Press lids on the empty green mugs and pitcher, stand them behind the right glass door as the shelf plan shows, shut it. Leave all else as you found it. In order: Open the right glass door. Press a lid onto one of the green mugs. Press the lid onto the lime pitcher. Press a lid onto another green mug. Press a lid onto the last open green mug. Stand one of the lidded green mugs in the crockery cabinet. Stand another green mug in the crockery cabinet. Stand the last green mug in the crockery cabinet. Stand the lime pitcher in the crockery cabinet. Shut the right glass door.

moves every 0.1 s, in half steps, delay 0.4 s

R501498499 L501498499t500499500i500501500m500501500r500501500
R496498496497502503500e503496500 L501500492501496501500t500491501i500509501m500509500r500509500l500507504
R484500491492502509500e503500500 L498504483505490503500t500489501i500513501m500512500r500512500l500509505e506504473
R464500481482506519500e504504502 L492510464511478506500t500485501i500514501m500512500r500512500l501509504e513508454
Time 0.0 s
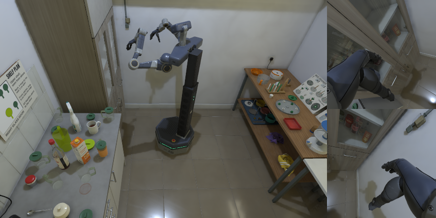C542 R486732788500600500414500552096t515488623i521606624m504606625r487607622l472604602e557725817 L436725706500600500586500448096t515512623i521394624m504394625r487393622l472396602e443724636

R441502470471510528500e507504502 L486514445516466509500t500487500i500512500m500512500r500512500l501510504e521512433
R423502464462512536500e491526502 L480518429521456511500t500488500i500511500m500512500r500512500l500508503e535510413
R410504459459512541500e462564499 L476522419522450513500t500487500i500511500m500512500r500512500l500513502e553500397
R401506457459512541500e445580492 L473526415525446513500t500488500i500512500m500512500r500512500l500513500e572492388
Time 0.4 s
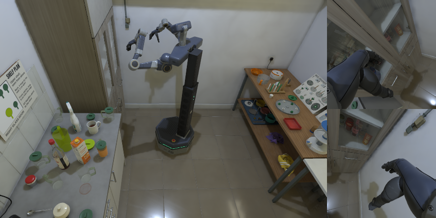C542 R483732786495600495415498553096t515488623i521606624m504606625r487607622l472604602e557725817 L435725704498600503588503453083t515503624i521405625m504404625r488403622l472403606e444725633

R398508457459512541500e444578485 L471528413526446514500t500490500i500512500m500512500r500512500l500510499e586488392
R395508457461512540500e446574478 L469530410526446514500t500491500i500506500m500511500r500511500l500509499e595486405
R395510457461512540500e442574471 L466532407525444513500t500498500i500505500m500505500r500505500l500505500e584496426
R392510457461514540500e440574462 L463532404525444513500t500497500m500503500r500503500l500504500e564524446
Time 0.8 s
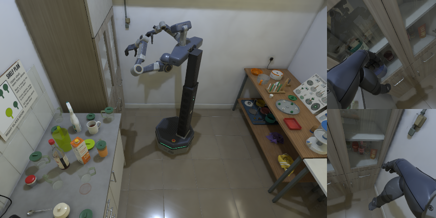C542 R464732777468590470421493561096t515488623i521606624m504606625r487607622l472604602e554731817 L430730689486598516598516488053t515487624i521420626m504418625r488418622l473417610e452726615

R391512458461514537500e439574452 L462532406525444516500i500503499e548544463
R392512457462512536500e440576444 L460534407525444516500t501488497i500507498m500504499e538546474
R395512457465512536500e439570434 L460534407523444514500t500496499i500502499m500501499e531544481
R398510457467512535500e438562427 L462532408523446514500t500501500i500498501m500499500e525542486
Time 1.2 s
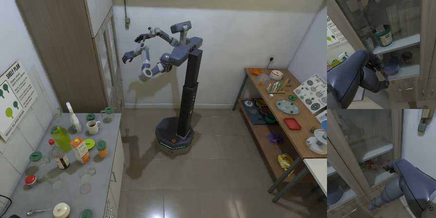C542 R440733767442564450430491571096t515488623i521606624m504606625r487607622l472604602e542747813 L421737669467591524591524533034t515478624i521429626m504429625r488429622l472427609e471724594

R402508459468510531500 L463532410523448514500m500498500e522542491
R412510464473508527500 L463532410522450513500m500499501e511554498
R420508467476508524500 L463530413521454511500e507556502
R439508474482508519500 L465528421518458511500e504540504
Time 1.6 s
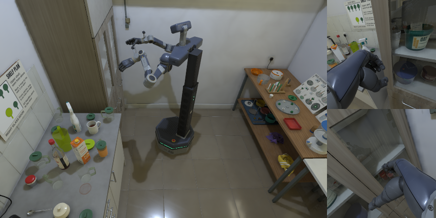C542 R415735758424532443438494578096t515488623i521606624m504606625r487607622l472604602e529762801 L411744648447582523566523571023t516471623i521434624m504432625r488430622l472428609e481734587

R460508482489506512500 L469526429516464509500e502530506
R482502492493504507500 L479518446512472508500e498522507
L488512465507480505500e496512504
R503498503 L495504483503490503500
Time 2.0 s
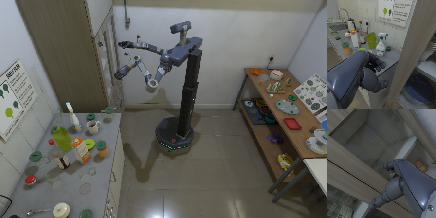C542 R395736750418506443443499582096t515488623i521606624m504606625r487607622l472604602e517770785 L402751628433573514534513593030t515476624i521431626m504430626r488430622l472428609e485745586

hold
L503498500
hold
hold
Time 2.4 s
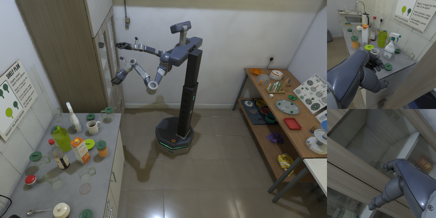C542 R391736748417500445445500583096t515488623i521606624m504606625r487607622l472604602e514772777 L397755617428569507516507599030t515476624i521431626m504430626r488430622l472428609e486750586

hold
R506498500
R507496502 L505496503
R507496502 L507496502
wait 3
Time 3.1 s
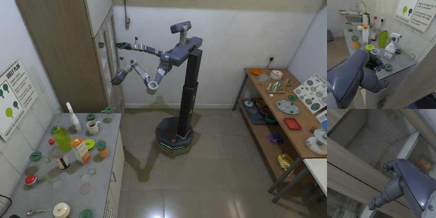C542 R391736748417500445445500583096t515488623i521606624m504606625r487607622l472604602e513772777 L396755617428569506515507599030t515476624i521431626m504430626r488430622l472428609e486751586

R499498501
R489498502
R476498500
R466498501
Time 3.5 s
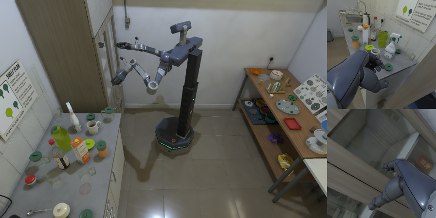C542 R391736748417500445445500583096t515488623i521606624m504606625r487607622l472604602e513772777 L397755617428569506515507599030t515476624i521431626m504430626r488430622l472428609e486751586

R460498500
R462498499
R472498498
R480498499 L504496502
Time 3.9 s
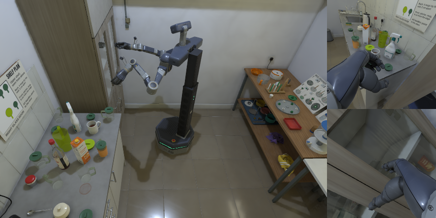C542 R387736748417500445445500583096t515488623i521606624m504606625r487607622l472604602e512770776 L397755617427569506515507599030t515476624i521431626m504430626r488430622l472428609e486751586

R486498496
R491498490
R498498486500500500500
R501498480
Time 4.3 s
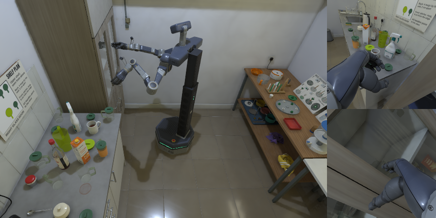C542 R378736748417500445445500583096t515488623i521606624m504606625r487607622l472604602e507765772 L397755617428569506515507599030t515476624i521431626m504430626r488430622l472428609e486751586

R503498476
R504498475
R507498475
R513498475i500497501e503504500
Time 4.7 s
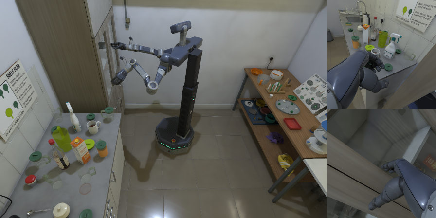C542 R376736745417500445445500583096t515488623i521606624m504606625r487607622l472604602e504764768 L397755617427569506515507599030t515476624i521431626m504430626r488430622l472428609e486751586

R521498479m500495501e507508507
R528498480i499494503m500493502r500497501e511512512
R536498484i499492503m499492502r500496501
R543498486i499491503m499491502r500495502
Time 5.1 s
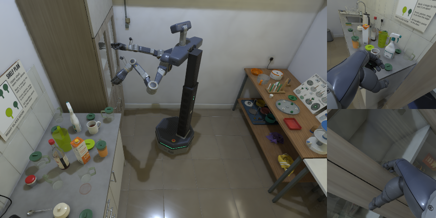C542 R377736743416500446446500584096t515488623i521610623m504611624r488609621l472604602e504765766 L397755618428569506516507599030t515476624i521431626m504430626r488430622l472428609e486751586

R552498489i499491503m499490502r500494502
R558498494i499490503m499489502
R564498494r500495501
R568498496i500492503m500491501
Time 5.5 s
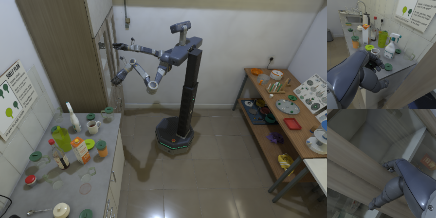C542 R382736743415500447447500585096t515488623i521610623m504611624r488610621l472604602e507768769 L397755617428569506515507599030t515476624i521431626m504430626r488430622l472428609e486751586

R568498498e539526532
R567498500e539522532
R559498504
R551498506i499494502r500499500
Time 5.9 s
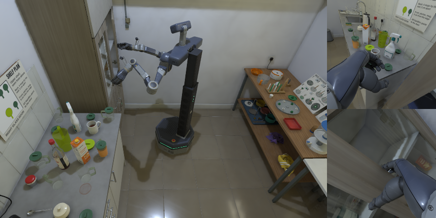C542 R394736746415500447447500585096t515488623i521606624m504607625r488606622l472604602e513775774 L397755617428569506515507599030t515476624i521431626m504430626r488430622l472428609e486751586

R538498509
R525498513r499500500
R515498511m500495501r500501500
R509498508i500497501m500497501r500502500
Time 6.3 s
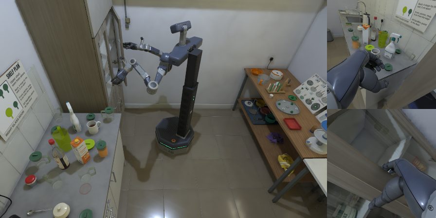C542 R405736749416500446446500584096t515488623i521605624m504606625r488605622l472604602e522780780 L397755617428569506515507599030t515476624i521431626m504430626r488430622l472428609e486751586

Ri500499500m500499500
R504500502i500501500m500501500
Ri500502499
Ri500503499m500504499
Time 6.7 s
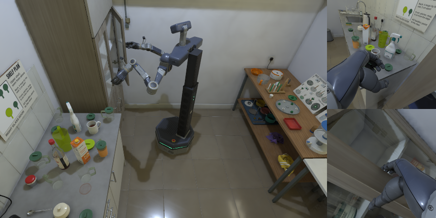C542 R410736753416500445445500584096t515488623i521601626m504602626r487605622l472604602e526782783 L397755617428569506515507599030t515476624i521431626m504430626r488430622l472428609e486751586

R506498500t500504501m500500499r500496500l500497502
R510498499500508500500t500505502i500501500m500500499r500492500l500495503
R514500498500518500500t500516504i500494502m500496501e494512478
R520500496500532500500t500501500i500501499m500499500r500500499l500499500e485518459
R523498493501546501500t500501500i500500499m500496500r500499500l500499501e472516442
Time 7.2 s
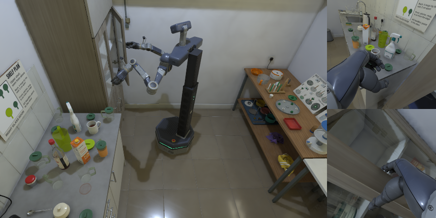C542 R411736753417500445445500583096t515488623i521601626m504603626r487607622l472604602e526782783 L397755617428569506515507599030t515476624i521431626m504430626r488430622l472428609e486751586

R515498487500558500500t500498499i500503499m500500499e455502431
R504496483499562501500t500514502i500494502m500496500e439478426
R488498484500562503500t500504501i500496501m500499500e432458427
R479498492501560501500t500511501i500492501m500496500r500496500l500497501
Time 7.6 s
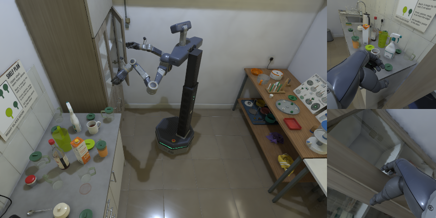C542 R413736753410501456456500590085t515498626i520598627m504601626r488600622l472599605e525785779 L397755617428569506515507599030t515476624i521431626m504430626r488430622l472428609e486751586

R487496509500548500500t500495498i501501498m500496500l500499501
R505496530499534501500t500499498i501497499m500495500r500496500l500496502
R538498552499518501500t500495498i500500499m500495500r500495500l501496502
R566498565t500497500i500496500m500496500l501498501
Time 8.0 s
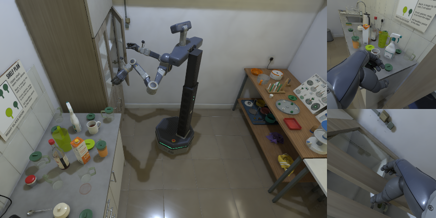C542 R413736752400500493493500600081t515502626i521598627m504599625r488599622l472599605e514781763 L397755617428569506515507599030t515476624i521431626m504430626r488430622l472428609e486751586

R586500573500500500500t500511502i500498500m500499500r500495500l500496502
R596500578500496500500l500497501e565550555
R594502579500494500500t501518503e569548551
R590502583499496499500e573546540
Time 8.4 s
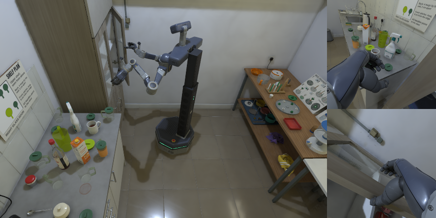C542 R413736757403500525525500597083t515495624i521593626m504593625r488594622l472595607e509777758 L397755617428569507515507599030t515476624i521431626m504430626r488430622l472428609e486751586

R584502589499496499500e578542530
R579502593500496500500e581540525
R573504598500498500500e580536518
R569504602500498500500e576528513
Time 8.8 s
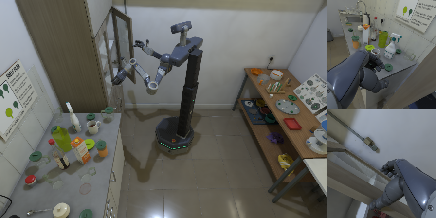C542 R433735770402499520520500598087t514489623i521591626m504592625r488589622l472591609e523788769 L397755617427568507515507599030t515476624i521431626m504430626r488430622l472428609e486751586

R563502607499496499500
R557502610499496499500
R549504612500498500500t502517502i500499500
R540504611500498500500t502518502m500499500e548500518
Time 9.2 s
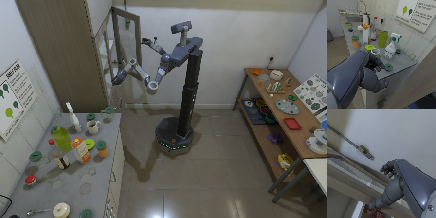C542 R452735787401500514514500599086t514490623i521591626m504592625r488589622l472591609e541798774 L397755617427568507515507599030t515476624i521431626m504430626r488430622l472428609e485751586

R531504604500498500500t502519502i500498500e540492526
R520504595500500500500t503519502i500497500m500498500r500499500l500499500
R508506578499500499500t503519502i500496500m500497500r500498500l500498501
R499504562499500499500t503520501i500495500m500496500r500498500
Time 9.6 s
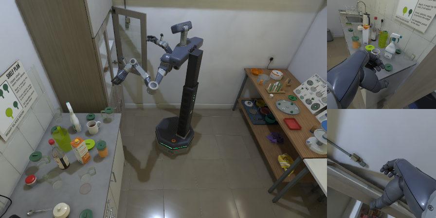C542 R464735805400500508508500600085t513490623i521591626m504592625r488589622l472591609e556802776 L398754617427568507515507599030t515476624i521431626m504430626r488430622l472428609e486751586

R494504553t503521501i500495500m500496500r500497500l500497500
R491504550501502499500t503523501i500495500m500496500r500497500l500497500
R489504545t504523500i500494500m500495500r500496500l500496500
R487506536t504523499i500493499m500494499r500495500l500496500e503490516
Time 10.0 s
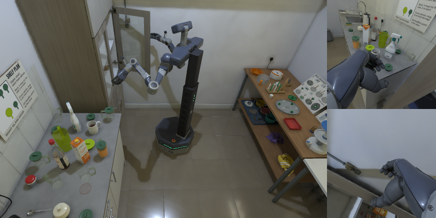C542 R474735826400499502502500600076t512497624i521588626m504590625r488588622l472590609e565800781 L398754617427568507515507599030t515476624i521431626m504430626r488430622l472428609e486751586

R486506523500504500500t504522498i500492499m500493499r500494500l500494500
R490504509500502500500t504519497i500491499m500491499r500492500l500493500
R504502496t503512498i500493499
R523500490t502506499i500495499
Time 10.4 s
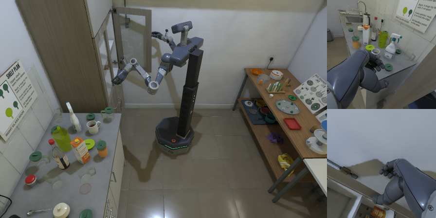C542 R477735837400500500500499600059t512508624i521581626m504585625r488584622l472586609e568798785 L398754617427568507515507599030t515476624i521431626m504430626r488430622l472428609e486751586

R546498489t501510498i500490498m500491499r500496500l500496500
R560496489t501511497i500490498m500491499
R551496492t499486504i500504502m500499501
R531498496
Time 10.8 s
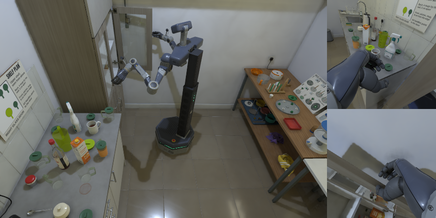C542 R478736840400500500500500600024t515533621i521571624m504575624r488576622l472578609e570798786 L397754617427568506515507599030t515476624i521431626m504430626r488430622l472428609e486751586

R513500499
hold
hold
hold
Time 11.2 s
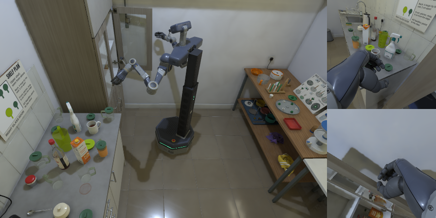C542 R488736838400500501501500600010t516540620i521563623m504567624r488572622l472574609e574800781 L397755617427568506515507599030t515476624i521431626m504430626r488430622l472428609e486751586

hold
hold
R506514498t500499500i500501500m500501500
R509536495500498497500
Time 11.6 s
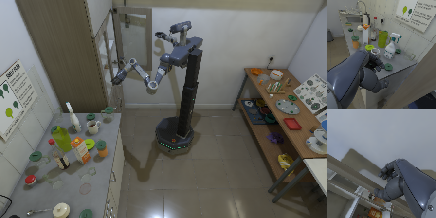C542 R489736838400500501501500600033t515523624i521571626m504571625r488572622l472574609e575801781 L397755617428569506515507599030t515476624i521431626m504430626r488430622l472428609e486751586

R513564488503496495500
R518590481507496493500
R523610477507494493500
R524620476506494492500
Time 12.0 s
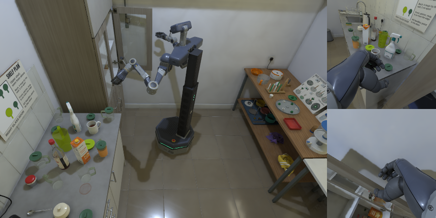C542 R490737838400500501501499600033t515522624i521571626m504571625r488572622l472574609e575801779 L397755617427569506515507599030t515476624i521431626m504430626r488430622l472428609e486751586

R524622476508494491500
R524624476509494489500
R524624476509492489500
R524624476508492491500
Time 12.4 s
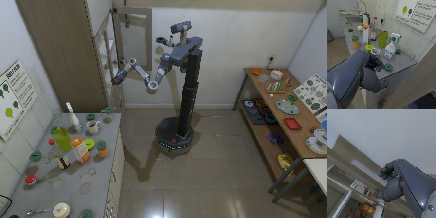C542 R493756834400505498498496600035t515522624i521572626m504572625r488572622l472574609e576809760 L397755617428569506515507599030t515476624i521431626m504430626r488430622l472428609e486751586

R525624477509494492500e465490443
R525622477510494491500e468490458
R524622476509494489500e479492476
R523624474509492489500e487496488
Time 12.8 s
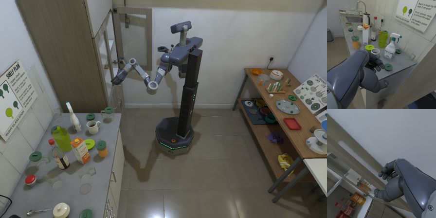C542 R498783828401512494493490599035t515522624i521572626m504572625r488572622l472574609e570810736 L397755617428569506515507599030t515476624i521431626m504430626r488430622l472428609e486751586

R524624476509492489500
R527622476509492489500
R533614468511490485500
R539604457515488481500
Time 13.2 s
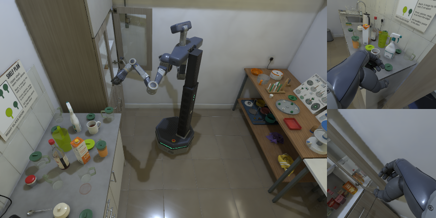C542 R503811823402518490488485598035t515522624i521572626m504572625r488572622l472574609e563808726 L397755617428569506515507599030t515476624i521431626m504430626r488430622l472428609e486751586

R550594445518486476500
R558586435521482473500
R561584430523480472500
R561582430524478470500
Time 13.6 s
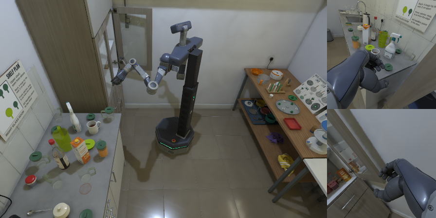C542 R508838817405527486480479596035t515522624i521572626m504572625r488572622l472574609e563808727 L397755617428569507515507599030t515476624i521431626m504430626r488430622l472428609e486751586

R561582430525478467500
R562582429525478467500
R564582427523478469500
R562582429523478469500
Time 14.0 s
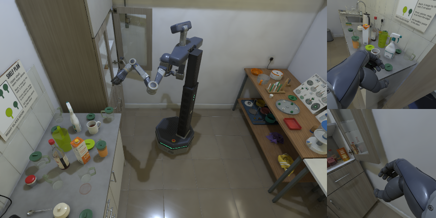C542 R519856805412544482467471590035t515522624i521572626m504572625r488572622l472574609e561808726 L397755617428569507515507599030t515476624i521431626m504430626r488430622l472428609e486751586

R562582429523478469500
R562582429523478469500
R558578433523480472500
R552568441521482473500
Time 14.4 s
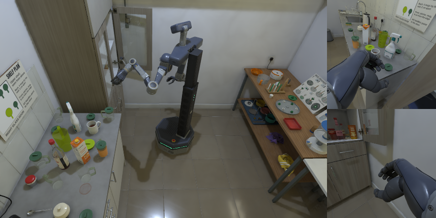C542 R534877787430569481444464575035t515522624i521572626m504572625r488572622l472574609e560808726 L397755617428569507515507599030t515476624i521431626m504430626r488430622l472428609e486751586

R539550457515486478500
R527534473508490485500
R516518488
hold
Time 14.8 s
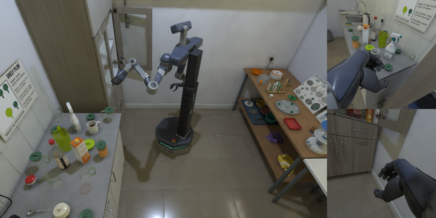C542 R547895771449585486427466559035t515522624i521572626m504572625r488572622l472574609e560808729 L397755617428569507515507599030t515476624i521431626m504430626r488430622l472428609e486751586

hold
hold
hold
hold
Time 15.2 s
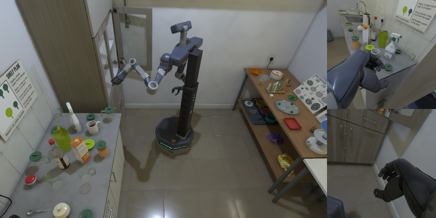C542 R553903765459590490420469551035t515522624i521572626m504572625r488572622l472574609e560809731 L397755617428569507515507599030t515476624i521431626m504430626r488430622l472428609e486751586

R500502500
hold
hold
hold
B502500502
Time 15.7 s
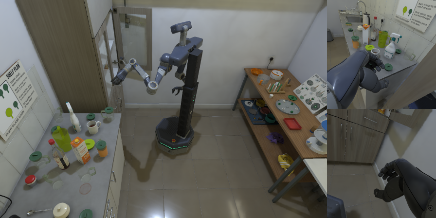C542 R554904765459591489420470551035t515522624i521572626m504572625r488572622l472574609e560809731 L397755617428569507515507599030t515476624i521431626m504430626r488430622l472428609e486751586

B509499509
B518498519
B528497530
B537496538
B544495546
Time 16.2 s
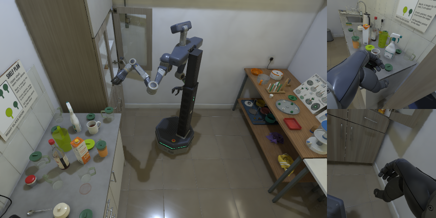C542 R553904765459591489419470551035t515522624i521572626m504572625r488572622l472574609e560809731 L397755616427568506515507599030t515476624i521431626m504430626r488430622l472428609e486751586

B550495553
B555495559
B559495562
B561495564
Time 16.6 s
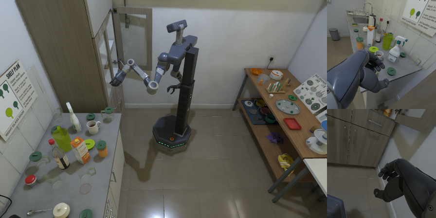C542 R534904772460591485415470543035t515522624i521572626m504572625r488572622l472574609e547809738 L394754609427568499505507600030t515476624i521431626m504430626r488430622l472428609e485751587

B562495565
B561495564
B558495562
B554496557
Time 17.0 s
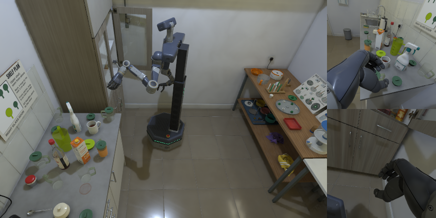C542 R504904779463591479409470529035t515522624i521572626m504572625r488572622l472574609e519809748 L391754596428568487489507599030t515476624i521431626m504430626r488430622l472428609e484751590

B549496551
B542496545
B534496537
B525497527
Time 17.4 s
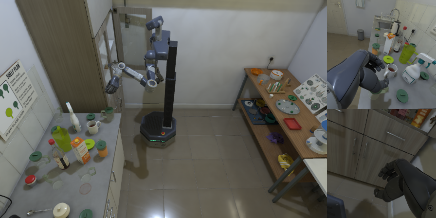C542 R460904781469591471405470508035t515522624i521572626m504572625r488572622l472574609e486809754 L389755578433569472468507595030t515476624i521431626m504430626r488430622l472428609e483751592

B516498517
B507499508
hold
hold
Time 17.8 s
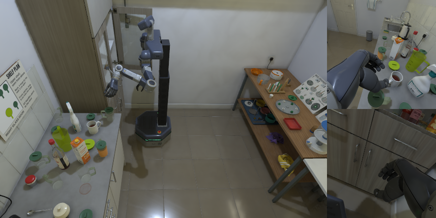C542 R435904778473591468405470496035t515522624i521572626m504572625r488572622l472574609e462809754 L391755567437569464456507590030t515476624i521431626m504430626r488430622l472428609e482751593

hold
hold
hold
hold
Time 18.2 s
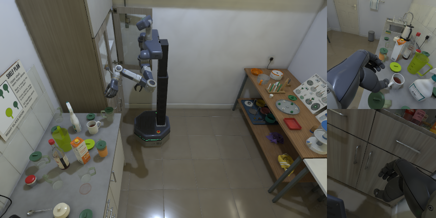C542 R431904777474591467405470494035t515522624i521572626m504572625r488572622l472574609e456809754 L392755565438568462454507589030t515476624i521431626m504430626r488430622l472428609e482751593

hold
hold
L503502503500502494500t500498500i500502500m500501500r500503500l500502500
L501506504502506487500t501489498i500507499m500504499
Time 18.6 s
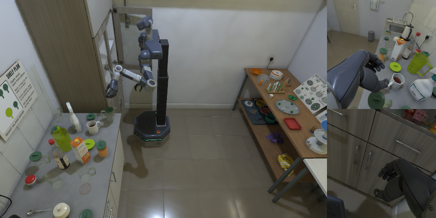C542 R431904777474591467405470494035t515522624i521572626m504572625r488572622l472574609e457809754 L391755565438569463454507589030t515476624i521431626m504430626r488430622l472428609e481751593

L498514504506514476500t500496499i500503499m500502499r500502500l500502500
L497520505509518465500t501487497i500508498m500505499
L495528507511522458500t499504501i500498500m500500501e485464492
L492536509511524453500t499505502i500497501m500500501e481462490
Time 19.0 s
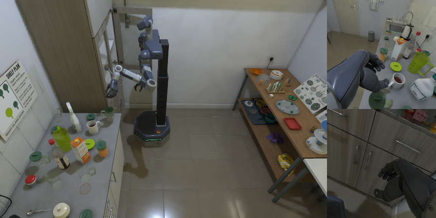C542 R431904777473591467405470494035t515522624i521572626m504572625r488572622l472574609e456809754 L392755565439570463455508589030t515475624i521431626m504430626r488431622l472429609e481750593

L491542511512526450500e466468492
L491544511512526450500e462474493
L491542511511524453500e458476495
L491538511510520459500e459482496
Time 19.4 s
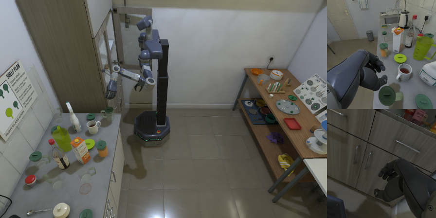C542 R431904777474591467405470494035t515522624i521572626m504572625r488572622l472574609e456809753 L391762567457587477472511595017t516468623i521437624m504434625r488433622l472430609e479745592

L495528510507514472500
L498518507504508483500
L501508504502504493500
L503500503
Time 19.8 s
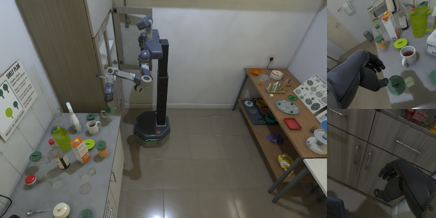C542 R431904777474591467405470494035t515522624i521572626m504572625r488572622l472574609e456809754 L390771569485598490492509599024t515473625i521433625m504434626r488433622l472430609e471739590

L503498503500500500500
hold
hold
hold
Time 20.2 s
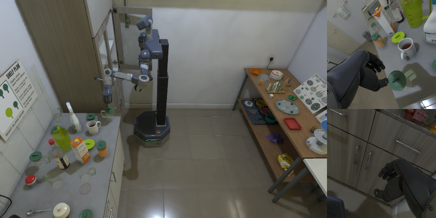C542 R431904777474591467405470494035t515522624i521572626m504572625r488572622l472574609e456808754 L389776570500600494501506600024t515473625i521433625m504434626r488433622l472430609e467738590

L503508503
L503522503
L504542502
L504556502e507526502
L503558503500502500500e507524502
L503550503e503524503
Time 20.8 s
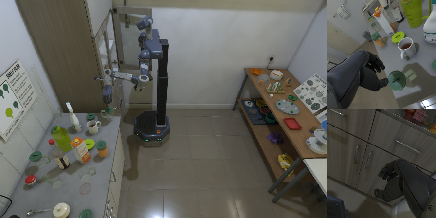C542 R431904777474591467405470494035t515522624i521572626m504572625r488572622l472574609e456808754 L389777570500600494501506600024t515473625i521433625m504434626r488433622l472430609e467738590

L503542503e503522503
L503534503
L503522503
L503512503
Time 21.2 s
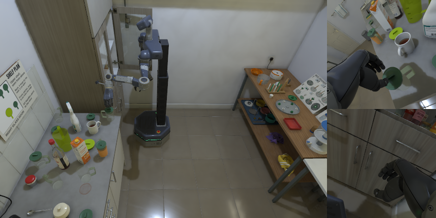C542 R431904777474591467405470494035t515522624i521572626m504572625r488572622l472574609e456809753 L389788570500600494501506600024t515473625i521433625m504434626r488433622l472430609e468744590

L503504503
L503500503
Lt500495500i500504500m500505500r500504500l500504500
Lt500494500i500505500m500506500r500505500l500505500
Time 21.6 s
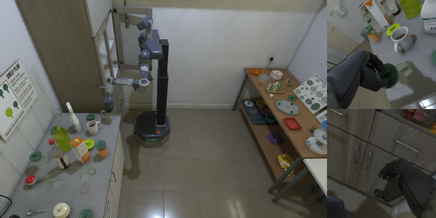C542 R431904777474591467405470494035t515522624i521572626m504572625r488572622l472574609e456809753 L389796570500600494501506600024t515473625i521433625m504434626r488433622l472430609e468748591

Li500506500m500506500r500505500l500505500
Lt500495500i500506500m500506500r500505500l500505500
Lt500494500i500501500m500501500r500505500l500505500
Lr500505500l500505500
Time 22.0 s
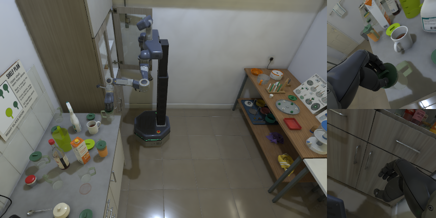C542 R431904777474591467405470494035t515522624i521572626m504572625r488572622l472574609e456809753 L390797570500600494501506600023t515472625i521434626m504435626r488433622l472431609e468748591

Lt500493499m500499499r500505500l501505500
Lt500493499r500505500l501505500
Lr500505500l500505500
Lt500496500r500504500l500504500
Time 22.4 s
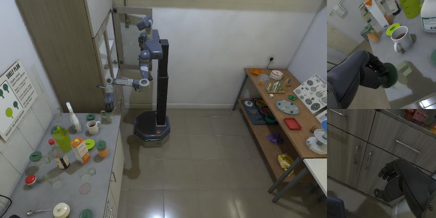C542 R431904777474591467405470494035t515522624i521572626m504572625r488572622l472574609e456809753 L390797570500600494501506600011t515467625i521439626m504441626r488440622l472438609e468748591

Lt501496498i500505498m500502499r500499500l500499500
Lt501490496i500508498m500504499
Lt502485493i499511497m500505498
L501498501i499509497
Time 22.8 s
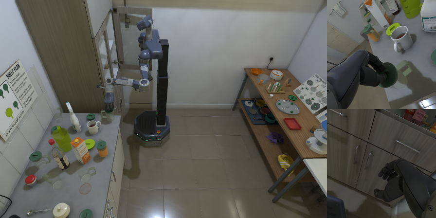C542 R431904777474591467405470494035t515522624i521572626m504572625r488572622l472574609e456809753 L390797570500600494501506600006t515460624i521438626m504439625r488447622l472445609e468749591

Lm500505498
Li500509497
hold
hold
L503494503
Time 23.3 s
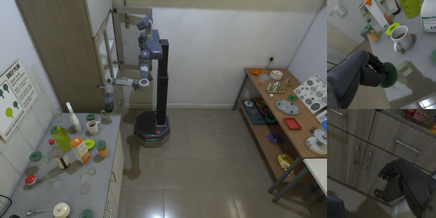C542 R431904777474591467405470494035t515522624i521572626m504572625r488572622l472574609e456809753 L389797570500600494501506600003t515458623i521440625m504440625r488445622l472443609e468749591

L501492501
L501488501499502501500
L501484501499506501500
L503484503500516500500
L503486503500528500500
L503490503499542501500e544492504
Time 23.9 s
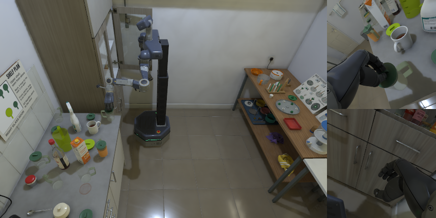C542 R431904777474591467405470494035t515522624i521572626m504572625r488572622l472574609e456809753 L389797570500600494501506600003t515458623i521440625m504441625r488445622l472443609e468748591

L503494503499550501500e556490506
L503496503501554501500
L503496503501556501500
L503496503500556500500e550494512
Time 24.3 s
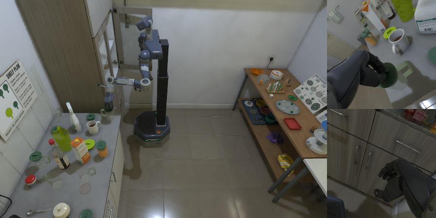C542 R431904777474591467405470494035t515522624i521572626m504572625r488572622l472574609e456809753 L389794570499600494514506599003t515458623i521440625m504440625r488445622l472443609e472747591

L504496504499556501500
L504496504499556501500
L503496503500556500500
L504496502500556500500
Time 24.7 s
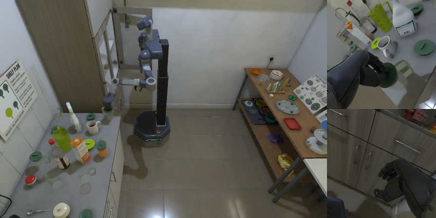C542 R431904777473591467405470494035t515522624i521572626m504572625r488572622l472574609e456809754 L389794570497600495547506588003t515458623i521440625m504440625r488445622l472443609e484746593

L504498502501556501500
L503498503501558501500
L503498503499558501500t501487495
L503498503499556501500e485518498
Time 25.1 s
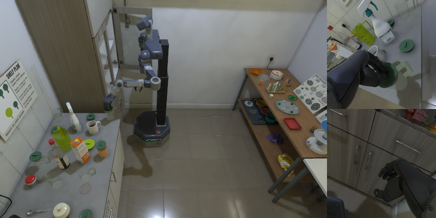C542 R431904777474591467405470494035t515522624i521572626m504572625r488572622l472574609e457809753 L389793571495600496579506561003t515458623i521440625m504440625r488445622l472443609e492746595

L504498504500556500500
L504498504500558500500
L503498503499558501500
L503498500497556500500e453498486
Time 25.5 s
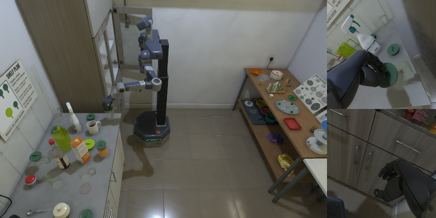C542 R431904777474591467405470494035t515522624i521572626m504572625r488572622l472574609e456809753 L390793571494600499598506517003t515458623i521440625m504440625r488445622l472443609e493750596

L504498502499556499500
L504496502500556500500
L503498500500556500500
L503498500500552500500e437480489
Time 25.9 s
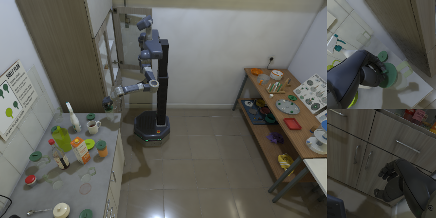C542 R431904777474591467405470494035t515522624i521572626m504572625r488572622l472574609e456809753 L390793571493600502596507474003t515458623i521440625m504440625r488445622l472443609e486753595

L501500501500546500500
L503504503499534499500
L503508503499522499500
L504510502
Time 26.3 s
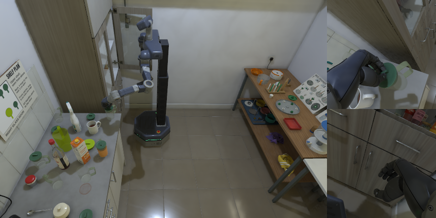C542 R431904777474591467405470494035t515522624i521572626m504572625r488572622l472574609e456809753 L391793571495600504580507441003t515458623i521440625m504440625r488445622l472443609e474751592

L504510502
L501508501
L501504501
hold
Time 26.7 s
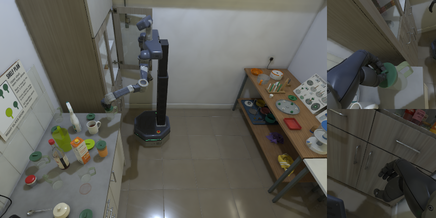C542 R431904777474591467405470494035t515522624i521572626m504572625r488572622l472574609e456809753 L391794571496600506558507419003t515458623i521440625m504440625r488445622l472443609e464749591

hold
L503498503
hold
Lt501490497i499507498
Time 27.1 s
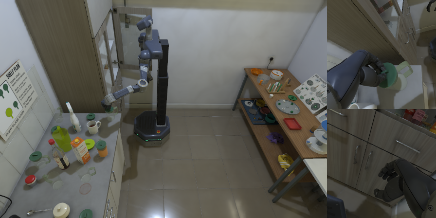C542 R431904777474591467405470494035t515522624i521572626m504572625r488572622l472574609e456809753 L391797571497600506557506418003t515458623i521440625m504440625r488445622l472443609e463750591

Lt500497499i500502499m500502499
L501498504499502501500t500501500i500499500m500499500r500499500l500499500
Lt500502500i500498500m500497500r500497500l500497500
L501498501500500500500t500503500i500497500m500496500r500496500l500496500
Lt500504500i500496500m500496500r500495500l500495500
Lt500510500i500493500m500494500r500491500l500492500
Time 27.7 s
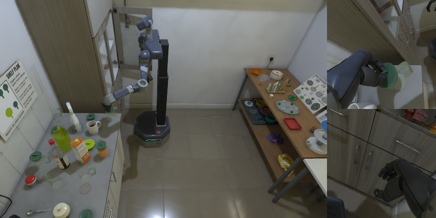C542 R431904777474591467405470494035t515522624i521572626m504572625r488572622l472574609e456809753 L391797571497600505557506418003t515459624i521440625m504441625r488445622l472443609e463750591

Lt500510500i500496500m500497500r500491500l500491500
Li500499500
L503498503t501506500l500497500
L503496503t501505501
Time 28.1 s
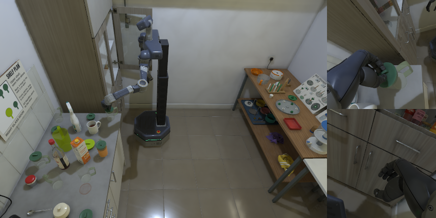C542 R431904777474591467405470494035t515522624i521572626m504572625r488572622l472574609e456809753 L391797571497600505556506418009t514462624i521437625m504437625r488442622l472440609e463750591

L504490502t501502501
L504482502500498500500
L500470503500494500500t500498500
L497464503500486500500
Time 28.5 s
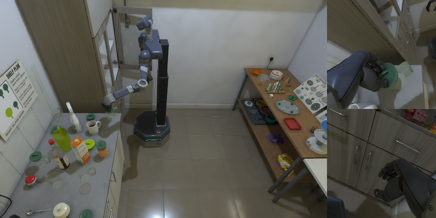C542 R431904777474591467405470494035t515522624i521572626m504572625r488572622l472574609e456809753 L391797571497600505556506418023t515472624i521433625m504433625r488433622l472431609e463750591

L490470504500472500500e526490499
L481480503501460501500e537496502
L474490504501448501500
L469498504500440500500
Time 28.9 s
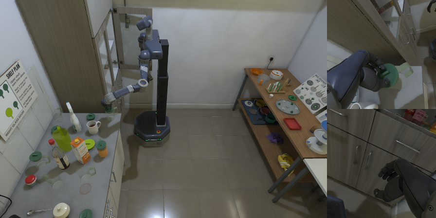C542 R431904777474591467405470494035t515522624i521572626m504572625r488572622l472574609e456809753 L391795571497600505557506418025t515474625i521434625m504433625r488433622l472431609e464749591

L466502504499438501500
L466502504499436501500e532500503
L464502505500436500500e525486502
L463502506500436500500e511478498
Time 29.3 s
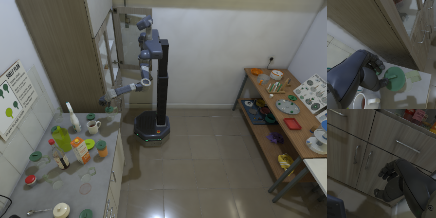C542 R431904777474591467405470494035t515522624i521572626m504572625r488572622l472574609e456809754 L386789571495600505579507439024t515473625i521434625m504433625r488433622l472431609e471748591

L460504506499436501500e502470496
L459506505499438501500e489462494
L459506505499438501500
L459506505500436500500
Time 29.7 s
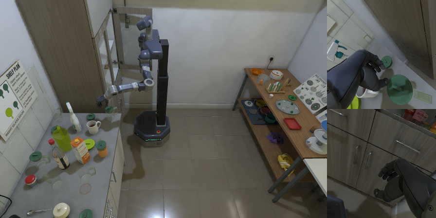C542 R431904777474591467405470494035t515522624i521572626m504572625r488572622l472574609e456809754 L379790571494600502597506477024t515473625i521434625m504434625r488433622l472431609e477748592

L459506505500436500500
L459506505500436500500
L459506505499436501500e419486502
L457508503499436501500e407492507
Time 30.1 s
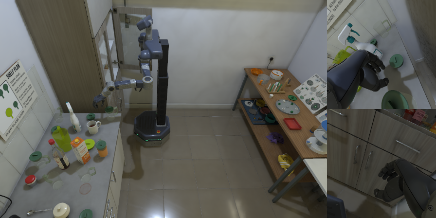C542 R431904777474591467405470494035t515522624i521572626m504572625r488572622l472574609e456809753 L369792571494600498595506529024t515473625i521434625m504434625r488433622l472431609e475740590

L456512504500436500500e401504518
L453518504500436500500e395510526
L454522506500442500500e394512535
L459520505500450500500e401514539
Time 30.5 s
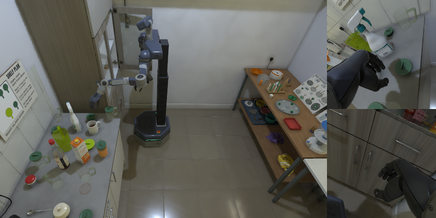C542 R431904777474591467405470494035t515522624i521572626m504572625r488572622l472574609e456809753 L361793572496600496575506566024t515473625i521434625m504434625r488433622l472431609e460735590

L471514504499462499500
L484508503499476499500
hold
L501498501499498501500
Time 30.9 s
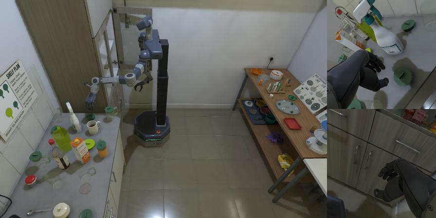C542 R431904777474591467405470494035t515522624i521572626m504572625r488572622l472574609e456809754 L349797572498600495532506595024t515473625i521434625m504434625r488433622l472431609e438737595

hold
L503498503500500500500
L501500504
L500510503500498500500
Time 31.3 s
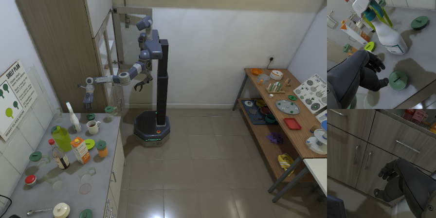C542 R431904777474591467405470494035t515522624i521572626m504572625r488572622l472574609e457809753 L344800572500600494513506599024t515473625i521434625m504434625r488433622l472431609e427739600

L500522503500496500500
L500542503500494500500
L500556503500494500500
L500558503500494500500
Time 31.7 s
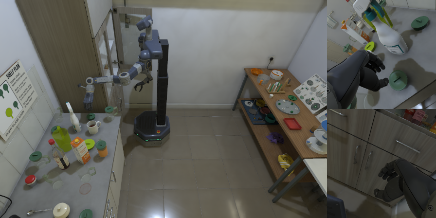C542 R431904777474591467405470494035t515522624i521572626m504572625r488572622l472574609e457809753 L344800572499600494512506599024t515473625i521434625m504434625r488433622l472431609e427739600

L500550503e484522515
L500540503499498501500
L501532501
L503524503
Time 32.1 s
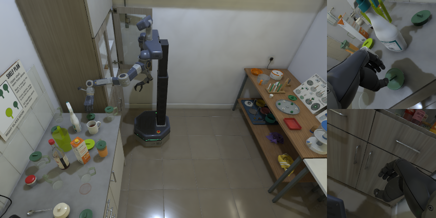C542 R431904777474591467405470494035t515522624i521572626m504572625r488572622l472574609e457809753 L344807572500600494509506599024t515473625i521434625m504434625r488433622l472431609e424744603

L504514502
hold
L501500501
Lt500495500i500504500m500504500r500505500l500504500
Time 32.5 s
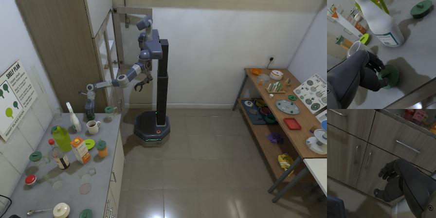C542 R431904777474591467405470494035t515522624i521572626m504572625r488572622l472574609e456809754 L343818572500600494506506600024t515473625i521434625m504434625r488433622l472431609e422749605

Li500505500r500506500l500505500
Lt500495500i500505500m500504500l500505500
Lt500495500i500505500m500505500r500506500l500505500
Lt500495500i500501500r500506500l500505500
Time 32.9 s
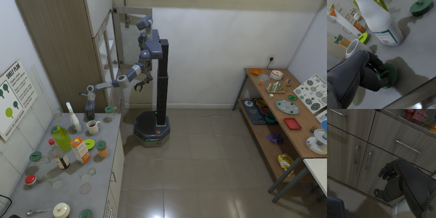C542 R431904777474591467405470494035t515522624i521572626m504572625r488572622l472574609e456809754 L344821572499600494506506600024t515473624i521434625m504434625r488433622l472431609e422750605

Lt500495500m500505500r500506500l500505500
Lt500495500m500505500r500506500l500505500
Lt500495500m501500500r500506500l500505500
Lt500495500l500505500
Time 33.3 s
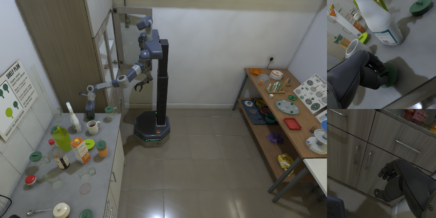C542 R431904777474591467405470494035t515522624i521572626m504572625r488572622l472574609e456809754 L344821572499600494506506600012t515467625i521439626m504440625r487440622l472437609e422750605

Lt500496498i500502499m500502499r500500499l501502500
Lt500492496i500506498m500506498
Lt501486494i499509497m500508497r500498500
Lt501484494
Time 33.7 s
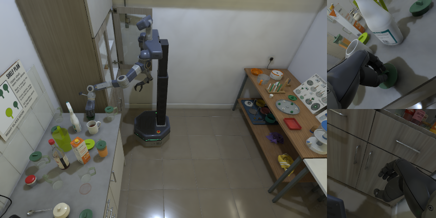C542 R431904777474591467405470494035t515522624i521572626m504572625r488572622l472574609e456809754 L344821572499600494506506600007t515463625i521439626m504443626r487447622l472443609e422750605

hold
Li500508498
Lt501486495
hold
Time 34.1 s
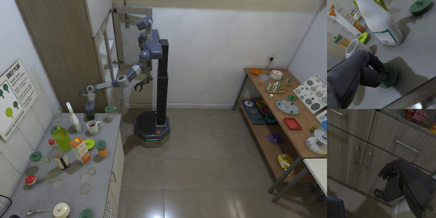C542 R431904777474591467405470494035t515522624i521572626m504572625r488572622l472574609e456809754 L344821572500600494506506600003t516460624i521441625m504443625r487447621l473445609e422750605

L503496503
L503488503
L503478500
L503462500
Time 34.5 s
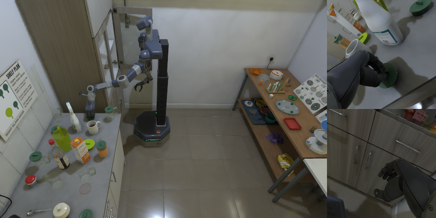C542 R431904777474591467405470494035t515522624i521572626m504572625r488572622l472574609e456809754 L344821572500600494506506600003t516460624i521440625m504443625r487447622l473445609e422750605

L506444500
L506424500e512458487
L506408500e508448488
L503396503e506446492
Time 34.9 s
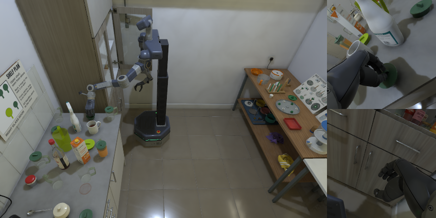C542 R431904777474591467405470494035t515522624i521572626m504572625r488572622l472574609e456809754 L344819572499600494506506600003t516460624i521441625m504443625r487447622l473445609e422749605

L501388501500500500500e509446495
L501384501e504448499
L503384503e498442504
L503384503
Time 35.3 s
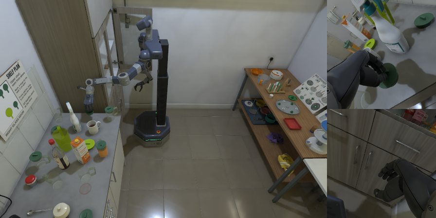C542 R431904777474591467405470494035t515522624i521572626m504572625r488572622l472574609e456809754 L344804572499600493506507600003t516460624i521441625m504443625r487447622l473445609e425741602

L501384501
L501394501e489472512
L503406503e487490512
L503432503e485500510
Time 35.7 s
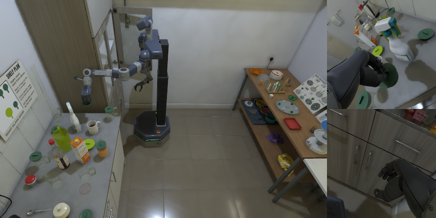C542 R431904777474591467405470494035t515522624i521572626m504572625r488572622l472574609e456809754 L344776572499600493506507600003t516460624i521441625m504443625r487447622l473445609e426728601

L501458501e487500509
L501480501e494500505
Le499504501
hold
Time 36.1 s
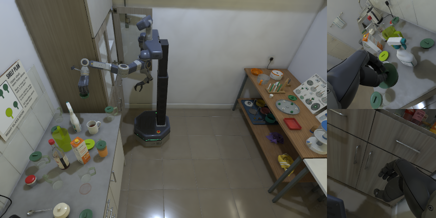C542 R431904777474591467405470494035t515522624i521572626m504572625r488572622l472574609e456809753 L344754572499600494506506600003t516460624i521441625m504443625r487447622l473445609e424721603

hold
hold
Lt500486495
hold
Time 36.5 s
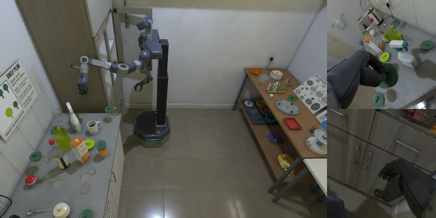C542 R431904777474591467405470494035t515522624i521572626m504572625r488572622l472574609e456809754 L344750572499600494506506600003t516460624i521441625m504443625r487447622l473445609e423722604

Le491520502
Le487534503
Le488536505
Le487530506
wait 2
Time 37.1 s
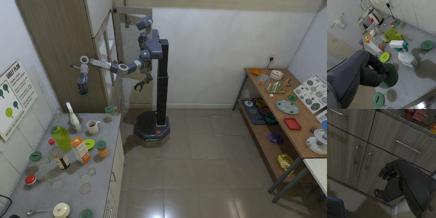C542 R431904777474591467405470494035t515522624i521572626m504572625r488572622l472574609e456809754 L344750572499600493506507600003t516460624i521441625m504443625r487447622l473445609e422723604

hold
B500502499
B499508494
L503498500 B497516488
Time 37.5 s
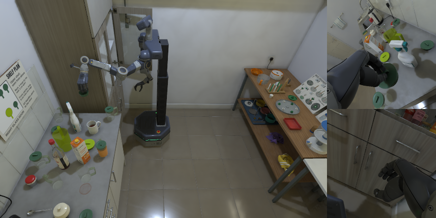C542 R431904777474591467405470494035t515522624i521572626m504572625r488572622l472574609e456809754 L344751572499600494506506600003t516460624i521441625m504443625r487447622l473445609e420729605

B495525481
B494534475
B493543470
B492549465
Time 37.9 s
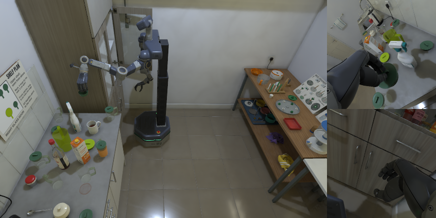C542 R432904776473591467405470495035t515522624i521572626m504572625r488572622l472574609e457809752 L343750573499600493508507599003t516460624i521441625m504443625r487447622l473445609e420729604

B491554461
B491557458
B491560456
B490562455
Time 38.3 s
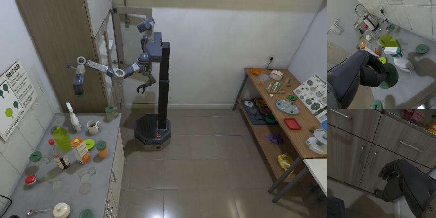C542 R441904763471591470405470503035t515522624i521572626m504572625r488572622l472574609e463809740 L336750568499600493515507599003t516460624i521441625m504443625r487447622l473445609e415729595

B490562455
B491561456
B491558458
B491553461
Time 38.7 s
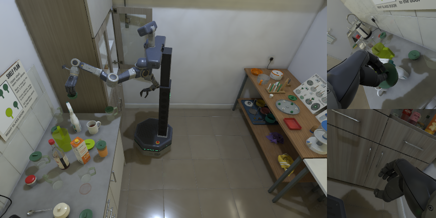C542 R453904743467591474406470515035t515522624i521572626m504572625r488572622l472574609e471809717 L323750562498600494528507596003t516460624i521441625m504443625r487447622l473445609e405729580

B492548465
B493542470
B495534476
B496525482
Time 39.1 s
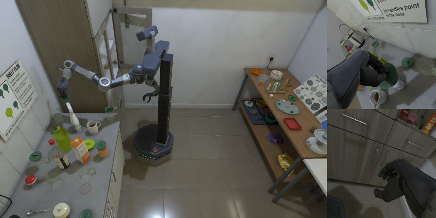C542 R461904722464591478408470526035t515522624i521572626m504572625r488572622l472574609e477809692 L311751558497600494539506592003t516460624i521441625m504443625r487447622l473445609e393729565

B497516488
B498507494
hold
hold
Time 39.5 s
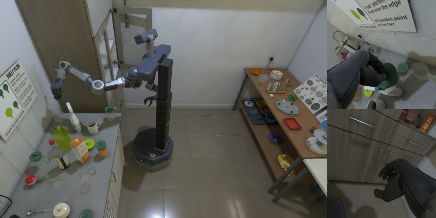C542 R466904705462591482411470535035t515522624i521572626m504572625r488572622l472574609e479809674 L300751556497600495548506587003t516460624i521441625m504443625r487447622l473445609e383729555

hold
L502500496
hold
hold
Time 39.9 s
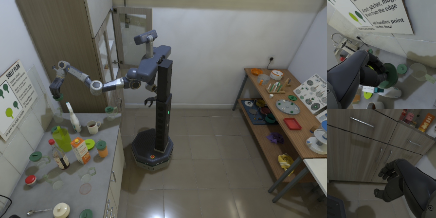C542 R467904702462591482412470537035t515522624i521572626m504572625r488572622l472574609e479809670 L298750557496600494550507586003t516460624i521441625m504443625r487447622l473445609e381729553

hold
hold
L500506500500506500500
L493520495500514500500
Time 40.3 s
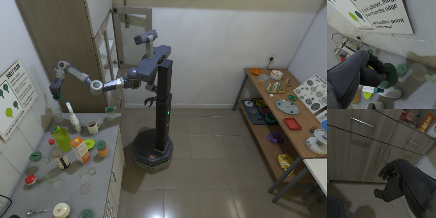C542 R467904702462591482412470537035t515522624i521572626m504572625r488572622l472574609e479809670 L298751557497600495550506587003t516460624i521441625m504443625r487447622l473445609e381729553

L482540492500522500500
L472556490500532500500
L463572485500540500500
L457580485500542503500
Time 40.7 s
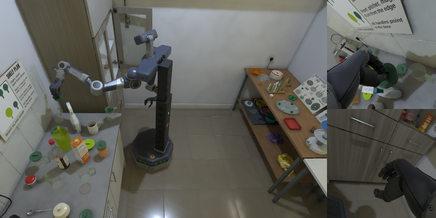C542 R467904702462591482412470537035t515522624i521572626m504572625r488572622l472574609e479809670 L298752557496600495553506585003t516460624i521441625m504443625r487447622l473445609e381730553

L458574486500536503500t499487495i500508497
L465562488500530500500e500524503
L478542493500520500500e498512504
L489522497499512501500
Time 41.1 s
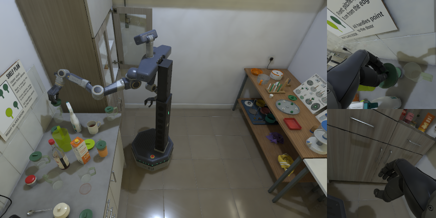C542 R467904702462591482412470537035t515522624i521572626m504572625r488572622l472574609e479809670 L290766554496600496572506569003t516460624i521441625m504443625r487447622l473445609e383737549

L497508500
hold
L503498500
hold
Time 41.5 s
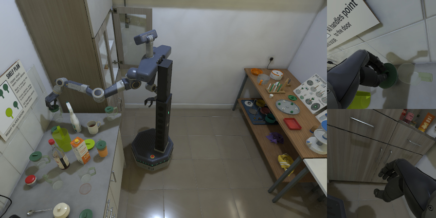C542 R466904702462591482412470537035t515522624i521572626m504572625r488572622l472574609e479809670 L283778552495600497584506553003t515460624i522441625m504443625r487447622l473445609e383744549

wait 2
L499502508
L493508517
L486516529499500501500
L481522539t501486495
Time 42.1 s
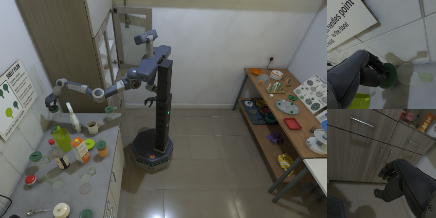C542 R467904702462591482412470537035t515522624i521572626m504572625r488572622l472574609e479809670 L282779551495600496585506552003t515460624i522441625m504443625r487447622l473445609e384744549

L482528540
L485528535497500500500
L490526522
L497524511
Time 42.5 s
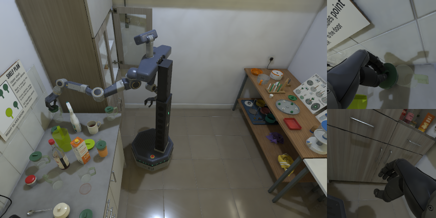C542 R467904702462591482412470537035t515522624i521572626m504572625r488572622l472574609e479809670 L280782556495600496585507552003t515460624i522441625m504443625r487447622l473445609e382745552

L501518504
L504510502
hold
hold
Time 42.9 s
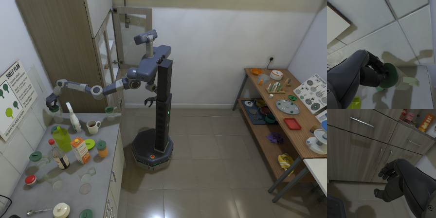C542 R467904702462591482412470537035t515522624i521572626m504572625r488572622l472574609e479809670 L276788562495600495585507552003t515460624i522441625m504443625r487447622l473445609e379746560

hold
L503500500
L503504500
L504508502
L504508502
L503508500
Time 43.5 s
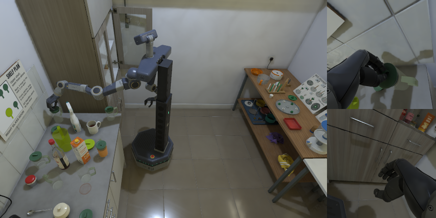C542 R467904702462591482412470537035t515522624i521572626m504572625r488572622l472574609e479809670 L276791562495600495585507552003t515460624i522441625m504443625r487447622l473445609e379748560

L503508500
L503508503
L503508503
L504508502
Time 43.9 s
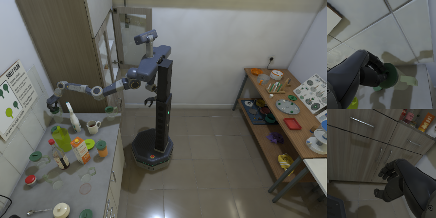C542 R467904702462591482412470537035t515522624i521572626m504572625r488572622l472574609e479809670 L276793562495600495585507552003t515460624i522441625m504443625r487447622l473445609e379749560

L504508502
L503506500
L503506500
L504508502
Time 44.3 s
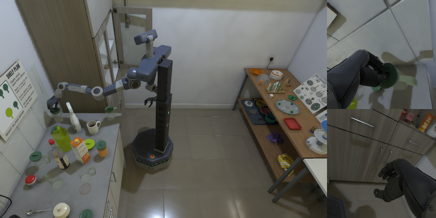C542 R467904702462591482412470537035t515522624i521572626m504572625r488572622l472574609e479809670 L276795562495600495585507552003t515460624i522441625m504443625r487447622l473445609e379750561

L504512502
L503518500
L503522500t502487495i499508497m500507497
L503526500
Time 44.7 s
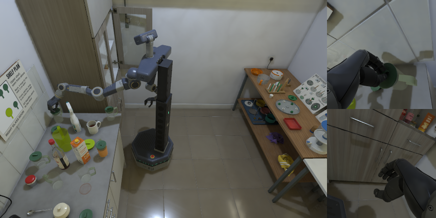C542 R467904702462591482412470537035t515522624i521572626m504572625r488572622l472574609e479809670 L276797562494600495585507552003t515460624i522441625m504443625r487447622l473445609e379750561

L503530500
L503532500t502485494m501505498
L501536499
L501538499
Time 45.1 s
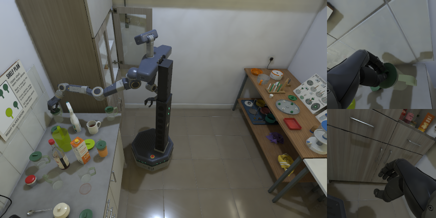C542 R467904702462591482412470537035t515522624i521572626m504572625r488572622l472574609e479809670 L276797562494600495585508552003t515460624i522441625m504443625r487447622l473445609e379751561

L499504499501500499500
hold
hold
hold
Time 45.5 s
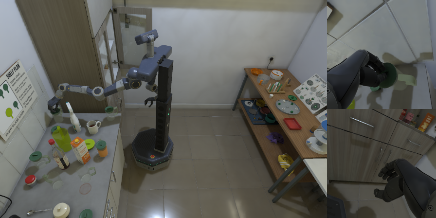C542 R467904702461591482412470537035t515522624i521572626m504572625r488572622l472574609e479809670 L276797562493600495585509552002t515459623i521440625m504442625r487447622l473445609e379751562

hold
hold
L509502498500498497500
L509498498
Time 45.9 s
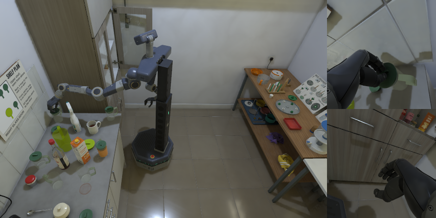C542 R466904702462591482412470537035t515522624i521572626m504572625r488572622l472574609e479809670 L275797562493600495585508552002t516459623i521440625m504442625r487447622l473445609e379751561

L509492498499500499500
L511486498499504499500
L515482502499514499500
L521484508500524500500
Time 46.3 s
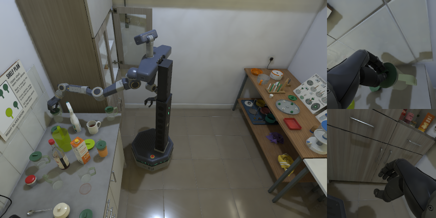C542 R467904702462591482412470537035t515522624i521572626m504572625r488572622l472574609e479809670 L276797562494600495585508552003t516459623i521440625m504442625r487447622l473445609e379751561

L526488514501536499500
L529492517501546499500
L531494520500552500500
L531496520501552501500e529520463
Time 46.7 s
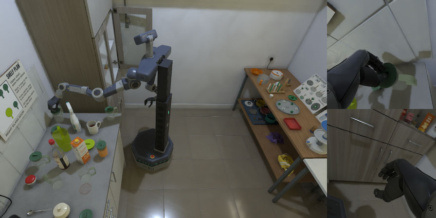C542 R466904702462591482412470537035t515522624i521572626m504572625r488572622l472574609e479809670 L277795562495600495587507548003t516459623i521440625m504442625r487447622l473445609e380751558

L530498519503548500500e523512472
L526500517501544499500t500485494i499508498
L520504514500534500500
L514508509500520500500
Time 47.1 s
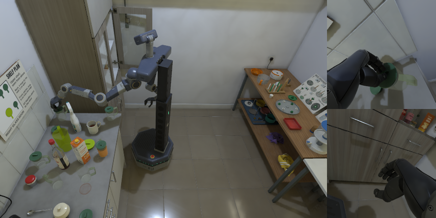C542 R467904702462591482412470537035t515522624i521572626m504572625r488572622l472574609e479809670 L283794566494600497598506517003t516459623i521440625m504442625r487447622l473445609e387757549

L508510506500510500500
L505512503
L504508502
L503504500
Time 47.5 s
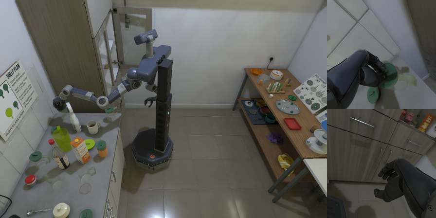C542 R467904702462591482412470537035t515522624i521572626m504572625r488572622l472574609e479809670 L288795569494600499599506485003t515459623i521440625m504442625r487447622l473445609e391759544

hold
L503502500501500499500
hold
hold
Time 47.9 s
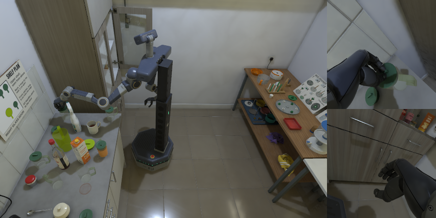C542 R467904702462591482412470537035t515522624i521572626m504572625r488572622l472574609e479809670 L289797570493600499598506481003t515459623i521440625m504442625r487447622l473445609e392761544

L503498500
hold
hold
hold
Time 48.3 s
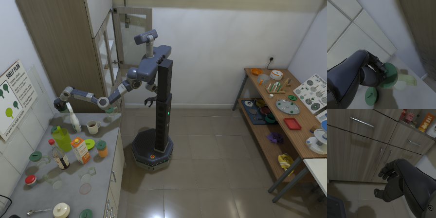C542 R467904702462591482412470537035t515522624i521572626m504572625r488572622l472574609e479809670 L289797570494600500598506481003t515459623i521440625m504442625r487447622l473445609e392761544

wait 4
Lt500486494
Lt500493498i500504499m500503499
Lt500501500i500499500m500499500
Lt500502500i500498500m500498500r500498500l500498500
Lt500502500i500497500m500497500r500496500l500496500
Lt500503500i500496500m500496500r500495500l500495500
Lt500510500i500492500m500493500r500492499l500488500
Lt500512500i500496500r500491500
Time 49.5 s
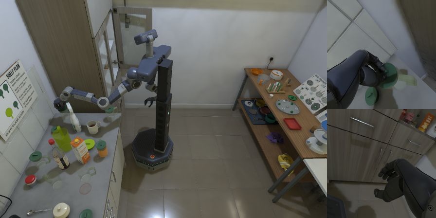C542 R467904702462591482412470537035t515522624i521572626m504572625r488572622l472574609e479809670 L289797569494600500598506481004t515460624i521440626m504442626r487447622l473445609e392761544

Lt500512501r500491500l500492500
Lt500509501
Lt500506501
L503496500
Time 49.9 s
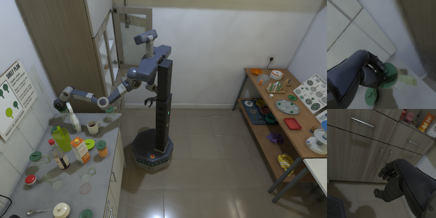C542 R467904702462591482412470537035t515522624i521572626m504572625r488572622l472574609e479809670 L289797570494600500598506481013t515464624i521435626m504437626r487441621l473439609e392761544

L506490500t500503500
L509474498499498501500t500499500
L515452492499494501500t500497500
L524432482500486500500t500496500
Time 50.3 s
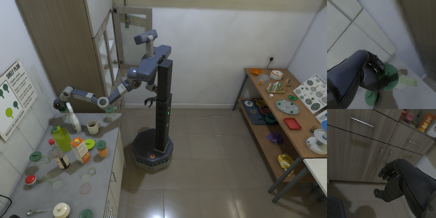C542 R467904702462591482412470537035t515522624i521572626m504572625r488572622l472574609e479809670 L289797570494600500598506481027t515475624i521433625m504433626r487433621l473431609e391761544

L533416471500476500500
L539406463500468500500e512458468
L544400456500464500500e512452468
L547398450500460500500e510448472
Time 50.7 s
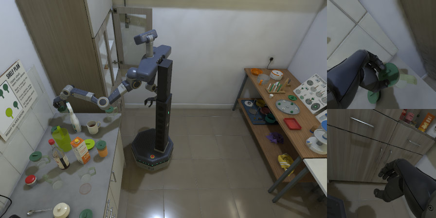C542 R466904702462591482412470537035t515522624i521572626m504572625r488572622l472574609e479809670 L290792569494600499598506483028t515476625i521433625m504433626r487432621l473431609e392759542

L550400451501460499500e511450477
L553414445500456497500e513450478
L560434438499452499500
L569458428500448500500
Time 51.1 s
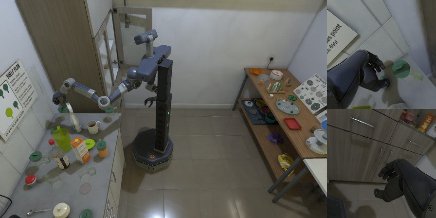C542 R467904702462591482412470537035t515522624i521572626m504572625r488572622l472574609e479809670 L298772560494600498600507505025t515474624i521433625m504433626r487432621l473431609e395752535

L577478418500444500500
L582490414499442499500e540492470
L583496413499440499500e541492471
L583500413500442500500e541498474
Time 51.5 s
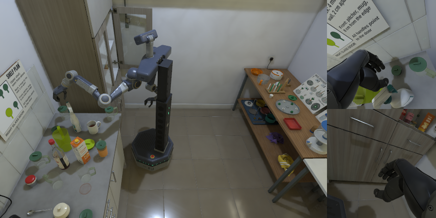C542 R467904702462591482412470537035t515522624i521572626m504572625r488572622l472574609e479809670 L309754548495600496592506538025t515474624i521433625m504433626r487432621l473431609e399742530

L580506416501444499500e541506477
L574522424500450497500e541512480
L563540436499458499500
L551562446500466500500
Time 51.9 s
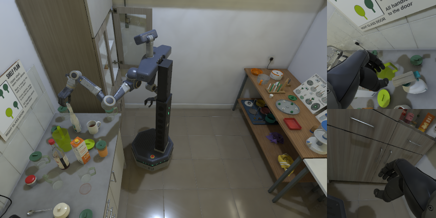C542 R467904702462591482412470537035t515522624i521572626m504572625r488572622l472574609e479809670 L326751529496600494567507574025t515474624i521433625m504433626r487432621l473431609e408741523

L542578457500474500500
L538586464499480499500e537550497
L536590465499482499500e541548498
L536590465500482500500e540550502
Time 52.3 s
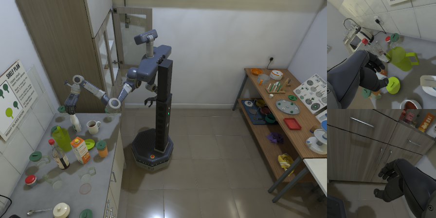C542 R467904702462591482412470537035t515522624i521572626m504572625r488572622l472574609e479809670 L342756512498600493536507593025t515474624i521433625m504433626r487432621l473431609e418744518

L536590465500480500500e535548506
L535584467500482500500
L531576472500484500500
L525560477500486500500
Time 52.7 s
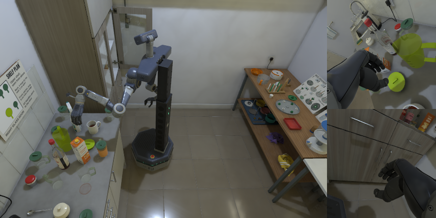C542 R467904702462591482412470537035t515522624i521572626m504572625r488572622l472574609e479809670 L350775503500600493519507598025t515474624i521433625m504433626r487432621l473431609e426755517

L516540485500490500500
L510520494
hold
hold
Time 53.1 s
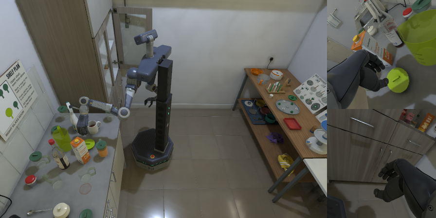C542 R467904702462591482412470537035t515522624i521572626m504572625r488572622l472574609e479809670 L357792497501600494507506600025t515474624i521433625m504433626r487432621l473431609e434766519

L503500500
L503510500
L503522500
L504540499500498500500e508514506
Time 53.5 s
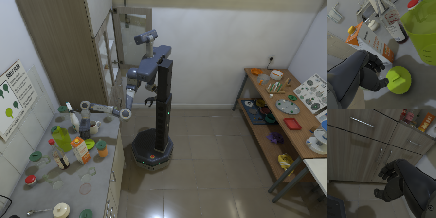C542 R467904702462591482412470537035t515522624i521572626m504572625r488572622l472574609e479809670 L359800494501600494501506600025t515474624i521433625m504433626r487432621l473431609e436769521

L504556499e511520509
L506558500e511524512
L504552502e508522512
L503542500499498501500e504516510
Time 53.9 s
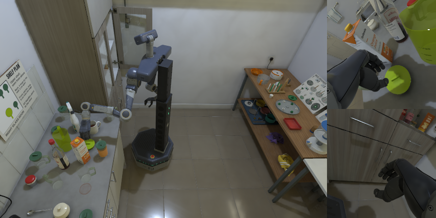C542 R467904702462591482412470537035t515522624i521572626m504572625r488572622l472574609e479809670 L359803493501600494501506600025t515474624i521433625m504433626r487432621l473431609e436770521

L503534500
L503522503
L503514503
hold
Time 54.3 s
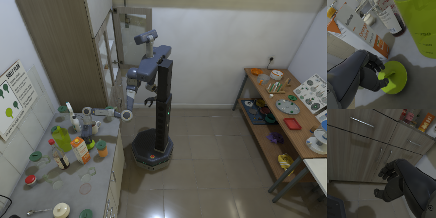C542 R467904702462591482412470537035t515522624i521572626m504572625r488572622l472574609e479809670 L360816493501600494500506600025t515474624i521433625m504433626r487432621l473431609e438775523

L503500500
Lt500496500i500505500m500505500r500504500l500504500
Lt500495500m500506500r500505500l500505500
Lt500495500i500506500m500506500r500505500l500505500
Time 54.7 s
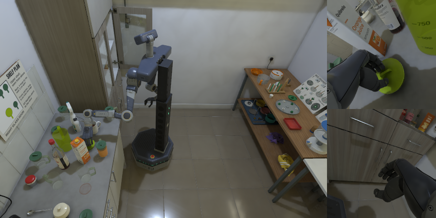C542 R467904702462591482412470537035t515522624i521572626m504572625r488572622l472574609e479809670 L360821493501600494499506600025t515474624i521433625m504433626r487432621l473431609e438777525

Lt500495500i500506500m500506500r500505500l500505500
Lt500495500i500506500m500506500r500505500l500505500
Lt500495500i500506500m500506500r500505500l500505500
Lt500495500i500506500m500506500r500505500l500505500
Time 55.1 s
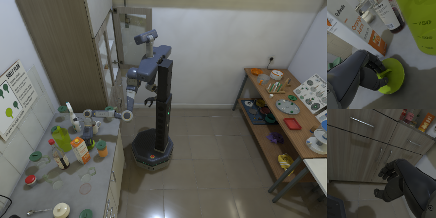C542 R467904702462591482412470537035t515522624i521572626m504572625r488572622l472574609e479809670 L360821493501600494499507600017t515470625i521437626m504438626r487436622l473435609e438777525

Lt500499500i500506500m500506500r500505500l500505500
L501498501t500495498i500503498m500502498r500508500l500507500
Lt501488496i500505497m501502498
Lt502480493i500507496m501502497
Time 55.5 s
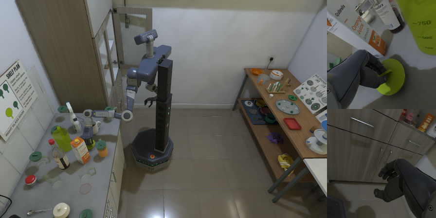C542 R467904702462591482412470537035t515522624i521572626m504572625r488572622l472574609e479809670 L360821493501600494499507600006t515465625i521444626m504444626r487442622l472441609e438777525

Lm500504497
Li499510496m500506497r500501500l500501500
Lt501484494
hold
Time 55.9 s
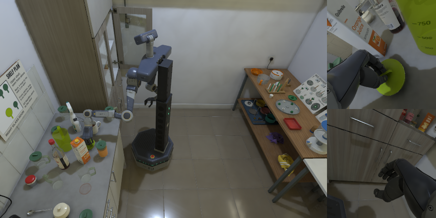C542 R467904702462591482412470537035t515522624i521572626m504572625r488572622l472574609e479809670 L360821493501600494499506600004t515464624i521445625m504445626r487450622l472448609e438777525

hold
L504490502
L506480500
L508462501
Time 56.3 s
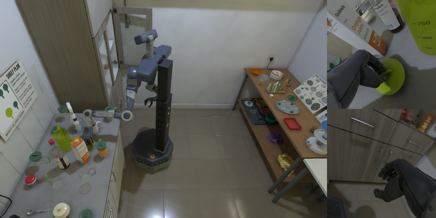C542 R467904702462591482412470537035t515522624i521572626m504572625r488572622l472574609e479809670 L360821493501600493499507600003t515463624i521445626m504445625r487451622l472449609e438777525

L508446501
L504428499499502499500e494468481
L498412494499504499500e489454475
L486396494501508499500e480448475
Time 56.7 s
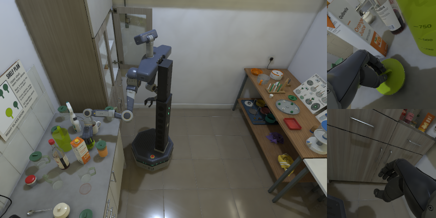C542 R467904702462591482412470537035t515522624i521572626m504572625r488572622l472574609e479809670 L361818493501600493499507600003t515463624i521445626m504445625r487451622l472449609e439777525

L478388490501512499500e472442477
L467388487500516500500e469436480
L459394481500518500500e465434485
L445406477501524501500e458438492
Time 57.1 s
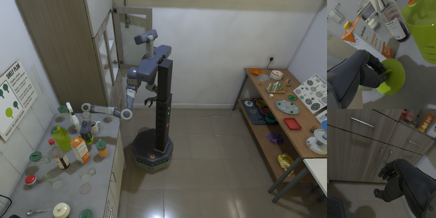C542 R467904702462591482412470537035t515522624i521572626m504572625r488572622l472574609e479809670 L361804492501600493501507600003t515463624i521445626m504445625r487451622l472449609e438770521

L435418472501528501500e458442497
L434434471499528501500e457450503
L441450472499524501500e458458507
L457468479500516503500
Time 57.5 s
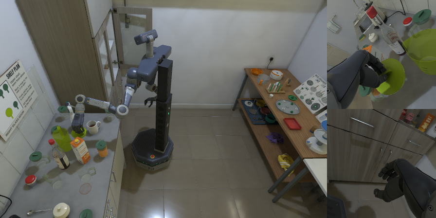C542 R467904702462591482412470537035t515522624i521572626m504572625r488572622l472574609e479809670 L352778488501600494514506599003t515462624i521445626m504445625r487451622l472449609e431757517

L474482489500510503500
L490494495
hold
L504498499499500501500
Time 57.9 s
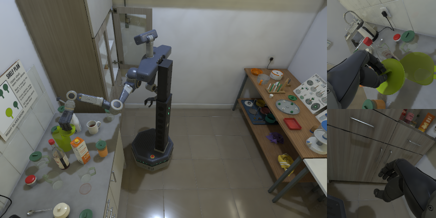C542 R466904702462591482412470537035t515522624i521572626m504572625r488572622l472574609e479809670 L338765482500600494533505594003t515462624i521445626m504445625r487451622l472449609e421745517

hold
L501498501
L496502504
L488506508
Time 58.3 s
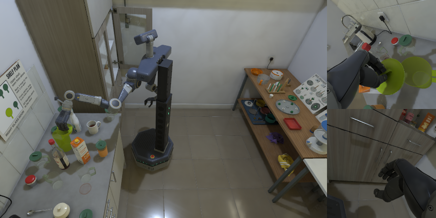C542 R467904702462591482412470537035t515522624i521572626m504572625r488572622l472574609e479809670 L335764481499600494536506593003t515462624i521445626m504445625r487451622l472449609e418743518

L478512514499500499500
L468516518
L460520522497500500500
L458522522
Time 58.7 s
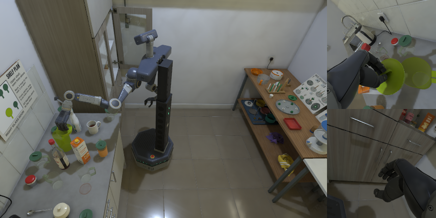C542 R467904702462591482412470537035t515522624i521572626m504572625r488572622l472574609e479809670 L334764481499600494536506593003t515462624i521445626m504445625r487451622l472449609e418743518

L463522519497498500500
L474522515
L487522509
L497520505e499504501
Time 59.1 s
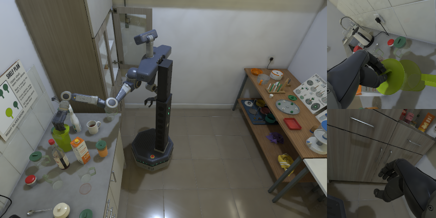C542 R467904702462591482412470537035t515522624i521572626m504572625r488572622l472574609e479809670 L326769485499600493536507593003t515462624i521445626m504445625r487451622l472449609e412744521

L503514503
L503506500
hold
hold
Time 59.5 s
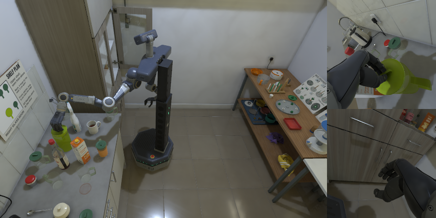C542 R467904702462591482412470537035t515522624i521572626m504572625r488572622l472574609e479809670 L320774487500600492535508593003t515462624i521445626m504445625r487451622l472449609e406745525

hold
hold
L501502501
L500506503
L498508504
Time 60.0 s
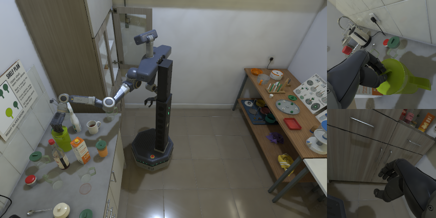C542 R467904702462591482412470537035t515522624i521572626m504572625r488572622l472574609e479809670 L320776487500600492535508593003t515462624i521445626m504445625r487451622l472449609e406746525

L501508501
L503508500
L503508500
L504510502i499512496
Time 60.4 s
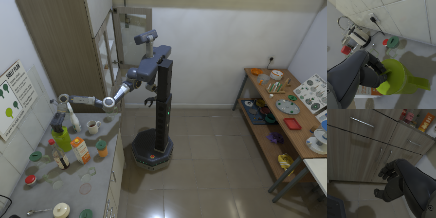C542 R467904702462591482412470537035t515522624i521572626m504572625r488572622l472574609e479809670 L320777487500600492535508593003t515462624i521445626m504445625r487451622l472449609e406746525

L504510502
L503514500
L503518500t502486495i499513495
L503522500
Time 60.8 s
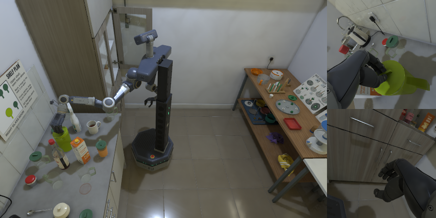C542 R467904702462591482412470537035t515522624i521572626m504572625r488572622l472574609e479809670 L319779487500600492535508593002t515462624i521444626m504445625r487451622l472449609e406747525

L504528499
L504532499t502485495i500511496
L504536499
L496488496499500501500
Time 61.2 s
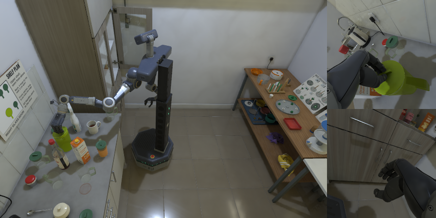C542 R467904702462591482412470537035t515522624i521572626m504572625r488572622l472574609e479809670 L319779488499600491536509593002t515461624i521444626m504444625r487451622l472449609e406747525

hold
hold
hold
hold
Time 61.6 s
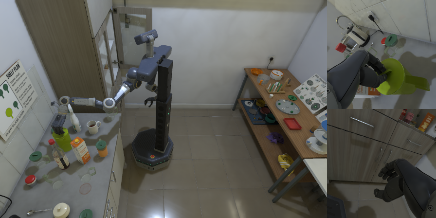C542 R467904702462591482412470537035t515522624i521572626m504572625r488572622l472574609e479809670 L319782488500600492535508593003t515462624i521444626m504444626r487451622l472449609e406749526

hold
hold
hold
hold
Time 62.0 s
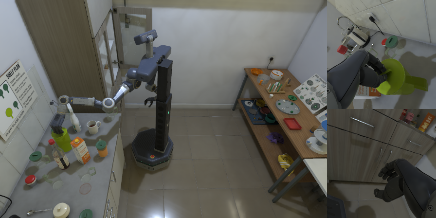C542 R466904702462591482412470537035t515522624i521572626m504572625r488572622l472574609e479809670 L318780487500600491535508593003t516462624i521444626m504444626r487451622l472449609e406748526

hold
hold
hold
hold
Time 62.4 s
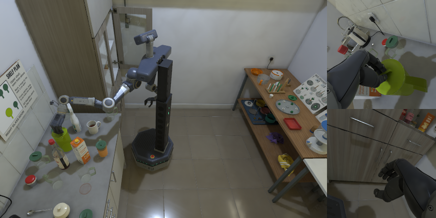C542 R467904702462591482412470537035t515522624i521572626m504572625r488572622l472574609e479809670 L319780487499600491535509593003t516462624i521444626m504444626r487451622l472449609e406748526

hold
hold
L504494502
L505492503500502503500
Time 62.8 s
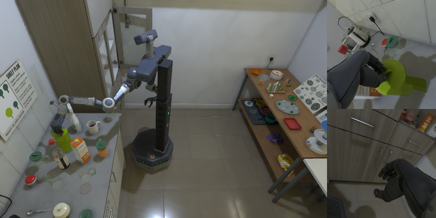C542 R467904702462591482412470537035t515522624i521572626m504572625r488572622l472574609e479809670 L319780487499600491535509593003t516462624i521444626m504444626r487451622l472449609e406748526

L510490505500508503500
L512488508501516501500
L512488511501530501500
L512492513501542501500
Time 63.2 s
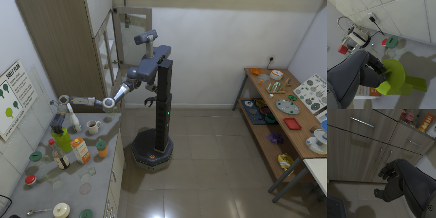C542 R467904702462591482412470537035t515522624i521572626m504572625r488572622l472574609e479809670 L319780487499600491535509593003t516462624i521444626m504444626r487451622l472449609e406748526

L513494515500550500500e545512479
L512494516500556500500
L512496516500558500500
L510496515500558500500
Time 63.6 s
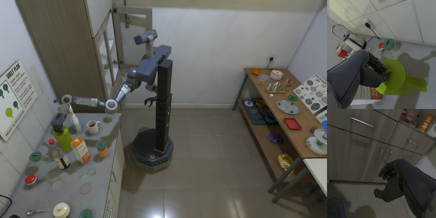C542 R467904702462591482412470537035t515522624i521572626m504572625r488572622l472574609e479809670 L320778489497600492551509586003t516462624i521444626m504445626r487451622l472449609e411750523

L509496516500558500500
L509496516500556500500
L510498515500554500500
L510500515500550500500e504500499
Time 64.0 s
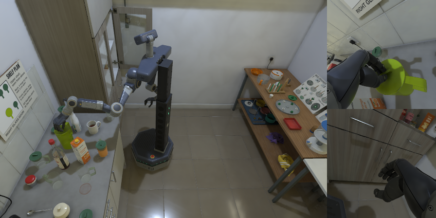C542 R467904702462591482412470537035t515522624i521572626m504572625r488572622l472574609e479809670 L322778492494600493578509562003t516462624i521444626m504445626r487451622l472449609e420753519

L508504512500536500500
L507506507500524500500
L504508504
L503510503t501483494
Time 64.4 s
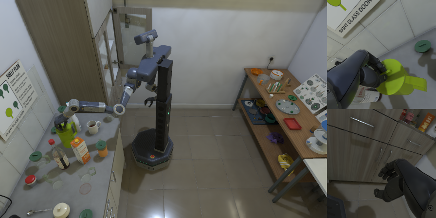C542 R467904702462591482412470537035t515522624i521572626m504572625r488572622l472574609e479809670 L323778495492600497598508519003t516462624i521444626m504445626r487451622l472449609e424756518

L503508503
L503504500
hold
L504496502
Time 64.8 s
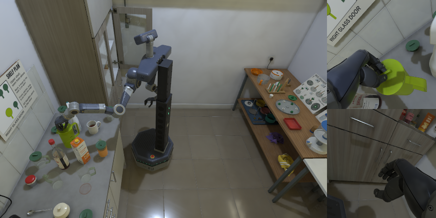C542 R467904702462591482412470537035t515522624i521572626m504572625r488572622l472574609e479809670 L324780497492600498600508504003t516462624i521444626m504445626r487451622l472449609e424756519

hold
hold
hold
hold
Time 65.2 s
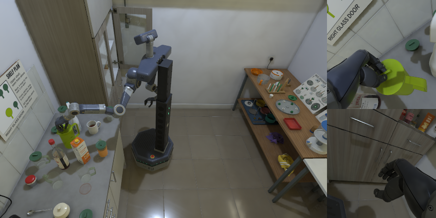C542 R467904702462591482412470537035t515522624i521572626m504572625r488572622l472574609e479809670 L324781497492600498600508504003t515462624i521444626m504444626r487451622l472449609e424757519

hold
Lt501487495i499508497m500505498
Lt500496498i500503499m500502499
Lt500501500i500499500m500499500r500499500l500499500
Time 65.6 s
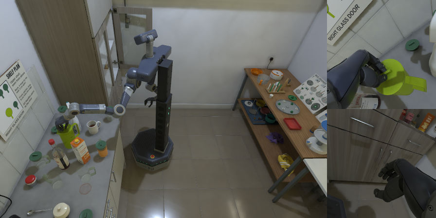C542 R467904702462591482412470537035t515522624i521572626m504572625r488572622l472574609e479809670 L324781497492600498600508504003t515462624i521444626m504444626r487451622l472449609e424757519

Lt500502500i500498500m500498500r500497500l500497500
Lt500503500i500496500m500496500r500496500l500496500
Lt500504500i500496500m500496500r500495500l500495500
Lt500509500i500490500m500491500r500484501l500488500
Lt500507500i500492499r500486500
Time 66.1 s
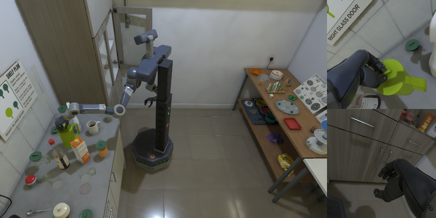C542 R467904702462591482412470537035t515522624i521572626m504572625r488572622l472574609e479809670 L324781497492600498600508504005t515464624i522444626m504444626r487451622l472449609e424757519

Li500495499r500489500l500493500
Ll500493500
hold
hold
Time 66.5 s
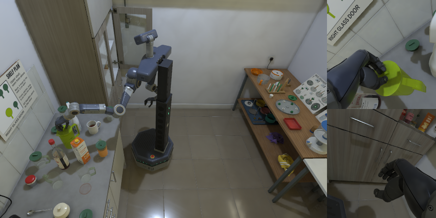C542 R467904702462591482412470537035t515522624i521572626m504572625r488572622l472574609e479809670 L324781497492600498600508504015t515468624i522438626m504438626r487444622l472442609e424757519

hold
L504490502
L506480500
L507468502500500503500
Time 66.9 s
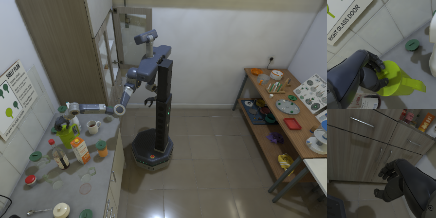C542 R467904702462591482412470537035t515522624i521572626m504572625r488572622l472574609e479809670 L324781497492600498600508504025t515473624i522433625m504433626r487433622l472433609e424757519

L510460502
L508466501
L506476500
hold
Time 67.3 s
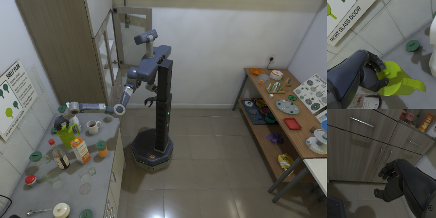C542 R467904702462591482412470537035t515522624i521572626m504572625r488572622l472574609e479809670 L324779497492600498600508504025t515473624i522433625m504433626r487433622l472430609e424756519

L503496503
hold
hold
hold
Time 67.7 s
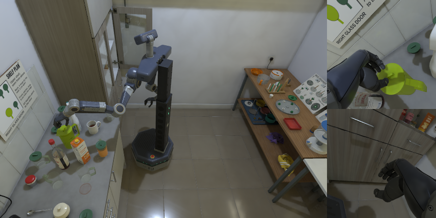C542 R467904702462591482412470537035t515522624i521572626m504572625r488572622l472574609e479809670 L325772497491600498599509504025t515473624i522433625m504433626r487433622l472430609e424754518

B496504495
B490512485
B483521474
B477529465
B471536458
B467541450
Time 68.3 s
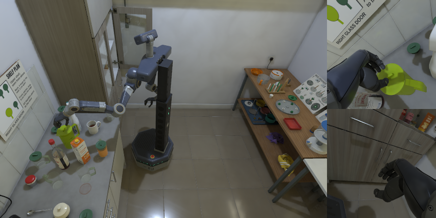C542 R467904702462591482412470537035t515522624i521572626m504572625r488572622l472574609e480809670 L325772497491600498600509504025t515473624i522433625m504433626r487433622l472430609e424754517

B463546444
B461550440
B460551439
B461551438
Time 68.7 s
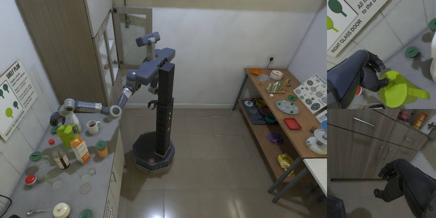C542 R479904689460591486416470546035t515522624i521572626m504572625r488572622l472574609e488809655 L317772499491600499599509493025t515473624i522433625m504433626r487433622l472430609e417754509

B461550440
B463548443
B466543448
B471537455
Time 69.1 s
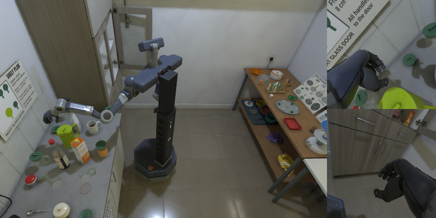C542 R497904662458591494426470560035t515522624i521572626m504572625r488572622l472574609e500809628 L304772505491600500597509476025t515473624i522433625m504433626r487433622l472430609e404754497

B476530463
B481523472
B487514482
B495506492
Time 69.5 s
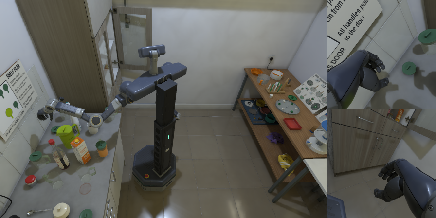C542 R510904634458591502438470572035t515522624i521572626m504572625r488572622l472574609e507809600 L291772513491600502591509459025t515473624i522433625m504433626r487433622l472430609e389754488

hold
hold
hold
hold
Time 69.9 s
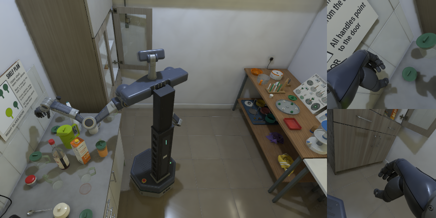C542 R514904619458591505444470577035t515522624i521572626m504572625r488572622l472574609e508809585 L286772517491600503587509451025t515473624i522433625m504433626r487433622l472430609e381754484

hold
hold
hold
hold
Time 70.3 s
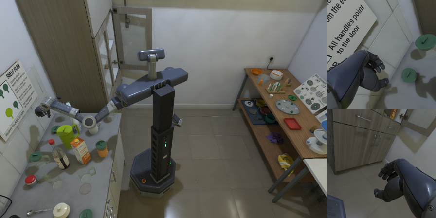C542 R514904619458591505445470578035t515522624i521572626m504572625r488572622l472574609e508809585 L286772519491600503587509451025t515473624i522433625m504433626r487433622l472430609e380754484

hold
L503508503500504500500
L501520507500510500500
L499538517500516497500
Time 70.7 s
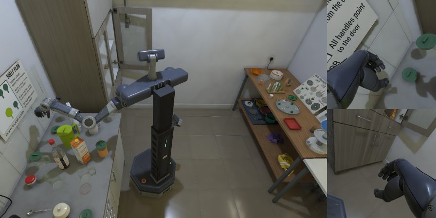C542 R514904619458591505445470578035t515522624i521572626m504572625r488572622l472574609e508809585 L286772518491600503587509451025t515473624i522433625m504433626r487433622l472430609e380754484

L497554527500520497500
L492568534499524499500
L491576538499526499500
L491572535499522499500
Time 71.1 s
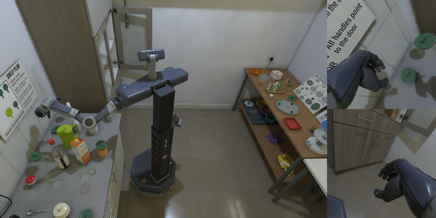C542 R514904619458591505445470578035t515522624i521572626m504572625r488572622l472574609e508809585 L285775519491600503585509448025t515473624i522433625m504433626r487433622l472430609e380755485

L494562529500516497500
L496540520500510500500
L499524511500506500500
hold
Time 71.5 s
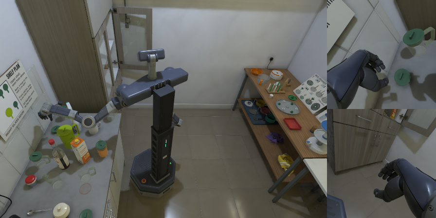C542 R514904619458591505445470578035t515522624i521572626m504572625r488572622l472574609e508809585 L284787525494600504576507436025t515473624i522433625m504433626r487433622l472430609e377759492

L504500502
hold
hold
hold
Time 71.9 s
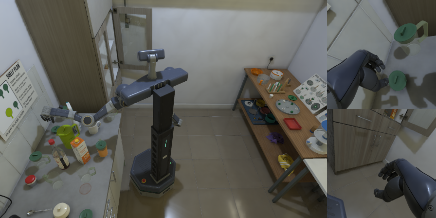C542 R514904619458591505445470578035t515522624i521572626m504572625r488572622l472574609e508809585 L282799531496600504569506428025t515473624i522433625m504433626r487433622l472430609e375762498

hold
L501498499
hold
L501496499
Le502494496
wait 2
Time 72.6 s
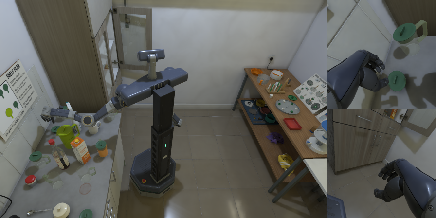C542 R514904619458591505445470578035t515522624i521572626m504572625r488572622l472574609e508809585 L282800531496600504568506427025t515473624i522433625m504433626r487433622l472430609e375762498

L503508500t500506500i499494500m500494499r500494500l500494500
L503524500501498501500
L503544500501494501500
L501556499500492500500
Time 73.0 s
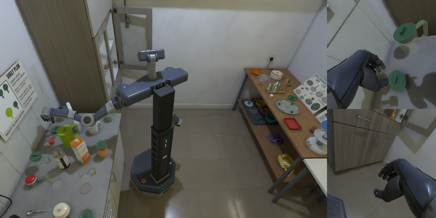C542 R514904619458591505445470578035t515522624i521572626m504572625r488572622l472574609e508809585 L282800531496600504568506427025t515473624i522433625m504433626r487433622l472430609e375761497

L501558499500494500500
L501552499499496501500
L503542500
L503532500
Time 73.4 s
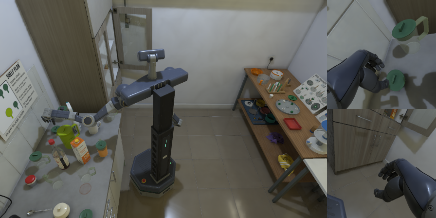C542 R514904619458591505445470578035t515522624i521572626m504572625r488572622l472574609e508809585 L282806531496600505570506429036t515478624i521427625m504428625r487427622l472425609e376764498

L503520500
L503512500
L504506499
hold
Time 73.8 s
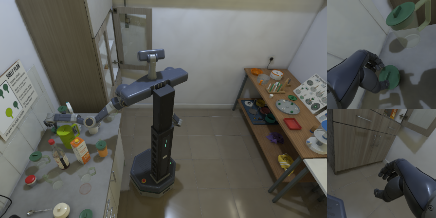C542 R514904619458591505445470578035t515522624i521572626m504572625r488572622l472574609e508809585 L281818531496600504572506431037t515479624i521427625m504427625r487427622l472425609e377769500

hold
Lt500496500i500504500m500504500r500505500l500504500
Lt500495500r500506500
Li500505500m500504500r500506500l500505500
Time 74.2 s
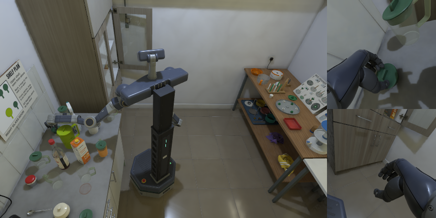C542 R514904619458591505445470578035t515522624i521572626m504572625r488572622l472574609e508809585 L281821531495600504572506431037t515479624i521427625m504427625r487427622l472425609e377770501

Lt500496500i500505500m500504500r500506500l501505500
Lt500497500i500505500m500504500r500506500l501505500
Lt500496500i500499500m500504500r500506500l500505500
Lt500496500m500504500r500506500l500505500
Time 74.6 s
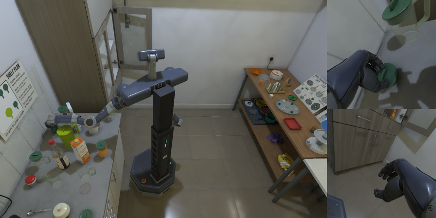C542 R514904619458591505445470578035t515522624i521572626m504572625r488572622l472574609e508809585 L281821531495600504572506431030t515475624i521431625m504431625r487432622l472428609e377770501

Lt500495500m500504500r500506500l500505500
Lt500496500m500504500r500506500l500506500
Lt500496500m500504500r500506500l500506500
Lt500495500m500504500r500506499l500506500
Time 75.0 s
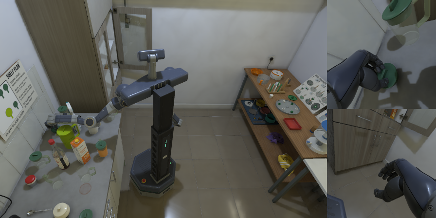C542 R514904619458591505445470578035t515522624i521572626m504572625r488572622l472574609e508809585 L281821531495600504572506431024t515473624i521432626m504435625r487439622l472434609e377770501

Lt500495500m500505500l500506500
Lt500495500m500505500l500505500
Lt500495500m500505500
Lt500495500m500505500
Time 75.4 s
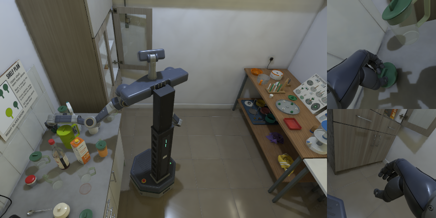C542 R514904619458591505445470578035t515522624i521572626m504572625r488572622l472574609e508809585 L281821531495600504572506431018t515469624i521431625m504440625r487445622l472440610e377770501

Lt500494500m501500500
Lt500496498i500502499m501501499r500495500l500495500
Lt500490496i500505499m501503498
Lt501485494i500509498m500507497
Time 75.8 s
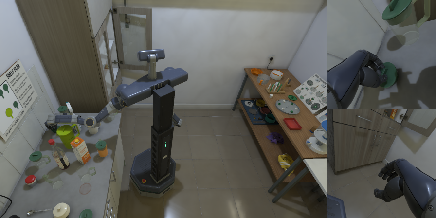C542 R514904619458591505445470578035t515522624i521572626m504572625r488572622l472574609e508809585 L281821531495600504572506431011t515464625i521431625m504445625r487449621l472447610e377770501

Lt501484494m500507497
hold
Lm501508497
hold
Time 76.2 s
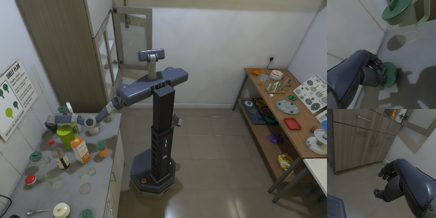C542 R514904619458591505445470578035t515522624i521572626m504572625r488572622l472574609e508809585 L281821531495600504572506431008t516461624i521432625m504445626r487446621l472443610e377770501

hold
L503490497
L503480497
L504466496e501488486
L509450495e501484477
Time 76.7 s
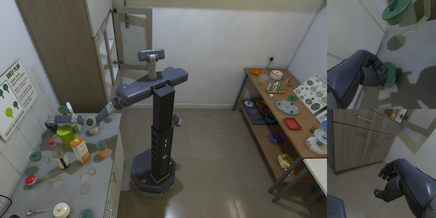C542 R514904619458591505445470578035t515522624i521572626m504572625r488572622l472574609e508809585 L281821531495600504572506431005t516459624i521434625m504445626r487444621l472442610e377770501

L507430493e500478479
L506416495m500509496l500501500e495470483
L503404497e492462485
L503398500e488458489
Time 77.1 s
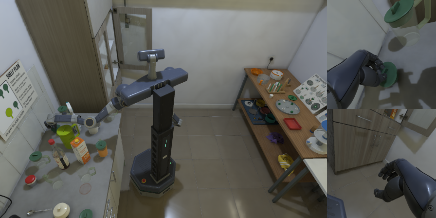C542 R514904619458591505445470578035t515522624i521572626m504572625r488572622l472574609e508809585 L282818531495600504572506431004t516459624i521434625m504445626r487444621l472442610e377769500

L504402502e486456491
L504414499e489458494
L504438499e490468498
L503460500
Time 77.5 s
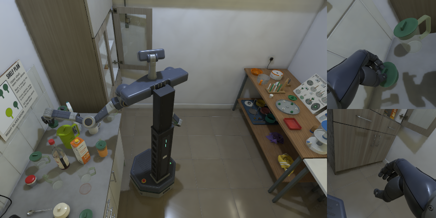C542 R514904619458591505445470578035t515522624i521572626m504572625r488572622l472574609e508809585 L282801529495600504572506431004t516459624i521434625m504445626r487444621l472443610e377763495

L503480500
hold
hold
hold
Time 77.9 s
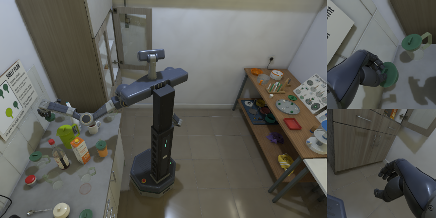C542 R514904619458591505445470578035t515522624i521572626m504572625r488572622l472574609e508809585 L282782530495600504572506431004t516459624i521434625m504446626r487444621l472443610e374754493

B497502500
Lm501509495 B492504499
B486507498
B480510497
B475514497
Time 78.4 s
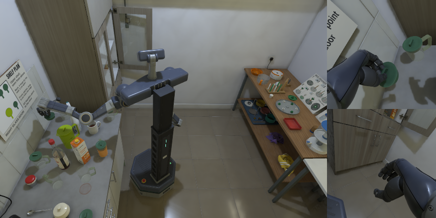C542 R514904619458591505445470578035t515522624i521572626m504572625r488572622l472574609e508809585 L282780530495600504572506431004t516459624i521434625m504446626r487444621l472443610e374753494

B470517496
B465519496
B460521495
B456524494
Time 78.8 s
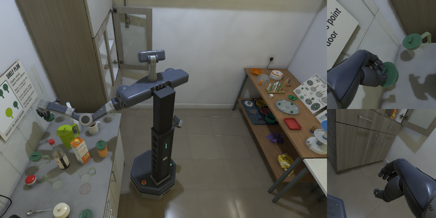C542 R515904614458591505445470578035t515522624i521572626m504572625r488572622l472574609e509809578 L283780526495600503572506431004t516459624i521434625m504446626r487444621l472443610e375753488

B452526493
B448528493
B445529493
B443531493
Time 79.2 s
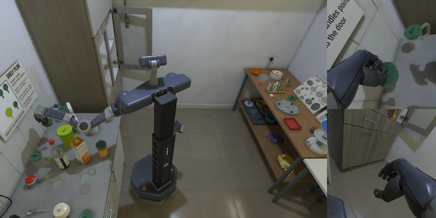C542 R519904595458591506446470579035t515522624i521572626m504572625r488572622l472574609e512809561 L285780510496600504571506430004t516459624i521434625m504446626r487444621l472443610e377753472

B440532493
B438533492
B438534492
B437535492
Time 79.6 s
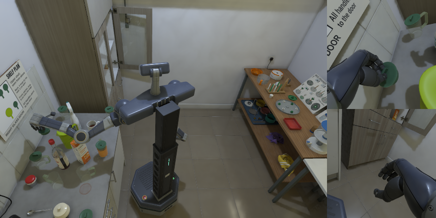C542 R523904573458591507447470580035t515522624i521572626m504572625r488572622l472574609e516809535 L288780492496600504570506428004t516459624i521434625m504446626r487444621l472443610e379753449

B437535492
B437534491
B438533492
Lt500486495m501510495 B439533492
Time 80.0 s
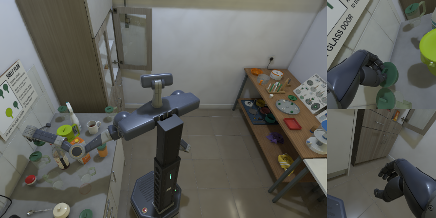C542 R529904538459591508450470581035t515522624i521572626m504572625r488572622l472574609e520809505 L292780464496600504568506427004t516459624i521434625m504446626r487444621l472443610e381753422

B441532492
B444530492
B447529493
B450527494
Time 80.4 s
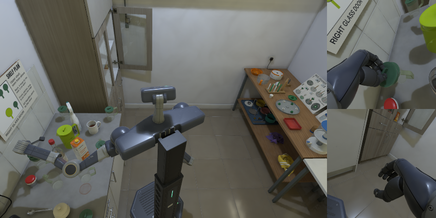C542 R533904506459591509452470582035t515522624i521572626m504572625r488572622l472574609e524809472 L294780437496600504566506425004t516459624i521434625m504446626r487444621l472443610e382753394

L501498501 B453525494
B458523495
B462521495
B467518496
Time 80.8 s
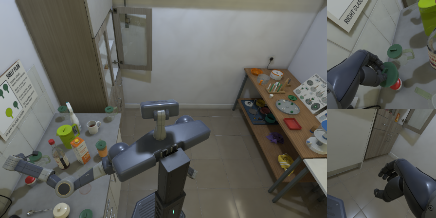C542 R536904480459591510453470583035t515522624i521572626m504572625r488572622l472574609e526809444 L296780416496600504564506423004t516460624i521435625m505446626r487444621l472443610e383753368

B472515496
B478512497
B483509498
B488506499
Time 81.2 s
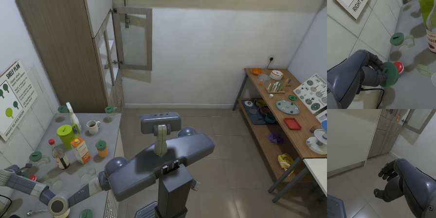C542 R538904454459591511455470584035t515522624i521572626m504572625r488572622l472574609e528809422 L297780395496600505563506422004t516460624i521435625m505446626r487444621l472443610e383753348

hold
hold
Li500504499m500511494
hold
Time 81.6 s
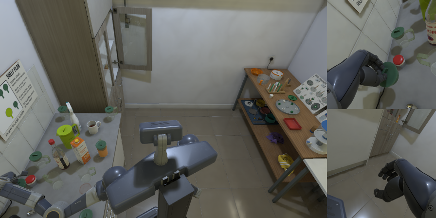C542 R539904442459591511456470584035t515522624i521572626m504572625r488572622l472574609e528809410 L297780385496600505562506422004t516460624i521435625m505446626r487444621l472443610e383753338

hold
hold
hold
hold
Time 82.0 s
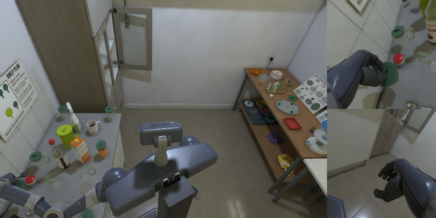C542 R539904441459591511456470585035t515522624i521572626m504572625r488572622l472574609e528809408 L297780384496600504562506422004t516460624i521435625m505446626r487444621l472443610e383753336

hold
L510492502500492500500
L520486504500484500500
L535478509500470500500
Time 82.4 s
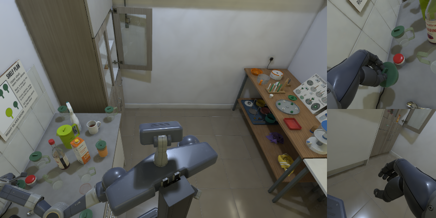C542 R539904441459591511456470585035t515522624i521572626m504572625r488572622l472574609e528809408 L297780384496600504562506422004t516460624i521435625m505446625r487444621l472443610e383753336

L549470516501458501500
L558470520501448501500
L562476525500442500500
L564484526501438499500e505498490
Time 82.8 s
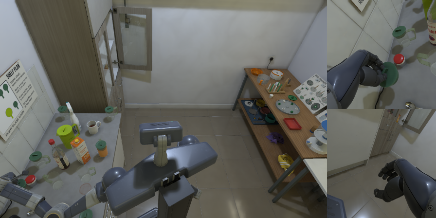C542 R539904441459591511456470585035t515522624i521572626m504572625r488572622l472574609e528809408 L299779385496600504566506425004t516460624i521435625m505446625r487444621l472443610e384754334

L565492528501438499500e497494503
L566502527501438499500e489498518
L566510527500440497500e484502530
L562518525499446499500e482504540
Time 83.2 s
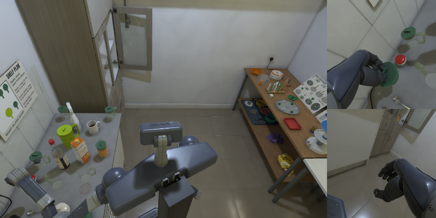C542 R539904441459591511456470585035t515522624i521572626m504572625r488572622l472574609e528809408 L310774389493600502589507455004t516460624i521435625m505446625r487444621l472443610e388757328

L557524525499454499500e483508542
L543522518500466497500e488508535
L528514510499478499500
L517506504499490499500
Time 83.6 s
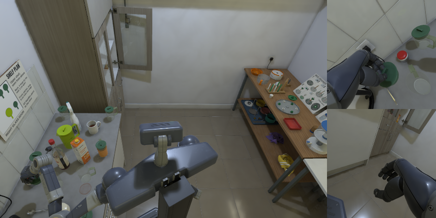C542 R539904441459591511456470585035t515522624i521572626m504572625r488572622l472574609e528809408 L324774395493600500600507500004t516460624i521435625m505446625r487444621l472443610e387757331

L508502501
hold
hold
hold
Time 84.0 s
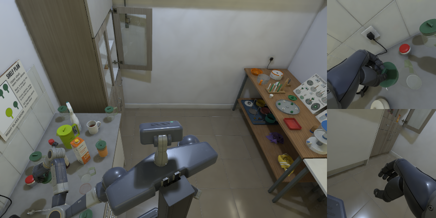C542 R539904441459591511456470585035t515522624i521572626m504572625r488572622l472574609e528808408 L332779399493600498596507527004t516460624i521435625m505446625r487444621l472443610e384759338

hold
L503500500
L503500500
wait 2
L502502506
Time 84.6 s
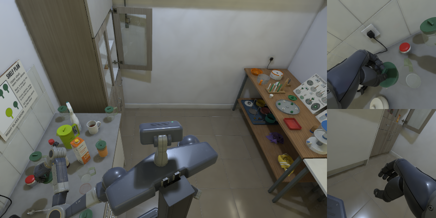C542 R539904441459591511456470585035t515522624i521572626m504572625r488572622l472574609e528808408 L333779399494600498596506528004t516460624i521435625m505446625r487444621l472443610e384759338

L502508514
L501518528i501503499
L499526535499500501500
L499530535
L500528530
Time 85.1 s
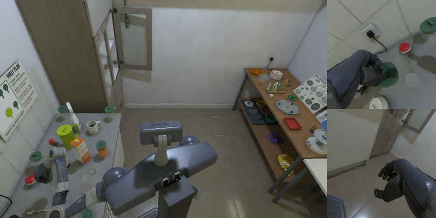C542 R539904441459591511456470585035t515522624i521572626m504572625r488572622l472574609e528808408 L333780400494600498596506528004t516460624i521435625m505446625r487444621l472443610e384759339

L503526519
L504524507e501506504
L503516500
L501508499
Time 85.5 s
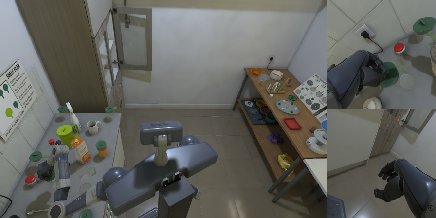C542 R539904441459591511456470585035t515522624i521572626m504572625r488572622l472574609e528808408 L332785407494600497596507527004t516460624i522435625m505446625r487444621l472443610e383761344

hold
hold
hold
L504500499
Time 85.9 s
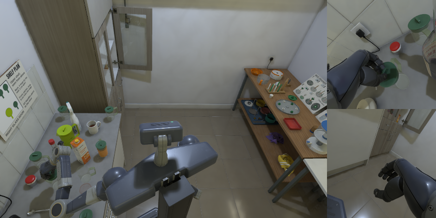C542 R539904441459591511456470585035t515522624i521572626m504572625r488572622l472574609e528809408 L332791410494600497596507527004t516460624i522435625m505446625r487444621l472443610e383763346

L503504497
L503508497
L503508497
L501510499
L503508500
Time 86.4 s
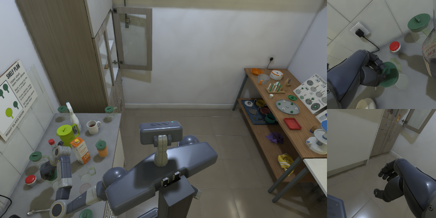C542 R539904441459591511456470585035t515522624i521572626m504572625r488572622l472574609e528809408 L332791410494600498596507527004t516460624i522435625m505446625r487444621l472443610e383764346

L503508500
L504508499
L503508497
L503508497
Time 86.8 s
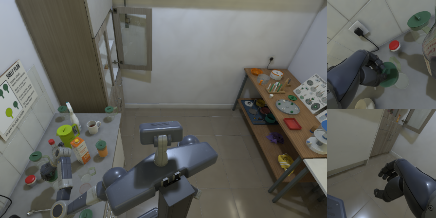C542 R539904441459591511456470585035t515522624i521572626m504572625r488572622l472574609e528809408 L332794410494600498596507527004t516460624i522435625m505446625r487444621l472443610e384765345

L503508500
L503508500
L503510500
L503516500
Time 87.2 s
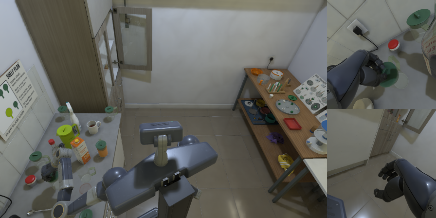C542 R539904441459591511456470585035t515522624i521572626m504572625r488572622l472574609e528809408 L332796410494600498596507527004t516460624i522435625m505446625r487444621l472443610e385766345

L501520499
L501522499
L501526499t501485494i499507499m500506498
L500530500
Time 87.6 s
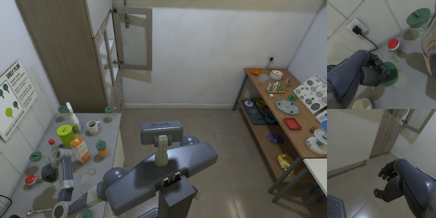C542 R539904441459591511456470585035t515522624i521572626m504572625r488572622l472574609e528809408 L332797410493600498596507527004t516459624i522434625m505446625r487444621l472443610e385767345

L497502500500500500500
L497502500499500499500
hold
hold
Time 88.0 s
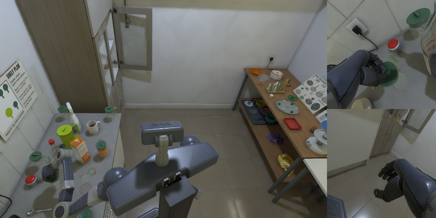C542 R539904441459591511456470585035t515522624i521572626m504572625r488572622l472574609e528808408 L332797410492600498596508527004t516459624i522434625m505445625r487444621l472443610e385768345

hold
hold
L504500499499500499500
L507498499
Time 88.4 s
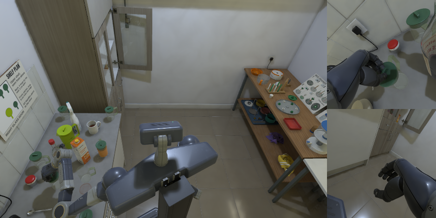C542 R539904441459591511456470585035t515522624i521572626m504572625r488572622l472574609e528809408 L332797410493600498596508527004t516459624i521435625m504445626r487444621l472443610e385768345

L507492499500502497500
L507486499500506497500
L506484498499518499500
L506486498500532500500t500485494m500508496r500501500
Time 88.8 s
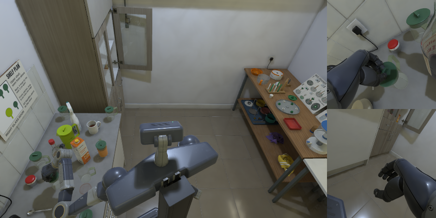C542 R539904441459591511456470585035t515522624i521572626m504572625r488572622l472574609e528809408 L332797410493600497596508527004t516458624i521435625m504444626r487444621l472443610e385767346

L504490496501544499500e514496456
L505494493501554499500e520498447
L502494493501558501500e524500446
L503496495501558501500
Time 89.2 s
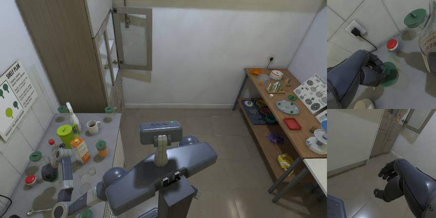C542 R539904441459591511456470585035t515522624i521572626m504572625r488572622l472574609e528809408 L333796410494600497597506523004t516458624i521435625m504444626r487444621l472443610e385767344

L502496496503558500500
L502496496501558499500
L500496494500558500500
L500496494501558501500e510492478
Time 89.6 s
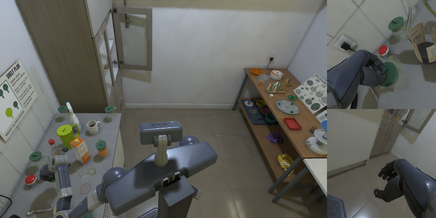C542 R539904441459591511456470585035t515522624i521572626m504572625r488572622l472574609e528808408 L333794409495600499599505488004t516458624i521435625m504445626r487445621l472443610e389767333

L500498494503558500500
L499498496503558500500
L499498496501558501500
L499498499500558500500
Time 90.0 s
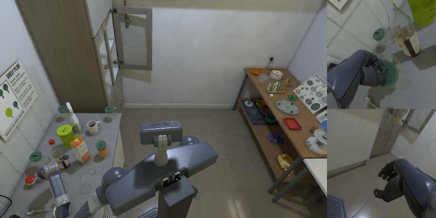C542 R539904441459591511456470585035t515522624i521572626m504572625r488572622l472574609e528808408 L333794408495600502584505447004t516458624i521435625m504445626r487445621l472443610e394767326

L499498499500558500500
L499496499500558500500e476482527
L500496497500558500500
L499498499501558501500
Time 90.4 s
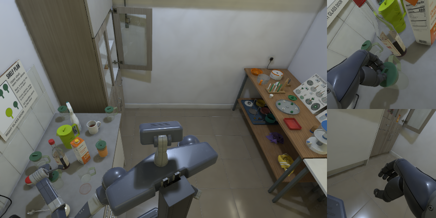C542 R539904441459591511456470585035t515522624i521572626m504572625r488572622l472574609e528808408 L332794407497600505549506413004t516458624i521435625m504445626r487445621l472443610e394765325

L497498500503558500500
L497498500500558500500
L500498500500556500500
L500500500500550500500
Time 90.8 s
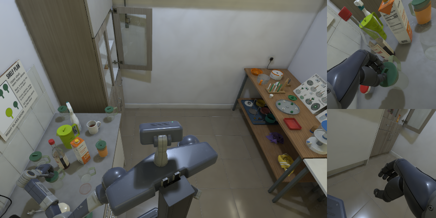C542 R539904441459591511456470585035t515522624i521572626m504572625r488572622l472574609e528809408 L331794407500600506507506400004t516458624i521435625m504445626r487445621l472443610e388762331

L500504500500536500500
L503506500500524500500
L503510497499512501500
L503512497499504501500e498494504
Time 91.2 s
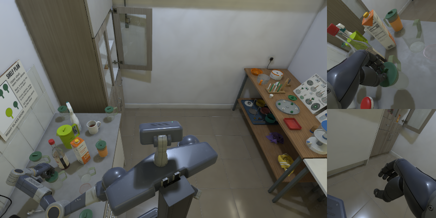C542 R539904441459591511456470585035t515522624i521572626m504572625r488572622l472574609e528809408 L330794407503600506464507407004t516458624i521435625m504445626r487445621l472443610e381756344

L504508499
L501504499
hold
hold
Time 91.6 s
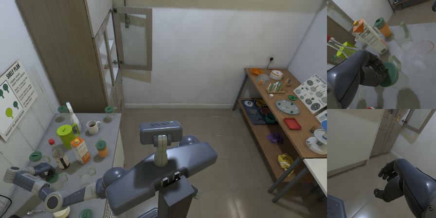C542 R539904441459591511456470585035t515522624i521572626m504572625r488572622l472574609e528809408 L330796408505600506447508416004t516458624i521435625m504444626r487445621l472443610e378753352

hold
L501498499
hold
hold
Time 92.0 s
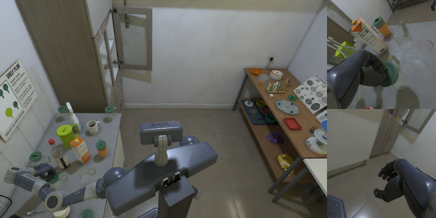C542 R539904441459591511456470585035t515522624i521572626m504572625r488572622l472574609e528808408 L330797407504600506446507416004t516458624i521435625m504445626r487445621l472443610e378752352

hold
hold
hold
hold
hold
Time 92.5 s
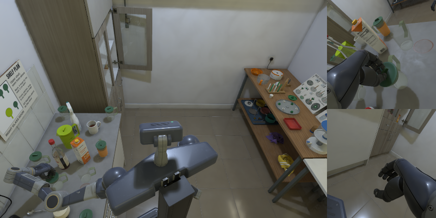C542 R539904441459591511456470585035t515522624i521572626m504572625r488572622l472574609e528808408 L330797407504600506446507416004t516458624i521435625m504445626r487445621l472443610e378752352

hold
Lt500492497i500503499m500504498
Lt500499500i500501500m500501500
Lt500502500i500498500m500499500r500498500l500498500
Lt500503500i500497500m500497500r500497500l500497500
L503498500t500503500i500496500m500496500r500495500l500495500
Lt500511500i500492500m500489499r500491500l500493500
Lt499514500i500495500m500491499r500491500l500493500
Lt499515500i500499500l500493500
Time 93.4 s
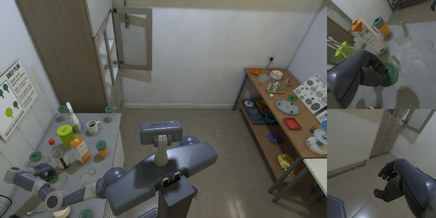C542 R539904441459591511456470585035t515522624i521572626m504572625r488572622l472574609e528808408 L330797407504600506446507416007t516460624i521433625m504443626r487444621l472442610e378752352

Lt499512500i500504500
Lt499505500i500503500
Lt500499501i500504500
Lt500496500i500501500m500501500
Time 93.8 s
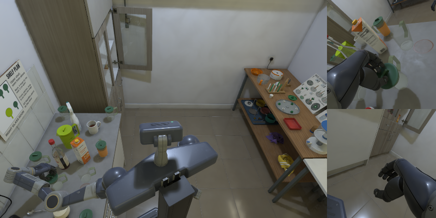C542 R539904441459591511456470585035t515522624i521572626m504572625r488572622l472574609e528808408 L330797408504600505446507416025t516470624i521427625m504433625r487435621l472434610e378752352

Lt501490498i500504499m500503499
Lt501485496i500507498m501505499r500499500
Lt501486497
Lt500490498i500505499
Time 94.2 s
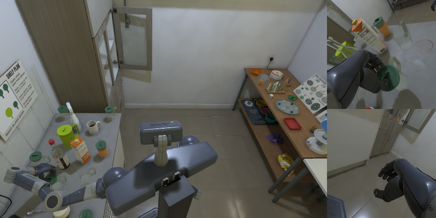C542 R539904441459591511456470585035t515522624i521572626m504572625r488572622l472574609e528808408 L330797407504600505446507416028t515475624i521431625m504433625r487433621l472431610e378752352

L504494499t500496500m500503500r500506500l501506500
L507490499t500502501i500501500m500502500r500507500l501507500
L509480498t500504502i500499501r500507500
L510468499t500505502m500501500r500504500l500504500
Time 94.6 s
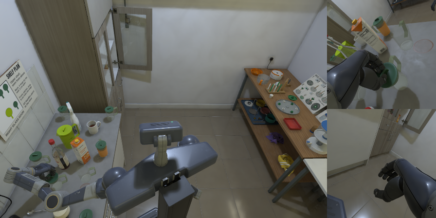C542 R539904441459591511456470585035t515522624i521572626m504572625r488572622l472574609e528808408 L330797407504600505446507416009t516461621i521437624m504437624r487432621l472431610e378752352

L510466499t499512503i500495502m500494501r500494500l500493500
L507474499500500497500i500496501l500494500
L504484499l500494500
L504492499500500500500l500498499
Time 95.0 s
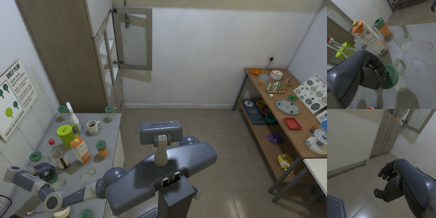C542 R539904441459591511456470585035t515522624i521572626m504572625r488572622l472574609e528808408 L331795407504600505446507416007t516461622i521438624m504439624r487439621l473437610e378752351

Lt500501500
Ll500499500
hold
hold
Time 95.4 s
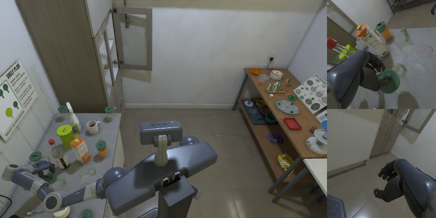C542 R539904441459591511456470585035t515522624i521572626m504572625r488572622l472574609e528808408 L332790407505600506446508416024t515473625i521433625m504433625r487433621l473432610e378750350

B499499500
B494495505
B484486513
B473475521
B465467527
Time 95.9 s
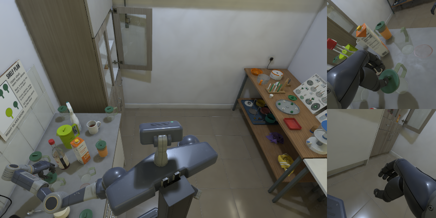C542 R539904441459591511456470585035t515522624i521572626m504572625r488572622l472574609e528808408 L332790407505600505446507416024t515473625i521433625m504433625r487433621l472431609e378750350

B460462531
B458460532
B460462531
B466468528
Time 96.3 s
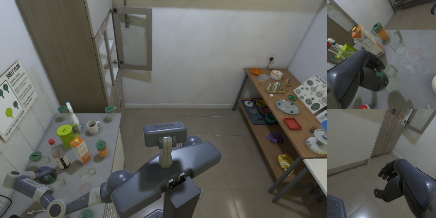C542 R546904439459591509452470582035t515522624i521572626m504572625r488572622l472574609e535809406 L340790396505600505450507414024t515473625i521433625m504433625r487433621l472431609e387750342

B474476521
B484485513
hold
hold
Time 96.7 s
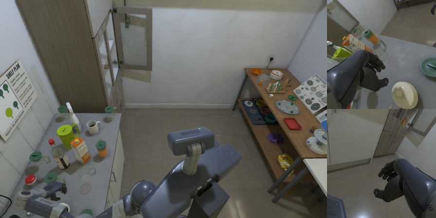C542 R562904435458591506445470578035t515522624i521572626m504572625r488572622l472574609e556809402 L362789375504600506458507410024t515473625i521433625m504433625r487433621l472431609e414750324

hold
hold
hold
hold
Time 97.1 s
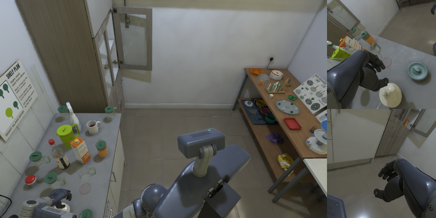C542 R569904434458591504442470576035t515522624i521572626m504572625r488572622l472574609e564808401 L372789365504600506462507408024t515473625i521433625m504433625r487433621l472431609e427750317

hold
L501500501
hold
hold
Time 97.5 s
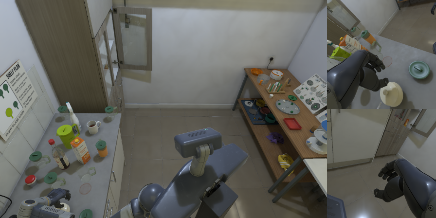C542 R568904435458591504442470576035t515522624i521572626m504572625r488572622l472574609e564808401 L370790366504600506462507408024t515473625i521433625m504433625r487433621l472431609e426750317

L516500497500498500500
L533506492500494500500
L552518486500490503500
L569528481500486503500
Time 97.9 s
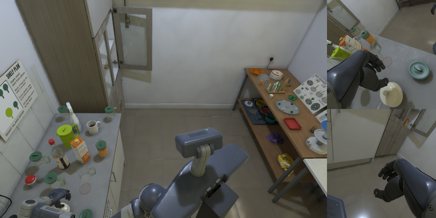C542 R568904435458591504442470576035t515522624i521572626m504572625r488572622l472574609e564808401 L370790366504600506462507408024t515473625i521433625m504433625r487433621l472431609e426750317

L578532479500482500500
L573532480500484500500e569552442
L555524486500488500500
L536514492500494500500
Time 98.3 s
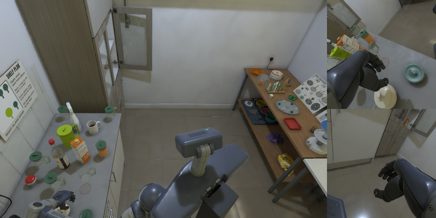C542 R569904435458591504442470576035t515522624i521572626m504572625r488572622l472574609e564808401 L378793364503600506467506406024t515473625i521433625m504433625r487433621l472431609e431756310

L519506497500498500500
hold
hold
hold
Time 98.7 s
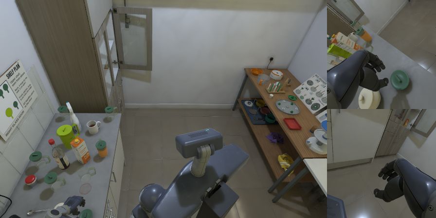C542 R569904435458591504442470576035t515522624i521572626m504572625r488572622l472574609e564809401 L391799360502600506477506403024t515473625i521433625m504433625r487433621l472431609e445767298

hold
hold
hold
L503498497
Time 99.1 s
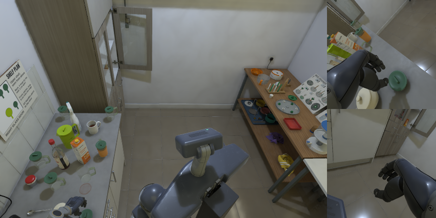C542 R568904435458591504442470576035t515522624i521572626m504572625r488572622l472574609e564809401 L393800360502600506478506403024t515473625i521433625m504433625r487433621l472431609e447769297

hold
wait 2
L506484500500492500500
L506464500500482500500
L506434500500468500500
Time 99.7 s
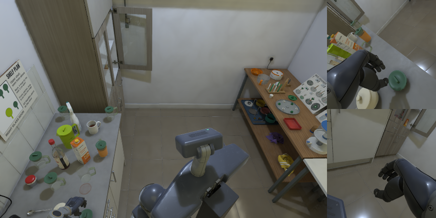C542 R568904435458591504442470576035t515522624i521572626m504572625r488572622l472574609e564809401 L392800359502600506478506403024t515473625i521433625m504433625r487433621l472431609e447769296

L506410500501456501500e514474471
L507396499501446501500e513464467
L508396501500442500500e510464472
L508416501500440500500e505490490
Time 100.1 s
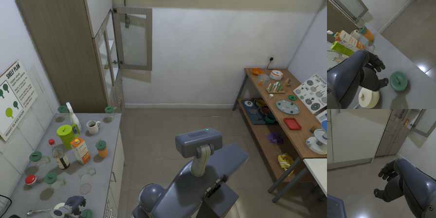C542 R568904435458591504442470576035t515522624i521572626m504572625r488572622l472574609e564809401 L393795360501600506487506401025t515473625i521433625m504433625r487433621l472431609e448768295

L505440503501438499500e499520511
L503468503501436499500e497538524
L501488501500436500500e499530520
L501498501500436500500e496530522
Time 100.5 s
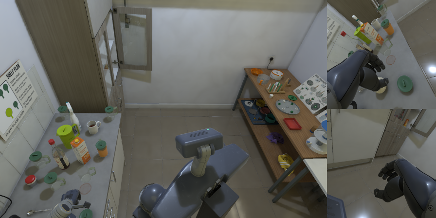C542 R569904435458591504442470576035t515522624i521572626m504572625r488572622l472574609e564808401 L394773359498600506528506404025t515473625i521433625m504433625r487433621l472431609e450762289

L501500501500436500500
L501504501499438499500
L501512501499440499500
L500534503500446500500
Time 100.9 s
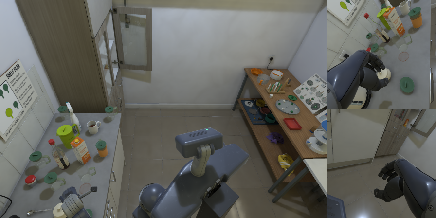C542 R569904435458591504442470576035t515522624i521572626m504572625r488572622l472574609e564808401 L393767360495600504569506428025t515473625i521433625m504433625r487433621l472431609e450767292

L500558503500452500500
L501580501500458500500
L501592501500464500500e532550515
L501590499499468501500e533546513
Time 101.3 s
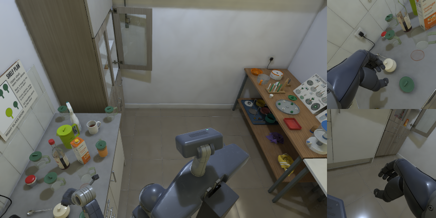C542 R569904435458591504442470576035t515522624i521572626m504572625r488572622l472574609e564808401 L393770360494600502594506467025t515473625i521433625m504433625r487433621l472431609e448769296

L501580499499472501500e530542516
L503558500500480500500e522530515
L503536500500486500500e514518509
L501516499
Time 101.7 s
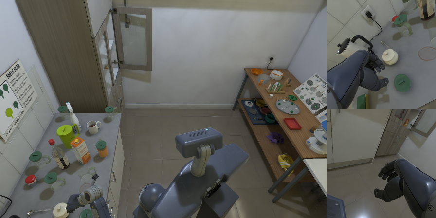C542 R569904435458591504442470576035t515522624i521572626m504572625r488572622l472574609e564808401 L392788360494600501600506497025t515473625i521433625m504433625r487433621l472431609e452779300

L501504499
hold
hold
L503510500
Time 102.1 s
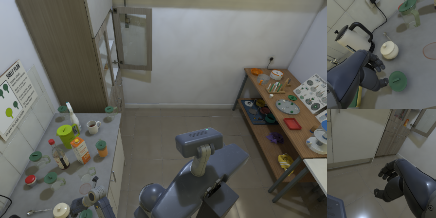C542 R569904435458591504442470576035t515522624i521572626m504572625r488572622l472574609e564808401 L392800360494600500599506511025t515473625i521433625m504433625r487433621l472431609e457785303

L504524502
L506542500500502500500
L504556499500504500500
L504558499e537520499
L504552499e530516498
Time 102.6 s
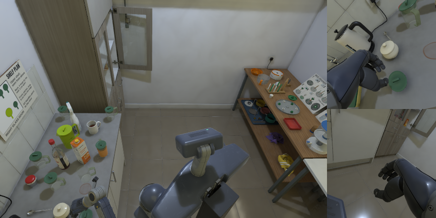C542 R569904435458591504442470576035t515522624i521572626m504572625r488572622l472574609e564808401 L392801360494600500599506511025t515473625i521433625m504433625r487433621l472431609e458786303

L503542500
L503534500500502500500
L501524499
L503514500
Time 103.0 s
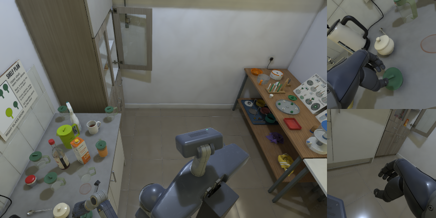C542 R569904435458591504442470576035t515522624i521572626m504572625r488572622l472574609e564808401 L393812360494600499599506509025t515473625i521433625m504433625r487433621l472431609e465791303

hold
L503500500
Lt500495500i500504500m500504500r500504500l500504500
Lt500494500i500505500m500505500l500505500
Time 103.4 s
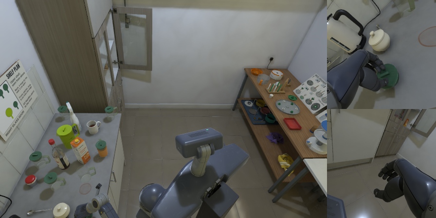C542 R569904435458591504442470576035t515522624i521572626m504572625r488572622l472574609e564809401 L393820360494600499599506509025t515473625i521433625m504433625r487433621l472431609e469794304

Li500505500r500504500l500505500
Lt500495500i500505500m500505500r500505500l500506500
Lt500495500i500505500m500505500l500506500
Lt500495500i500505500m500505500r500505500l500506500
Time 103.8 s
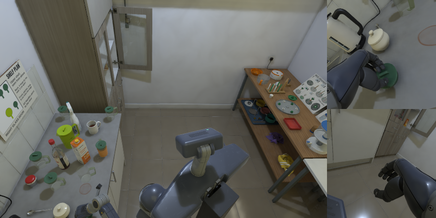C542 R569904435458591504442470576035t515522624i521572626m504572625r488572622l472574609e564809401 L393821360494600499599506509021t515471625i521435625m504435625r487435621l472433609e470794304

Lt500495500i500506500m500505500r500505500l500506500
Li500506500m500505500r500505500l500506500
Lt500496498i500502499m500501499r500506500
Lt501489496i499504497m500502498
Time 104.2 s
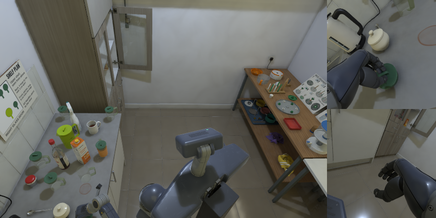C542 R569904435458591504442470576035t515522624i521572626m504572625r488572622l472574609e564809401 L393821360494600499599506509008t515464625i521441626m504441625r487440621l472440610e470794304

L501500499t502482493i499507496m500503497
Lt502482493i499509496m500504498
Lt502484494m500505498
hold
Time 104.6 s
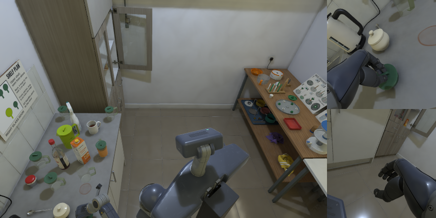C542 R569904435458591504442470576035t515522624i521572626m504572625r488572622l472574609e564809401 L393821360494600500599506509005t515464625i522444626m504444626r487446622l472446610e470794304

hold
L503490500
L506480500
L507466502
L505452509
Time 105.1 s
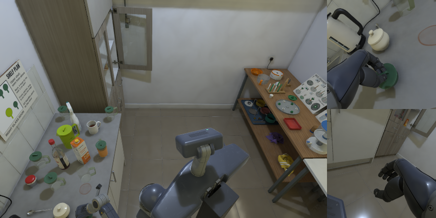C542 R569904435458591504442470576035t515522624i521572626m504572625r488572622l472574609e564809401 L393821360494600499599506509003t515461624i521443625m504443625r487448621l472447610e470794304

L498442525e447476507
L488436543e425466518
L475436565e407460540
L468436582e399454558
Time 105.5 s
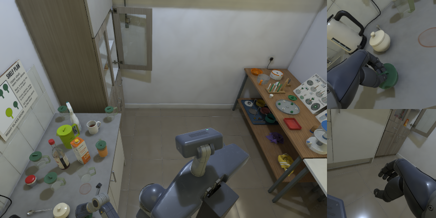C542 R569904435458591504442470576035t515522624i521572626m504572625r488572622l472574609e564809401 L393817361494600500599506509003t515461624i521443625m504443625r487448621l472447610e468793304

L466436591e402448571
L465436593e412442578
L463436591t501485495e426440582
L465436587e440440583
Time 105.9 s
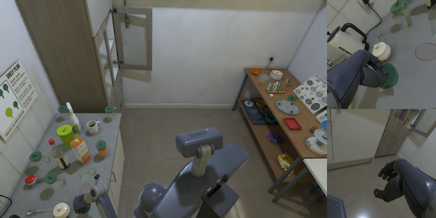C542 R569904435458591504442470576035t515522624i521572626m504572625r488572622l472574609e564808401 L390804370494600500599506509003t515461624i521443625m504443625r487448621l472447610e453786308

L470442580501498501500e453444577
L475452568
L482466548
L490478528
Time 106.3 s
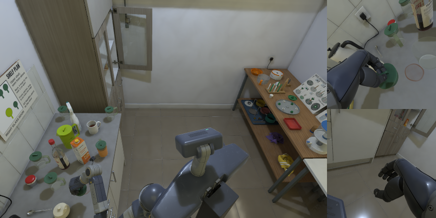C542 R568904435458591504442470576035t515522624i521572626m504572625r488572622l472574609e564808401 L382790390495600499599505509003t515461624i521443625m504443625r487448621l472447610e433774325

L497488511
hold
hold
hold
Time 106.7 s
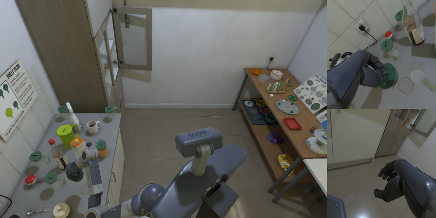C542 R569904435458591504442470576035t515522624i521572626m504572625r488572622l472574609e564808401 L375780405495600499599505510003t515461624i521443625m504443625r487448621l472447610e426764340

hold
L504502507
L505506514
L504512526499500501500
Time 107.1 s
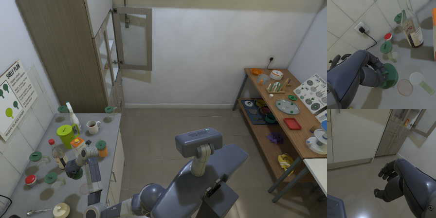C542 R569904435458591504442470576035t515522624i521572626m504572625r488572622l472574609e564808401 L375779407494600500599506510003t515461624i521443625m504443625r487448621l472447610e425762341

L503516537
L504520547
L504522547
L505522539
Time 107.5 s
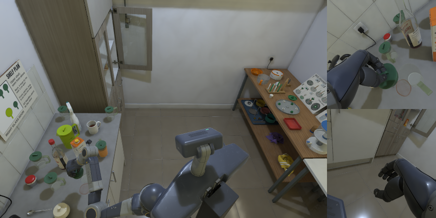C542 R569904435458591504442470576035t515522624i521572626m504572625r488572622l472574609e564808401 L375780409494600500599506510003t515461624i521443625m504443625r487448621l472447610e425763342

L502522530
L502522517
L504520507e501502504
L503514500
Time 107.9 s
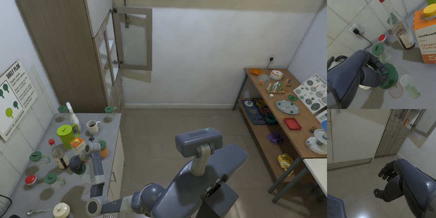C542 R569904435458591504442470576035t515522624i521572626m504572625r488572622l472574609e564808401 L375785419494600499599506510003t515461624i521443625m504443625r487448621l472447610e425763350

L501508499
hold
hold
hold
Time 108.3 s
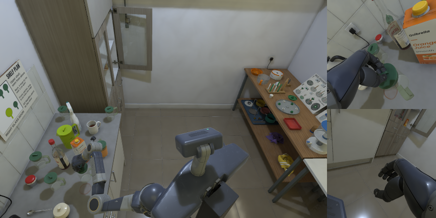C542 R569904435458591504442470576035t515522624i521572626m504572625r488572622l472574609e564808401 L375790423494600499599506510003t515461624i521443625m504443625r487448621l472447610e426764353

L503500497
L503504497
L501508499
L503510500
L503510500
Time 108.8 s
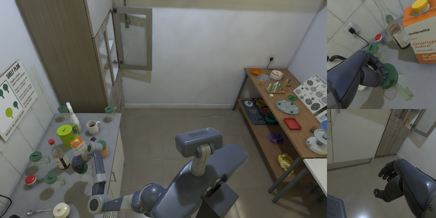C542 R569904435458591504442470576035t515522624i521572626m504572625r488572622l472574609e564808401 L375791423494600499599506510003t515461624i521443625m504443625r487448621l472447610e426764353

L501508499t500486494m500506497
L501508499499500501500
L503508497
L504508499
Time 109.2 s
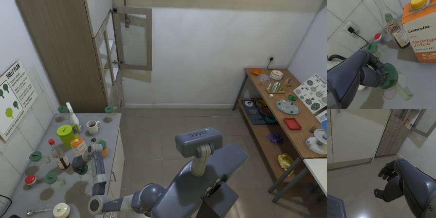C542 R569904435458591504442470576035t515522624i521572626m504572625r488572622l472574609e564808401 L375793423494600499599506510003t515461624i521443625m504443625r487448621l472447610e427765353

L503508500
L501508499
L501508499
L501508499
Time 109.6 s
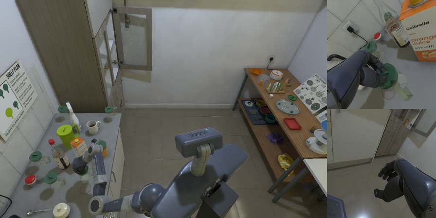C542 R569904435458591504442470576035t515522624i521572626m504572625r488572622l472574609e564808401 L375795422493600498599507510003t515461624i521443625m504443625r487448621l472447610e427766353

L503512497
L501516499
L501522499
L501526499
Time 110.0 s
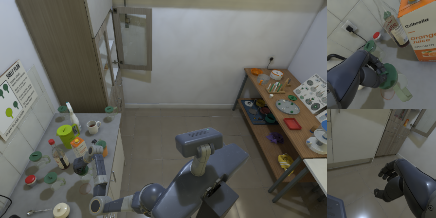C542 R569904435458591504442470576035t515522624i521572626m504572625r488572622l472574609e564808401 L375797423493600499599507510003t515461624i521444625m504443625r487448621l472447610e428767352

L500528497t502485495m501504499
L500532497
L497502500500500500500
L499502499499500499500
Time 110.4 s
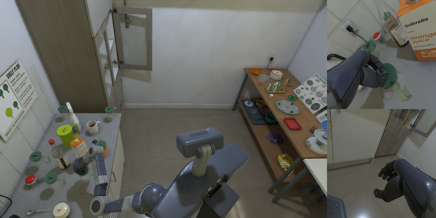C542 R569904435458591504442470576035t515522624i521572626m504572625r488572622l472574609e564808401 L375797423492600499599508510003t514461623i521443625m504443625r487448621l472447610e428768352

hold
hold
hold
hold
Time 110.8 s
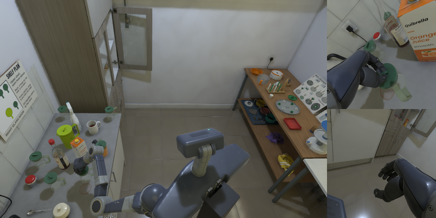C542 R569904435458591504442470576035t515522624i521572626m504572625r488572622l472574609e564808401 L375797423492600499599508510003t515461624i521443625m505442625r487448621l472447610e428768353

L501498499500500500500
hold
hold
hold
hold
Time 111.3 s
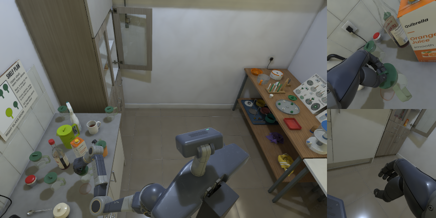C542 R569904435458591504442470576035t515522624i521572626m504572625r488572622l472574609e564808401 L375797423492600499599508509003t515460624i521443625m505442626r487448621l472447610e428768352

L501500499t501492498i500505499m500503499
Lt500500499i500501500m500501500
Lt500502500i500499500m500498500r500498500l500498500
Lt500503500i500497500m500497500r500497500l500497500
Lt500503500i500496500m500496500r500495500l500495500
Lt500509501i500492500m500492500r500492499l500490500
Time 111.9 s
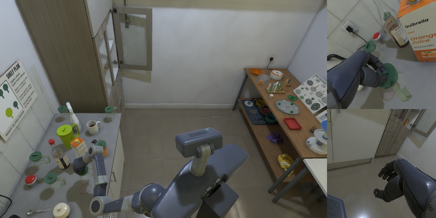C542 R569904435458591504442470576035t515522624i521572626m504572625r488572622l472574609e564808401 L375797423492600499599508509003t515461624i521443626m505442626r487448621l472447610e428768352

Lt500512501r500487500l499488500
Lt500513501m500496500r500490500l499490500
Lt500512501r500493501l501494500
Lt500510501
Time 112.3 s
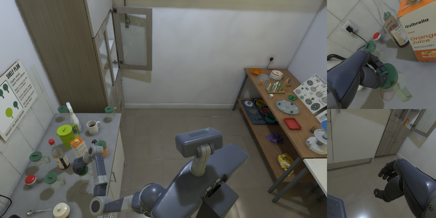C542 R569904435458591504442470576035t515522624i521572626m504572625r488572622l472574609e564808401 L375797423493600499599508509008t515463624i521440626m505439626r487446621l472444609e428768352

L504500499m499500500
L509496498499500499500
L509480498
L510456499t500498500
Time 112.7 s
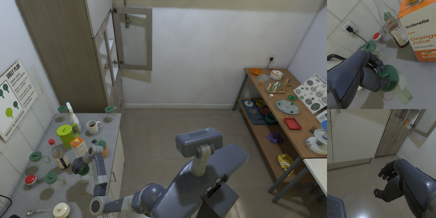C542 R569904435458591504442470576035t515522624i521572626m504572625r488572622l472574609e564808401 L375797423492600499599508509025t515473624i521434625m505434626r487433621l472431610e428768352

L510438499t500494500
L510432499
L506438500
L503452500e490470506
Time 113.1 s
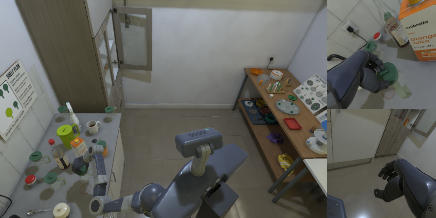C542 R569904435458591504442470576035t515522624i521572626m504572625r488572622l472574609e564808401 L376795423493600499599507509031t515480625i521433626m504434626r487432622l473431610e428767353

L501472499
L501488499
hold
hold
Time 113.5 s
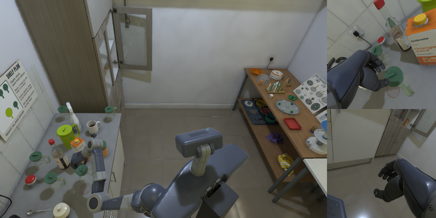C542 R569904435458591504442470576035t515522624i521572626m504572625r488572622l472574609e564808401 L377781423493600499599507509025t515474625i521433626m504434626r487432622l473431610e426762355

hold
R501492499e500492500 L503490497e500492500
R501478499e500478500 L503476497e500478500
R501462499e499464499 L501460499e500464500
R501452499e495456494 L503450500e500456503
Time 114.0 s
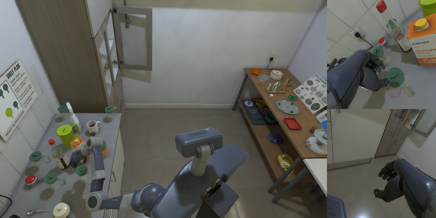C542 R569904435458591504442470576035t515522624i521572626m504572625r488572622l472574609e564808401 L377778423493600499599507509025t515474625i521433626m504434626r487432622l473431610e425759355

R500450500e493456493 L503448500e500454503
R500454500e496458496 L503452500e499456501
R503460500e500460500 L503458500e500460500
R503460500e500460500 L504460499e500462500
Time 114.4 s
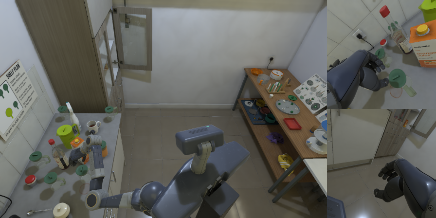C542 R569898435458591504442470576035t515522624i521572626m504572625r488572622l472574609e563804400 L377772423493600499599507509025t515474625i521433626m504434626r487432622l473431610e425754355

R503460500e500460500 L503460497e500462500
R500462500e501460501 L501460499e500462500
R501464499e503460503 L501464499e500462500
R501472499e509462508 L503472500e501466499
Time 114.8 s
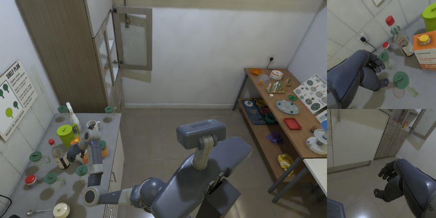C542 R569889435458591504442470576035t515522624i521572626m504572625r488572622l472574609e562795399 L377763423493600499599507509025t515474625i521433626m504434626r487432622l473431610e424744355

R501486499e509476508 L504484499
hold
R503500500 L501498499
hold
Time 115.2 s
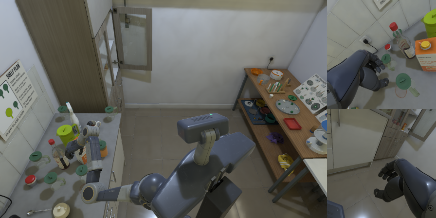C542 R569879435458591504442470576035t515522624i521572626m504572625r488572622l472574609e563786400 L377754423493600499599507509025t515474625i521433626m504434626r487432622l473431610e424736355

hold
hold
B502499500
B506498501
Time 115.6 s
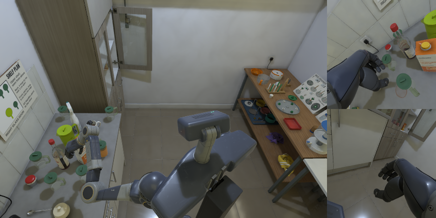C542 R569879435458591504442470576035t515522624i521572626m504572625r488572622l472574609e564783401 L377753423493600499599507509025t515474625i521433626m504434626r487432622l473431610e425733355

B511496501
B515494501
B520492502
B525490503
B529488503
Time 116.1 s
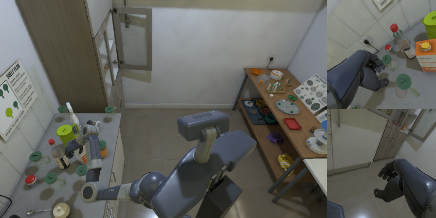C542 R568878435458591504442470576035t515522624i521572626m504572625r488572622l472574609e564783402 L377753423493600499599507509025t515474625i521433626m504434626r487432622l473431610e424733356

B533487503
B537485504
B541484504
B544483504
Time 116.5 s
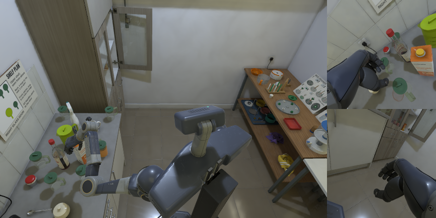C542 R565878445458591503441470575035t515522624i521572626m504572625r488572622l472574609e561783411 L373753431493600499599507510025t515474625i521433626m504434626r487432622l473431610e422733364

B547481505
B550480505
B553479505
B555478505
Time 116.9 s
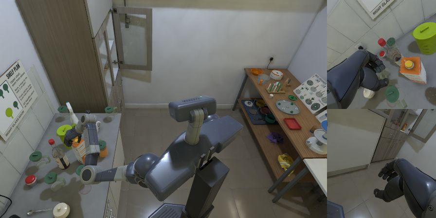C542 R559878461458591503440470575035t515522624i521572626m504572625r488572622l472574609e555783427 L367753446493600499599507511025t515474625i521433626m504434626r487432622l473431610e416733379

B557477506
B559477506
B560477506
B561476506
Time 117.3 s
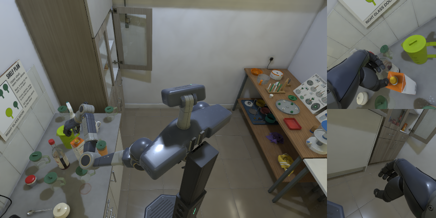C542 R550878484458591502439470574035t515522624i521572626m504572625r488572622l472574609e547783450 L359753466493600498599507513025t515474625i521433626m504434626r487432622l473431610e409733400

B561476506
B561476506
B561476506
B560476506
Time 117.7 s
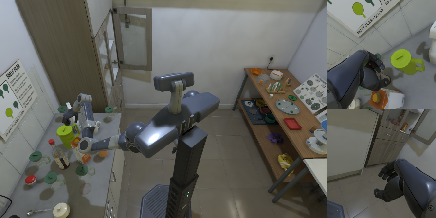C542 R540878511458591501438470573035t515522624i521572626m504572625r488572622l472574609e537783476 L349753489493600498599507514025t515474625i521433626m504434626r487432622l473431610e400733423

B559476506
B558477506
B556478506
B554479506
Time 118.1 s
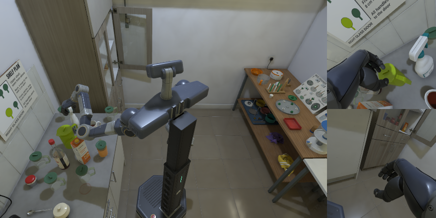C542 R529878535458591501437470572035t515522624i521572626m504572625r488572622l472574609e526783504 L339753510493600498598507516025t515474625i521433626m504434626r487432622l473431610e390733448

B551480505
B548481505
B545482504
B542483504
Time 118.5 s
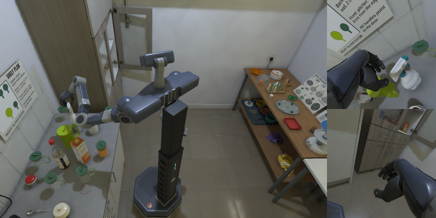C542 R518878561458591500436470570035t515522624i521572626m504572625r488572622l472574609e515783530 L328753533493600498598507518025t515474625i521433626m504434626r487432622l473431610e380733472

B539484504
B535486504
B530488503
B526490502
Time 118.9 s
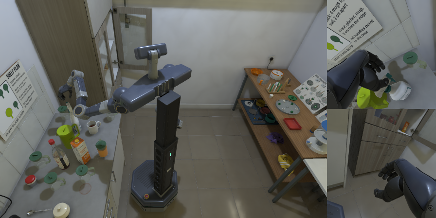C542 R507878583458591499434470569035t515522624i521572626m504572625r488572622l472574609e505783551 L318753552493600498598507519025t515474625i521433626m504434626r487432622l473431610e371733491

B522492502
B517493502
B512495501
B508497501
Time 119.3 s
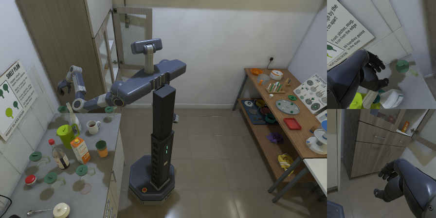C542 R500878600458591499434470569035t515522624i521572626m504572625r488572622l472574609e498783567 L311753566493600498598507521025t515474625i521433626m504434626r487432622l473431610e365733505

hold
hold
hold
L501500483500494500500
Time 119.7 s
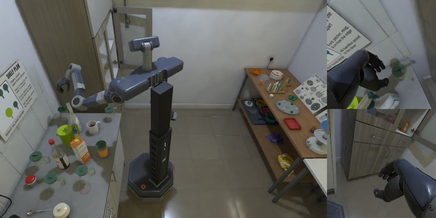C542 R495878609458591499433470568035t515522624i521572626m504572625r488572622l472574609e495783575 L306753574493600498597507521025t515474625i521433626m504434626r487432622l473431610e362733512

L498504467501488501500
L494510442503478503500
L494512415503468503500
L494514393503462503500
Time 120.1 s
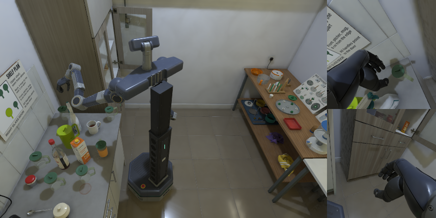C542 R495878610458591499433470568035t515522624i521572626m504572625r488572622l472574609e494783576 L306753574493600498597507521025t515474625i521433626m504434626r487432622l473431610e361733513

L490516383503458503500e515520444
L489518382503458503500e515516444
L487518383503458503500e519518449
L487520383503460503500e521518452
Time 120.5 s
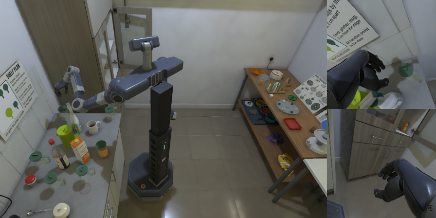C542 R495878610458591498433470568035t515522624i521572626m504572625r488572622l472574609e494783575 L304755562492600498593508537025t515474625i521433626m504434626r487432622l473431610e363737507

L486520384501462504500e521516455
L486520384501462504500e521514457
L487520383503462503500e519510461
L487520383503462503500
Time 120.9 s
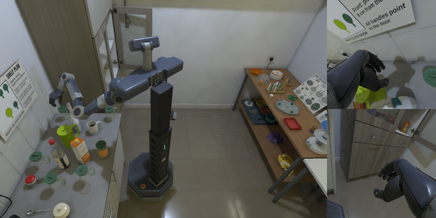C542 R495878610458591499433470568035t515522624i521572626m504572625r488572622l472574609e494783575 L302759536490600498576509564025t515474625i521433626m504434626r487432622l473431610e366742494

L486520384503462503500
L486520384501464504500
L485518387501466504500e510494475
L488518390503466503500e504488478
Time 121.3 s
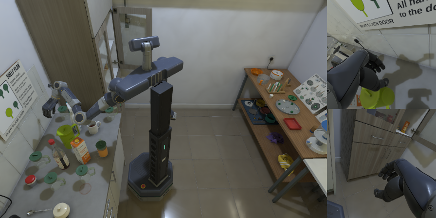C542 R495878610458591499433470568035t515522624i521572626m504572625r488572622l472574609e494783575 L298764510489599497554509584025t515474625i521433626m504434626r487432622l473431610e371745484

L488518393501468501500e501486483
L488516396500472503500e499486487
L487514401501474504500e496482490
L490514410501476504500e493480493
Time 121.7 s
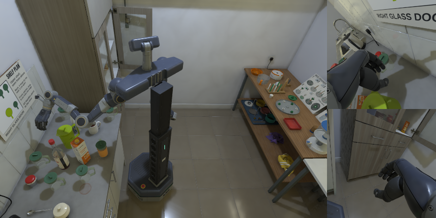C542 R495878610458591499433470568035t515522624i521572626m504572625r488572622l472574609e494783575 L294769485487599496529508595025t515474625i521433626m504434626r487432622l473431610e375745478

L491512420500480503500
L495508443500484503500
L499504466500490503500
L500500484
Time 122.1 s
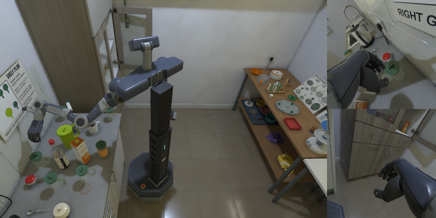C542 R495878610458591499433470568035t515522624i521572626m504572625r488572622l472574609e494783576 L291773462487599495507506600025t515474625i521433626m504434626r487432622l473431610e374742475

hold
hold
hold
hold
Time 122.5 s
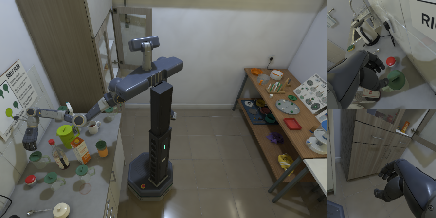C542 R495878610458591499433470568035t515522624i521572626m504572625r488572622l472574609e494783576 L289776448486599494494506600025t515474625i521433626m504434626r487432622l473431610e373738475

hold
L503510500500502500500t500502500i500498500m500497500r500498500l500498500
L500524500500504500500
L496542498500508500500
L495556497500510500500
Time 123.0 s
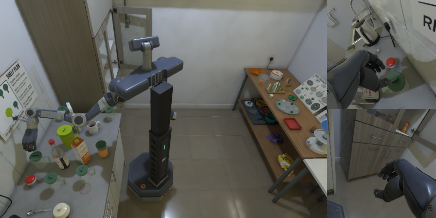C542 R495878610458591499433470568035t515522624i521572626m504572625r488572622l472574609e494783576 L289776448486599493494506600025t515474625i521433626m504434626r487432622l473431610e373738475

L496558498500508500500
L497550500500506500500
L501542501500504500500
L504532499
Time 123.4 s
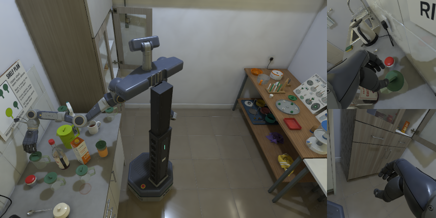C542 R495878610458591499433470568035t515522624i521572626m504572625r488572622l472574609e494783576 L288781448486599494497506600029t515475625i521431626m504431626r487431622l473429610e373740476

L504522499
L503514500
hold
hold
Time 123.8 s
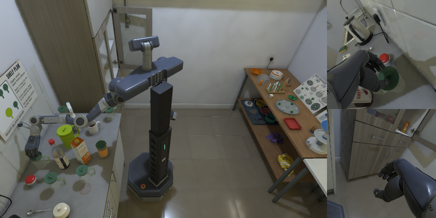C542 R495878610458591499433470568035t515522624i521572626m504572625r488572622l472574609e494783576 L287793447487599495502506600029t515476625i521431626m504431626r487430622l473429610e374743478

Lt500494500i500505500m500505500r500505500l500504500
Li500506500m500506500
L504500499t500493500i500506500m500506500r500505500l500505500
Lt500494500i500506500m500506500r500506500l500505500
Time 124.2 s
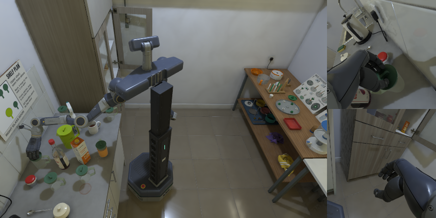C542 R495878610458591499433470568035t515522624i521572626m504572625r488572622l472574609e494783576 L286797447486599494503506600029t515475625i521431626m504431626r487430622l473429610e374744479

Lt500495500i500506500m500506500r500506500l500506500
Lt500494500i500506500m500506500r500506500l500506500
Lt500494499i500501499m500506499r500506500l500506500
Lt500494500m500506500r500506500l500506500
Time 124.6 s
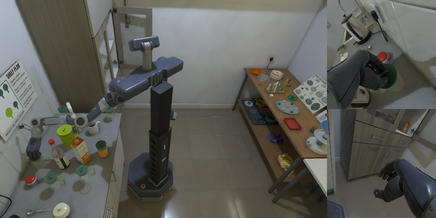C542 R495878610458591499433470568035t515522624i521572626m504572625r488572622l472574609e494783576 L286797447486599495502506600017t515469625i521437626m504437626r487436622l473433610e374744479

Lt500499500m500506500r500506500l500506500
Lt500497499i500502500m501501500
Lt501490496i499506499m501501498
Lt501483493i499509497m501502497
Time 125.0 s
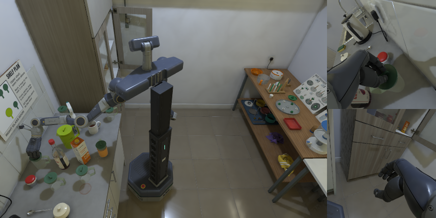C542 R495878610458591499433470568035t515522624i521572626m504572625r488572622l472574609e494783576 L287797447486599494502506600006t515464625i521441626m504444625r487443622l472441610e374744479

Lt501482493i499509497m500504498
L503498500
Lt501484494m500505498
hold
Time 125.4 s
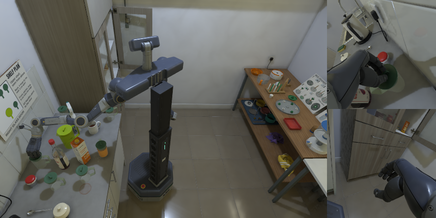C542 R495878610458591499433470568035t515522624i521572626m504572625r488572622l472574609e494783576 L287797447487599494502506600004t516463625i521442625m504445625r487448622l472446610e374744479

hold
L503496500
L503492500
L504486502500502503500
L506482500500506503500
L506484500500514500500
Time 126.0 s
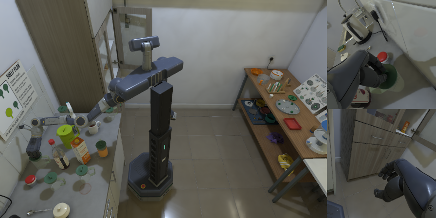C542 R495878610458591499433470568035t515522624i521572626m504572625r488572622l472574609e494783576 L287797447486599494502506600003t515462624i520442625m504445625r487448622l472446610e374744479

L503484500500524500500e521508473
L500488500500538500500
L500494500500546500500
L500498500501546501500
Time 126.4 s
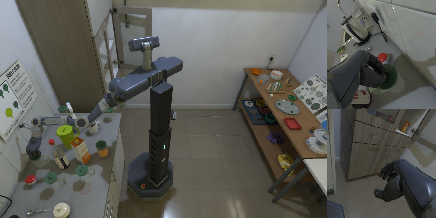C542 R495878610458591499433470568035t515522624i521572626m504572625r488572622l472574609e494783576 L287795447485599495506506600003t515461624i520442625m504445625r487448622l472446610e375745477

L500500500501540501500
L500504500500528500500
L500508500500518500500
L501510499
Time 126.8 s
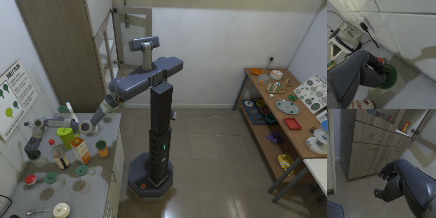C542 R495878610458591499433470568035t515522624i521572626m504572625r488572622l472574609e494783576 L286793448485599498530506595003t515461624i520442625m504445625r487448622l472446610e382749471

L504510499
L504506502
L503502500
L503500500
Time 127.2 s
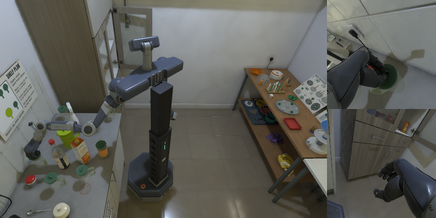C542 R495878610458591499433470568035t515522624i521572626m504572625r488572622l472574609e494783576 L286795448485599502551506586003t515461624i520442625m504444625r487448622l472446610e386751468

hold
Lt501485495
hold
Lt501489496i500507497m500504498
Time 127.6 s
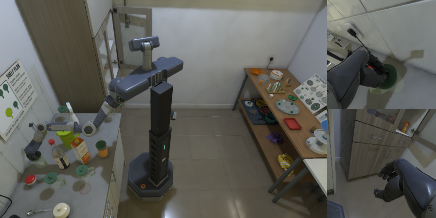C542 R495878610458591499433470568035t515522624i521572626m504572625r488572622l472574609e494783576 L286797448485599502552506586003t515461624i520442625m504445625r487448622l472446610e387752468

Lt500496498i500502499m500501499
Lt500501500i500499500m500499500r500499500l500499500
Lt500502500i500498500m500498500r500497500l500497500
Lt500503500i500497500m500497500r500496500l500496500
Lt500504500i500496500m500496500r500495500l500495500
Lt500509500i500492500m500491500r500490499l500491500
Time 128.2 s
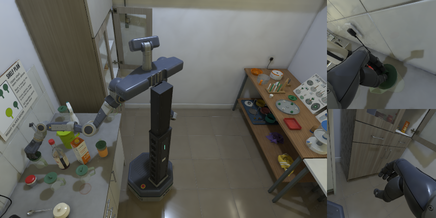C542 R495878610458591499433470568035t515522624i521572626m504572625r488572622l472574609e494783576 L286797448485599502551506586003t515462624i521442625m504444625r487448622l472446610e387752469

Li500494500r501492499
Lr500491500l501493500
Ll500494500
hold
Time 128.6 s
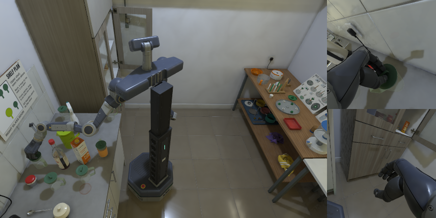C542 R495878610458591499433470568035t515522624i521572626m504572625r488572622l472574609e494783576 L286797448485599502551506586010t515465624i521439625m504441625r487445622l472442610e387752469

L504490499
L504480499
L506462498
L507444496t500505500i500496500m500495500r500495500l500496500e500484484
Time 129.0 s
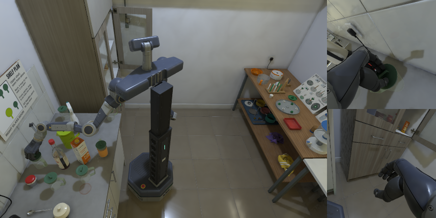C542 R495878610458591499433470568035t515522624i521572626m504572625r488572622l472574609e494783576 L286797448485599502551506586024t515473624i521433625m504433625r487434621l473433610e387752469

L506422498t500513500i500488500m500487500r501488500l500488500e496474480
L506404498t500521500i500480500m500484500r501482500l500480499e490466480
L504392499t500525500i500475500m500478500r500476500l500480497e485460484
L503388500t500523500i500475500m500476501r500477501l500481494e481454488
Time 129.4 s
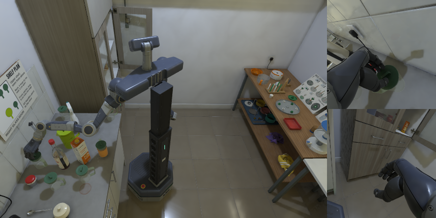C542 R495878610458591499433470568035t515522624i521572626m504572625r488572622l472574609e494783576 L286793447485599502551506586025t515473624i521433625m504433625r487433621l472430610e387751468

L503394503t500518499m500478500r500483500l500487495e479450489
L503408503t500512498r500490499l500491496
L503434500i500497499r500493499l500496498
L504458499l500497498
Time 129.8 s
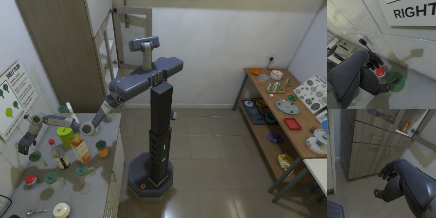C542 R495878610458591499433470568035t515522624i521572626m504572625r488572622l472574609e494783575 L287773447485599502551506586063t515493625i521413626m504416625r488414622l472411609e385744463

L504478499l500498499
L501492499501500501500
hold
hold
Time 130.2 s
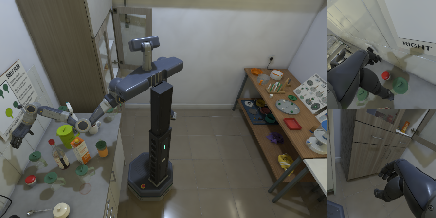C542 R495878610458591499433470568035t515522624i521572626m504572625r488572622l472574609e494783575 L287754447485599502551506586096t515511623i521398625m504395625r488396622l472398603e381735462

hold
hold
hold
hold
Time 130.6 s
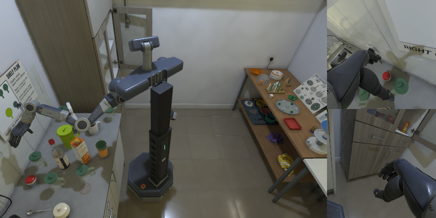C542 R495878610458591499433470568035t515522624i521572626m504572625r488572622l472574609e494783575 L286751447485599503552506586096t515512623i521394624m504394625r488393622l472396603e381734462

hold
B498498501
B492493503
B483486505
B475480508
B468474510
B462469512
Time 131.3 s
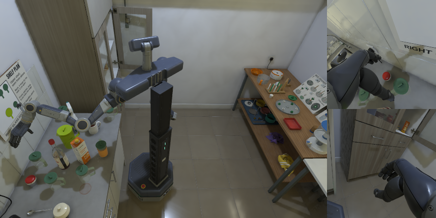C542 R495878610458591498433470568035t515522624i521572626m504572625r488572622l472574609e495783575 L287752446485599503551505586096t515512623i521394624m504394625r488393622l472396602e381734462

L507496502 B457465514
B453462515
B451459516
B449458516
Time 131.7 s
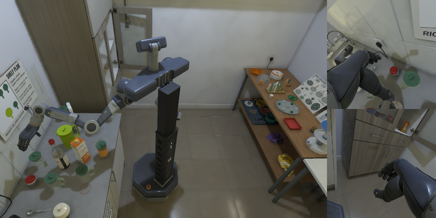C542 R509878609458591497431470566035t515522624i521572626m504572625r488572622l472574609e507783575 L305751440485599502549506587096t515512623i521394624m504394625r488393622l472396602e396734458

B448458516
B449458516
B451460516
B455463515
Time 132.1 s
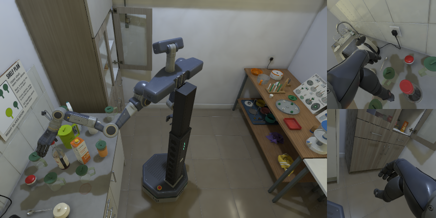C542 R532878608458591495428470563035t515522624i521572626m504572625r488572622l472574609e531783574 L337752430485599502545505589096t515512623i521394624m504394625r488393622l472396602e426734452

B459466513
B465471511
B471477509
B478482507
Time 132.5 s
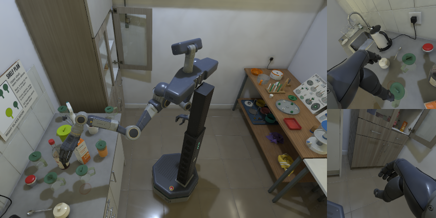C542 R557878608458591493425470559035t515522624i521572626m504572625r488572622l472574609e558783574 L371751421484599501540506591096t515512623i521394624m504394625r488393622l472396602e459734447

B485488505
B493495503
hold
hold
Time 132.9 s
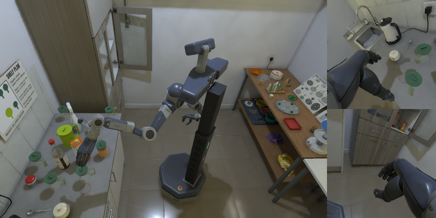C542 R574878609458591492423470557035t515522624i521572626m504572625r488572622l472574609e577783575 L394751416484599500538506593096t515512623i521394624m504394625r488393622l472396602e482734445

hold
hold
hold
hold
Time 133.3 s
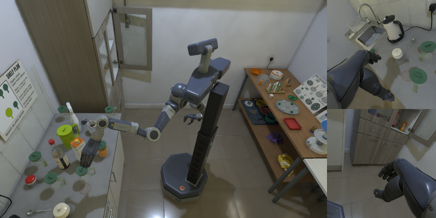C542 R576878609459591492423470556035t515522624i521572626m504572625r488572622l472574609e581783575 L398751414484599500537506593096t515512623i521394624m504394625r488393622l472396602e488734444

hold
hold
hold
hold
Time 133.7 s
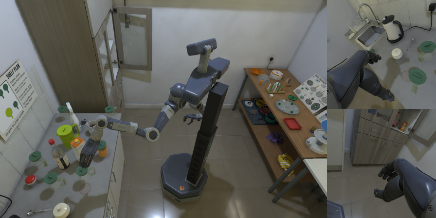C542 R576878609459591492423470556035t515522624i521572626m504572625r488572622l472574609e581783575 L398751415484599500537506593096t515512623i521394624m504394625r488393622l472396602e488734444

hold
hold
hold
hold
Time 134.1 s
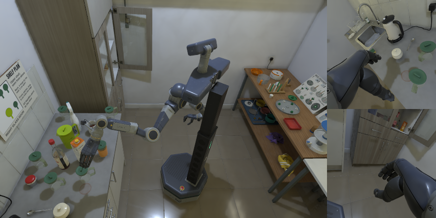C542 R576878609459591492423470556035t515522624i521572626m504572625r488572622l472574609e581783575 L397752414484599500537505593096t515512623i521394624m504394625r488393622l472396602e488734444

hold
hold
hold
hold
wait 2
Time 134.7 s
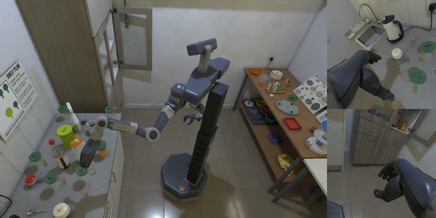C542 R576878609459591492423470556035t515522624i521572626m504572625r488572622l472574609e581783575 L397751415484599500537506593096t515512623i521394624m504394625r488393622l472396602e488734444

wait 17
L501512501504500507500
L498532504507498517500
L497564505512498529500
L490590506519498539500
L487610506521498545500e558594529
L486616505520496547500e557586537
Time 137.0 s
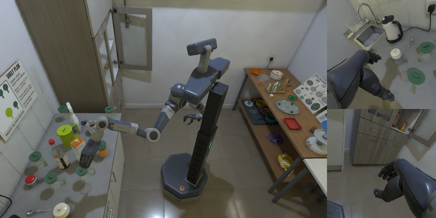C542 R576878609459591492423470556035t515522624i521572626m504572625r488572622l472574609e581783575 L397754415480598502536505593096t515512623i521394624m504394625r488393622l472396602e489735444

L486612505519496542500
L487598506516498536500
L491572505511498525500
L494544502506498516500
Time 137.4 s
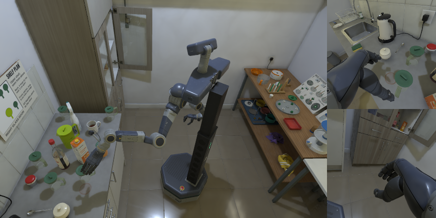C542 R576878609459591492423470556035t515522624i521572626m504572625r488572622l472574609e581783575 L393771416457589513534503594096t515512623i521394624m504394625r488393622l472396602e499753449

L499518501
hold
L503496500500500500500
L503498500
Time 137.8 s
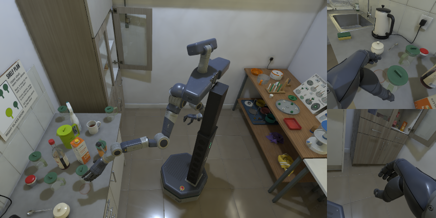C542 R576878609459591492423470556035t515522624i521572626m504572625r488572622l472574609e581783575 L389792417435573521532500595096t515512623i521394624m504394625r488393622l472396602e505765457

hold
hold
hold
hold
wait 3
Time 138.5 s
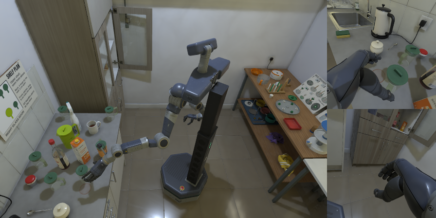C542 R576878609459591492423470556035t515522624i521572626m504572625r488572622l472574609e581783575 L389794417433571522531500595096t515512623i521394624m504394625r488393622l472396602e506766458

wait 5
L497504503
L488512505500502500500t500496501i500503501m500503500r500504500l500502501
L478522509
L470532511500502500500t500497501
L465538512
L465536512
L469532514
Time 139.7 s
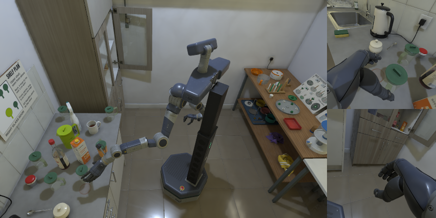C542 R576878609459591492423470556035t515522624i521572626m504572625r488572622l472574609e581783575 L387796418433571523532500595096t515511623i521396625m504396625r488396622l472397603e504765458

L475526511
L483520507
L491512505
L497504503
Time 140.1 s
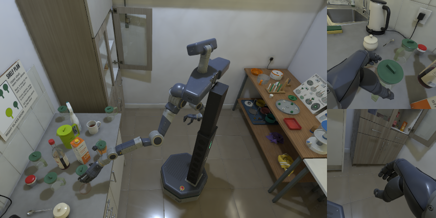C542 R576878609459591492423470556035t515522624i521572626m504572625r488572622l472574609e581783575 L379804420433571524533500594096t515509624i521397625m504397625r488397622l472398603e496762460

hold
hold
Lt500494500i500504500m500504500r500504500
L504498502t500493500i500505500m500505500r500505500l500501501
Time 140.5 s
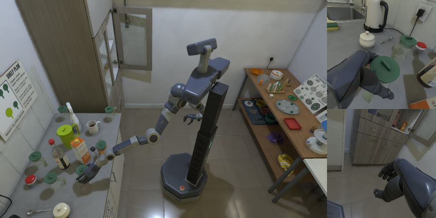C542 R576878609459591492423470556035t515522624i521572626m504572625r488572622l472574609e581783575 L374809422433571523533500594096t515509624i521397625m504397625r488397622l472398603e490759462

Lt500494500i500505500m500505500r500505500
Lt500494500i500504500m500505500r500505500
Lt500493500i500505500m500505500r500505500l500503501
Lt500493500i500505500m500505500r500505500l500503502
Lt500493500i500505500m500505500r500505500l500502501
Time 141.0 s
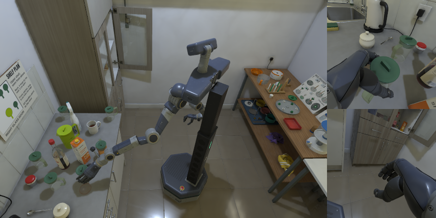C542 R576878609459591492423470556035t515522624i521572626m504572625r488572622l472574609e581783575 L374809422433571523533500594088t515504624i521401626m504400625r488401622l472398604e490759462

Lt500494500i500505500m500505500r500505500
Lt500499500i501500500m500505500r500505500
Lt500496500i500501500m500501500r500504500l500505502
Lt500489500i500505500m500501500l500510504
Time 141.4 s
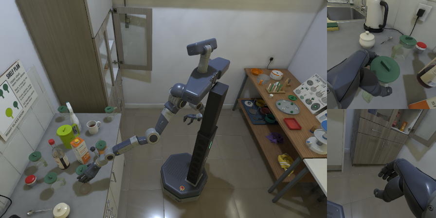C542 R576878609459591492423470556035t515522624i521572626m504572625r488572622l472574609e581783575 L374809422433571523533500594074t515496624i521407625m504406625r488407621l472401605e490759462

Lt501481500i500509501m500503500
Lt501480500m500505500r500503500
Lt501481499i500510501m500506500l501503500
Li499511500
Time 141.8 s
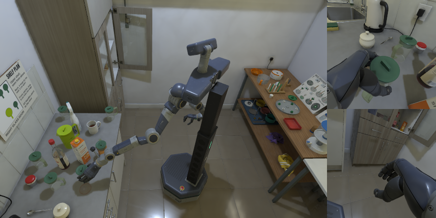C542 R576878609459591492423470556035t515522624i521572626m504572625r488572622l472574609e581783575 L374809422433571523533500594071t515495624i521409625m504409625r488413621l472403606e490759462

hold
Lt500482498
hold
L503490503
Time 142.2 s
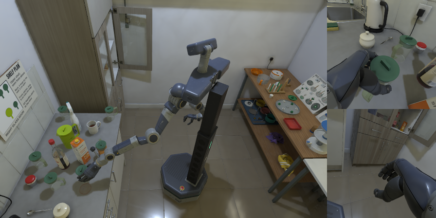C542 R576878609459591492423470556035t515522624i521572626m504572625r488572622l472574609e581783575 L374809422433571523533500594068t515492625i521409626m504409625r488413621l472412610e490759462

L503482503
L502464506e511500488
L505444506
L516426509
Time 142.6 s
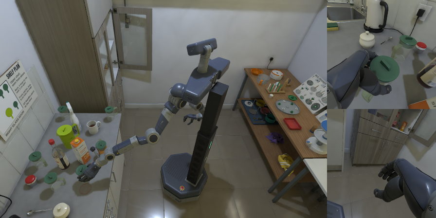C542 R576878609459591492423470556035t515522624i521572626m504572625r488572622l472574609e581783575 L374809422433571523533500594068t515492624i521409625m503409625r488413622l473413609e490759462

L529414512500498500500
L546408515500494500500
L560406519501492501500
L568408520501490501500e541522498
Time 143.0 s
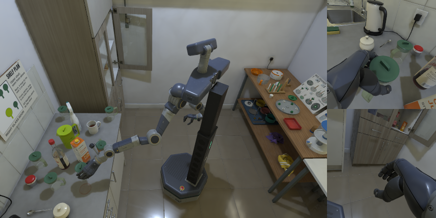C542 R576878609459591492423470556035t515522624i521572626m504572625r488572622l472574609e581783575 L375800423433571523533500595068t515493624i521409625m503409625r487413622l473413609e492759460

L570410518500490500500e536514495
L571410520500490500500e527510497
L571410520500490500500e519506497
L571410520501490499500e513500494
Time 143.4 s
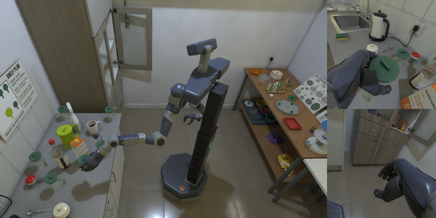C542 R576878609459591492423470556035t515522624i521572626m504572625r488572622l472574609e581783575 L385780427432570520528500596068t515493624i521410625m503409625r487413622l473413609e501765460

L571410520501490499500e500500500
L571408520500490500500e487498503
L570412521500490500500e483490493
L565416519500492500500e484478482
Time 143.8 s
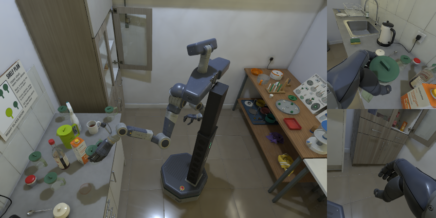C542 R576878609459591492423470556035t515522624i521572626m504572625r488572622l472574609e581783575 L398763430430570514520500598068t515493624i521410625m503409625r487413622l473413609e508767459

L557426516501492499500e483474478
L543446512500494497500
L528466507
L512482505500500500500
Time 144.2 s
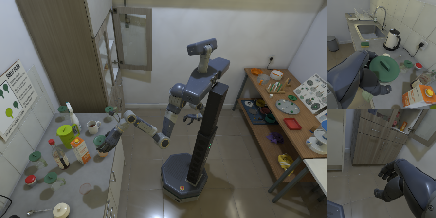C542 R576878609459591492423470556035t515522624i521572626m504572625r488572622l472574609e581783575 L415742435429570508511500599068t515493624i521410625m503409625r487413622l473413609e506767459

hold
hold
L503498500
hold
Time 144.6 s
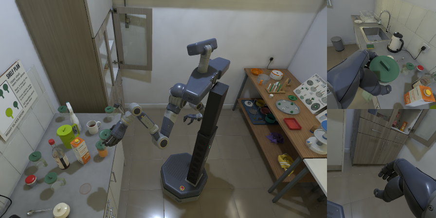C542 R576878609459591492423470556035t515522624i521572626m504572625r488572622l472574609e581783575 L423732437430571505508500600068t515493624i521410625m503409625r487413622l473413609e503762455

B502498498
Lt499482498i500510500 B507493493
B512488488
B517483483
B521478479
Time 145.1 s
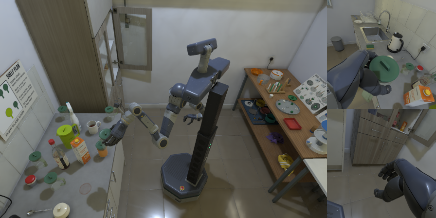C542 R576878609459591492423470556035t515522624i521572626m504572625r488572622l472574609e581783575 L423732437429571505508500600068t515493624i521410625m503409625r487413622l473413609e503762455

B525473475
B529469471
B532466467
Lt502481499 B535462463
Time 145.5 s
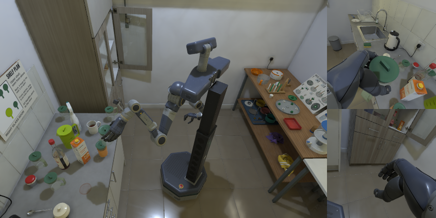C542 R578878615458591494425470559035t515522624i521572626m504572625r488572622l472574609e582783582 L419732448430570508511500599068t514493624i521410625m503409625r487413622l473413609e499762464

B539458460
B542455457
B544453454
B545450453
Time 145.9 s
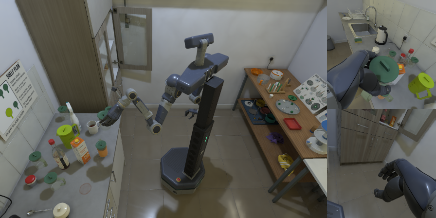C542 R582878631458591496429470564035t515522624i521572626m504572625r488572622l472574609e584783599 L411732476430571513518500598068t514493624i521410625m503409625r487413622l473413609e491762489

B546449452
B547448450
B548447449
B549447450
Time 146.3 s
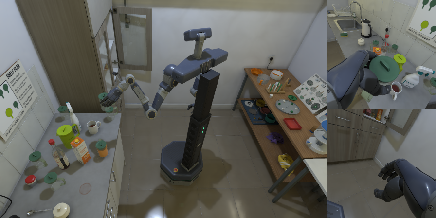C542 R593878658458591502439470574035t515522624i521572626m504572625r488572622l472574609e589783624 L401732530433571523532500595068t515493624i521410625m503409625r487413622l473413609e483762527

B548447450
B547448451
B546450452
B544452454
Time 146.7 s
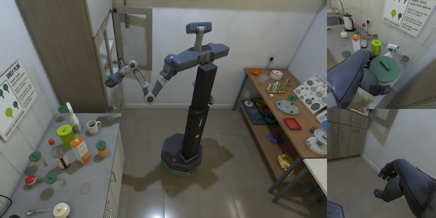C542 R608878685459591509451470582035t515522624i521572626m504572625r488572622l472574609e600783652 L400732587437571533546500589068t515493624i521410625m503409625r487413622l473413609e481762572

B542454456
B540457459
B537461462
B533464465
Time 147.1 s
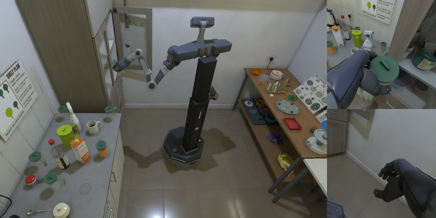C542 R625878707460591514463470588035t515522624i521572626m504572625r488572622l472574609e615783678 L405732638442571541558500582068t515493624i521410625m503409625r487413622l473413609e485762617

B530468469
B526472473
B522477477
B518481482
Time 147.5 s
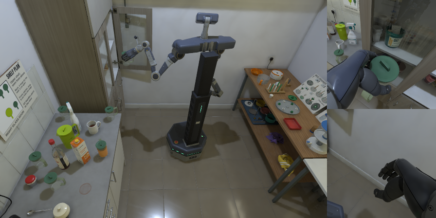C542 R645878726462591519475470592035t515522624i521572626m504572625r488572622l472574609e630783698 L418732686448571548568500573068t515493624i521410625m503409625r487413622l473413609e493762654

B514486487
B509491491
hold
B503502500
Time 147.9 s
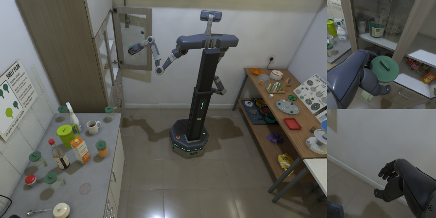C542 R660878737464591522483470594035t515522624i521572626m504572625r488572622l472574609e642783710 L431732719453571552574500567068t515493624i521410625m503409625r487413622l473413609e502762678

B507507501
B512512501
B518517501
B523522501
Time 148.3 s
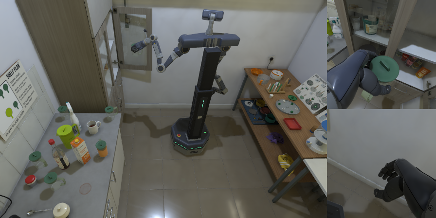C542 R667879742465591524487470595035t515522624i521572626m504572625r488572622l472574609e646783714 L437731732454571554577500564068t515493624i521410625m503409625r487413622l473413609e505762686

B528527501
B533531501
B537535501
B541539502
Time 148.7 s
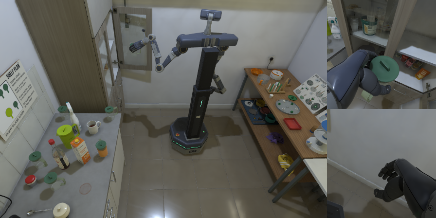C542 R661878745465591524486470594035t515522624i521572626m504572625r488572622l472574609e640783718 L431731734454570554577500564068t515493624i521410625m503409625r487413622l473413609e499762690

B544542502
B546544502
B548547502
B550548503
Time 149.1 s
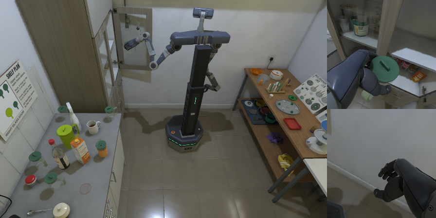C542 R645878757465591524486470594035t515522624i521572626m504572625r488572622l472574609e624783730 L415731746454571554576500565068t515493624i521410625m503409625r487413622l473413609e484762701

B551549503
B551549502
B550548502
B549547502
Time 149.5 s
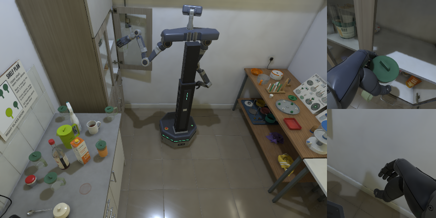C542 R622878774465591523485470594035t515522624i521572626m504572625r488572622l472574609e602783747 L392732761454571554576500565068t515493624i521410625m503409625r487413622l473413609e461762717

B548546502
B546544502
B542541502
B539538502
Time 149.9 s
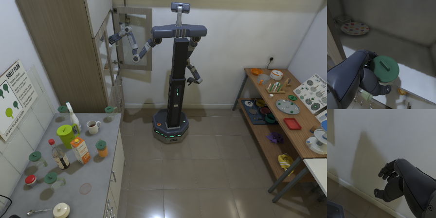C542 R596878793465591523485470594035t515522624i521572626m504572625r488572622l472574609e576783765 L366732778454571553575500566068t515493624i521410625m503409625r487413622l473413609e436762735

B536534502
B531529502
B526525501
B521521501
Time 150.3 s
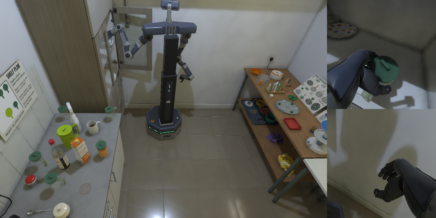C542 R573878810465591523484470594035t515522624i521572626m504572625r488572622l472574609e553783782 L343732794453571553575500566068t515493624i521410625m503409625r487413622l473413609e413762750

B516516501
B511510500
B505504500
hold
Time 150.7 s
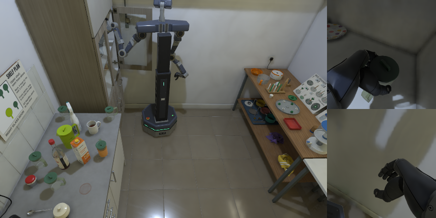C542 R557878821465591523484470594035t515522624i521572626m504572625r488572622l472574609e537783793 L327732804453571553575500566068t515493624i521410625m503409625r487413622l473413609e397762761

hold
hold
hold
hold
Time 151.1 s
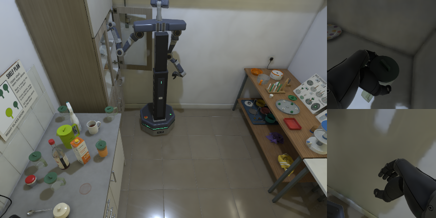C542 R551878825465591523484470594035t515522624i521572626m504572625r488572622l472574609e532783797 L321732808453571553575500567068t515493624i521410625m503409625r487413622l473413609e392762765

hold
hold
hold
L494496502500498500500
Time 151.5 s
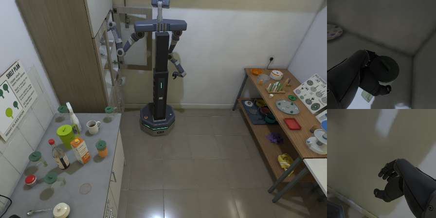C542 R552878825464591523484470594035t515522624i521572626m504572625r488572622l472574609e532783797 L322731807453571553575500567068t515493624i521410625m503409625r487413622l473413609e392762765

L477498510500496500500
L452502518500494500500
L433502527500492500500
L419502535500488500500e466466525
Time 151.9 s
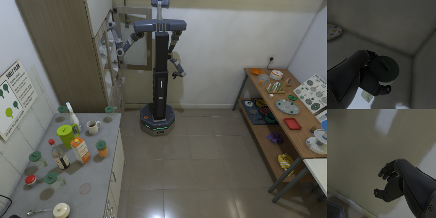C542 R551878825465591523483470594035t515522624i521572626m504572625r488572622l472574609e532783797 L321732808453571553575500567068t515493624i521410625m503409625r487413622l473413609e392762765

L411500536501486501500e463458530
L410500537500486503500e464454538
L411500536500488503500e466452540
L417500533501490501500e469452541
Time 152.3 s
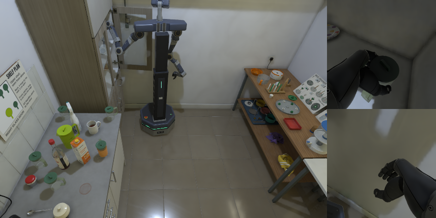C542 R551878825465591523483470594035t515522624i521572626m504572625r488572622l472574609e532783797 L311732811451571551572500570068t515493624i521410625m503409625r487413622l473413609e388758768

L423502525500492500500e474452537
L432504520500494500500e480456531
L443504514
L451504508
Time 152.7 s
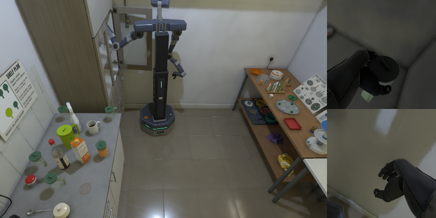C542 R551878825465591523484470594035t515522624i521572626m504572625r488572622l472574609e532783797 L290733820446571546565500576068t515493624i521410625m503409625r487413622l473413609e380748776

L457504506
L471502504
L483500502
hold
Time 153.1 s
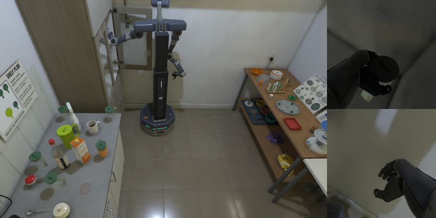C542 R551878825465591523483470594035t515522624i521572626m504572625r488572622l472574609e532783797 L274735825445571543562499579068t515493624i521410625m503409625r487413622l473413609e375738783

hold
hold
hold
L503498497
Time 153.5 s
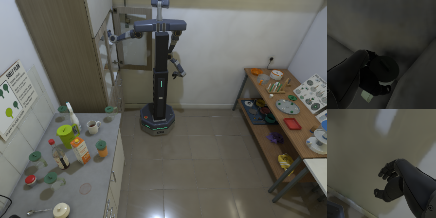C542 R551878825465591523483470594035t515522624i521572626m504572625r488572622l472574609e532783797 L267736826445571544561499579068t515493624i521410625m503409625r487413622l473413609e373733787

L501500499
L501502499
L501502499
L500504497
L501504499
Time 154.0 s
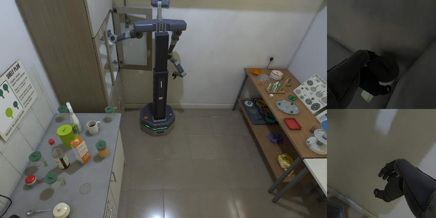C542 R551878825465591523483470594035t515522624i521572626m504572625r488572622l472574609e532783797 L267736826444571543561500579068t515493624i521410625m503409625r487413622l473413609e373733787

L503506497
L503506497
L503506497
L506506498
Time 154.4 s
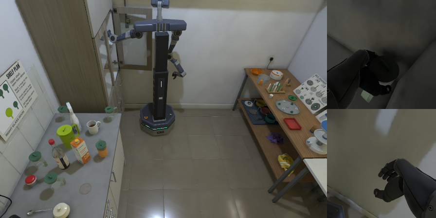C542 R551878825465591523483470594035t515522624i521572626m504572625r488572622l472574609e532783797 L266737826444571543561500579068t515493624i521410625m503409625r487413622l473413609e373733787

L506510498
L503512497
L503496497500500500500
hold
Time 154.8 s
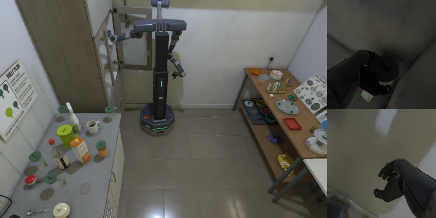C542 R551878825465591523483470594035t515522624i521572626m504572625r488572622l472574609e532783797 L266739826444571543561500579068t515493624i521410625m504409625r487413622l473413609e373734787

hold
hold
hold
hold
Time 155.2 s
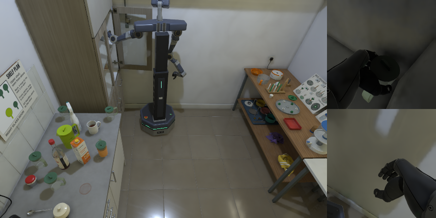C542 R551878825464591523484470594035t515522624i521572626m504572625r488572622l472574609e532783797 L266739826444571543562500579068t516492624i522409625m504409625r488413621l473413609e373734787

L503498497t500490500i499506501m500503500r500502500
Lt500499500i500501500m500501500r500501500
Lt500501500i500499500m500499500r500498500l500498500
Lt500502500i500497500m500497500r500497500l501500500
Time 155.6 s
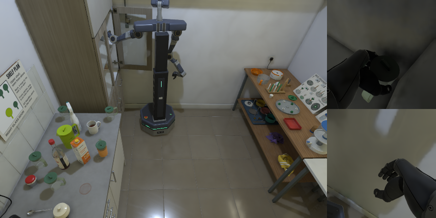C542 R551878825465591523483470594035t515522624i521572626m504572625r488572622l472574609e532783797 L266739826444571543561500579068t516492624i521409625m504409625r487413621l473413609e373734787

Lt500503500i500496500m500496500r500495500l500496500
Lt500509500i500493500m500493500r500491500l500492497
Lt499509500i500496500r500491500l499490497
Lm500498500
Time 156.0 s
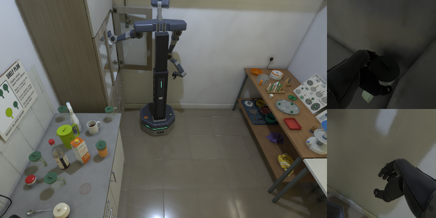C542 R551878825465591523483470594035t515522624i521572626m504572625r488572622l472574609e532783797 L266739826444571543562500579071t516495624i521408625m504408625r487413621l473412609e373734787

hold
hold
L504494496
L509490495
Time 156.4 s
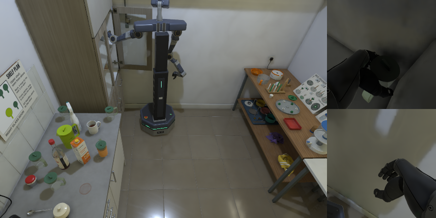C542 R551878825465591523483470594035t515522624i521572626m504572625r488572622l472574609e532783797 L266739826444571543561500579087t515503624i521402625m503401626r487403622l473403606e373735787

L515486490
L521478484
L530470479
L538464477
L550468477500502500500t500507499i500496500m501492500r500493500l500494497
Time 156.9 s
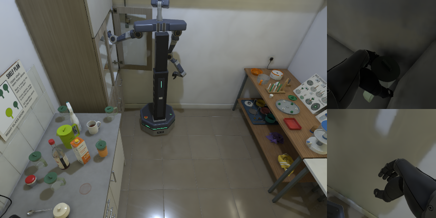C542 R551878825465591523483470594035t515522624i521572626m504572625r488572622l472574609e532783797 L267738826444571543561500579087t515505624i521402625m503402626r487402622l472402606e373735787

L565474480500504500500t500508499i500495500
L581480479500506500500i500494499m500493500r500494500e517540468
L595486483500508500500r500497500l500498499e523544466
L603492483500508500500e527546470
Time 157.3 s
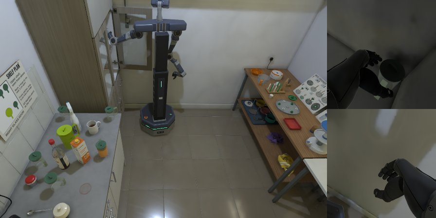C542 R551878825465591523483470594035t515522624i521572626m504572625r488572622l472574609e532783797 L274732822444571543562500579088t515505624i521402625m504402626r487402622l472402605e374738783

L609492484501508499500e528544475
L604494485501510499500e527538479
L593494487499510499500e524530484
L576496489499508499500e518522490
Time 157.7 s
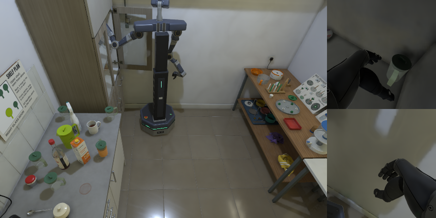C542 R551878825465591523483470594035t515522624i521572626m504572625r488572622l472574609e532783797 L292728818446570546565501576096t515512623i521395625m504394626r487394622l472396602e378746777

L553496493e512514492
L531498496
L514498498
hold
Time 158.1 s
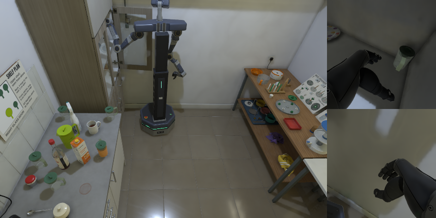C542 R551878825465591523483470594035t515522624i521572626m504572625r488572622l472574609e532783797 L313727815449570549570501572096t515512623i521395624m504394626r487393622l472396602e384755772

L501498499500502500500
hold
hold
B499498501
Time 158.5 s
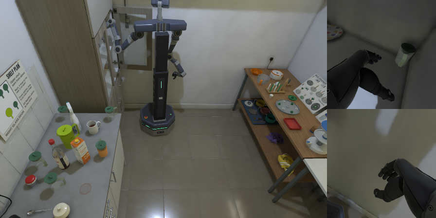C542 R551878825465591523484470594035t515522624i521572626m504572625r488572622l472574609e532783797 L318727815449570550570500571096t515512623i521395624m504394626r487393622l472396602e386757771

B497492503
B493483507
B488473512
B484464516
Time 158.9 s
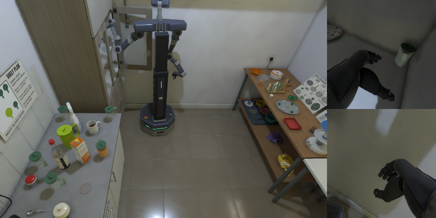C542 R551878825465591523483470594035t515522624i521572626m504572625r488572622l472574609e532783797 L318727815450570550571500570096t515512623i521395624m504394626r487393622l472396602e386757771

B482456519
B479449522
B477444524
B476441525
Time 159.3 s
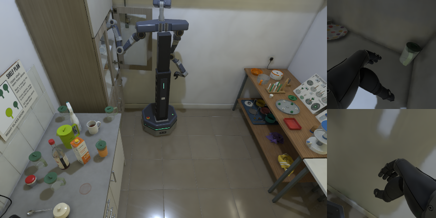C542 R559878825464591522481470594035t515522624i521572626m504572625r488572622l472574609e539783797 L326728808449571549569500572096t515512623i521395624m504394626r487393622l472396602e393757767

B476439526
B475438527
L504498499 B475439527
B476442525
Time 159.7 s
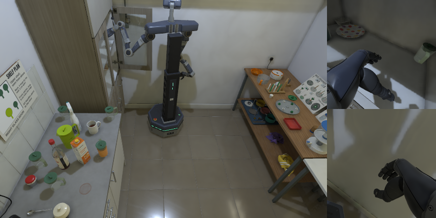C542 R580878824463591519475470592035t515522624i521572626m504572625r488572622l472574609e560783795 L349727791445570545564500577096t515512623i521395624m504394626r487393622l472396602e417757756

B478447523
B481453521
B484460518
B487468514
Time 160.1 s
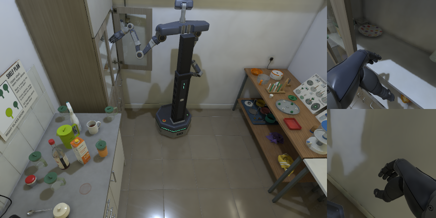C542 R604878826461591516467470590035t515522624i521572626m504572625r488572622l472574609e586783795 L377727774442570541557500582096t515512623i521395624m504394626r487393622l472396602e447757744

B490477510
B494486506
B497496503
B498504508
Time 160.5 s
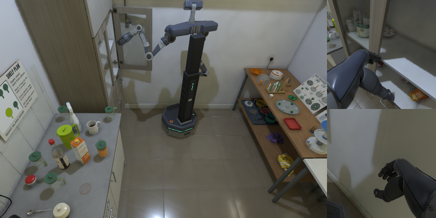C542 R622878828460591514462470587035t515522624i521572626m504572625r488572622l472574609e607783796 L398727763439570537552500585096t515512623i521395624m504394626r487393622l472396602e471757737

B497512520
B495519534
B492526545
B490531554
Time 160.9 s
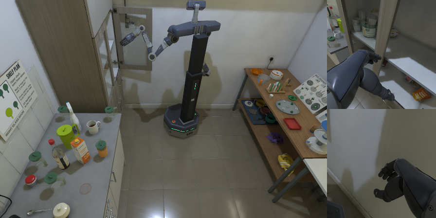C542 R626879829460591513460470587035t515522624i521572626m504572625r488572622l472574609e614783797 L404727760438570536551501586096t515512623i521395624m504394626r487393622l472396602e479757735

B488535563
B487538569
B486540573
B486541575
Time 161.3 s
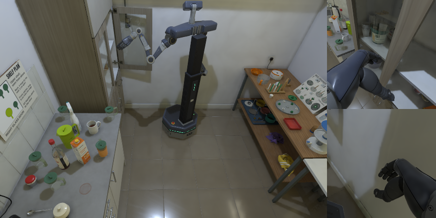C542 R611879826459591508451470582035t515522624i521572626m504572625r488572622l472574609e604783793 L397727732435570528541501591096t515512623i521395624m504394626r487393622l472396602e476757719

B486541575
B487540572
B488537567
B489533560
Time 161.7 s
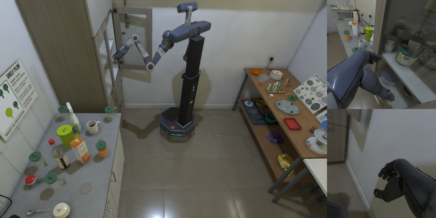C542 R584878816458591499434470569035t515522624i521572626m504572625r488572622l472574609e586783783 L395727678430570514520500598096t515512623i521395624m504394626r487393622l472396602e476757684

B491529551
B493523540
B495516528
B497508516
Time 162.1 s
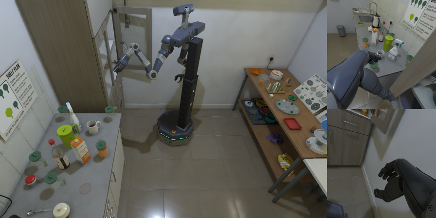C542 R562878802459591491422470555035t515522624i521572626m504572625r488572622l472574609e568783768 L403728631429571501501500600096t515512623i521395624m504394626r487393622l472396602e483757648

hold
hold
hold
hold
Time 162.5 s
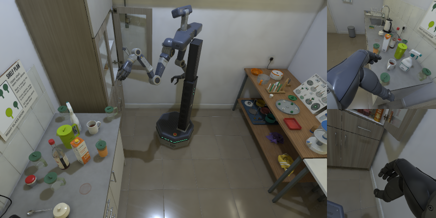C542 R549878790460591486416470544035t515522624i521572626m504572625r488572622l472574609e560783758 L415727599430570492488500599096t515512623i521395624m504394626r487393622l472396602e490757627

hold
hold
hold
hold
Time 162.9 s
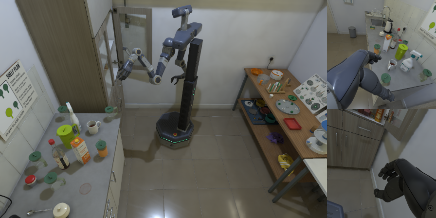C542 R549879791460591486416470544035t515522624i521572626m504572625r488572622l472574609e559783758 L415727600429570491488501599096t515512623i521395624m504394626r487393622l472396602e491757626

hold
L502514496
L499534487
L496562477500498500500
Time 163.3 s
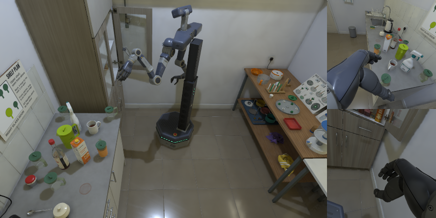C542 R549878790460591486415470544035t515522624i521572626m504572625r488572622l472574609e559783757 L415727599430570491487500599096t515512623i521395624m504394626r487393622l472396602e491757626

L492588467e542548532
L488608462500498503500e547550538
L487614461500498503500e544546541
L485618459e536538540
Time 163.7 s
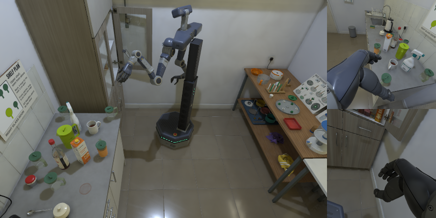C542 R549878790460591486415470544035t515522624i521572626m504572625r488572622l472574609e559783757 L415733597430570491487500599096t515512623i521395624m504394626r487393622l472396602e493759627

L484618458499496501500e528528534
L484616461
L485610462
L487598464501498501500
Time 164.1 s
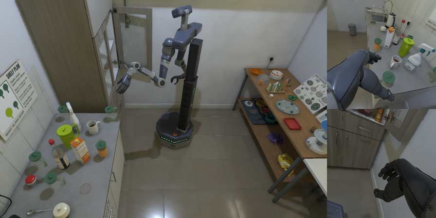C542 R549878790460591486415470544035t515522624i521572626m504572625r488572622l472574609e559783757 L411757588429570490486500599096t515512623i521395624m504394626r487393622l472396602e502770635

L489584470
L494560478499498501500e499500499
L497534487
L500512494
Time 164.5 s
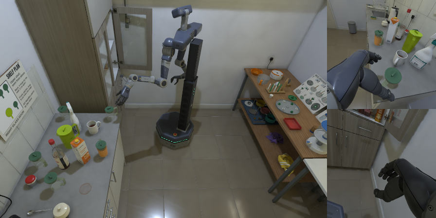C542 R549878790460591486415470544035t515522624i521572626m504572625r488572622l472574609e559783757 L407782579430570489485500599096t515512623i521395624m504394626r487393622l472396602e507775642

hold
hold
hold
hold
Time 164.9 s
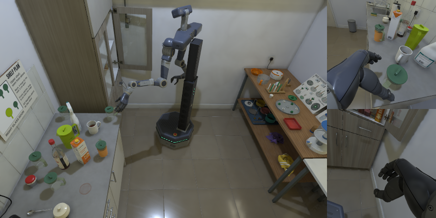C542 R549878790460591486415470544035t515522624i521572626m504572625r488572622l472574609e559783757 L405794575429570488484500599096t515512623i521395624m504394626r487393622l472396602e507775642

L495504497500502500500
L489512494500506500500t500496501i500503501m500504500r500504500l500503502
L479522492500510500500t500492503i500502501m500501500
L471532491500510500500t500497501i500502501m500502500l500502501
L464536492500508500500m500502499
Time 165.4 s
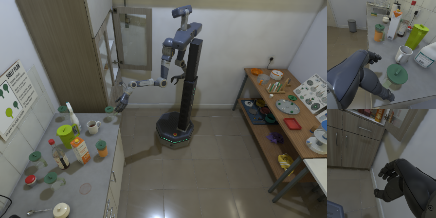C542 R549878790460591486415470544035t515522624i521572626m504572625r488572622l472574609e559783757 L405794575429570488484500599096t515512623i521395624m504394626r487393622l472396602e507775642

L463536495m500502500
L466532498500502500500m500501500
L470528500
L480518499
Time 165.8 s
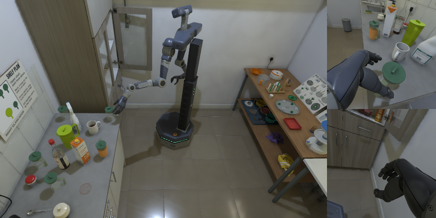C542 R549878790460591486415470544035t515522624i521572626m504572625r488572622l472574609e559783757 L399800573429570493491500600095t515507625i521398625m504396626r487397622l472399604e504773640

L490510501
L497504500
L501500501
hold
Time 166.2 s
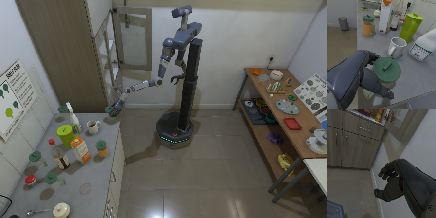C542 R549878790460591486415470544035t515522624i521572626m504572625r488572622l472574609e559783757 L392808572429570495492500600096t515509624i521397625m504398625r487397622l473400605e497769638

Lt500495500i500504500m500504500r500504500l500504502
Li500505500r500505500l500505502
Lt500495500i500505500m500505500r500505500l500505502
Lt500495500i500504500m500505500r500505500l500503501
Lt500495500i500505500m500505500r500505500l500506502
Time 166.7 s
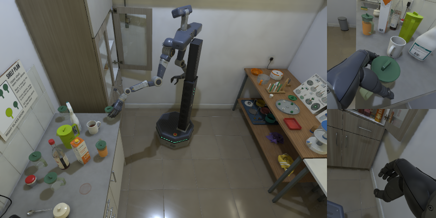C542 R549878790460591486415470544035t515522624i521572626m504572625r488572622l472574609e559783757 L390809572429570494492500600096t515508624i521398625m504398625r487397622l473400605e495768638

Lt500495500i500505500m500505500r500505500l500511502
Lt500495500i500504500m500505500r500505500
Lt500495500i500505500m500505500r500505500l500506500
Lt500495500i500505500m500505500r500505500l500505500
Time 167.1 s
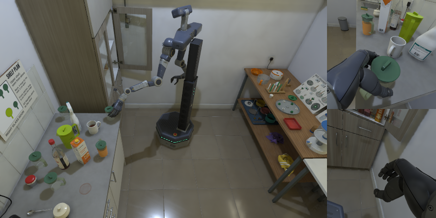C542 R549878790460591486415470544035t515522624i521572626m504572625r488572622l472574609e559783757 L390809572429570494492500600083t515502624i521404626m504403625r487403622l473406607e495768638

Lt499500500i499500500m500505500r500505500l500505500
Lt500499500i500501500m500500499r500505500l500503500
Lt500492500i500504500m500501499r500503500l500493500
Lt501484500i500508500m500502500
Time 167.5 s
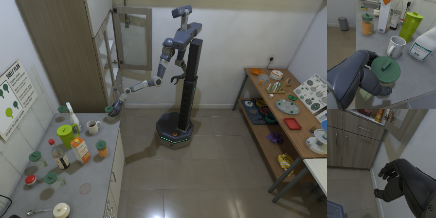C542 R549878790460591486415470544035t515522624i521572626m504572625r488572622l472574609e559783757 L390809572429570494492500600072t515496624i521409625m504410625r487410622l473417609e495768638

Lt501480499i500510500m500505500
hold
Li499512500m500507500r500502500l500502500
Lt501482499
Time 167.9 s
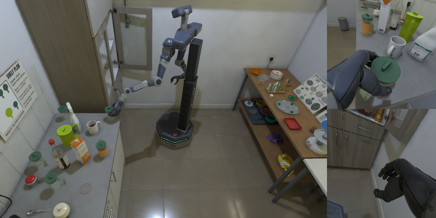C542 R549878790460591486415470544035t515522624i521572626m504572625r488572622l472574609e559783757 L390809572429570494492500600070t515495624i521410625m504411625r487416622l472417609e495768638

Ll500501500
Lr500503500
L503496500
L503490500
L503480500
L503462503e509498492
L505442506e512498489
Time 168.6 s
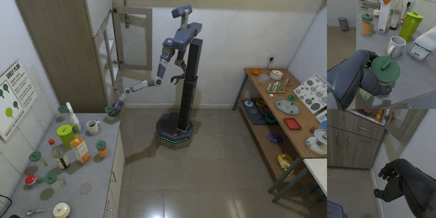C542 R549878790460591486415470544035t515522624i521572626m504572625r488572622l472574609e559783757 L391809572429570494492500600068t515494624i521410625m504411625r487416622l473415609e495768638

L513424515499502501500e517502495
L520414528500504500500e523508501
L530410543500506500500e527512506
L536408556501508501500e529516509
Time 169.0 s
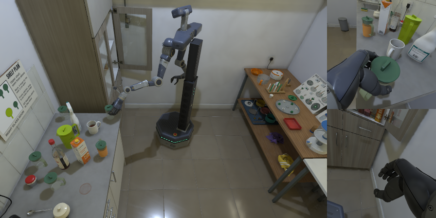C542 R549878790460591486415470544035t515522624i521572626m504572625r488572622l472574609e559783757 L390803572429570494492500600068t515494624i521410625m503411625r487417622l472415609e496768637

L542410562501508501500e526514511
L544412565500508500500e521512508
L543410566500508500500e514506504
L541412565500508500500e507502499
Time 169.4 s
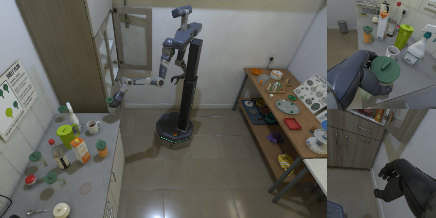C542 R549878790460591486415470544035t515522624i521572626m504572625r488572622l472574609e559783758 L395785579428570496495500600068t515494624i521410625m503411625r487417622l473415609e501770637

L541410565500508500500e500496494
L544410565501510499500t499482499m501506499e494490487
L543410566501510499500e486484481
L541412565500508500500e479478473
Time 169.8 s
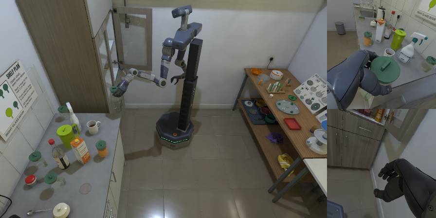C542 R549878790460591486415470544035t515522624i521572626m504572625r488572622l472574609e559783757 L403768592428569500500500600068t515494624i521410625m503412625r487417622l473415609e505773639

L540416560500508500500
L536426553500508500500
L525446540
L517466525501504499500
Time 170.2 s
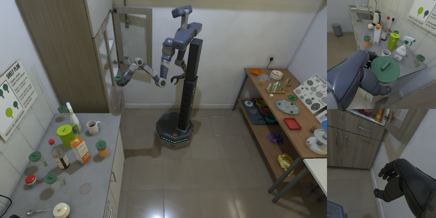C542 R549878790460591486415470544035t515522624i521572626m504572625r488572622l472574609e559783757 L413746608428570505507500600068t515494624i521411625m504411625r487417622l473415609e504771637

L509482513
hold
hold
hold
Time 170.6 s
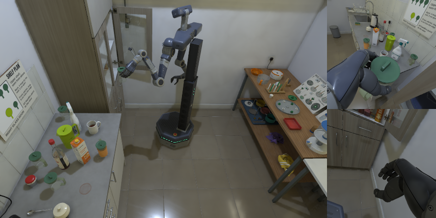C542 R549878790460591486415470544035t515522624i521572626m504572625r488572622l472574609e559783757 L419733618429570507511500599068t515494624i521411625m504411625r487417622l473415609e499765631

B501499497
B503495488
B507490476
B511485463
Lt501481499i500511500 B514480452
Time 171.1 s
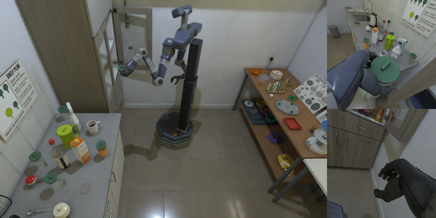C542 R549878790460591486415470544035t515522624i521572626m504572625r488572622l472574609e559783757 L420732619429570509512500599068t515494624i521411625m504411625r487417622l473415609e497764630

B516476443
B518472435
B519470430
B519469426
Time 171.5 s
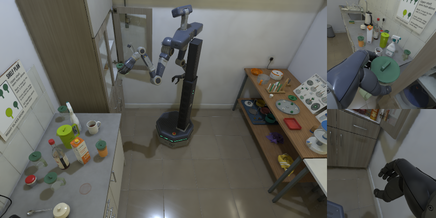C542 R553878793460591488418470548035t515522624i521572626m504572625r488572622l472574609e562783762 L415732629429570513517499599068t514494624i521411625m504411625r487417622l473415609e491764640

B519469425
B520469426
B519470430
B517473436
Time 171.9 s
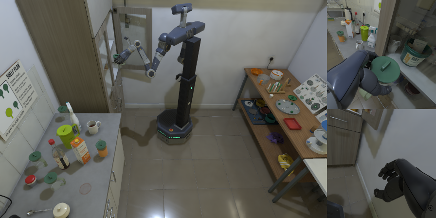C542 R568878810458591497430470565035t515522624i521572626m504572625r488572622l472574609e570783776 L399732678434570527537500593068t515494624i521411625m504411625r487417622l473415609e476764669

B515476444
B513481454
B510486465
B507491476
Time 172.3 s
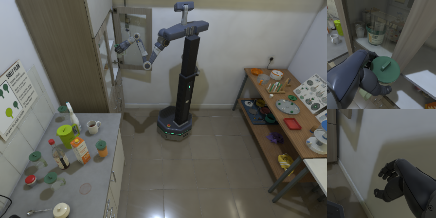C542 R588878822458591506446470579035t515522624i521572626m504572625r488572622l472574609e582783788 L394732732441570541557500582068t515494624i521411625m504411625r487417622l473415609e468764705

B503496489
B503503496
B509513495
B516523491
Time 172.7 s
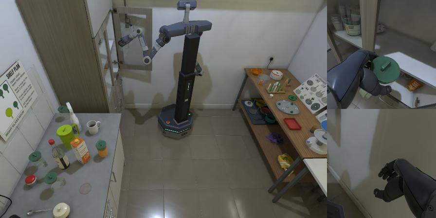C542 R603879827459591512458470586035t515522624i521572626m504572625r488572622l472574609e592783795 L398731766448570549568500573068t515494624i521411625m504411625r487417622l473415609e466764729

L490506504500500500500t502481499m500506500 B523533487
B529541483
L488504505 B533547480
B535550478
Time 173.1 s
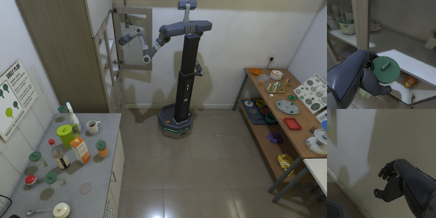C542 R603878827459590513461470587035t515522624i521572626m504572625r488572622l472574609e590783796 L397731772449570550570500571068t515494624i521411625m504411625r487417622l473415609e463764734

B536551478
B536550479
B533546480
B529541482
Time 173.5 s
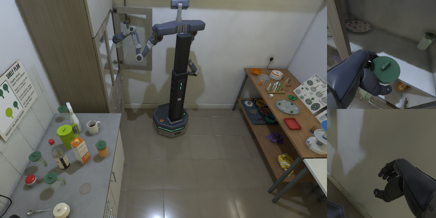C542 R585878829460591515465470589035t515522624i521572626m504572625r488572622l472574609e571783798 L376732784451570553573500568068t516494624i521410625m504411625r487417622l473415609e442764742

B524534485
B517525489
B510515494
hold
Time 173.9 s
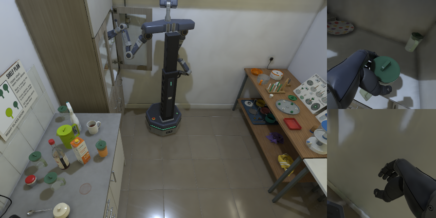C542 R565878832462591517470470591035t515522624i521572626m504572625r488572622l472574609e548783802 L353732799455570556577500563068t516494624i521410625m504412625r487417622l473415609e414764755

hold
Lt500481499r501502500
hold
hold
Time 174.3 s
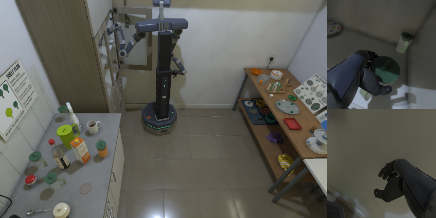C542 R551878835463591519474470592035t515522624i521572626m504572625r488572622l472574609e536783805 L338732811457570557580500560068t516494624i521410625m504412625r487417622l473415609e400764763

hold
hold
hold
hold
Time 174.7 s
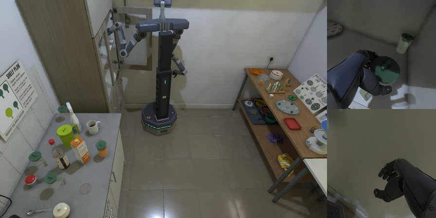C542 R552878835462591519474470592035t515522624i521572626m504572625r488572622l472574609e535783805 L340731810457569558580500560068t516494624i521410625m504412625r488417622l473415609e400764763

hold
L492498497500498500500
L473500494500494500500
L451502493500490500500
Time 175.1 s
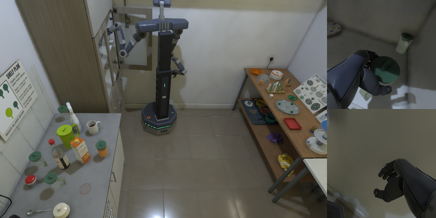C542 R551878835462591519474470592035t515522624i521572626m504572625r488572622l472574609e535783805 L338732811457570557580500560068t516494624i521410625m504411625r488417622l473415609e400764763

L431502489500486500500
L416500486500482500500e476476503
L409500485501480501500e471470504
R501500499 L406500484501480501500e468468509
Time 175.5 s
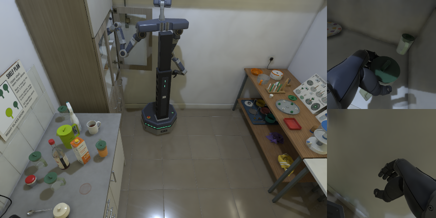C542 R552878835462591519474470592035t515522624i521572626m504572625r488572622l472574609e535783805 L336732810456570557579500562068t516494624i521410625m504411625r488417622l473415609e400764763

L403500484501478501500e468466515
L403500484500478503500e466460519
L406500484499478501500e466456519
L409500485500480500500
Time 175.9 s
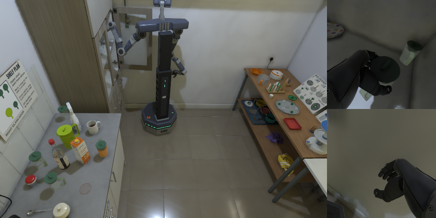C542 R552878835462591519474470592035t515522624i521572626m504572625r488572622l472574609e535783805 L317733808450570551571499571068t516494624i521410625m504411625r488417622l473415609e395759764

L414500488501484501500
L424502490500488503500
L434504492500492503500
L442504495
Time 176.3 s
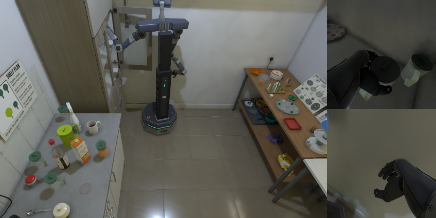C542 R551878835462591519474470592035t515522624i521572626m504572625r488572622l472574609e535783805 L295734804442570542559500581068t515494624i521410625m504411625r488417622l473415609e387750768

L449506497
L462508496
L475508498
L487508498
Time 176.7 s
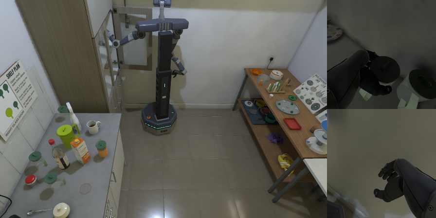C542 R552878835462591519474470592035t515522624i521572626m504572625r488572622l472574609e535783805 L277735802439570537551500586068t515494624i521410625m504411625r488417622l473415609e381741773

L497508497t499482499i499512500
L503506497
L503502497
hold
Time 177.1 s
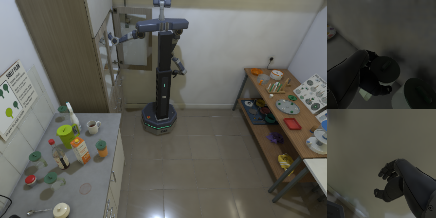C542 R552878835462591519474470592035t515522624i521572626m504572625r488572622l472574609e535783805 L268737802439570537551500586068t515494624i521410625m504411625r488417622l473415609e379735777

hold
Lt499486499i500509500m500505499
Lt500495500i500503500m500502500r500501500
Lt500501500i500499500m500499500r500499500l500499500
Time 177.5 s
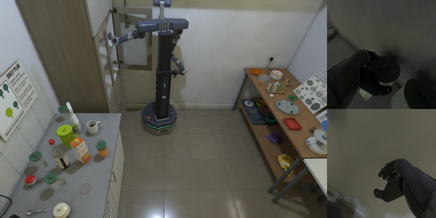C542 R552878835462591519474470592035t515522624i521572626m504572625r488572622l472574609e535783805 L267739802438569537551500586068t515494624i521411625m504412625r488417622l473415609e379735777

Lt500502500i500497500m500497500r500497500l500498500
L504500499t500503500i500496500m500496500r500496500
Lt500504500i500496500m500495500r500495500l500496500
Lt500508500i500494500m500493500r500487500l500489497
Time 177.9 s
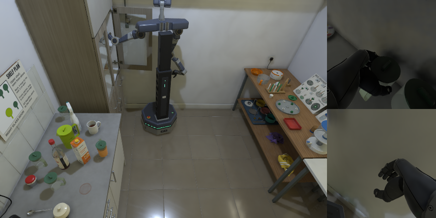C542 R552878835462591519474470592035t515522624i521572626m504572625r488572622l472574609e535783805 L267739802438570537551500586069t515495624i521410625m504411625r488417622l472415609e379735777

hold
Ll500493497
hold
hold
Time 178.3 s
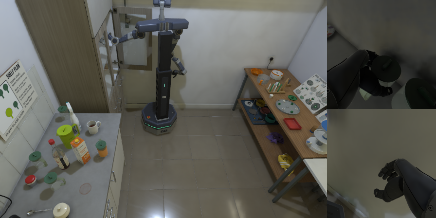C542 R551878835462591519474470592035t515522624i521572626m504572625r488572622l472574609e535783805 L267740802438570537551500586078t516499624i521406625m504407625r488412622l472410609e379735777

L507492496
L512486492e499498487
L521478487
L529468482
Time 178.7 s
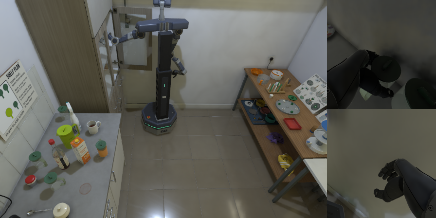C542 R552878835462591519474470592035t515522624i521572626m504572625r488572622l472574609e535783805 L267739802438570537551500586088t515505624i521402625m504402625r488402622l472402606e379735777

L538466480501502501500
L548468479501504501500t500503500i500497500m500496500r500496500l500497499
L565478485500508500500t500507499i500496500m500491500r500493500l500494497
L580490491500512500500i500495500m500492500r500493500
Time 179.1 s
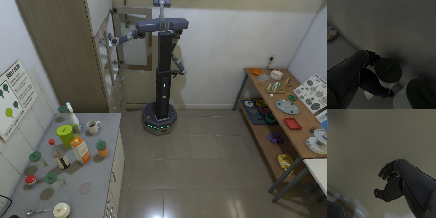C542 R552878835462591519474470592035t515522624i521572626m504572625r488572622l472574609e535783805 L270736800438569537551500586088t515505624i521402625m504402625r488402622l472401605e379736775

L595500493500516500500i500496499e536556462
L605508495501518499500i500497499e543560462
L611512498501520499500r500499500e549560467
L612512500500522500500e553556475
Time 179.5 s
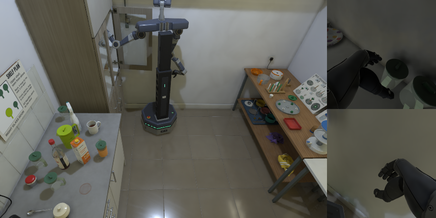C542 R552878835462591519474470592035t515522624i521572626m504572625r488572622l472574609e535783805 L281731797439569539554500584096t515510624i521398625m504396626r488396622l472399604e382741769

L612512500499522499500e554552479
L612514500499522499500e555548483
L612514500500522500500e558552499
L612512500501522499500e557552516
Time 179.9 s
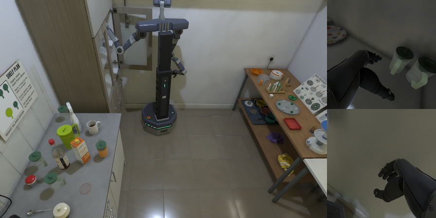C542 R552878835462591519474470592035t515522624i521572626m504572625r488572622l472574609e535783805 L304732797445568548565500576096t515512623i521396625m504394625r488393622l472396603e392754762

L612512500500520497500e558548529
L609512499499520499500e558540523
L602512500499520499500e555534520
L588512500500518500500e548528521
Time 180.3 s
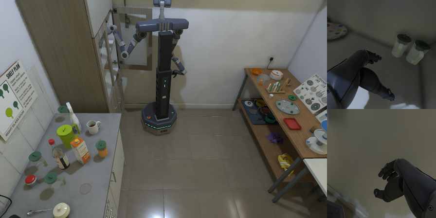C542 R552878835462591519474470592035t515522624i521572626m504572625r488572622l472574609e535783805 L325735797451568554575501566096t515512623i521396625m504394625r488393622l472396603e404766759

L564508500501514499500e535520515
L540504500500508497500
L518502500499504499500
L507502499
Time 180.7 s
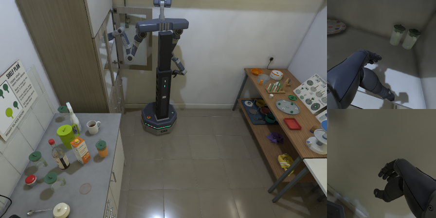C542 R552878835462591519474470592035t515522624i521572626m504572625r488572622l472574609e535783805 L349738797460569560584501555096t515512623i521396625m504394625r488393622l472396603e417775764

hold
hold
hold
hold
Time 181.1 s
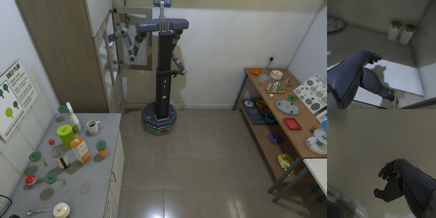C542 R552878835462591519474470592035t515522624i521572626m504572625r488572622l472574609e535783805 L359739797464569563587500549096t515512623i521396625m504394625r488393622l472396603e422778766

hold
L500500500
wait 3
B499499501
B494495505
B488488509
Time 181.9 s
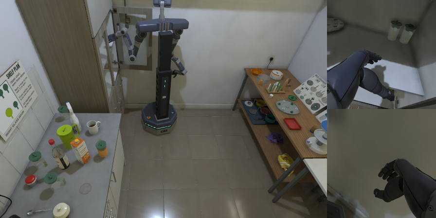C542 R552878835462591519474470592035t515522624i521572626m504572625r488572622l472574609e535783805 L359739797465569563587500549096t515512623i521396625m504394625r488393622l472396603e422778766

B481482514
B475476519
B470471524
B465466527
B461461530
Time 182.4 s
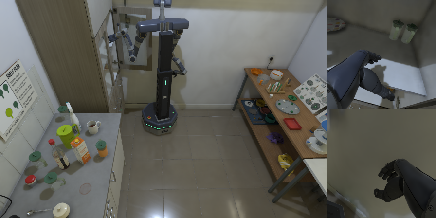C542 R553878834462591518472470591035t515522624i521572626m504572625r488572622l472574609e538783804 L360740794464569562587500550096t515512623i521396625m504394625r488393622l472396603e426778764

B458458533
B455455536
B453453537
B451451538
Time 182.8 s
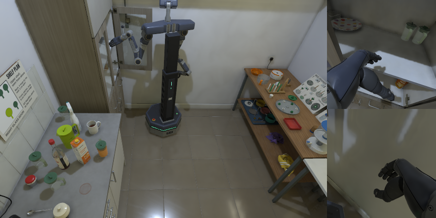C542 R565878829461591516466470589035t515522624i521572626m504572625r488572622l472574609e551783798 L376739775459569560583500556096t515512623i521396625m504394625r488393622l472396603e442778750

B451451539
B452452539
B453453537
B455455535
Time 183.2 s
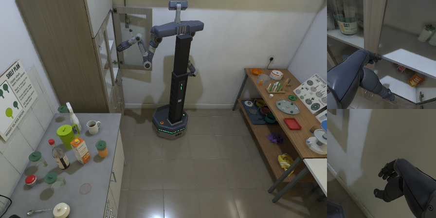C542 R584878822460591511457470585035t515522624i521572626m504572625r488572622l472574609e573783790 L401740749453569555576500565096t515512623i521396625m504394625r488393622l472396603e470778731

B458458533
B462462531
B465466527
B470471523
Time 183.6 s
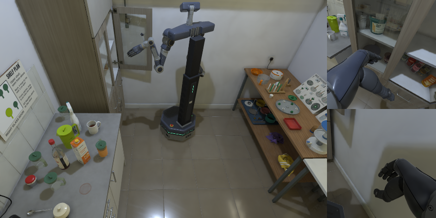C542 R602878818458591507448470580035t515522624i521572626m504572625r488572622l472574609e598783784 L429739726448569550569500572096t515512623i521396625m504394625r488393622l472396603e502778713

B476476519
B482482515
B488489509
B494495504
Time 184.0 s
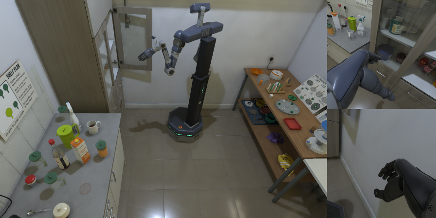C542 R620878816458591503441470575035t515522624i521572626m504572625r488572622l472574609e618783782 L457739707443569545562500579096t515512623i521396625m504394625r488393622l472396603e530778702

B499501502
B503507503
B507514505
B510521508
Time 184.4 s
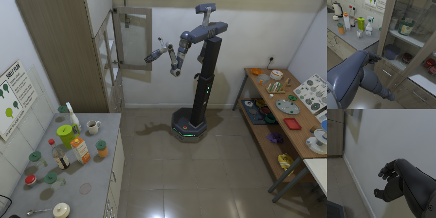C542 R631878816457590501437470571035t515522624i521572626m504572625r488572622l472574609e628783782 L474739698440569541557500582096t515512623i521396625m504394625r488393622l472396603e544778698

B512527510
B515533513
B518538515
B520544517
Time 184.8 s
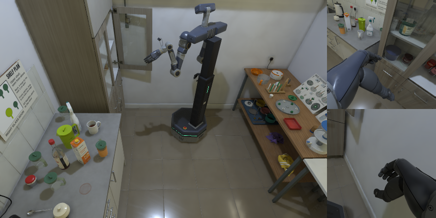C542 R627878815458591500436470571035t515522624i521572626m504572625r488572622l472574609e625783781 L471739696440569541556500583096t515512623i521396625m504394625r488393622l472396603e541778696

B521548518
B523553520
B525556522
B527559523
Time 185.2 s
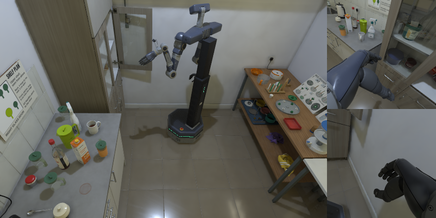C542 R610878810458591499433470568035t515522624i521572626m504572625r488572622l472574609e609783776 L458739685439569538553500585096t515512623i521396625m504394625r488393622l472396603e528778688

B527562524
B528564525
B529565525
B529565525
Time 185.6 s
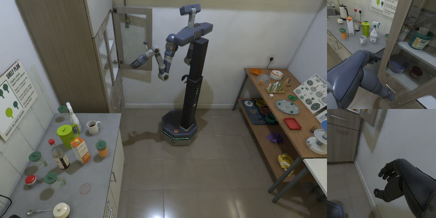C542 R582878801458591496429470564035t515522624i521572626m504572625r488572622l472574609e583783767 L438739667436569535548500588096t515512623i521396625m504394625r488393622l472396603e508778674

B528564525
B528563525
B527562524
B526560523
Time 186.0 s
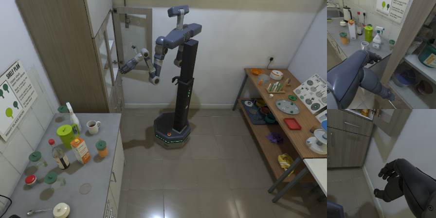C542 R548878788458591493425470558035t515522624i521572626m504572625r488572622l472574609e552783754 L415739643434569530541500591096t515512623i521396625m504394625r488393622l472396603e485778656

B525557521
B524553520
B522548519
B520543517
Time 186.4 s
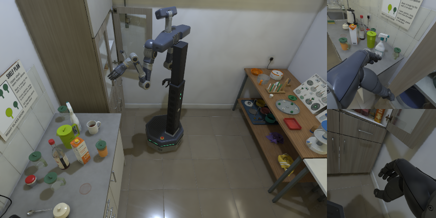C542 R516878772459591490420470552035t515522624i521572626m504572625r488572622l472574609e523783738 L394739618432569525534500594096t515512623i521396625m504394625r488393622l472396603e463778636

B517539515
B515533513
B513527511
B510521508
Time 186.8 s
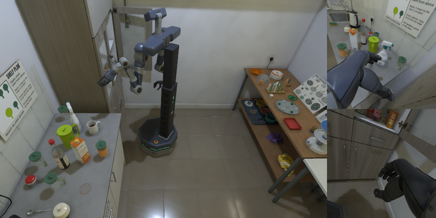C542 R493878758460591488417470548035t515522624i521572626m504572625r488572622l472574609e499783724 L379740597431569521529500596096t515512623i521396625m504394625r488393622l472396603e446778617

B506515505
B503508503
hold
hold
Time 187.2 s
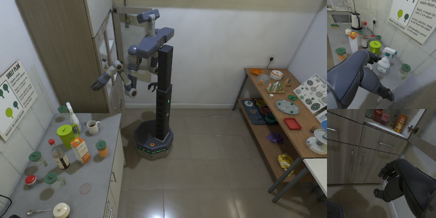C542 R474878746461591486415470544035t515522624i521572626m504572625r488572622l472574609e484783714 L369740580430569518524500597096t515512623i521396625m504394625r488393622l472396603e435778605

hold
hold
hold
hold
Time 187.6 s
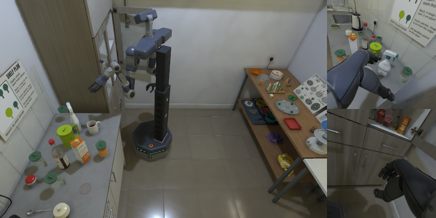C542 R469878743461591485415470543035t515522624i521572626m504572625r488572622l472574609e480783711 L366740575430569517523500597096t515512623i521396625m504394625r488393622l472396603e432778602

hold
hold
hold
L491508502500498500500
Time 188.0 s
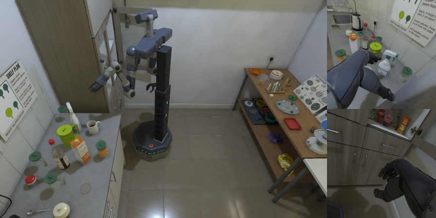C542 R470878743461591485415470543035t515522624i521572626m504572625r488572622l472574609e480783711 L367739576430569517523500597096t515512623i521396625m504394625r488393622l472396603e433778602

L476522500500494500500
L452542497500490500500
L434558497500486500500
L419570499500482500500
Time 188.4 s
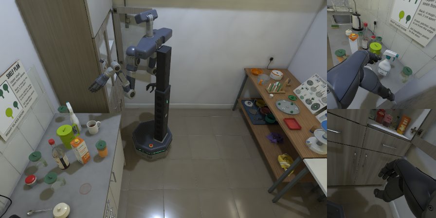C542 R470878743461591485415470543035t515522624i521572626m504572625r488572622l472574609e480783711 L367739576430569517523500597096t515512623i521396625m504394625r488393622l472396603e432778602

L411576499500482500500
L408580499499482499500
L409580497499482499500
L411578499499482501500e475494487
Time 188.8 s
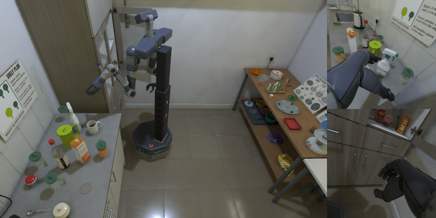C542 R470878743461591485415470543035t515522624i521572626m504572625r488572622l472574609e480783711 L357748575429569512516499599096t515512623i521396625m504394625r488393622l472396603e434781609

L411578499499482501500e467490481
L412576498500484500500e456484480
L416572499500486500500e449480481
L426564498500488500500e447480483
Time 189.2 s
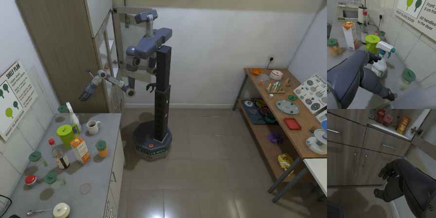C542 R470878743461591485415470543035t515522624i521572626m504572625r488572622l472574609e480783711 L336766574429571502503500600096t515512623i521396625m504394625r488393622l472396603e432782613

L436554498500490500500
L455536497501492501500
L475520498500494503500
L490508501
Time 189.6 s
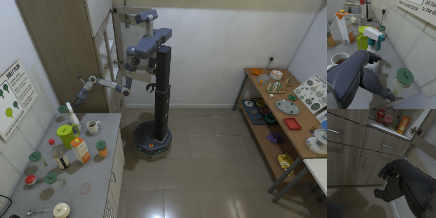C542 R470878743461591485415470543035t515522624i521572626m504572625r488572622l472574609e480783711 L317783573430571494491500600096t515512623i521396625m504394625r488393622l472396603e423778608

L499500501
hold
hold
L497504497
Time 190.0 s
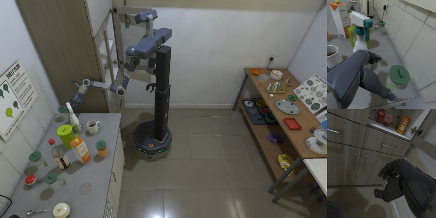C542 R470878743461591485415470543035t515522624i521572626m504572625r488572622l472574609e480783711 L306792573430570490485500599096t515512623i521396625m504394625r488393622l472396603e414775607

L492510497
L482518497500502500500
L472526495t500497501i500502501m500504500r500504500l500502501
L468530494500502500500t500496501m500501500
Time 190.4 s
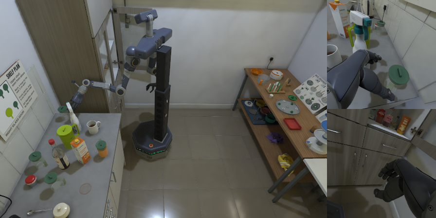C542 R470878743461591485415470543035t515522624i521572626m504572625r488572622l472574609e480783711 L305792573430570489485500599096t515512623i521396625m504394625r488393622l472396603e414775607

L466534492t500498501m500503500
L466534495t499494502i500503501m500502500
L469530495t499500500i500499500
L473526497i500499500
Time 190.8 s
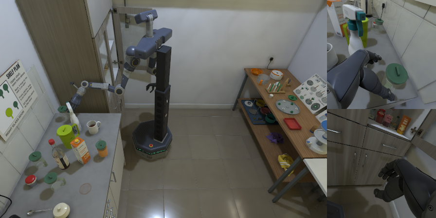C542 R470878743461591485415470543035t515522624i521572626m504572625r488572622l472574609e480783711 L301797572430570490486500599096t515511623i521396625m504394625r488394622l472397603e411773606

L477522499
L486516499
L493508501
L500502500
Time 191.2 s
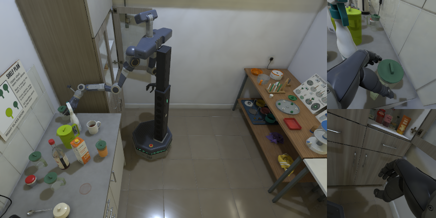C542 R470878743461591485415470543035t515522624i521572626m504572625r488572622l472574609e480783711 L293805570430570490486500599093t515506625i521399626m504397625r488397622l473400605e404769606

hold
L503498500
Lt500495500i500505500m500505500r500504500l500505502
hold
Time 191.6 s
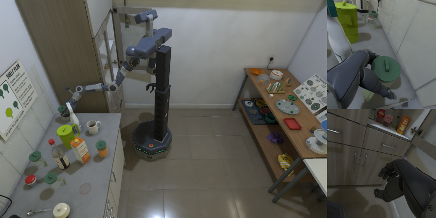C542 R470878743461591485415470543035t515522624i521572626m504572625r488572622l472574609e480783711 L289809570430571490486500599096t515508624i521398625m504398625r488397622l473400605e399766606

Lt500495500i500504500m500505500r500504500l500505502
Lt500496500i500504500m500505500r500504500l499506502
Lt500495500i500505500m500505500r500504500l499505501
Lt500495500m500505500r500504500l499503500
Lt500495500i500504500m500505500r500504500l499499499
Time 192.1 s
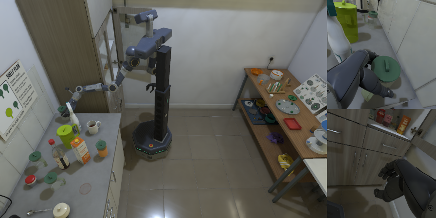C542 R470878743461591485415470543035t515522624i521572626m504572625r488572622l472574609e480783711 L289809570430570490486500599090t515506625i521401626m504400625r488399622l473405607e399766606

Lt500495500i500504500m500505500r500504500
Lt500495500i500504500m500505500r500504500l499497498
Lt500501500i500499500m500505500r500504500l499497498
Lt500496500i500501500m500501500r500507500l499492498
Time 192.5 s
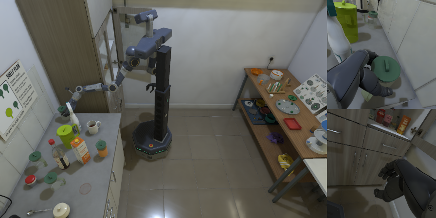C542 R470878743461591485415470543035t515522624i521572626m504572625r488572622l472574609e480783711 L289809570430570490486500599076t515499624i521407626m504407625r488405622l473417611e399766606

Lt500489500i500505500m500501499
Lt501481499i500509500m500503499l499494498
Lt501482499m500505499
Lt501482499i499511500m500508500r500502500
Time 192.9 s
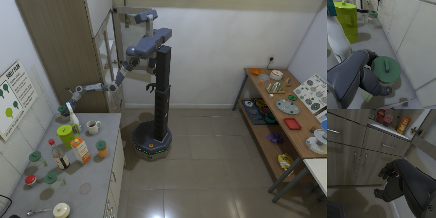C542 R470878743461591485415470543035t515522624i521572626m504572625r488572622l472574609e480783711 L289809570430570490486500599070t515496624i521410625m504411625r488409622l473417611e399766606

Lt501482499r500503500l500502501
Lr500502500
Lr500502500
Li500511500l500499500
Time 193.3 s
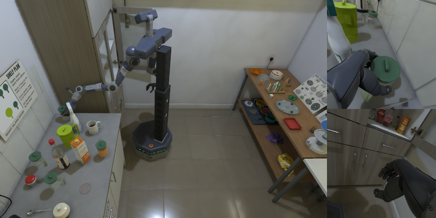C542 R470878743461591485415470543035t515522624i521572626m504572625r488572622l472574609e480783711 L289809570430570490486500599068t515494624i521410625m504411625r488415622l472411609e399766606

hold
L503496500
L501490501
L501478501
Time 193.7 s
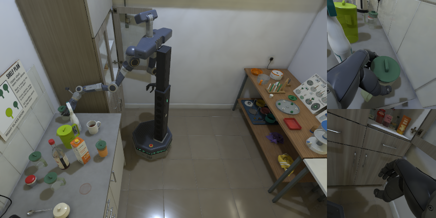C542 R470878743461591485415470543035t515522624i521572626m504572625r488572622l472574609e480783711 L289809570430571490486500599068t515494624i521410625m504411625r488416622l472412610e399766606

L501456501
L503434500500502500500e504496486
L503408500
L503390500
L504382502
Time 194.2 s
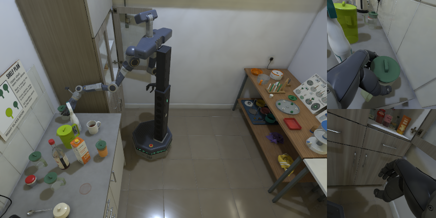C542 R470878743461591485415470543035t515522624i521572626m504572625r488572622l472574609e480783711 L288808570430571490486500599068t515494624i521411625m504411625r488416622l472412610e399766606

L504380502
L516384500500502500500e487480482
L534398499500504500500e501490477
L563418495500508500500e527512479
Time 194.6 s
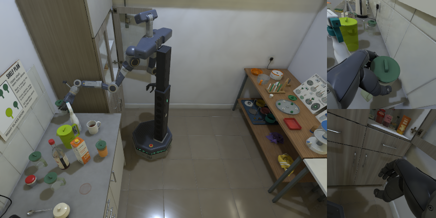C542 R470878743461591485415470543035t515522624i521572626m504572625r488572622l472574609e480783711 L288789570430570491487500599068t515494624i521411625m504411625r488416622l472412610e399764604

L588434494500512500500e546528483
L607448491500514500500e560536487
L614454490500516500500e564536491
L615456491500516500500e561532494
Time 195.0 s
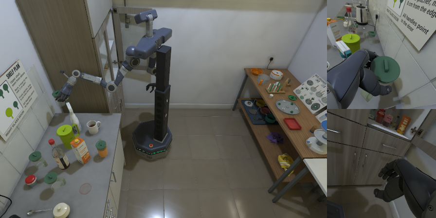C542 R470878743461591485415470543035t515522624i521572626m504572625r488572622l472574609e480783711 L292765570430571492489500599068t515494624i521411625m504411625r488416622l472412610e397761600

L617456493500516500500e557526495
L615456491500516500500t499482499m501507499e551520495
L615456491500516500500e544514493
L615456491500516500500e538508488
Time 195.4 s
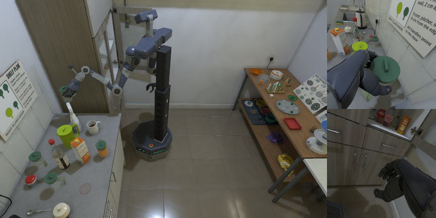C542 R470878743461591485415470543035t515522624i521572626m504572625r488572622l472574609e480783711 L313752568429571499499500600068t515494624i521411625m504411625r488416622l472412610e409768597

L615458491501516499500e532502482
L610460491501514499500e527496476
L597462492500514500500
L573472494500510500500t501481499
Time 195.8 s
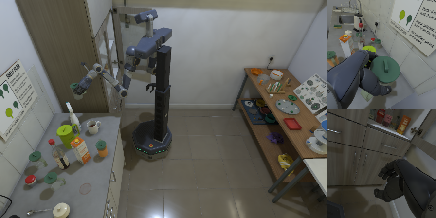C542 R470878743461591485415470543035t515522624i521572626m504572625r488572622l472574609e480783711 L335744567429570506509501600068t515494624i521411625m504411625r488416622l472412610e420773596

L546482497501506499500
L523490499
hold
hold
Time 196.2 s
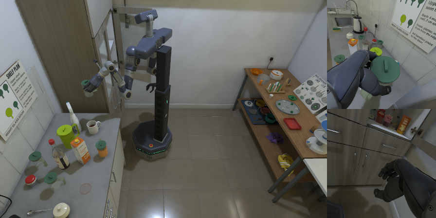C542 R470878743461591485415470543035t515522624i521572626m504572625r488572622l472574609e480783711 L359735566431571514520500598068t514494624i521411625m504411625r488416622l472412610e426772592

hold
Lt502481499
B498497498
B496491495
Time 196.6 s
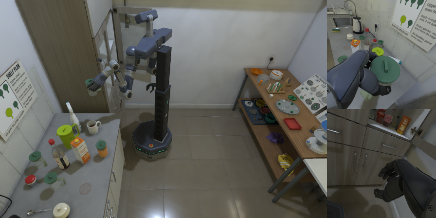C542 R470878743461591485415470543035t515522624i521572626m504572625r488572622l472574609e480783711 L367732565432571517524500597068t514494624i521411625m504411625r488416622l472412610e427771589

B493484492
B489478489
B486472485
B484466482
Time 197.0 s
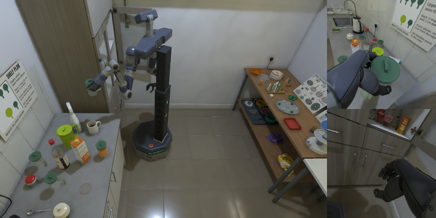C542 R470878743461591485415470543035t515522624i521572626m504572625r488572622l472574609e481783711 L367732566432571518525500597068t515494624i521411625m504411625r488416622l472412610e427771590

B481461480
B478457477
B476452474
B474448472
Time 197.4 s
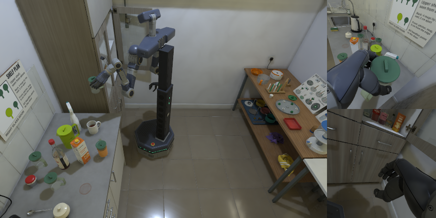C542 R481878750460591487416470546035t515522624i521572626m504572625r488572622l472574609e490783718 L371732576432571520528500596068t515494624i521411625m504411625r488416622l472412610e433771598

B472445471
B470442469
B469439468
B468438467
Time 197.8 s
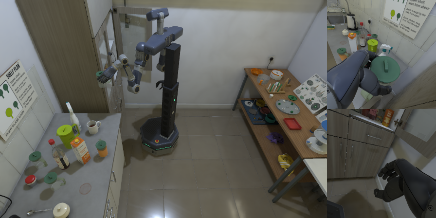C542 R503878763459591489420470552035t515522624i521572626m504572625r488572622l472574609e510783730 L382732597434571525534500594068t515494624i521411625m504411625r488416622l472412610e445771615

B468437467
B468436466
B468437466
L503498500 B468438467
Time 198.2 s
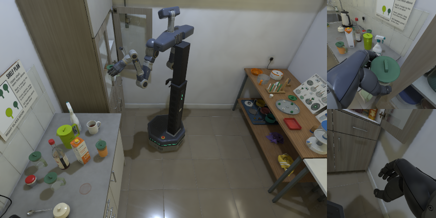C542 R531878776459591493424470558035t515522624i521572626m504572625r488572622l472574609e539783744 L396732620436571530542500591068t515494624i521411625m504411625r488416622l472412610e463771635

B469439468
B470441469
B471444470
B473448472
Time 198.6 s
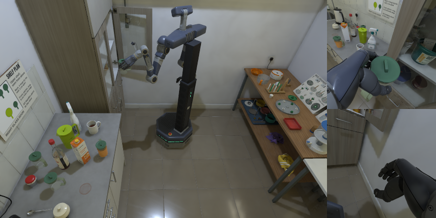C542 R571878790458591498432470566035t515522624i521572626m504572625r488572622l472574609e572783756 L420732652440571537552500585068t515494624i521411625m504411625r488416622l472412610e485771656

B476452474
B478456476
B481460479
B483466482
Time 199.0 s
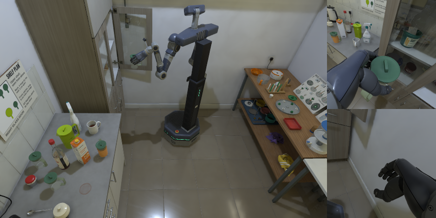C542 R607878799458591502438470573035t515522624i521572626m504572625r488572622l472574609e603783765 L443732675444571543560500580068t515494624i521411625m504411625r488416622l472412610e507771674

B486471485
B489477488
B492483491
B495490495
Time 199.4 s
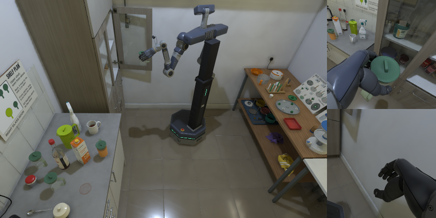C542 R631878802458591504443470577035t515522624i521572626m504572625r488572622l472574609e628783769 L459731690447571546565500576068t515494624i521411625m504411625r488416622l472412610e525771685

B498497498
B502503497
B507510492
B511518486
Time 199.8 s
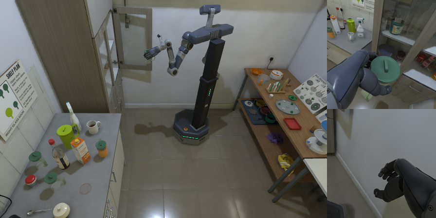C542 R648878804458591506447470579035t515522624i521572626m504572625r488572622l472574609e641783771 L472731700449571549569500573068t515494624i521411625m504411625r488416622l472412610e535771691

B515525480
B520531475
B524537471
B528542466
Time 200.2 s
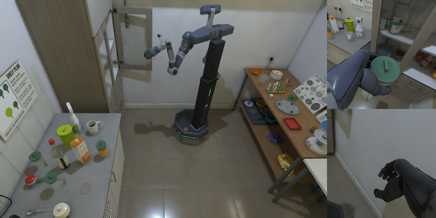C542 R648878804458591507448470580035t515522624i521572626m504572625r488572622l472574609e640783770 L470731702449571549570500572068t515494624i521411625m504411625r488416622l472412610e533771692

B531546462
B533550459
B535554457
B537556455
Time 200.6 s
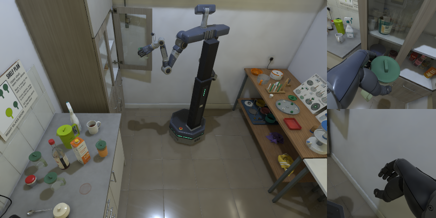C542 R638878801459591510454470584035t515522624i521572626m504572625r488572622l472574609e628783769 L453731712453571553575500566068t515494624i521411625m504411625r488416622l472412610e515771699

B539557453
B539557453
B539557453
B538556454
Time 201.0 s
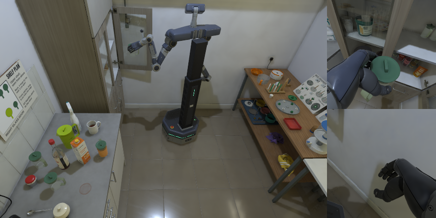C542 R620878799460591515465470589035t515522624i521572626m504572625r488572622l472574609e606783768 L425732734460571558583500556068t515494624i521411625m504411625r488416622l472412610e486771712

B536554456
B534551459
L506496498501500501500 B531547462
B528542465
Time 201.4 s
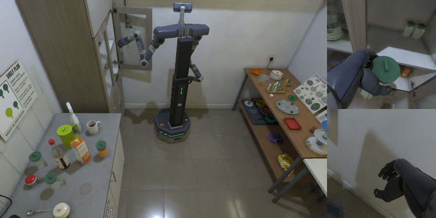C542 R598878799463591521478470593035t515522624i521572626m504572625r488572622l472574609e581783770 L396732763469571563590500544068t515494624i521411625m504411625r488416622l472412610e454771733

B524537469
B520532474
Lt502481499i498511500m500507499r501502499 B516526480
B512519485
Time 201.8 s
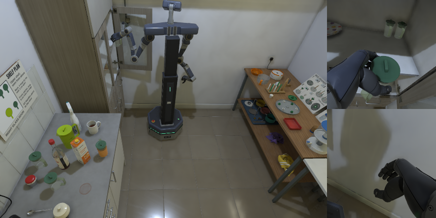C542 R580878802466591525490470595035t515522624i521572626m504572625r488572622l472574609e559783776 L374732792477571567595500532068t515494624i521411625m504411625r488416622l472412610e428771755

B507512491
hold
hold
hold
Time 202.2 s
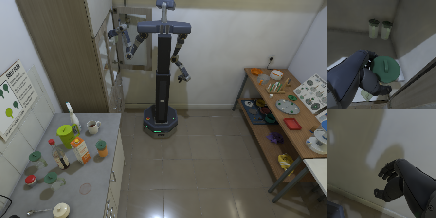C542 R569878805468591528498470595035t515522624i521572626m504572625r488572622l472574609e546783780 L363732812483571569597500524068t515494624i521411625m504411625r488416622l472412610e413771770

L503498497t499481499i500511500m500506500r500502500
hold
hold
hold
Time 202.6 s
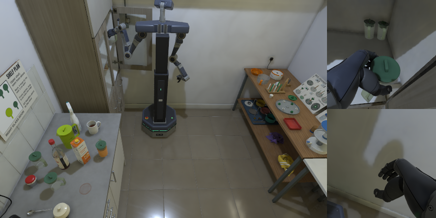C542 R566878806469591528499470595035t515522624i521572626m504572625r488572622l472574609e543783781 L361732816484571569597500523068t516494624i520411625m504412625r488417621l472412610e411771773

hold
hold
L492498491500496500500
L475498484500492500500
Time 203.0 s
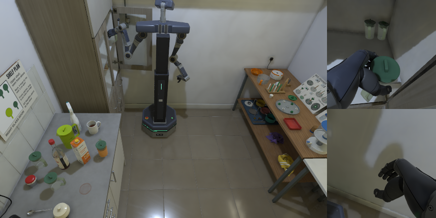C542 R567878805469591528499470595035t515522624i521572626m504572625r488572622l472574609e543783781 L362732815484570569597500523068t515494624i521411625m503412625r488417621l472412610e411771773

L453500475500488500500
L433500466500482500500
L417500458501476501500
L411500454501474501500e485490510
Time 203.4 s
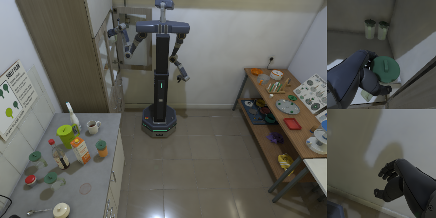C542 R567878806469591528499470595035t515522624i521572626m504572625r488572622l472574609e543783781 L360732815483571569597500524068t515494624i521411625m503411625r488417621l472412610e411771773

L408500451500474500500
L408500453499474501500
L408500453499472501500
L409500452501472501500
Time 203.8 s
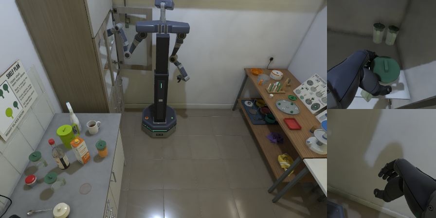C542 R567878806469591528499470595035t515522624i521572626m504572625r488572622l472574609e543783781 L346732808475570566593500536068t515494624i521411625m503411625r488416621l472412610e408770772

L409500452501472501500e473474494
L408500453499472501500e469470492
L408498453499474501500e468466497
L409498455501474501500e467462499
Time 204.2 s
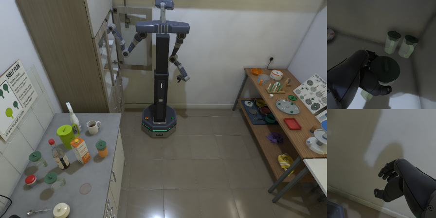C542 R567878806469591528499470595035t515522624i521572626m504572625r488572622l472574609e543783781 L325733798463571560585500553068t515494624i521411625m503411625r488416621l472412610e403766774

L412498458501474501500e467458502
L413500462500476503500e467456502
L420502470500482503500t499481499m501507499
L430504479499488501500
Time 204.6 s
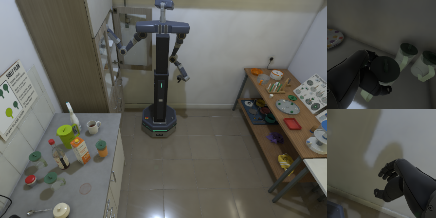C542 R567878806469591528499470595035t515522624i521572626m504572625r488572622l472574609e542783781 L303733787452571551573500569068t515494624i521411625m503411625r488416621l472412610e396759772

L438504488499492501500
L445506495
L458508497501498501500
L470510500
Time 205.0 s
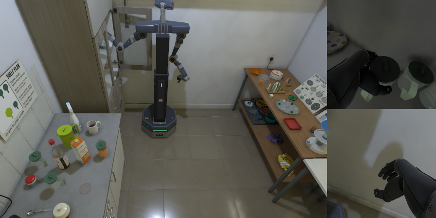C542 R567878806469591528499470595035t515522624i521572626m504572625r488572622l472574609e543783781 L283734779444570543561499580068t515494624i521411625m503411625r488416621l472412610e389749773

L484510500
L494508500
L501506499
L504504499
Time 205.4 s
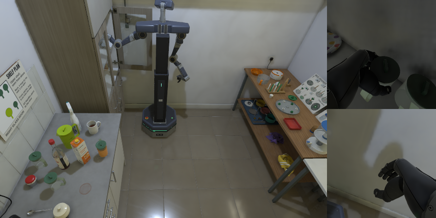C542 R567878806469591528499470595035t515522624i521572626m504572625r488572622l472574609e543783781 L271736777442571541558500582068t514494624i521411625m504412625r488416621l472412610e385740774

hold
hold
L501500499
hold
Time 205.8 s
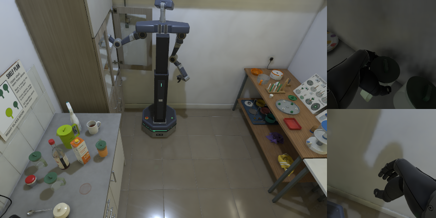C542 R567878806469591528499470595035t515522624i521572626m504572625r488572622l472574609e543783781 L268739777442570541558500582068t514494624i521411625m504412625r488416621l472412610e384739774

Lt501486500i500508501m500505500r500501500
Lt500495500i500503500m500502500
Lt500501500i500499500m500499500r500499500
Lt500502500i500498500m500498500r500498500l500498499
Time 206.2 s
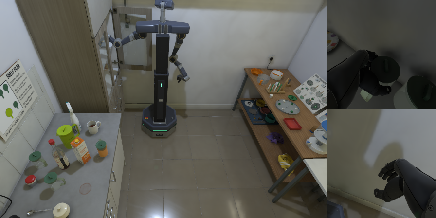C542 R567878806469591528499470595035t515522624i521572626m504572625r488572622l472574609e543783781 L268739777442570541558500582068t514494624i521411625m504412625r488416621l472412610e384739774

Lt500503500i500497500m500496500r500496500l500496499
Lt499504500i500496500m500496500r500495500l500495498
Lt500508500i500493500m500493500r500488500l500493497
Lt500506500i500495500r500489500l500493497
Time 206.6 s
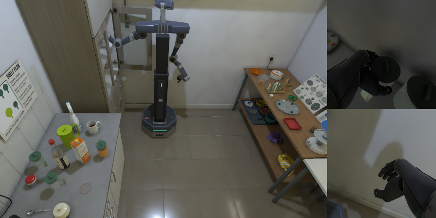C542 R567878806469591528499470595035t515522624i521572626m504572625r488572622l472574609e543783781 L268739777442570541558500582070t515496624i521410625m504411625r488416621l472412610e384739774

hold
Ll499494497
Ll499494498
L506492495
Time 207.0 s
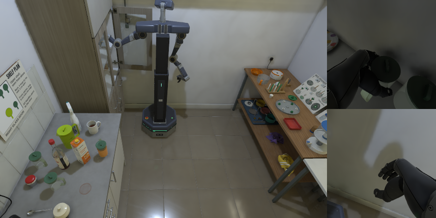C542 R567878806469591528499470595035t515522624i521572626m504572625r488572622l472574609e543783781 L268739777442570541558500582084t514503624i521403625m504405625r488407621l473409609e384739774

L510486491t501500500
L519476486
L528468480t500504500i500496500m500496500r500496500l500497498
L538466482500502500500t500508499i500495500m500491500r500491500l500494497
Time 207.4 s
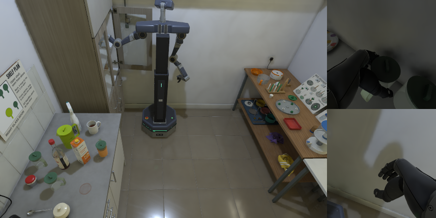C542 R567878806469591528499470595035t515522624i521572626m504572625r488572622l472574609e543783781 L268739777442570541558500582087t514504624i521402625m504403625r488402621l473404606e384739774

L550470490500506500500i500495499
L568482507501510501500i500496499e523542487
L582494523500514500500e532552491
L594504537500518500500e537558502
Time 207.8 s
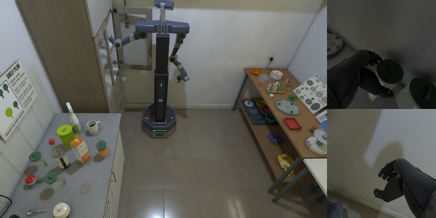C542 R567878806469591528499470595035t515522624i521572626m504572625r488572622l472574609e543783781 L273734774442570541558500582092t515507624i521399625m504400625r488400621l472400605e385740773

L602508543500520500500e540560524
L604512544501520499500e542556527
L602510546501520499500
L604510544499520499500
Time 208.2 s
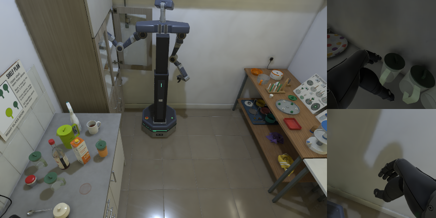C542 R567878806469591528499470595035t515522624i521572626m504572625r488572622l472574609e543783781 L288731777445570546564500577096t515512623i521395625m504394625r488393621l472396602e389749771

L604512544499520499500
L604512544501520499500
L604510544501522499500e544534501
L604510544499522499500e543530500
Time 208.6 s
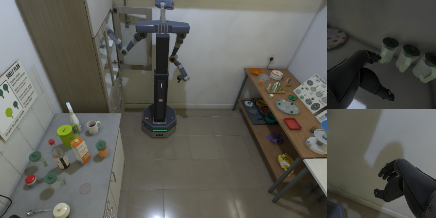C542 R567878806469591528499470595035t515522624i521572626m504572625r488572622l472574609e543783781 L310733787452570553574500567096t515512623i521394624m504394625r488393621l472396602e399761775

L601510544499520499500e541528504
L594510542501518499500e538524507
L584508538501516499500e534520505
L562506528501514499500
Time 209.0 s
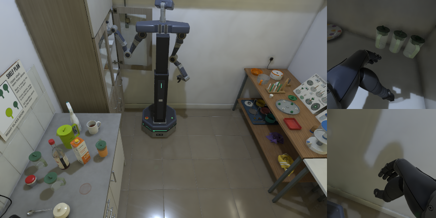C542 R567878806469591528499470595035t515522624i521572626m504572625r488572622l472574609e543783781 L333736797460570559583501556096t515512623i521394624m504394625r488393621l472396602e409770777

L539504516
L519502507499504499500
hold
L501498499500502500500
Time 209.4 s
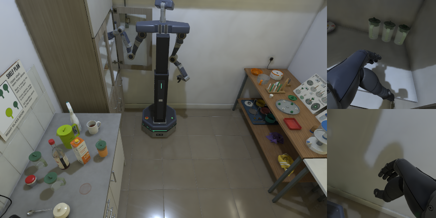C542 R567878806469591528499470595035t515522624i521572626m504572625r488572622l472574609e542783781 L353738806467570564589500545096t515512623i521394624m504394625r488393621l472396602e418776778

hold
hold
hold
B497496502
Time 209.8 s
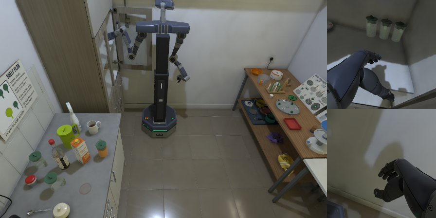C542 R567878806469591528499470595035t515522624i521572626m504572625r488572622l472574609e542783781 L356739808469570564590500543096t515512623i521394624m504394625r488393621l472396602e420777778

B492490506
B487482510
B482475514
L509494492 B477468517
B472462521
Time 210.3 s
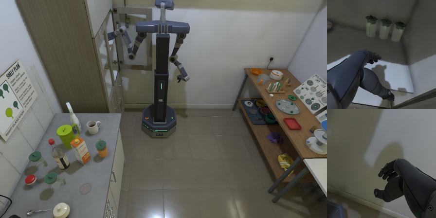C542 R567878806469591528499470595035t515522624i521572626m504572625r488572622l472574609e543783781 L356738808470570565591500542096t515512623i521394624m504394625r488393621l472396602e420777778

B469456524
B466452526
B463449528
L504498499 B462447529
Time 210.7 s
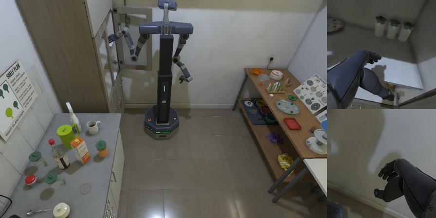C542 R576878801468591527495470595035t515522624i521572626m504572625r488572622l472574609e553783775 L365739794467570563589500546096t515512623i521394624m504394625r488393621l472396602e430777767

B461445530
B460444530
B461445530
B462446530
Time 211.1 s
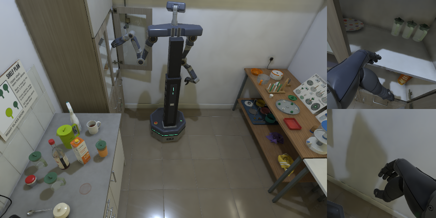C542 R594878792466591524488470595035t515522624i521572626m504572625r488572622l472574609e573783765 L384739769462570560585500553096t515512623i521394624m504394625r488393621l472396602e451777747

B464449528
B466453526
B470458523
B474463520
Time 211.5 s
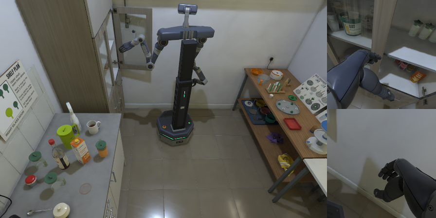C542 R613878785464591521480470593035t515522624i521572626m504572625r488572622l472574609e597783755 L406739744457570557580500560096t515512623i521394624m504394625r488393621l472396602e478777726

B478469517
B482476514
B487483510
B493490505
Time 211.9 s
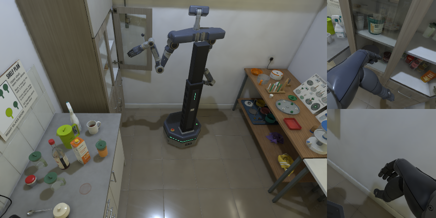C542 R635878779462591518472470591035t515522624i521572626m504572625r488572622l472574609e619783749 L433738719452570553574500567096t515512623i521394624m504394625r488393621l472396602e503777710

B497497502
B498504502
B497509504
B495514506
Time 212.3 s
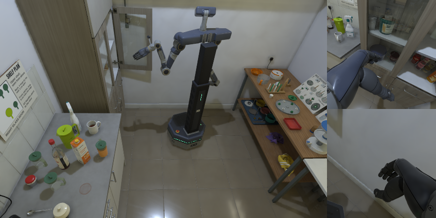C542 R646878777461591516468470590035t515522624i521572626m504572625r488572622l472574609e631783746 L447738708450570551571500570096t515512623i521394624m504394625r488393621l472396602e516777702

B492519508
B490524511
B488529513
B486533515
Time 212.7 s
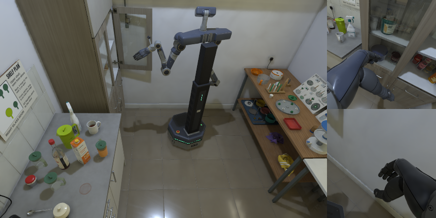C542 R645879776461591516467470590035t515522624i521572626m504572625r488572622l472574609e630783744 L447738707450570550571500571096t515512623i521394624m504394625r488393621l472396602e516777700

B484537517
B483541520
B481545521
B479549523
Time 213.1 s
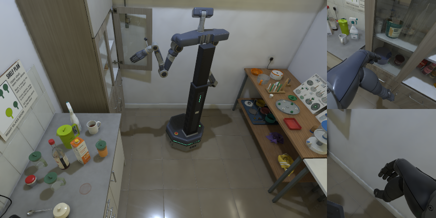C542 R635878769460591515464470588035t515522624i521572626m504572625r488572622l472574609e621783738 L439738693448570549568500573096t515512623i521394624m504394625r488393621l472396602e508777689

B478552524
B477555526
B475558527
B474560528
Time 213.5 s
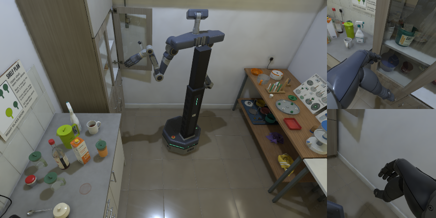C542 R618878757460591512459470586035t515522624i521572626m504572625r488572622l472574609e606783725 L426738670445570546564500577096t515512623i521394624m504394625r488393621l472396602e496777670

B473562529
B472564530
B472565531
B471566531
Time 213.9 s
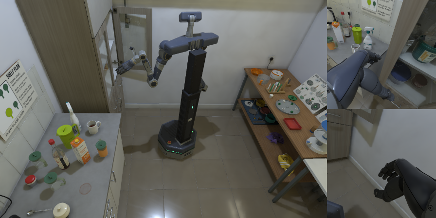C542 R598878742459591509453470583035t515522624i521572626m504572625r488572622l472574609e586783706 L413738642442570542559500581096t515512623i521394624m504394625r488393621l472396602e481777643

B471567531
B471567531
B471566531
B472565531
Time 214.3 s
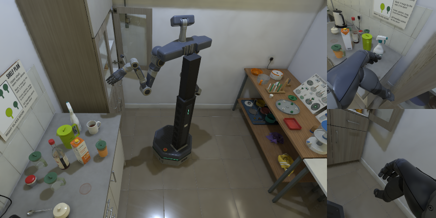C542 R572878716458591505445470578035t515522624i521572626m504572625r488572622l472574609e566783683 L398739598438570536550500587096t515512623i521394624m504394625r488393621l472396602e467777610

B472564530
B473563530
B473562529
B475560528
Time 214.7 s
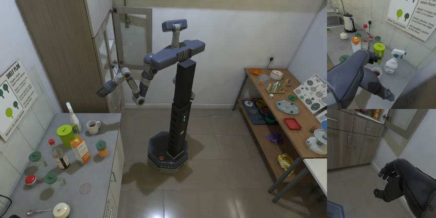C542 R549878690458591501438470572035t515522624i521572626m504572625r488572622l472574609e547783656 L387739555435570530542500591096t515512623i521394624m504394625r488393621l472396602e455777574

B476557526
B477554525
B478551524
B479547522
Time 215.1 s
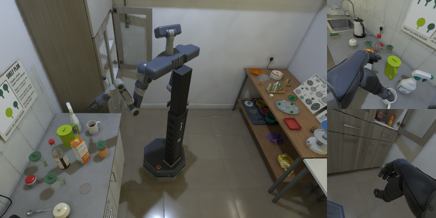C542 R530878663458591497431470566035t515522624i521572626m504572625r488572622l472574609e531783629 L381739514433570524533500594096t515512623i521394624m504394625r488393621l472396602e447777539

B481544520
B483540519
B485536517
B487531515
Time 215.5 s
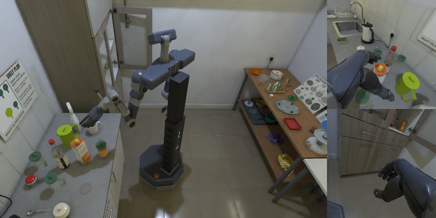C542 R516878639458591494426470560035t515522624i521572626m504572625r488572622l472574609e519783605 L379739478431570518526500597096t515512623i521394624m504394625r488393621l472396602e443777509

B489527512
B491522510
B493517508
B495512506
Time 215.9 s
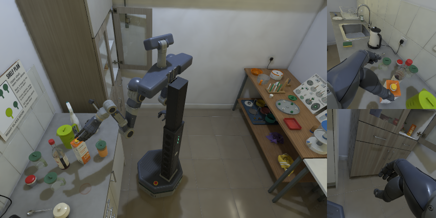C542 R507878620459591492423470556035t515522624i521572626m504572625r488572622l472574609e512783586 L380739451430570514520500598096t515512623i521394624m504394625r488393621l472396602e441777486

B497507503
hold
hold
L495508497500502500500
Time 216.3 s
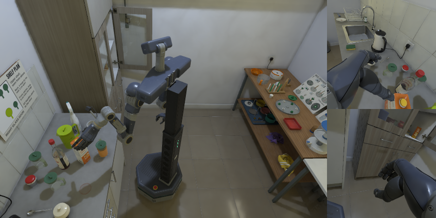C542 R502878609459591490421470554035t515522624i521572626m504572625r488572622l472574609e508783576 L380739436430570512517500599096t515512623i521394624m504394625r488393621l472396602e441777473

L485522486500506500500
L473542470501512501500
L462558457500518503500
L452572449500520503500
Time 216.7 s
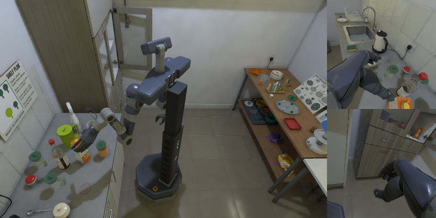C542 R501878607459591490421470553035t515522624i521572626m504572625r488572622l472574609e508783574 L381739434430570512516500599096t515512623i521394624m504394625r488393621l472396602e441777471

L445580447500520503500
L442584444500520503500
L444584443499520501500
L445582441499520501500
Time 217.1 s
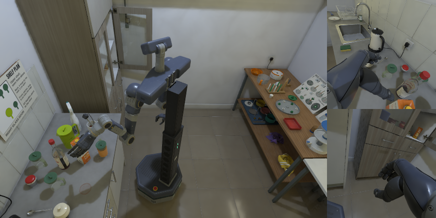C542 R501878607459591490421470553035t515522624i521572626m504572625r488572622l472574609e508783573 L376745430430570517523500597096t515512623i521394624m504394625r488393621l472396602e445779474

L444582443500518503500
L447580446500516503500e484480461
L449574449499514501500
L457564455499512501500
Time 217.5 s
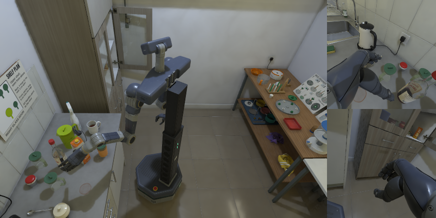C542 R501878607459591490421470553035t515522624i521572626m504572625r488572622l472574609e508783573 L362765417434569530541500591096t515512623i521394624m504394625r488393621l472396602e445779474

L465554464499510501500
L475538474499506501500
L484520485499504499500
L495508494
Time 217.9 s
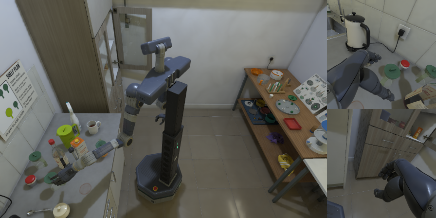C542 R501878607459591490421470553035t515522624i521572626m504572625r488572622l472574609e508783574 L350783405438568539553500585096t515512623i521394624m504394625r488393621l472396602e441775466

hold
hold
hold
L497502503
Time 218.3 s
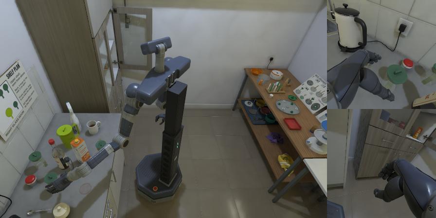C542 R501878607459591490421470553035t515522624i521572626m504572625r488572622l472574609e508783574 L344793399441568543558500581096t515512623i521394624m504394625r488393621l472396602e436770460

L491510505
L484518512
L476524518t500497501i500503501m500504500r500504500l500502501
L473530521t500492502i500502501m500501500
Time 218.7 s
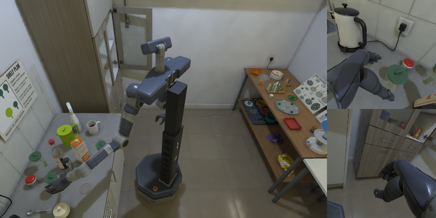C542 R501878607459591490421470553035t515522624i521572626m504572625r488572622l472574609e508783574 L344793399441568542558500582096t515512623i521394624m504394625r488393621l472396602e436770460

L472534522t500497501i500503501m500503500
L472534522
L473532521l500501501
L476526518
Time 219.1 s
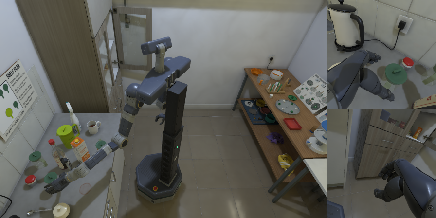C542 R501878607459591490421470553035t515522624i521572626m504572625r488572622l472574609e508783574 L340797401441569542558500581096t515512623i521395624m504394625r488394621l472396603e435770461

L479522516
L488516511
L494508508
L498502504l500499500
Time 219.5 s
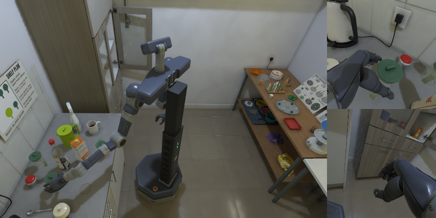C542 R501878607459591490421470553035t515522624i521572626m504572625r488572622l472574609e508783574 L333805406441569542558500581096t515509624i521399626m504397625r488397621l472398603e432769462

hold
hold
Lt500496500i500501500m500504500r500505500l500504502
Lt500495500i500502500m500505500r500506500l500505502
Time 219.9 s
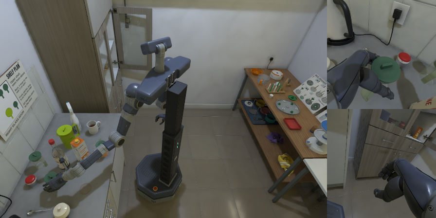C542 R501878607459591490421470553035t515522624i521572626m504572625r488572622l472574609e508783574 L330809408441568542558500581095t515509624i521399626m504397625r488397621l472399604e430769463

Lt500495500m500505500r500506500l500505502
Lt500495500i500498499m500505500r499506500l500505502
Lt500495500m500505500r499506500l499506502
Lt500495500i500496498m500505500r500506500l499505501
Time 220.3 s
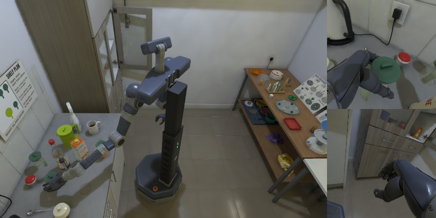C542 R501878607459591490421470553035t515522624i521572626m504572625r488572622l472574609e508783574 L329809408441569542558500582094t515508624i521399626m504398625r488398621l472401605e430769463

Lt500498500i500492498m500505500r500506500
Lt500501500m500505500r500506500
Li500493498m500505500r500506500
Lt500501500m500505500r500506500l499497498
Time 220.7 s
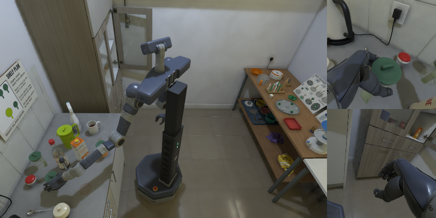C542 R501878607459591490421470553035t515522624i521572626m504572625r488572622l472574609e508783574 L329809408441569542558500582080t515500624i521405627m504406625r487408621l473413610e430769463

Lm500505500r500505500l499497498
Lm500505500r500505500l499492498
Lm500505500r500505500
Lt500494501i500502501m500501500r500491500
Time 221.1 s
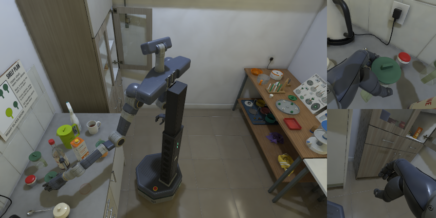C542 R501878607459591490421470553035t515522624i521572626m504572625r488572622l472574609e508783574 L329809408441569542558500582081t515500624i521397625m504412625r487415621l473417611e430769463

Lt500486501i500506502m500501500
Lt501480500i500509502m500502499r500491500
Lt500483500m500506499
Li500506501m500511498r500501500l500501500
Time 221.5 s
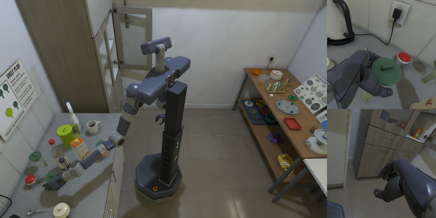C542 R501878607459591490421470553035t515522624i521572626m504572625r488572622l472574609e508783574 L329809408441569542558500582080t515501624i521396625m504416625r487420621l472412610e430769463

Lt499487500m501515499r500502500
Lm501514498
Lt499486499i500501500l500501500
hold
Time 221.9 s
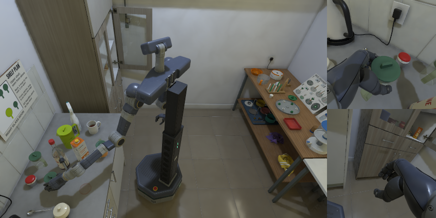C542 R501878607459591490421470553035t515522624i521572626m504572625r488572622l472574609e508783574 L329809408441569542558500582071t516493625i521404627m504411625r487411621l472409609e430769463

L503490503
L501480501
L500462503
L500440503500500503500
L501420504
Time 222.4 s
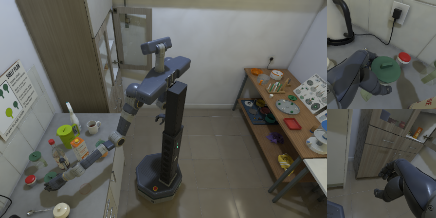C542 R501878607459591490421470553035t515522624i521572626m504572625r488572622l472574609e508783574 L329809408441569542558500582069t515494625i521407627m504412625r487412621l472412609e430769463

L505404506500500500500
L515398514500498500500e509502495
L527400524500496500500
L540406542500492500500
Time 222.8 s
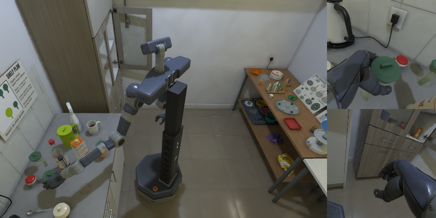C542 R501878607459591490421470553035t515522624i521572626m504572625r488572622l472574609e508783574 L329801409440568542558500582070t515494625i521407627m504412625r487412621l472412609e430769463

L551410554500490500500
L556414560501490501500
L557414562501490501500
L557416562501490499500
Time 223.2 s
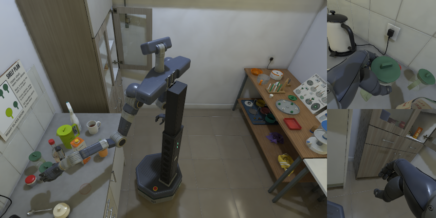C542 R501878607459591490421470553035t515522624i521572626m504572625r488572622l472574609e508783574 L330783411440568541556500583070t515494625i521407627m504412625r487412621l472412609e432770463

L559416560501490499500
L559416560500490500500e499498499
L557418562500490500500e491492490
L553422557501492499500e480486483
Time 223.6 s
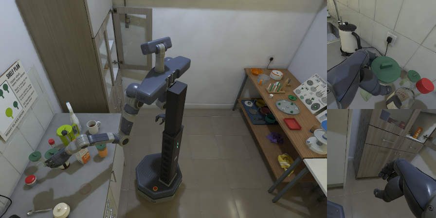C542 R501878607459591490421470553035t515522624i521572626m504572625r488572622l472574609e508783574 L343761424435568535548501588070t515494625i521407627m504412625r487412621l472412609e436775470

L547432550501494499500e473482481
L535450536500496500500e477482483
L521468524500498500500
L511484512
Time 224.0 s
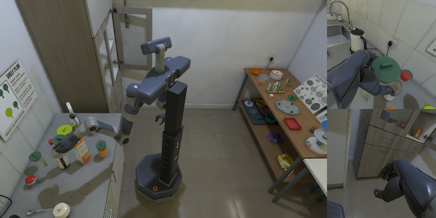C542 R501878607459591490421470553035t515522624i521572626m504572625r488572622l472574609e508783574 L353746435433568529541501591070t515494625i521407627m504412625r487412621l472412609e436775470

hold
hold
hold
B500499499
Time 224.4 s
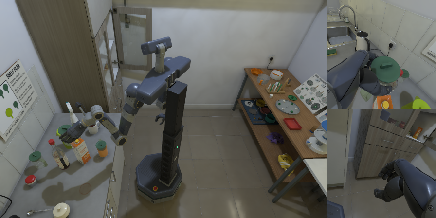C542 R501878607459591490421470553035t515522624i521572626m504572625r488572622l472574609e508783573 L362732444431568525535501594070t515494625i521407627m504412625r487412621l472412609e432772467

B501495497
B503489493
L505494506500498500500 B505482489
B506476486
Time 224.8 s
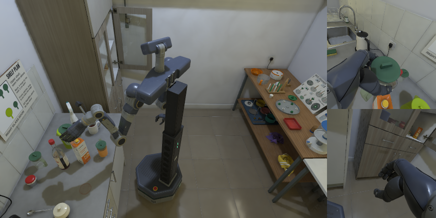C542 R501878607459591490421470553035t515522624i521572626m504572625r488572622l472574609e508783573 L362732445432568526536500593070t515494625i521407627m504412625r487412621l472412609e431771467

B507470483
Lt500485500i500499500m500513499l500499500 B508465479
L503498500 B510460475
B511455472
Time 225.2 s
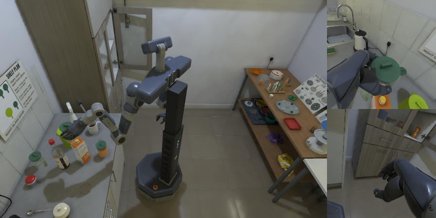C542 R504878611459591491422470555035t515522624i521572626m504572625r488572622l472574609e510783578 L362732451432568527537500593070t515494625i521407627m504412625r487412621l472412609e431771472

B511450470
B512446468
B513442465
B514439463
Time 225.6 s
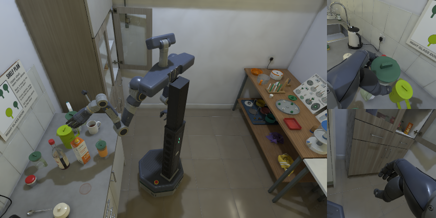C542 R515878626458591494425470560035t515522624i521572626m504572625r488572622l472574609e518783592 L363732476434568531543500590070t515494625i521405627m504412626r487412621l472411609e432771492

B514436461
B515433460
B515431459
B515431458
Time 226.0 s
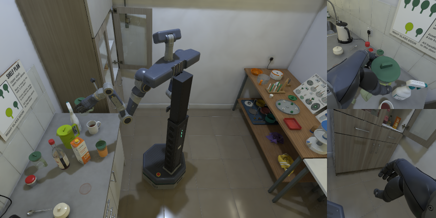C542 R532878647458591498432470567035t515522624i521572626m504572625r488572622l472574609e533783613 L366732513437568538551500586070t515494625i521405627m504412626r487412621l472411609e438771522

B515430457
B516429457
B516430458
B515431458
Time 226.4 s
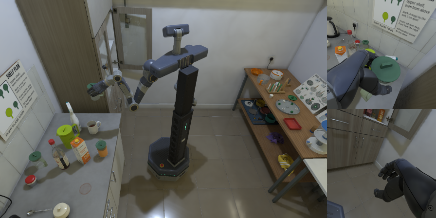C542 R557878671458591503440470574035t515522624i521572626m504572625r488572622l472574609e554783637 L376732558442568545562500579070t515494625i521405627m504412626r487412621l472411609e448771558

B515432459
Lt499486499i500502500 B515434460
B514436462
B513439463
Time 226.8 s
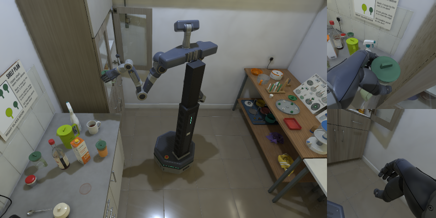C542 R587878693459591508451470582035t515522624i521572626m504572625r488572622l472574609e579783659 L393732604449568552571500570070t515494625i521405627m504412626r487412621l472411609e464771595

B513443465
B512447468
B511451471
B511455473
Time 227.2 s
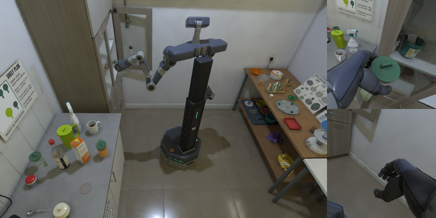C542 R617878709460591513461470587035t515522624i521572626m504572625r488572622l472574609e605783677 L414732646456568558579500561069t515494625i521406627m504412626r487412621l472411609e483771627

B510460476
B508466479
B507472482
B506477486
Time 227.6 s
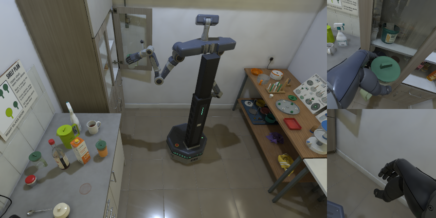C542 R644878720461591517470470591035t515522624i521572626m504572625r488572622l472574609e628783689 L435732677461568562585500553069t515494624i521407627m504412626r487412621l472411609e501771652

B504483490
B502489494
Lt499486500i501499501m501514498 B501495497
B503501499
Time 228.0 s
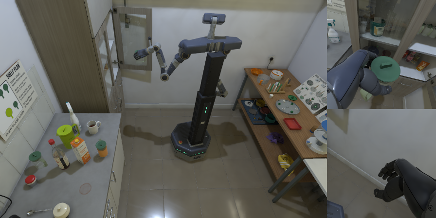C542 R661879726463591520476470592035t515522624i521572626m504572625r488572622l472574609e643783696 L450731697466568564588500547069t515494624i521407627m504412626r487412621l472411609e515771667

B507506499
B513511498
Li499502500m500512498 B519516497
B525520496
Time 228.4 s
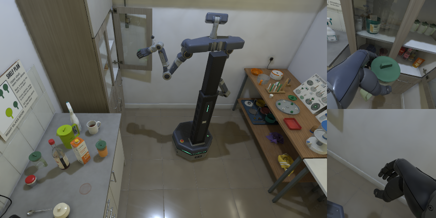C542 R668878727463591521478470593035t515522624i521572626m504572625r488572622l472574609e649783698 L456731703467568565589500545070t515494624i521406627m504412626r487412621l472411609e520771672

B530524495
B534529494
B538532493
B543535493
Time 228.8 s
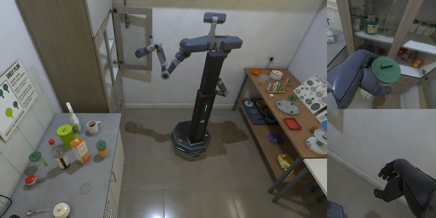C542 R662878730463591521479470593035t515522624i521572626m504572625r488572622l472574609e643783702 L450731707467568566590500544071t514495625i522405627m504413626r487412621l472411609e514771677

B546538492
B549541491
B551543491
B553544491
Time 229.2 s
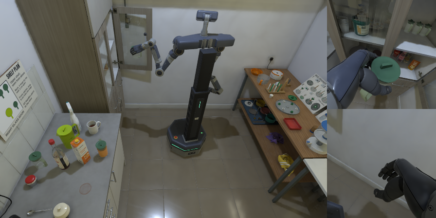C542 R648878741464591522480470593035t515522624i521572626m504572625r488572622l472574609e629783713 L435732722469568566590500543070t514494625i521406627m503412626r487412621l472411609e499771690

B554544491
B555545491
B555545491
B554544491
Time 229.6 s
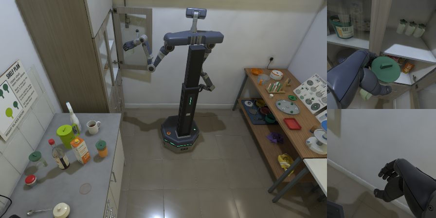C542 R627878757464591522483470594035t515522624i521572626m504572625r488572622l472574609e607783729 L414732743470568567592500540070t514494625i521406627m503412626r487412621l472411609e477771709

B552543491
B550541491
B547539492
B543536493
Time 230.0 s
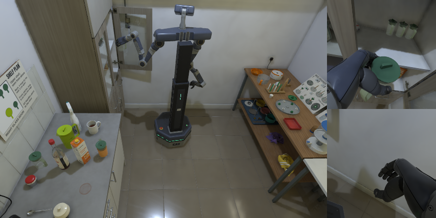C542 R604878775465591523485470594035t515522624i521572626m504572625r488572622l472574609e584783748 L391732767472568568593500538070t514494625i521406627m503412626r487412621l472411609e453771732

B539533493
B536529494
B531525495
Lt501485500m501513498 B526521496
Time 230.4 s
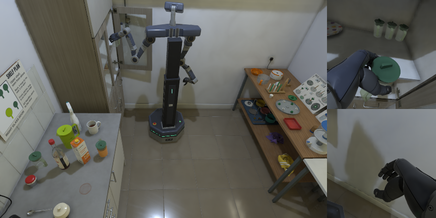C542 R586878791466591524488470595035t515522624i521572626m504572625r488572622l472574609e563783765 L372732788474568568594500535070t514494625i521406627m503412626r487412621l472411609e431771753

B520517496
B514513497
B509508498
hold
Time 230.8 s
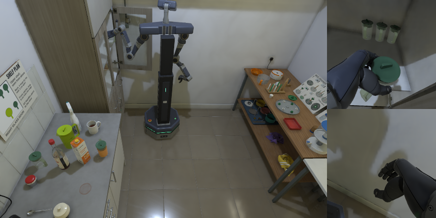C542 R569878805466591525490470595035t515522624i521572626m504572625r488572622l472574609e548783779 L355732807476568569594500533070t514494625i521406627m503412626r487412621l472411609e416771769

hold
hold
hold
hold
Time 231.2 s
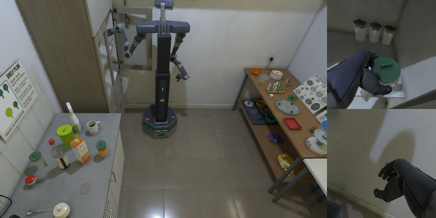C542 R563878811466591525491470595035t515522624i521572626m504572625r488572622l472574609e542783784 L349732815476568569595500533070t515494625i521406627m504412626r487412621l472411609e410771775

R500500500 L499500499
L491498490500496500500
L482498476500492500500t499485499m501513498
L463498458500488500500
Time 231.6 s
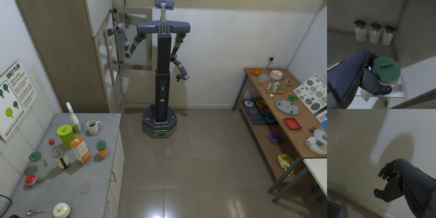C542 R564878811466591525491470595035t515522624i521572626m504572625r488572622l472574609e541783784 L350731814476568569595500533070t515494625i521406627m504412626r487412621l472411609e410771776

L445500441501482501500
L432500432501478501500
L425502428500476500500
L424502426500476500500e480486480
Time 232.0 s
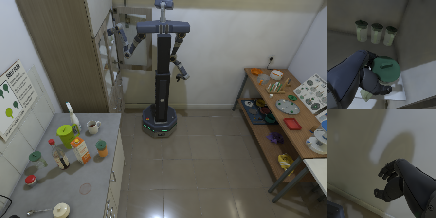C542 R563878811466591525491470595035t515522624i521572626m504572625r488572622l472574609e541783784 L348732813475568569594500534070t515494625i521406627m504412626r487412621l472411609e409771775

L425502428500476500500e481484479
L425500425499474501500e480482483
L425500425499474501500e478480487
L424500426501474501500e475478487
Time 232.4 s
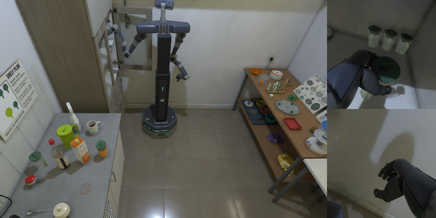C542 R563878811466591525491470595035t515522624i521572626m504572625r488572622l472574609e542783784 L332732798464568564587500549070t515494625i521406627m504412626r487412621l472411609e406769773

L425498428501474501500
L425500428499474501500
L425500428499474501500
L425500430500476503500
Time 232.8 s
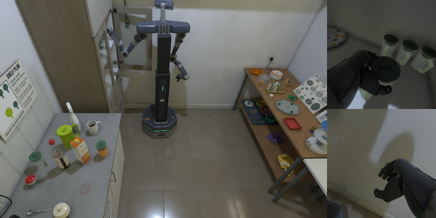C542 R563878811466591525491470595035t515522624i521572626m504572625r488572622l472574609e542783784 L314733782454569556577500564070t515494625i521406627m504412626r487412621l472411609e402764769

L426500435501478501500
L431502449500482500500
L434504465499486501500e474456489
L437506481
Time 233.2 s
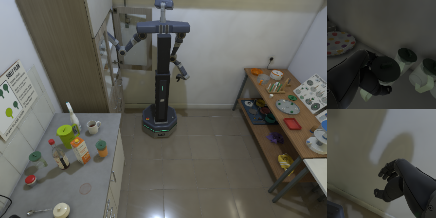C542 R563878811466591525491470595035t515522624i521572626m504572625r488572622l472574609e541783784 L297734766444569546564500577070t515494625i521406627m504412626r487412621l472411609e395758766

L444506491
L456508499
L469510501
L483510502
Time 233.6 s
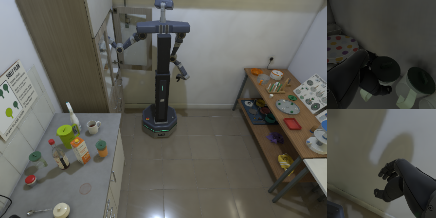C542 R563878811466591525491470595035t515522624i521572626m504572625r488572622l472574609e542783784 L280735754439569539553500585070t515494625i521406627m504412626r487412621l472411609e389748764

L493510501
L500506500
L503504500t498485500
Lt498486500i500503501m501512499
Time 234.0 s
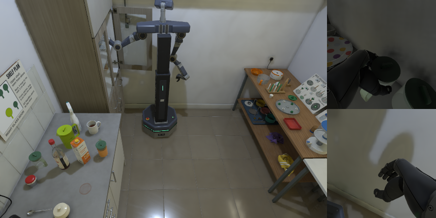C542 R563878811466591525491470595035t515522624i521572626m504572625r488572622l472574609e542783785 L269738753438569538553500585070t515494625i521406627m504412626r487412621l472411609e385741764

L501504499
hold
hold
L501498499500500500500
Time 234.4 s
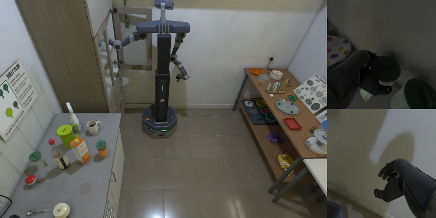C542 R564878811466591525491470595035t515522624i521572626m504572625r488572622l472574609e542783785 L268739753437568538552501585070t515494625i521406627m504412626r487412621l472411609e385741764

hold
hold
hold
hold
hold
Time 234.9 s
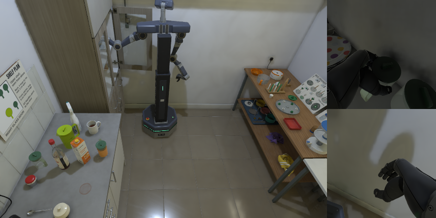C542 R563878811466591525491470595035t515522624i521572626m504572625r488572622l472574609e542783785 L268739753437568538552501585071t515495625i521406627m505413626r487412621l472411609e385740764

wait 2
Lt499485499m499510498
Lt500493500i500501500m500505499
Lt500501500i500499500m501500500
Lt500502500m501498500r500498500l500498500
Lt500503500i500497499m500497500r500496500
Lt500503500m500496500r500495500l500496499
hold
Lt499502500i500496499
hold
L506496498t499500500i500495499
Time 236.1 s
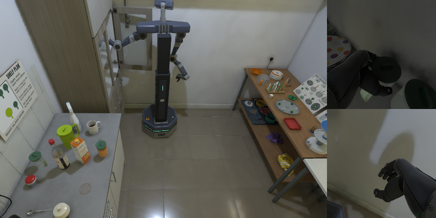C542 R563878811466591525491470595035t515522624i521572626m504572625r488572622l472574609e542783785 L268739753437568538552501585075t515498625i521404627m505411626r487411621l472409609e385740764

L512494495t500499500i500497499
L518486490t500501500m500498500r500498500l500498499
L525476486t500502500i500497499m499494500r500494500l500495498
L536468487t500503500
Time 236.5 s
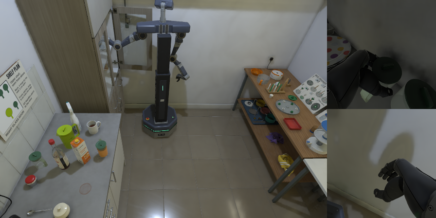C542 R563878811466591525491470595035t515522624i521572626m504572625r488572622l472574609e542783785 L268739753438568538552501585080t515501624i521404627m505408626r487407621l472406608e385740764

L547468490500502500500i500499500
L561474502500506500500t501509499i500495499m499490500r500493500l500494496
L574486520500508500500
L586496536500510500500i500496499m500493499r500494500
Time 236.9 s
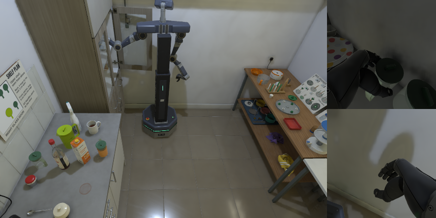C542 R563878811466591525491470595035t515522624i521572626m504572625r488572622l472574609e542783785 L270737752437568538552501585082t515501624i521402626m505407626r487406621l472405607e386742763

L593502548501512499500r500496500e539556508
L599504554501514499500
L600504553500514500500
L600504553500514500500
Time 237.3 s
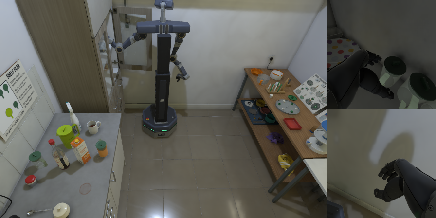C542 R563878811466591525491470595035t515522624i521572626m504572625r488572622l472574609e542783785 L282732751438568539554501584096t515508624i521397625m504397626r487398622l472400605e389749763

L600504553501514499500
L599504554500514497500e539534508
L599506554500514497500e538532507
L595506550501514499500e536528511
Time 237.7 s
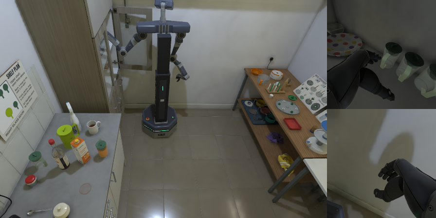C542 R563878811466591525491470595035t515522624i521572626m504572625r488572622l472574609e542783785 L302732762441568544561501579096t516512623i521394624m504393625r487393622l472399604e399761766

L585504545501512499500e532524512
L567502537500510500500e524516508
L545502524e517510504
L525500513500504497500
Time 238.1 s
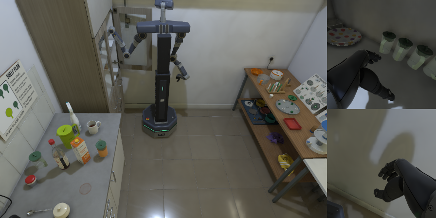C542 R563878811466591525491470595035t515522624i521572626m504572625r488572622l472574609e542783785 L326733775446568550569501572096t516512623i521394624m504393625r487393622l472399604e408769769

hold
L503498500500502500500
L501500499
hold
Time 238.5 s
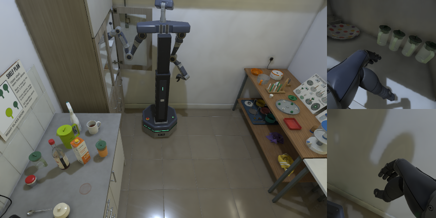C542 R563878811466591525491470595035t515522624i521572626m504572625r488572622l472574609e541783784 L340734783449568553573501568096t516512623i521394624m504393625r487393622l472399604e414774771

L501498499
hold
hold
hold
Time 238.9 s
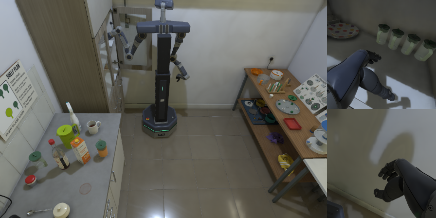C542 R563878811466591525491470595035t515522624i521572626m504572625r488572622l472574609e542783784 L342734784451568554574501567096t516512623i521394624m504393625r487393622l472399604e414774771

hold
B498497500
B495491499
B490484498
B485477498
B481470497
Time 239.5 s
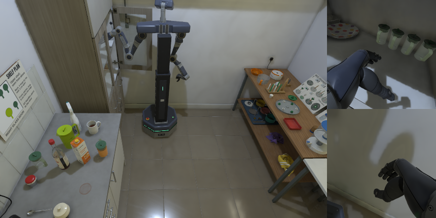C542 R563878811466591525491470595035t515522624i521572626m504572625r488572622l472574609e542783784 L342734784451568554574501567096t516512623i521394624m504393625r487393622l472399604e414773771

B478464496
B474459496
B471454495
B469450495
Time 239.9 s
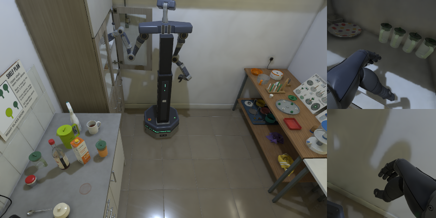C542 R572878807467591525491470595035t515522624i521572626m504572625r488572622l472574609e549783781 L350735781451568554575501566096t516512623i521394624m504393625r487393622l472399604e420773768

B466446494
B464444494
B464442494
B463441494
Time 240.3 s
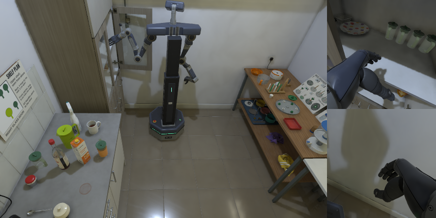C542 R593878796467591526492470595035t515522624i521572626m504572625r488572622l472574609e568783772 L371734774452568555576501565096t516512623i521394624m504393625r487393622l472399604e440773760

B463441494
B464443494
B465444494
B466447495
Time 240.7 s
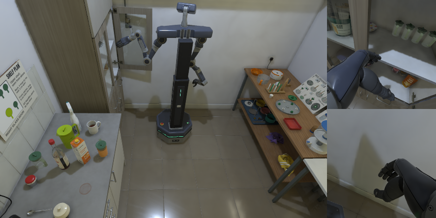C542 R621878782467591527494470595035t515522624i521572626m504572625r488572622l472574609e594783758 L398734764453568556577501564096t516512623i521394624m504393625r487393622l472399604e466773749

B469451495
B472455495
B475460496
B479466497
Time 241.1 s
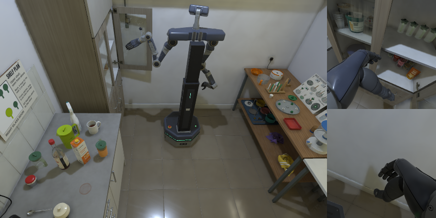C542 R648878767468591527496470595035t515522624i521572626m504572625r488572622l472574609e622783744 L426734753454568557578501563096t516512623i521394624m504393625r487393622l472399604e493773737

B483472497
B486478497
B491485498
B496493500
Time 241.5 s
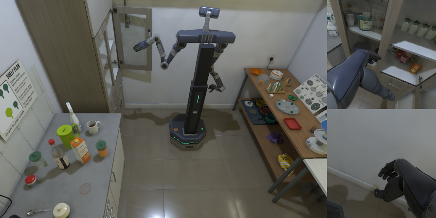C542 R669878755468591528497470595035t515522624i521572626m504572625r488572622l472574609e643783732 L446734744454568558579501562096t516512623i521394624m504393625r487393622l472399604e514773727

B498499500
B496503501
B493506502
B490508503
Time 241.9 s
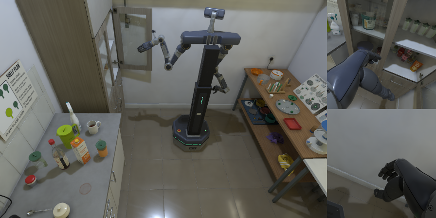C542 R678878750468591528498470595035t515522624i521572626m504572625r488572622l472574609e653783726 L456734740455568558579501561096t516512623i521394624m504393625r487393622l472399604e525773722

B486510503
B482513504
B479516505
B476518506
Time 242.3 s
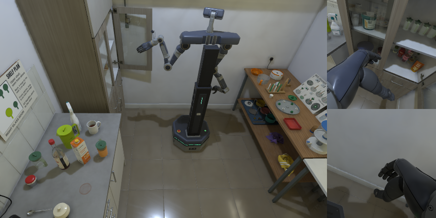C542 R676879749468591527497470595035t515522624i521572626m504572625r488572622l472574609e653783724 L453734739455568557579501561096t516512623i521394624m504393625r487393622l472399604e524773720

B473520507
B470523507
B466525508
B463527509
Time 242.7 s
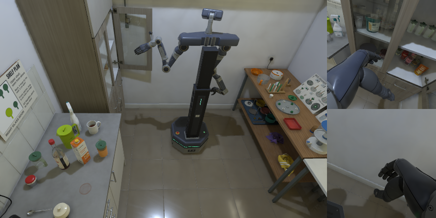C542 R670878741468591527496470595035t515522624i521572626m504572625r488572622l472574609e647783717 L447734727454568557578501562096t516512623i521394624m504393625r487393622l472399604e518773711

B461529510
B459531510
B456532511
B453534511
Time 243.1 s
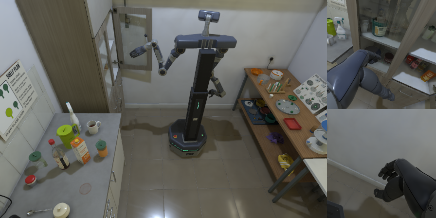C542 R661878730467591526494470595035t515522624i521572626m504572625r488572622l472574609e638783704 L438734712453568556577501564096t516512623i521394624m504393625r487393622l472399604e509773695

B451536512
B450537512
B448538513
B446540513
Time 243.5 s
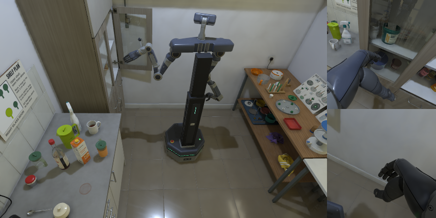C542 R645878709466591525491470595035t515522624i521572626m504572625r488572622l472574609e625783686 L424734684451568554574501567096t516512623i521394624m504393625r487393622l472399604e497773673

B444541514
B443542514
B442543514
B441543514
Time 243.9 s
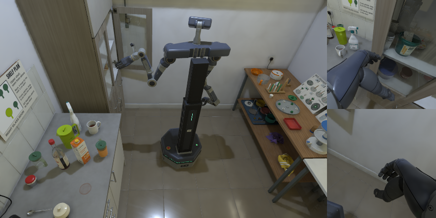C542 R630878687465591524487470595035t515522624i521572626m504572625r488572622l472574609e611783663 L409734652449568552572501570096t516512623i521394624m504393625r487393622l472399604e483773645

B440543514
B440544514
B440544515
B440544515
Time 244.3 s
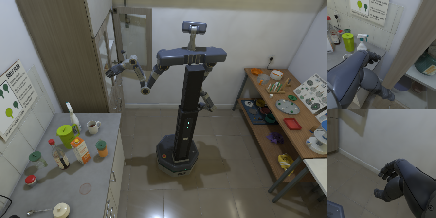C542 R615878664465591523484470594035t515522624i521572626m504572625r488572622l472574609e595783637 L396734622447568550569501572096t516512623i521394624m504393625r487393622l472399604e469773613

B440544515
B441544514
B441543514
B442542514
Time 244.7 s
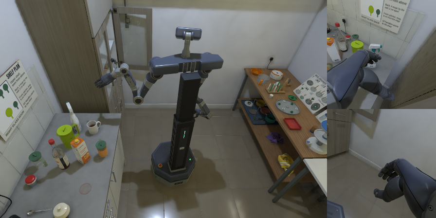C542 R599878637464591521479470593035t515522624i521572626m504572625r488572622l472574609e581783608 L382734584445568548566501575096t516512623i521394624m504393625r487393622l472399604e455773579

B443542514
B444541514
B446540513
B447539513
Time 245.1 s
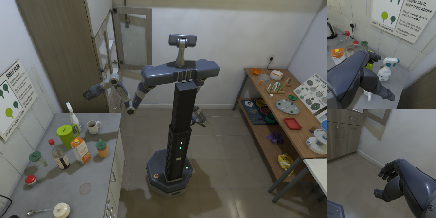C542 R582878605463591519475470592035t515522624i521572626m504572625r488572622l472574609e567783579 L368734542443568545562501578096t516512623i521394624m504393625r487393622l472399604e443773545

B449537512
B451536512
B453534512
B455533511
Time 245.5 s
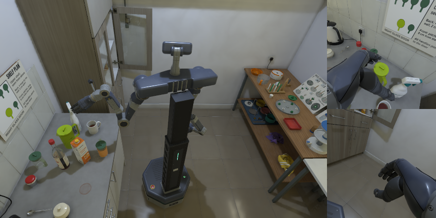C542 R570878578462591518471470591035t515522624i521572626m504572625r488572622l472574609e556783551 L359734506441568543559500581096t516512623i521394624m504393625r487393622l472399604e433773512

B458531510
B461529509
B463527509
B466525508
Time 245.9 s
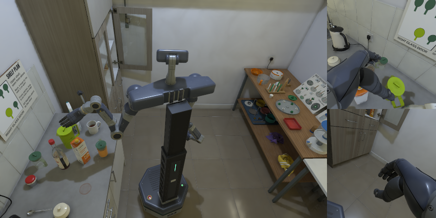C542 R560878554461591516468470590035t515522624i521572626m504572625r488572622l472574609e546783527 L352734474439568541556501583096t516512623i521394624m504393625r487393622l472399604e425773482

B469523508
B473521507
B476519506
B479516505
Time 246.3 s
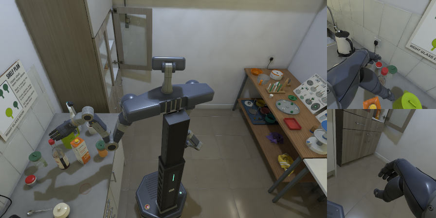C542 R553878535461591515465470589035t515522624i521572626m504572625r488572622l472574609e540783506 L347734449438568539553500585096t516512623i521394624m504393625r487393622l472399604e420773458

B482513504
B485511504
B488508503
B492506502
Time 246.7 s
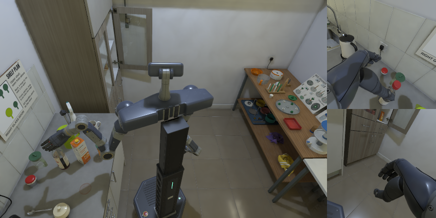C542 R548878523460591515464470588035t515522624i521572626m504572625r488572622l472574609e535783492 L344734433437568538552500585096t516512623i521394624m504393625r487393622l472399604e416773441

B496503501
hold
hold
hold
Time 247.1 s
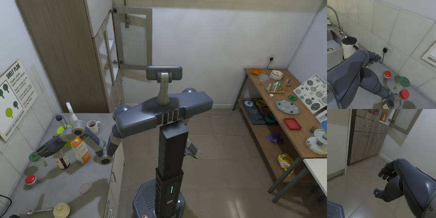C542 R546878514460591514462470588035t515522624i521572626m504572625r488572622l472574609e533783484 L343734422437568537551500586096t516512623i521394624m504393625r487393622l472399604e415773432

hold
hold
hold
hold
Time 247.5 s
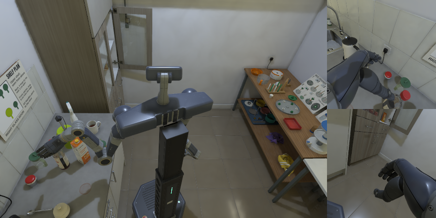C542 R546878514460591514462470588035t515522624i521572626m504572625r488572622l472574609e533783482 L342734422437568537551501586096t516512623i521394624m504393625r487393622l472399604e415773430

hold
hold
hold
hold
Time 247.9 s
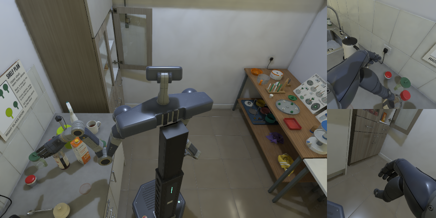C542 R545878514460591514462470588035t515522624i521572626m504572625r488572622l472574609e533783482 L342734422437568537551501586096t516512623i521394624m504393625r487393622l472399604e415773431

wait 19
L494510500500504500500
L482524500500510500500
L464546502500516500500
L449566505500522500500
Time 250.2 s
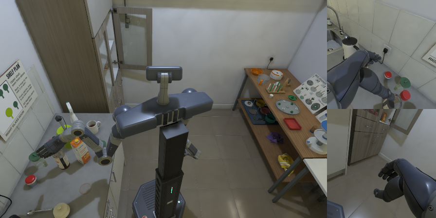C542 R545878514460591514462470588035t515522624i521572626m504572625r488572622l472574609e533783482 L342734422437568537551501586096t516512623i521394624m504393625r487393622l472399604e415773431

L436580509500528500500
L429586510500530500500
L426588513499528499500
L425588515499526499500
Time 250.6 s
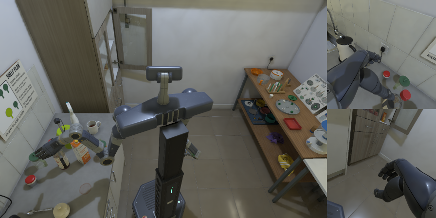C542 R546878514460591514462470588035t515522624i521572626m504572625r488572622l472574609e533783482 L339738422439568540555501583096t516512623i521394624m504393625r487393622l472399604e418776432

L425588518499524501500e489494491
L427586517499524501500
L428584516500522500500
L430580517500522500500
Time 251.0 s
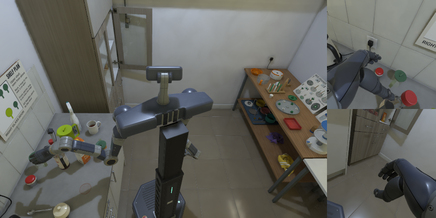C542 R545878514460591514462470588035t515522624i521572626m504572625r488572622l472574609e533783482 L323759425451569553573500568096t516512623i521394624m504393625r487393622l472399604e422777433

L437572516499518501500
L447560512499514501500
L463542509499510501500
L478524506499506501500
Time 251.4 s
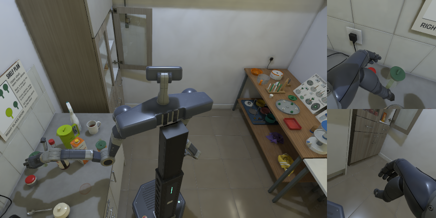C542 R545878514460591514462470588035t515522624i521572626m504572625r488572622l472574609e533783482 L306778429462570561585499553096t516512623i521394624m504393625r487393622l472399604e417775431

L493510504
hold
hold
hold
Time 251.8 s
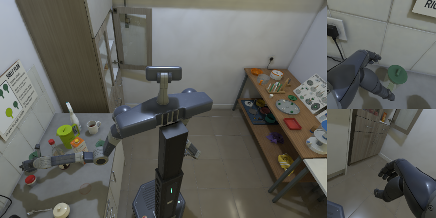C542 R545878514460591514462470588035t515522624i521572626m504572625r488572622l472574609e533783482 L294792432470570565591500542096t516512623i521394624m504393625r487393622l472399604e409769429

L501498499
hold
hold
hold
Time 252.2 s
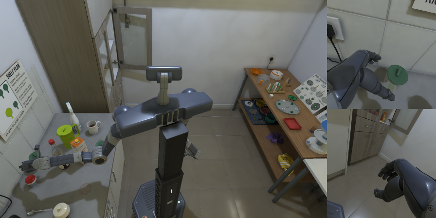C542 R545878514460591514462470588035t515522624i521572626m504572625r488572622l472574609e533783482 L293793433470570565591500541096t516512623i521394624m504393625r487393622l472399604e408768429

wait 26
L500504506
L495514512t499497501i500503501m500504500r500504500l500499500
L490524522
L488534532i500503501
L485538537500500500500r500501500
L485538537
L487536533
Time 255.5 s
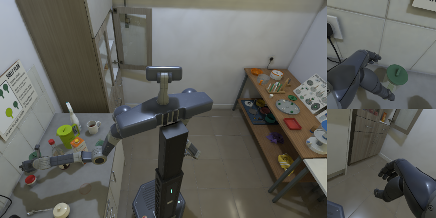C542 R545878514460591514462470588035t515522624i521572626m504572625r488572622l472574609e533783482 L292795434470570565591500541096t516511623i521395624m504394625r487394622l472399604e407768429

L490532531
L492522521
L497512511
L501504504
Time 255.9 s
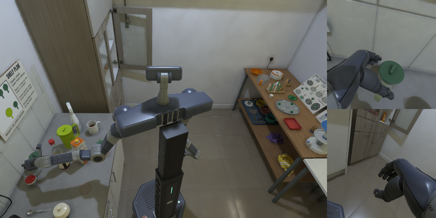C542 R545878514460591514462470588035t515522624i521572626m504572625r488572622l472574609e533783482 L289802441471570565591500541096t515509624i521398625m504397625r487397622l472398604e405767432

hold
hold
L503498500t500496500i500504500m500505500r500504500l500501500
Lt500495500i500505500r500505500l500501501
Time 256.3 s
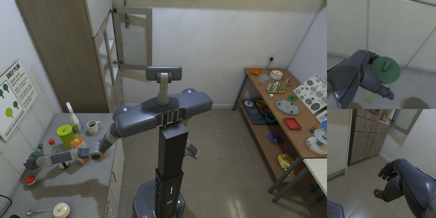C542 R545878514460591514462470588035t515522624i521572626m504572625r488572622l472574609e533783482 L286809447471570565591500541096t515509624i521398625m504397625r487397622l472398604e402765434

Lt500495500i500505500m500505500r500505500
Lt500495500i500504500m500505500r500505500
Lt500495500i500505500m500505500r500505500
Lt500495500m500505500r500505500l500502501
Lt500495500i500504500m500505500r500505500
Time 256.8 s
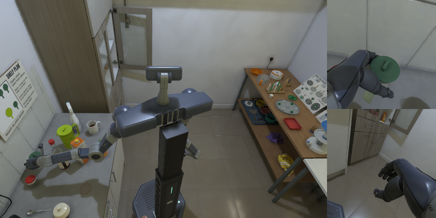C542 R545878514460591514462470588035t515522624i521572626m504572625r488572622l472574609e533783482 L286809447471570565591500541089t515505624i521402626m504401625r487400622l472399604e402765434

Lt500495500i500504500m500505500r500505500
Lt500495500i500504500m500505500r500505500l500501501
Lt500499500i500504500m499500500r500505500
Lt500496500i500501500m500501500r500504500l500505502
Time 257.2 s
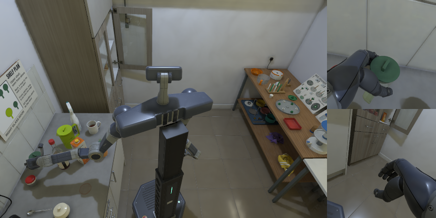C542 R545878514460591514462470588035t515522624i521572626m504572625r488572622l472574609e533783482 L286809447471570565591500541077t515499624i521407625m504407625r487406622l472400605e402765435

Lt500489500i500504500m500502500l500511503
Lt501482500i500507500m500505500
Lt501481500i500509501
Lt501481499i500510500m500507499r500503500l499500499
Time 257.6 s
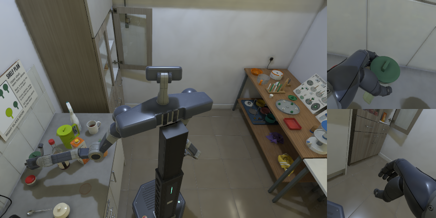C542 R545878514460591514462470588035t515522624i521572626m504572625r488572622l472574609e533783482 L286809447471570565591500541071t515496624i521411625m504410625r487412622l472402606e402765434

Lt500482499i500511500l499498499
Lt500483499l499498498
Lt500482499m500507500
hold
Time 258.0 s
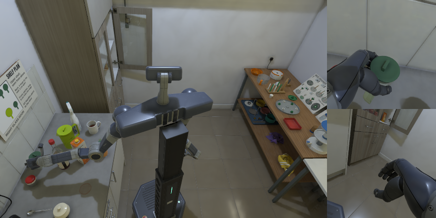C542 R545878514460591514462470588035t515522624i521572626m504572625r488572622l472574609e533783482 L286809447471570565591500541068t515494625i521410626m504410625r487414622l473416611e402765434

hold
hold
L504496499
hold
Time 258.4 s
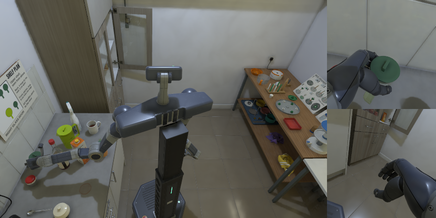C542 R545878514460591514462470588035t515522624i521572626m504572625r488572622l472574609e533783482 L286809447471570565591500541068t515494625i521411625m504411625r487415622l473416609e402765434

hold
L504490499
L506480498
L506464495
L506444495
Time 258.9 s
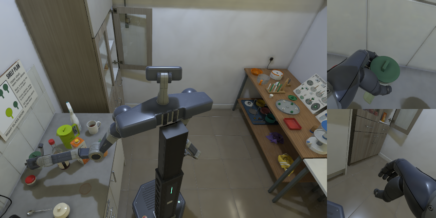C542 R545878514460591514462470588035t515522624i521572626m504572625r488572622l472574609e533783482 L286809447471570565591500541068t515494625i521411625m504411625r487415622l472415609e403766435

L507422496e505500488
L507408496
L506398498
L507392502500498500500
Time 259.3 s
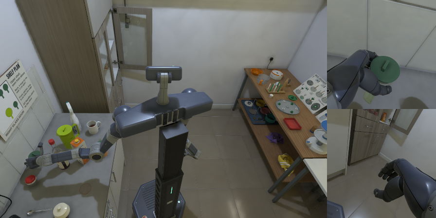C542 R545878514460591514462470588035t515522624i521572626m504572625r488572622l472574609e533783482 L287807447471570565591500541068t515494625i521411625m504411625r487415622l472415609e403766434

L519394510500492500500
L533402519500486500500
L549410531500478500500
L561412539500472500500
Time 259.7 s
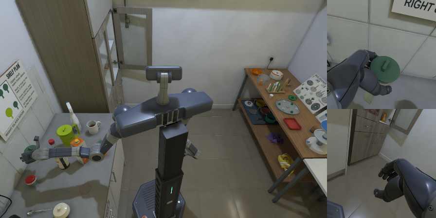C542 R545878514460591514462470588035t515522624i521572626m504572625r488572622l472574609e533783483 L288787446470570565591500542068t515494625i521411625m504411625r487415622l472415609e404766432

L570416542501468499500
L570418542501466499500e504506526
L570420542500468500500e493498525
L568420544500468500500e481488533
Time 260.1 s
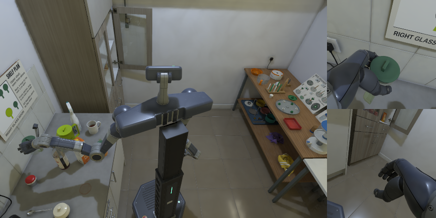C542 R545878514460591514462470588035t515522624i521572626m504572625r488572622l472574609e533783483 L293765450463570561586500552068t515494625i521411625m504411625r487415622l472415609e405767435

L564424542500470500500e472478535
L556434536500474500500
L542452527499482499500
L526470517500490497500
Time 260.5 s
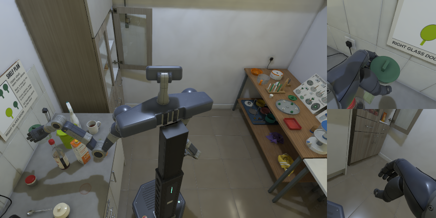C542 R546878514460591514462470588035t515522624i521572626m504572625r488572622l472574609e533783482 L306749458450570551572500570068t515494625i521411625m504411625r487415622l472415609e406769441

L512484508501496499500t499482499m501506500
L506494500500498500500
hold
hold
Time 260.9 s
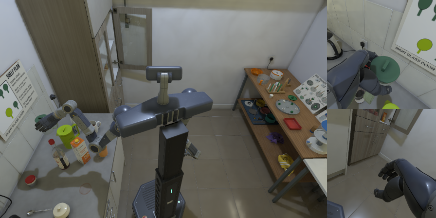C542 R545878514460591514462470588035t515522624i521572626m504572625r488572622l472574609e533783482 L319733466440570538554500584068t515494625i521411625m504411625r487415622l472415609e401765448

hold
hold
B501498498
B505493494
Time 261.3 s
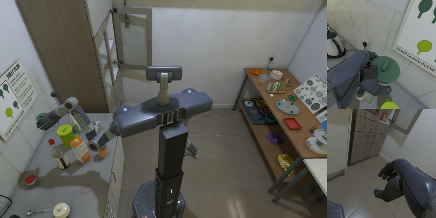C542 R545878514460591514462470588035t515522624i521572626m504572625r488572622l472574609e533783482 L320732467439570537552500586068t514494625i521411625m504410625r487415622l472415609e400763449

B510486488
B515479481
B519471474
B524464468
Lt501482499i499510500m501507499 B528459463
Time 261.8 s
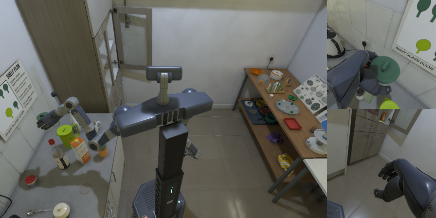C542 R546878515461591515463470588035t515522624i521572626m504572625r488572622l472574609e534783483 L321732469440570538553499585068t514494625i521411625m504410625r487415622l472415609e400763451

B531454459
B533450455
B534446452
B536444450
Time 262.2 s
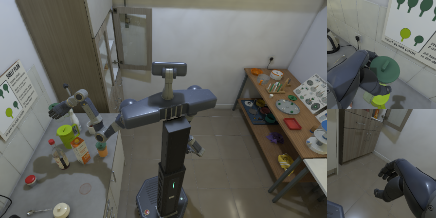C542 R559878524462591517470470590035t515522624i521572626m504572625r488572622l472574609e545783494 L331732496443570542559500581068t514494625i521411625m504410625r487415622l472415609e409763472

B537442449
B537442449
B537443449
B536445450
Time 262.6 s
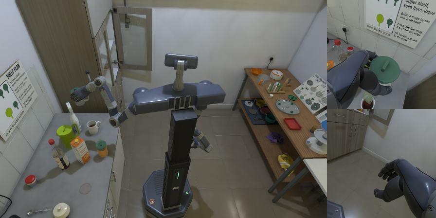C542 R583878538464591522482470594035t515522624i521572626m504572625r488572622l472574609e565783510 L353732541449570550569500572068t515494625i520411625m505411625r487415622l472415609e427763507

B534448453
B532451457
B529456461
B525461466
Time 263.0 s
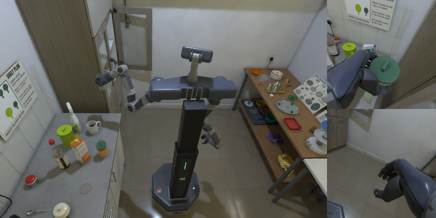C542 R610878549468591527495470595035t515522624i521572626m504572625r488572622l472574609e591783525 L383732584456570556578500562068t515494625i520411625m505411625r487415622l472415609e455763544

B521468471
B518475476
B513482483
B508489490
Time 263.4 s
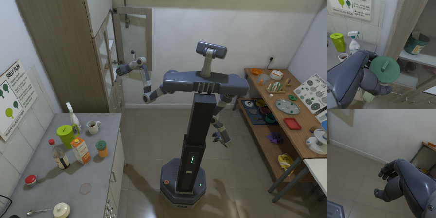C542 R642878557472591532510470595035t515522624i521572626m504572625r488572622l472574609e615783535 L422732626465570562587500549068t515494625i520411625m505411625r487415622l472415609e482763571

Lt502482499m500506500
B503500500
B507502501
B512504502
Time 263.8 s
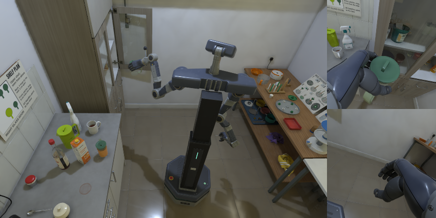C542 R656879558474591534517470594035t515522624i521572626m504572625r488572622l472574609e628783539 L442731642469570565590500543068t515494625i520411625m505411625r487415622l472415609e499763585

B517506502
B522507503
B527509503
B531510504
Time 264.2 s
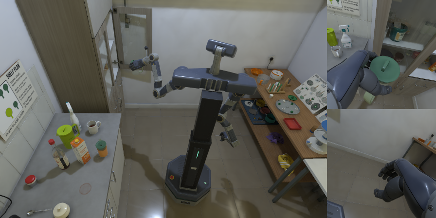C542 R658878559475591534518470594035t515522624i521572626m504572625r488572622l472574609e630783541 L444731645470570565591499542068t516494625i520411625m504411625r487415622l472415609e501763587

B534511504
Lt499482499 B538513505
B542515505
B546515506
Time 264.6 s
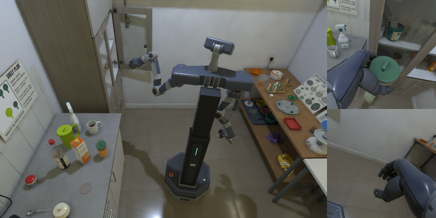C542 R656878570474591534517470594035t515522624i521572626m504572625r488572622l472574609e628783551 L442731655470570565590500543068t516494625i520411625m504411625r487415622l472415609e498763596

B549516506
B552518507
B555519507
B557519507
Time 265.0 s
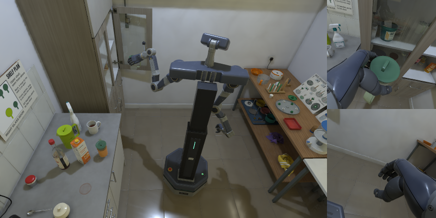C542 R653878585474591533516470594035t515522624i521572626m504572625r488572622l472574609e624783568 L438731667469570564590500544068t515494625i520411625m504411625r487415622l472415609e495763612

B559519507
B561520508
B562521508
B563521508
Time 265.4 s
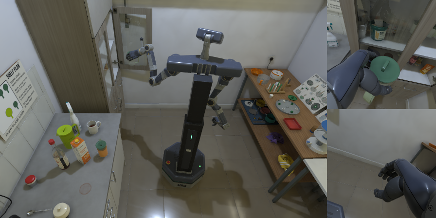C542 R647878613473591533514470594035t515522624i521572626m504572625r488572622l472574609e620783593 L430731690467570564589500546068t515494625i520411625m504411625r487415622l472415609e489763634

B564521508
B564522508
B563522508
B563521508
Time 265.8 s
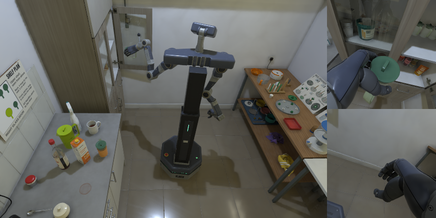C542 R641878642473591532511470595035t515522624i521572626m504572625r488572622l472574609e613783621 L422732714466570563588500548068t515494625i520411625m504411625r487415622l472415609e482763660

B562521508
B561521508
B560520507
B558519507
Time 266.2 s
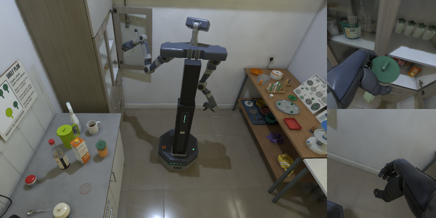C542 R633878673472591531509470595035t515522624i521572626m504572625r488572622l472574609e606783651 L412732740464570562587500550068t515494625i520411625m504411625r487415622l472415609e473763686

B555518507
B552518507
B549517506
B546515506
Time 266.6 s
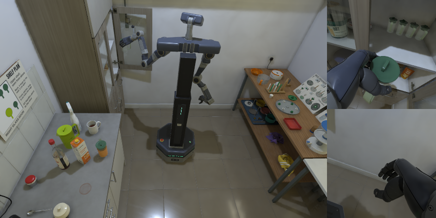C542 R625878699471591531507470595035t515522624i521572626m504572625r488572622l472574609e598783680 L404732761463570561585500552068t515494625i520411625m504411625r487415622l472415609e465763712

B543514506
B540513505
B536512504
B531510504
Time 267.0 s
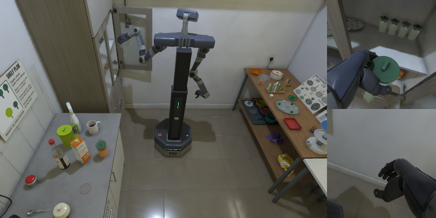C542 R616878727470591530505470595035t515522624i521572626m504572625r488572622l472574609e591783704 L394732784462570560584500554068t515494625i520411625m504411625r487415622l472415609e457763733

B526509504
B522508503
B518506502
B513504501
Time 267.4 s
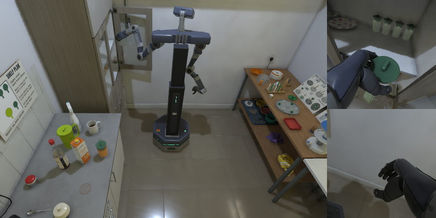C542 R610878746470591529503470595035t515522624i521572626m504572625r488572622l472574609e585783723 L387732800461570560583500555068t515494625i520411625m504411625r487415622l472415609e451763750

B508502501
hold
hold
hold
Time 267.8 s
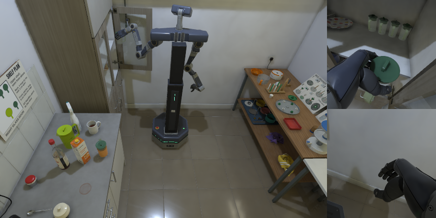C542 R607878756470591529502470595035t515522624i521572626m504572625r488572622l472574609e582783733 L382732807460570559583500556068t515494625i520411625m504411625r487415622l472415609e447763759

hold
hold
hold
hold
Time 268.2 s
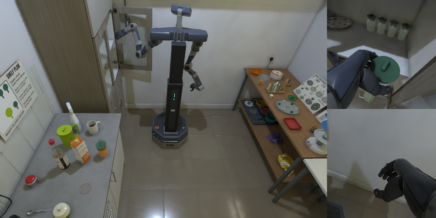C542 R606878759470591529502470595035t515522624i521572626m504572625r488572622l472574609e581783735 L382732810460570559583500556068t515494625i520411625m504411625r487415622l472415609e446763761

hold
hold
hold
L489498502500498500500
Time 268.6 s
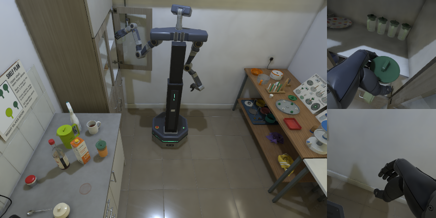C542 R606878759470591529502470595035t515522624i521572626m504572625r488572622l472574609e581783735 L382732810460570559583500556068t515494625i520411625m504411625r487415622l472415609e446763761

L473500508500494500500
L448502517500490500500
L425502524500486500500
L410502529501484501500
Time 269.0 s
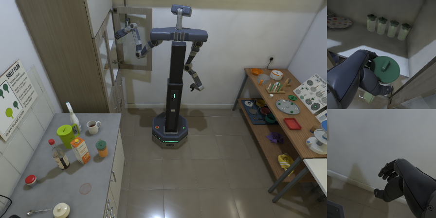C542 R606878759470591529502470595035t515522624i521572626m504572625r488572622l472574609e581783735 L382732810460570559583500556068t515494625i520411625m504411625r487415622l472415609e446763761

L405502531501482501500e468450521
L403502530500482500500
L405502525501484501500
L415504522501488501500
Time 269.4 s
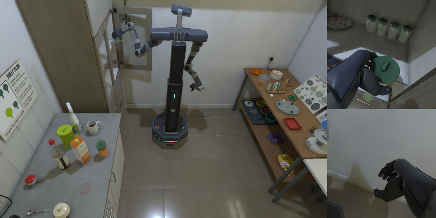C542 R606878759470591529502470595035t515522624i521572626m504572625r488572622l472574609e581783735 L370732814456570556579500562068t515494625i520411625m504411625r487415622l472415609e443759764

L425504518501492501500
L435504515
L444506509
L456508504501498501500
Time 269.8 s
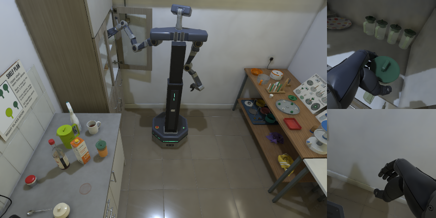C542 R606878759470591529502470595035t515522624i521572626m504572625r488572622l472574609e582783735 L351734820451571551571499570068t515494625i520411625m504411625r487415622l472415609e436746769

L467510502
L482510500
L494508500
L500506497
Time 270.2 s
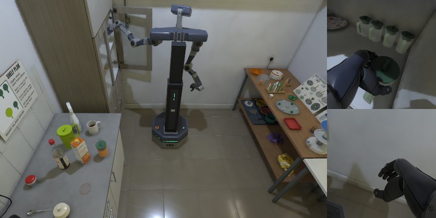C542 R606878759470591529502470595035t515522624i521572626m504572625r488572622l472574609e582783735 L333736825448570549568499573068t515494625i520411625m504411625r487415622l472415609e432734773

L503502497
L503500497
hold
hold
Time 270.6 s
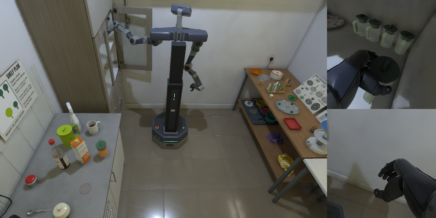C542 R606878759470591529502470595035t515522624i521572626m504572625r488572622l472574609e582783735 L327739825448570549567499574068t515494625i520411625m504411625r487415622l472415609e431729774

Lt499491500i500505501m500503500r500501500
Lt499500500i499500500m500501500r499500500
Lt500502500i500499500m500498500r500498500l500498500
Lt500502500i500497500m500497500r500497500l500497500
Lt500503500i500496500m500496500r500496500l500495500
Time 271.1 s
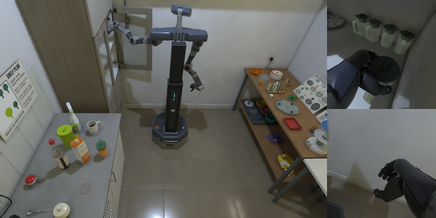C542 R606878759470591529502470595035t515522624i521572626m504572625r488572622l472574609e582783735 L327739825447570549567499574068t515494625i520411625m504411625r487415622l472415609e431729774

Lt500508500i500493500m500493500r500488500l501493499
Lt500507500l501492497
Ll500493497
hold
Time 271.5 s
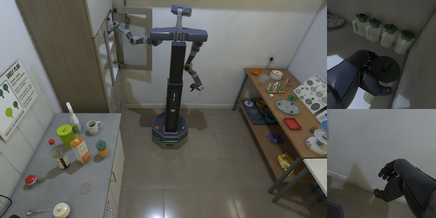C542 R606878759470591529502470595035t515522624i521572626m504572625r488572622l472574609e582783735 L327739825447570548567499574073t515497624i520409626m504408625r487413622l472412609e431730774

hold
L505494493
L508490491
L514482482
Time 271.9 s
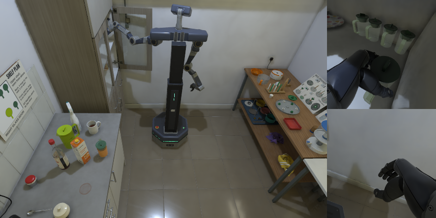C542 R606878759470591529502470595035t515522624i521572626m504572625r488572622l472574609e582783735 L327739825447570549567499574087t515504624i520403626m504402625r487402622l473404607e431730774

L520470474
L528466465
L537468457
L549476446501502501500t500508499i500494500m500492500r501492500l500494497
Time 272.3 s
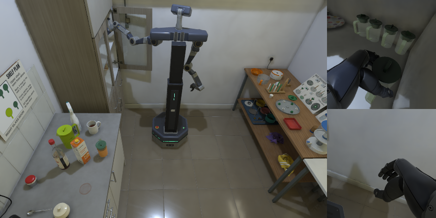C542 R606878759470591529502470595035t515522624i521572626m504572625r488572622l472574609e582783735 L328738824447570549567499574087t515505624i520403626m504402625r487402622l472401605e431730773

L561488433500506500500e514568458
L573502422500506500500i501494499e521576452
L583508416500506500500i501497499r500498500e530578452
L586512413501508499500e535572453
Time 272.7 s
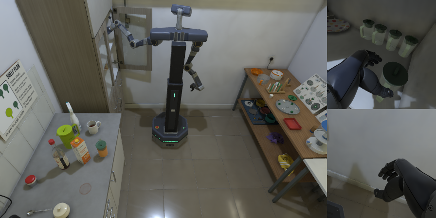C542 R606878759470591529502470595035t515522624i521572626m504572625r488572622l472574609e582783735 L335732817447569549567499574088t515505624i520402626m504402626r487401622l472401605e432737770

L586514413501508499500i500499500
L587514412499506499500t501500500
L587514412499506499500t500501500
L586512413499508499500
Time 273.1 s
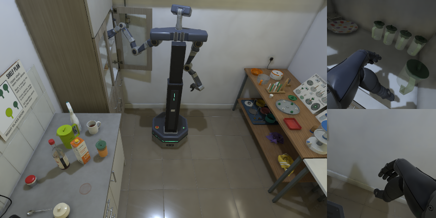C542 R606878759470591529502470595035t515522624i521572626m504572625r488572622l472574609e581783735 L351732800449569551571500571096t515512623i521395624m504394626r488393622l472396603e436753760

L587514412500508500500
L584514414500508500500t500499500e547538456
L577512421499506499500e542530460
L563508436499506499500
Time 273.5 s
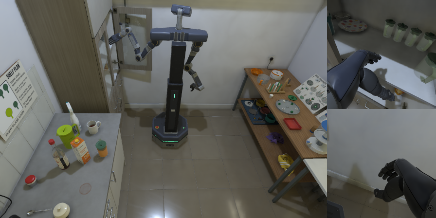C542 R606878759470591529502470595035t515522624i521572626m504572625r488572622l472574609e581783735 L370736781452569554574499567096t515513623i521394624m504394626r488393622l472396603e446767751

L544506456
L524504476
L509502489
hold
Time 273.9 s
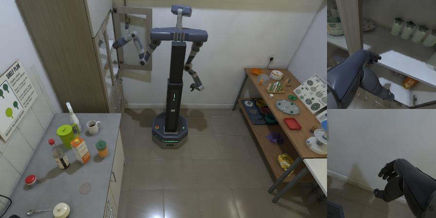C542 R606878759470591529502470595035t515522624i521572626m504572625r488572622l472574609e581783735 L385738766454569556577500564096t515512623i521394624m504394626r488393622l472396603e457776742

hold
hold
hold
hold
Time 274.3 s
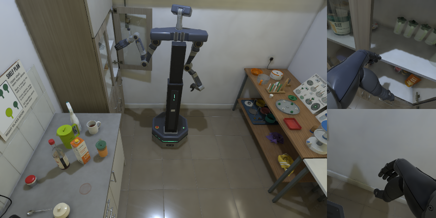C542 R606878759470591529502470595035t515522624i521572626m504572625r488572622l472574609e581783735 L392739760455569557578499562096t515512623i521394624m504394626r488393622l472396603e461778740

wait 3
B500500501
B498498507
B494494520
B489489534
B486486546
B483483557
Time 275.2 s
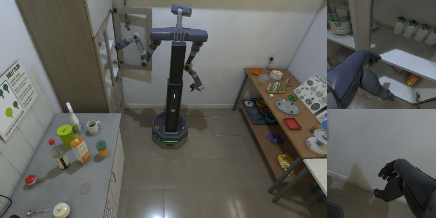C542 R606878759470591529502470595035t515522624i521572626m504572625r488572622l472574609e581783735 L392739760456569557578499562096t515512623i521394624m504394626r488393622l472396603e460777740

B480480565
B479478570
B479477573
B479477573
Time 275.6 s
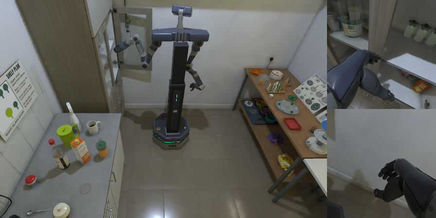C542 R606878761467591526493470595035t515522624i521572626m504572625r488572622l472574609e584783735 L392739741450570552572499570096t515512623i521394624m504394626r488393622l472396603e463777728

B480478569
B481480562
B484484554
B487487543
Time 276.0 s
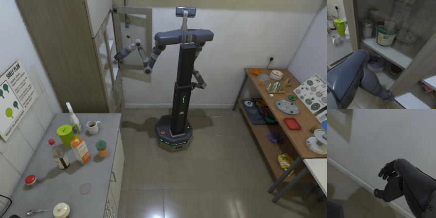C542 R604878764462591519473470592035t515522624i521572626m504572625r488572622l472574609e588783734 L400739700441569541556499583096t515512623i521394624m504394626r488393622l472396603e471777702

B491491530
B495495516
B499501506
B500508504
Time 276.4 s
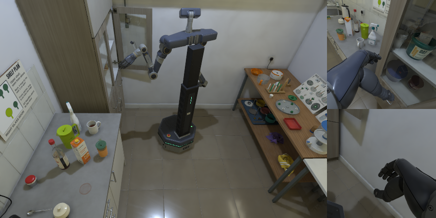C542 R603878766459591512458470586035t515522624i521572626m504572625r488572622l472574609e592783734 L413739668434569530540499591096t515512623i521394624m504394626r488393622l472396603e484777680

B500516508
B500524513
B500533517
B499540521
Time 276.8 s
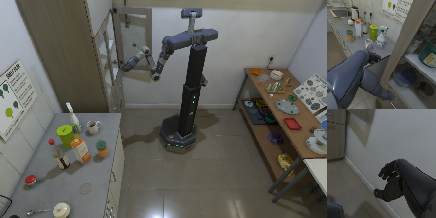C542 R602878767459591509451470582035t515522624i521572626m504572625r488572622l472574609e593783734 L421739654432569524533499594096t515512623i521394624m504394626r488393622l472396603e489777674

B498546525
B498551528
B499555531
B499558533
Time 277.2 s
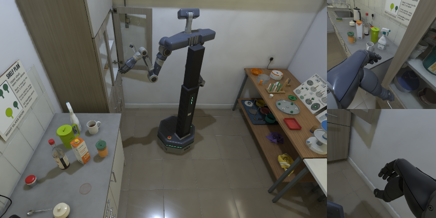C542 R594879765458591507449470581035t515522624i521572626m504572625r488572622l472574609e583783730 L415739646431569522530500595096t515512623i521394624m504394626r488393622l472396603e481777665

B498561534
B497563534
B498563534
B498561533
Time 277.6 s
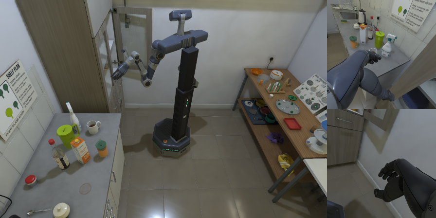C542 R567878752458591503442470575035t515522624i521572626m504572625r488572622l472574609e562783718 L400739617430569516521499598096t515512623i521394624m504394626r488393622l472396603e466777645

B498558532
B498555531
B499551528
B499545525
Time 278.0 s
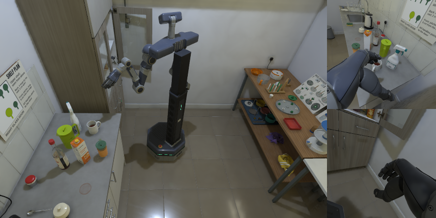C542 R539878735458591499434470569035t515522624i521572626m504572625r488572622l472574609e538783701 L387739584429570508511499599096t515512623i521394624m504394626r488393622l472396603e450777618

B499539521
B499532518
B500524513
B500516509
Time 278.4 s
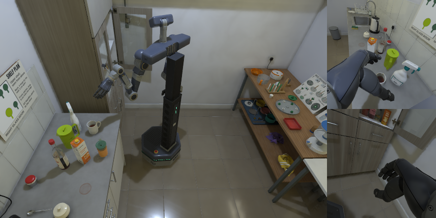C542 R515878717458591495428470562035t515522624i521572626m504572625r488572622l472574609e518783684 L378739552428570502502499600096t515512623i521394624m504394626r488393622l472396603e437777593

B500508504
hold
hold
hold
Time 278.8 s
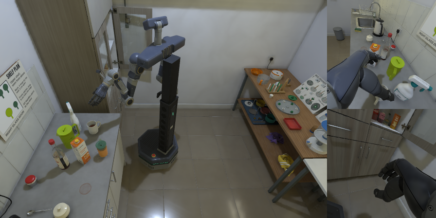C542 R503878707459591493425470558035t515522624i521572626m504572625r488572622l472574609e506783673 L374740535428570498496499600096t515512623i521394624m504394626r488393622l472396603e431777578

hold
hold
hold
hold
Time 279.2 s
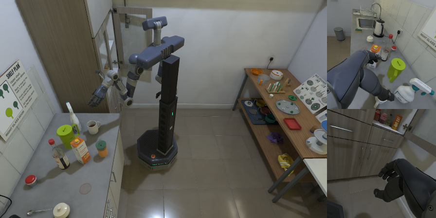C542 R501878705459591493424470558035t515522624i521572626m504572625r488572622l472574609e505783671 L374739532428569497495499600096t515512623i521394624m504394626r488393622l472396603e430777575

hold
hold
hold
hold
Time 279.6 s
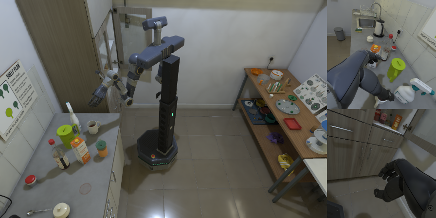C542 R500878705459591493424470558035t515522624i521572626m504572625r488572622l472574609e505783671 L374739531428570497495499600096t515512623i521394624m504394626r488393622l472396603e430777576

hold
hold
hold
hold
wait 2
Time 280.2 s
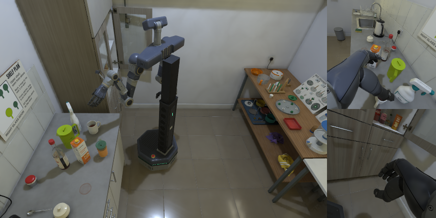C542 R500878705459591493424470558035t515522624i521572626m504572625r488572622l472574609e505783671 L374739531428569497495499600096t515512623i521394624m504394626r488393622l472396603e430777576

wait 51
Lt500503499i500496498m500498499
Lt499511495i500487493m500491495r500495497l499497498
Lt498518490i500481487m500487491r500487492l499491494
Lt502520486i500482486m500481486r500484489l499487490
Lt499513489m500487490r500485489l498481483
Lt501506494i500493494m500489492
Lt500502497m500494496r500492493
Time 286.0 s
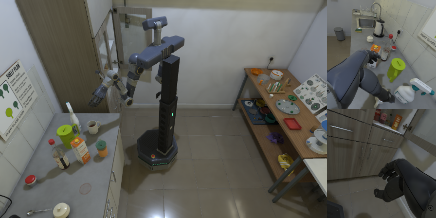C542 R500878705459591493424470558035t515522624i521572626m504572625r488572622l472574609e505783671 L374739531428569497495499600096t515519620i521387620m504389623r488391620l472396602e430777576

Ll499496495
L501500499t500497503i500504504m500505504r500505504l501505505
L499510493501502504500t500489509i500512510m500512510r500512510l502511511
L494522484501506507500t500488510i500512510m500512510l502511511
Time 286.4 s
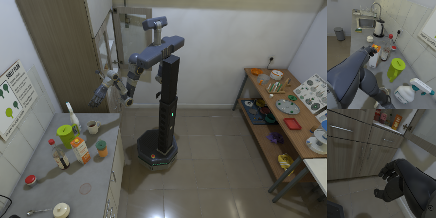C542 R500878705459591493424470558035t515522624i521572626m504572625r488572622l472574609e505783671 L374739531428569497495499600096t515535608i521371608m504372610r488374608l470378587e430777576

L485540471501510513500t500489507i500513509m500512508r500510507
L477558456502512520500i500507504m500506503l500502502
L469572447503516524500t500496502i500505503m500504503
L464582441504518526500t500497502i500501500m500499500
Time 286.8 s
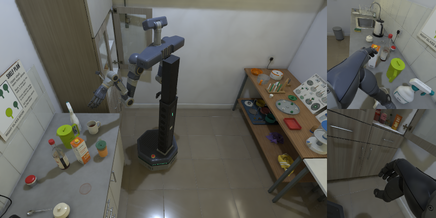C542 R500878705459591493424470558035t515522624i521572626m504572625r488572622l472574609e505783671 L373741530427568498497499600096t515529613i521378614m504378615r488379613l472386595e432778576

L461588438504516526500t500503499i500503502m500502501
L458588438504514526500t500505497i500501500m500501500
L457588439503514524500t500501499i500499500
L457586439501514523500t500496501i500499499
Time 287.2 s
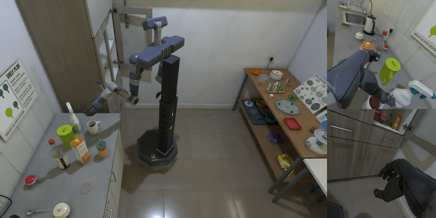C542 R500878705459591493424470558035t515522624i521572626m504572625r488572622l472574609e505783671 L368752522419559507507498600096t515521618i521387620m504386621r488386617l472389598e441782585

L460584440501514523500i500499500
L460580442503512521500
L463570450502510517500
L468560458501508513500
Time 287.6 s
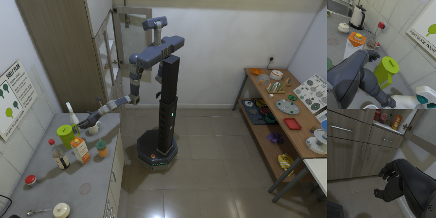C542 R500878705459591493424470558035t515522624i521572626m504572625r488572622l472574609e505783671 L358770510412543520520497598096t515523617i521388621m504387621r488386617l472390598e444783587

L479542470499506508500
L488524484500504506500e489488472
L495508494e498494486
hold
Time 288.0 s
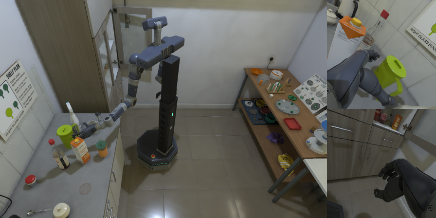C542 R500878705459591493424470558035t515522624i521572626m504572625r488572622l472574609e505783671 L348789497409527530531499595096t515518619i521387621m504387621r488386617l472390598e438780577

hold
hold
hold
hold
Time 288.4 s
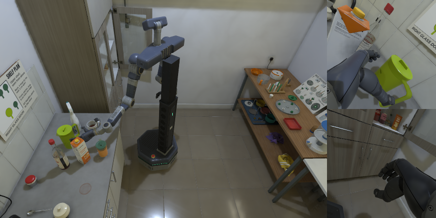C542 R500878705458591493424470558035t515522624i521572626m504572625r488572622l472574609e505783671 L345794493409524533534500594096t515518619i521387621m504387621r488386617l472390598e435777571

L497504500500496500500
L492512497500494500500
L480520496500490500500
L471526494500486500500
L465526496500486500500
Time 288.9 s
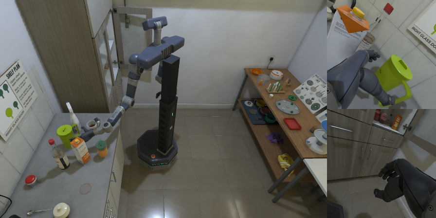C542 R500878705459591493424470558035t515522624i521572626m504572625r488572622l472574609e505783671 L345794493409524533534500594096t515518619i521387621m504387621r488386617l472390598e434777571

L460518498500490500500
L459510505500494500500
L460502509
L464500513
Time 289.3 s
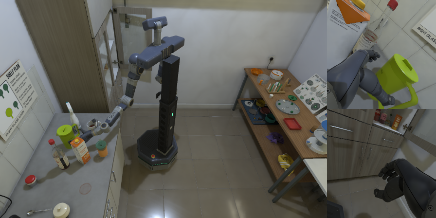C542 R500878705459591493424470558035t515522624i521572626m504572625r488572622l472574609e505783671 L340798492406524526527500596096t515518619i521387621m504387621r488386617l472390598e432776571

L469496514
L481498512
L488498508
L496498504
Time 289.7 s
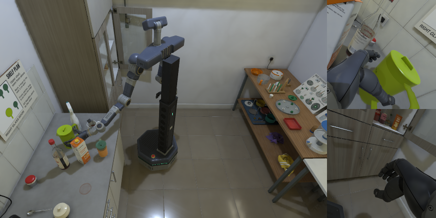C542 R500878705459591493424470558035t515522624i521572626m504572625r488572622l472574609e505783671 L331802492405524521522500598096t515518619i521387621m504387621r488386617l472390598e426774570

hold
hold
Lt500498502i500506503m500504502r500504502l500508505
Lt500497502m500505503r500505503
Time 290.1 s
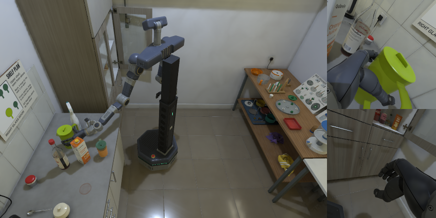C542 R500878705459591493424470558035t515522624i521572626m504572625r488572622l472574609e505783671 L325801494405524521522500598096t515518619i521387621m504387621r488386617l472390598e423773570

Lt500497502i500506503
Lt500496502i500505502m500504502r500504502
Lt500497502m500505501r500505502
Lt500497502i500499500m500505501
Lt500496502r500505500l500496498
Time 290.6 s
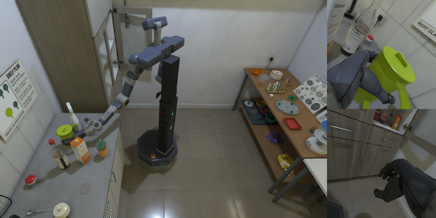C542 R500878705459591493424470558035t515522624i521572626m504572625r488572622l472574609e505783671 L325801494405524521522500598096t515517620i521392623m504391624r488390620l472397602e423773570

Lt500499500m500506500r500505500
Lr500504500
Lt500496501i500503501m499500500r500503500l500501500
Lt501484505i499507503m500501501l500502501
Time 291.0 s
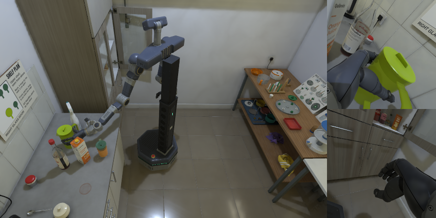C542 R500878705459591493424470558035t515522624i521572626m504572625r488572622l472574609e505783671 L325801494405524521522500598096t515514622i521393624m504396625r488395622l472397603e423773570

Lt501473507i499511504m500504501
Lt501470506i499514504m500509501r500505501l500499499
Lt500475504i500514504m500510501
Lt500475503i500516504m500512500
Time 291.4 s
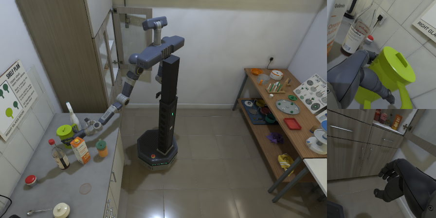C542 R500878705459591493424470558035t515522624i521572626m504572625r488572622l472574609e505783671 L325801494405524521522500598096t515516621i521393624m504397625r488400622l472395601e423773570

hold
Lt500474503
L503496500
L504490502
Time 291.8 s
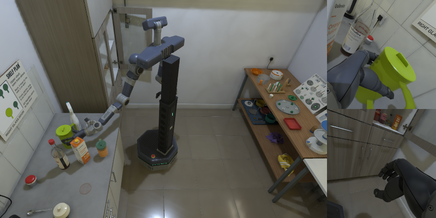C542 R500878705459591493424470558035t515522624i521572626m504572625r488572622l472574609e505783671 L325801494405524521522500598096t515508624i521395625m504398626r488401622l472394601e423773570

L506480500
L507460502
L511442503
L519424512
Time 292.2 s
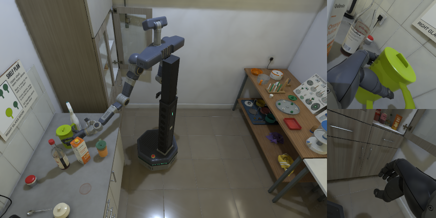C542 R500878705459591493424470558035t515522624i521572626m504572625r488572622l472574609e505783671 L325801494405524521522500598095t515508624i521397625m504399625r488402622l472394601e423773570

L527412524
L537408539i500512503
L548408548501502501500
L552408553
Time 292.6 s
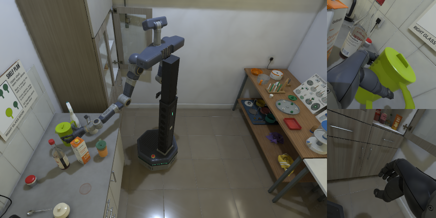C542 R500878705459591493424470558035t515522624i521572626m504572625r488572622l472574609e505783671 L326794495405524521522500598095t515508624i521397625m504399625r488402622l472394601e426775572

L553408554500504503500
L555408556
L555410556
L555410556501504501500
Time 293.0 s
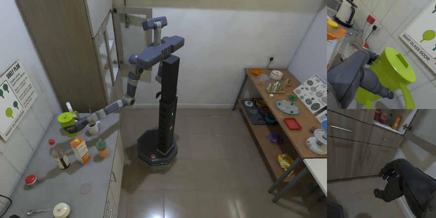C542 R500878705459591493424470558035t515522624i521572626m504572625r488572622l472574609e505783671 L335773504405525521522500598095t515508624i521397625m504399625r488402622l472394601e434779579

L555410556e514502504
L555410556500504500500
L555412556
L551416551
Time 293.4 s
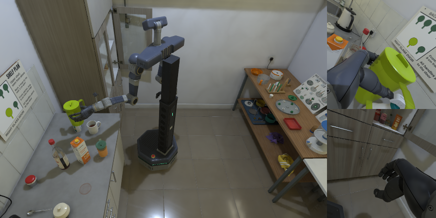C542 R500878705459591493424470558035t515522624i521572626m504572625r488572622l472574609e505783671 L345756514405524522523501597095t515508624i521397625m504399625r488402622l472394601e440782585

L545424545501504501500
L532444533
L520466522
L511482509
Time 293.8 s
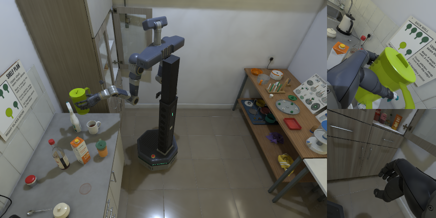C542 R500878705459591493424470558035t515522624i521572626m504572625r488572622l472574609e505783671 L358735528406524523524500597095t515508624i521397625m504399625r488402622l472394601e441782586

L505492503
hold
Lt500475504m501510501
hold
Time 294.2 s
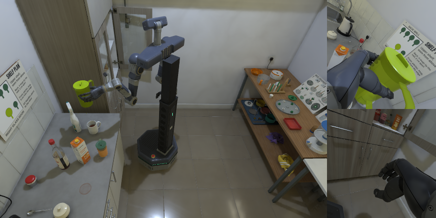C542 R500878705459591493424470558035t515522624i521572626m504572625r488572622l472574609e505783671 L364725534406524524525500597095t515508624i521397625m504399625r488402622l472394601e438781582

B500495499
B499488496
B498479493
Lt501475504i500511503r499503500 B498470490
B497461487
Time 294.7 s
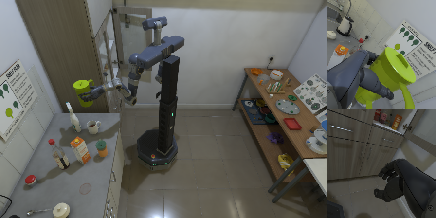C542 R500878705459591493424470558035t515522624i521572626m504572625r488572622l472574609e505783671 L364724535406524525526500597096t514509624i521397625m504399626r488402622l472394601e438781582

B496455484
Lt502475504r500504501 B495449483
B495443481
B495439479
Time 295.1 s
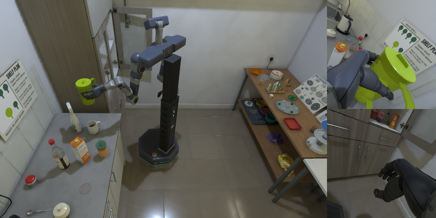C542 R507878711459591494425470559035t515522624i521572626m504572625r488572622l472574609e511783678 L367725543407524527528500596096t514509624i521396625m504399626r488401622l472394601e442781590

B494436478
B494433478
B494431477
B494432477
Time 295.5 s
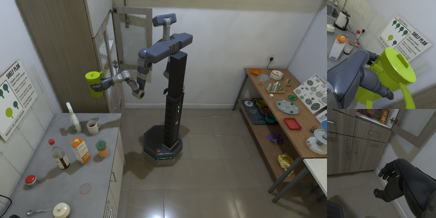C542 R524878725458591495428470562035t515522624i521572626m504572625r488572622l472574609e529783694 L377724564408524531532500595096t514509624i521396625m504399626r487402622l472394601e455781609

B494433477
B494436478
B494439479
B495444481
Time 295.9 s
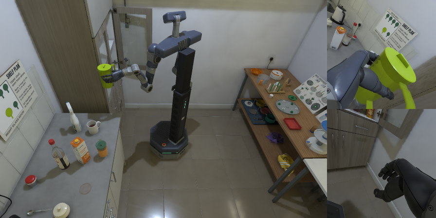C542 R549878745458591498432470567035t515522624i521572626m504572625r488572622l472574609e553783713 L392724594410524537538500592096t515509624i521396625m504399626r487402622l472394601e474781634

B496449483
B496455485
B497462487
B498471490
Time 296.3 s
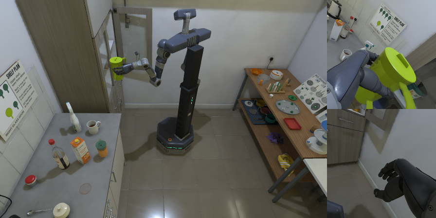C542 R580879765458591501438470572035t515522624i521572626m504572625r488572622l472574609e577783731 L412724627413524544545500589096t515509624i521396625m504399626r487402622l472394601e493781657

B498479493
B499488496
B501496497
B507500490
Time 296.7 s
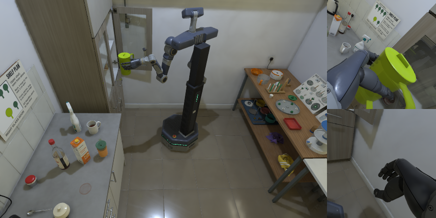C542 R598879775458591503441470575035t515522624i521572626m504572625r488572622l472574609e596783742 L424724645415524547549500587096t515509624i521396625m504399626r487402622l472394601e508781673

B517500477
B528499463
B537498450
B544497440
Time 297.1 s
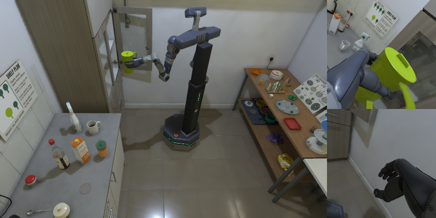C542 R606879780458591504442470576035t515522624i521572626m504572625r488572622l472574609e601783746 L430724653416524549551500586096t515509624i521396625m504399626r487402622l472394601e512781678

B549496433
B552496429
Lt501476504i499510503r501503500 B552496428
B550496431
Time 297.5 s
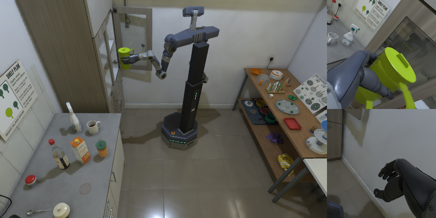C542 R607878785459591509451470582035t515522624i521572626m504572625r488572622l472574609e599783753 L418724676422524558560500580096t515509624i521396625m504399626r487402622l472394601e503781695

B546496437
B540497445
B532498456
B522499469
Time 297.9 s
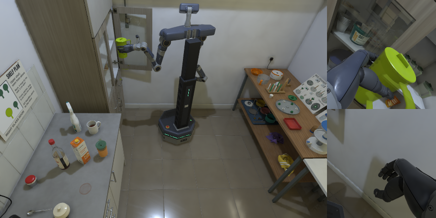C542 R611878798462591517469470590035t515522624i521572626m504572625r488572622l472574609e597783768 L403724733436524573575500566096t515509624i521396625m504399626r487402622l472394601e491781731

B512500483
hold
hold
hold
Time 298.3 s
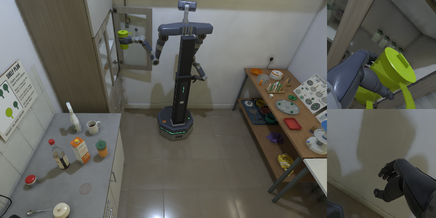C542 R617879808465591523485470594035t515522624i521572626m504572625r488572622l472574609e597783780 L401724780449524583585500552096t514510624i521397625m504400626r488403622l472394601e487781762

hold
hold
hold
hold
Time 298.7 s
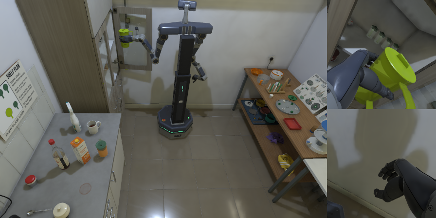C542 R619878809466591524488470595035t515522624i521572626m504572625r488572622l472574609e598783782 L402724786452524584587500550096t514510624i521397625m504400626r488403622l472394601e487781767

Li500509503r500504501
hold
hold
L489498499
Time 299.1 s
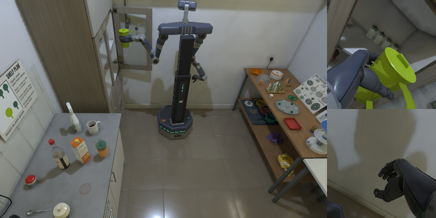C542 R618878809466591524488470595035t515522624i521572626m504572625r488572622l472574609e598783782 L402724787452524584587500550096t514510624i521397625m504400626r488403622l472394601e487781767

L473500500500502500500
L449500503
L426502501500502500500
L409502500500504500500
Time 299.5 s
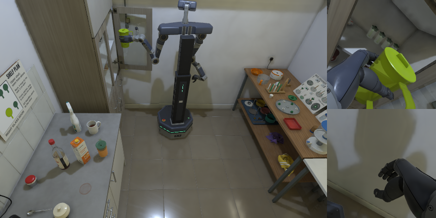C542 R618878809466591524488470595035t515522624i521572626m504572625r488572622l472574609e598783782 L402724786452524584587500550096t515509624i521397625m504399626r488402622l472394601e487781767

L401502500500504500500
L398500500501504501500
L398500500501504501500e441464494
L398500500500504500500e441460491
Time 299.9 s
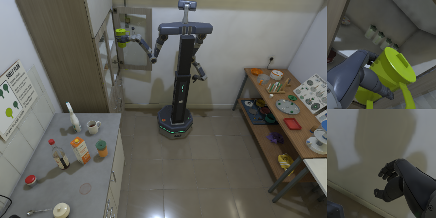C542 R618878809466591524488470595035t515522624i521572626m504572625r488572622l472574609e598783782 L391725787453524585588500548096t515509624i521397625m504399626r488402622l472394601e480779767

L401500500e441454494
L406502500500502500500
L412502500
L421502498501500501500t500477504i500508502m500511501r500503500
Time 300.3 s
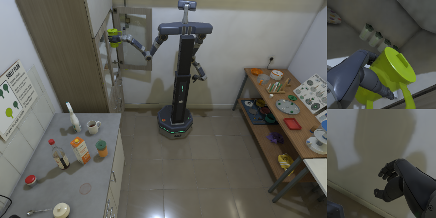C542 R618878809466591524488470595035t515522624i521572626m504572625r488572622l472574609e598783782 L368726787457524587590500544096t515509624i521397625m504399626r488402622l472394601e466771767

L432504499
L444506497
L452506497
L462508499
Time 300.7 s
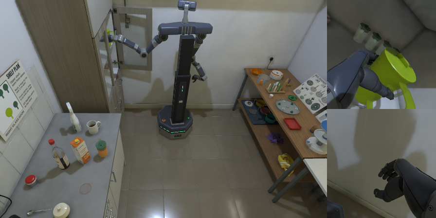C542 R618878809466591524488470595035t515522624i521572626m504572625r488572622l472574609e598783782 L346727788460524588591499542096t515509624i521397625m504399626r487402622l472394601e454761765

L472510498r500505501
L485510498500500500500
L497508497
L503506497
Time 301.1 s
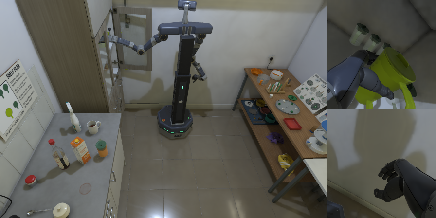C542 R618878809466591524488470595035t515522624i521572626m504572625r488572622l472574609e598783782 L334728788460524589591500541096t515509624i521397625m504399626r487402622l472394601e447752765

hold
hold
L501502499
Lt499478503i500508502r500504501
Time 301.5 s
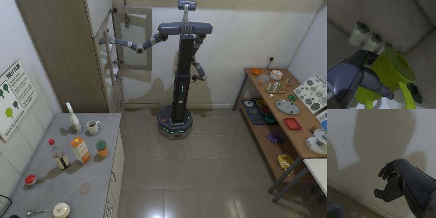C542 R618878809466591524488470595035t515522624i521572626m504572625r488572622l472574609e598783782 L328731788460524589591500541096t515509624i521397625m503399626r487402622l472394601e445749765

hold
L501498499500500500500
hold
hold
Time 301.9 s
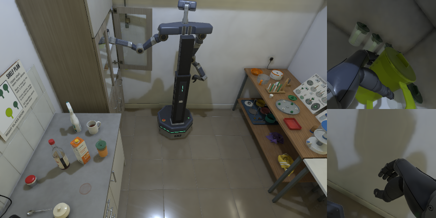C542 R618878809466591524488470595035t515522624i521572626m504572625r488572622l472574609e598783782 L328731788460523589591500541096t515509624i521397625m504399626r487402622l472394601e445749765

hold
Lt498481503i500506502m500510500r500503500
Lt499492502i500503501m500504501r500501500
Lt500501500i500500501m500499500r500499500
Lt500501500i500499500m500498500r500498500l500498499
Lt500501500i500498499m500496499r500497500l500496498
Lt500502500i500496499m500496499r500496500l500495497
Lt500507496i500493496m500492496r500490497l500493495
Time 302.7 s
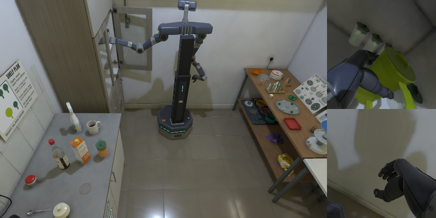C542 R618878809466591524488470595035t515522624i521572626m504572625r488572622l472574609e598783782 L328731788460524588591500541096t515509624i521396625m504399626r487402622l472394601e445749765

Li500495497m500494497r500490497l500497497
Lt500505498l500500499
Lm500498500r500496499l500502502
Lm500499500
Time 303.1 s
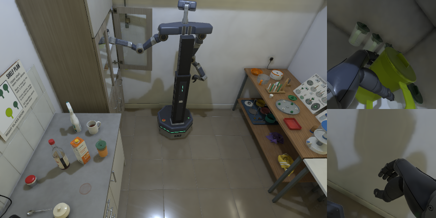C542 R618878809466591524488470595035t515522624i521572626m504572625r488572622l472574609e598783782 L328732788460524589591500541096t515512623i521394624m504396626r487399623l472390598e445749765

L506498492500498500500r500499499
L508500485500496500500t500499500l500501501
L512500468500492500500
L515498454500488500500
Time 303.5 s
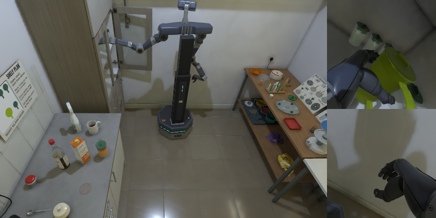C542 R618878809466591524488470595035t515522624i521572626m504572625r488572622l472574609e598783782 L328732788460524589591500541096t515518620i521389621m504389623r487389620l472390598e445749765

L520494447501488501500
L527496446501488501500
L545500460500490500500
L566504478500494500500
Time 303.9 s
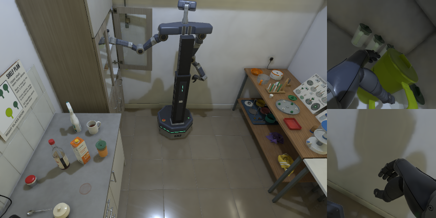C542 R618878809466591524488470595035t515522624i521572626m504572625r488572622l472574609e598783782 L329732786458524588590500543096t515517621i521389621m504389623r487388619l472390598e446751765

L591508500500500500500
L610512515500506500500
L619516523501508501500
L620516524501508501500e583556504
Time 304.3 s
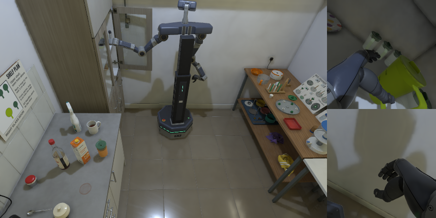C542 R618878809466591524488470595035t515522624i521572626m504572625r488572622l472574609e598783782 L333732775450523583586500552096t515517621i521389621m504389623r487388619l472391599e451757763

L615514524500508500500e581548501
L604512520500508500500
L580510518500508500500
L553506512
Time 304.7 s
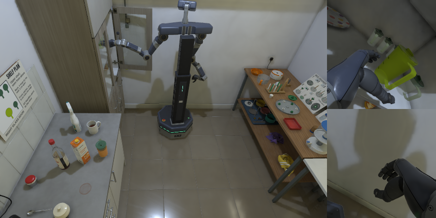C542 R618878809466591524488470595035t515522624i521572626m504572625r488572622l472574609e598783782 L353734775449523583585500552096t515517621i521389621m504389623r487388619l472391599e466771766

L528504507
hold
hold
hold
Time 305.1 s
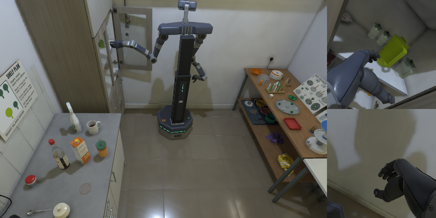C542 R618878809466591524488470595035t515522624i521572626m504572625r488572622l472574609e597783782 L378738780453523585588500548096t515517621i521389621m504389623r487388619l472391599e482779766

hold
B499494499
B498481498
B497466497
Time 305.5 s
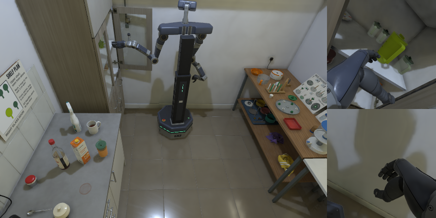C542 R618878809466591524488470595035t515522624i521572626m504572625r488572622l472574609e598783782 L382738781454523586588500547096t515517621i521389621m504389623r487388619l472391599e484780767

B496454496
L520488498501500501500 B496447495
B495443494
B495445494
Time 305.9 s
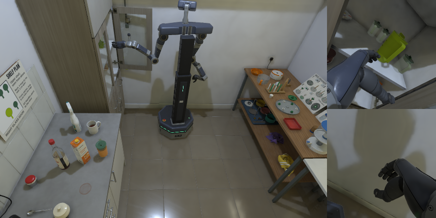C542 R621878809466591524488470595035t515522624i521572626m504572625r488572622l472574609e601783782 L383739782455524586588500547096t515517621i521389621m504389623r487388619l472391599e488780767

L490504498 B496451495
B497462496
B497475498
hold
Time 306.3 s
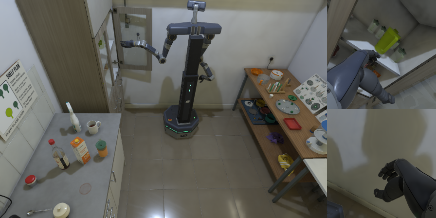C542 R646879810466591525490470595035t515522624i521572626m504572625r488572622l472574609e624783783 L409738786456523587589500545096t515517621i521389621m504389623r487388619l472391599e511780770

hold
hold
hold
hold
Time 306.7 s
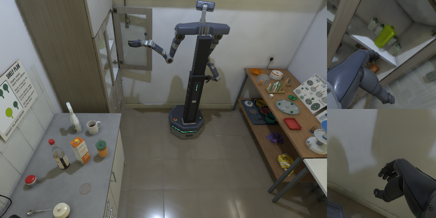C542 R664879809466591525491470595035t515522624i521572626m504572625r488572622l472574609e642783783 L427737789457523587590500544096t515517621i521389621m504389623r487388619l472391599e528780771

hold
hold
hold
hold
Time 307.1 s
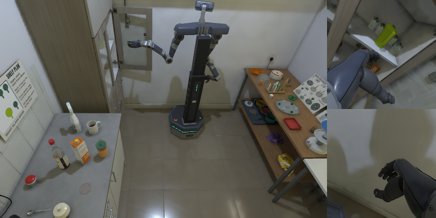C542 R662878809467591525490470595035t515522624i521572626m504572625r488572622l472574609e642783783 L425739789457523587590500544096t515517621i521389621m504389623r487388619l472391599e528780771

hold
L512498508500496500500
L530496519501492501500
L555496534503484503500
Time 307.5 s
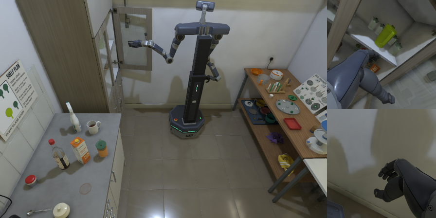C542 R664878809466591525491470595035t515522624i521572626m504572625r488572622l472574609e642783783 L427738789457523587590500544096t515517621i521389621m504389623r487388619l472391599e528780771

L572494548503478503500
L579494556503476503500
L580494557503474503500
L579494556503476503500
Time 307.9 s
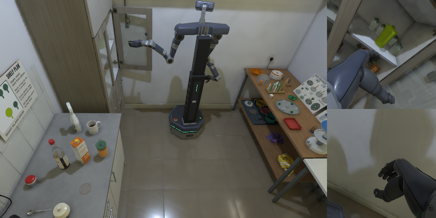C542 R663878809466591525490470595035t515522624i521572626m504572625r488572622l472574609e642783783 L428738791454523586588500547096t515517621i521389621m504389623r487388619l472391599e531781772

L573494553503476503500
L571496550503476503500
L572496551503476503500
L572494554504476504500
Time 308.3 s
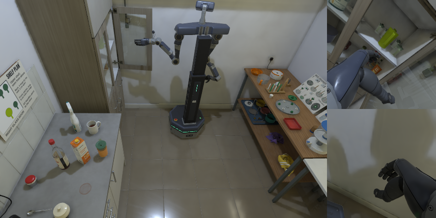C542 R663878809466591525491470595035t515522624i521572626m504572625r488572622l472574609e642783783 L444737802439520576578501563096t515517621i521389621m504389623r487388619l472391599e551784772

L576496558504474504500
L581496564503472503500
L567494561503474503500
L543496555503478503500
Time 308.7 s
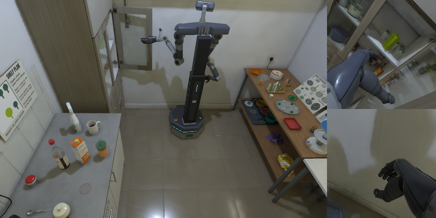C542 R663878809466591525491470595035t515522624i521572626m504572625r488572622l472574609e642783783 L460736813425517564565501576096t515517621i521389621m504389623r487388619l472391599e558784766

L506498546503486500500
L471500534501492499500
L452500513e472494522
L448500493
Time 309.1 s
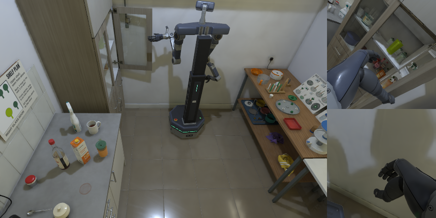C542 R663878809466591525491470595035t515522624i521572626m504572625r488572622l472574609e642783783 L476734826414513549549501587096t515517621i521389621m504389623r487388619l472391599e549784773

L456500462499498499500
L467500433500494500500
L476498409500492500500
L475500394500492500500
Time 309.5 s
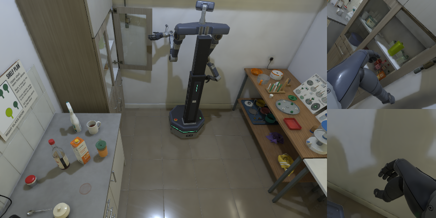C542 R664878810466591525491470595035t515522624i521572626m504572625r488572622l472574609e642783783 L472734833410511542542500591096t515517621i521389621m504389623r487388619l472391599e541783782

L477500390500492500500
L477500392500490500500
L474500395500488500500
L469500396500488500500
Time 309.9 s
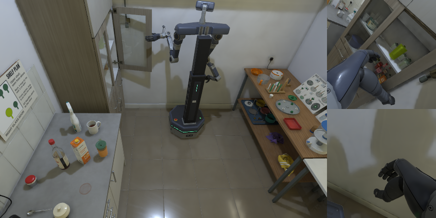C542 R664878810466591525491470595035t515522624i521572626m504572625r488572622l472574609e642783783 L465734824409512540540500592096t515518620i521389621m504389623r487388619l472391599e544784776

L464498399500488500500
L458498401500490500500
L450500405500490500500
L445500407500488500500
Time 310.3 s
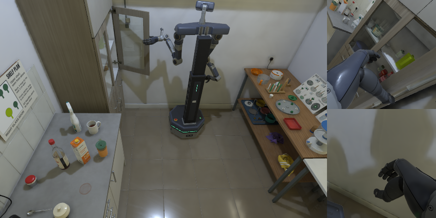C542 R663878809466591525490470595035t515522624i521572626m504572625r488572622l472574609e642783783 L459734800407512534534500594096t515517620i521389621m504389623r487388619l472391599e555784768

L440500411500486500500
L434502414500488500500
L428502419500488500500
L423500422500486500500e424490508
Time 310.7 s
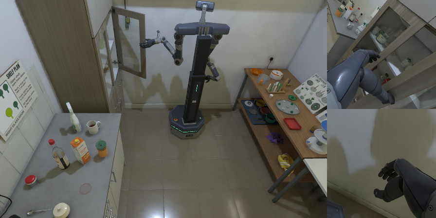C542 R663878809466591525491470595035t515522624i521572626m504572625r488572622l472574609e642783783 L449734776404512526526500596096t515517620i521389621m504389623r487388619l472391599e557784769

L418500426500486500500
L415500431501486499500
L410500441501484499500
L407498449500484500500
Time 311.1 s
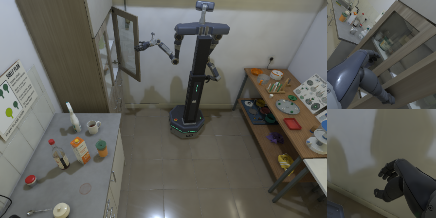C542 R663878809466591525491470595035t515522624i521572626m504572625r488572622l472574609e642783783 L435734756402512518518500598096t515518620i521389621m504389623r487388619l472391599e545784774

L406500455500484500500
L406500460500484500500e416456499
L411498469500484500500e422454497
L421496477500486500500
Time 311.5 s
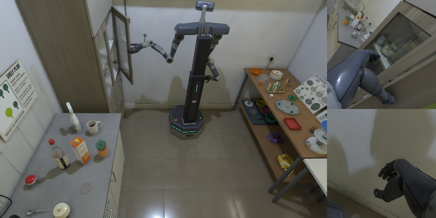C542 R663878809466591525491470595035t515522624i521572626m504572625r488572622l472574609e642783783 L416735741401512507507500600096t515517620i521389621m504389623r487388619l472391599e527780774

L431496486500488500500
L444496491500488500500
L456496496499490499500
L466496498499492499500
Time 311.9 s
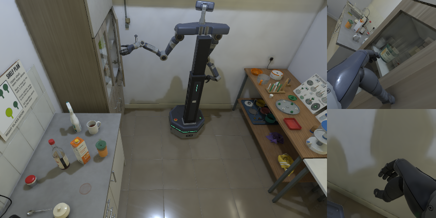C542 R663878809466591525491470595035t515522624i521572626m504572625r488572622l472574609e642783783 L396735731401512495495500600096t515517620i521389621m504389623r487388619l472391599e510771774

L477496499500494500500
L487498498501496501500
L496498498
hold
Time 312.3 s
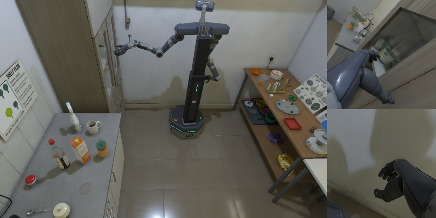C542 R663878809466591525490470595035t515522624i521572626m504572625r488572622l472574609e642783783 L382735728402512487487500599096t515517620i521389621m504389623r487388619l472391599e499762774

hold
hold
hold
hold
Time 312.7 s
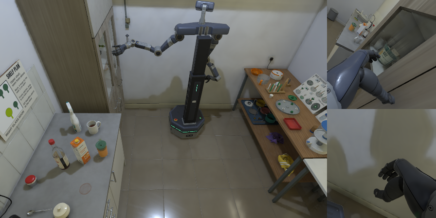C542 R663878809466591525491470595035t515522624i521572626m504572625r488572622l472574609e642783783 L379735727402512484484500599096t515517620i521389621m504389623r487388619l472391599e495758774

L501500499
hold
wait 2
L500498500500498500500
L496498501
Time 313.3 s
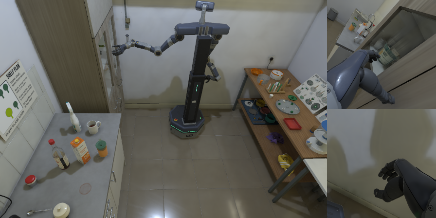C542 R663878809466591525491470595035t515522624i521572626m504572625r488572622l472574609e642783783 L378735727402512484484500599096t515517620i521389621m504389623r487388619l472391599e495758774

L492498499500498500500
L493498498
L493498498500496500500
L493498498
L493496498500498500500
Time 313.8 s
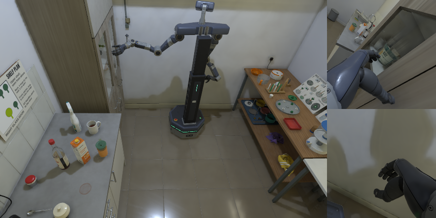C542 R663878809466591525491470595035t515522624i521572626m504572625r488572622l472574609e642783783 L378735728402512483483500599096t515517620i521389621m504389623r487388619l472391599e495757774

L493498498500498500500
L492498499500496500500
L492498499
L503498500
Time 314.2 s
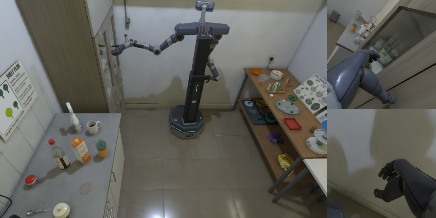C542 R663878809466591525491470595035t515522624i521572626m504572625r488572622l472574609e642783783 L376735727403512481481500598096t515517620i521389621m504389623r487388619l472391599e493754773

hold
hold
hold
hold
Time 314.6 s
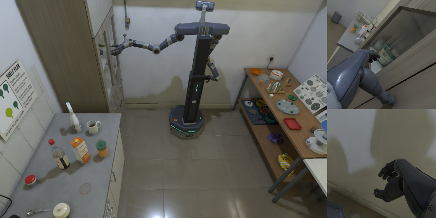C542 R664878809466591525491470595035t515522624i521572626m504572625r488572622l472574609e642783783 L374735727403512479479500598096t513518620i521389621m504389623r487388619l472391599e491752773

Lt501500500
hold
L510498502500498500500
L523498501
L544498501500498500500
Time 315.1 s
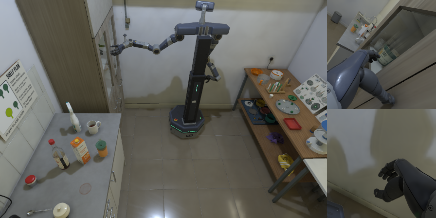C542 R663878809466591525491470595035t515522624i521572626m504572625r488572622l472574609e642783783 L374735727403512479479500598096t514517620i521389621m504389623r487388619l472391599e491752773

L567496500
L578494500500498500500
L578496500500496503500
L564498500
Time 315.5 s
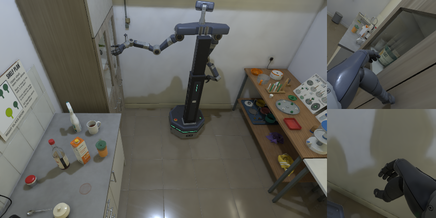C542 R663878809466591525491470595035t515522624i521572626m504572625r488572622l472574609e642783783 L377735728403512478478500598096t515517620i521389621m504389623r487388619l472391599e492754774

L541498501
L520498498
L509500498
L504498499
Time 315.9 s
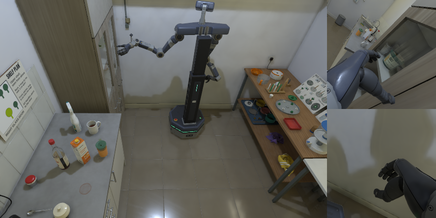C542 R663878809466591525491470595035t515522624i521572626m504572625r488572622l472574609e642783783 L391734728403512477476500597096t515517620i521389621m504389623r487388619l472391599e502765777

hold
hold
hold
hold
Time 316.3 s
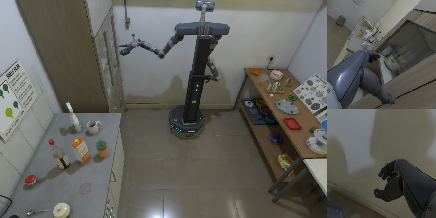C542 R663878809466591525490470595035t515522624i521572626m504572625r488572622l472574609e642783783 L396734728404511476476500597096t515517620i521389621m504389623r487388619l472391599e506768777

hold
hold
hold
hold
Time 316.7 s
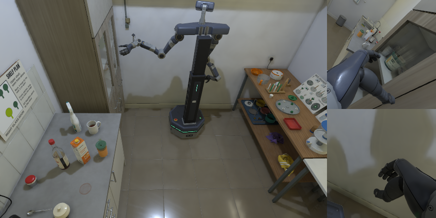C542 R663878809466591525491470595035t515522624i521572626m504572625r488572622l472574609e642783783 L397734728404511476476500597096t515517620i521389621m504389623r487388619l472391599e506768777

hold
hold
hold
hold
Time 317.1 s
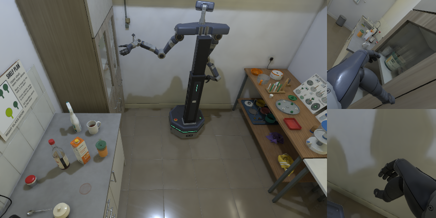C542 R663878809466591525491470595035t515522624i521572626m504572625r488572622l472574609e642783783 L397734728404511476476500597096t515517620i521389621m504389623r487388619l472391599e506768777

done
